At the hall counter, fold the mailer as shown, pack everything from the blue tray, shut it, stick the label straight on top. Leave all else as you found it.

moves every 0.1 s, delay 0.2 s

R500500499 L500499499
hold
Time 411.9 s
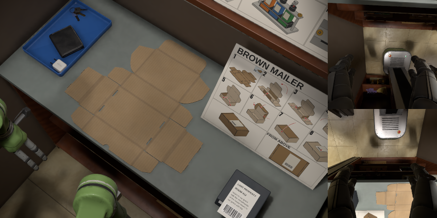C565 R471765291500600500418500557126t518426647i518574647m482574647r482426647e446730223 L396788347500600500582500443126t518574647i518426647m482426647r482574647e365743279

hold
R499499499 L499500499
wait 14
R502501500500497499500 L501498500500504500500t500499500i500501500m500501500r500499500
R516506505502480492500t500506500i500494500m500494500r500506500 L508490503501522498500t500494500i500506500m500506500r500494500
R531510512503462483500t500512500i500489500m500489500r500511500 L515481507502541497500t500488500i500512500m500512500r500488500
R539509519502456477500t500511500i500489500m500489500r500511500 L519478509502549497500t500489500i500512500m500512500r500488500
R542505525502456474500t500509499i500489499m500489499r500511499 L520481509502551497500t500491500i500511500m500511500r500489500e508491514
R544497530501457471500t500506500i500489500m500489500r500511500e500511500 L520488509503551496500t500494500i500511500m500511500r500489500e506492511
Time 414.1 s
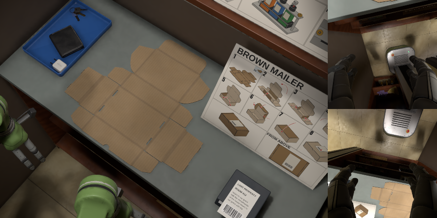C565 R478767293512599503406510531120t518432647i518568647m482568647r482432647e446734224 L400783349502600501559500419119t518568647i518432647m482432647r482568647e366742282

R544489532499460467500t500505500i500489500m500489500r500511500e500511500 L519495508504551496500t500495500i500511500m500511500r500489500e503496506
R541481533497463463500t500506500i500488500m500488500r500512500 L519499507505551497500t500495500i500511500m500511500r500489500
R539474533496466461500t500507500i500489498m500489498r500511498 L519499507506551497500t500493500i500511498m500511498r500489498
R533465535495469459500t500508500i500489494m500489494r500511494 L520499507507550497500t500492500i500511493m500511493r500489493
R526459536494471456500t500508500i500488487m500488487r500512487 L520500507508551497500t500491500i500512488m500512488r500488488
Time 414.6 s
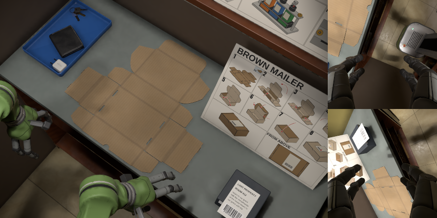C565 R503764310553581526430559459091t518444647i518551647m482551647r482449647e447741226 L411778354509600502467505406090t518556647i518450647m482450647r482550647e370740288

R517453537493474454500t500508498i500488486m500488486r500512486 L520499507509551497500t500491498i500512486m500512486r500488486
R508449536493476454500t500509494i500489490m500489490r500511490 L520499506509550497500t500491494i500511490m500511490r500489490
R498446534493479453500t500509491i500489495m500489495r500511495 L520499505510550498500t500491491i500511495m500511495r500489495
R492443531493481451500t500510488i500490499m500490499r500510499 L519499505511551498500t500491487i500510498m500510498r500490498
R493443523492486450500t500511489 L519499505511550498500t500489489
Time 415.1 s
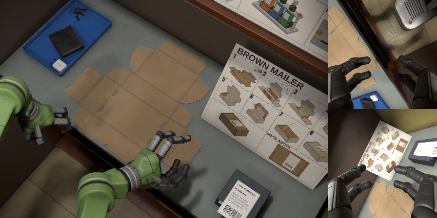C565 R517741331578531554517572433058t518457645i518531632m482531632r482469632e447745227 L423778358517598503405518475057t518542645i518469632m482469632r482531632e375744294

R497443514493491449500t500509493i500495500m500495500r500505500 L519500504511546498500t500491493i500505500m500505500r500495500
R501449507492495448500t500508497i500495500m500495500r500505500 L512500502507529499500t500492497i500505500m500505500r500495500
R503459503489496449500t500507499 L503499500503510499500t500493499
R501482506481495453500t500506500 Lt500494500
R498505510473494458500t500505500 L499499498500500500500t500495500
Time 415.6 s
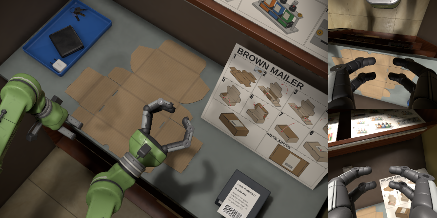C565 R515709343565472571575512435032t518473631i518520631m482521631r482479631e448749229 L433778361523597504419517556032t518527631i518479631m482479631r482521631e379748299

R494527513466494463500t500504500 Lt500496500e503510505
R491545513462494467500t500501499i500498499m500498499r500502499 Lt500499499i500502499m500502499r500498499
R495557508460495472500t500503498i500494497m500494497r500506497 Lt500497498i500507497m500507497r500493497
R503563500460497477500t500501500i500499499m500499499r500501499 Lt500499500i500501500m500501500r500499500
R509563491461498480500t500502501i500502501m500502501r500498501e502483500 Lt500499501i500498501m500498501r500502501
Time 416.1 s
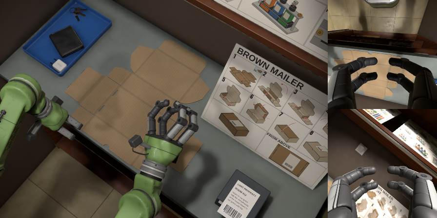C565 R512716350533479592559428463022t518480631i518518631m482518631r482482631e450742228 L433778361524597505420517557021t518520630i518482630m482482630r482518630e379751300

R513561484462499481500e503492502
R514559477462498482500r500498501e503496503
R512556471461495482500i500501500m500501500e504500504
R507553467460489481500
R501548464459483482500
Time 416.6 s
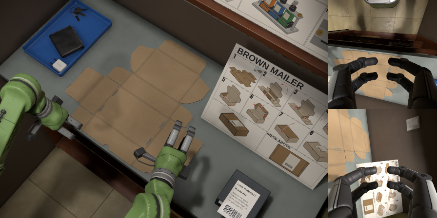C565 R517752345531536588524408530020t518482631i518518631m482518631r482482631e451734228 L433778361524597504419517557020t518519631i518483630m482483630r482517630e379750300

R493537463459476484500e507498509 Le500499501
R487526464461470487500e508497511
R481513468465464491500e510494513
R475503472469459496500e510492515
R467497479476455501500e510494515
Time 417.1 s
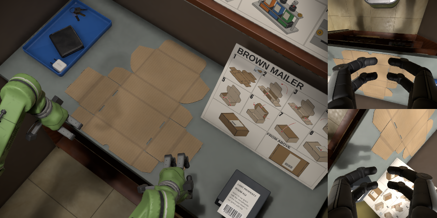C565 R516777324524581553475453585020t518482631i518518631m482518631r482482631e453734231 L433778361524597504419517557020t518519631i518482630m482482630r482518630e379750300

R463497486483456505500e509495515
R474498493490471505500e506496511
R489498499e504497506
Re502499503
hold
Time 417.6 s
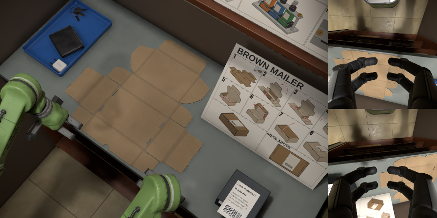C565 R501778313498597524420483558020t518482631i518518631m482518631r482482631e457731236 L433778361524597504419517557020t518519631i518482630m482482630r482518630e379750300

hold
hold
R498498500 L499499499
hold
hold
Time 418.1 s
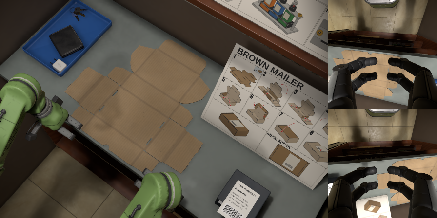C565 R500778313496597524420483557020t518482631i518518631m482518631r482482631e457731237 L433778361524597504419517557020t518519631i518482630m482482630r482518630e379750300

L499499499
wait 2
B503502500
B512507499
B524514497
B535521496
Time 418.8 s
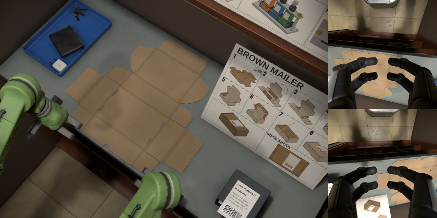C565 R500778314496597524420482557020t518482631i518518631m482518631r482482631e457731238 L433778361524597505419517557020t518519631i518482630m482482630r482518630e379750300

B542525496
B545527496
B543525496
B536521496
B526515497
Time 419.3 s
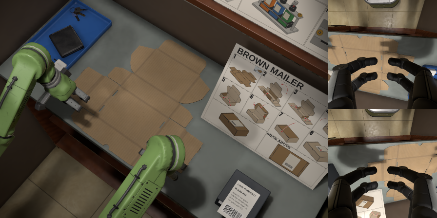C565 R503778338496597524421483558020t518482631i518518631m482518631r482482631e459731259 L437779386524597504420517558020t518519631i518482630m482482630r482518630e382750322

B514509498
hold
hold
hold
hold
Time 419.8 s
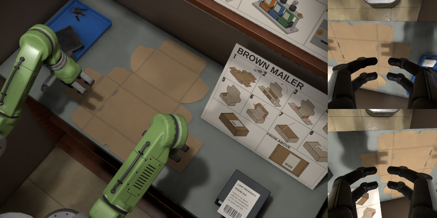C565 R505778347497597524421483559020t518482631i518518631m482518631r482482631e460731272 L438778396524597504421517559020t518519631i518482630m482482630r482518630e383750336

hold
hold
hold
hold
hold
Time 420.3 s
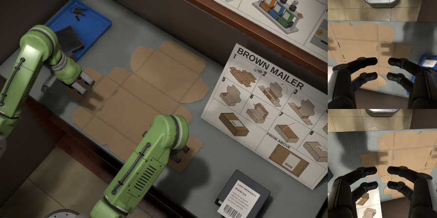C565 R505778348496597524421483559020t518482631i518518631m482518631r482482631e461731272 L439778396524597504421517559020t518519631i518482630m482482630r482518630e384750336

hold
R511510514 L511510515
R523522531 L522522531
R529526538 L527526538
R529526538 L527526539
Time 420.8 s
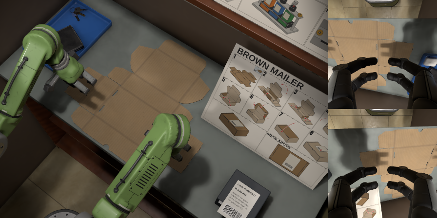C565 R508781351496597524421482559020t518482631i518518631m482518631r482482631e462731274 L441781400524597504421517559020t518519631i518482630m482482630r482518630e385750338

R527525535 L526524537
R526523533 L524522534
R526522533 L524522533
R524521531501499499500 L523521532
R515513520 L515513520
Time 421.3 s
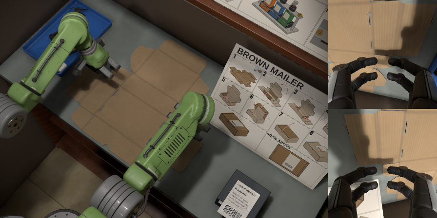C565 R524795371495597523421482559020t518482631i518518631m482518631r482482631e477730293 L456795421523597503421517559020t518519631i518482630m482482630r482518630e396745354

R505504507 L505504507
hold
hold
R499498498501500499500
R500499499
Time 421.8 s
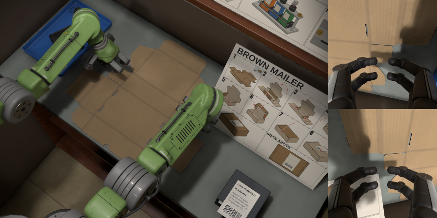C565 R529801379496597524420482558020t518482631i518518631m482518631r482482631e485726303 L462800428524597503421517559020t518519631i518482630m482482630r482518630e402738362

R498505501 L498506501
R494514505 L495515503500499500500
R491519506 L492519503
R491518505 L492519502
R492516503 L494516501
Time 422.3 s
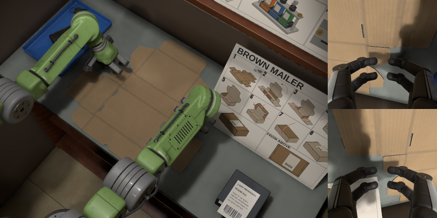C565 R528805380496597524420482558020t518482631i518518631m482518631r482482631e484727304 L460805429524597504420517558020t518519631i518482630m482482630r482518630e402738362

R495512501 L498511499
R498508499 L499507498
hold
hold
Rt500499501 Lt500500501
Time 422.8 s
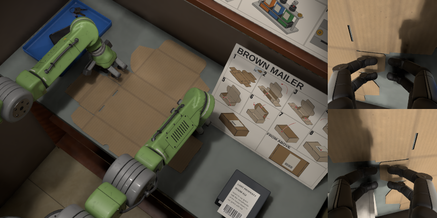C565 R525811382497597524420483558019t518483630i518518631m482518631r482482631e484728306 L459811430524597504420517558020t518518630i518482630m482482630r482518630e401739363

hold
R498500499t500498501 L501501498
R496500501 L504500496
R494500502 L505500494
R494500502t500499501 L505499495
R495497501 L504496496t500501501
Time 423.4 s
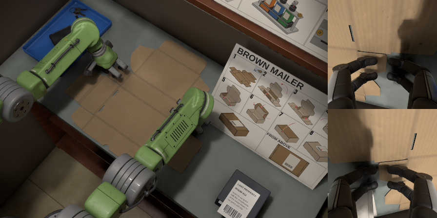C565 R525811382497597524420483558020t518482630i518518631m482518631r482482631e484728306 L459811429524597504420517558019t518518630i518482630m482482630r482518630e401738363

R496492501 L502492497
R496487501 L502487497t500499500
R496484501t500503499 L502484496
R494483502t500504499 L504483495t500497499
R492482504t500505498 L506483493t500496498
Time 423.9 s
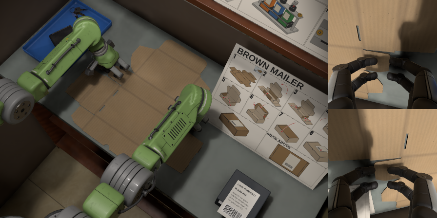C565 R523808383497597524420483558024t518478632i518518631m482518631r482482631e482728306 L461808428523597504420517558023t518521632i518482630m482482630r482518630e402739362

R490483506t500506498 L509483492t500495497
R488485507t500507497 L512485491t500494497
R485487509501500502500 L514487489499500498500t500494497
R484491509503500504500t500506498 L515490488497500496500t500494499
R484494509504500506500 L515494488496499495500
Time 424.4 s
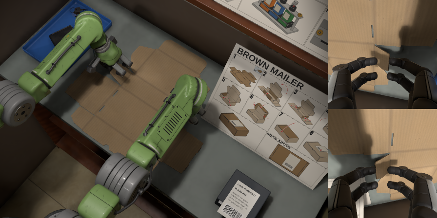C565 R519799386497597524420483558021t518481630i518518631m482518631r482482631e480726306 L465799425524597504420517558021t518519630i518482630m482482630r482518630e403738361

R483497509504500506500 L515496488495499494500
R484499509505500508500t500499502 L514499487494500491500t500501502
R484502509508500512500t500498503 L514502488492500488500t500503503
R485504508510500514500t500496504 L512505489490500487500t500504504
R487507507510500513500t500495504 L511507490491500487500t500506504
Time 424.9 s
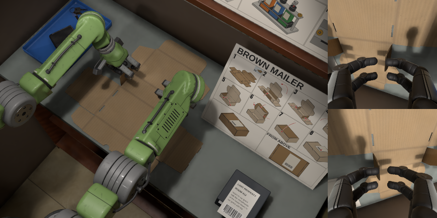C565 R511796392485594532423469555015t518487628i518518631m482518631r482482631e479724307 L473796419536593496423532556014t518513628i518482630m482482630r482518630e404738360

R490507507508500509500t500496502 L510507492494500490500t500504502
R492510504t500497501 L508509493497500495500t500503501
R494512502500500500500 L505512494500500499500t500502501
R495514501498500497500 L503515495502500503500
R497515500497500495500t500499500 L501515497504500505500
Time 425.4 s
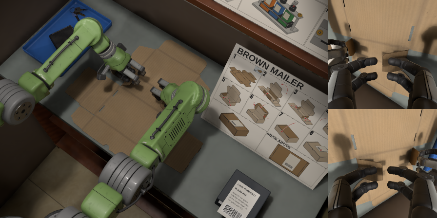C565 R505800396471586543429450551020t518482631i518518631m482518631r482482631e482727307 L480800415550586485430550551020t518519631i518482630m482482630r482518630e402738361

R498514499497500495500 L499513499504500504500
R499510498498501497500 L499510499502500503500
R500506499 L499506499t500501500
R502492497500500499500t500499500 L496493500t500500499
R506472494 L492473504501500500500
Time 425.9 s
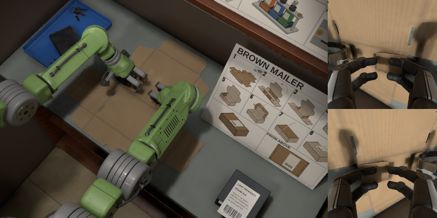C565 R504808397476589539427457553020t518482631i518518631m482518631r482482631e480727309 L480807414544589489427542553021t518519632i518482630m482482630r482518630e405738361

R513461487499500498500 L484461508502500502500
R521463479496500495500t500501500 L474462513504500505500
R516474468494499494500 L466473505503500507500t500499500
R501489458493499496500 L460489488501501508500
R488501450492499498500 L456501473500501508500e480522476
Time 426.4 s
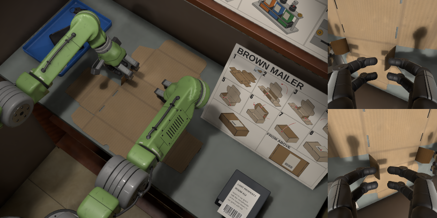C565 R511793390481592536424463554021t518481631i518518630m482518631r482482631e480726305 L471793419540592493425537555020t518519631i518482630m482482630r482518630e402739360

R481506445492499498500 L455505464499501508500e478525471
R478508444492498499500 L455507461499502508500
R477509444492498499500 L455508461499502508500
R478509445492498499500 L455509461498502508500
R478509445492499499500 L456509461498502508500
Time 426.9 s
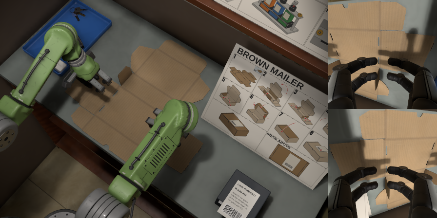C565 R503794362485596523422474557020t518482631i518518630m482518631r482482631e470731287 L447794403526596493421525556020t518518631i518482630m482482630r482518630e390750346

R481513453492499500500 L462513466498501507500
R486519466494499500500 L472520476498501505500
R492526480497499500500 L484526486
R497531492 L494530494499501502500
R499527499 L499527499
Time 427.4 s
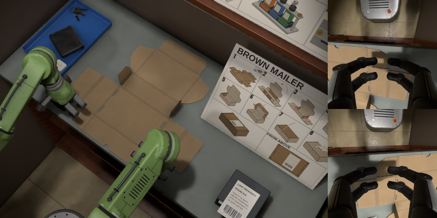C565 R494802338486598511420482558020t518482631i518518630m482518631r482482631e458735270 L427802386515598490420518558020t518518631i518482630m482482630r482518630e378756329

R499518500 L501518500
R498510499 L500509499
L499503498
hold
Lt500501501
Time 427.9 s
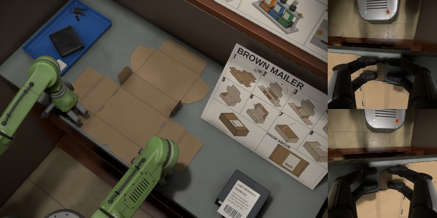C565 R493812338486598511420482558020t518482630i518518630m482518631r482483630e457739269 L427812386514599490420517558019t518517630i518482630m482482630r482517630e377758327

Rr500499501 Lr500501501
R498501500 L501501498
R496500502t500499501 L503500496t500502501
R494500503t500499501r500499501 L505500495
R494500503 L505499495t500501501r500501501
R495497502t500499501 L503496496
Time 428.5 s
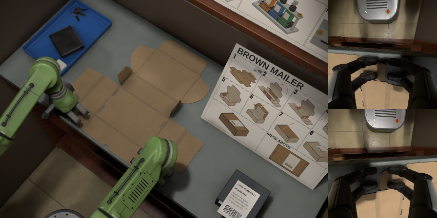C565 R493812338486598510420483558020t518482630i518518630m482518631r482482630e457739269 L427812385514599490420517558020t518518630i518482630m482482630r482518630e377758327

R497492501 L502492497r500500501
R497487500 L502488497
R496485501500500500500t500500499 L502485497t500499500r500497499
R494485502r500504498 L504484496r500496498
R493483504r500505497 L506483495r500495497
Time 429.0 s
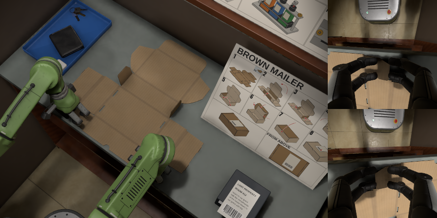C565 R491809339486598511420483558021t518481631i518518630m482518631r482479632e457738269 L429809384514599490420517558021t518519631i518482630m482482630r482522633e377758327

R491483506r500506497 L508484493r500493497
R488485507r500507497 L511485491
R486487509501500502500 L513487490499500498500r500493498
R485490510502499504500r500507498 L514490489497500496500r500493498
R485493510503499506500 L515493488495500495500r500494499
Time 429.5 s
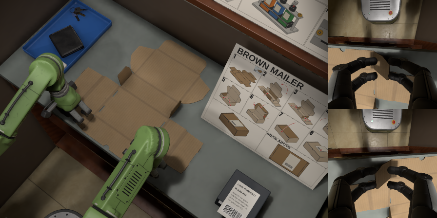C565 R487801341487599511420483558021t518481630i518518630m482518631r482479631e456734269 L433800381514599490420517558020t518518631i518482630m482482630r482521631e378756327

R484496510504500506500 L515496489495500495500
R484499510506500508500r500501502 L514499489494500492500r500499501
R485501509508500512500r500499503 L514502488491501488500r500501502
R486504509510500514500r500497503 L513504489490501486500r500503503
R486506508509500513500r500495504 L512506490491500487500r500505504
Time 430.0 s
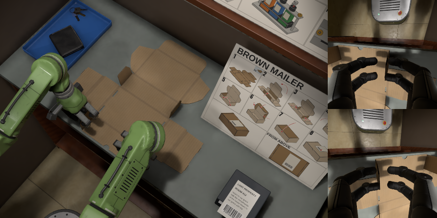C565 R479797347477596517422471556021t518482630i518518630m482518631r482487627e456733270 L441797375524596484422529556020t518518631i518482630m482482630r482513628e379755327

R488508507507500510500r500494503 L510509492493499491500r500506504
R492510505r500495502 L507511494r500505503
R494513503500500500500r500496502 L505513495500500500500r500504502
R496516501498500497500 L503515496503500503500
R498515500497500495500r500498501 L501515498504500504500
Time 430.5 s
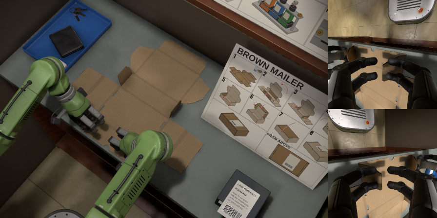C565 R473800352460587529430450551021t518481630i518518630m482518631r482483631e457736269 L448800371540587471429549551020t518518631i518482630m482482630r482517631e377756327

R498514499497500495500 L499514499503500504500r500502500
R499511499498500497500 L499511499502500503500
R500507500t500501500r500499500 L499506499
R502495498 L498494501
R505478495 L494478504
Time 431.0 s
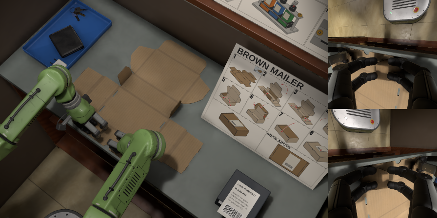C565 R472808353465590525427457553021t518481630i518518630m482518631r482481631e456738271 L448808370534591475427542553020t518518631i518482630m482482630r482518631e378757326

R508466493498500498500 L491467506502500502500r500501500e502497504
R510461491496500494500r500501499 L488462507504500506500r500499499e505496506
R512459491494500488500 L488459508509500509500r500498499
R513457492493501483500e496499500 L489456509514499512500
R512455493493501478500r500501500 L490455509518499514500
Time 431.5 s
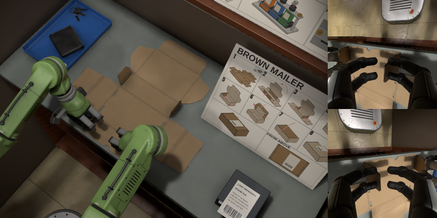C565 R475796350470593523425462554020t518482630i518518630m482518630r482481631e456734269 L444796372531593478425538554020t518518631i518482630m482482630r482520631e378756327

R511454494494502475500e495500504 L492454509521499514500
R508463496495502480500 L494463506517499511500
R504481498 L497482503508499505500
R501496499499500498500 L499496501
hold
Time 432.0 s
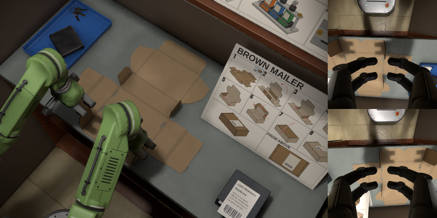C565 R483774347506599512419498559020t518482630i518518630m482518630r482482631e453732269 L439774378510599509419502559020t518518631i518482630m482482630r482518631e383748327

hold
R499499500
R499499499
R499502499e500504500 L499503498501500500500e500504500
R499509499e500510500 L499509499e501510500
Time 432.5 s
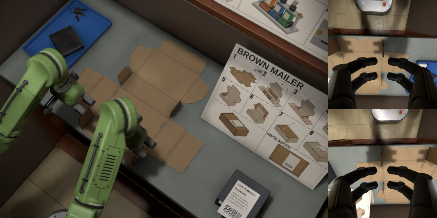C565 R483773347508599511419500559020t518482630i518518630m482518630r482482631e453732270 L439773379509599511419501559020t518518631i518482630m482482630r482518631e383748327

R499516499e500517500 L500516499e501517501
R500522499e500522500 L500522500e501522501
R500527500e500525500 L500527500e500525500
R500527500e500524500 L500526499500500500500e500525500
R499524499e500523500 L499524499e500524500
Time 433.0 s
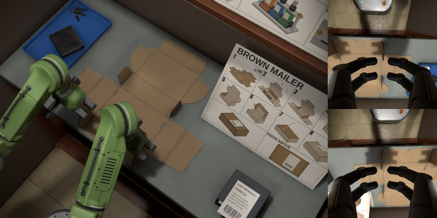C565 R483780346508599511419500559020t518482630i518518630m482518630r482482631e453739270 L439780379508599512419500559020t518518631i518482630m482482630r482518631e383755327

R499520498e500522500 L499521499e501522501
R499520499e500522500 L499520499e501522501
R500521499e500522501 L499520499e501521501
R500522499e500522500 L500521500e500521500
R500520500e500521500 L500521500e501521501
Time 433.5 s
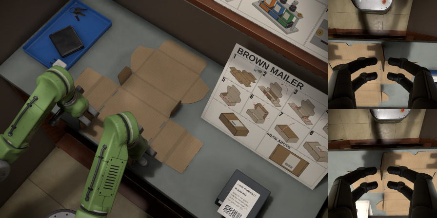C565 R483793347508599511419500559020t518482630i518518630m482518630r482482631e453751269 L439793378508599512419500559020t518518631i518482630m482482630r482518631e383768327

R499519499e500521501 L499519499e501521501
R499516499e500520501 L499515499e501518501
R499510499e500514501 L500510499e501512501
hold
hold
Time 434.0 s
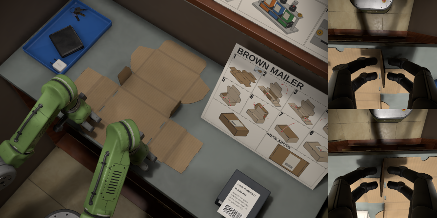C565 R483804347508599511419500559020t518482630i518518630m482518630r482482631e453763269 L439804379508599512419500559020t518518631i518482630m482482630r482518631e383779327

hold
hold
R500500500i500499500m500499500r500501500 Lt500499500i500501500m500501500r500499500
Rt500504500i500495500m500495500r500505500 Lt500495500i500505500m500505500r500495500
R500500500 L500500499
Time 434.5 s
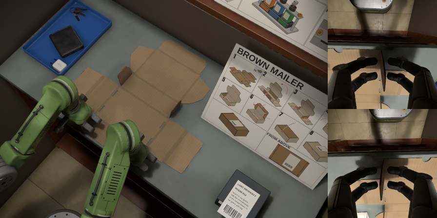C565 R483805346508599511419500559020t518482630i518518630m482518630r482482631e453764270 L439805379508599512419500559020t518518631i518482630m482482630r482518631e383780327

R499500500t500504500i500495500m500495500r500505500 Lt500496500i500505500m500505500r500495500
R499500500t500503500i500495500m500495500r500505500 L501500499t500497500i500505500m500505500r500495500
R500500500t500503500i500495500m500495500r500505500 Lt500497500i500505500m500505500r500495500e500494500
R500500500t500503500i500495500m500495500r500505500 Lt500497500i500505500m500505500r500495500e499492499
Rt500503500i500495500m500495500r500505500 Lt500496500i500505500m500505500r500495500
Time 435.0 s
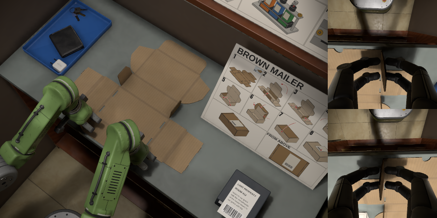C565 R483806347508599511419500559008t518487630i518512631m482512631r482488631e453764270 L439806379508599512419500559007t518512631i518489631m482489631r482512631e383780327

R499500500t500504500i500495500m500495500r500505500 L500500499t500496500i500505500m500505500r500495500
Rt500504501i500500499m500499500r500500499 Lt500496500i500500499m500500499r500500499
R500500500500499500500t500502500i500501499m500501499r500500499 Lt500499498i500504498m500503498r500496497
Rt500502498i500493496m500493496r500507496 Lt500495495i500509493m500509493r500490493
Rt500505495i500487492m500487492r500513492 Lt500492493i500515490m500515490r500485490
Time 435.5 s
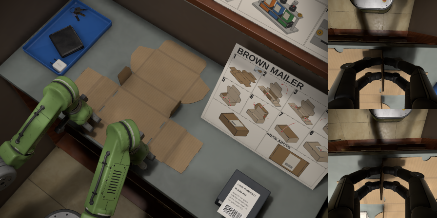C565 R483805347508599511419500559000t518492631i518508631m482508631r482491631e453764270 L440805378508599512419500559000t518508632i518492631m482492631r482509631e383779327

Rt500508494i500483490m500483490r500517490 Lt500491494i500515490m500515490r500485490
Rt500508494m500485490 Lt500492495m500515491r500485491
hold
R500499498 B494500500
B481500500
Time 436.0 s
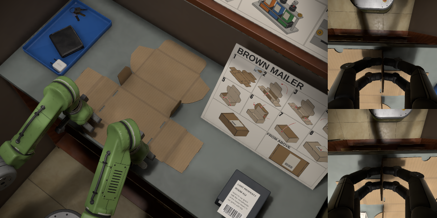C565 R483806348508599512419499558000t518493629i518507630m482507630r482492630e453765270 L440806378508599511419500559000t518507630i518493630m482493630r482508630e383779327

B465500499
B454500499
B450500499
B455500500
B467500500
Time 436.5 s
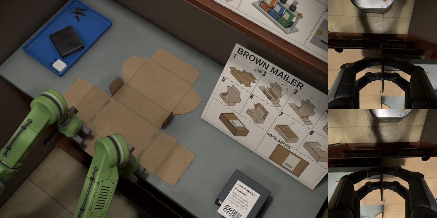C565 R474805334508599512419499559000t518493629i518507630m482507630r482492631e445764259 L431806365509599511419500559000t518507630i518493630m482493630r482507630e375779316

L503503506499500501500 B484500500
hold
hold
hold
hold
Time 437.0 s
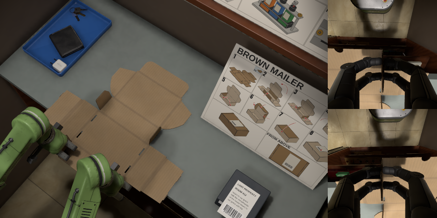C565 R467806325508599512419499559000t518493629i518507630m482507630r482492631e436764248 L423806356509599511419501559000t518507630i518493630m482493630r482507630e367779304

hold
hold
hold
hold
hold
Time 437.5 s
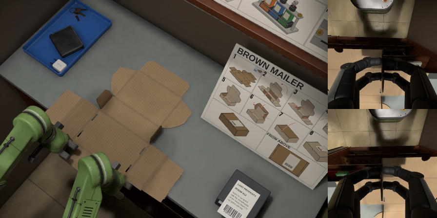C565 R467805325508599512419499559000t518493629i518507630m482507630r482492631e437764248 L423805355509599511419501559000t518507630i518493630m482493630r482507630e366779304

R499499499500500500500t500507495i500486491m500486491r500514491 L500499499500500500500t500493496i500514491m500514491r500487492
Rt500503498i500493496m500493496r500507496 L499499498t500497498i500507496m500507496r500494496
Rt500499500i500500501m500499500r500501500 Lt500501500i500500501m500501500r500499500
R500499499i500501500m500501500r500499500 Lt500501500i500499500m500499500r500501500
Rt500498500i500502500m500502500r500498500 Lt500502500i500498500m500498500r500502500
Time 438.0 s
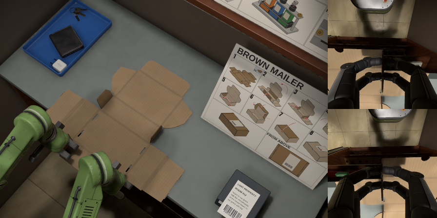C565 R467806325507599512419499559000t518492630i518507630m482507630r482492631e437764248 L424806356509599511419501559000t518508630i518493630m482493630r482508630e367779304

Rt500498499i500502499m500502499r500498499 Lt500502499i500497499m500497499r500502499
Rt500496499i500504499m500504499r500496499 Lt500504500i500496500m500496500r500504500
Rt500491501i500510500m500510500r500490500 Lt500509500i500490500m500490500r500510500
Rt500486501i500515500m500515500r500486500 Lt500514501i500486501m500486501r500514501
Rt500483501i500518500m500518500r500483500 Lt500517501i500482500m500482500r500517500
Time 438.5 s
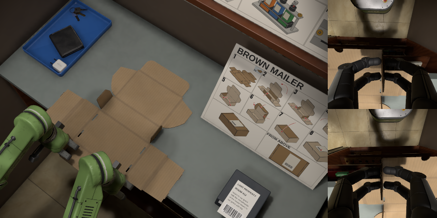C565 R467805325508599511419499559007t518488629i518511630m482510630r482489630e437764248 L424806356508599511419501559007t518512630i518489630m482489630r482511630e367779304

Rt500485503i500516502m500516502r500485502 Lt500517504i500481505m500481505r500518505
Lt500515509i500481512m500481512r500518511
Rt500496501r500494501 Lt500516515i500486514m500485514r500515514
Ri500502500 Li500488511m500488511r500512511
Rm500501500 Li500494505
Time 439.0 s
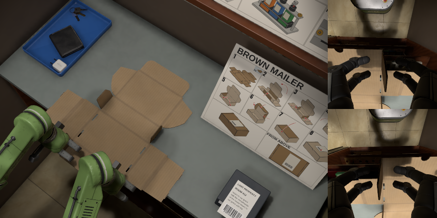C565 R467805325508599512419499559048t518467633i518532632m482531632r482469632e437764248 L424806356508599511419501559058t518537637i518462639m482463639r482537639e367779304

hold
hold
Lt500501499
L499499500
R500487499503500497500e500501500 L499490500503500498500t500501500e497495497
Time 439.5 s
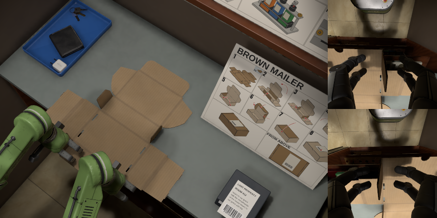C565 R467805325508599512419499559050t518467632i518533632m482533632r482467632e437764248 L424806356508599511419501559075t518545647i518454646m482454647r482546647e367779304

R501469498508500494500e499503498 L499478499506500496500e494491494
R510467492509494491500 L500472499507500495500e495490495
R524477485506485489500 L502473499506500496500
R538488480502477488500e500507487 L512481503
R547495478500472488500 L525492508498500502500
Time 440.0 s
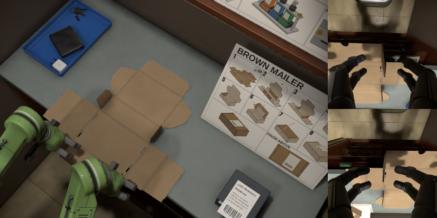C565 R470795323516596522415502553050t518467632i518533632m482533632r482467632e435766245 L424796356514597519419501559076t518546647i518454646m482454647r482546647e365776303

R549500478499470486500 L533499510495500504500
R548503480499468484500 L534500511494500504500
R541510485497466482500 L533501510494500504500
R533518490496463478500 L531501509495500504500
R529523494496461476500 L527506507495500503500
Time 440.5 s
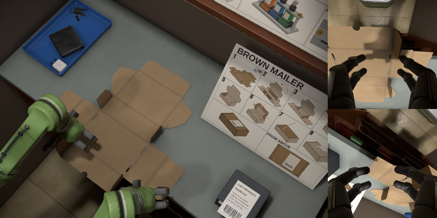C565 R496794312525591534403526501050t518467632i518533632m482533632r482467632e436772240 L439794361509599513419500559076t518546647i518454646m482454647r482546647e377768311

R528524495496462476500e498524494 L523512506495500503500e518479512
R520517497497473482500 L519519505495500502500e514482509
R508507499498489492500e500508499 L515523504496500502500e514496509
Re499498499 L511521503497500502500
L507517502
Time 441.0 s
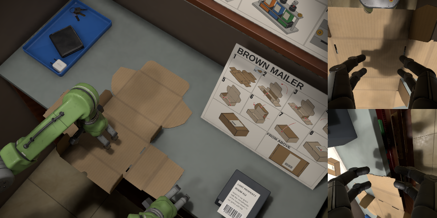C565 R510804310532583545435554447050t518467632i518533632m482533632r482467632e436784237 L452801364502600502419500559076t518546647i518454646m482454647r482546647e390758319

L502514501
L499511500
L499509499500500500500
L498512499
L498514499
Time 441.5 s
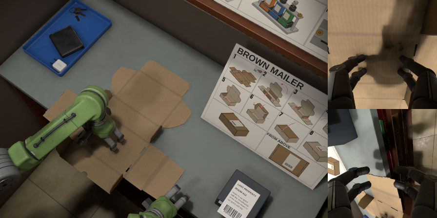C565 R510804310533583545435554446050t518467632i518533632m482533632r482467632e435783237 L455808365500600501419500559076t518546647i518454646m482454647r482546647e393760321

L498514500499500501500
Li500499501
hold
Lr500498501
Lt500499500
Li500499502
R502502503
Lm500498501r500497501
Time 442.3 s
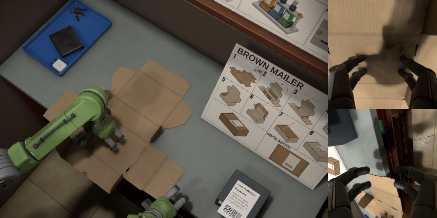C565 R510804310533583545435555447050t518467632i518533632m482533632r482467632e436783237 L455808365501600501419500559076t518546647i518455646m482455646r482547646e394760321

hold
Li500498501m500498500
L498514499
R500502501 Li500498501r500497502
R501512502
R501523502500499500500
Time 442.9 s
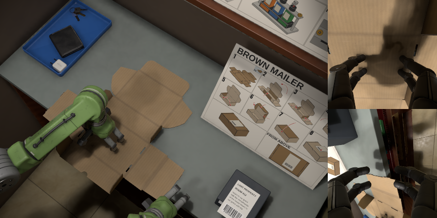C565 R510804310533583545435555447050t518467632i518533632m482533632r482467632e436783237 L455808365501600500419501559076t518546647i518454646m482454647r482547646e393760322

R500524506
R498517512
R496508519
R495500523 Lr500496501
R495483517501500501500
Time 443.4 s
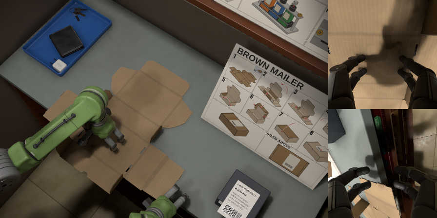C565 R510813314532583545436555446050t518467632i518533632m482533632r482467632e435785236 L455808365501600501419500559075t518546647i518454646m482453647r482547647e394760321

R496466509502500502500
R493458507503500505500
R489457510504500508500
R483461515504500509500 Li500497502m500500501
R477467519503499510500
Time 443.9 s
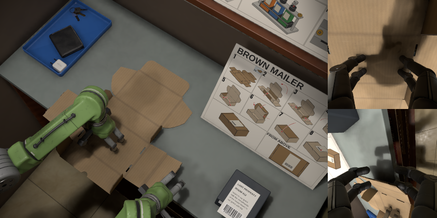C565 R506799320529583548433553448050t518467632i518533632m482533632r482467632e439782241 L455808365501600501419500559075t518546647i518454646m482453647r482547646e394760321

R471474523500498511500m500499499
R468480526497498512500
R466488528495498511500 Lm500500499
R465495529494498509500 Li500497501
R464503529493498507500 Lr500495501
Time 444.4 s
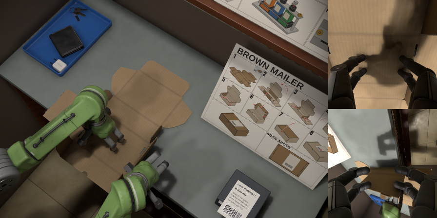C565 R490783332512586549425540448050t518467632i518533632m482533632r482467632e444773249 L455808365501600500419501559075t518546647i518454647m482453647r482547646e393760322

R466509527494498505500
R478508518497498503500 Lr500495502
R493504507 Li500497501
hold
hold
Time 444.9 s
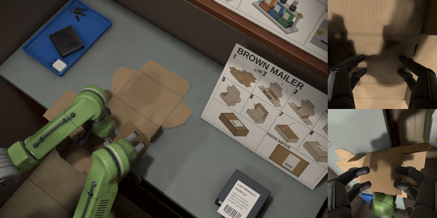C565 R474785344502591541424528442050t518467632i518533632m482532631r482467632e444768259 L455808365501600500419501559076t518546647i518454647m482454646r482546646e393760322

Rm500501501 Lr500496501
hold
hold
hold
R515492490500501498500t500505499i500495499m500496499r500505499
R527482479499500495500
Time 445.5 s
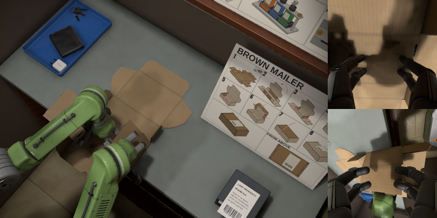C565 R474785344501591542424528442050t518467632i518533632m482533632r482467632e444768259 L455808365501600501419500559076t518546647i518454647m482454646r482546647e394760321

R523477471496496492500m500496499
R511478467493493490500t500503499i500496499m500496499r500504499 Li500498501
R492490471493492490500t500504499r500503499
R474505480493493491500t500506499i500494498m500494498r500506498 Lr500496501
R462517489494494492500t500507497i500491496m500491496r500509496
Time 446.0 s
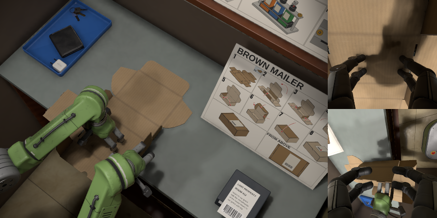C565 R483776330511592537432534435039t518473631i518527631m482528631r482472631e445764255 L455808365501600501419500559076t518546647i518454647m482454646r482546647e394760322

R455525494496495493500t500499500i500501500m500500501r500500501
R455529496497495494500i500503502m500503502
R460532498498496495500
R474539500499497496500t500498501
R489545502501499498500i500501500r500499500
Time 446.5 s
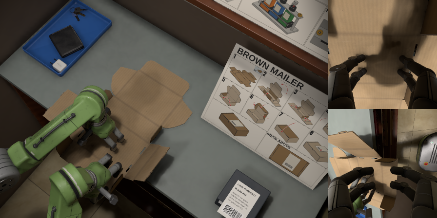C565 R461787324521593531444538426034t518475630i518525630m482525630r482475631e434771244 L455808365501600501419500559076t518546647i518454646m482454646r482546647e394760322

R497546503502499499500
R500542503503499498500
R502534504503500498500
R505525507503500499500
R510514514503500499500
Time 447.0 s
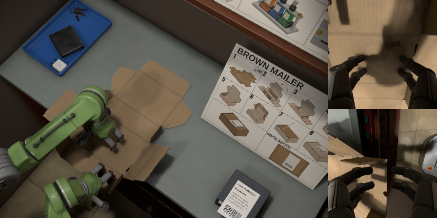C565 R456810325525590534448543426036t518474631i518526631m482526631r482474631e431782234 L455808365501600501419500559076t518546647i518454646m482454646r482546647e394760321

R513505519503500498500 Li500498501
R509501513
R504501505 Lr500497501
hold
hold
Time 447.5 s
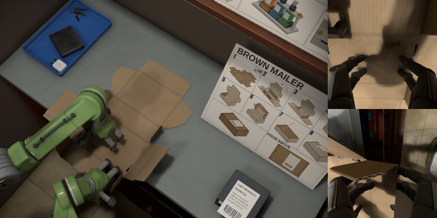C565 R460815331527588538449547428036t518474631i518526631m482526631r482474631e432784235 L455808365501600501419500559076t518546647i518454646m482454646r482546647e394760321

R502490502497500502500
R503478505495500504500
R505474509493500505500
R508475512493500505500
R511477516494500504500i500497499m500497498
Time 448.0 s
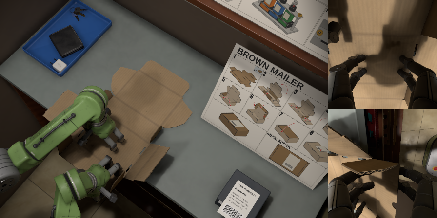C565 R461809332524591534447541426038t518474631i518528631m482528632r482474631e432782240 L455808365501600501419500559076t518546647i518454646m482454646r482546646e394760321

R513481519494500504500i500495499m500496498
R513486519495501504500i500495498m500495498
R510491514497501503500i500494498m500494498 Lr500496501
R501492500500502501500i500494498
R492488487502505500500i500494498
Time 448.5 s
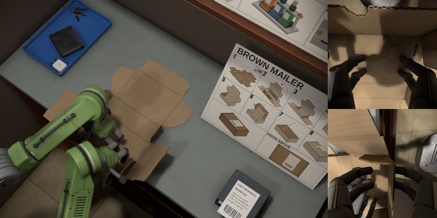C565 R466800339517596524444529423039t518474631i518529632m482529632r482474631e437774257 L455808365501600501419500558076t518546647i518454646m482454646r482546646e394760321

R493480484502513503500i500495498m500495498
R499473489502522507500m500496498 Li500499502
R506478497503531509500i500501500m500498499
R511486503504538510500i500503501m500502501
R513490506506541510500
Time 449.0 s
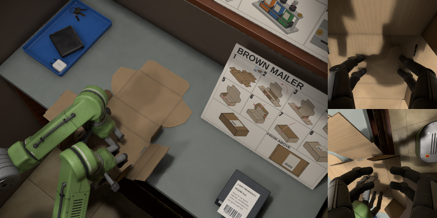C565 R465790334517596523424528441033t518474631i518522629m482523629r482474631e437769255 L455808365501600501419500558076t518546647i518454646m482454646r482546646e394760322

R514491507506542510500m500503501
R514492507506542510500
R513491507507543510500
R513491507507543510500e506490508
R513492507506540509500e507494510 Li500499501
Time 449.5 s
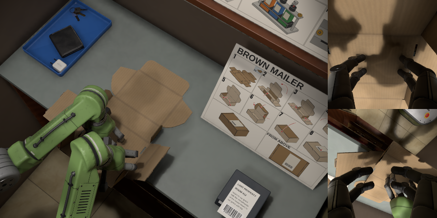C565 R471784336516597521402513515035t518474631i518525630m482526630r482474631e440760258 L455808365501600500419501558076t518546647i518454647m482454646r482546646e394760322

R509496505504524505500
R503499502501508502500
hold
hold
hold
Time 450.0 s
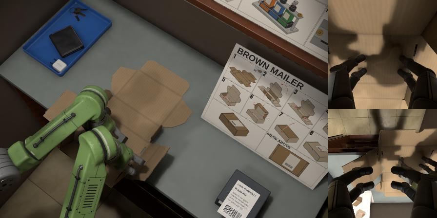C565 R476781338515597521419500559035t518474631i518525630m482526630r482474631e442756262 L455808365501600500419501558076t518546647i518454647m482454646r482546646e394760322

Lr500497502
hold
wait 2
R515505520503500498500t500506500i500496500m500495500r500505500
R530510540505500497500
R537511547505500496500i500496500r500505500
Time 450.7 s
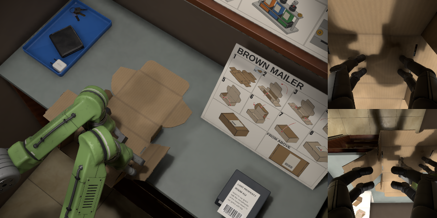C565 R476782339515596521419500558035t518474631i518525630m482526630r482474631e442756262 L456808365501600501419500558076t518546647i518454647m482454646r482546647e394760321

R538511547506500496500t500502500i500496500m500495500r500505500
R535511545506500496500t500501500i500496500m500495500r500505500 Lr500496501
R533512542505500496500t500502500i500496501r500505500
R532513541505500497500t500503500i500496501m500495501r500505500
R530514539504500497500t500503500i500495500m500495500r500505500
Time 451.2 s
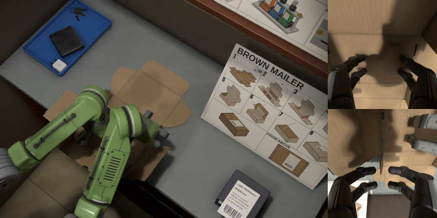C565 R495788364521593529419500558023t518480631i518519630m482518630r482482631e451756278 L456808365501600501419500558076t518546647i518454647m482454646r482546647e394760321

R524516531504500497500t500504500i500495500m500495500r500505500
R516520522t500504500i500495500m500495500r500505500
R508525510t500504500i500495500m500495500r500505500
R502526502t500504500i500495500m500495500r500505500 Lr500497500
R499518499t500504500i500495500m500495500r500505500
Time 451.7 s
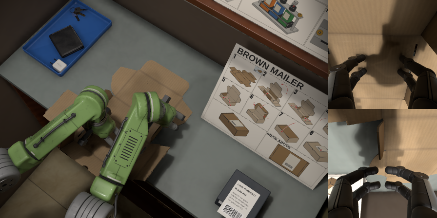C565 R508797380524591533419500558011t518486631i518513631m482512631r482489631e459751290 L456808365501600501419500558076t518546647i518454647m482454646r482546647e394760321

Rt500504500i500495500m500495500r500505500
Rt500505500i500495500m500496500
Rt500505500 Lr500496501
R500501500t500505500 Lt500501500
R498502496t500502498i500495497m500494497r500506497 Lr500496502
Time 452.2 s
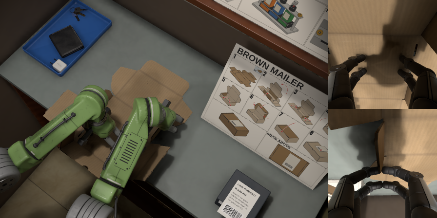C565 R508803380525591534419500558000t518492631i518506631m482507632r482494632e459754290 L456808365501600500419501558076t518546647i518454646m482454646r482546646e393760322

R495501492t500502498
R493495491
R493489491m500494497r500506497
R492488489498500501500t500509494i500486491m500483489r500517489
R491489488497500502500t500516487i500476480m500474478r500527478
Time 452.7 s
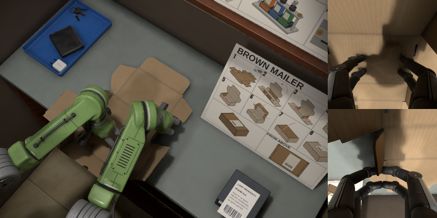C565 R505801377525590535419500558000t518493631i518504630m482506632r482494632e457756287 L456808365501600500419500558076t518546647i518454646m482454646r482546646e394760321

R491490486496500503500t500520483i500472474m500469471r500531471
R490492485496500503500t500519484m500471473r500529473
R490494484497500502500t500517486i500474477m500472476r500527476
R489496484497500502500t500516487i500475479m500474478r500526478
R489499483496500502500t500517486i500474478m500473477r500527477
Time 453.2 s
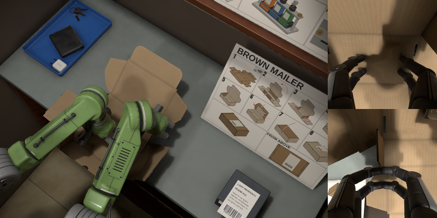C565 R501794370522593531419500558000t518495630i518503630m482505631r482495631e455756284 L456808365501600501419500558076t518546647i518454646m482454646r482546646e394760321

R489502483496500502500t500518485i500473476m500472475r500528475
R489504484496500503500i500472475m500471474r500529474
R489506484496500503500
R489509484495500503500e496506492
R490512485495500503500t500519484i500472474m500470473r500529473e497506494 Lr500496502
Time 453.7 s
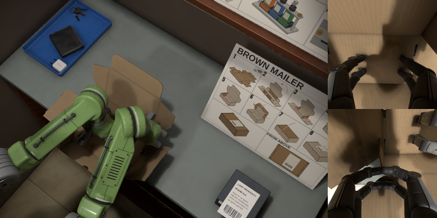C565 R494793361518595526419500558000t518495630i518504630m482505631r482495631e452756279 L456808365501600501419500558076t518546647i518454646m482454646r482546646e394760321

R490514487494500504500e498504495
R491514487493500505500
R491512487492500506500
R491509489490500507500
R492509490489500507500t501519484
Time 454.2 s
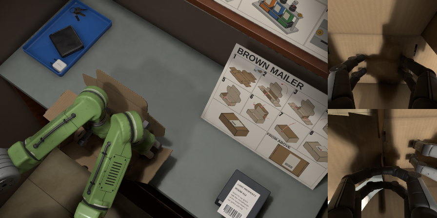C565 R488797353512598517419500558000t518495630i518504630m482505631r482495631e451758276 L455808365501600501419500558076t518546647i518454646m482454646r482546647e394760321

R494510490491500506500
R497510493494500504500
Lr500497501
R500510497497500502500 Li500500501
hold
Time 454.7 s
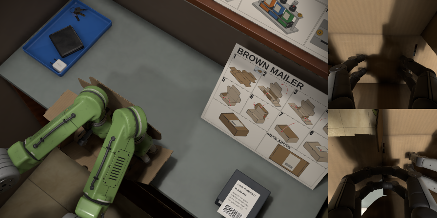C565 R485798349504600505419500558000t519495630i518504630m482505630r482495630e452753278 L455808365501600501419500558077t518546647i518453647m482454646r482546647e394760321

Rt500516487i500476479m500475479r500525479
Rt500512491i500481485m500480485r500520485 L498512499
Rt500507494i500487490m500485490r500514490 L498501499
Rt500503497i500493495m500491495r500508495 L498487499
Rt500499499i500500498m500498499r500501499 L498472499
Rt500498499i500501499m500499500r500500501 L497462500r500502499
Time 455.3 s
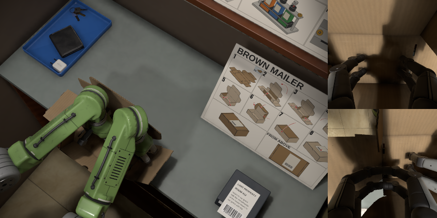C565 R485798349503600505419500558000t519494630i518504630m482505629r482495629e452753278 L455808365500600500419500559077t518546647i518453647m482454646r482545647e394759322

Rm500500501r500500501 L493456501500499500500i500501499
Rr500500501 L487455503498496499500r500503499
Rt500504498i500494497m500495499r500504499 L475467510490485494500
Rt500512492i500484487m500485490r500514490 L463482518482473490500
Rt500518486i500476477m500477480r500522480 L454492523477465486500
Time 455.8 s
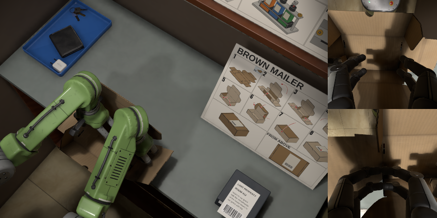C565 R485798349503600504419500558000t519491629i518505629m482506627r482495627e452753278 L452787366501600499417501556076t518546647i518454647m482454646r482545647e392748322

Rt500514489i500480482m500480484r500519484 L451499524474461485500
Rt499509493i500485488m500485490r500514490e501500501 L455506521472460486500e461508511
Rt499505496i500491493m500490495r500509495e501499501 L463513517471460488500e467519509
Rt499496503i500506503m500507505r500494505 L475525511469461491500
Rt500496503r500493505 L484533505467462494500
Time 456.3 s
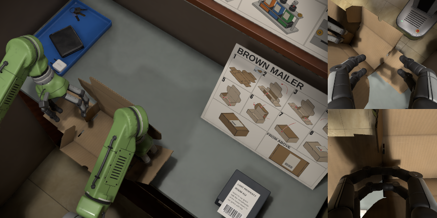C565 R485799349503600504419500558000t519494628i518504628m482506626r482494626e452753278 L430783377536588469407534488076t518546647i518454647m482454646r482546647e372743329

Rt500496503i500506503 L488537502466463495500
Rt500499500i500502501m500507504r500493504 L489535501468465495500
Rt500501500i500500501m500506505r500498501 L493522501481478497500
Rt500502500i500499500m500505505 L498507499494493499500
Rt500505496i500492494m500499500r500508494
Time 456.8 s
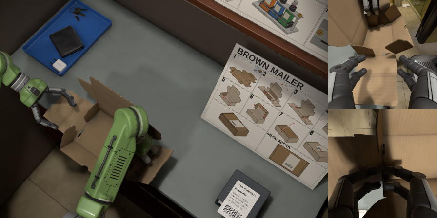C565 R485799349503600504419500558004t518489631i518510630m482508625r482488630e452753278 L421799381572558463448511415076t518546647i518454647m482454646r482546647e360754328

Rt500512490i500481484m500487493r500520485
Rt500517485i500474477m500479485r500527477
Rt500514490i500480484m500483490r500520485 L500500499
Rt500509494i500485489m500487494r500515490 Li500499500
Rt500505497i500490493m500492498r500510495 Lt500509500i500491500m500492500r500509500
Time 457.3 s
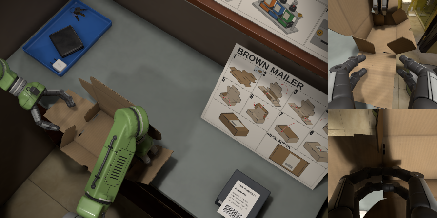C565 R485799349502600503419500558000t518494627i518505626m482506623r482494626e452753278 L420801381575556465454507412076t518546647i518454647m482454646r482546647e359755328

Rt500501499i500495497m500497501r500505498 Lt500528497i500472497m500473497r500528497
Rt500497501i500501500m500502503r500499501 Lt500544488i500455488m500455489r500545488
Rt500495502i500505502m500506505r500495503 Lt500543481i500454482m500454482r500546482
Ri500505502 Lt500528484i500468484m500468484r500532484
Rt500498501i500503502r500497502 Lt500511492
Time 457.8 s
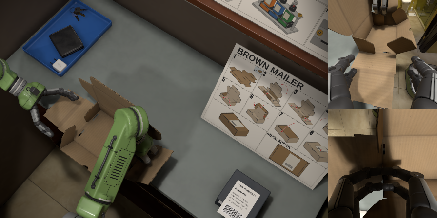C565 R485799349503600504419500558000t518492628i518505627m482506624r482493627e452753278 L420801381575556465454507412126t518581641i518421642m482421642r482579642e359755328

Rt500501501m500505505r500500501 Lt500510492r500505496
Ri500499500
Rt500502500i500498500m500504505
Rt500509495i500486492m500493499r500513492
Rt500516489i500477483m500483491r500523483
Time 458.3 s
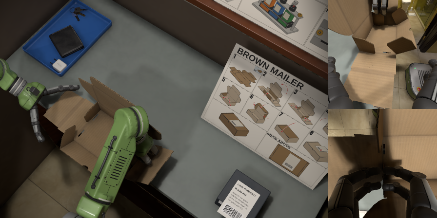C565 R485799349503600504419500558003t518490630i518509629m482507624r482490629e452753278 L420801381575556465454507412126t518601627i518398629m482398629r482602629e359755328

Rt500518487i500475479m500479487r500525479 L502500499
Rt500513491i500480485m500483491r500520485 L511505497502503498500
Rt500509494i500485489m500487495r500516490 L522511495505506495500
Rt500505496i500490493m500492497r500511494 L527514495506507494500
Rt500501499i500496497m500498501r500505498 L527514495506507494500
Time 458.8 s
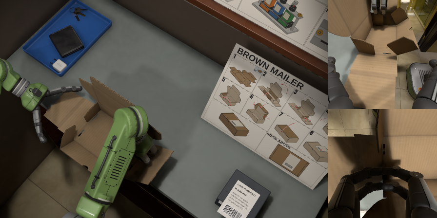C565 R485799349503600504419500558000t518495628i518505628m482505625r482494627e452753278 L424803380575555463451510413126t518601627i518398629m482398628r482602629e359756328

Rt501497501i500502501m500504504r500499501 L523511493504505496500
Rt501496502i500504502m500505504r500497502 L519508490502502498500
L516506489
Rt500502499i500498499m500501503r500503499 L515504489
Rt500511493i500485489m500490496r500515490 L509502492
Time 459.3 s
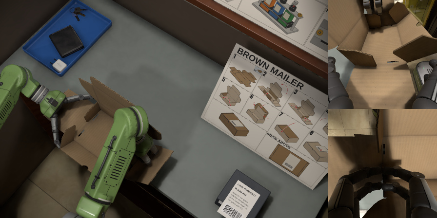C565 R485799349503600504419500558000t519491629i518507629m482506625r482492629e452753278 L436809376576552460444520419126t518601627i518398629m482398628r482602629e364760330

Rt500518486i500475479m500481488r500524480
Rt500515488i500478481r500523480
Rt499511492i500483487m500485492r500518487 L500500499
Rt499507496i500488492m500490496r500513492 Lt500498502i500503502m500503502r500497502
Rt499503498i500494496m500495499r500507496 L501498500499500500500t500492506i500509505m500509505r500491505
Rt500498501i500500499m500501503r500501500 L502496501496501499500t500488509i500513508m500513508r500487508
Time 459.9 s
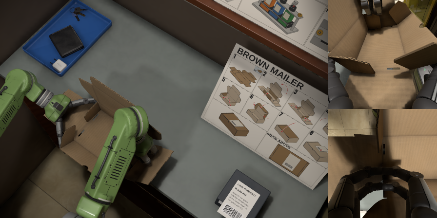C565 R485799349503600504419500558000t519494627i518505627m482505624r482494627e452753278 L439810374576552460445520419126t518601627i518398629m482398628r482602629e365761328

Rt500495502i500505502m500505505r500497502 L502495501495501499500t500489509i500506504m500513508r500487508
Rr500497502 L503495500495501499500t500501499i500496498m500512508r500488508
Rt500500499i500500499m500502503r500502500 L503495500495501499500m500512508r500488508
Rt500510493i500486490m500491496r500514490 L503496500495501499500m500511507r500489507
Rt500518487i500476480m500482488r500524480 L503497500495501499500m500501501r500489506
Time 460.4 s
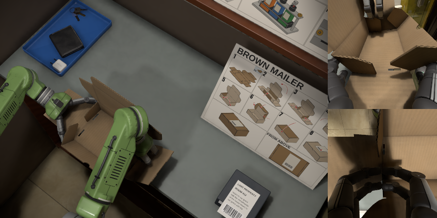C565 R485799349503600504419500558002t518490629i518508628m482505625r482491629e452753278 L440808374576548456444515419126t518593634i518405633m482413638r482587638e366760331

Ri500478483m500481487r500524480 L503496499494501499500t500487508i500515510m500518507r500487505
Rt501511493i500482487m500486492r500520485 L503497499494501500500t500473513i500536517m500542510r500467507
Rt501507496i500487492m500491496r500516490 L503497499494501500500t501461515i500555518m500565507r500448504
Rt501503498i500493496m500496500r500510494 L503498498494501499500i500548512m500565505r500452502
Rt500499500i500499499m500501503r500505498 L503498497495501499500i500545510m500566503r500448501
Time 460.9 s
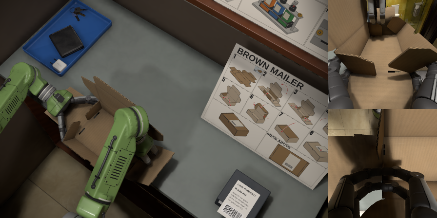C565 R485799349503600503419500558000t518494626i518505626m482504623r482492628e452753278 L441806375576542451443508418126t518588636i518412638m482418642r482571646e368758336

Rt500495503i500505503m500507506r500499502 L503498497495502499500i500543509m500566502r500447502
Rr500499501 L503499497494502500500t500485503m500566501
Ri500504502 L503499496496502500500t500485503
Rt500501499i500499499m500504504r500502499 L502499496t500485503
Rt500503499i500496498m500503504r500504499 Lt500485503
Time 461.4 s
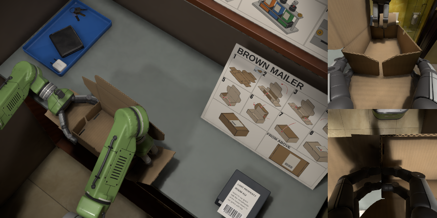C565 R485799349503600504419500559002t519490629i518508629m482505624r482491629e452753278 L442805376578535448444501417126t519572643i518422643m482424644r482573645e369757340

Rt500504499i500495498m500502504r500505499 Lt500487503i500538508m500558503r500446503
Rt500504499i500495498m500501503r500506498 Lt500489503i500535508m500555504r500448504
R499504498i500496499m500500503r500507498 Lt500492502i500530508m500551505r500453505
R498496497t500497501i500503501m500506505r500501500 L502500496t500495501i500526507m500548506r500456505
R498487496t500484504i500517504m500518508r500488503 L502501496t500498501i500522507m500544507r500460506e503503505
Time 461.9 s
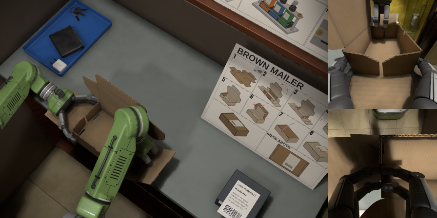C565 R485799349503600504419500559000t519492629i518506628m482505624r482490629e452753278 L442805376578535448444501417126t518573643i518422643m482424644r482573644e369757340

R501479494t500475504i500527504m500527506r500478502 Lt500499500i500517506m500540507r500463507e503505504
R505475490500500502500t500477503i500525503m500523503r500477501 L500501497t500501500i500514505m500538507r500465507
R510472484500500503500r500485500 Lt500501499i500511504m500537506r500466507e501505503
R514471480500499504500m500506500 L500501498t500501500i500510504m500538506r500467507
R516471478500499504500t500499499i500502500 Lt500489504i500525507m500554504r500446505
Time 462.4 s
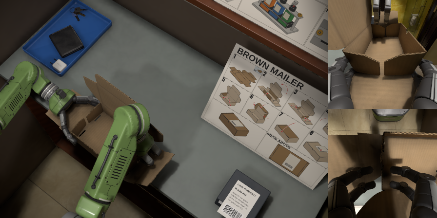C565 R486791346501600503419499559041t519470633i518527632m482527632r482473632e452748277 L442806375577535446443500418126t518577641i518422643m482426645r482575644e369758340

R516472478500500504500t500501499 Lt500482505i500535508m500561501r500438502
R510482485500500503500t500502499i500499500 Li500536507m500561500r500437501
R504493494 Lt500487503i500531507m500555502r500444504
Lt500497501i500520505m500544504r500454506
Lt500504498i500508502m500531505r500466507
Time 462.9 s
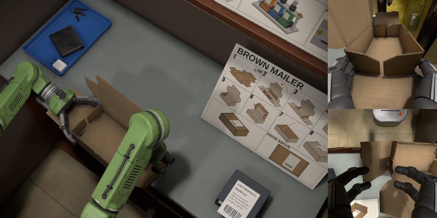C565 R493777336494600504419493558051t519466632i518534632m482533632r482467631e456738272 L442806375577535446442501418126t518574642i518424644m482428646r482574644e369759340

Lt500509497i500495498m500518505r500478507
Lt500512495i500487493m500508502r500488504
R499499499 Lt500510496i500485492m500504501r500494503
R499499498 Lt500507496i500487492m500500499r500500501
R499499498 Lt500503498i500496497m500501500
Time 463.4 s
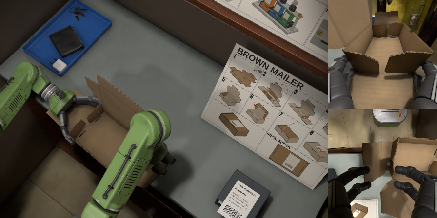C565 R493777336494600504419493558050t519467632i518533632m482533632r482467631e456738272 L442806375577535446442501418126t518585638i518417641m482425645r482574644e369759340

Lt500492504i500516509m500516505r500483505
Lt500478510i500539517m500539508r500460507
Lt500468512i500555517m500556505r500444504
Li500551513m500555502r500444502
Lt500468509i500557506m500563499r500434499
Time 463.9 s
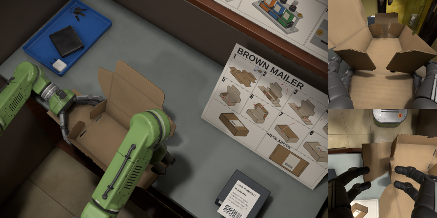C565 R493776336494600504419493558050t519467632i518533632m482533632r482467631e456738272 L443806375577534446442501418126t518586637i518411637m482426645r482574645e369759340

Lt500474506i500557505m500564498r500431497
R505500495 Lt500485504i500537507m500542503r500454504
R519500483501501501500 Lt500497500i500507503m500509502r500489503
R534500473 L501507496498501504500t500512495i500473493m500482495r500518495
R540501470501501502500 L502507498t500511495i500468492m500483496r500522495
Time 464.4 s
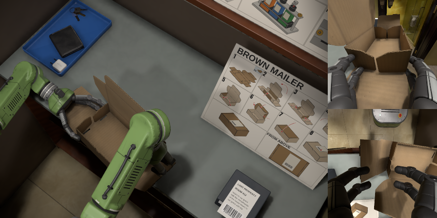C565 R493776335494600504419493558050t519467632i518533632m482533632r482467631e457738272 L442804376578532447443504418096t519559648i518446649m482450652r482552651e369759340

R538504471501502502500 Lt500506497
R532510472 Li500495498
R525517475501501501500e512517491 Lt500501500m500495499e501498502
R516526480 Lt500499501i500501501
R510532486501500501500e503519493 Lt500500499m500495498
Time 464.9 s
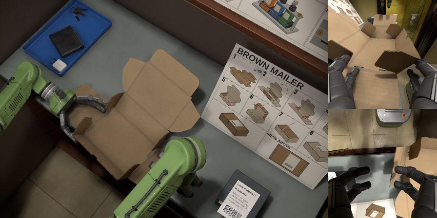C565 R512779320491599506420489560050t519467632i518533632m482533632r482467631e464739265 L443805375577534446442503419126t518573642i518420642m482435648r482571646e369759340

R504534493501500501500e500507496 Lt500501500m500495498e501502502
R500531498 Lt500499500
R498517500 Lt500497501
Lt500495502m500494498
Lt500494502
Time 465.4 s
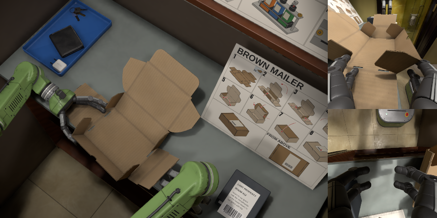C565 R517795314489599508421486560050t519467632i518533632m482533632r482467631e466747261 L443805375577534446442502419126t518574642i518421643m482433648r482571646e369760340

Lt500493502
R500500499 Lt500493502
Lt500494502
R497500502501500502500 Lm500498500
R488499509504500505500 Lt500495502m500499500
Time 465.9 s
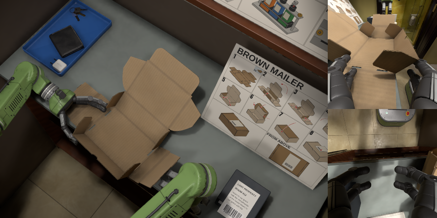C565 R517796314489599508421487560050t519467632i518533632m482533632r482467631e465748261 L443805375577534446442502419126t518568644i518421643m482429646r482571646e369760340

R479500515506500507500
R476500517506500507500 Lt500496501m500501500
R476499517505500507500 Lm500501501
R476498517504500506500 Lm500502501
R476498517504500505500
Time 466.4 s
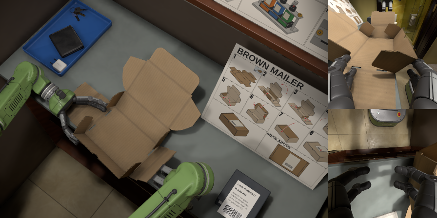C565 R510796320481597515423476558050t519467632i518533632m482533632r482467631e464748261 L443805375577534446442502419126t518564646i518421643m482428646r482571646e369760340

R476498517504500505500 Lm500503501
R476497517503499504500 Lt500498500
R477495516502500503500 Lm500504501
R480494514501500502500
R488495508m500501501 Lm500505501
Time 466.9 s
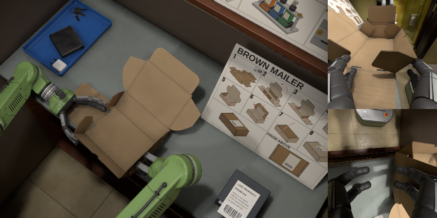C565 R496795329472593521425465556050t519467632i518533632m482533632r482467631e460747262 L443805375577534446442502419126t518564646i518421643m482428647r482571646e369760340

R496498502
Lm500505501
Lm500506502
R499499500 Lt501486505i500510505m500515501r500491500
R493499504500500499500 Lt501491503i500505502m500513501r500496500
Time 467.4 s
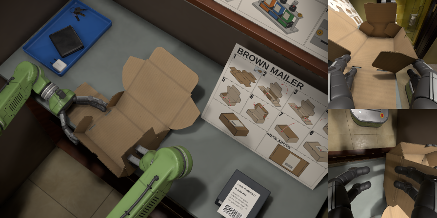C565 R491794333470593522426463556050t519467632i518533632m482533632r482467631e458746263 L443805375577534446442502419126t518564645i518421643m482429646r482571646e369760340

R486498510499500498500e494506506 Lt501493502i500502501m500511501r500499500e501499501
R482500513497500497500e493508508 Lt500498500m500508502e501498502
R480504513497500496500m500502500 Lt500499500
R482507512498500495500
R484510511500500495500m500503500 Lt500499500
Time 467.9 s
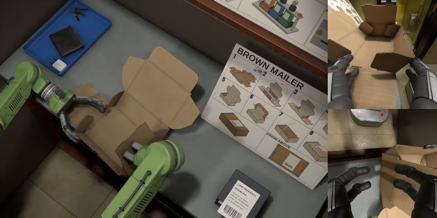C565 R486794337472594520425466557050t519467632i518533632m482532632r482467631e456748265 L442805375577534446442502419117t519559648i518425645m482434646r482568646e369759340

R489515507501500493500 Lt500499500m500506503
R495521502501500490500m500506502
R500526497501500488500i500502502m500507502
R504529493502500489500i500502504m500502501 Lt500499500m500507502
R504526492501500492500i500501507m500499500
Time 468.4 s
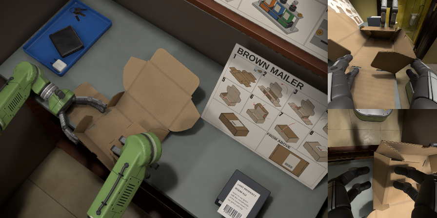C565 R480798342484596521422475557048t519467632i518531628m482533632r482467631e451754265 L442805375577534446442503418121t518561647i518425645m482434647r482568646e369759340

R504523493i500499510
R503520494497500497500i500494510 Lt501498500i500501501
Ri500488506m500497500
Ri500485503m500495500
Ri500482500m500494500
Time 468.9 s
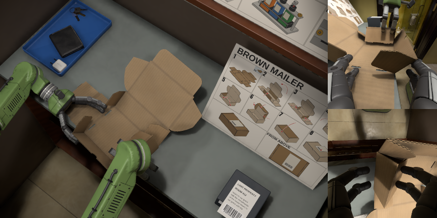C565 R481803342493597524420480557062t519467632i518545633m482537632r482467631e448759261 L442805375577534446442503418122t518563647i518425645m482434648r482568646e369760340

Rt500503499i500488502m500495500r500505499 Lm500506501
R504510495t500509499i500490501m500496500r500510499
R504511495499500498500t500510499i500491500r500512499 Lt501496501
R504512495r500512500 Lm500506501
Rr500512500 Lm500506501
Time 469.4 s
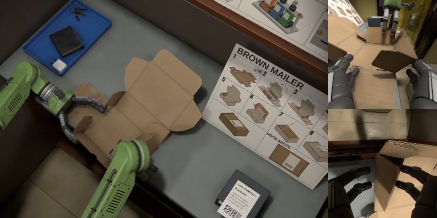C565 R481804342494597524420481557059t519471631i518545636m482537632r482470631e447759261 L442805375577534447442503418122t518564647i518426646m482435648r482568646e369760340

R503512495498499499500t500506500i500490501r500507500 Lt501496501m500506501
R503512495t500506500r500505500
R503512494499500499500t500506500r500504500
R503513494t500496499i500487500m500493499r500502499
Rt500501497i500475497m500483496r500510494
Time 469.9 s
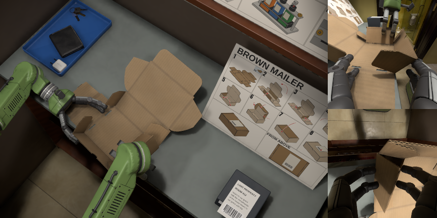C565 R481805342493596526420479556049t519482631i518546635m482538632r482485631e447760261 L442806375577534446442503419122t518564647i518426646m482434647r482568646e369759340

R503513494t500508494i500461490m500470490r500519487 Lm500505502
R504513494498499498500t500517489i500451480m500461481r500526479
R504514494t500512493i500454482m500464483r500525482 Lt501495501
R504516493498499499500t500503499i500461485m500470486r500523485
Rt499499502i500465488m500474489r500520488 Lm500504501
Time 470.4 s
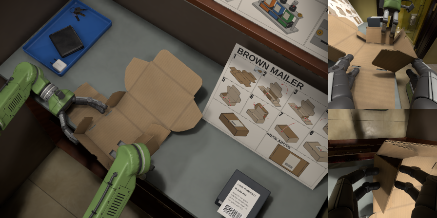C565 R480805342493596528420478556035t519490625i518541635m482533631r482486629e447760260 L442805375577534446442503419122t519564647i518426646m482435648r482568646e369760340

Rt500496504i500470492m500478492r500516491
Rt500494505i500475494m500483494r500512494
Rt500493505i500480497m500487497r500509497 Lt500495501
Rt500493503i500486499m500492499r500505499 Lm500503501
Rt500494502i500488499m500494499r500503500 Lm500503500
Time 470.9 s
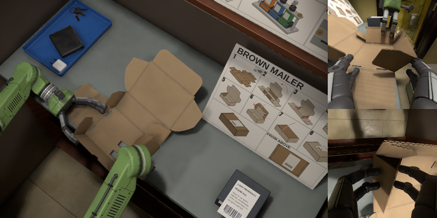C565 R480805342492595529421477556037t519488626i518541635m482533632r482487628e447761259 L442806375577534446442503419122t519564647i518426646m482435648r482568646e369760340

R503516494498498500500i500487499
R503517494500497503500
R503516494501497504500
R502516494501498505500 Lm500502501
R502515494500498503500
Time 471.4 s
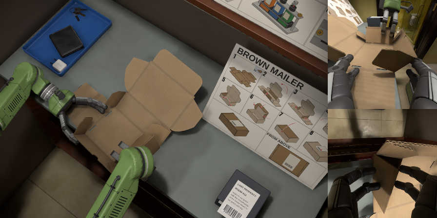C565 R481806342489594531421473555047t519480630i518543635m482535631r482488627e448761259 L442805375577534446442503419122t518564647i518426646m482435647r482568646e369760340

hold
hold
R501513495495499497500 Lm500501500
R501513495493499495500
R501512495491500494500
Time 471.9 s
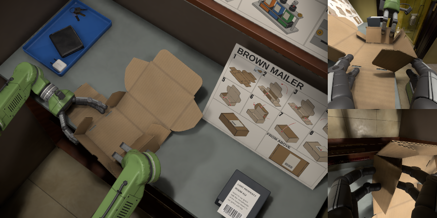C565 R481806342484592535422467553048t519480630i518543636m482536632r482490626e448762258 L442805375577534446442503419122t518564647i518426646m482435648r482568646e369760340

R501512495491500494500
R502513494491500494500
R502513494491500493500 Lm500501500
R502513494491500493500
R503513494492500493500
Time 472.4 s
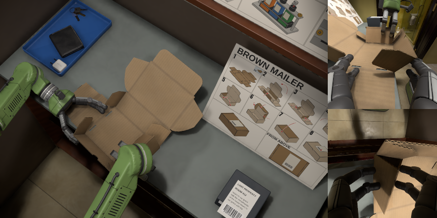C565 R481805342493596526421479557047t519480630i518543635m482535631r482488628e447760261 L442805375577534446442503419122t518564647i518426646m482435647r482568646e369760340

Lm500500501
R504515494497499497500
R504515493499499498500
R504515493499499499500
R504515493499499499500 Lt501496500
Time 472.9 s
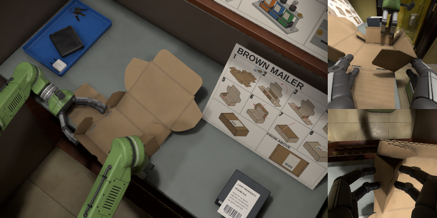C565 R481805342499598521420487558047t519480630i518542634m482534630r482487630e447759263 L442805375577534446442503419122t518564647i518426646m482434648r482568646e369760340

R504515494499499498500 Lm500500499
Lm500499499
hold
hold
R504516494499499501500 Lt501495501
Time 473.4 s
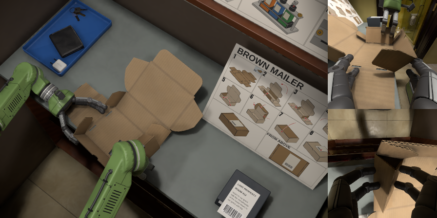C565 R481805342498597525420484558047t519480630i518543634m482534631r482487629e446760261 L442806374577534446442503419122t518564647i518426646m482434647r482568646e369760340

R504516494501498503500
R503517494501498503500
R503517494500498503500 Lm500499500
R503516494499498502500 Lt500494501
hold
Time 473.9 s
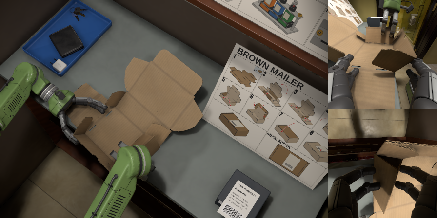C565 R481806342492595530420476556047t519480630i518543635m482535631r482488627e447761259 L442806374577534446442503419122t519564647i518426646m482434647r482568646e369760340

hold
hold
R502515494495500498500
R502514494493500496500
R502514494492500495500
R502514495492500495500
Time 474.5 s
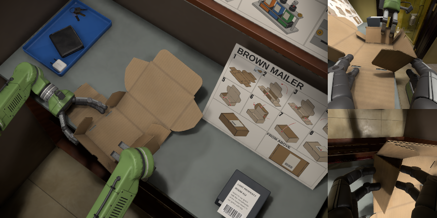C565 R481806342491595530421475555048t519480630i518544635m482535631r482489627e447761259 L442805374577534446442503419122t518563647i518426646m482434647r482568646e369760340

R503515494493499496500 Lt501494502
R503515494493499496500
R503515494492500495500 Lt501493501
R503515494492500494500 Lt501494501
R503515494495500496500
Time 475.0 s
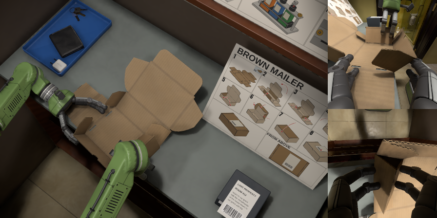C565 R481805342496597523420483558047t519480630i518543635m482535630r482488629e447760261 L442806374577534446442503419121t518563647i518426646m482434647r482568646e369760340

R504516493498499498500
R504516493499499499500
R504515493499499499500
Lt501495501
R504514494499498498500
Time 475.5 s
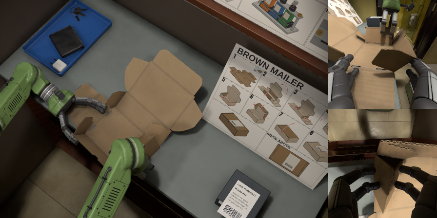C565 R481805342499597522420486559047t519480630i518543634m482534630r482487629e446759262 L442806374577534446442503419121t519563647i518426646m482434647r482568646e369760340

hold
Lt500495500
hold
hold
R504515494500499503500
R504516494503498507500
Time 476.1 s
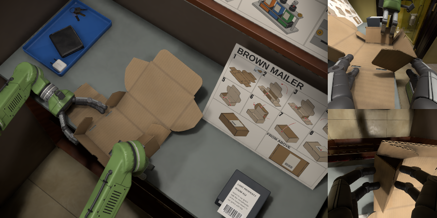C565 R481805342498597525420483557047t519480630i518543634m482534631r482487629e446760260 L442806374577534446442503419122t518564647i518426646m482434647r482568646e369760340

R503516494504497508500 Lm500498499
R503516494504496508500 Lt501495501
Lt501494501
R501513495499498501500
R501513495498499500500
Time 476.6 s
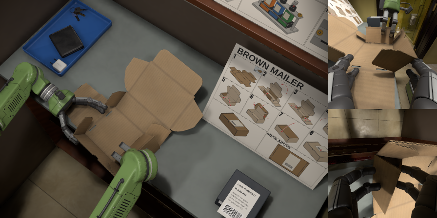C565 R481806342485593534421468553048t519480630i518544636m482536632r482489625e448762258 L442806374577534446442503419122t518564647i518426646m482434647r482568646e369760340

Lm500498500
Lt501493502
R501512495496499499500
R501512495493499496500
R501513495492499495500 Lt500493501
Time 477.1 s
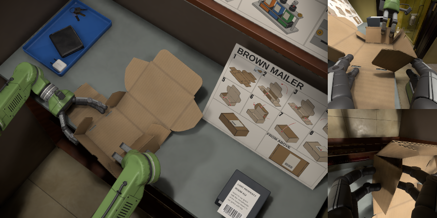C565 R481806342484592535422467553049t519480630i518544636m482536632r482490625e448762258 L442806374577534446442503419122t518564647i518426646m482434647r482568646e369760340

R501513495492500494500
R502514495491500494500 Lt500494501
R502515495491500494500
R502515494491500493500
R503516494490500493500 Lt501495501
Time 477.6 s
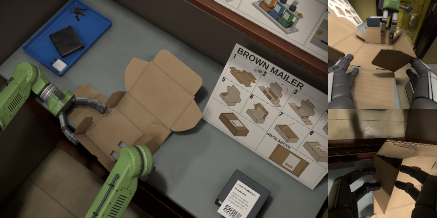C565 R481806342492596528421477556048t519480630i518544635m482535631r482488627e447760260 L442806374577534446442503419121t518563647i518426646m482433647r482568646e369759340

R503516494492500494500
hold
R504516494498499498500
R504516493499499499500
R504515494499499499500 Lm500499500
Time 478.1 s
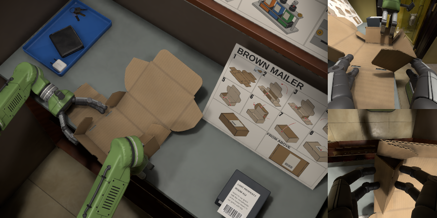C565 R480805342500598520420487559047t519480630i518543634m482534630r482487629e446759262 L442806374577534446441503419121t518563647i518426646m482433647r482568646e369759340

R504514494499499499500 Lt501495501
hold
Lt501496500m500499499
R504513494497499498500
hold
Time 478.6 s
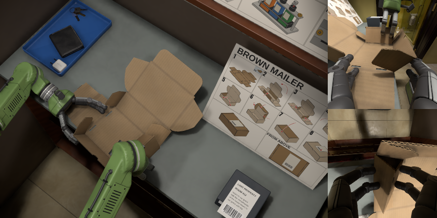C565 R481805342498597525420484558047t519480630i518543635m482534631r482487629e446760261 L442806374577534446442503419122t518564647i518426646m482434647r482568646e369760340

hold
R504514494499499500500
R504515494501498503500
R504516494501498504500 Lt500495501
R503516494500498503500 Lm500499500
R503515494499498502500 Lt500494501
Lt501494501
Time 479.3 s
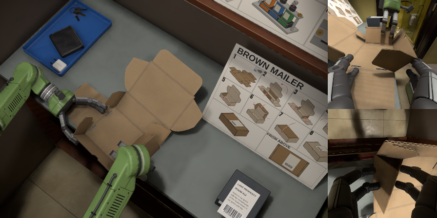C565 R481806342493595529420477556048t519480630i518544635m482535631r482488627e447761259 L442806374577534446442503419122t518564647i518426646m482434647r482568646e369760340

hold
hold
R502514495495499498500
R502514495493500496500
R502515495493500496500 Lt501493501
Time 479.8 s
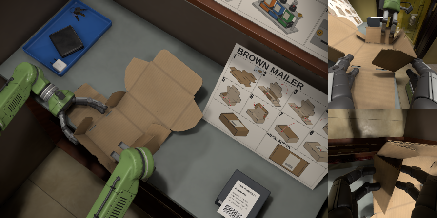C565 R481806342491595531421474555048t519480630i518544636m482536631r482488627e447761259 L442806374577534446442503419122t518564647i518426646m482434647r482568646e369760340

R502516494493499496500
R503516494492500496500
R503517494492500495500 Lm500499501
R503517494492500495500 Lt501493502
R503518494492500495500
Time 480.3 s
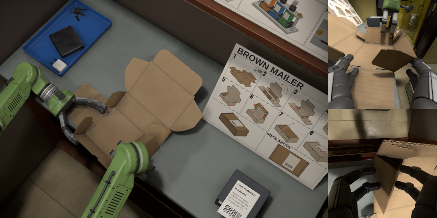C565 R481806342496597525420482558048t519480630i518544635m482535631r482487628e447760261 L442806374577534446442503419121t518563647i518426646m482433647r482568646e369760340

R504517494
R504517493497499498500 Lm500500499
R504516493499499499500 Lt500494501
R504515493499499499500 Lt500494501
R504514494499498499500 Lt500494501
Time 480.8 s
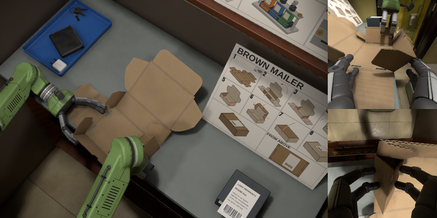C565 R480805342499598521420487559048t519480630i518543634m482535630r482487629e446759262 L442806374577534446442503419121t519563648i518426646m482433648r482568646e369760340

Lt500495501
R504513494498499498500
hold
hold
Lt501495500
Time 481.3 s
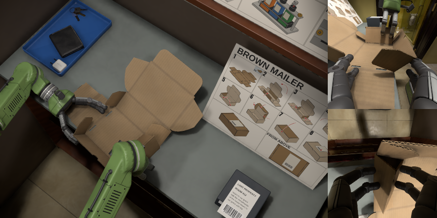C565 R481805342498597525420484558048t519480630i518544635m482535631r482487629e446760260 L442806374577534446441503419122t518564647i518426646m482434647r482568646e369759340

hold
Lt501496500
hold
Lt501495501
hold
hold
hold
hold
hold
Lt501494501
hold
hold
hold
hold
hold
hold
Lt501493501
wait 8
Lt500493502
hold
hold
R503511495497499499500 L491498507t500498502i500505501m500501500r500497500
R503510495498500499500 L481494514t500502500i500510501m500507500r500491500
R502508496 L474489516500498505500t500504499i500514501m500511500r500488500
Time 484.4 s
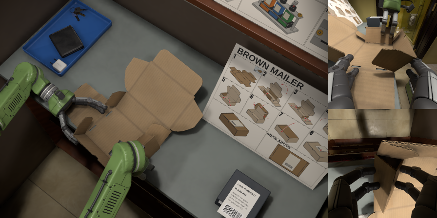C565 R481805342498597525420483558048t519480630i518544635m482535631r482487629e446760260 L442805375577534446441503419121t518563648i518426646m482433647r482568646e369759340

R501506497499499499500 L468486513503497507500t500504498i500512500m500511499r500488500
R500504498 L461482510508495511500i500511500m500511500r500488500
R500503498500500500500 L458479508512496513500i500511500m500511500r500488500
R499503498500498500500 L470476503518504512500i500511500m500512500r500488500
R497503498499496500500 L487474498524514509500i500511500m500511500r500488500
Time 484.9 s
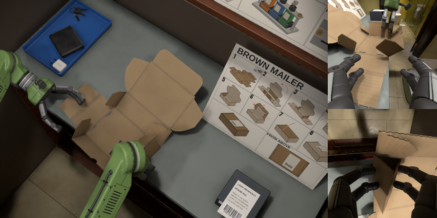C565 R481805342498597525420483558043t519480630i518539635m482531631r482485629e446760260 L424799383575548454447502415108t518568646i518444647m482448647r482552647e362755339

R496504498499496500500 L507472493531526506500i500511500m500512500r500488500
R496504498500496500500 L522472488535536504500i500512500m500511500r500495500
R496504498500496500500 L531474484535541505500i500512500m500505500r500495500
R496504498499496500500 L534480481534542507500i500505500m500504500r500496500
R495504498499496500500 L540490479531543510500i500505500
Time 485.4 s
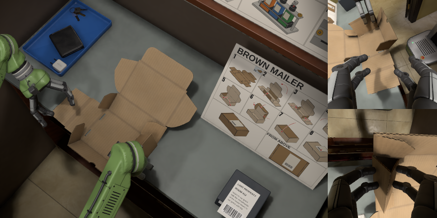C565 R479805342497597526417483554040t519480630i518536635m482530631r482484630e445760259 L424786380550578463417532455091t518568646i518461647m482464647r482537647e365748332

R495504498500496500500 L545499477528543514500t500483501i500506499m500508499r500494499e543493491
R495504498500496500500 L548503476527543517500t500486501i500502500m500501500r500499500e545490486
R495504498499496500500 L545504477525540516500t500484500e540493481
R496504498499497500500r500506498 L527502485516525509500t500487499e524497486
L508500494506508503500t500485499e507500495
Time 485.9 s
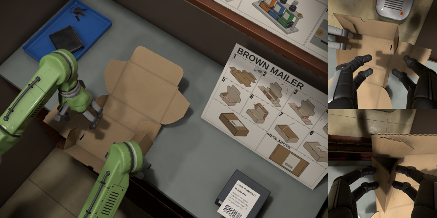C565 R477805342495597525414483548039t519480630i518535635m482529631r482484630e445760259 L446783369506599491412510546071t518555647i518468646m482469646r482532646e385743326

Lt500487500e500502500
Lt500496500i500501500m500501500r500499500
Lt500497500i500508499m500508499r500492499
Lt500497500i500500499m500499500r500501500
Lt500497500i500502500m500501500r500498500
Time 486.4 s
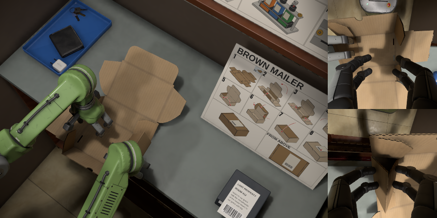C565 R476805342495597525413483547038t519480630i518534635m482529631r482484630e445760259 L450784367500600500419500559055t518538647i518467647m482468647r482533646e391743322

Lt500496500i500496500m500496500r500504500
R500502498t500499500i500495499r500504499
R501498497t500495501i500496498m500499500r500497501
R502494497t500490502i500498497m500503500r500487502
R503490497t500489502i500500497m500504501r500483502
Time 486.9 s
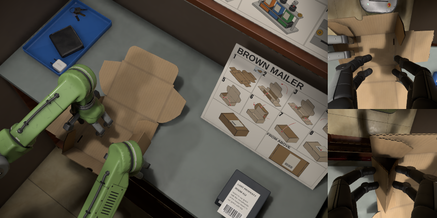C565 R476805342495597525413483547038t519479630i518534635m482529631r482484630e445760259 L450784367500600500419500559050t518534646i518468646m482468646r482532646e391743322

R503485497m500504501e503497503
R504480497 L499500499
R504476497 L501508498500499500500
R504474497t500499500e505494506 L504525495500497500500e501504500
R503472497499500498500 L506538492500495500500
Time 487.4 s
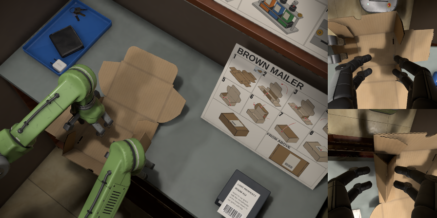C565 R478798340495597525413483546049t519468632i518533632m482532632r482468632e446758260 L450784367500600500419500558050t518533646i518467646m482467646r482533646e391743322

R502469498499501496500 L507541491501494499500
R500467499498502495500 L506538492501494499500
R498466499498502495500 L504530494
R498472499498502495500 L501524496500498500500
R499486500e500493505 L500519498e501523501
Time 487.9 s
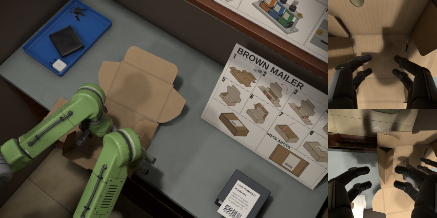C565 R480781340501597523413489548050t519467632i518533632m482533632r482468632e446752262 L454804363500600500414500551050t518533646i518467646m482467646r482533646e391750319

R499496500 L500513499
L499514499i500499501
Lm500498501r500499501
Li500498502
L498513500499500500500
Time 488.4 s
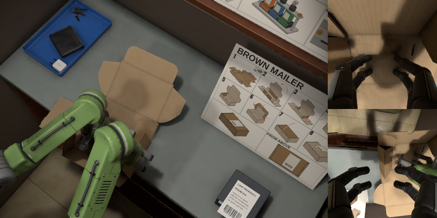C565 R479775339505598522414493550050t519467632i518533632m482533632r482468632e446748264 L455808363500600501413500550050t518534646i518468645m482469646r482534646e392757320

Lt500498501i500497502m500497502
Lr500498502
Li500497502m500496502
hold
R502502503 L499514499i500497502
Lm500496501
hold
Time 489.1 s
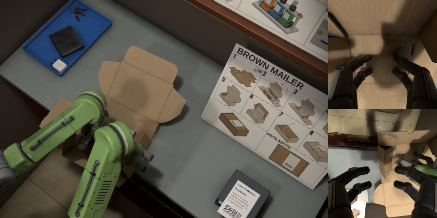C565 R479775339505598522414493550050t519467632i518533632m482533632r482468632e446748264 L454808363501600501413500550049t518533647i518468646m482468647r482533647e392757320

R501501502 Lt501499500i500496502
Lm500495501
hold
R508508501499499504500e507503503
R521522500497498511500e519504509 Li500495501m500495500
R532532499495497516500e528500512 Lt500499500m500495500
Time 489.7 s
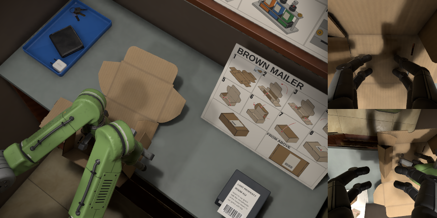C565 R480776340504598521413493550050t519467632i518533632m482533632r482468632e447748265 L454808363501600501413500550049t519533647i518468647m482468647r482533647e392757320

R534535499495496517500
R526535501497497514500
R513534504500499511500 Lr500500501
R502530507502500507500
R496525508502500504500 Lt499500500i500495502
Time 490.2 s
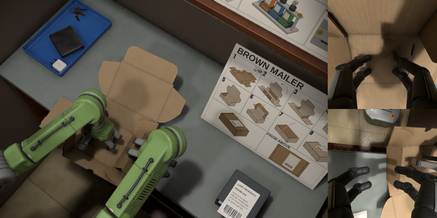C565 R493793339476596514416472546050t519467632i518533632m482533632r482468632e461748271 L454808363500600501413500550049t519533647i518468646m482466646r482533647e392757319

R493517508502500502500
R491509507 Li500494502m500497501
R490504506500500500500
R490503506
R493503505 Lt500500499
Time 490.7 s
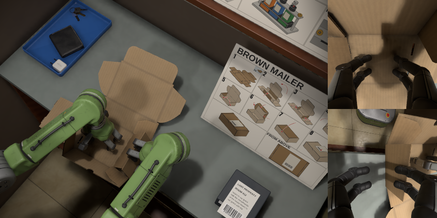C565 R490802343470594517417466545050t519467632i518533632m482533632r482468632e462753272 L455808363501600501413500550049t518533647i518468646m482466647r482533647e392757319

R497502503i500500501 Li500493502m500498501
R499501502m500501500
hold
Lt500500501
R503501500i500501500m500501500 Li500492502
R508499497
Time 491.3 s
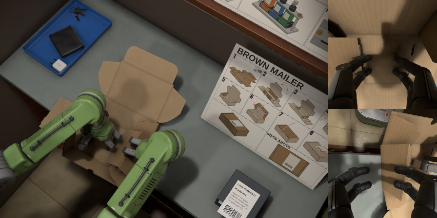C565 R487803344470594517418466545049t519467632i518532632m482532632r482468632e461754273 L455808363501600501413501550049t518533646i518468646m482467647r482533646e392757319

R512498494 Lm500498500
R514498494 Li500492502
R515497494
R517496493499500499500 Li500491502
R519496491498500497500 Lt500501500
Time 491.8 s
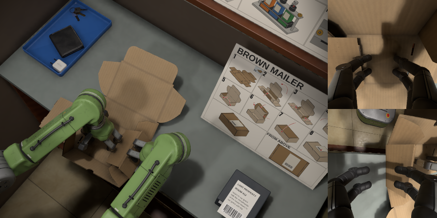C565 R491802342470594517418466545050t519467632i518533632m482533632r482468632e463753272 L455808363501600501413500550049t518533647i518468646m482466647r482533646e392757319

R520497490498500497500 Lm500499500
R520493490498500496500
R518487491497500495500
R512477495497500494500 Li500490502m500499501
R506465499496500493500
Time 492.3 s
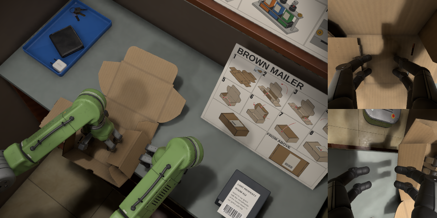C565 R501799336474596514416471546050t519467632i518533632m482533632r482468632e466750272 L455808363501600501413500550049t518533646i518468646m482466646r482533646e392757320

R499460502496500492500
R492462505498500492500
R482469509501501491500 Li500489502m500500501
R471479515504501490500
R463486519506501490500e473513496 Le499504499
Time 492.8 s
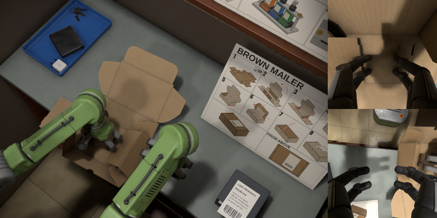C565 R503781335488599509413485547050t519467632i518533632m482533632r482468632e464740273 L455808363501600501413501550049t518533646i518468646m482466647r482533646e392757319

R460488520507501490500
R469492516505500492500
R486497508503500497500 Li500489502m500501500
hold
R503501501 Lt501501501i500489502m500501500
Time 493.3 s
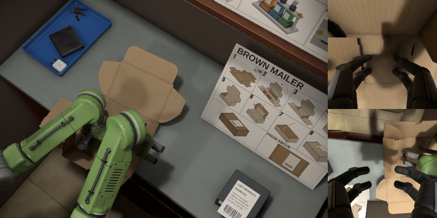C565 R486772344507598519412497548050t519467632i518533632m482533632r482468632e450745271 L454808363501600501413501550049t518533646i518468647m482466647r482533646e392757319

Li500488502
R501501501
L498511499
L498505499499498501500m500501500
L497496499t500502500
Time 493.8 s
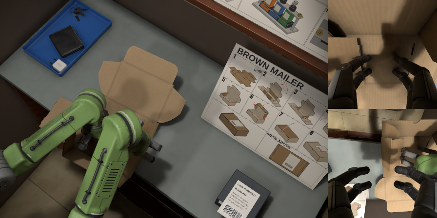C565 R485772344507598520412496548050t519467632i518533632m482533632r482468632e450745270 L455808363501600501413501550049t519533647i518467647m482467647r482533647e392757320

L496487499
L495476500501499500500t499500500i500495500r500501500
L494468500t499499500i500500499
L494462501i500507499r500500499
L496459501i500509499
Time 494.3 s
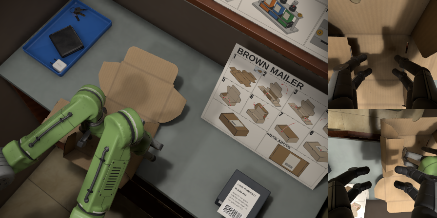C565 R486772345507598520412496548050t519467632i518533632m482533632r482468632e450745270 L453803363500600500412500548062t519534647i518457648m482467647r482533648e391754319

L497467501i500508499
L498485500i500505499
hold
hold
L499499499i500501500
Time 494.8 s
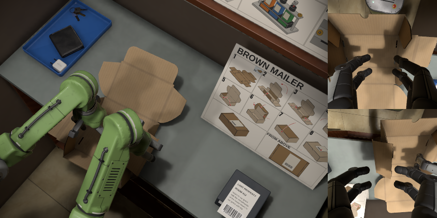C565 R486772345507598520412496548050t519467632i518533632m482533632r482468632e450745270 L452786364500600500412500548052t518533647i518465647m482467647r482533647e391743320

Rt500501500i500499500m500498500r500501500 L495497507503500498500t500494500i500505500m500505500r500495500
Rt500505499i500493498m500492498r500507498 L488492520508499493500
R490502504498500501500t500502499i500498499m500498499r500502499 L483488528512499490500t500494500i500505500m500506500r500495500
R475505513496499505500t500503499i500495498m500495498r500504498 L481487530513499490500t500494500i500505500m500506500r500495500
R464508519496499507500t500500499i500501500m500501500r500499500 L484490529513500491500t500494500i500505500m500506500r500495500
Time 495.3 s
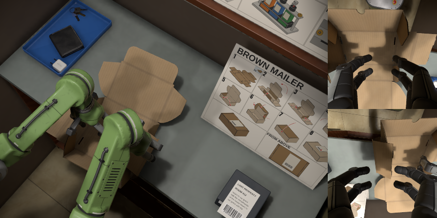C565 R486772345507598520412496548047t519468632i518532632m482531632r482469632e450745270 L450784368505600506412501547044t518529647i518469647m482470647r482530647e388746320

R462509521496499508500m500501500r500499500 L491494527511500494500t500494500i500505500m500506500r500495500
R465511520495499508500 L500498524509500496500t500494500i500505500m500506500r500495500
R469515518496499507500 L508501522507499498500t500494500i500505500m500506500r500495500
R477525513497499505500 L511503520506499499500t500494500i500505500m500506500r500495500
R487537507497500502500 L512504519505500500500t500494500i500505500m500506500r500495500
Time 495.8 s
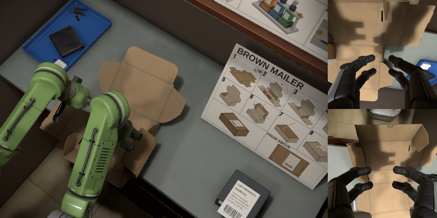C565 R468777354494599512412490547043t519470630i518530631m482529630r482471630e447740278 L444780385519595526412504548028t518520647i518476647m482479647r482523647e382754320

R494546503498500500500 L511504517505500500500t500494500i500505500m500506500r500495500
R497549502498500499500 L510505515504500500500t500494500i500505500m500506500r500495500
R502543499498500498500 L508508511t500494500i500505500m500506500r500495500
R509532495497500495500 L505510508500500500500t500494500i500505500m500506500r500495500
R512524492497500493500 L503511506499500501500t500495500i500505500m500506500r500495500
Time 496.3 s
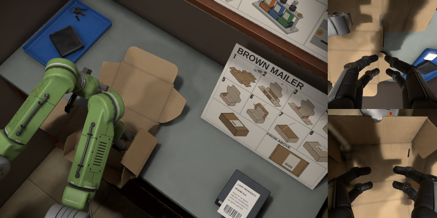C565 R461798359491599505413489547044t519470630i518530631m482530630r482470630e446749283 L451782396519592534412500547012t518511647i518483647m482487647r482516647e387755325

R511519493498500494500 L503510505499500501500i500505500m500506500r500495500
R508517494499500496500 L502509504i500505500r500495500
R504516497 L501507502i500505500r500495500
R501511498500500499500 L500504500t500499499i500506499m500501499r500495499
R500511497t500500501r500499501 L500504500t500496497i500506497m500506496r500494497
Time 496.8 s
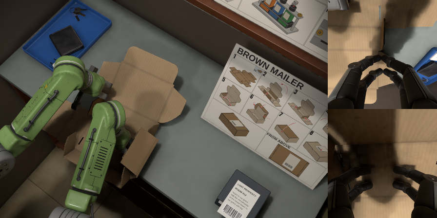C565 R467812356499600500412499548044t519470630i518530631m482530630r482471630e445756282 L453788400517593533412500547000t518505647i518490647m482495647r482509647e389755328

Lt500494497i500508496m500509495r500492496
Lt500495498i500505497m500507497r500495497
Rm500501502r500498502 L501500500r500495498
Rt500500502i500500503 Li500505498
Lt500497498i500505498r500495498
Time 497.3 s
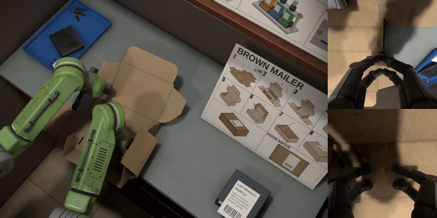C565 R467812357500600501412500547044t519470630i518530629m482530629r482471629e445756282 L453790400518593533412500547000t518504647i518492646m482495647r482507646e389756328

hold
Rt499499502m500501502r500498502 Li500504498m500505497
Ri500501503 L501501500
Rr500497502 Lm500505498r500496498e503505503
Rm500502503r500497503 L501500500m500505498
Rt500499503i500501504
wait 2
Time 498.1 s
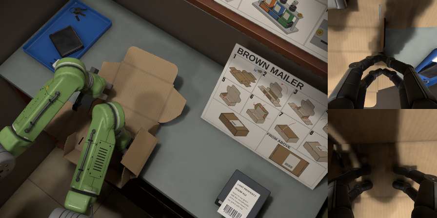C565 R467812357500600501412500548043t518470630i518530630m482529630r482471630e445756282 L453790400518593533412500547000t518504646i518492646m482495647r482508646e390757328

Ri500502503 L499504499
Rr500496502 L496507497
Rt501498502m500503502 L493502493499500500500t500498499
L492496488
L492495484498500501500
Rr500496502 L492496483497500502500t500492497i500509496m500513494r500489495
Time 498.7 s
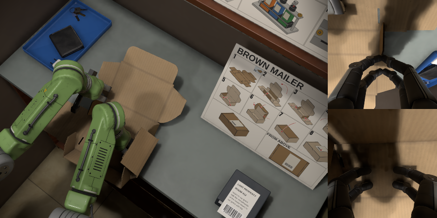C565 R467812357500600501412500547043t518471631i518530631m482529631r482471631e445756282 L451791398518593533412500547000t518504646i518492646m482495647r482508646e388758327

L492499483496500503500t500493497i500507497m500511495r500491496
Ri500503503 L492501483496500503500t500495498m500509496
Rt500498501m500504501r500495502 L492503483496500502500i500508497m500510496r500490496
L492505483495500502500t501494498i500507497r500492497
L492508484495500503500i500507497r500491496
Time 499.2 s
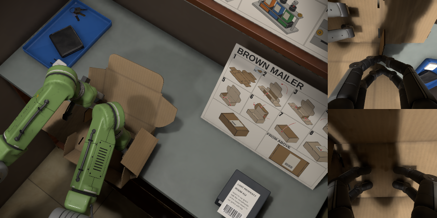C565 R467812357500600501412500547043t519471631i518530631m482529631r482471631e445756282 L446790389515595529412500547000t518503646i518493646m482496646r482507646e385758322

L492510485494500504500
L493511485493500504500i500508497r500491496
Re499504498 L494510486491500505500e501499502
Ri500504503r500495502 L495507487490500505500t500496498m500508496
Rt499497501 L496505489490500506500t500495497i500510496m500509496r500489496
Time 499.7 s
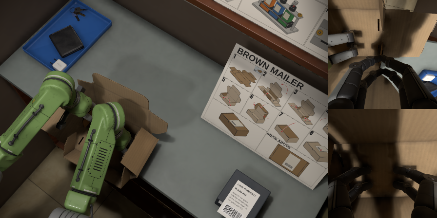C565 R467812357500600501412500547043t519470631i518530630m482530631r482470630e445756283 L441793380510598519412500547000t519502646i518492646m482496646r482508646e382758319

L498504493493501504500t500494497m500509496r500488495
Rm500504502 L500501498t500492496i500512495m500511495r500487495
Rt500498502 Lt500491496i500513495m500513494r500486494
Rr500494503 Lt500490495i500514494m500514493r500484493
Ri500505504 L501499500
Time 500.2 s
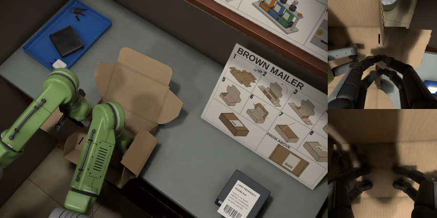C565 R467812357500600501412500547044t518470630i518529630m482530630r482470630e445756282 L439795375504600507412500548000t519503647i518492646m482497646r482508647e383755321

L500496499t500497497i500507496m500506496r500492496
L500492499t500511499i500493499m500490499r500507499
L500491498t500520500i500484500m500480500r500517500
L500490498t500519501i500483502m500480501r500517501
Ri500505504 L500491499
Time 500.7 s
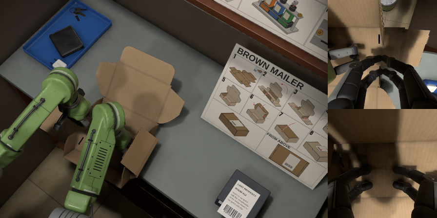C565 R467812357500600501412500547044t518470630i518530630m482530630r482470630e445756282 L439793375504600507412500548000t519506646i518492645m482495646r482508646e383754321

L502494501502499499500
L503498502504499498500t500501500i500498500m500498500
Rt501498502 L503500503506500497500r500500499
Ri500506504 L504501504507500496500t500499500m500501500r500499500
Rm500503502 L504502504506500497500
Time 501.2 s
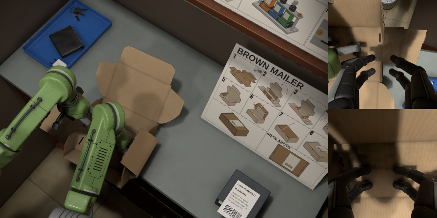C565 R467812357500600501412500547044t518470630i518530630m482530630r482470630e445756282 L439790375505599510412500547033t519525647i518476647m482475647r482524647e383753320

Rr500494503 L503502502504500498500
Li500501500
hold
hold
Rt500499502 L501505502501500499500t500497500i500503500m500503500r500497500
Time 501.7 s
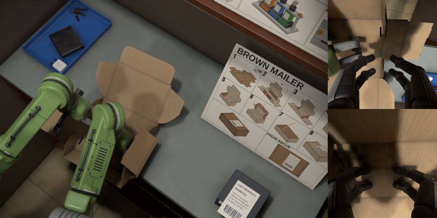C565 R467812357500600501412500547044t519470631i518530630m482530630r482470630e445756282 L441790377510598518412500547032t519524647i518475647m482476647r482524647e381757318

L501509504502500498500t500495500i500506500m500505500r500495500
Rt499499502r500493503 L501511504503500497500t500495500m500505500r500495500
L501512504503501497500t500495500i500506500m500505500r500494500
Ri500506504 L501511505503501497500t500495500i500506500m500505500r500494500
Rr500494503 L501511505503500497500t500495500i500506500m500505500r500494500
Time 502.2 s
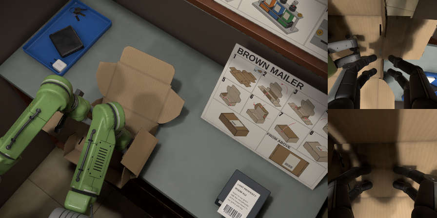C565 R467812357500600501412500547044t519470631i518530630m482531631r482470631e445756282 L441793378513597521412501547023t519519647i518481647m482480647r482520647e380761317

Rt500498502m500502502 L501507503t500495500i500506500m500506500r500494500
Lt500495500i500506500m500506500r500494500
Lt500495500i500506500m500506500r500494500
Ri500506505 Lt500495500i500506500m500506500r500494500
Lt500495500i500506500m500506500r500494500
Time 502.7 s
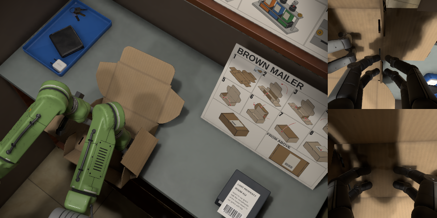C565 R467812357500600501412500547044t518470631i518530630m482531631r482470631e445756282 L442797380517596524412503548007t519512647i518489647m482487647r482512647e378764316

Lt500499500i500502499m500502499r500498499
Rr500495503 L501501500t500494497i500510495m500510495r500489495
Ri500507504 L501501500t500486492i500521487m500522487r500478487
Lt500484491i500523486m500525486r500475485
Rm500502501 Lt500492496i500513493m500514493r500485493
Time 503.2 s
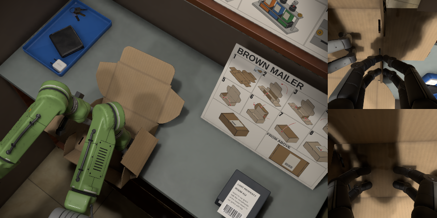C565 R467812357500600501412500547044t518470631i518530631m482530631r482469631e446756282 L442797380517596524412503548000t519507647i518494647m482492647r482507647e378765316

Lt500500499i500502499m500504498r500496498
L499500497498500501500
L497501493496500501500t500500499i500502499
Rt501498501m500501501 L496502492496500502500i500502499m500505498
Rr500496502 L496503492496500502500
L496504492496500502500
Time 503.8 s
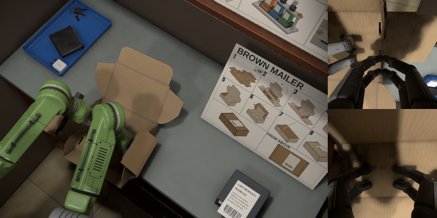C565 R467812357500600501412500547044t518470631i518530631m482530631r482469631e446756282 L441798378516596522412504548000t519508646i518495646m482492646r482507647e378764316

L496505493496500502500
L497505493496500502500
L497506493496500503500
Ri500507504 L497507494496500503500t500498499
Rt500498501 L497507494496500502500i500503499
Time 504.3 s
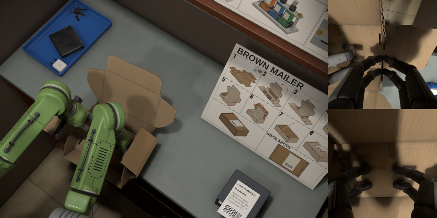C565 R467812357500600501412500547044t519470631i518530631m482530631r482469631e446756282 L439800374512598515412504548000t519508646i518495646m482492646r482507646e378763316

L498507495495500502500
Rt499499501 L498508495495500502500
hold
L499503499499500501500t500497500
Rr500497502 L500501499
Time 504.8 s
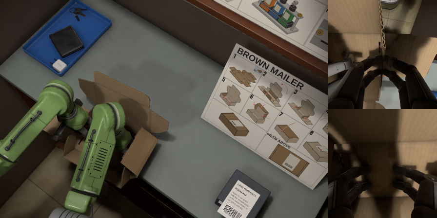C565 R467812357500600501412499547044t519470631i518530631m482530631r482469631e446756282 L437803371508599507412504547000t519508645i518495646m482492646r482507646e378761316

Ri500508503m500500501
R500510498t500503500i500501502m500497500r500501501
R501500498t500505500i500496501m500491500r500508500
R503489498500500499500t500505500i500491500m500489500r500510500
R505478498501499499500t500504500i500494500m500495500r500505500
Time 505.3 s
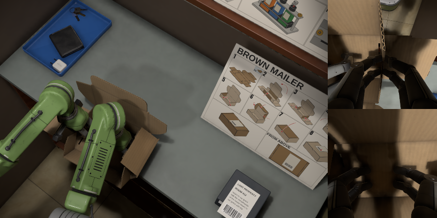C565 R467812357500600501412500547044t518470631i518530630m482531631r482470631e446756282 L437804371507600506412504547000t519508646i518495646m482492646r482507646e378761316

R506473498502499499500i500494499m500496500r500505500
R508476497502500499500t500502500i500496500
R511480497502500499500t500502500
R515483497502500499500t500503500
R518486496502500499500t500503498i500493497m500493497r500507497
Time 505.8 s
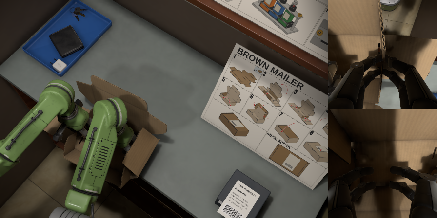C565 R470802356501600503412500547030t518476631i518522631m482521631r482479631e446752281 L437804371507600506412504547000t519508646i518495646m482492646r482507646e378761316

R519489495502500499500t500510495i500483491m500483491r500517491
R520494493t500501500i500501500m500501500r500499500
R521497492501500499500
R521500492
R515505494501500499500i500504502
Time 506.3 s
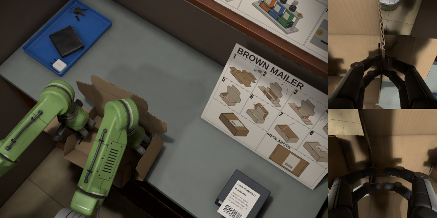C565 R480796354503600506411500547011t518484628i518511626m482510626r482490626e450749280 L437804371507600506412504547000t519508646i518495646m482492646r482507646e378761316

R508508496
R503511497
R501512499
R500509499
hold
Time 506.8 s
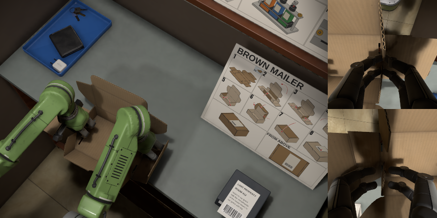C565 R487799351504600508411500547024t518480630i518520631m482520630r482480630e452752278 L437804371507600506412504547000t519508646i518495646m482492646r482507646e378761316

hold
hold
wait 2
R498499498
R498498497
hold
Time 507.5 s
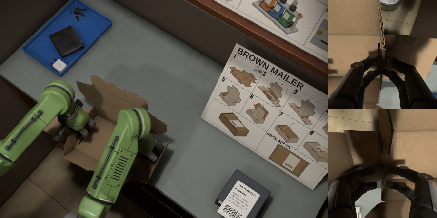C565 R487801351504600508412500547024t518480630i518520631m482520630r482480630e452753278 L437804371507600506412504547000t519508646i518495646m482492646r482507646e378761316

hold
Rt500501500i500499500
Rt500506500i500495500m500495500r500505500
hold
Ri500495500
Rt500503500i500495500m500495500r500505500
Ri500495500m500495500r500505500
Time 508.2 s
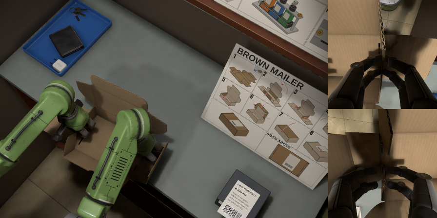C565 R487801351504600508412500547016t518484630i518517631m482517630r482483630e452753277 L437804371507600506412504547000t519508646i518495646m482492646r482507646e378761316

Rt500503500i500495500
Rt500503500i500495500m500495500r500505500
Rt500504500i500495500m500495500r500505500
Rt500504500i500495500m500495500
Rt500504500i500496500m500495500r500505500
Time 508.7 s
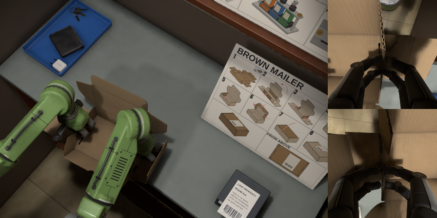C565 R487801351504600508412500547005t518488631i518510631m482511630r482490630e452753277 L437804371507600506412504547000t519508646i518495646m482492646r482507646e378761316

Rt500504500m500501500r500499500
Rt500500499i500499499m500499499r500501499
Rt500507494i500486491m500486491r500514491
Rt500514488i500476480m500475481r500524481
Rt500519484i500472473m500471474r500529474
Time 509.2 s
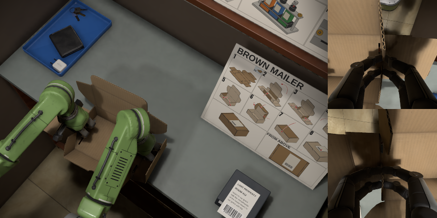C565 R487801351504600508412500547000t518493631i518506632m482509631r482491631e452753277 L437804371507600506412504547000t519508646i518495646m482492646r482507646e378761316

Rt500518485i500473474
Rm500472475r500529475
Rt501518485i500472475
hold
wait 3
L500500500t500503500i500498500m500499500r500501500
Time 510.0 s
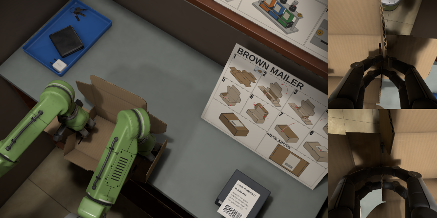C565 R487801351504600508412500547000t519494629i518503630m482507630r482492630e452753277 L437804371507600506412503547000t519508646i518495646m482492646r482507646e378761316

L500499500t500518502i500481502m500483502r500517502
Rt500517486 L500496501t500528501i500467501m500469501r500532501
L500482502t500531500i500466500m500468500r500533500
L501468503
R499501498 L501462503499499499500
R499502497 L498464503497495498500
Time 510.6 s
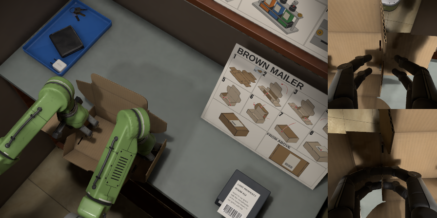C565 R487801351504600507412500547000t519494629i518503630m482507630r482492630e452753278 L438799372507600506412504547058t519538648i518464647m482463648r482536648e379759317

R498502497 L490473502489484493500e495484512
R498502497 L482484501480472488500e485494514
L477490500475465485500e477502511
R499502498 L475494499473462484500e473508504
Re501501501 L476502499471461484500e472517500
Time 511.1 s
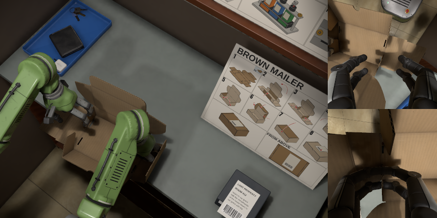C565 R487801350504600508412500547000t519494629i518503630m482507630r482492630e452753277 L433784373521597489404523516070t519543647i518457647m482457647r482543647e377750322

L479511499470462486500
L483522499469463488500
L486532500468463489500
L488537500467463489500
L489535499470466490500
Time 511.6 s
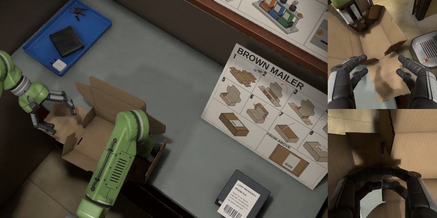C565 R487801350504600508412500547000t519494629i518503630m482507630r482492630e452754277 L423790372561574470431530434070t519543647i518457647m482457647r482543647e362758320

L493522498482479494500
L498507499494493498500
L500500499
hold
hold
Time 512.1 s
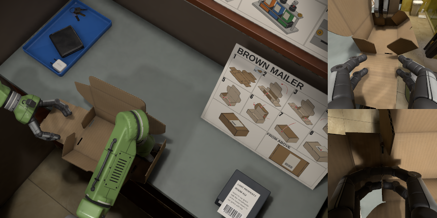C565 R487801350504600508412500547000t519494629i518503630m482507630r482492630e452754277 L420801373580555476467507406070t519543647i518457647m482457647r482543647e356766312

hold
L500499498
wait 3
Lt500505500i500495500m500495500r500506500
Lt500511500i500489500m500489500r500511500
Lt500516500i500484500m500484500r500516500
Lt500518500i500482500m500482500r500518500
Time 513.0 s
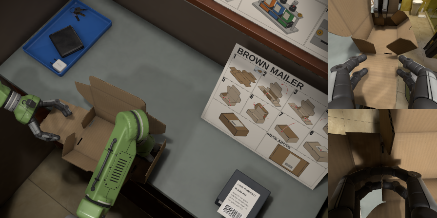C565 R487801350504600508412500547000t519494629i518503630m482507630r482492630e452754277 L420801372580555476466507406075t519546647i518455647m482455647r482546647e356766312

Lt500517500i500482500m500482500r500518500
Lt500516498i500482498m500482498r500518498
Ri500474476 Lt500516496i500482495m500482495r500518495
Rt500516486i500475476 Lt500515492i500482491m500483491r500517491
Rt500515486 Lt500518489i500481489m500482489r500518489
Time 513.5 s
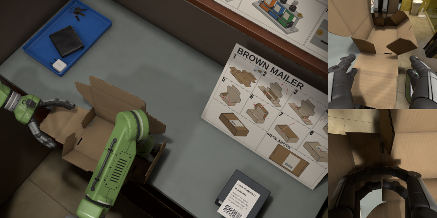C565 R487801350504600508412500547000t519494629i518503630m482507630r482492630e452754277 L420801372580555475466507406126t519572646i518428646m482427646r482573646e356766312

Rt500516486 Lt500519485i500480487m500480487r500520487
Lt500516487i500483489m500483489r500517489
hold
hold
Ri500474476 Li500499499
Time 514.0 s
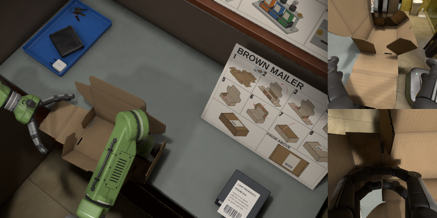C565 R487801350504600508412500547000t519494629i518503629m482507630r482492630e452754277 L420801372580555475466507406126t519599629i518400630m482400631r482600631e356766312

Rt499517486 L504502499501501500500
L513507499504504498500
L520511499506506496500
L522512499506506495500
Rt501517487 L520511498505505496500
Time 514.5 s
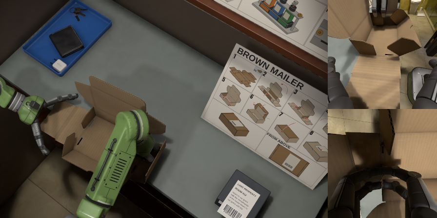C565 R487801350504600508412500547000t517494628i518503629m482507630r482492630e452754277 L424803372580555474463511408126t519601627i518398629m482398629r482602629e356767313

L518508497504504497500
L516505495503502498500
L514503493
L513503492
L513503492
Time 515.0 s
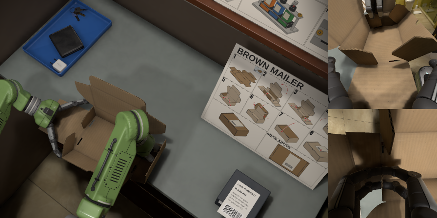C565 R487801350504600508412500547000t518494629i518503629m482507630r482492630e452754277 L434808371581552472457520412126t519601627i518398629m482398629r482602629e359770315

L510502494
L505500497
L501499498
hold
hold
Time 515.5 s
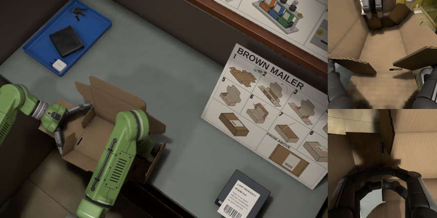C565 R487801350504600508412500547000t518494629i518503629m482507630r482492630e452754277 L439809368581552472457520412126t519601627i518398629m482398629r482602629e360771314

L501498500498500499500t500495505i500506504m500506504r500494504
L501496500496501498500t500489509i500512507m500512507r500488507
L501496500495501498500t500488510i500513509m500512508r500487508
L502496500495501498500t500503497i500498498m500511507r500488507
L502496499495501498500m500510507r500489508
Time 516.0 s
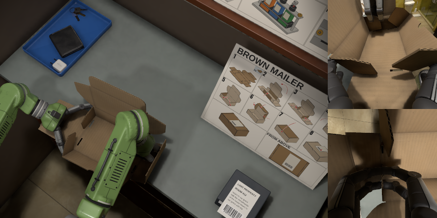C565 R487801350504600508412500547000t518494629i518503629m482507630r482492630e452754277 L439808368582549469457517412126t519595632i518404633m482406634r482594634e361771315

L503496500495501499500i500494496m500512508r500488508
L502497500495501499500m500513508r500489507
L501497500495501498500t500495504i500509506m500509504r500492503
L501497499495500498500t500481511i500530515m500530508r500474507
L502497499495500498500t500469515i500550518m500554506r500452506
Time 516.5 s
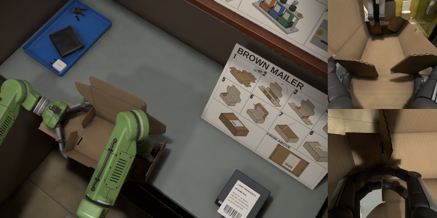C565 R487801350504600508412500547000t518494629i518503629m482507630r482492630e452754277 L440807368582543463455510411126t518600628i518401631m482418643r482580643e362770319

L502498499495501498500t500468513i500552513m500562504r500444504
L502499498495501499500i500544509m500563502r500441503
L502499498495502499500i500541508m500563501
L502499498495502499500i500540507m500563500r500441504
Rt501517486 Lt500486504
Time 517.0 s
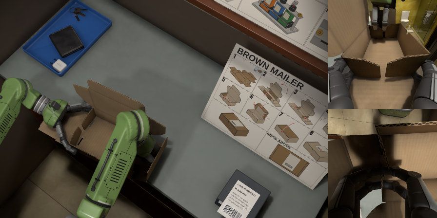C565 R487801350504600508412500547000t518494629i518503629m482506630r482492630e452754276 L441805369584536461457503410126t518579640i518424642m482426645r482577643e362769322

Lt500486504i500539507m500563500r500440504
Lr500439504
Lt500487504i500538507r500438504
Rt499517487m500472476 Lm500563500
Rt500509492i500483485m500481484r500521484 L501501497m500564500r500437504
R499500499t500494500i500504496m500500495r500502495 L501502496t501488504i500537507
Rt500483502i500520501m500515500r500487500 Lr500436504
R499499499t500480504i500522502m500518501r500484501 L501503497
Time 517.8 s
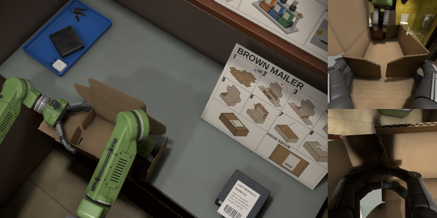C565 R487801350504600508412500547000t519494628i518503629m482506630r482492630e452754277 L441805369585535460457501410126t518579639i518425643m482427645r482578643e363769323

R499498499t500482503i500520503m500517503r500483502 L501504497t500490503m500564499r500434503
Rt500489502m500508501r500492501 Lm500564499
R500499499t500489503i500498499m500498499r500503499 Lr500432504
Rt500505499i500481492m500483492r500519492 Lt500493502m500565498r500431503
Rt500518493i500470483m500472484r500529483 Li500534506
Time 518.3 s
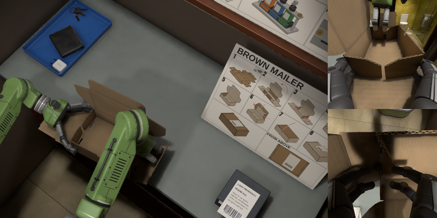C565 R486801350504600508412500547040t519470632i518527630m482524630r482475630e452753277 L441805369585534459456502410126t518577640i518427644m482429646r482579642e363769323

Rt500524488i500471481m500473482r500527481 Lr500430503
Rt500513493i500484491m500484492r500519489 Lt501494502r500429503
Ri500494504m500485496r500519492 Li500533506
Rt500497502i500504511m500490499r500514496 Lm500566498r500428502
Rt500495502i500508512m500495501r500509498 Lr500427502
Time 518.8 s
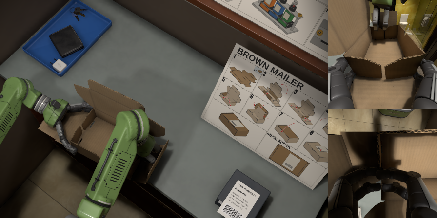C565 R487801350504600507412500547000t519487625i518496614m482506623r482490625e452753277 L441805369585534459456502410126t518577640i518427644m482429646r482579642e363769323

Rt500495502i500511510m500498501r500507498
Rt500492503i500518509m500509504r500496501 Li500532506r500426502
Rt500487504i500527507m500522505r500483503 Lr500426501
Rt500487504i500529507m500526505r500477504 Li500531506r500425501
Rt500490503i500520503m500520503r500480503 Lt500493502
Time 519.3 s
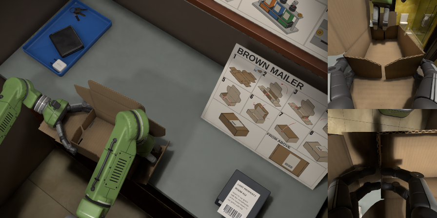C565 R487800350504600508412500547014t519478630i518508627m482509628r482489629e452753277 L441805369585534459456502410126t519577640i518427644m482429646r482579643e363769323

Rt499494502m500511501r500489501 Li500530506r500424501
Rt499496500
Rt499499499 Li500529505
Rt500501499 Lr500424500
R501499499t500502499
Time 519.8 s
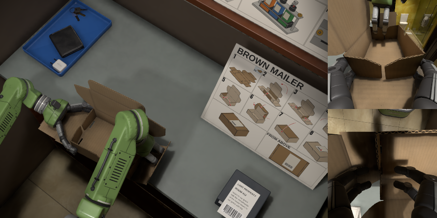C565 R486801350504600508412500547052t518465633i518532632m482533632r482467632e452753277 L441805369585534459456502410126t518577640i518427644m482429646r482579643e363769323

R500494499
R500484498 Li500528506m500567498
R500475498
R500471497
R500468496
R501464494
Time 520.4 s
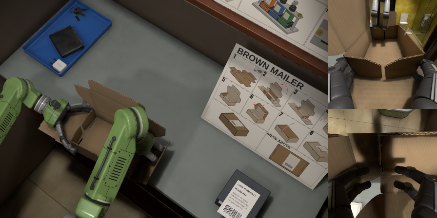C565 R486795350504600508412500547050t518467632i518533632m482533632r482467632e452750277 L441805369585534459456502410126t518577640i518427644m482429646r482579643e363769323

R507467489500500502500 Li500527506
R519479479499499506500 Li500527505m500568497
R530491471499499510500e521491491 Lm500567498
R537498466499499511500e525496492 Li500526505
R531501471499499509500e522494493 Lm500568497
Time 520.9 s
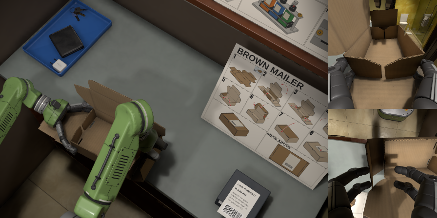C565 R490779344500600508411497546050t518467632i518533632m482533632r482467632e454740275 L441805369585534459456502410126t518577640i518427644m482429646r482579643e363769323

R515501485499499505500
R503500496 Lm500567498
hold
hold
R512510491504500499500 Lt500496501i500514504m500538505r500457509
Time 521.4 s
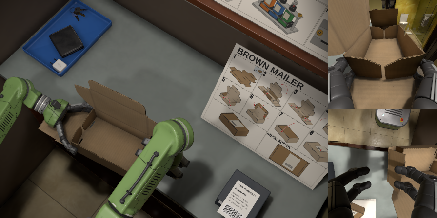C565 R501778333487599506412486545050t518467632i518533632m482533632r482467632e463738272 L441805369584535459456502410126t518577640i518427643m482429646r482579643e363768323

R523521483508501499500 Lt500499500i500501500m500503501r500496502
R522527483508501500500 Lt500501499i500499500m500499500r500501500
R516529488507500501500
R507532494505499503500
R501534498504499505500 Lr500499500
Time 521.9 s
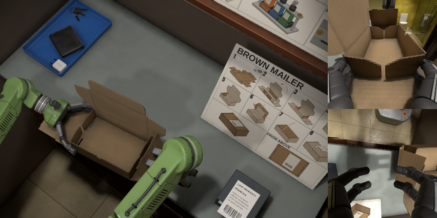C565 R508786329488598515412483544050t518467632i518533632m482533632r482467632e464746267 L441805369584535459455502411126t518579639i518424642m482426645r482581642e363768323

R499535499503500505500 Lt500498501m500503502
R498533498503500505500 Li500504502m500504502
R498520498 Lt500497502i500505503r500498501
Lt500496502i500506503m500505502
Lt501495502r500497501
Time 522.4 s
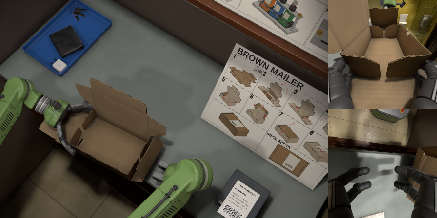C565 R510804327479595522413472541050t518467632i518533632m482533632r482467632e466757263 L442806369584535458455501411126t518582638i518422642m482424645r482582641e363768323

Lt501494502i500507503m500506503
R498500500 L500500499i500508503
R492501502501500501500 Lt500494502m500507503
R485502505501500503500 Lt500494502i500508503
R482501506501500503500 Li500508503m500508502
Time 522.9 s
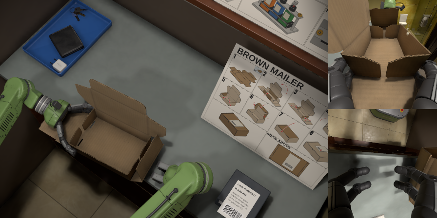C565 R510806327479595522414471541050t518467632i518533632m482533632r482467632e465758263 L442806369584535458455501411126t519581638i518423643m482425645r482581641e363768323

R482498507502500502500 Lm500508503r500497502
R482496507502500503500 Li500508503m500508502
R482495508501500503500 Lt500494503m500508503
R482495508501500502500 Lt500504500i500513505r500500501
R483495508501500502500 Lt500507499i500516505m500511504r500495502
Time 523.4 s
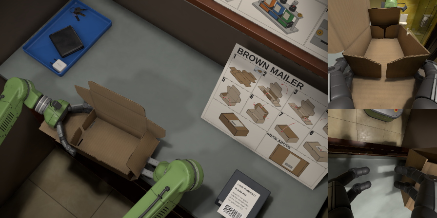C565 R501806331474593525415466541050t518467632i518533632m482533632r482467632e462759262 L442806369584535458455501411126t519580638i518425643m482426646r482582641e363768323

R487491506500500502500 Lt500503500i500519505m500514504r500489504
R491487504499499502500 Lt500498502i500515504m500511503r500489505
R491485504498500501500 Lt500498501i500511503m500507502r500494503
R490486504498500501500i500504500m500504501 Lt500500501i500508503m500503501r500496502
R487489506497500500500m500506501 Lt501500500i500506502m500502500r500498501
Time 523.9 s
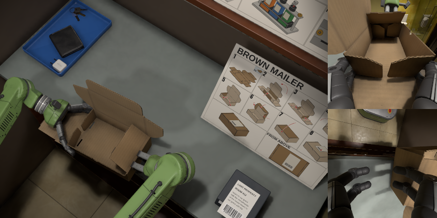C565 R493802335471592525416463540048t518467632i518530632m482530631r482467632e460756263 L441806369584534458455501410126t518588637i518429645m482429647r482584640e363768324

R485493506497500499500i500507501m500507501 Lm500501501r500498501
R487497505m500508502 Lt501498501i500507503m500501501r500499501
R492500503498500499500i500510502m500510502 Lt501497502
Ri500511502m500511503 Lt500498502i500509504m500503501r500496502
Ri500512502m500511503 Lt500496503i500511504m500504501r500494503
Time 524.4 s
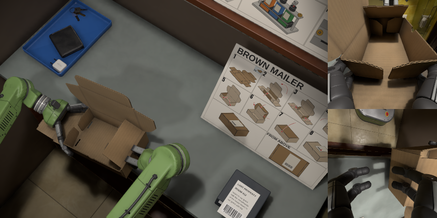C565 R489796336470593523417463542044t518467632i518527631m482528630r482467632e459753265 L440806369584534457454501411126t518593633i518426643m482428647r482587639e363768324

R495503502i500513502m500511503 Lt501492505i500516505m500508502r500489505
R498507501499499499500i500513502m500511502 Lt501491506i500517505m500509502
R501512499500499499500i500513502m500511502 Lm500510503
R503513498501500499500i500513502m500510502 Lr500489505
R504513497i500511501 Lt501495504
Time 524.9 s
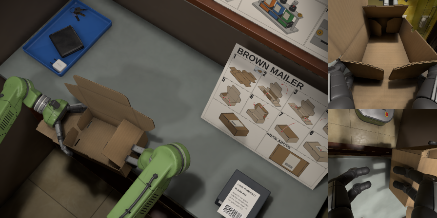C565 R490797336469592523417462542048t518467632i518530632m482532632r482467632e459753265 L440806369584533457454501411126t518593633i518427644m482430647r482586639e363768325

R505513497500500498500e501511500 Li500514505m500509503r500488506
R507512496i500506500m500504500e502511500 L503500497499499501500t500495503
R509509494500500497500m500501500 Lt500496502i500510504m500505502r500490505
R512505493i500501500m500498500 Lt500498501i500508503m500503501r500491505
R515501491500500497500i500496500m500494499 Lt500501500i500507503m500502501r500492505
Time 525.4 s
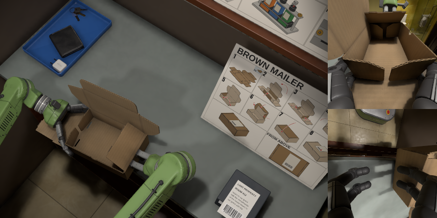C565 R493803335469592525417461541057t518467632i518539633m482540634r482467632e460758264 L441806369584534457454501411126t518592635i518430645m482431648r482587638e363770324

R519497490500500496500i500493499m500493499 Li500506502m500501501r500493504
R522494488499500496500i500493499 Li500505502r500493504
R523491487499501496500m500497499 Lm500501500r500494503
R517485490499501497500 Li500505502m501500500
R509480494
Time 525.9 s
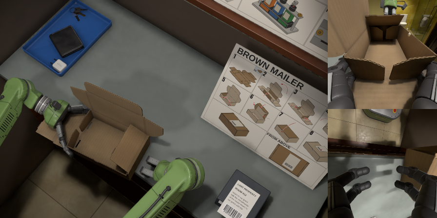C565 R503804330474594524415466541053t518467632i518536632m482534633r482467632e463758263 L441806368584534458455501411126t518593634i518429645m482431648r482588638e363770323

R504485497499500499500i500499500 Lr500495503
hold
Li500505502
hold
hold
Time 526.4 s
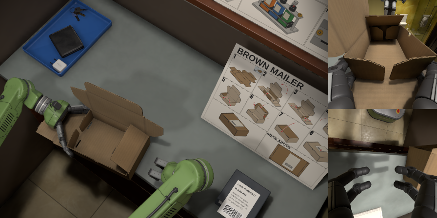C565 R508797327477595523415469542051t518467632i518533632m482533632r482467632e465754263 L441806368584534458455501411126t518593634i518428645m482430648r482589638e363770323

hold
hold
hold
R483492508499499501500 Lt500498501i500507502m500502501r500491505
R468485516498498503500 Lt500492504i500517504m500512503r500481508
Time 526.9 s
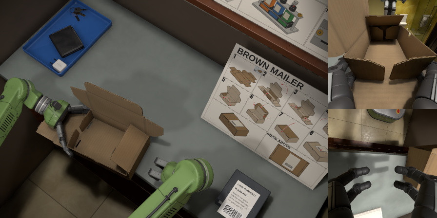C565 R508797327477595523414469542051t518467632i518533632m482533632r482467632e465754263 L441806368584534458455501411126t518593634i518428645m482430648r482589638e363770323

R463485517497497503500 Lt500486507i500529505m501525504r500470511
R464487516497498502500 Lt500482508i500537504m501536504r500461511
R466492515497499501500 Li500536504r500460511
R470498513497499501500 Lt500492504i500532504m501530504r500466511
R475505510497500501500 Lt500495503i500530504m501528504r500468511
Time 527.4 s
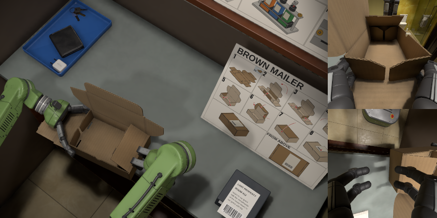C565 R493791334474595519414468541051t518467632i518533632m482533632r482467632e460749266 L442806369584534458455501411126t518584638i518433646m482434648r482587639e363770323

R481509508498500500500 Lt500496502i500528504m501526504r500469511
R486514505499500497500 Lt500497501i500525504m501523504r500471510
R490517504501500495500 Lt500501499i500517503m501515503r500477509
R494520501503500493500i500503501 Lt500502499i500512503m501510503r500481508
R498523499504501491500i500504503 Lt500503499i500508503m501507502r500485507
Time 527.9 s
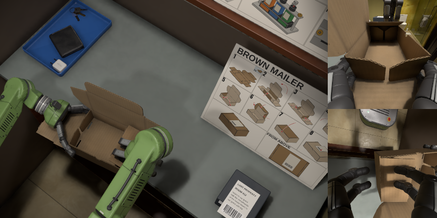C565 R481794340475596514414472542048t518467632i518531631m482533632r482467632e455750268 L442806369584534458455501411126t518585638i518433646m482434648r482587639e363770323

R502523496505501491500i500504503 Lt500503499i500506502m501504502r500489506
R505521495505500491500 Lt500503499i500504502m501503501r500491505
R504513496503500494500 Lt501501500i500505502m500501500r500494503
Li500504502m500499500r500494503
R501501499i500498501 Lt500489508i500487497m500486495r500490506
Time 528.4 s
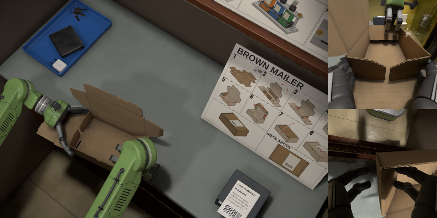C565 R481805340489597521410481540053t518467632i518536633m482533632r482467632e449761263 L441806368584534458455502411126t518590636i518432646m482432648r482588639e363770323

Ri500497500 L500500500i500484495m500484493r500488506
Li500485495m500484493r500487507
Ri500497500 Lt500494503i500494497m500490494
Ri500497500 Lt500498501i500501500r500497502
Ri500497499 Li500506502m500497498r500501499
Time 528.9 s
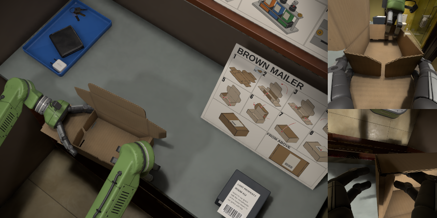C565 R481806340491597521410483540052t518467632i518535633m482533632r482467632e448762262 L441806368584534458455500411126t518581643i518417642m482419643r482578644e363770324

R500500499t500506498i500499500m500494499r500506498 Li500508503m500499500r500504498
R500501499t500511498i500501500m500489499r500511498 Lt501497501i500509504m500501501
R500501499t500511499i500501500m500489499r500512499 Li500509504m500503502
R500502499501500501500t500509500m500489500r500511500 Lt501496502i500509505m500504503
R500502499t500511500m500501499r500499500 Lt500496502i500510505m500505503
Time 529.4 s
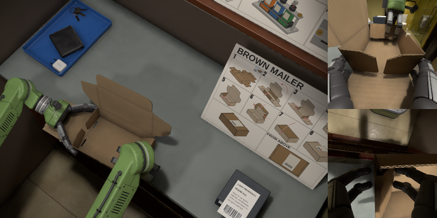C565 R482807340491597521410483540045t518472631i518533633m482528631r482471631e448763262 L442806368584534458455500411126t518581643i518415641m482414640r482578644e363770324

Rt501501498i500492498m500493496r500506497 Li500511505m500505503
R499502500t501508494i500478492m500481489r500518490 Lt499495502i500512506m500505502
R499503500501499501500t500514489i500467483m500469480r500528482 Li500513506m500505502
Rt500516490i500472484m500472482r500528481 Li500513506m500504501
R498500500t500512494i500484492m500481489r500525484
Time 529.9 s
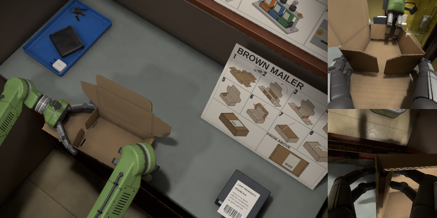C565 R482808340490597522410482540029t519481629i518526630m482521629r482479629e448763261 L441806369584534458455500411126t519581643i518417642m482419643r482579644e363770324

R498500501t500508497i500491498m500488494r500521487 Lt500494503i500514506
R498500501502499501500m500487494
R497500501i500490496 Li500513505
R497501500i500490494m500486492r500519488 Li500512505
Rt500505497i500492495m500488493r500517489
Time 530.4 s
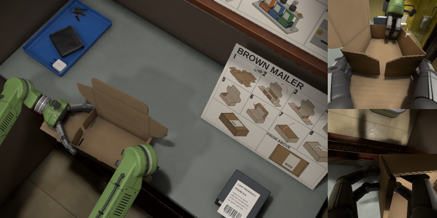C565 R482809339489597523410481540007t519489625i518512626m482510625r482487626e449764261 L441806369584534458455500411126t518580643i518420643m482422644r482580643e363770324

Rt500503498i500494496m500490494r500515491 Lt501494503m500500501
Rt500502499i500496498m500492496r500514492 Lm500499500
Rt500501500i500497499m500494497r500513494
R498501500i500498499r500512494 Li500508503
Rt500500501m500495498 Lt500500499i500502500m500494496r500505497
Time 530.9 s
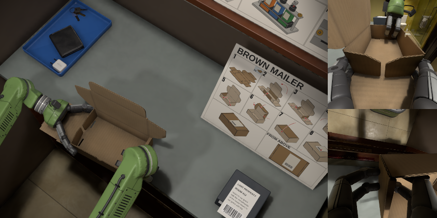C565 R482809339489597524410480540007t519489625i518512626m482510626r482487626e449764261 L441806369584534458455500411126t519580643i518423644m482422644r482580643e363770324

Rr500511494 Lt500507494i500494495m500487490r500512491
Rm500495498 Lt500515488i500485490m500479485r500517488
Ri500498499 Lt500515488i500481489m500482487r500512492
Ri500499499m500495498r500509495 Lm500492495
Lt500503498m500498499
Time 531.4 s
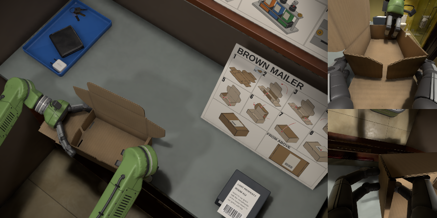C565 R482809340489596524410480539008t519488626i518512626m482511626r482488626e449764261 L442806368584534457455500411126t519587638i518418641m482410636r482590637e363770324

hold
hold
L495498501501500502500
L486495505502501504500
R499501499 L480493508503502506500
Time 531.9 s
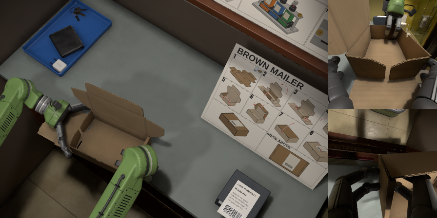C565 R482809340489596524410480539008t519488626i518512625m482511627r482488626e449764261 L441806368584535458455500411126t519596631i518404633m482404632r482596633e363770324

Ri500498499 L479493509504502507500
L477490508504501507500
L473485506504501508500
Re501504501 L469481505504501508500
L466479505504501509500
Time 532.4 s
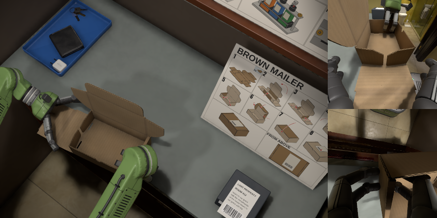C565 R482809340489596524410480539008t519488626i518512625m482511627r482488626e449764261 L430802373578547459453500412126t519596631i518404633m482404632r482596633e361766325

Rm501495498 L473482503504501507500
Rm501495498 L487491501
Rm501495498r501509495 L497498499500500501500
Rm501495498r501509495
Rm501495498r501509495
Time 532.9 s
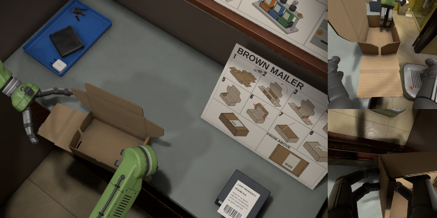C565 R482809340489596524410480539008t519488626i518512625m482511627r482488626e449765261 L417795375572557461453500412126t519596631i518404633m482404632r482596633e358759324

Ri501497498m501495498r501509495 Lt500497505i500509507m500508507r500492507
Ri501497498m501495498r501509495 Lt500483513i500519511m500518511r500482511
Rm501495498r501509495 Lt500481513i500520511m500520511r500480511
Ri501498499m501495499r501509495 Lt500482510i500520509m500520509r500480509
Ri501498499m501495499r501509495 Lt500472511i500521507m500521507r500479507
Ri501498499m501495499r501509495 Lt500466510i500521506m500521506r500479506
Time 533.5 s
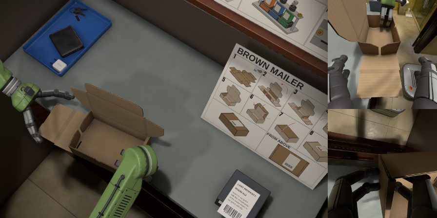C565 R482809340489596524410480539008t519488626i518512625m482511626r482488626e449765261 L417795375572557461453500412126t519583642i518419642m482418642r482582642e358759324

Rm501495498r501509495 Lt500466508i500521505m500521505r500479505
Ri501498499m501495498 Lt500468503i500522503m500522503r500478503
Ri501498499m501495498r501508496 Lt500475500i500522502m500522502r500478502
Ri501498499m501495498r501508496 Lt500482498i500522500m500521500r500478500
Ri501498499m501495498r501508496 Lt500488496i500521498m500521498r500479498
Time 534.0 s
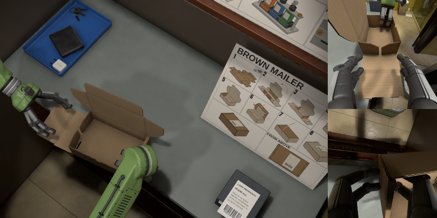C565 R482809340489596524410480539008t519488626i518512625m482511627r482488626e449765261 L417795375572557461453500412073t519538655i518449651m482448650r482552651e358759324

Ri501498499m501495498r501508496 Lt500489495i500521497m500521497r500479497
Ri501498499m501495498r501508496 Lt500488493i500519496m500518497r500482497
R499501500500501500500i501498499m501495499r501508496 Li500517497m500515498r500484497
R497501500500504499500i501498499m501495499r501508496 Lm500513498r500488498
R495501501499506498500i501498499m501495498r501508496
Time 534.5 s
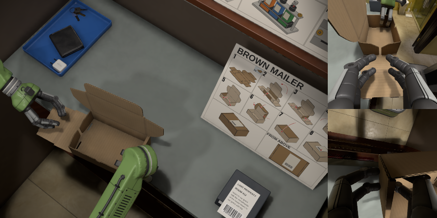C565 R482809340489596524410480539008t519488626i518512625m482511627r482488626e449765261 L417795375572557461453500412016t519513649i518481649m482479649r482520649e358759324

R494501501499506498500t500510498i501489494m501485495r501517493 Lm500505499
R495500501499506498500i501490494m501485495r501517493 L506496498507507497500
R495500501499507498500i501490494m501485495r501516493 L517489496519520492500
R495502501499507498500t500506497i501491495m501487495r501514493 L526484495528528489500
R495502501499506498500t500504498i501495497m501490497r501511495 L528483495531530488500
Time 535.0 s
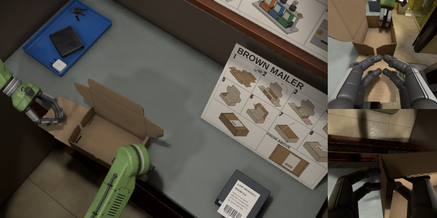C565 R480809341494597524414483548006t519490628i518512625m482511629r482490628e447765260 L418794375572558461449504414001t519508646i518492647m482492647r482508647e358759324

R496502501499505499500t500502500i501498499m501494499r501507497 L528483494531530488500
Rt500500501i501500500m501496500r501505498 L527482494530530488500
Rt500499501i501502501m501497500r501503499 L527483494530530488500
R499503499i501503501m501497499r501502499 L527483495530530487500
Rt500499500i501504501m501498499r501501499 L528485493528528489500
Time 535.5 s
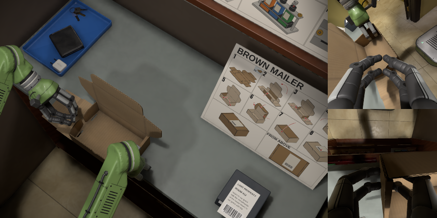C565 R478808342500597523418487556007t519490629i518513626m482512630r482490629e445765260 L433786372562566458421554470000t519508646i518492647m482492647r482508647e366759328

Ri500504503m501498499r501501500 L530488491525524492500
Ri500502502m501497499r501502500 L533493487520517497500
Rt500502499i500498500m501495498r501504499 L537498483513510502500
Rt500503499i500496498m501494497r501505498 L540502481508504505500
Rm501494497r501506498 L542504480506501507500
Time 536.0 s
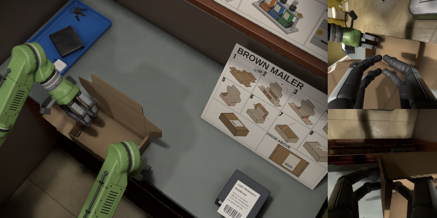C565 R478809342500597523418487556013t519489629i518518629m482512630r482490628e445766260 L449780368554576464433564537000t519508646i518492647m482492647r482508647e376760330

Rm501494497r502505498 L542505479506499508500
Rt500501499i500500501m501495497r502504498 L542506479506499508500
Rt499500500i500501501m501495498r502503499 L540507481505499507500
Rt500499500m501496498r502502499 L536507482504499506500
Ri500502501m501496499r502502500 L528509485503499504500
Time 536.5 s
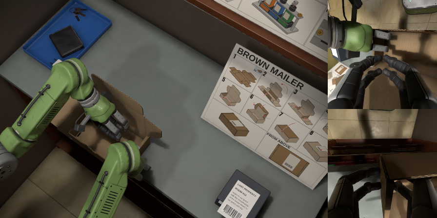C565 R478809342500597523418487556008t519490629i518514627m482512630r482490628e445766260 L472782358541587473427550548000t519508646i518492647m482492647r482508647e392757327

Rm501496499r502502500 L519512490502499502500
Rm500495498 L511511495
Rm500495497
Rr500503499 L499501499
Ri500499499
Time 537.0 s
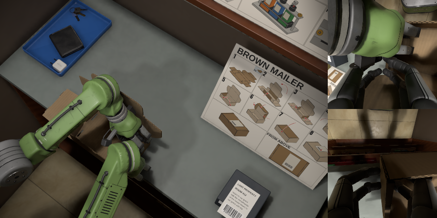C565 R478809342500597523418486556011t519489629i518516629m482512630r482490629e445766260 L486788351535591477424542550000t519508646i518492647m482492647r482508647e403755325

Rt500501499m500494497
Rr500504498
L499499500
Rt500501500i500499500m500493497
Rm500493496r500505498 L498499500
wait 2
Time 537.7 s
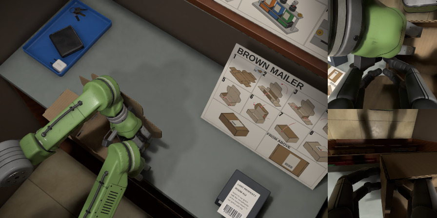C565 R478809342500597523418487556009t519490628i518515628m482512630r482490628e445766260 L486788351535591477424542549000t519508646i518492647m482492647r482508647e402755325

Rm500494497r500504499
Ri500501500r500503499 L500500499
L500504500
Rm500495498 L500508501
L499510501
L498510501
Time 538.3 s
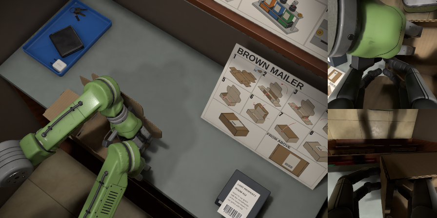C565 R478809341500597523418487556009t519490628i518516628m482512630r482490628e445766260 L486790351535591477424542549000t519508646i518492647m482492647r482508647e402756325

L497512501t499502502r500503501
L497514501t498506505r500506503
L498514500t498511506r500511504
Lt498517508r500515506
Lt498523508r500518506
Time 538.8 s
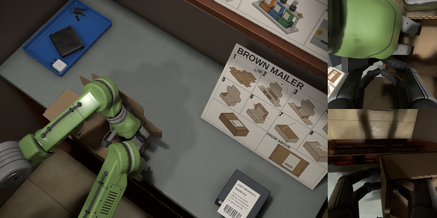C565 R478809341500597523418487556010t519490629i518516628m482512630r482490629e445766260 L486792352537590478424543549000t518502644i518489648m482490647r482503644e402757325

Rt500499500 Lt499528508r500520506
Rr500502499
hold
Rm500495497
Rt500497501i500502501m500498498r500498500 L497517501
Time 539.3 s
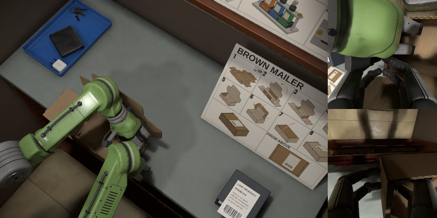C565 R478809341500597523418487556011t519489629i518516628m482513631r482490629e445766260 L486791352537590477425543549000t518506646i518491647m482492647r482508646e402757326

Rt500493501i500504502m500504499r500493501 L496518501
Rt500491502i500505503m500508500r500489502 L496519501
Rt500493501m500508500 L496520502
Rt500496501i500502501m500506501 L496520502
Rm500502500 L496521502
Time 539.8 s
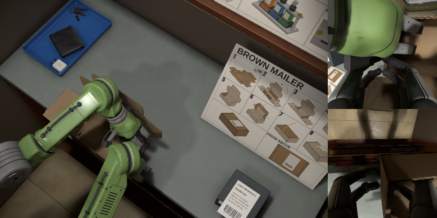C565 R478809341500597523418487556022t519482630i518520630m482517630r482483630e445766260 L486791352537590477425544549000t518505645i518491647m482492647r482508645e402757325

L495522502
L495523502
hold
Lt501506503r500503504
Lt501509503i500502499r500502504
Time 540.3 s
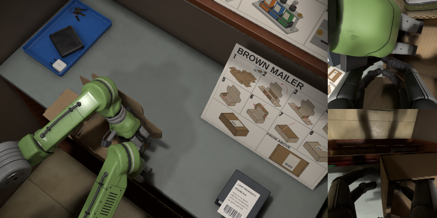C565 R478809341500597523418486556026t519479631i518521631m482521630r482479630e445766260 L486791352538590477425544549000t518503644i518490648m482492647r482506644e401757326

Lt501512504r500503504
Lt501520507r500509505
Lt501529511r500515507
R502501501 Lt500536512r500519508
R503502501
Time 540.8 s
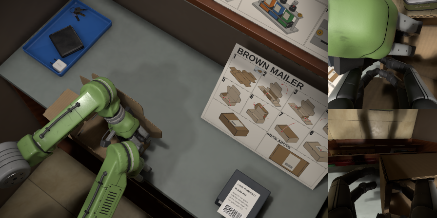C565 R478809341500597523418487556026t519479631i518521631m482521630r482479630e445766260 L485793353538590478424544549000t519499641i518488648m482488648r482499642e401758325

Lt499510506r500510505
R501501502 Lt498512507r500514506
Lt498516509r500518506
Lt497522511
Rt500496500i500504500m500504500r500496500 L499512499t499514507i500502499m500502499r500511504
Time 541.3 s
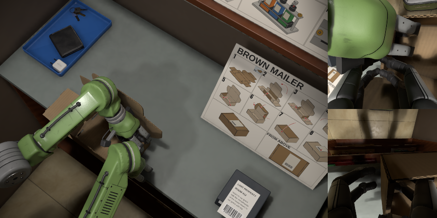C565 R478809341500597523418487556026t519479631i518521631m482521630r482479630e445766261 L485792353537590477425544549000t519499642i518488648m482488648r482500643e401758326

Rt500492500i500508500m500508500r500492500 L499499500t500502501i500501500m500500499r500500501
Rr500492500 L495488503502500502500t501500498i500500499m500498500r500498499
L485480509506500499500t501500498i500499500m500497501r500498499
L472479514511499498500t500507500i500495499m500495500r500506500
R497497497 L458487518515498498500t500516503i500491499m500491499r500515502
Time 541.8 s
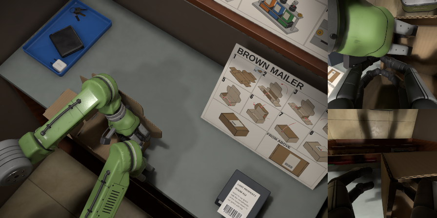C565 R479810342499597522418486556040t519472631i518528631m482528630r482472630e445766261 L484789355535591479424541550000t519501643i518488648m482488647r482503644e401756326

R498490498 L449493521517498498500t499521504i500487499m500487499r500521503
R499471500 L442498520514498500500t500521503i500486500m500485500r500521503
R499455501 L439500517511498502500i500490500m500489500
R499451502 L438501516510498503500r500509501
R494459508498500499500 L438501516511503504500t500503500r500504500
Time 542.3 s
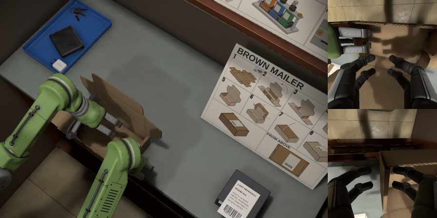C565 R479801342500597523418486556042t519471631i518529631m482529630r482471631e445763261 L458784366539592504423530557035t519525646i518474647m482474647r482524647e385764320

R485477525494501496500 L440502516514512507500
R478496537492502495500 L443504518518522510500
R478512537492502496500 L446506520522532513500
R483525529492501498500 L447507521524538516500
R489538518493500501500 L447506520524540517500
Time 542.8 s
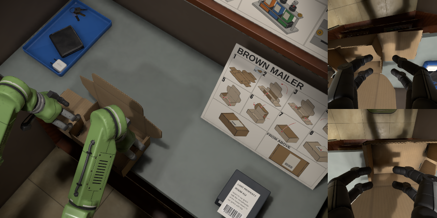C565 R472788353505599514419496558042t519471631i518529631m482529630r482471631e446751273 L426785376533592522437504578044t519530646i518470647m482470647r482530647e369772313

R494544508495500503500 L451508518524538516500
R497540502497500503500 L457515516522535514500
R499533500 L466523514520532513500
R500528500 L476532513517527511500
R500522499 L486532510513520508500
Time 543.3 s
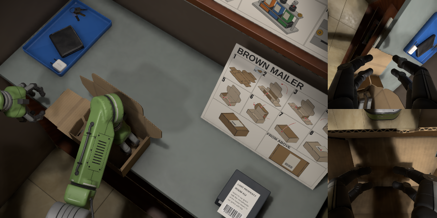C565 R468808361502600502419501559042t519471631i518529631m482529630r482471631e446752285 L400791387531587540506457590044t519530646i518470647m482470647r482530647e359785309

R500513498 L494518504507510504500
Ri500501502 L499506501
hold
Rt500500502i500502503
Rm500500501r500500501
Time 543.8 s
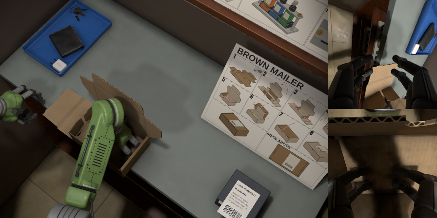C565 R468812361503600503419500559041t519471629i518528628m482529630r482471630e446755285 L394801390533583545531445578044t519530646i518470647m482470647r482530647e355793302

Rt500500503i500502504
L503500500
Ri500503505m500501502r500500502
Rt500500504
hold
Rr500500501
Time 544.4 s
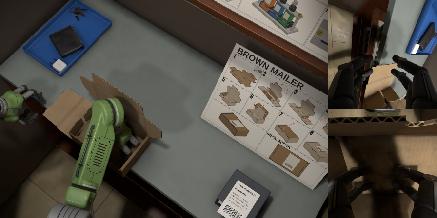C565 R468812361502600503419500559041t519471630i518528629m482529631r482471631e446755285 L395801391533583545531445578044t519530646i518470647m482470647r482530647e355793302

Ri500501504m500499501r500502501 L501501501
Rt500506501i500494502m500493500r500507500 L501509501
Rt500511500i500488501m500488500r500513500 L501521501
R500513497m500487499r500513499 L503525501
Rt500508501i500488501m500489500r500511500 L508521501500501500500
R501511496t500505501i500496501m500495500r500505500 L515512501
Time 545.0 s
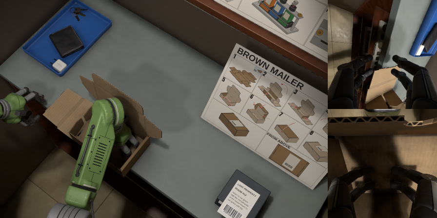C565 R468812361502600503419500559029t519478630i518523630m482521631r482479631e446755285 L395807391533583545531445578044t519530646i518470647m482470647r482530647e355794301

Rt500505501i500497501m500496500r500503500 L522503501
Rt500505501i500497501 L520489499498495498500
Rt500501502i500497502 L512475496495490494500
R500510497t500502502 L508465494493488490500
R500510496t500502500i500495499m500493497r500507497 L508461492491489487500m500501500
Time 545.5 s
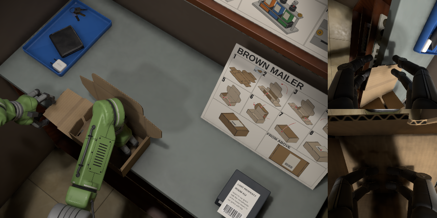C565 R468813361502600503419500559013t519486629i518515629m482513630r482487630e446755285 L404808391533583545526447580044t519530646i518470647m482469647r482530647e356794301

R501510496t500509495i500485492m500483490r500517490 L512463489490492488500
Rt500514492i500478487m500477484r500523484 L518466486489496490500m500504499
Rt500510496i500485492m500485490r500515490 L524473483484494488500
Rt500504500i500493498m500490495r500510495 L527480481477490486500m500504499
Rt500502502i500497500m500494498r500506498 L520488486481492490500
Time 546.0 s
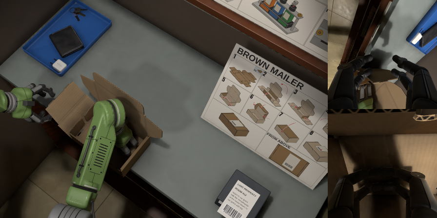C565 R468814361502600503419500559000t519493625i518505624m482506626r482494626e446756285 L411789385544583535502460591044t519530646i518470647m482469647r482530647e359788309

Rt500500503i500499502m500497500r500503500 L509496494491496496500
Rt500498503i500501503m500500501r500500501
Rt500497503i500503503m500501501r500499501
Rt500496504i500504504m500503502r500497502 Lm500499500
hold
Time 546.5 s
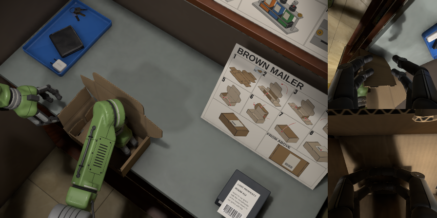C565 R468813361502600503419500559000t519493626i518505626m482506627r482494627e446756285 L418785380550583522489481598044t519530646i518470647m482472646r482530647e361782313

Rt500496504i500505504m500504502r500496502 L502500499495497500500
L507501499481486501500
Rt500496504i500505504r500497502 L511502501469477503500m500499500
Rm500503502r500497502 L511502503465472506500
L510501504466471509500m500499501
Ri500505504 L511500504469471513500m500498501
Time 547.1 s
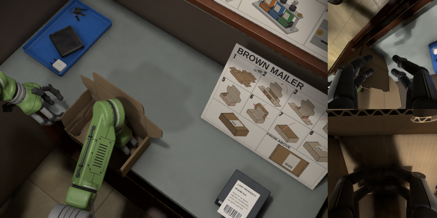C565 R468813361502600503419500559000t519492627i518507626m482509628r482491628e446756285 L420786380546588508471506596044t519530646i518470647m482471646r482530647e364775318

L513501501473474513500
L518504493483482509500
Rm500503502 L522508486492490505500
L523512483497496502500
L522513483m500499500
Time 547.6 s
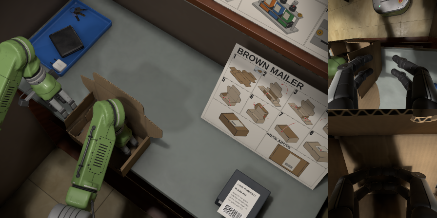C565 R468813361503600503419500559000t519492627i518507627m482509628r482491628e446756285 L427787380531593479428537559044t519530646i518470647m482470647r482530647e372753329

Rr500497502 L520514485502500501500
L516515487505500502500i500496501m500495501
L508520490510499503500
L500523494512499502500i500496501m500499500
L495524498511500499500i500497500m500501500
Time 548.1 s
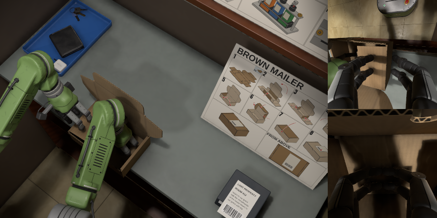C565 R468813361502600503419500559000t519492627i518507627m482509628r482491628e446756285 L437793372529594481425535556041t519530646i518473646m482470647r482530647e376758325

L494521501509500498500
L495513501505500499500
Li500502500
Li500504500
hold
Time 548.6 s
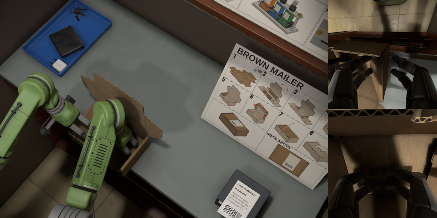C565 R468813361502600504419500559000t519492627i518507627m482509628r482491628e446756285 L436802372530595497424526560048t519530646i518466647m482469647r482530647e372770318

Rt500496504 L499502500t500496500i500501500r500496500
Rt500494504i500506504m500504502r500496502 L499503500501500502500t500491500i500499500r500490500
R501502497t500492504i500509504m500506502r500494502 L499504500501500503500t500488500r500487500
R502486498498500501500t500491504i500510504m500507502r500493502 L499504500501500503500t500488500r500487500
R502468501498500502500t500492503i500509503m500506502r500494502 L499504500502500503500t500499500i500503500m500504499r500498499
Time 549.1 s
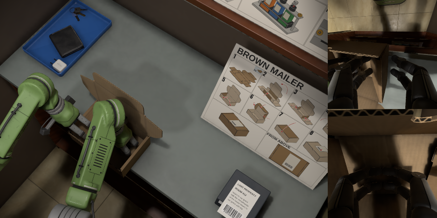C565 R468813361502600504419500559000t519492627i518507627m482510628r482491628e446756285 L436803372529596498424525560044t519526646i518466647m482469647r482527647e372770317

R502456503499500502500t500497501i500504501m500503501r500497501 L498503500502500503500t500493496i500519496m500519495r500487494
R498459503500501502500 L498503499502499503500t500481489i500539486m500539484r500470483
R492469508502502505500 L498503499502499503500t500469481i500549474m500549472r500457470
R486479513505502508500 L499502498502500503500t500475485i500537480m500539477r500462473
R483483516507503509500e502494505 L499502499501500503500i500533483m500536480
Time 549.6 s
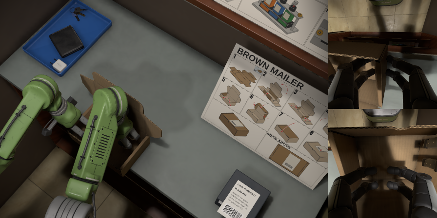C565 R469797362499600501420499559019t519483631i518517631m482517631r482483631e447746287 L436805372524597500422519560020t519513644i518478644m482479644r482513644e373771317

R482485516507503509500e502501506 L500501499501500502500t500482490i500523489m500528485r500469478e502499502
R482485516507503509500e502500506 L499500499e500498499
R484486514506503508500e501497504 L499500499500500499500i500524488e499499499
R491492507504501505500 L499500499499500498500e499500500
R497498501 L499499499499500497500e499501500
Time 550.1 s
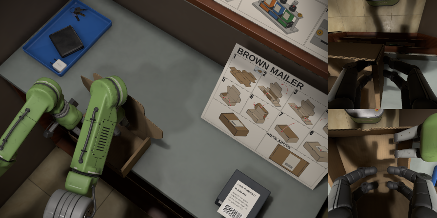C565 R460788371484598513425480562019t519483631i518517631m482517631r482483631e448742290 L435806372520598503422514560003t519507641i518488641m482488641r482507641e374770316

L499499499499500497500e499501500
Le499501501
hold
L500499499
hold
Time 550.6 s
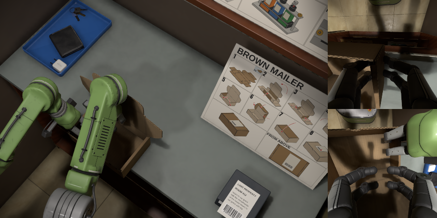C565 R457786373480597516426474562019t519483631i518517631m482517631r482483631e448742291 L435806372524597501422518560003t519507641i518487641m482488641r482507641e373771316

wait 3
R499499498 L499499499
R498499497 L498498498
hold
hold
L500500499
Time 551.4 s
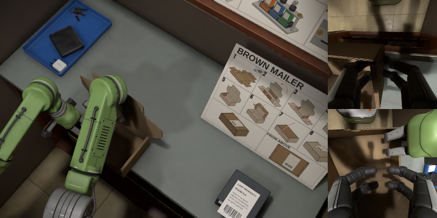C565 R457786373480597516426474562019t519483631i518517631m482517631r482483631e448742290 L435806372524597501422518560003t519507641i518487641m482488641r482507641e372771316

R500499499
R496499502501500501500t500506500i500495500m500495500r500505500 L500499499499501498500
R487500509503500503500t500507500 L499498499497501495500
R479501514504500505500i500495500m500495500r500505500 L498498500496501492500
R476502517505500505500t500504500i500495500m500495500r500505500 L498498500496502491500
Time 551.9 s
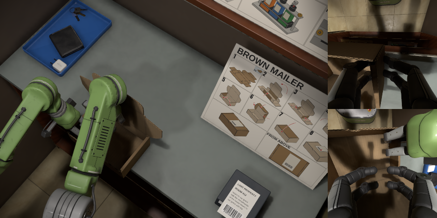C565 R456785374479596517426473562017t519484631i518517631m482516631r482484631e448742290 L435806372525597501423519561003t519507641i518487641m482488641r482507641e372771316

R476502517505500506500t500503500i500495500m500495500r500505500 L499498499497501493500
R477502516505500506500t500503500i500495500m500495500r500505500 L500498499498500496500
R480504514505500505500t500504500i500495500m500495500r500505500
R485512509503499503500t500504500i500495500m500496500r500504500
R492514505t500504497i500494496m500493496r500507496
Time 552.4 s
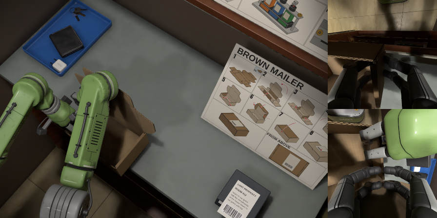C565 R444787383470592524430461560001t519492631i518509631m482508631r482492631e445743294 L434805372536593494427532560003t519507641i518487641m482488641r482507641e369772316

R497508501501499500500t500509493i500486490m500486490r500514490
R499501499t500505496i500492495m500491495r500509495
Rt500502499i500496499m500496498r500504498
Rt500501499i500497499
Rt500501499i500497499m500497498r500503498
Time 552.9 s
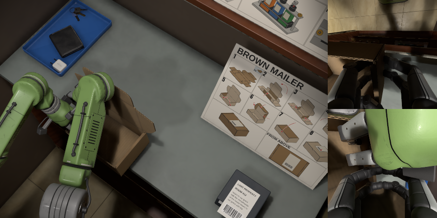C565 R439791387467591526430458557000t519495630i518506630m482506631r482494631e444746295 L435805372536593494427532560003t519507641i518487641m482488641r482507641e369772316

Rt500501499i500497498
R501504498
R503509496i500498498
R504510496m500497498r500503498
R503511496t500507495i500489493m500488492r500512492 Lt499483489m500530483r500468477
R502514496t500513490i500478483m500478482r500522483
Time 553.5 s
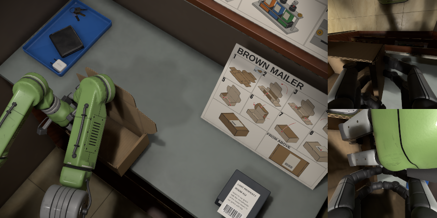C565 R440793386467591527430458557000t519494630i518506630m482506631r482494630e444747294 L435805372536593494427532560003t519507641i518487641m482488642r482507642e369772316

R502516496t500517487i500471475m500471474r500528476
R502516496t500517487
Ri500471477m500471476
Rm500470476
Ri500470477
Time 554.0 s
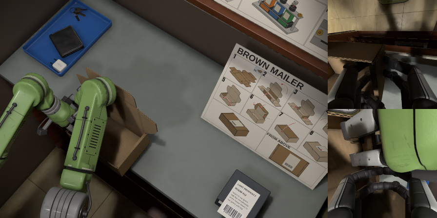C565 R441794386468591528429458557000t519497628i518507629m482507629r482497629e444748294 L435806372536593494427532560003t518507641i518487642m482488642r482507642e370772317

Lt500485492i500522489m500526485r500472481
R502516497 Lt500494497i500510496m500512495r500487493
R502517497 Lt500501500i500500501m500500501r500500501
R502517497 Li500499500m500499500r500501500
R502517497 Lt500501499i500499499m500499499
R502517497
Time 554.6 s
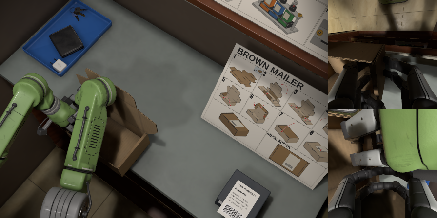C565 R441795386468591528429458557000t519497628i518507629m482507629r482496629e444748294 L435805372536593494427532560006t518508642i518486643m482487643r482508642e370772317

Lr500499499
R502518498
R501519498 Lt500499500r500499499
R501519498
Lm500502499
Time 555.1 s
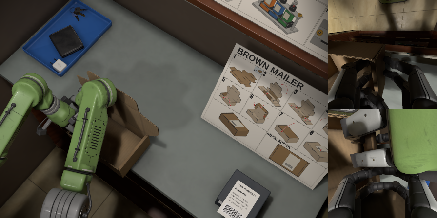C565 R441795385468591528429458557000t519497628i518507629m482507629r482497629e445749294 L435804372536593494427532560009t518509641i518485642m482485643r482510642e370772317

Li500502499
hold
Lr500499499
Lm500503499
L500501502
L500502503
L501502504r500499500
L500502503
Li500503499
Lm500504499
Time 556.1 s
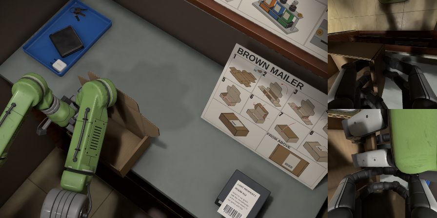C565 R441795385468591528429458557000t519497628i518507629m482507629r482497629e445749294 L435805372536593494427532560008t518509641i518484642m482485643r482509641e370772317

R501518498 Lt500508505i500493505m500495504r500508506
R501508498 Lt500506506i500492505m500493504r500505506
R501494498 Lr500503504
R505483494498500497500t500517486i500471476 Lt500499502
R512476487498500490500i500471475 Lt500491496i500517494m500516494r500485493
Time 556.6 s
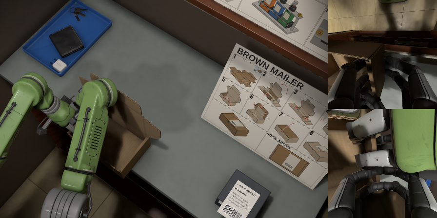C565 R442795385468591527429459557000t519496629i518506630m482506629r482496629e445748294 L435805372536593494427532560020t518515646i518478646m482480646r482514647e370772317

R521479476496499483500r500528475 Lt500498500i500502500m500501500r500499500
R529484469493499477500t499518485 Li500504501m500500501
R534489467493497476500 L501499498502500502500t500496499i500506499m500507498r500493498
R536493468494494479500 L502500499503500504500t500482491i500526488m500527488r500475486
R538496466495488484500 L502500499503499505500t500476487i500534481m500535481r500466479
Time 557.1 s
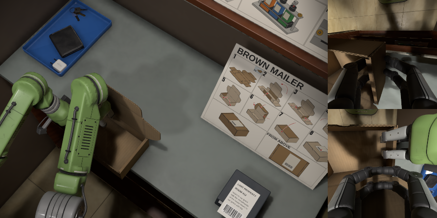C565 R453785374494598519421484559000t519496629i518505630m482505630r482496630e443745290 L434805373536593494427532560013t518512646i518482647m482482646r482511646e369772317

R540498464496481490500t501515488i500475479m500474479r500525479 L501499499504499505500t500483491i500525487m500525487r500474485
R541500463497477494500t501511491i500480484m500479484r500520484 L500499498504499505500t500488494i500519491m500519491r500480490
R541500463498476495500t500507494i500486489m500485489r500514489 L500499497503499504500t500491496i500514494m500515494r500485493
R541500463498476495500t500503497i500492494m500491494r500508494 L500499498502499503500t500493497i500511496m500512496r500487495
R540500464497477495500t500498499i500499498m500497498r500502498 Lt500494498i500509497m500509497r500489496
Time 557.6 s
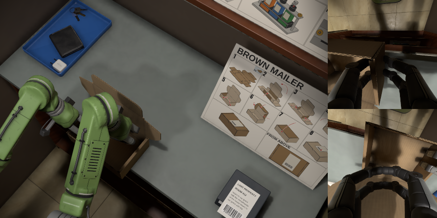C565 R475784356511598516405506531000t519496629i518505630m482505630r482496630e445750279 L435805373527596501423521561004t518508645i518487645m482487645r482507645e371771316

R540500465497477495500t500497500i500501499m500500499r500500499 Lt500495498i500506498m500507498r500491496
R539500466497477496500 Lt500497498i500504498m500505498r500493497
R526500476498485497500r500500499 Lt500498499i500502499m500503499r500496498
R509500490499494498500t500505496i500491494m500491493r500509493 Lt500499500i500500499m500501500r500497499
Rt500513490i500481485m500480483r500519484 Li500501500m500502500
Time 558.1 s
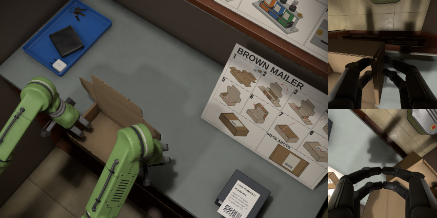C565 R497784337512598517402514488000t519492629i518507629m482507630r482494629e452756268 L435805373525597502423519561006t518509645i518486645m482486645r482508646e372771316

Rt500517487i500476479m500476477r500524478 Lt500498499m500503499r500496498
R499499500t500512491i500482486m500481484r500519485 Lt500499499m500503499r500497499
Rt500507495i500487491m500486490r500514490 Li500501500m500502499r500499499
Rt500503498i500493496m500492495r500508495 Lt501500500m500501500
Rt500499500i500499499m500498498r500502499 L499499497i500502499m500503499r500497499
R499499500t500496502i500504502m500502501r500498501 Lt500498499i500504498m500505498r500495498
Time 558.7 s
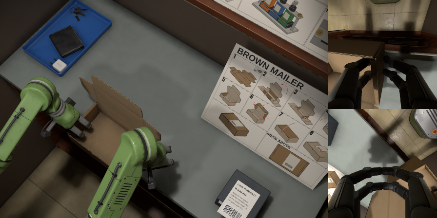C565 R497784336512598516402515486000t519494627i518505627m482506628r482495627e453756267 L435805373526597502423519561008t518509646i518485646m482485646r482508646e372771316

Rm500502501r500497502 Lt500497499
Rr500498501 Li500503499
Rt500499502i500503502m500504502r500496502 Lt500497499i500504499r500494498
Ri500501502m500502502r500498502 Lm500505499
Rt500501501 B506505500
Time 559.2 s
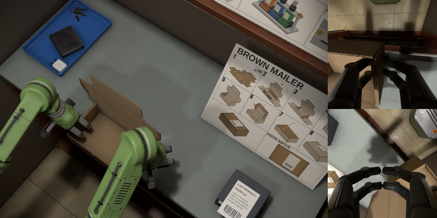C565 R497784336512598516402515486002t519490629i518508629m482508629r482492629e453756267 L435805372525597502423519561007t519509646i518486645m482486645r482508646e372771315

Rt500503500i500498501m500499501r500501501 Lt500498499i500503499m500504499r500495498 B517513500
Ri500497500m500498500r500502500 Lt500499499i500502499r500496498 B528523500
Rt500503500i500497500m500497500r500503500 Lt500499500i500501500m500503499r500498499 B537530501
Rt500501499i500497498m500497498r500502498 Li501500500m500502499 B544534501
Rt500509493i500485489m500486489r500514489 Lt500498499i500501499m500504498r500497498 B546536501
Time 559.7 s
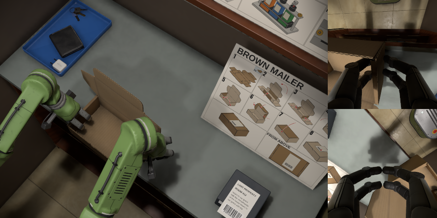C565 R497783346512598517402515486000t519492630i518507631m482509631r482491631e452756276 L434804382525597503423518561007t519509645i518486645m482485646r482508646e372771324

Rt500516487i500475479m500476480r500524480 Li500501499 B544535501
Rt500517487i500475478m500476480r500524480 Lt500500499i500501500m500503499r500498499 B538531501
Rt500513491i500480484m500481486r500520486 Lt500498499i500504499m500505498r500496499 B530524501
Rt499508494i500486490m500487491r500513491 Lt500495498i500509497m500510496r500491496 B520516500
Rt499503496i500492494m500493495r500507495 Lt500492497i500513495m500514494r500488494
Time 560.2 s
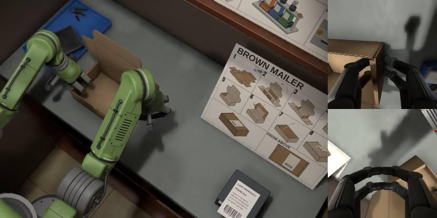C565 R495784378512598516402515485000t519495628i518505629m482505628r482495628e451756306 L433805414525597502422519560008t519509645i518485646m482485645r482508645e370771354

Rt500499499i500499498m500499499r500501499 Li500511496r500489495
Rt500497500i500503500m500503501r500497501 Lt500494498i500509497m500513496r500490496
Rt500497501i500503501 Lm500511496r500491496
R500501502t500498501 Lt500496498i500507497m500510496r500492496
Rt500506496i500491494m500491494r500509494 Lt500497498i501505498m500508497r500494497
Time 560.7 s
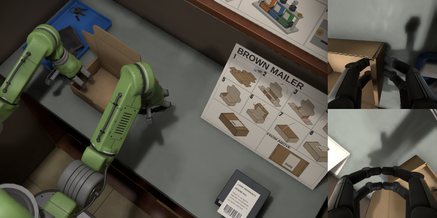C565 R495783381512598517402515486000t518492628i518506628m482507629r482493628e451756312 L433805416525597503423519560005t519508645i518486645m482486645r482507645e370771360

Rt500515490i500480485m500480485r500520485 Lt500498499i501503499m501506498r501495498
Rt500518486i500475478m500475478r500525479 Lr501496499
Rt500513491i500480484m500480484r500520485 Lt500497499i501504498m501507497r501494498
Rt500495504i500505504m500505504r500495504 Lt500496499i501505498m501508497
Rt500497504i500503504m500502504r500498504 Lt500497499i501504499m500506498r500495498
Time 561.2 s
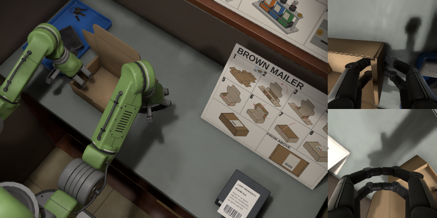C565 R496784382512598516402515486000t518494627i518505627m482506627r482495627e451756312 L433805417525597502422519560007t519509645i518486646m482486646r482508645e370771360

Ri500504503 Lt500499499i500501499m500502499r500498499
Rt500501500i500501501m500500501 L500499500t500501500i500499500m500499500r500501500
Rt500504496i500493495m500493494r500507495 L499498499t500502500i500499500m500499500
Rt501512490i500481485m500482485r500518485 L499497499t500502500i500498500m500498500r500502500
Rt501518484i500474475m500474475r500526475 Lt500503500i500498500m500498500r500503500
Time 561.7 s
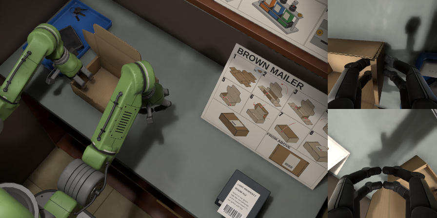C565 R496784382512598516402515486000t518492630i518508630m482508631r482492630e451756312 L433805417525597502422519560008t519509645i518485646m482484646r482509645e370771360

Rt500513490i500480483m500479482r500521482 Lt500507500i500495500m500495500r500507500
Rt499509494i500485489m500485489r500515489 Lt500513501i500489501m500489501r500514501
Rt499505497i500491494m500490494r500510494 Lt500517501i500484501m500484501r500519501
Rt500500499i500497497m500496497r500504497 Lt500519501i500481501m500481501r500521501
R499498499t500496502i500503501m500502501r500497501 L500498499t500519500i500480500m500480500r500521500
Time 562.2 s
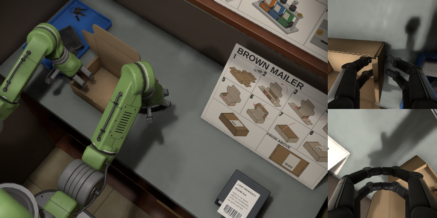C565 R496784382512598517402515486000t518494627i518504627m482505627r482495628e451756312 L433804417525597502422519560026t519520646i518477646m482477646r482518646e370771360

R499493499t500496502i500504502m500504502r500496502e501494501 L499494499t500519500i500480500m500480500r500520500e501494501
R500486499r500497501e501486501 L499486499t500519500i500480500m500480500r500520500e501486501
R500478499t500505497i500493496m500493496r500507495e501480501 L499479499t500518500i500481500m500481500r500519500e501480501
R499473499t500514490i500481485m500481485r500519485e501476502 L499474499t500518500i500481500m500481500r500519500e501477502
R499473499t500519485i500474477m500474477r500526478e501475502 L499473499t500514500r500514500e501476502
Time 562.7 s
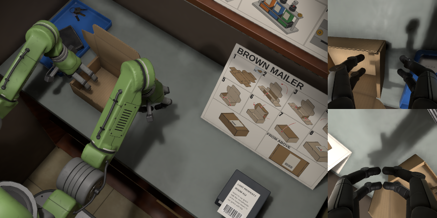C565 R496780382512598516402515486002t518490629i518508629m482509629r482491629e451753312 L433800417525597502422519560086t519550647i518448647m482447647r482549647e370768360

R499476499t500514490i500479483m500479483r500521484e501477501 L500476499i500494499m500494499e501477501
R500478499t500509493i500484488m500484488r500516489e501478501 L500479499t500503500m500501500e501478501
R500478499t501505497i500489493m500489493r500511494e501478501 L499478499i500501500m500502500e501478501
R499478499t501501499i500495497m500494497r500505497e500478501 L499478499m500501500e501478501
R499480499t500497502i500501501m500500501r500499501e500480501 L499480499e501479501
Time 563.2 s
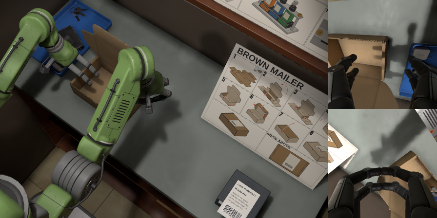C565 R496766382512598517402515486000t518494627i518504627m482506627r482495626e451740313 L433787417525597502423519560117t519567647i518434647m482433647r482565647e370755360

R499485499t500495502i500505502m500504502r500496502e500484500 L499485499e500482500
R499492499e500491500 L499492499e500490500
Rt500501500i500501500m500500499r500500499
Rt500511494i500486491m500486491r500513491
Rt500518488i500476481m500476481r500523482 L500499500
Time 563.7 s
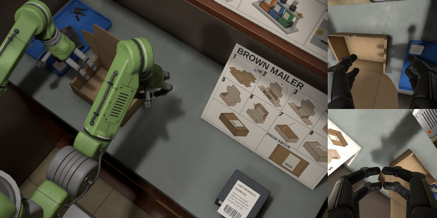C565 R495759382512598516402515486003t519489629i518508629m482509629r482491628e451731312 L432779417525597502422519560117t519566647i518434647m482434647r482566647e370745360

Rt500517487i500476480m500477480r500523481
Rt500512491i500480484m500481485r500520485 L498499500500499500500
Rt500508494i500485489m500485490r500515490 L485500506498486505500
Rt500504497i500490494m500491494r500510495 L468503515495469511500
Rt500500499i500496498m500496498r500504499 L460504522494461514500
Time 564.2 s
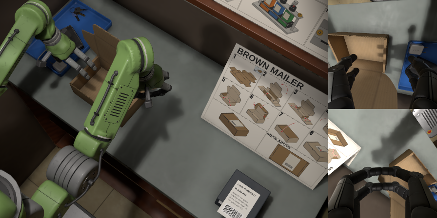C565 R495759382512598517402515486000t519494627i518505627m482505626r482494626e451731312 L432779418524597503420518557116t519566647i518434647m482434647r482566647e370745360

Rt500496502i500503502m500502502r500498502 L461505525494460514500
Rt500495502i500505502m500504502r500496502 L472506531495464510500
Rr500496502 L485508538497470505500
Rt500505497i500494496m500494495r500506496 L494509543499473503500
Rt500514491i500481486m500482486r500518486 L499510545501475501500
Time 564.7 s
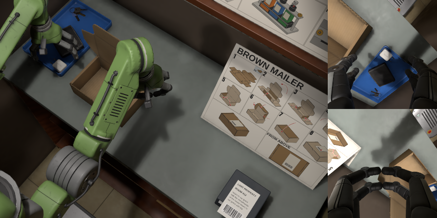C565 R495758382512598517402515486002t519489629i518507628m482508629r482492628e451731312 L413783432502600500400502492116t519566647i518434647m482434647r482566647e371738367

Rt500519486i500474478m500475478r500525478 L502510546502476500500
Rt500515490i500479483m500479483r500522483 L502510545501477500500
Rt499510494i500483488m500484489r500517488 L501506531501485499500
Rt499506496i500488492m500488493r500512492 L501501511502495499500
Rt499502498i500494496m500494497r500506496 L500499500
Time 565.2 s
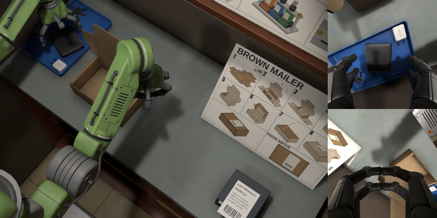C565 R495759382512598517402515486000t519494627i518505626m482505626r482494626e451731312 L413789457499600498414498448116t519566647i518434647m482434647r482566647e377731388

Rt500498501i500500499m500500501r500501500
Rt500495503i500505503m500505503r500496503
Rr500496502
Rt500499500i500501501m500501500r500499500
Rt500509494i500487491m500487491r500513491 L501499500
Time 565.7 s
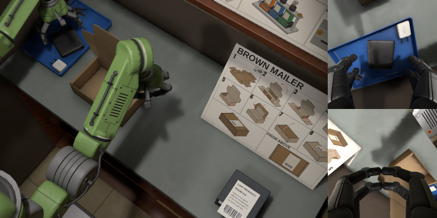C565 R495758382512598517402515486000t518490629i518507628m482508628r482492628e451731312 L413789458500600500415500447116t519566647i518434647m482434647r482566647e378730389

Rt500517487i500476480m500476481r500524481
Rt500517487i500477479m500476480r500524480
R500499498t501512492i500481485m500480485r500520485 L500499498
Rt501509494i500486490m500485490r500514490
Rt501505497i500491494m500491494r500509494 L500505500t500496500i500504500m500503500r500497500
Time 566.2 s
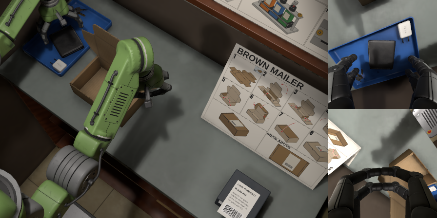C565 R495758382512598516402515486000t518493626i518504626m482506626r482494626e451731312 L414789458500600500415500447116t519566647i518434647m482434647r482566647e378730390

Rt500501500i500497498m500496499r500504498 L500518501t500490500i500509500m500509500r500491500
Rt500496502i500503502m500503502r500498502 L499528502500499500500t500489500i500511500m500511500r500489500
Rt500495503i500505503m500505503r500496503 L499530502t500491500i500511500m500510500r500489500
Rt500496502i500505502r500496502 L500528501t500494500i500511500m500511500r500489500
Rt500505497i500494496m500493496r500507496 L500524500t500496500i500510500m500510500r500490500
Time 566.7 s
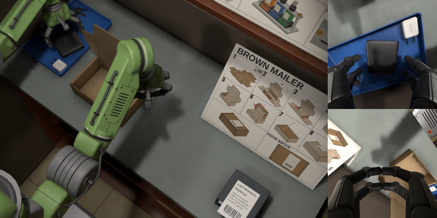C565 R496759382512598517402515486000t519491628i518506628m482507627r482493628e451731312 L414798459500600499416499446097t519556647i518443647m482443647r482557647e378732391

Rt500514491i500481486m500481486r500519486 L500517499t500495500i500504500m500504500r500496500
Rt500519486i500474478m500474478r500526478 L499511497t500503500i500503500r500495500
Rt500515489i500479482m500478482r500522481 L499507498t500498501i500511500m500510500r500486500
Rt499510493i500483487m500483487r500517487 Lt500497501i500513500m500513500r500485500
Rt499506496i500488492m500488492r500512492 Lt500494500i500514500m500514500
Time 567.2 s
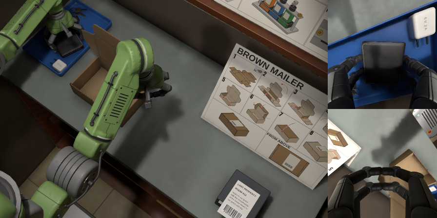C565 R496758381512598517402515486000t519494626i518505626m482506626r482494627e451731312 L414807460500600500416500446089t519554647i518449647m482448647r482552646e379736392

Rt499502498i500494496m500493496r500507496 Lt500494500i500515500m500514500r500483500
Rt500498501i500499500m500499500r500501500 Lt500493500i500516500m500515500r500481500
Rt500495503i500505503m500504503r500496503 Lt500492501i500517500m500516500r500479500
Rr500496502 Lt500491500i500518499m500518499r500478499
Rt500499500i500502500m500501500r500499499 L498494498t500490500i500519499m500519499r500476499
Rt500509494i500487491m500487491r500513491 L499477498t500489500i500521499m500521499r500475499e499496499
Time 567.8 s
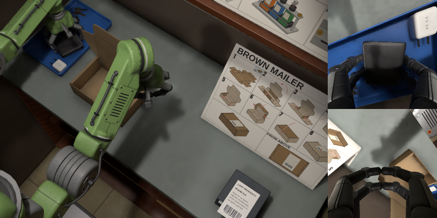C565 R496758382512598517402515486000t518490629i518506628m482508628r482492629e451731312 L414807460500600500416500446085t519553647i518451647m482451647r482552646e379736391

Rt500517488i500476481m500477481r500523481 L500462493500506500500t500489500i500523498m500522498r500474498
Rt500517488i500477481m500477480r500523481 L500462478500520500500t500488500i500524498m500524498r500472498
Rt500512492i500481486m500481485r500519486 L500468464500534500500t500486500i500525498m500525498r500471498
Rt500508495i500486490m500485490r500514490 L500473453500544500500t500485500i500526497m500526497r500469497
Rt500504497i500491494m500491494r500509495 L502477449499548500500t500484500i500527497m500527497r500468497
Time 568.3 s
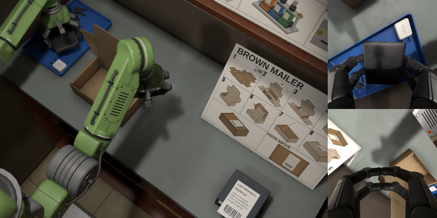C565 R496759382512598516402515486000t518494626i518505626m482506626r482494626e451731312 L414794454500600500406500465084t519552647i518452647m482452647r482551646e377735387

Rt500500499i500497498m500496498r500503499 L505480449499547501500
Rt500496502i500503502m500502502r500497502e501499501 L514484453499540501500e500505475
Rt500495503i500506503m500504503r500495503 L531490460499526501500
L545496465499515501500
Rt500505497i500494496m500493495r500507496 L552498468499509500500
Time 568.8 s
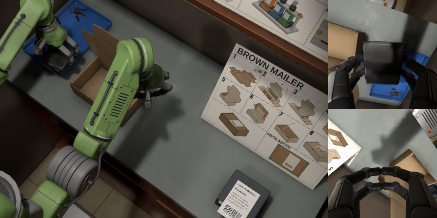C565 R495758382512598517402515486000t518491628i518505627m482507628r482493627e451731312 L419783428500600501409500542083t518552647i518452647m482452647r482551646e373740369

Rt500514490i500481485m500481485r500519485 L553500468499506500500
Rt500519485i500474477m500474477r500526477 L553500468499506499500
Rt500514490i500479483m500477482r500523482 L552500469500506499500
Rt501510494i500483488m500483488r500518488 L550501470500506499500
Rt501507496i500488492m500488492r500513492 L542508475500504499500
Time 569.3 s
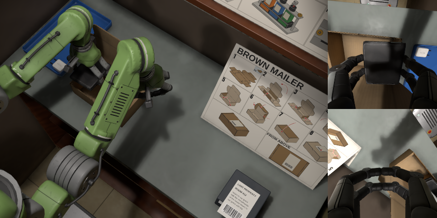C565 R496759382512598516402515486000t518493626i518504626m482505626r482494626e451731312 L447783411499600500417499555083t518552647i518452647m482452647r482551646e386737365

Rt500503499i500494496m500494496r500507496 L525524485500502499500
Rt500498501i500500499m500499500r500501500 L510537493500501499500
Rt500495502i500505502m500505502r500496502 L501541498
Rt500495502r500496502 L498538500
Rt500499501i500501501m500501500r500499500 L497531501
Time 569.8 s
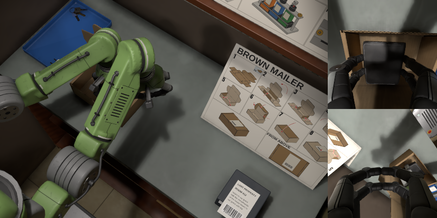C565 R496759382512598517402515486000t518492628i518505627m482506627r482494627e451731312 L463796402499600500420499560083t518552647i518452647m482452647r482551646e397737363

Rt500509495i500487492m500487492r500513491 L498522501
Rt500518488i500477482m500476482r500524481 L498510500
Rt500517487i500477480m500476480r500524480
Rt500512491i500481485m500481485r500519485
Rt500508495i500486490m500486490r500514490
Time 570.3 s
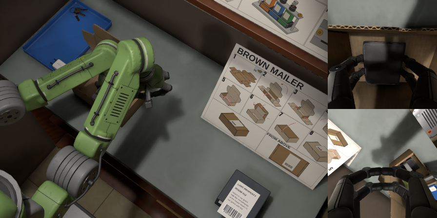C565 R496758382512598517402515486000t518494626i518505626m482505626r482494626e451731312 L463807402500600500420500560083t518552647i518452647m482452647r482551646e396743363

Rt500504497i500491494m500491494r500509494 Lt500491500i500517499m500517499r500480499
Rt500499500i500497498m500497499r500504498 Lt500498500i500503500m500503500r500497500
Rt500496502i500503502m500503502r500497502 Lt500501500i500499500m500499500r500501500
Rt500495503i500505503m500505503r500495503 Lt500501500i500499500m500499500r500501500
Rr500496502 Lt500502500i500499500m500499500r500501500
Rt500505497i500494496m500493496r500507496 Lt500502500i500499500m500499500r500502500
Rt500514491i500481486m500481486r500520486 Lt500506499i500493500m500494500r500506500
Rt500519486i500474478m500474478r500526478 Lt500504499i500492500m500493500
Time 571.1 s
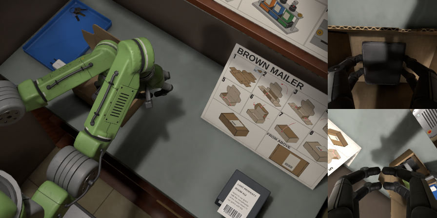C565 R496759382512598517402515486003t519489629i518508629m482509629r482490629e451731312 L463808402500600500420500560089t518554647i518449646m482448646r482554646e396743363

Rt500515489i500479482m500478482r500522482 Lt500502499i500494500r500503500
Rt500510493i500483487m500483487r500517487 L500499500t500499500i500499500m500498500r500500501
Rt500506496i500488492m500488492r500512492
Rt500502498i500494496m500493496r500507496 Lr500499500
Rt500498501i500499500m500499500r500501500 L499494499r500499500
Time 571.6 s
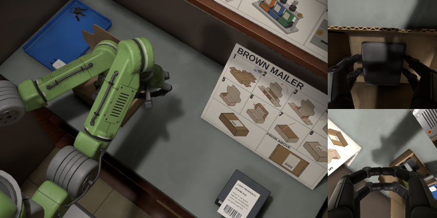C565 R496758382512598517402515486000t519494626i518505626m482505626r482494627e451731312 L463808402500600500420500560101t518558646i518442646m482442647r482559646e396743363

Rt499495503i500505503m500505503r500496503 L499482499
Rr500496502 L499471499
Rt500499500i500502500m500501500r500499500e501499501 L499465499e502491502
Rt500509494i500487491m500487491r500513491 L499462499
Rt500517488i500477481m500476481r500524481 L499458500
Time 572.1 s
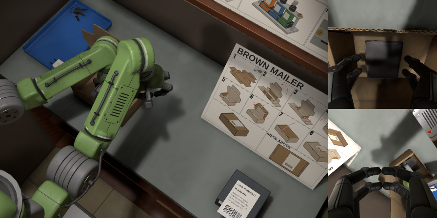C565 R496759382512598517402515486002t518489629i518507629m482509629r482492629e451731312 L463801402500600500420500560099t518558646i518442646m482442647r482558647e396741363

Rt500517487i500477480m500476480r500523480 L498462500
Rt500512492i500482485m500481485r500519485 L499479500
Rt500508495i500486490m500486490r500514490
Rt500504498i500491495m500491495r500509495
Rt500499500i500497498m500497498r500503498
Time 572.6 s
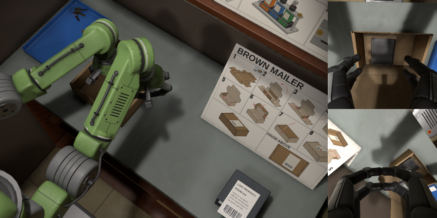C565 R496759382512598517402515486000t518494626i518505626m482506626r482494626e451730312 L463783402500600500420500560099t518558646i518442646m482442647r482558647e397734364

Rt500496503i500503502m500503502r500497502
Rt500495503i500505503m500505503r500495503 L498499499
Rr500496502 L497499499
Rt500505497i500494496m500493496r500507496 L497499499
Rt500514490i500481485m500480485r500520485
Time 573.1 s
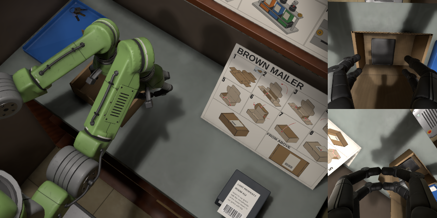C565 R496759382512598517402515486000t518490629i518506628m482508628r482492628e451730312 L463783402500600500420500560099t518558646i518442646m482442647r482558647e397734364

Rt500519486i500474478m500474478r500526478
Rt500515490i500479483m500478482r500522482
Rt500510494i500483488m500483488r500517488 L498499500500501500500t500499500i500502500m500502500r500498500
Rt500506496i500488492m500488492r500512492 L486499507500511500500t500493500i500508500m500507500r500493500
Rt500502498i500494496m500493496r500507496 L471499515500524500500t500488500i500512500m500512500r500488500
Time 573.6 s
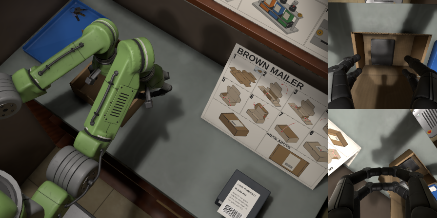C565 R496759382512598517402515486000t518494627i518505627m482505626r482494626e451730312 L462783402500600500420500560099t518558646i518442646m482442647r482558647e396734363

Rt500498501i500500499m500499500r500501500 L462499520500530500500i500512500m500512500r500488500
Rt500495503i500505503m500504503r500496503 L460499521500531500500t500493500i500512500m500512500r500488500
Rm500505502r500496502 L461500520500531500500t500496500i500512500m500512500r500488500
Rt500499500i500501501m500501500r500499500 L462499520500531500500t500496500i500512500m500512500r500488500
Rt500509494i500487491m500487491r500513491 L462499520500531501500t500494500i500505500m500505500r500495500
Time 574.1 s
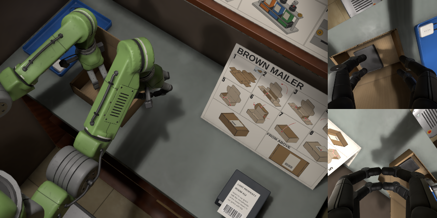C565 R496758382512598517402515486000t518490629i518507628m482507628r482492628e451730312 L446783411501600500456500590072t518545646i518458646m482457647r482543647e388738365

Rt500517487i500476480m500476481r500524481 L462500520500531501500t500492500i500505500m500505500r500495500e484502505
Rt500517488i500477480m500476481r500524480 L462500520500531501500t500498500m500503500r500497500e484500504
Rt501512492i500482486m500481486r500519485 L463501520501531500500t500488498i500520495m500521495r500479495e485502504
Rt501508495i500486490m500486490r500515490 L465505519501530500500t500497500i500501500m500502500r500498500e486504504
Rt500504497i500491494m500491494r500509494 L467509519500528501500t500495501e488505504
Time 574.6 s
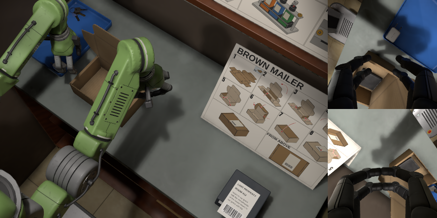C565 R496758382512598517402515486000t518493626i518504626m482505626r482494626e451730312 L425783423500600500514500599054t518538646i518467646m482467647r482533647e377741367

Rt499500500i500497498m500497498r500504498 L469514518500526501500t500500501
Rt500496502i500504502m500503502r500498502 L472517517501524500500i500496501
Rt500495503i500506503m500505503r500495503 L482512511501516500500
Rr500496502 L493504503
Rt500505497i500494496m500493496r500507495
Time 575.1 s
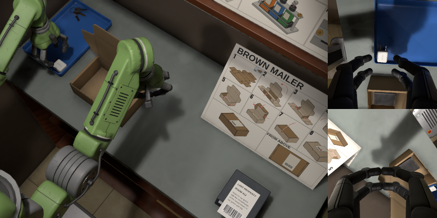C565 R496758382512598517402515486000t518491628i518506627m482507627r482493628e451730312 L409790433500600500559500581048t518532647i518468647m482468647r482531647e370746369

Rt500514490i500480485m500480485r500519485
Rt500520486i500473478m500474478r500526478
Rt500514490i500479483m500478482r500522483
Rt501510494i500483488m500483488r500517488 L500500499500501500500
Rt501506496i500488492m500488492r500512493
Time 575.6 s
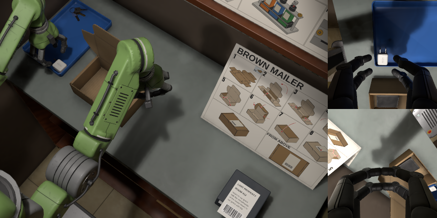C565 R496758382512598517402515486000t518494626i518505626m482506626r482494626e451730312 L408790434500600500561500579048t518532647i518468647m482468647r482531647e370747369

Rt500502498i500494496m500493496r500506496 L500499499500500500500
Rt500498501i500500499m500499500r500501500
Rt500495503i500505503m500504503r500495503
Rt500496502m500504502
Rt500499500i500502501m500501500r500499500 L500504501
Rt500509494i500487491m500487491r500513491 L502515504500499500500
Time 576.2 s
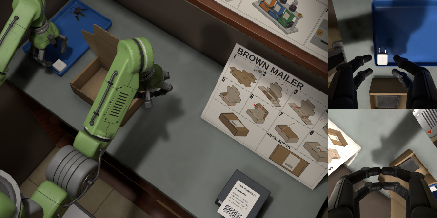C565 R496758382512598517402515486000t518490629i518507628m482508628r482492628e451730312 L408790434500600500561500579048t518532647i518468647m482468647r482531647e370747370

Rt500517488i500476480m500476481r500524481 L503523506
Rt500517488i500477480m500476480r500524480 L502523505
Rt500512492i500482485m500481485r500519485 L501518503
Rt500508495i500486490m500485490r500514490 L500513501
Rt500504497i500491494m500491494r500509494 L500508499
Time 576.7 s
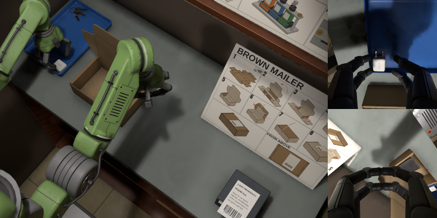C565 R496759382512598516402515486000t518494626i518504626m482506626r482494626e451730312 L410800436500600499561501580048t518532647i518468647m482468647r482531647e371750371

Rt500499500i500497498m500496498r500503498 L500503499
Rt500496502i500503502m500503502r500497502
Rt500495503i500506503m500505503r500495503
Rm500504502
Rt500505497i500493495m500492495r500508495 L500501500
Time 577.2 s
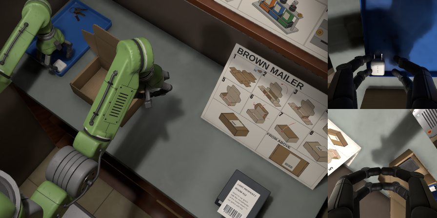C565 R495758382512598517402515486000t518491628i518505627m482507628r482493627e451730312 L410803437500600500561500580048t518532647i518468647m482468646r482531647e371752371

Rt500515490i500480485m500480485r500521485 L502501502
Rt500519486i500474478m500474478r500526478 L503501504m500501500
Rt500515490i500479483m500478482r500522483 L504501505
Rt500510494i500483488m500483488r500517488 L504501506
Rt500506496i500488492m500488492r500512492 L504501506m500502501
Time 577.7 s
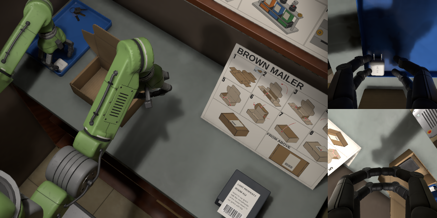C565 R496758382512598517402515486000t518494626i518505626m482506626r482494626e451730312 L411803438500600499561501579048t518532647i518468647m482467646r482531647e371752372

Rt500502498i500494496m500493496r500506496 L503501504
Rt500498501i500499500m500499500r500501500 L502501502
Rt500495503i500505503m500504503r500495503
Rm500504502 Lm500500499
Rt500499500i500502500m500501500r500499500
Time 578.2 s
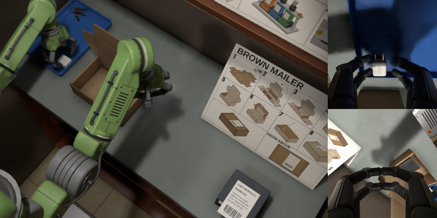C565 R496759382512598516402515486000t518492627i518505627m482506627r482494627e451730312 L413804441500600500561500580048t518532647i518468647m482469647r482531647e373750375

Rt500509494i500487491m500487491r500513491
Rt500517488i500476481m500476481r500524481 L499499499m500499500
Rt500517487i500477480m500476480r500524480
Rt501512492i500482486m500481486r500519486 L499500498t500496500i500505500m500504500r500495500
Rt501508495i500487491m500486490r500514491 L497502497t500490500i500510500m500510500r500490500
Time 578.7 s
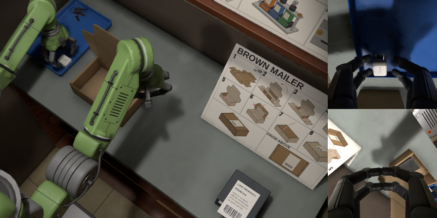C565 R496758382512598517402515486000t518493626i518504626m482505626r482494626e451730312 L413803441500600500561500580048t518532647i518468647m482468646r482531647e373751375

Rt501504498i500492495m500491495r500509495 L496504496t500488500i500512500m500512500r500488500
Rt500499500i500498498m500497498r500503498 L497506496t500495500i500504500m500504500r500496500
Rt500495502i500504502m500503502r500497502 L498507497t500497499i500507498m500506499r500493498
Rt500495502i500505502m500505502r500495502 Lt500494497i500512496m500513496r500485495
Rr500496502 Lt500489495i500518493m500520493r500479492
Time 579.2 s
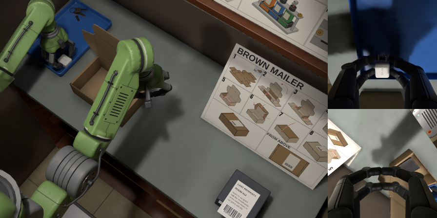C565 R496758382512598517402515486000t519492627i518505626m482506627r482494627e451730312 L412805440500600500561500580028t518522647i518478647m482475647r482525647e372752374

Rt500505497i500493496m500493495r500507496
Rt500515491i500481486m500481486r500519486 Lt500494498i500511495
Rt500520486i500474478m500474478r500526478 L500500499i500510496r500479493
Rt500515490i500479483m500478483r500522483 Lt500496499
Rt499510494i500483488m500483489r500517488 Lt500497499r500480493
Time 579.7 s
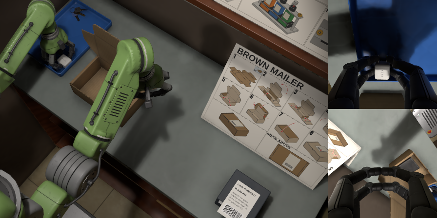C565 R496758382512598517402515486000t519493626i518504626m482506626r482494626e451730312 L411806439500600500561500580013t518515643i518486643m482477646r482523646e372752373

Rt499506496i500488492m500488493r500512492
Rt500502498i500494496m500494496r500507496 L500498499
Rt500498501i500499500m500499500r500501500 L500492499
Rt500495503i500505503m500505503r500496503 L500485499
Rr500496502 L499481499
Rt500499500i500502500m500501500r500499500 L499484499
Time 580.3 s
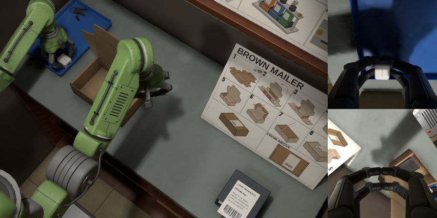C565 R496759382512598516402515486000t518492628i518505627m482506627r482494627e451730312 L412804439500600500561500580010t518513643i518487643m482477646r482523646e372752374

Rt500509494i500487491m500487491r500513491 L499491499
Rt500517487i500476480m500476481r500524481
Rt500517487i500477480m500476480r500524480
Rt500512492i500481485m500481485r500519485
Rt501508495i500486490m500486490r500514490 L502493497
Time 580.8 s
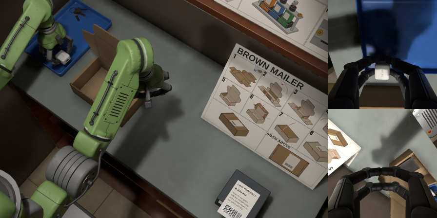C565 R496758382512598517402515486000t518493626i518504626m482506626r482494626e451730312 L412799439500600500561500580010t518513643i518487643m482477646r482523646e372749374

Rt501504498i500491495m500491495r500509495 L506477493
Rt501500500i500497498m500497498r500504498 L514467485
Rt500496502i500503502m500503502r500497501 L528468474
Rt500495503i500505503m500505503r500495503 L539476466
Rr500496502 L545486464
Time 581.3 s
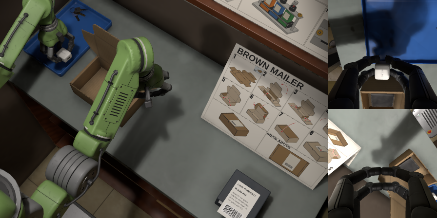C565 R495758382512598516402515486000t519492627i518504627m482506626r482494627e451730312 L416789435500600500560500580010t518513643i518487643m482477646r482524646e374746373

Rt500505497i500494496m500493496r500507496 L547494466
Rt500515491i500481486m500480486r500520486 L546499469
Rt499520486i500474478m500474478r500526478 L538508475
Rt499515489i500479482m500477481r500523481 L521523485
Rt500510493i500483487m500483487r500517488 L507535494
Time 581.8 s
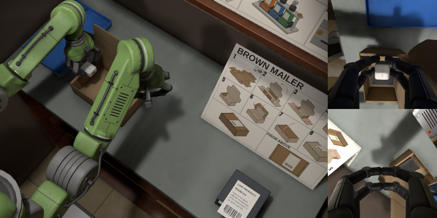C565 R496759382512598516402515486000t519493627i518505626m482506627r482495626e451730312 L441785417499600500561500580010t518513643i518487643m482477646r482524646e384740367

Rt501506496i500488492m500488492r500512492 L500537499
Rt501502498i500494496m500493496r500507496 L498534500
Rt500498501i500500499m500499500r500501500 L498528500
Rt500495502i500505502m500504502r500495502 L499519500
Rt500495502m500504502r500495502 L499508499
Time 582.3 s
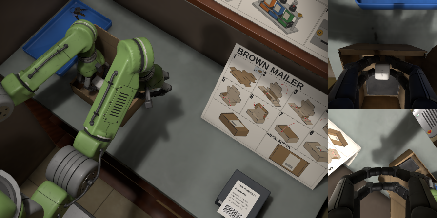C565 R496758382512598517402515486000t519493627i518505627m482506627r482495626e451730312 L445803415499600500561501580010t518513643i518487643m482477646r482524646e386747366

Rt500498500i500501501m500501500r500499500e501499501 L499501499e500505500
Rt500509494i500487491m500487491r500513491
Rt500518488i500476481m500476481r500524482
Rt500517488i500477480m500476480r500524481
Rt500512493i500482487m500481486r500519487 Lt500499500i500507497m500517494r500481493
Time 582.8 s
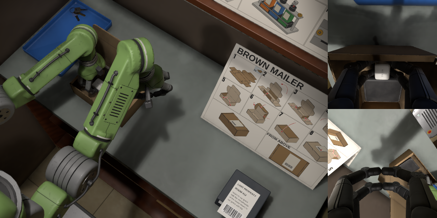C565 R496758382512598517402515486000t519493626i518504626m482506626r482494626e451730312 L445806415500600500561500580009t518512643i518487643m482477646r482524646e385750366

Rt500508496i500486491m500486491r500514491 Lt500506502i500499500m500509497r500489497
Rt500503498i500492495m500491495r500509495 Lt500514504i500489503m500499500r500501500
Rt500499500i500497498m500497498r500503498 Lt500517504i500483504m500493501r500506501
Rt500495502i500504502m500503502r500497502 Lt500513502i500482503m500493500r500507500
Rt500495502i500505502m500504502r500495502 Li500490501m500494500r500506500
Rt500497502i500505502r500496502 Lt500502500i500497500m500497500r500503500
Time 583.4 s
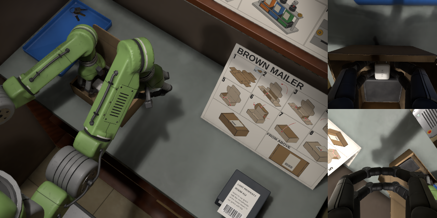C565 R496758382512598517402515486000t519493627i518504627m482506627r482495627e451730312 L445806415500600500561500580029t518524646i518479646m482475646r482526647e385750366

Rt500505497i500494496m500493495r500507496 Lr500501500
Rt500514491i500481486m500481486r500519486 L499494499m500501500r500499500
Rt500519486i500474479m500474479r500526479e501503502 L499483499m500501500
Rt500515490i500479483m500477482r500522482 L499473499
Rt499510494i500483488m500483488r500517488 L499467499
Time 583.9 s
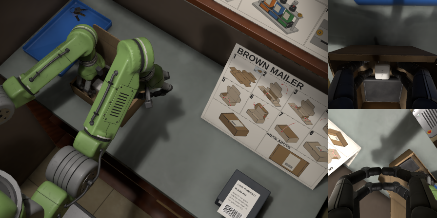C565 R496758382512598517402515486000t519493626i518505626m482506626r482494627e451730312 L444806415500600500561500580045t518530646i518470647m482469647r482531647e385750366

Rt499507496i500488492m500488492r500513492 L499464498
Rt499502498i500494496m500493496r500507496 L498461498
Rt500498501i500499500m500499500r500501500 L498465498
Rt500495503i500505503m500504503r500496503 L499480499
Rm500505502r500496502
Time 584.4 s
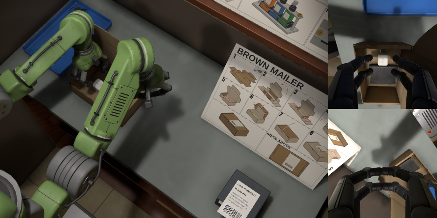C565 R496758382512598517402515486000t518494627i518504627m482505626r482494627e451731312 L444788414500600500561500580044t518530646i518470647m482470647r482530647e386742366

Rt500499500i500502500m500501500r500499500
Rt500509494i500487491m500487491r500513491
Rt500517487i500476480m500476481r500524480 L491499503500492500500
Rt500517487i500477480m500476480r500524480 L471498514500473500500
Rt501512492i500481486m500481486r500520485 L453498524500459500500
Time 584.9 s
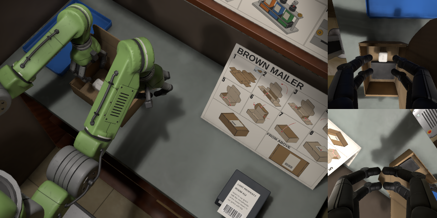C565 R496759382512598517402515486000t518491628i518506627m482506627r482493627e451731312 L444783414500600500561500580044t518530646i518470647m482470647r482530647e386739366

Rt501508495i500486490m500486490r500515490 L447498527500454500500
Rt501504497i500491494m500491494r500510494e501499501 L451498529500454499500e479500506
Rt500501500i500497498m500497498r500504498 L462499532501457498500
Rt500496502i500503502m500503502r500498501 L476501536503463496500
Rt500495503i500506503m500505503r500495503 L494503541506470492500
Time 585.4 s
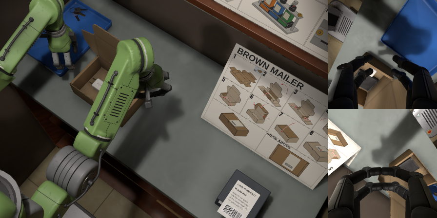C565 R495758382512598517402515486000t519493627i518504626m482505626r482494627e451730312 L422782427501600500494500600044t518530646i518470647m482470647r482530647e375739368

Ri500505502r500496502 L507504546508474490500
Rt500505497i500494496m500493496r500507496 L512504548509476489500
Rt500514491i500481486m500480486r500519486 L513504548509477488500
Rt500520486i500474478m500474478r500526478 L513505547510477488500
Rt499515489i500479482m500477481r500523481 L513504547510477488500
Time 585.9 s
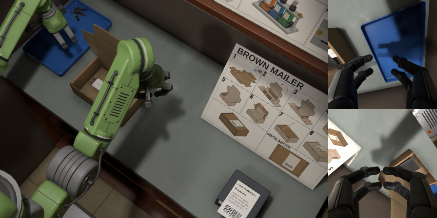C565 R496759382512598517402515486003t519489629i518508628m482509628r482492628e451730312 L420784451513598513439498579044t518530646i518470647m482470647r482530647e374740377

Rt499510494i500483488m500481487r500518487 L514504547510477488500
Rt499506496i500488492m500487492r500512492 L512503540509481490500
Rt500502499i500493496m500493496r500507496 L507501521506490495500
Rt500498501i500499500m500499500r500501500
Rt500495502i500505502m500504502r500496502
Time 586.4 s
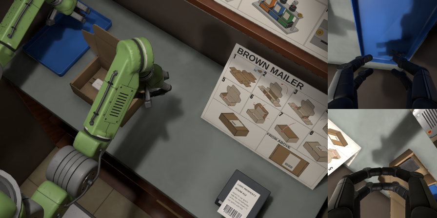C565 R496758382512598517402515486000t518494627i518505627m482506627r482495627e451730312 L427787477523591535412504548044t518530646i518470647m482470647r482530647e376739387

Rr500496502
Rt500499500i500501500m500501500r500499500
Rt501509494i500487491m500487491r500513491
Rt501517488i500476481m500476481r500523481 Lt500504501i500496501m500495501r500504501
Rt500517488i500477481m500476480r500523481 Lt500517504i500483503m500483503r500517503
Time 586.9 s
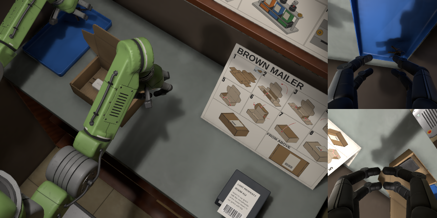C565 R495758382512598517402515486003t518489629i518508628m482509629r482491628e451730312 L427787478523590537411504545044t518530646i518470647m482470647r482530647e377740387

Rt499514490m500478481 L500499499t500529503i500468502m500468502r500533502
Ri500479482r500522482 Lt500534500i500463499m500463499r500538499
Rt500513490r500521482 Lt500527497i500472497m500471497r500529497
Rm500479481 Lt500517496r500515497
Rt501512489i500480481 Li500494498
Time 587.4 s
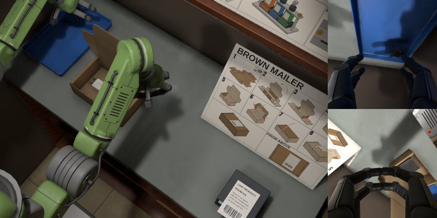C565 R496758382512598516402515486000t517494626i518505626m482506626r482494626e451730312 L427787478523590537411504546100t518558650i518442650m482442650r482559650e377740387

Rr500520482
Rt501511490i500481482m500480482 Lt500501500
Rt501508492i500485486m500484486r500516486 L500501501501500499500t500490500i500504500m500504500r500496500
Rt500505495i500490491m500488490r500512491 L500507506505499497500t500486501i500510500m500510500r500490500
Rt499501499i500495496m500494495r500506496 L500512511509499495500t500488500i500512500m500511500r500489500
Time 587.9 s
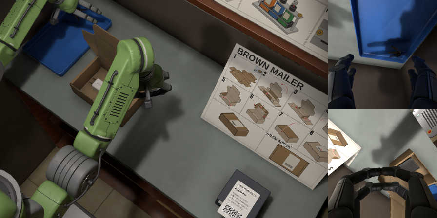C565 R496758382512598516402515486000t518494626i518505626m482506626r482494626e451730312 L428787478523590537411504546126t518575646i518426646m482426647r482574647e377740387

Rt499497501i500501500m500499499r500501499 L499514512511499494500t500495500i500506500m500506500r500494500
Rt500494504i500507504m500505503r500494503 L499513513511499494500t500491502i500518503m500518503r500483503
Rt500494503i500508504m500506503r500493503 L500514513511499494500t500503500i500502500m500502500r500499500
Rt500499502i500503502m500503501r500497502 L501514512510499494500t500502499m500501499r500499499
Rt500510495i500487492m500488492r500512492 L501513510508499495500t500502499i500500499m500500499r500501499
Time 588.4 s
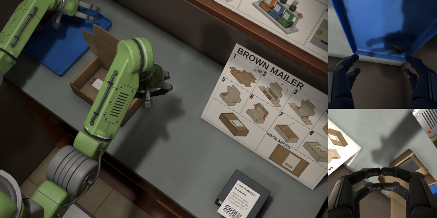C565 R496758382512598517402515486000t518490627i518506626m482507627r482493626e451730312 L428793485530581550411505545103t518560647i518440647m482439648r482561648e374746384

Rt500519488i500475481m500476481r500524482 L501512508506499497500t500483501i500525500m500524500r500476500
Rt500518487i500475480m500475480r500525480 L500512505t500499500i500498499m500498499r500502499
Rt501512492i500481486m500480486r500520486 L501511503t500503499
Rt501508496i500486491m500486492r500514492 L501511502501500500500r500514498
Rt501505498i500491495m500491496r500509495 L501510501
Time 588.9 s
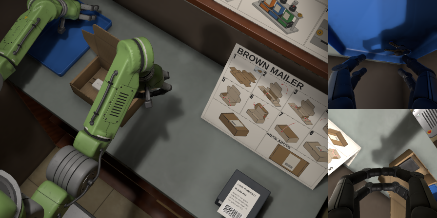C565 R496758382512598517402515486000t518493626i518505626m482506625r482494625e451730312 L429800491534572560411506544080t518552648i518455648m482454648r482546648e373750384

Rt500501500i500497498m500497499r500504498
Rt500496502i500503502m500503502r500497502
Rt500495502i500505502m500505503r500495502
Rr500496502
Rt500505497i500493495m500492495r500508495 L500500497499500499500
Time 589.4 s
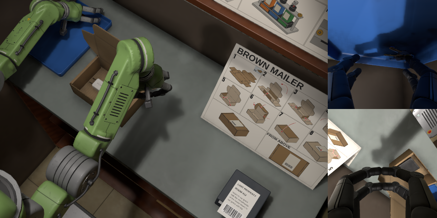C565 R496758382512598517402515486000t519492628i518505627m482506627r482493627e451730312 L429804492534572561411505544104t518560647i518440646m482440647r482560647e374750385

Rt500515490i500480485m500480485r500520485 L502499492499498497500
Rt500519486i500474478m500474478r500526478 L503498487498497496500t501499500
Rt500515490i500479483m500477482r500523482 L504497484497497495500
Rt500510494i500483488m500483488r500517488 L502497482496496494500t501498500
Rt499506496i500488492m500488492r500512492 L498496480495494492500
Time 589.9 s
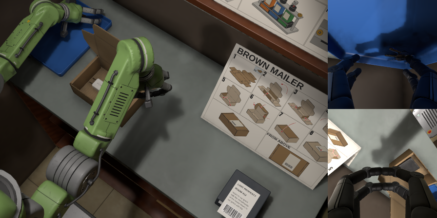C565 R496758382512598516402515486000t519494626i518505626m482505626r482494626e451730312 L430804489535572560410508542105t518561646i518440646m482440646r482560647e373751382

Rt499502498i500493496m500493496r500507496 L494496478494493492500
Rt500498501i500499500m500499500r500501500 L492496478495494492500
Rt500495503i500505503m500504503r500496503 L491497478496495493500
Rm500504502 L490498478497496495500t501500501
Rt500499500i500502500m500501500r500499500 L489500478
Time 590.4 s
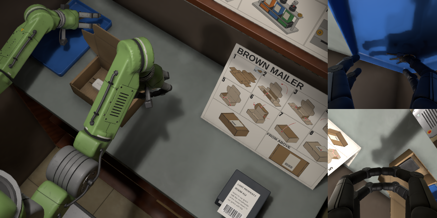C565 R496758382512598516402515486000t518493627i518505627m482506627r482494627e451730312 L429801479538572558408523532103t518559646i518440646m482440646r482560647e369755374

Rt500509494i500487491m500487491r500513491 L489500478499499499500t501501500
Rt500517487i500476480m500476481r500523481 L491501482t501502500
Rt500517487i500476480m500476480r500523480 L495501490
Rt500512492i500481485m500481485r500519485 Lt501503500
Rt500508495i500486490m500486490r500515490
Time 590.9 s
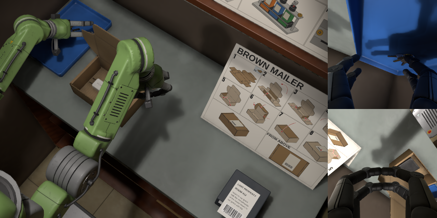C565 R496758382512598517402515486000t518493626i518504626m482505627r482494626e451730312 L423801468539572558408527527102t519558647i518440646m482440646r482560647e364759363

Rt500504497i500491494m500491494r500509494
Rt501500500i500497498m500497498r500504498 L499498498t500497499i500505500m500505500r500495500
Rt500496502i500503502m500503501r500497502 L498491498t500491499i500511500m500510500r500490500
Rt500495503i500505503m500505503r500495503 L498485498499501500500t500489499i500513500m500512500r500488500
Rm500504502 L497486499497503503500t500491500i500513498m500512499r500488499
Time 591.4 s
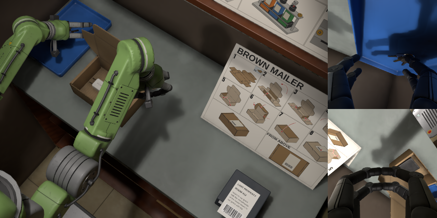C565 R496759382512598517402515486000t519492627i518504627m482506627r482494626e451730312 L423800467538572558408527527099t519558647i518443646m482442646r482558646e363760362

Rt500505497i500494496m500493496r500507496 L495491500495505506500i500513493m500512494r500488494
Rt500514491i500481486m500480486r500520486 L495495502494507507500t500496500i500513487m500513489r500487489
Rt500519486i500474478m500474478r500526478 L495498503493508508500t500495498i500510487m500512486r500488486
Rt500515490i500479483m500477482r500523482 L494499503492508509500t500493493i500504493m500504493r500496493
Rt500510493i500483487m500483487r500517487 L494499502492508509500t500491490i500502496m500503494r500497494
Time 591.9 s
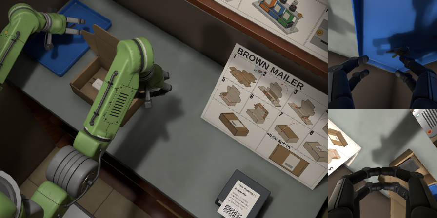C565 R496758382512598517402515486000t518493626i518504626m482506627r482494627e451730312 L420796468536580548408522533065t519546646i518465637m482463639r482537639e364756367

Rt500506496i500488492m500488492r500512492 L495499502492508509500t500491489
Rt500502498i500494496m500493496r500507496 L495498502492508509500t500496494
Rt500498501i500500499m500499500r500501500 L494498501493508509500t500498496
Rt500495503i500505503m500505503r500496503 L494499501493508509500t500498497
Rr500496502 L494500502492508510500t500498501i500504499m500503499r500496499
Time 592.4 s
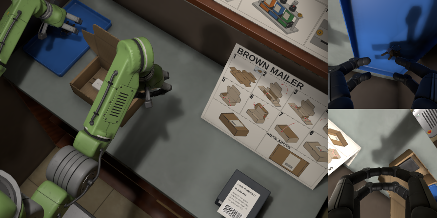C565 R496758382512598517402515486000t518493627i518504627m482505626r482494627e451730312 L417796469528591531411512545050t519534634i518468631m482468631r482532631e368748378

Rt500499500i500502501m500501500r500499500 L495499503492508509500t500501502i500500499m500499500r500501500
Rt501509494i500487491m500487491r500513491 L495499502493509509500t500499499m500500501r500501500
Rt501517487i500476480m500476480r500524480 L495498501493508509500t500499497m500499501
Rt500517488i500476480m500476480r500524480 L495498501493508509500i500499500m500499500
Rt499512492i500482485m500481485r500519485 L495499502493508509500
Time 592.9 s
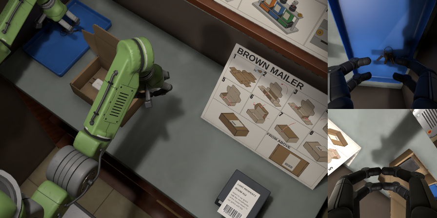C565 R496759382512598517402515486000t519493627i518504626m482506627r482494627e451730312 L414797470515598514418504558048t519533633i518469630m482468631r482532630e373739389

Rt499509495i500486490m500486490r500514490 L495500502492508509500
Rt500504497i500491494m500491494r500509494 L496499501494507508500
Rt501500500i500497498m500497499r500504498 L497498499497504504500
Rt501496502i500503502m500503502r500497502
Rt500495503i500506503m500505503r500495503
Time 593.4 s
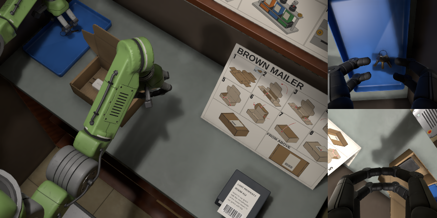C565 R496759382512598516402515486000t518493627i518504627m482505626r482494627e451730312 L411797471500600500427500568047t519532631i518468630m482468631r482532630e379728400

Rt500496502r500496502
Rt500505497i500494496m500493496r500507496
Rt500514491i500481486m500481486r500520486
Rt500520486i500474477m500474478r500526478
Rt500513491i500480485m500480485r500520484 L500499499
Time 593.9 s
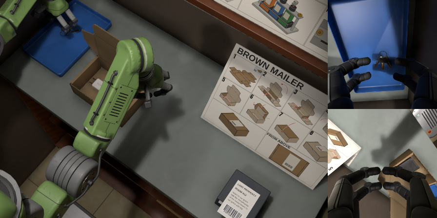C565 R495758382512598517402515486000t519492628i518506627m482507627r482493627e451730312 L411797471500600500427500569047t519532631i518468630m482468630r482532630e379727400

Rt500509494i500485489m500485489r500515489 L499507499
Rt500504497i500490494m500490494r500510494 L498520499
Rt500500499i500496498m500496498r500504498 L498527499
Rt500496502i500502501m500502501r500498501 L498526499
Rt500495502i500505502m500504502r500496502 L499521499501501500500
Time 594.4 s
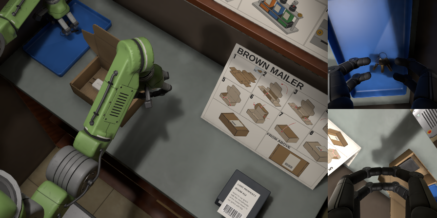C565 R496758382512598517402515486000t519494627i518504627m482506626r482494627e451730312 L411803471500600500427500569047t519532631i518468630m482468630r482532630e379728401

Ri500505502m500504502r500496502 L500517498
Rt500503499i500497498m500496498r500503498 L500510498
Rt500513492i500483488m500484488r500516488 L499503498
Rt500519486i500474478m500475478r500526478
Rt500516489i500478482m500478482r500523481 Lt499501500
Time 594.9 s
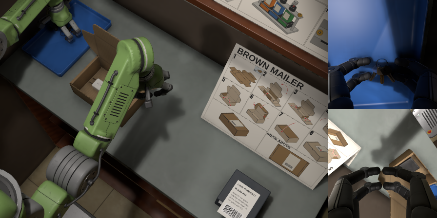C565 R496758382512598517402515486000t519491628i518506627m482507627r482493628e451730312 L411812472500600500428500569047t519532631i518468630m482468630r482532630e380730403

Rt499511493i500482487m500482488r500518487
Rt499507496i500487492m500487492r500513492 Lt500499500i500502501m500502501r500498501
Rt500503498i500492495m500492496r500508496 Lt500496500i500504500m500505500r500495500
Rt500499500i500498499m500498499r500502499
Rt500495502i500505502m500505502r500496502 Lt500496500i500505500m500505500r500495500
Rm500505502 Lt500495500i500504500m500499500r500500501
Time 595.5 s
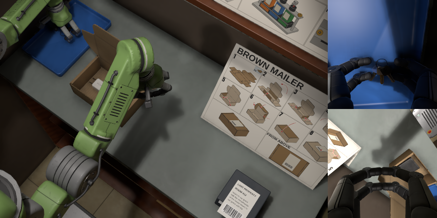C565 R496758382512598517402515486000t518493627i518504627m482505626r482494627e451730312 L411812471500600501428500569043t518530631i518471630m482470630r482530630e380730402

Rm500504502 Li500504500r500501500
Rt500506497i500492495m500491495r500508495 Li500504500m500499500
Rt500515490i500479485m500479485r500520485 Lt500498500i500504500
Rt500519486i500474478m500474478r500526478 Lt500498500i500504500
Rt500514490i500479483m500478483r500522483 Lt500498500i500504500
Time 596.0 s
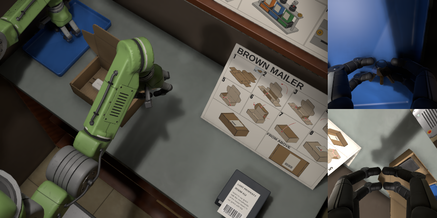C565 R496758382512598517402515486000t518492627i518505627m482506627r482494627e451730312 L411812472500600501428500569031t518524630i518477630m482471630r482529630e380730402

Rt500510493i500483488m500483488r500517488 Lt500498500i500504500
Rt500506497i500489493m500488493r500512493 Li500504501
Rt500502499i500494497m500494497r500506497 Lt500498501i500504501
Rt501498501i500501500m500500501r500501500 Lt500498500i500504500
Rt501495502i500505502m500504502r500496502 Li500505500
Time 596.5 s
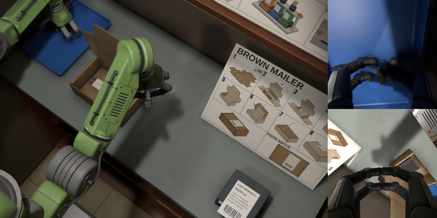C565 R496758382512598517402515486000t518494627i518504627m482505626r482494627e451730312 L411812471500600501428500569023t518521630i518482630m482471630r482529630e380730402

Rm500504502 Lt500498500i500499500
Rt500499500i500500499m500499499r500501499
Rt500510493i500486490m500486490r500514490 Lt500498500i500498500
Rt500518487i500476480m500476480r500524480
Rt500517488i500477482m500477481r500523481
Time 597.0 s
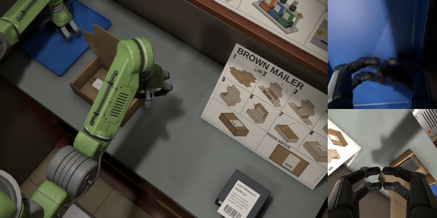C565 R496758382512598517402515486002t519490628i518507627m482508628r482492628e451730312 L411812471500600501428500569019t518519630i518483630m482471630r482529630e380730402

Rt499512493i500482487m500481486r500519486 Lt500499500
Rt499508496i500486491m500486491r500514491
Rt499504498i500491495m500492495r500509495
Rt500499500i500497499m500497499r500503499 Lt500499500
Rt500495502i500503502m500503502r500497502
Rt500495502i500505502m500505502r500495502 Lt500503500i500501500m500501500
Rm500504502 Lt500502499i500504498m500504499r500496499
Rt500506497i500493495m500492495r500508495 Lt500500499i500505498m500506499r500494499
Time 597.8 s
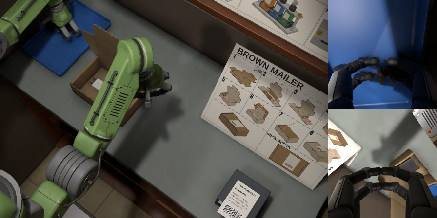C565 R496758382512598517402515486000t518491628i518505627m482506627r482493628e451730312 L411812471500600501428500569017t518517630i518483630m482471630r482529630e380730402

Rt500515490i500480485m500480485r500521485 Lm500505499
Rt500519486i500474478m500474478r500526478 Lr500495499
Rt500514490i500479483m500478483r500522483
Rt501510493i500484488m500483488r500517488
Rt501506497i500489493m500488493r500512493
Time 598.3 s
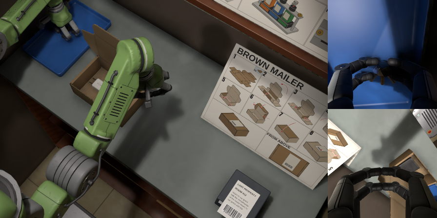C565 R496758382512598517402515486000t518494626i518505626m482505626r482494627e451730312 L411812471500600501428500569016t518518629i518485629m482473630r482529630e380730402

Rt500502499i500494497m500494497r500506497
Rt500498501i500500501m500500501r500501500
Rt500495502i500505502m500505502r500496502
Rt500496502i500505502
Rt499500500i500500499m500499499r500501499
Rt500510493i500486490m500486490r500514490
Rt500518487i500476480m500475480r500524480
Rt500516488i500478482m500477481r500523481
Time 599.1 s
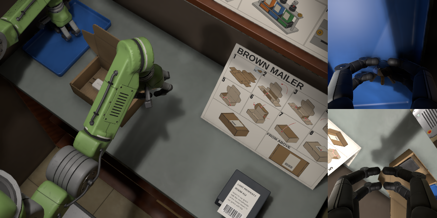C565 R496758382512598517402515486003t518489629i518508628m482509628r482491628e451730312 L411812471500600501428500569016t518517629i518485629m482473630r482529630e380730402

Rt500511494i500483488m500483488r500517488 L500496498
Rt500506496i500488492m500488492r500513492 L499492498
Rt501503498i500493496m500493496r500507496 L499485499t500501500i500502499m500503499r500496499
Rt500498501i500499500m500499500r500501500 L499480498
Rt500495503i500505503m500505503r500496503 L500483498
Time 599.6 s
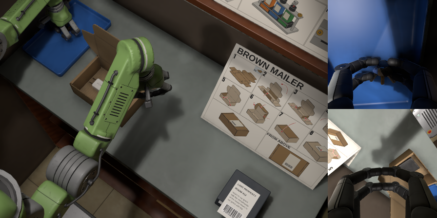C565 R496759382512598516402515486000t518494627i518505626m482505626r482494626e451730312 L411811471500600500428500569016t518518630i518486629m482473630r482528630e379730402

Rr500496502 L500491498t500499500
Ri500504502 Li500503499r500496499
Rt500508495i500489493m500489493r500511493 Lm500504499r500495499
Rt500516488i500478482m500477482r500522482
Rt500519486i500475478m500474479r500525479
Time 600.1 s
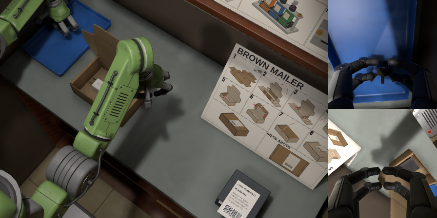C565 R496758382512598517402515486004t518489629i518509629m482510629r482491629e451730312 L411805471500600500428500569016t518518630i518486629m482473630r482528630e379729401

Rt501514491i500480484m500478483r500521484 L499490497
Rt501510494i500485489m500484489r500516489 L499476494t500499499
Rt501505496i500490493m500489493r500511493 L501471481500499500500
Rt500501499i500495497m500495497r500505498 L501476462499497500500
Rt500497501i500501500m500501500r500499501 L501481447499497500500e492519459
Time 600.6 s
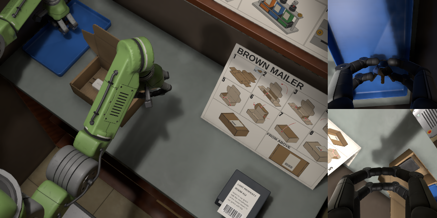C565 R496759382512598516402515486000t519494627i518505627m482505627r482494626e451730312 L411800471500600501428500569016t518518630i518486630m482473630r482528630e379729400

Rt500495502i500505502m500504502r500496502 L502482440499497500500
Rt500496502r500496502 L504484440499497501500
Rt500502500i500498499m500497499r500502499 L509486442499497501500
Rt500512493i500484489m500485489r500515489 L520489448498497500500
Rt500519487i500475480m500475480r500525480 L534495455498498500500
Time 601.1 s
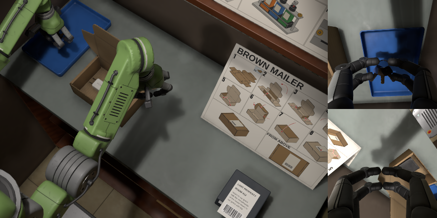C565 R495758382512598516402515486003t519489629i518508628m482508628r482492628e451730312 L412789444500600501424499565016t518518629i518486630m482473630r482528630e373737377

Ri500477481m500477480r500523480 L544499461499498501500
Rt500511492i500481486m500482486r500518487 L550500464
Rt500507495i500486490m500486491r500513491 L552499465499499500500
Rt500503497i500492494m500492495r500508495 L551500464499499499500
Rt499499500i500498498m500498499r500502499 L550500465
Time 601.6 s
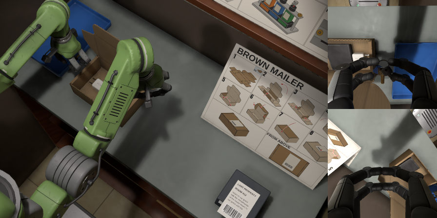C565 R496758382512598516402515486000t519494627i518505627m482506626r482494626e451730312 L431786421499600501421499562015t518518629i518486630m482473630r482528630e378735365

Rt499495502i500504502m500504502r500496502 L549501466499499499500
Ri500505503r500495503 L540509472
Rt500497502 L525522482
Rt500507496i500491494m500491494r500509494 L511532491i500503498
Rt500515490i500479484m500479485r500522484 L503537497
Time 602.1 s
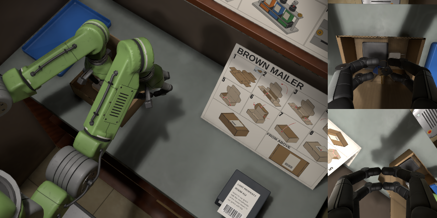C565 R496758382512598517402515486001t518490628i518507628m482508628r482492628e451730312 L457788403499600500420499560015t518518629i518486630m482473630r482528630e392732362

Rt500519486i500474478m500475479r500526478e501499501 L498535500e500519500
Rt500514491i500480484m500479485r500521484 L497526501
Rt501510494i500484489m500484490r500517489 L498515501
Rt501506497i500489493m500489494r500512493 L499505500
Rt501501499i500495497m500495497r500506497
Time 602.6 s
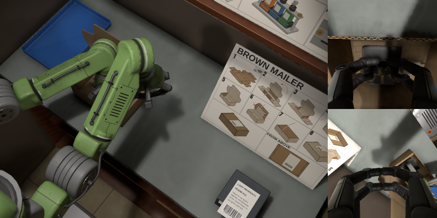C565 R496759382512598516402515486000t518494627i518505626m482505626r482494626e451730312 L461806401500600499420500560015t518518629i518486630m482474630r482528630e394739362

Rt500497501i500501500m500501500r500501500
Rt500495502i500505502m500504502r500496502 L498500500
Rm500504502 Li500502499m500502499r500497499
Rt500502499i500498499m500498499r500502498 Li500501500m500501500r500499500
Rt500512493i500484489m500485489r500515489 L499499499t500501500i500499500m500499500r500501500
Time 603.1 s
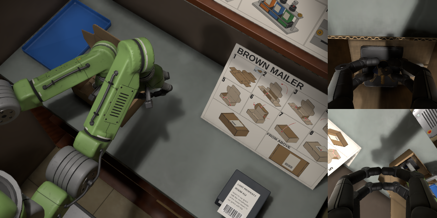C565 R496758382512598517402515486000t519491628i518506627m482507627r482493628e451730312 L461807401500600500420500560015t518517629i518486630m482473630r482528630e394740362

Rt500519486i500474479m500475479r500525479 Lt500502500i500498500m500498500r500502500
Rt500516488r500523481 Lt500503500i500497500m500497500r500503500
Rt500511492i500481486m500481486r500518487 Lt500504500i500496500m500496500r500504501
Rt500507495i500486490m500486491r500513491 Lt500511501i500487500m500492507r500509508
Rt500503498i500492495m500492496r500508496 Lt500511501i500485500m500494505r500506506
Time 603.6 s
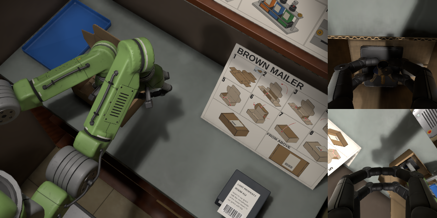C565 R496759382512598517402515486000t519494626i518505626m482506626r482495626e451730312 L461807401500600500420500560019t518519629i518485630m482472630r482530630e394740362

Rt500499500i500498499m500497499r500502499 Lm500497502r500504504
Rt499495502i500504502m500504502r500496502 Li500493501
Ri500505502r500495502 Lm500501498r500504502
Rr500496502 Lm500502497
Rt500507496i500491494m500491494r500509494 Lm500502497r500505502
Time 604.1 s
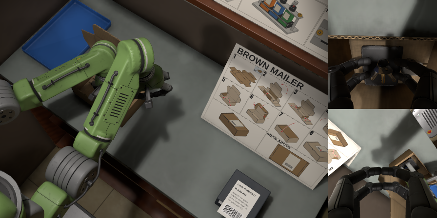C565 R496758381512598517402515486000t519491628i518505627m482507627r482494627e451730312 L461806401500600500420500560046t518531630i518469630m482466634r482534635e394740362

Rt500515490i500479484m500479484r500521484
Rt500519487i500475479m500475479r500526479
Rt500514491i500480484m500478484r500522484 Lr500506503
Rt501510494i500484489m500484489r500517489 Lt500501500
R492499500497494501500t500507495i500487491m500487491r500513491e501498504 L498492500t500496501i500505500m500506500r500496497
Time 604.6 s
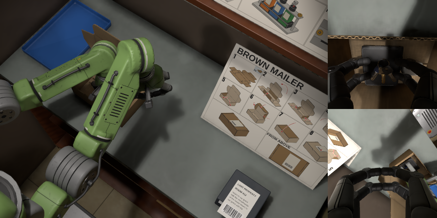C565 R496758382512598517402515486000t518494626i518505626m482505626r482494626e451730312 L461806401500600500420500560047t518531630i518468631m482468631r482534635e394740362

R479498499492485504500t500496500i500500498m500499498r500501498e499491508 L497473500t500490500i500511500m500511500r500490496e501495501
R474497501489478505500t500485503i500515503m500514503r500486503 L496457502500502500500t500490500i500505500
R478496505490477504500t501481504i500522504m500520504r500480504 L490453505500508500500t500495500i500505500m500505500r500491498
R488495510492478503500t501486503i500519504m500517504r500483504 L481454511500518500500t500498500i500503500m500502500r500494499
R501495516495479502500t500494501i500509502m500509502r500491502e509483521 L469457519500530500500t500501499i500505498m500503499r500496498e496492504
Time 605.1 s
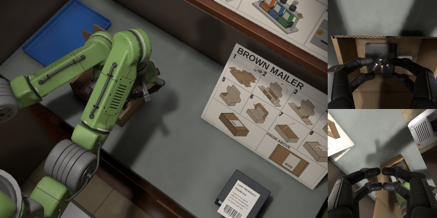C565 R488758382504600507408507461009t518485628i518511627m482511627r482489628e450726315 L460794401500600500422500563031t518523631i518475631m482478631r482526632e393737362

R511495521498480501500t500500501m500502501r500498501 L461459525500537501500t500495497i500512495m500512495r500489495
R516494524500481500500t500501500i500499500 L459460527500540501500t500499500i500501500m500501500r500499500
R516496523501482499500t500502500m500499500r500501500 L459460527501541501500t500497499i500506498m500506498r500493498
R514499520501484499500i500498500 L459460526501541500500t500501502i500495503m500494503r500504503
R509504514501489499500m500499500r500502500 L468464528500540501500t500501501r500503501
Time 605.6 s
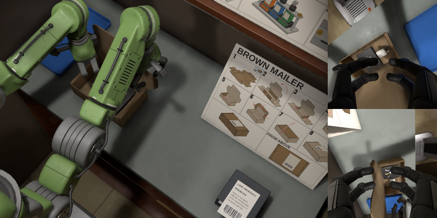C565 R491756393500600500430500429031t518476631i518524630m482523631r482476631e455718326 L442771413501600501472499596021t518520629i518483629m482484629r482518629e385732365

R502511507501495499500t500501500m500499500 L485471531500537501500m500495502
R499513502m500499500 L504479535501535501500
R500507500e499496498 L520487538501533501500i500499500
Rt500501500i500499500m500499500r500501500 L524497531501526501500
R500500499 L518510517501515500500
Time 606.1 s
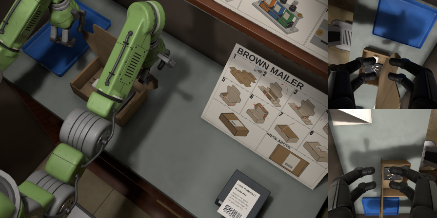C565 R494760398501600501440501420028t518478631i518522630m482522630r482478631e459720333 L434756431501600501542499591025t518521630i518479631m482479631r482520630e385723375

L509515505501507499500
L502507500
hold
L499499498501500500500
hold
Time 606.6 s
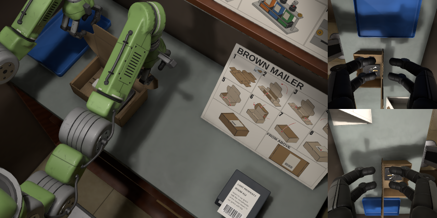C565 R494760398501600501440502420027t518479631i518521630m482521630r482479631e458718332 L441760439501600501560499580026t518521630i518479631m482479631r482521630e392725384

hold
Le495480495
hold
hold
R499508499t500502500i500498500m500497500r500503500 L498508498t500497500i500503500m500503500r500498500
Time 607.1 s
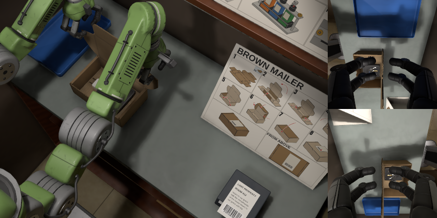C565 R495760398501600501440501420027t518479631i518521630m482521630r482479631e458718332 L441760439500600501560499580026t518521630i518479631m482479631r482521630e393725384

R499518499t500504500i500495500m500495500r500505500 L499518499t500495500i500505500m500505500r500495500e499510499
R499522500t500504500r500505500e501508501 L499522500t500495500i500505500m500505500e499510500
R499522500t500504500i500495500m500495500r500505500 L499522501i500505500m500505500r500495500e499510500
R499521500t500503500i500495500m500495500r500505500 L499521501t500497500i500505500m500505500r500495500
R499520499500500500500t500503500i500495500m500495500r500505500 L499520499i500505500m500505500r500495500
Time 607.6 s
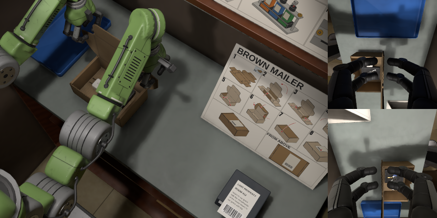C565 R494768399501600501440501420019t518482631i518517630m482517630r482484631e458722332 L441768439500600501560499580017t518516630i518483631m482484631r482516630e392728383

R499511499t500503500i500495500m500495500r500505500 L499511499t500497500i500505500m500505500r500495500
R499504499t500504500i500495500m500495500r500505500 Lt500497500i500505500m500505500r500495500
Rt500504500i500495500m500495500r500505500 Lt500496500i500505500m500505500r500495500
Rt500504500i500495500m500495500r500505500 L499500498t500496500i500505500m500505500r500495500
Rt500504500i500495500m500495500r500505500 Lt500496500i500505500m500501500r500498500
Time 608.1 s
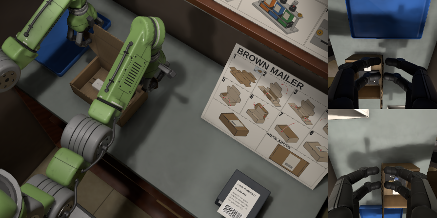C565 R494775399501600501440501420007t518488631i518510630m482510630r482491631e458726331 L441775439500600501560499580006t518512631i518490631m482491631r482509630e391733383

Rt500504500i500501500m500501500r500500499 Lt500496500i500501500r500501500
Rt500500499i500499499m500499499r500502498 Lt500498498i500504497m500505497r500495497
Rt500504497i500492495m500491495r500510494 Lt500494495i500512492m500513492r500487492
Rt500508493i500483489m500483489r500517489 Lt500490492i500519486m500520486r500481487
R498499497500508500500t500512491i500480485m500479485r500521485e501503500 L498499497499493500500t500489492i500519486m500520486r500480487
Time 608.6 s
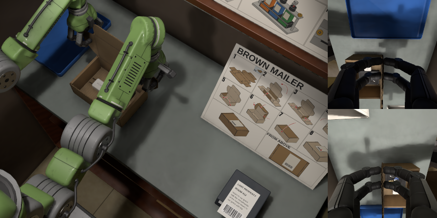C565 R494775399501600501440501420001t518491631i518508631m482509631r482492631e458726331 L441775439500600501560499580000t518508630i518493631m482493631r482508630e391733383

R495499494500520501500i500481487m500480486 L496499493499480500500
R491499492500532501500t500511493 L495498490500468500500
R488499491500541500500 L496499486501459500500
R486499493501546500500 L498499484500454500500r500480486
R484499495501549500500 L500499484500451499500
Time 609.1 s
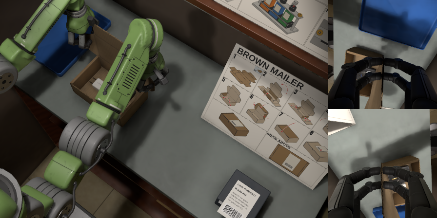C565 R492775397500600500416500446000t518492630i518506630m482507631r482493631e457727329 L440775436500600500528500596000t518508630i518494630m482493630r482508630e390732381

R484499498500549501500 L503499484500451500500
R485499501500548501500 L505499485499452500500e501496494
R486499503500545500500e495495502 L507499488499455500500e503495496
R488500504501541500500 L508499490500459500500
R490501501504529499500 L504501491502471497500
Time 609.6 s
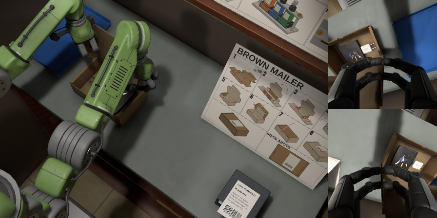C565 R484775396501600500406500533000t518492630i518506630m482507631r482493631e452723326 L441775428501600501442500581000t518508630i518494630m482493631r482508630e388730375

R491502496508514496500 L499502491506486494500
R491505491512505492500 L494505489511495492500
R490508487514501489500 L491507487515499489500
R490511486517500487500 L490510486517500487500
R491514487519499486500e477542450 L490513486519500486500e481521480
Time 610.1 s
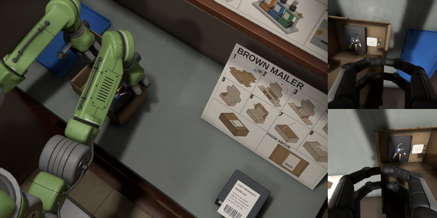C565 R479777395510599513424499564000t518492630i518506630m482507631r482492631e446728318 L442777424510599513417501555000t518508630i518494630m482493631r482508630e383735367

R491516487520499485500 L491516487520500485500
R492519487521500484500 L491518487523501483500
R493520489521500483500 L492518489522500485500
R494520491520500484500 L494518492520500486500
R496518493517500487500 L495516494517500487500
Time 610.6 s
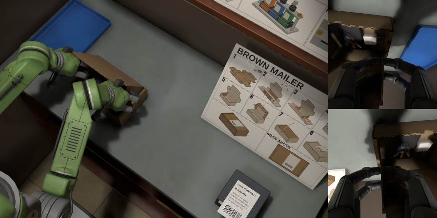C565 R475784389535581547423497564000t518492630i518506630m482507631r482493631e433748291 L437784418536581547418503557000t518508630i518494630m482493631r482508630e360754345

R497515495514500490500 L496513495514500490500
R498510496509500493500 L498509497509500494500
Rm500480484 L500504499504500497500
R500503499501500499500
hold
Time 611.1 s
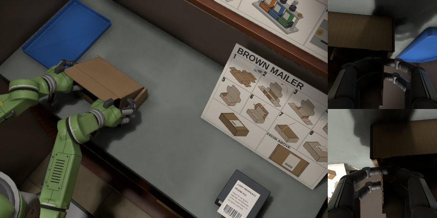C565 R474790387548559564422495563000t518492630i518506630m482507631r482493631e428756272 L436790416548559564419504558000t518508630i518494630m482493631r482508630e343761332

hold
R499501499t500508495i500485490m500484489r500517489
Rt500503498i500494497m500494497r500506497
R499500498t500499500i500501500m500501500r500500501
Rr500499500
Rt500498500i500502500m500502500r500498500
Rt500498499i500502499m500502499r500497499
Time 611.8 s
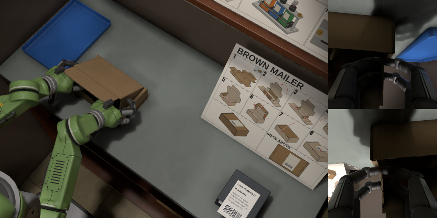C565 R474790387549559565422496563000t518491630i518506630m482507631r482492631e428756271 L436790416549559565419504558000t518508630i518494630m482493631r482508630e343761332

R499500499t500494500i500507500m500507499r500493499 L499499499
Rt500488500i500512500m500512499r500489499
Rt500482500i500516501m500516500r500485500
Rt500482502i500518500m500517500r500483500
Rt500489502i500515502m500514502r500486502
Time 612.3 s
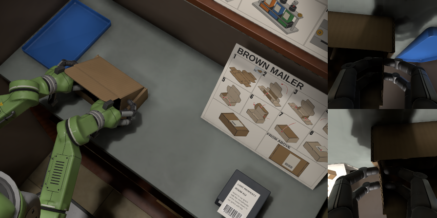C565 R474790387549559565422496563013t518484630i518513630m482514630r482485631e428756271 L436790416549559564419504558000t518508630i518494630m482493631r482508630e343761332

Rr500491501
R499498498i500505501
R492492490
R485484480500499499500m500501500
R482481475 Lt500490494m500520485r500480485
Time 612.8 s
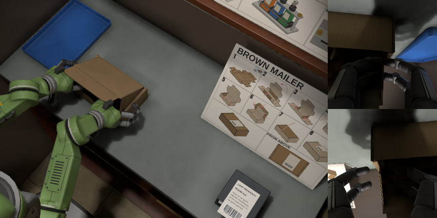C565 R474790387549559565422496563050t518467632i518532632m482532632r482468632e428756271 L436790416549559564419504558000t518508630i518494630m482493631r482508630e343761332

R482480474498500500500
R481475472493500503500
R480471470487499508500
R479468473483499511500
R479467480480499513500
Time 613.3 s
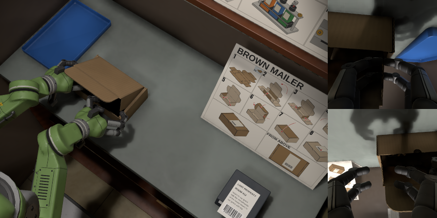C565 R464779374547562562422497562050t518467632i518533632m482533632r482467632e428751259 L436790416549559564419504558000t518508630i518494630m482494631r482508630e343761332

R482468498478499515500 Le500506500
R487469518477499516500
R497477532481499514500
R508488540487499510500
R507504530491500506500
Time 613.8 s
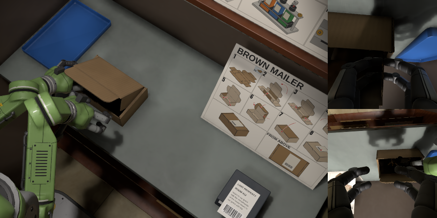C565 R453764368527590535421500561050t518467632i518533632m482533632r482467632e429740277 L436790416548559565418504558000t518508630i518494630m482493631r482508630e343763332

R500515515495500504500
R497514504498500502500
hold
hold
hold
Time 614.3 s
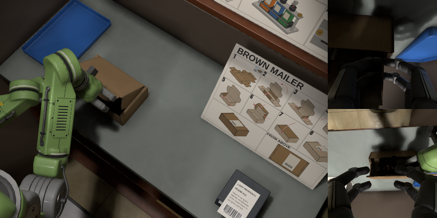C565 R455766381516597520421500561050t518467632i518533632m482533632r482467632e433737298 L436790416549559564418504558000t518508630i518494630m482493631r482508630e343762332

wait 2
Lt500494496i500512493m500513491r500487491
Lt500499500i500502499m500503499r500497499
Lt500501500i500499500m500499500r500501500
Lt500502500i500498500
Lt500502500i500498500m500498500r500502500
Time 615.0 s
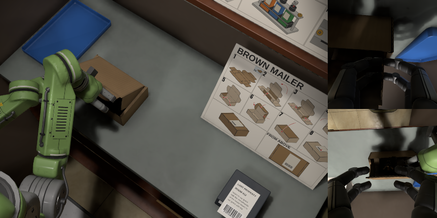C565 R455766381516596521420500561050t518467632i518533632m482533632r482467632e433737298 L436790416549559565418504558000t518509630i518494630m482493631r482508631e343762332

Lt500502500i500497500m500498500r500503500
L500499499t500507500i500491500m500490500r500508500
Lt500510500i500491500m500490499r500509500
Lt501509500m500493499r500506500
Lt501502500i500496500
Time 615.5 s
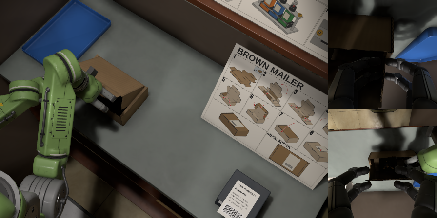C565 R455766381516596521420500561050t518467632i518533632m482533632r482467632e433737298 L436790416549559565418504558011t518515630i518488630m482487631r482513631e343763332

Lm500499500
hold
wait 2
L491490488t500504500i500495500m500495500r500505500
L482481477t500509500i500490500m500490500r500510500
L479478472500499501500t500514502i500485502m500485502r500515502
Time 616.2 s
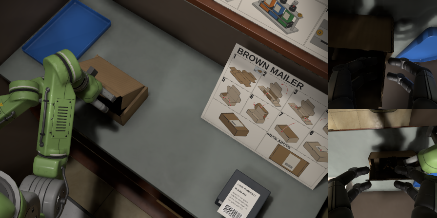C565 R455766381516596521420500561050t518467632i518533632m482533632r482467632e433737298 L436790416549559565418504558021t519519630i518482630m482482630r482518631e343763332

L477476473498499503500t500514508i500482510m500483510r500518510
L471472475491501509500t500516515i500482515m500483515r500518515
L466467479484502514500t500513513i500487512m500487512r500514512e507490499
Re500502500 L467463490480501516500i500493507m500492507e528493511
L474462503479501517500
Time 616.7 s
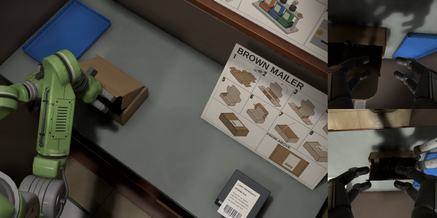C565 R454766381516596521420500561050t518467632i518533632m482533632r482467632e433737298 L423778403545565561418502557059t519537639i518461640m482462640r482539640e332757326

R501500500 L488464522480501516500
R500501500 L502471537483501514500
R496501503 L522486543487500510500t499501500e552473558
R492501506500499501500 L539503543491500507500
R491501508 L549512542493500505500
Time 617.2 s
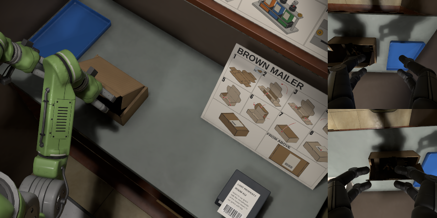C565 R455766381516596521420500561050t518467632i518533632m482533632r482467632e433738299 L413761408524592532419500559075t519545646i518454647m482454647r482546646e354745341

R491501507500499500500e499503508 L551514540494500504500e526491525
R490501506500499500500e499504507 L551514539495500504500e546479544
R490502504500499500500e499503506 L550514538494500505500e548472545
R491508499 L549517532495500504500
R492514492 L545522522496500503500
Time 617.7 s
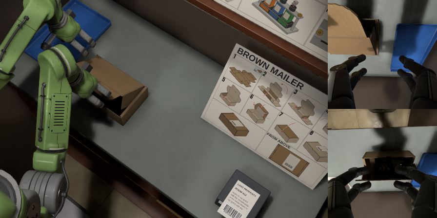C565 R450767385516596521420500559050t518467632i518533632m482533632r482467632e432738302 L438766431513598517419500559075t518546646i518454647m482454647r482546646e380734368

R492518488 L538527504496500502500
R492519488 L531532488497500502500
R492521488 L524536482498500502500
R493524489 L518535483498500501500
R494526491 L510535489
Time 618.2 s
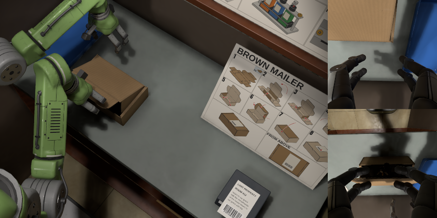C565 R446775382516596521419500559050t518467632i518533632m482533632r482467632e431743297 L460779439504600506419500559075t518546646i518454647m482454647r482546646e400722382

R495526493 L501533494
R495527494 L497527494
R496526495e500514493 L495520493e498508497
R498517496e500508497 L496510494e497508497
L498502497e499507499
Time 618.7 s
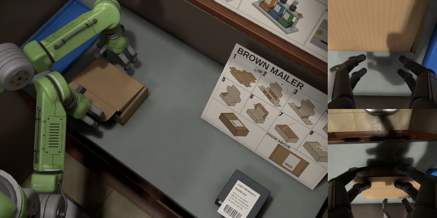C565 R443789378515597521419500559050t518467632i518533632m482533632r482467632e430749291 L464797433503600504419500559075t518546646i518454647m482454647r482546646e403727381

R499500499
hold
hold
hold
hold
R499500500 L498499499
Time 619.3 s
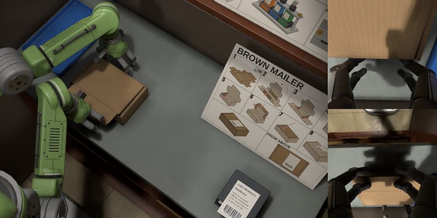C565 R442793377515597521419500559050t518467632i518533632m482533632r482467632e430751289 L464799432503600504419500559075t518546646i518454647m482454647r482546646e402730380

hold
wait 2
R498509500
R498519501501500499500
R499522502502500499500
R501519504502500499500
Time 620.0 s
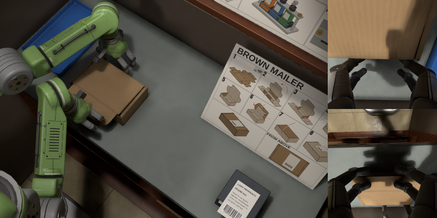C565 R442795378515597521419500559050t518467632i518533632m482533632r482467632e430752289 L463799432503600504419500559075t518546646i518454647m482454647r482546646e402730380

R503516505m500502501
R504511506
R502495503499499501500m500503502
R498479499497500502500r500501502
R496469495495500503500
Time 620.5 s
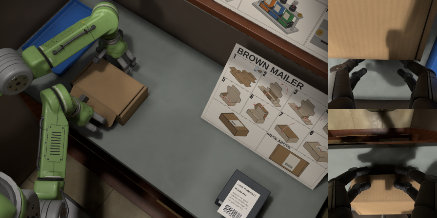C565 R443803380517596523419500559050t518467632i518533632m482532631r482467631e430755289 L463799432503600504419500559075t518546646i518454647m482454647r482546646e402730380

R495465492494500504500
R494463491493500505500m500500499r500500499 Li500499500
R493465490493500505500m500499499 L499499499
R490469487492500506500e501481510
R489475485491500506500e501486510
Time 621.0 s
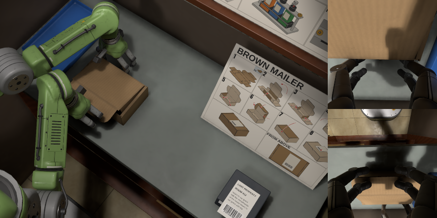C565 R441788377511598515419500559050t518467632i518533632m482534633r482467633e430747293 L463799432503600504419500559075t518546646i518454647m482454647r482546646e402730380

R493484490494500504500
hold
hold
hold
R500514500496500502500
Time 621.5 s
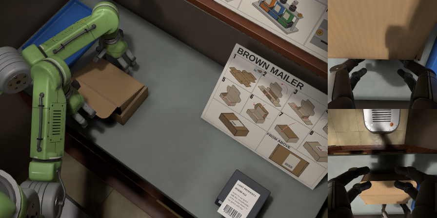C565 R437777372503600505419500559050t518467632i518533632m482534632r482467632e431740296 L463800432503600504419500559076t518546646i518454647m482454647r482546646e402729380

R500528501493500505500
R502529503494500505500
R504523505495500504500
R506514508
R508505512
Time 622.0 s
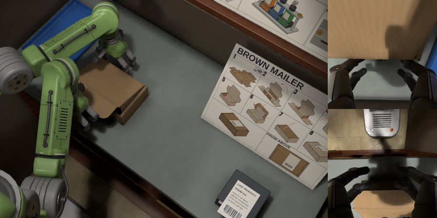C565 R438786373498600497419500559050t518467632i518533632m482534632r482467632e432742300 L463800432503600504419500559076t518546646i518454647m482454647r482546646e402729380

R511502515501500499500
R513502517502500499500
R513503518502500499500r500500501
R513503518502500498500m500499500 Lt501500501
R513503519504500497500
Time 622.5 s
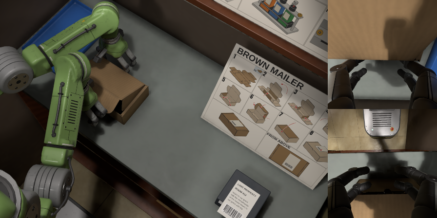C565 R443791380496600495419500559050t518467632i518533632m482533632r482467632e434743307 L464799433503600504419500558076t518546646i518454647m482454647r482546646e402729380

R513503519505500496500
R513501518507500495500 Lt501500500
R512500516509500494500
R510501514513500491500r500501499
R509501513516500489500
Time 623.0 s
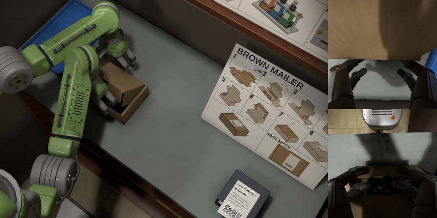C565 R450793390502600503419500558050t518467632i518533632m482533632r482466633e436745314 L464799433503600504419500559076t519546647i518454647m482454647r482546646e402729380

R508503511517500488500r500501499
R507503510515500489500r500501500e495522483 Lt500499499i500500499e501499501
R504502506509500493500 Lt499499499
Rm500501500
hold
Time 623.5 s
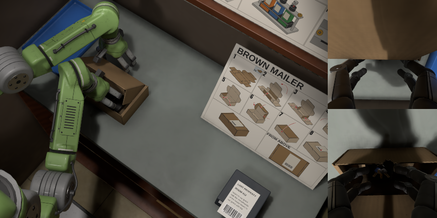C565 R456794398521593529419500558050t518467632i518533632m482532632r482467632e433755306 L463799432503600504419500559076t519546647i518454647m482454647r482546646e402729380

Li500499500
R498498497
R493493489498501502500 Le501503501
R486487480496500503500
R481483473496500503500 Li500499501
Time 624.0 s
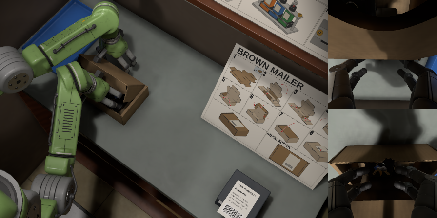C565 R456794399523592532419500558050t518467632i518533632m482533632r482468632e433757305 L463800432503600504419500559075t518545646i518455646m482454647r482546646e402729380

R478481470496500503500
R478480469495499503500r500499500 Li500499501
R481477472493494503500
R492468485489477500500
R503459499486460497500
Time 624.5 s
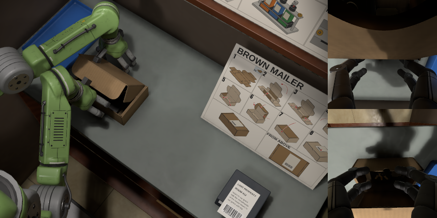C565 R447786385518595526418500558050t518467632i518533632m482533632r482468632e431754297 L463799432503600504419500559076t518545646i518453647m482454647r482546646e402729380

R511462512487451497500e508465534 Le501501501
R516470521488448497500e511465536 Le501502501
R519479526490448497500
R520485529492448498500 Li500501500
R520490529493451498500
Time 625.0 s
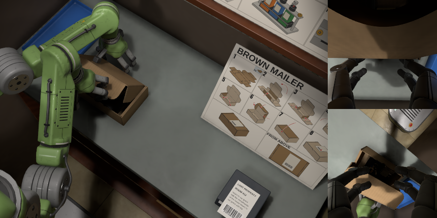C565 R449768386508599513401509489050t518467632i518533632m482533632r482467632e434739308 L463799432503600504419500559076t518545646i518453647m482454647r482546646e402730380

R518495525494457498500
R510508515496474499500
R503518504499490499500
R499514498
hold
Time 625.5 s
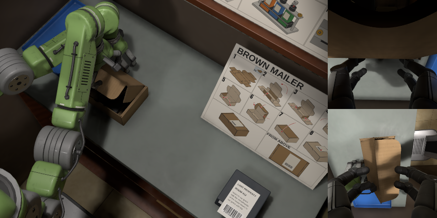C565 R458765400503600503440504420050t518467632i518533632m482533632r482467632e440732327 L463800432503600504419500559076t518545646i518454647m482454647r482546646e402730380

R499500498501501500500
hold
R500501500
R498508499
R496515497500499500500e499508497
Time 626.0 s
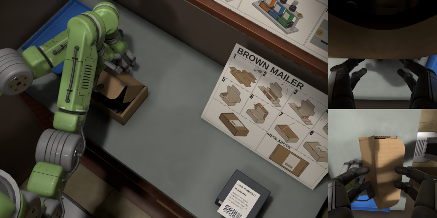C565 R458769399503600504442505419050t518467632i518533632m482533632r482467632e440735327 L463799432503600504419500559076t518545646i518454647m482454647r482546646e402730380

R495521495e498510493
R496524494501500499500m500499500e497512490
R497524495506500496500e495521484 Le501498501
R498522497510500493500
R499519498511500492500
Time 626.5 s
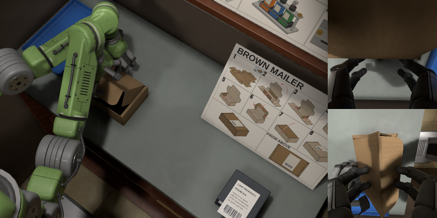C565 R457778398504600505442506419051t518467632i518533632m482534632r482467632e439740324 L463800432503600504419500559076t518545646i518454647m482454647r482546646e402730380

R499516498511500493500i500499500
R499514498510500493500
R499512498509500493500 Li500500499
R498509498508500495500t500501499m500498500
R498507497506500497500i500498500 Li500500499
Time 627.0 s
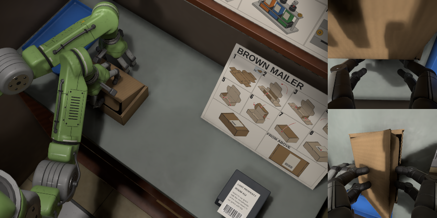C565 R456788398517596523445529422051t518467632i518534632m482534632r482467632e435754311 L463799432503600504419500559076t518545646i518454647m482454647r482546646e402730380

R498504497497500503500
R497501496487500509500t500501500
R497501496482500512500t500502500i500498500r500501500
R497504496482500512500
R498506496487500509500i500499500r500502500
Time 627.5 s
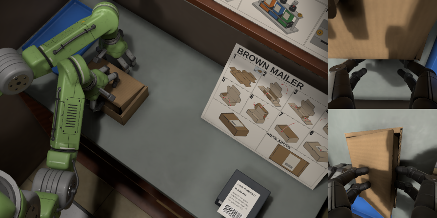C565 R455791397516596522444527422052t518466632i518533632m482533632r482466632e434755310 L463799432503600504419500559075t518545646i518454646m482454647r482546646e402730380

R498507496492500506500i500501500m500501500
R498508496495500503500t500501501
R498508497497500502500r500503501
R499505498t500499500
Rt500499500
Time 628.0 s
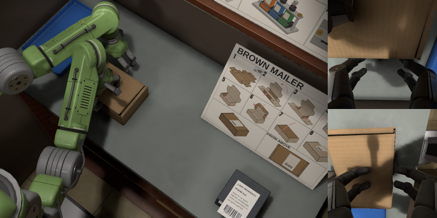C565 R454794395501600501442502418049t518468632i518533632m482533632r482466632e438747320 L463800432503600504419500559075t518545646i518454646m482454647r482546646e402730380

hold
hold
R503486497501505500500t500505499i500494499m500494499r500506499 L501484501
R508472494502512499500t500511499i500489499m500489499r500511499 L500470504
R521469488505528499500t500511499i500489499m500489499 L487469505500500501500
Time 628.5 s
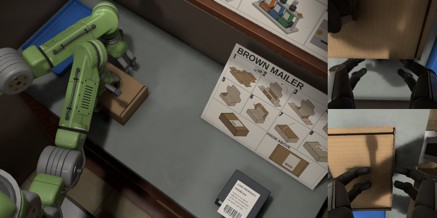C565 R454795394500600500441500419050t518467632i518533632m482533632r482468632e438747320 L463799432503600504419500559075t518545646i518454646m482454647r482546646e402730380

R533475482508544499500t500507499i500494499m500494499 L470477506500500502500
R538478480510551499500i500494499m500494499r500505499 L458483507500500502500
R540480480511551499500t500501500e507501480 L451486508500500502500
R546486479512548500500i500497500m500497500e507506479 L448488509500500502500e473510497
R551492478514545500500t500499500i500499500m500499500r500501500e507509478 L448489509500500503500e474509497
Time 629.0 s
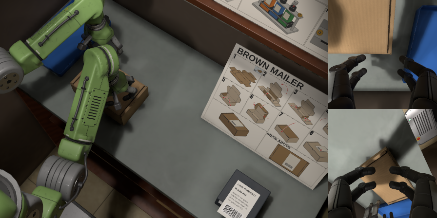C565 R470781387506599513403509477026t518479630i518521631m482521631r482479631e441744311 L450786436501600505419498559075t518545646i518454646m482454647r482546646e396728380

R555496477517543500500t500503498i500492497m500492497r500508497e505512477 L448489508500500503500e475506497
R558498476518541500500t500501500i500499500m500499500r500501500e502507487 L452488508500500503500e478503498
R558500474518539500500t500503499i500496498m500496498r500504498 L469493504
R555500472519538500500t500500501i500504502m500504502r500497502 L489498501
R551500467518535501500i500503501m500503501r500497501
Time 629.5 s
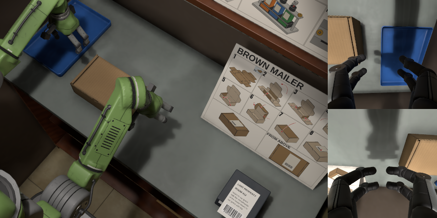C565 R500777375522593530419501558019t518481630i518516629m482516629r482484629e444748299 L424779441498600506419495559075t518545646i518454646m482454647r482546646e381733377

R547500462517531503500
R542500455517526505500
R537500449517523506500
R535500446516522507500
R534500446516521507500
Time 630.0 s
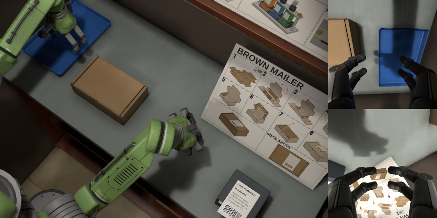C565 R527777354537583542466471589022t518481631i518519630m482519630r482481630e444752289 L423780442497600505419495559075t518545646i518454646m482454647r482546646e380733377

R531501446517520507500 L499499499
R527503446517519506500
R519507445518516505500
R510511444519512504500
R502514444520510503500
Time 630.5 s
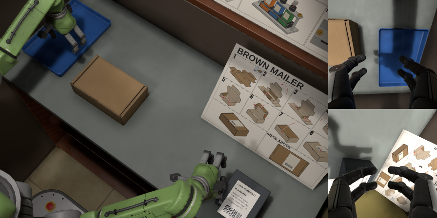C565 R544778325544573552505440580022t518481631i518519630m482519630r482481630e443754281 L423779441497600505419495559075t518545646i518454646m482454647r482546646e380732377

R497515444521508503500
R496517444521507502500
R496516448520507502500
R497509468512504501500
R499502489
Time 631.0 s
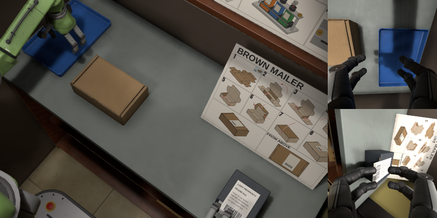C565 R544786295550551569520415548022t518481631i518519630m482519630r482481630e439757275 L423779441497600505419495559075t518545646i518454646m482454647r482546646e380732377

R499499500500500500500
hold
hold
hold
R506509507504501500500t500501500i500499500m500499500r500502500
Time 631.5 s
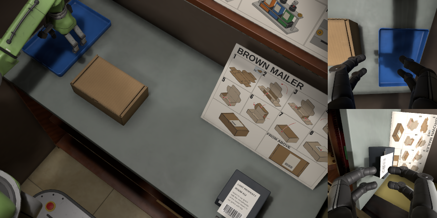C565 R544787290552547572522412542022t518481631i518519630m482519630r482481630e440758274 L423779441497600505419495559075t518545646i518454646m482454647r482546646e380732377

R512518514507502500500t500505498i500495498m500495498r500505498
R513518516507502500500t500503500i500498500m500498500r500502500
R512512515506502500500t500502499i500497499m500497499r500503499
R510506514504502499500t500506497i500490495m500490495r500510495
R507502511502501499500t500499500i500499500m500499500r500501500
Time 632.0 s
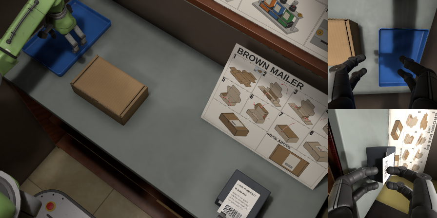C565 R549793295553540574523408533016t518484630i518516630m482516630r482484630e443760274 L423779441497600505419495559075t518545646i518454646m482454647r482546646e380732377

R503500506501500499500t500504498i500493497m500493497r500507497
Rt500498502i500504503m500504503r500496503
R499499500t500499502
hold
Rt500502501i500499501m500499501r500501501
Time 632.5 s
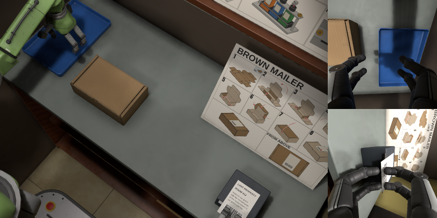C565 R552795299554537575522407530009t518487629i518511628m482511628r482489628e445761274 L423779441497600505419495559075t518545646i518454646m482454647r482546646e380732377

Rt500506500i500496501m500496501r500504501
hold
Rt500505500i500495500m500495500r500505500
Rt500503500i500495500m500495500r500505500
Rt500503500i500495500m500495500r500505500
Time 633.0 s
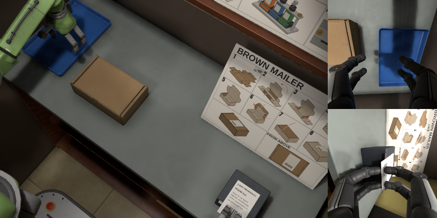C565 R552795299554537575522407530004t518491630i518511631m482511631r482489631e445761274 L423779441497600505419495559075t518545646i518454646m482454647r482546646e380732377

Rt500499500i500499499m500499499r500501500
Rt500503497i500493495m500494495r500506496
Rt500506494i500488491m500488491r500511491
Rt500509493i500484489m500484489r500515489
Rt500508495r500514491
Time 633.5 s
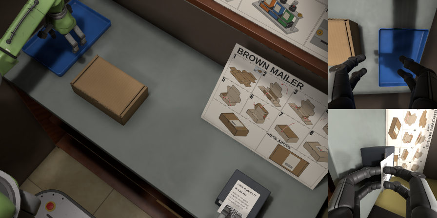C565 R552794299555537575522407530000t518493630i518509631m482509631r482492631e445761274 L423779441497600505419495559075t518545646i518454646m482454647r482546646e380732377

Rt500507496i500485491m500485491
hold
R498502498r500511493
R497497497498500502500i500485490
R495491494497500503500e496500501
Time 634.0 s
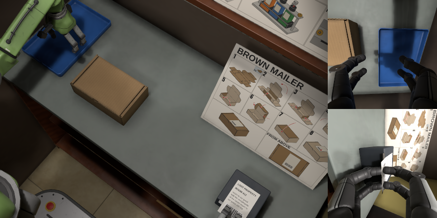C565 R552794300555537575521407530000t518494629i518508630m482508630r482495629e445761274 L423779441497600505419495559075t518545646i518454646m482454647r482546646e380732377

R491482489
R487472484498500501500
R488463485496500502500
R490462488495500504500
R495475493496500503500
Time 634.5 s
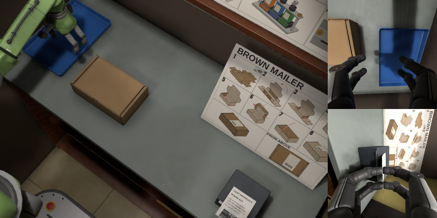C565 R549785295554542573525409534000t518495629i518506630m482507630r482495629e443760274 L423779441497600505419495559075t518545646i518454646m482454647r482546646e380733377

hold
hold
hold
R506486517493500502500
R512475536485500504500
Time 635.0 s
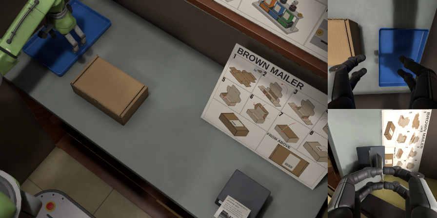C565 R547777293552547571528412538000t518495629i518506630m482507630r482495629e442757274 L423780441497600505419495559075t518545646i518454646m482454647r482546646e380733377

R516475550483500502500
R516483557484501500500
R509487559487501499500
R498490557489501499500
R483493554492501499500
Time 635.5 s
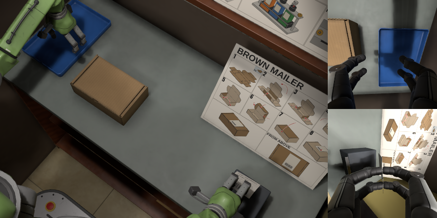C565 R555768316551565556531425559000t518495629i518506630m482507630r482495629e449752278 L423779441497600505419495559075t518545646i518454646m482454647r482546646e380733377

R472495552494500498500
R464498551496500498500
R461499551497500498500
R459499550
R458500548499500499500t500505497i500487492m500486490
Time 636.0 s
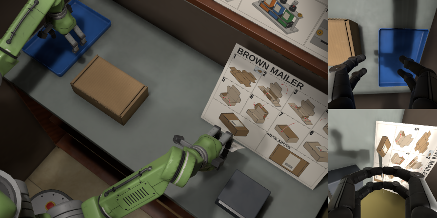C565 R543765345553571546530433568000t518495629i518506630m482507630r482495629e446751285 L423779441497600505419495559075t518545646i518454646m482454647r482546646e380733377

R455502543502500499500
R451503537505499500500
R446504530508498500500
R443505526511498500500
R442506524513498501500
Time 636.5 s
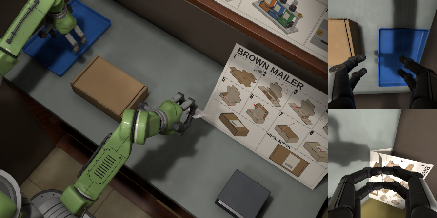C565 R518766370554568548529430566000t518494629i518506630m482507630r482495629e437752286 L423780441497600505419495559075t518545646i518454646m482454647r482546646e380733377

R441507524513498501500
R441507524513498500500
R442507523513498500500 L501499499
R444508523512498501500 L508497493
R448509522510498501500 L515495486
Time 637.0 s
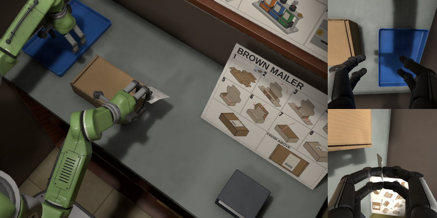C565 R486770384553555564527417549000t518494629i518506630m482507630r482495629e428756275 L423779441497600505419495559075t518545646i518454646m482454647r482546646e380733377

R457511518506498501500 L518495482500499500500
R466513514502499502500 L518495482
R471516513499500502500 L518495482
R474515513 L517495484
R484509507499499501500 L510496490
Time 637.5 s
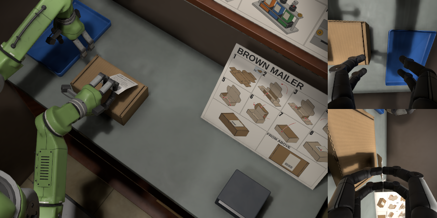C565 R462776395551548571528412539000t518494629i518506630m482507630r482495629e430759274 L431777434497600505419494558075t518545646i518454646m482454647r482546646e383731374

hold
hold
R500499499500500500500
hold
R500500499499500500500
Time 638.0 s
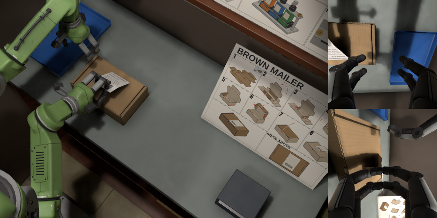C565 R457779398550550571529413541000t518494629i518506630m482507630r482495629e430760277 L435776430497600505419495558075t518545646i518454646m482454647r482546646e385730373

R499506498496500503500
R498513497492500506500m500486489 L501500498
R498516497489500507500 L510503492
R499516497489500508500 L520507486
R499516497489499508500 L525508483
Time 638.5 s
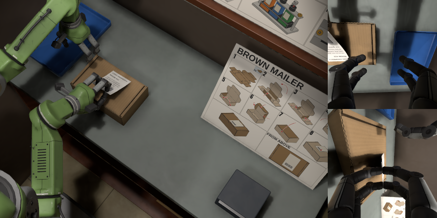C565 R456784397547559566534419548000t518494629i518506630m482507630r482495629e430760279 L436776430497600505419495558075t518545646i518454646m482454647r482546646e385730373

R499515497490499507500 L525508482500499500500
R499508498494500504500 L523508482
R499503498 L521510483
L513511485
L505514486
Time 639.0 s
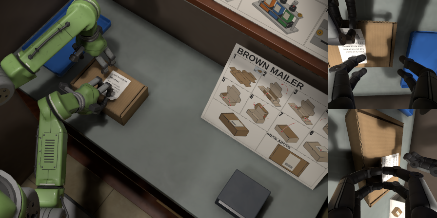C565 R456791396540573556542432560000t518494629i518506630m482507630r482495629e430758284 L449782421497600505418494558075t518545646i518454646m482454647r482546646e391730370

L501514489
L500513492
L500513495
L499511497
L499506498
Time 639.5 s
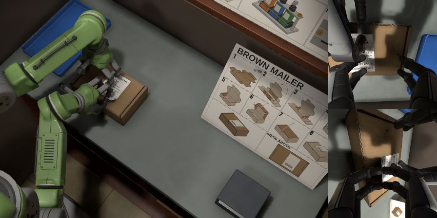C565 R456791396540573556542432560000t518494629i518506630m482507630r482495629e430758284 L452789415497600505418495558075t518545646i518454646m482454647r482546646e392734367

hold
Li500499501
hold
Rt500504498i500491494m500489492r500508496
Rt500501499i500497498m500496497r500503498
Rt500499500i500501500m500501500r500499500
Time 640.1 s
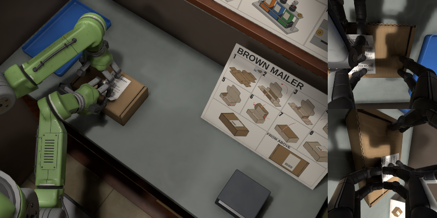C565 R456791396540573556542432560000t518494629i518506630m482507630r482495629e430758284 L452791415498600505418496558075t518545646i518455646m482455646r482546646e391735367

Rt500498500 Li500498501m500498500
Rt500498500i500502500m500502500r500498500
Rt500497500i500503500m500502500r500497500 Li500498501
Rt500494500i500507500m500506500r500492500 Lm500498501
Rt500487501i500511500m500510500r500486500 L498503499501500501500i500498501
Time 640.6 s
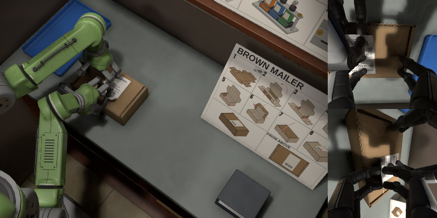C565 R456791396540573556542432560000t518492629i518507630m482509630r482494629e430758285 L452791415498600505418496558075t518545646i518455647m482454646r482546646e391735367

Rt500487502r500484501
Rt500488502r500485501
Rt500498500r500486501
Rt500503500i500501501r500486502
Rt500505499r500486502 Li500498500
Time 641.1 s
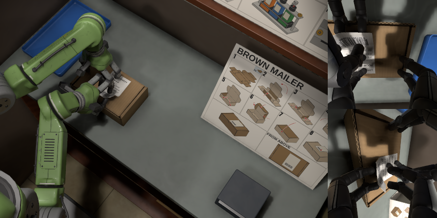C565 R456790396539573556542431560026t518476631i518518630m482518630r482485629e430758285 L452791415498600505419496558075t518545646i518454647m482454647r482546646e391735367

R498502497
R498500497r500487503
R498498496 Lm500499500
R497496495r500493502
R495496493r500502500
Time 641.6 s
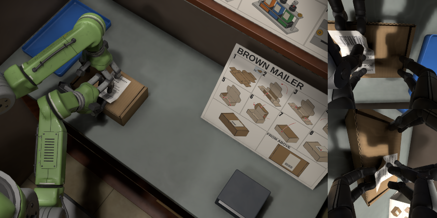C565 R456790395539573555542432560022t518481631i518519631m482519630r482475631e430758285 L452791415499600505419496558076t518545646i518454647m482454647r482546646e391735367

R493497490r500508499
R491496487r500509499 Lm500499500
R489495483r500507499
R488494479
R490491477
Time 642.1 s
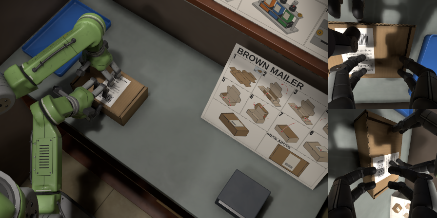C565 R452788390540573556542432560022t518481630i518519631m482519630r482478631e430757280 L452791415498600505418496558076t518545646i518454647m482454647r482546646e391735367

R504484476
R521477476
R529474476
R529475478 Lm500499500
R518484486 Lm500499500
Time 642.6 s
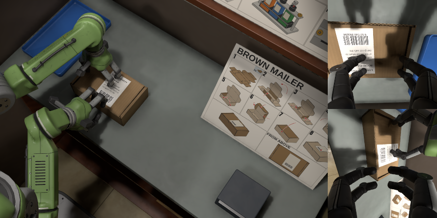C565 R455779377539573556542431560022t518481630i518519631m482519630r482481631e430755269 L452791415498600505418496558076t518545646i518454647m482454647r482546646e391735367

Lm500499500
Lm500499500
Lm500500501
R500499499t500496500i500503499m500504500r500497500 Lm500500501
R503498494t500491500i500509499m500509500r500491500 L499503499498500503500i500499500m500501500
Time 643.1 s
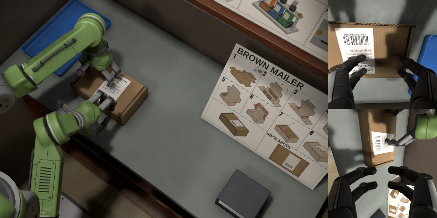C565 R461773373539573556542432560022t518481630i518519631m482519630r482481631e428753265 L452791415498600505418496558076t518545646i518454647m482454646r482546646e391735367

R506496488t500486502i500514502m500514503r500486502 L500503499496500504500m500501500
R507496486t500486507i500516508m500516508r500484508 L499503499497500504500m500499500
R507496486t500490507i500512508m500512508 L498502499i500501500m500499501
R507496486 L496496497502500500500
R507495485 L493489493504500499500
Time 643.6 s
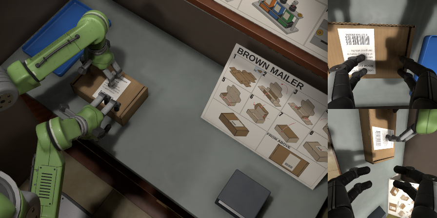C565 R464772368539573556542432560052t518466635i518534635m482534635r482466636e427752262 L452790415495600501419496558076t518545646i518453647m482455646r482546646e393733369

R506495485 L488489484
R505495486 L484496477500500500500
R503497491 L485504480499500501500
Rt500499501 L490508487
L495510494
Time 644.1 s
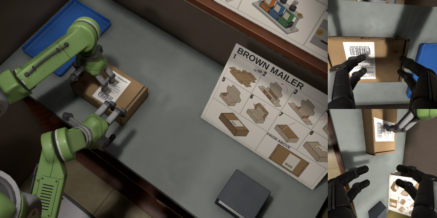C565 R468770360539573556542432560059t518463638i518538639m482538639r482462639e424750256 L447788408497600504419495558076t518545646i518454647m482454647r482546646e387735363

L498508498
L499504499
hold
L498503499
hold
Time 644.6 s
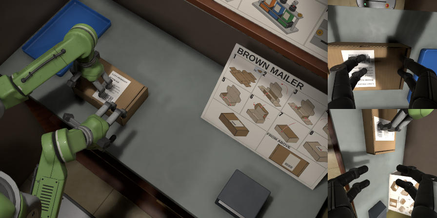C565 R468770360539573556542432560060t518462639i518538639m482538639r482462639e423750256 L445791406497600504419495558076t518545646i518454647m482454647r482546646e384737360

L498500499m500499500
L498489499501500501500
L497476500502500499500
L488472505503500498500
L476475511503500498500
L465478517503500498500
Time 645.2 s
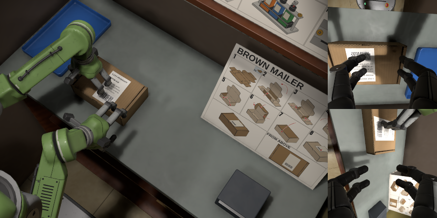C565 R468770361539573556542432560060t518462639i518538639m482538639r482462639e423750256 L445784406498600506418495558076t518545646i518454647m482454647r482546646e384735360

L458481522504500498500
R499499500e500499501 L456483524504501498500e478509498
Re500498500 L456483524504501498500e480510499
L456482524504500498500
L459483522504500498500
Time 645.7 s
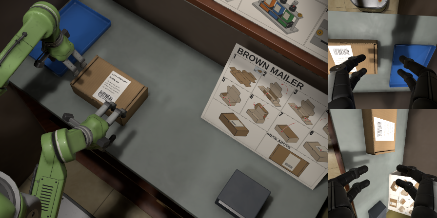C565 R468770361539573556542432560060t518462639i518538639m482538639r482462639e423750256 L424774417503599512419495558076t518545646i518454647m482454647r482546646e372736358

L474490513503500499500
hold
hold
hold
hold
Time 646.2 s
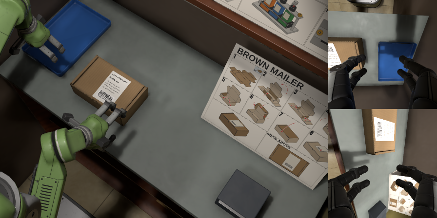C565 R467770361540573556542432560060t518462639i518538639m482538639r482462639e423750256 L410768425506598517419495558076t518545646i518454647m482454647r482546646e365737357

hold
hold
hold
hold
hold
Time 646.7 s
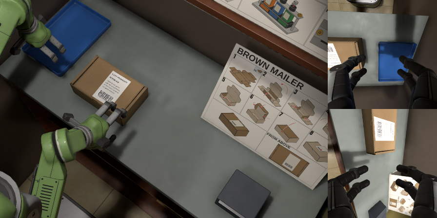C565 R468770361540573556542432560060t518462639i518538639m482538639r482462639e423750256 L411768425506598517419495558076t518545646i518454647m482454647r482546646e365737357

hold
hold
hold
hold
hold
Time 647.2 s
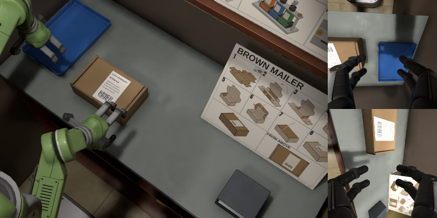C565 R468770361540573556542432560060t518462639i518538639m482538639r482462639e423750256 L411768425506598517419494558076t518545646i518454647m482454647r482546646e365737358

done
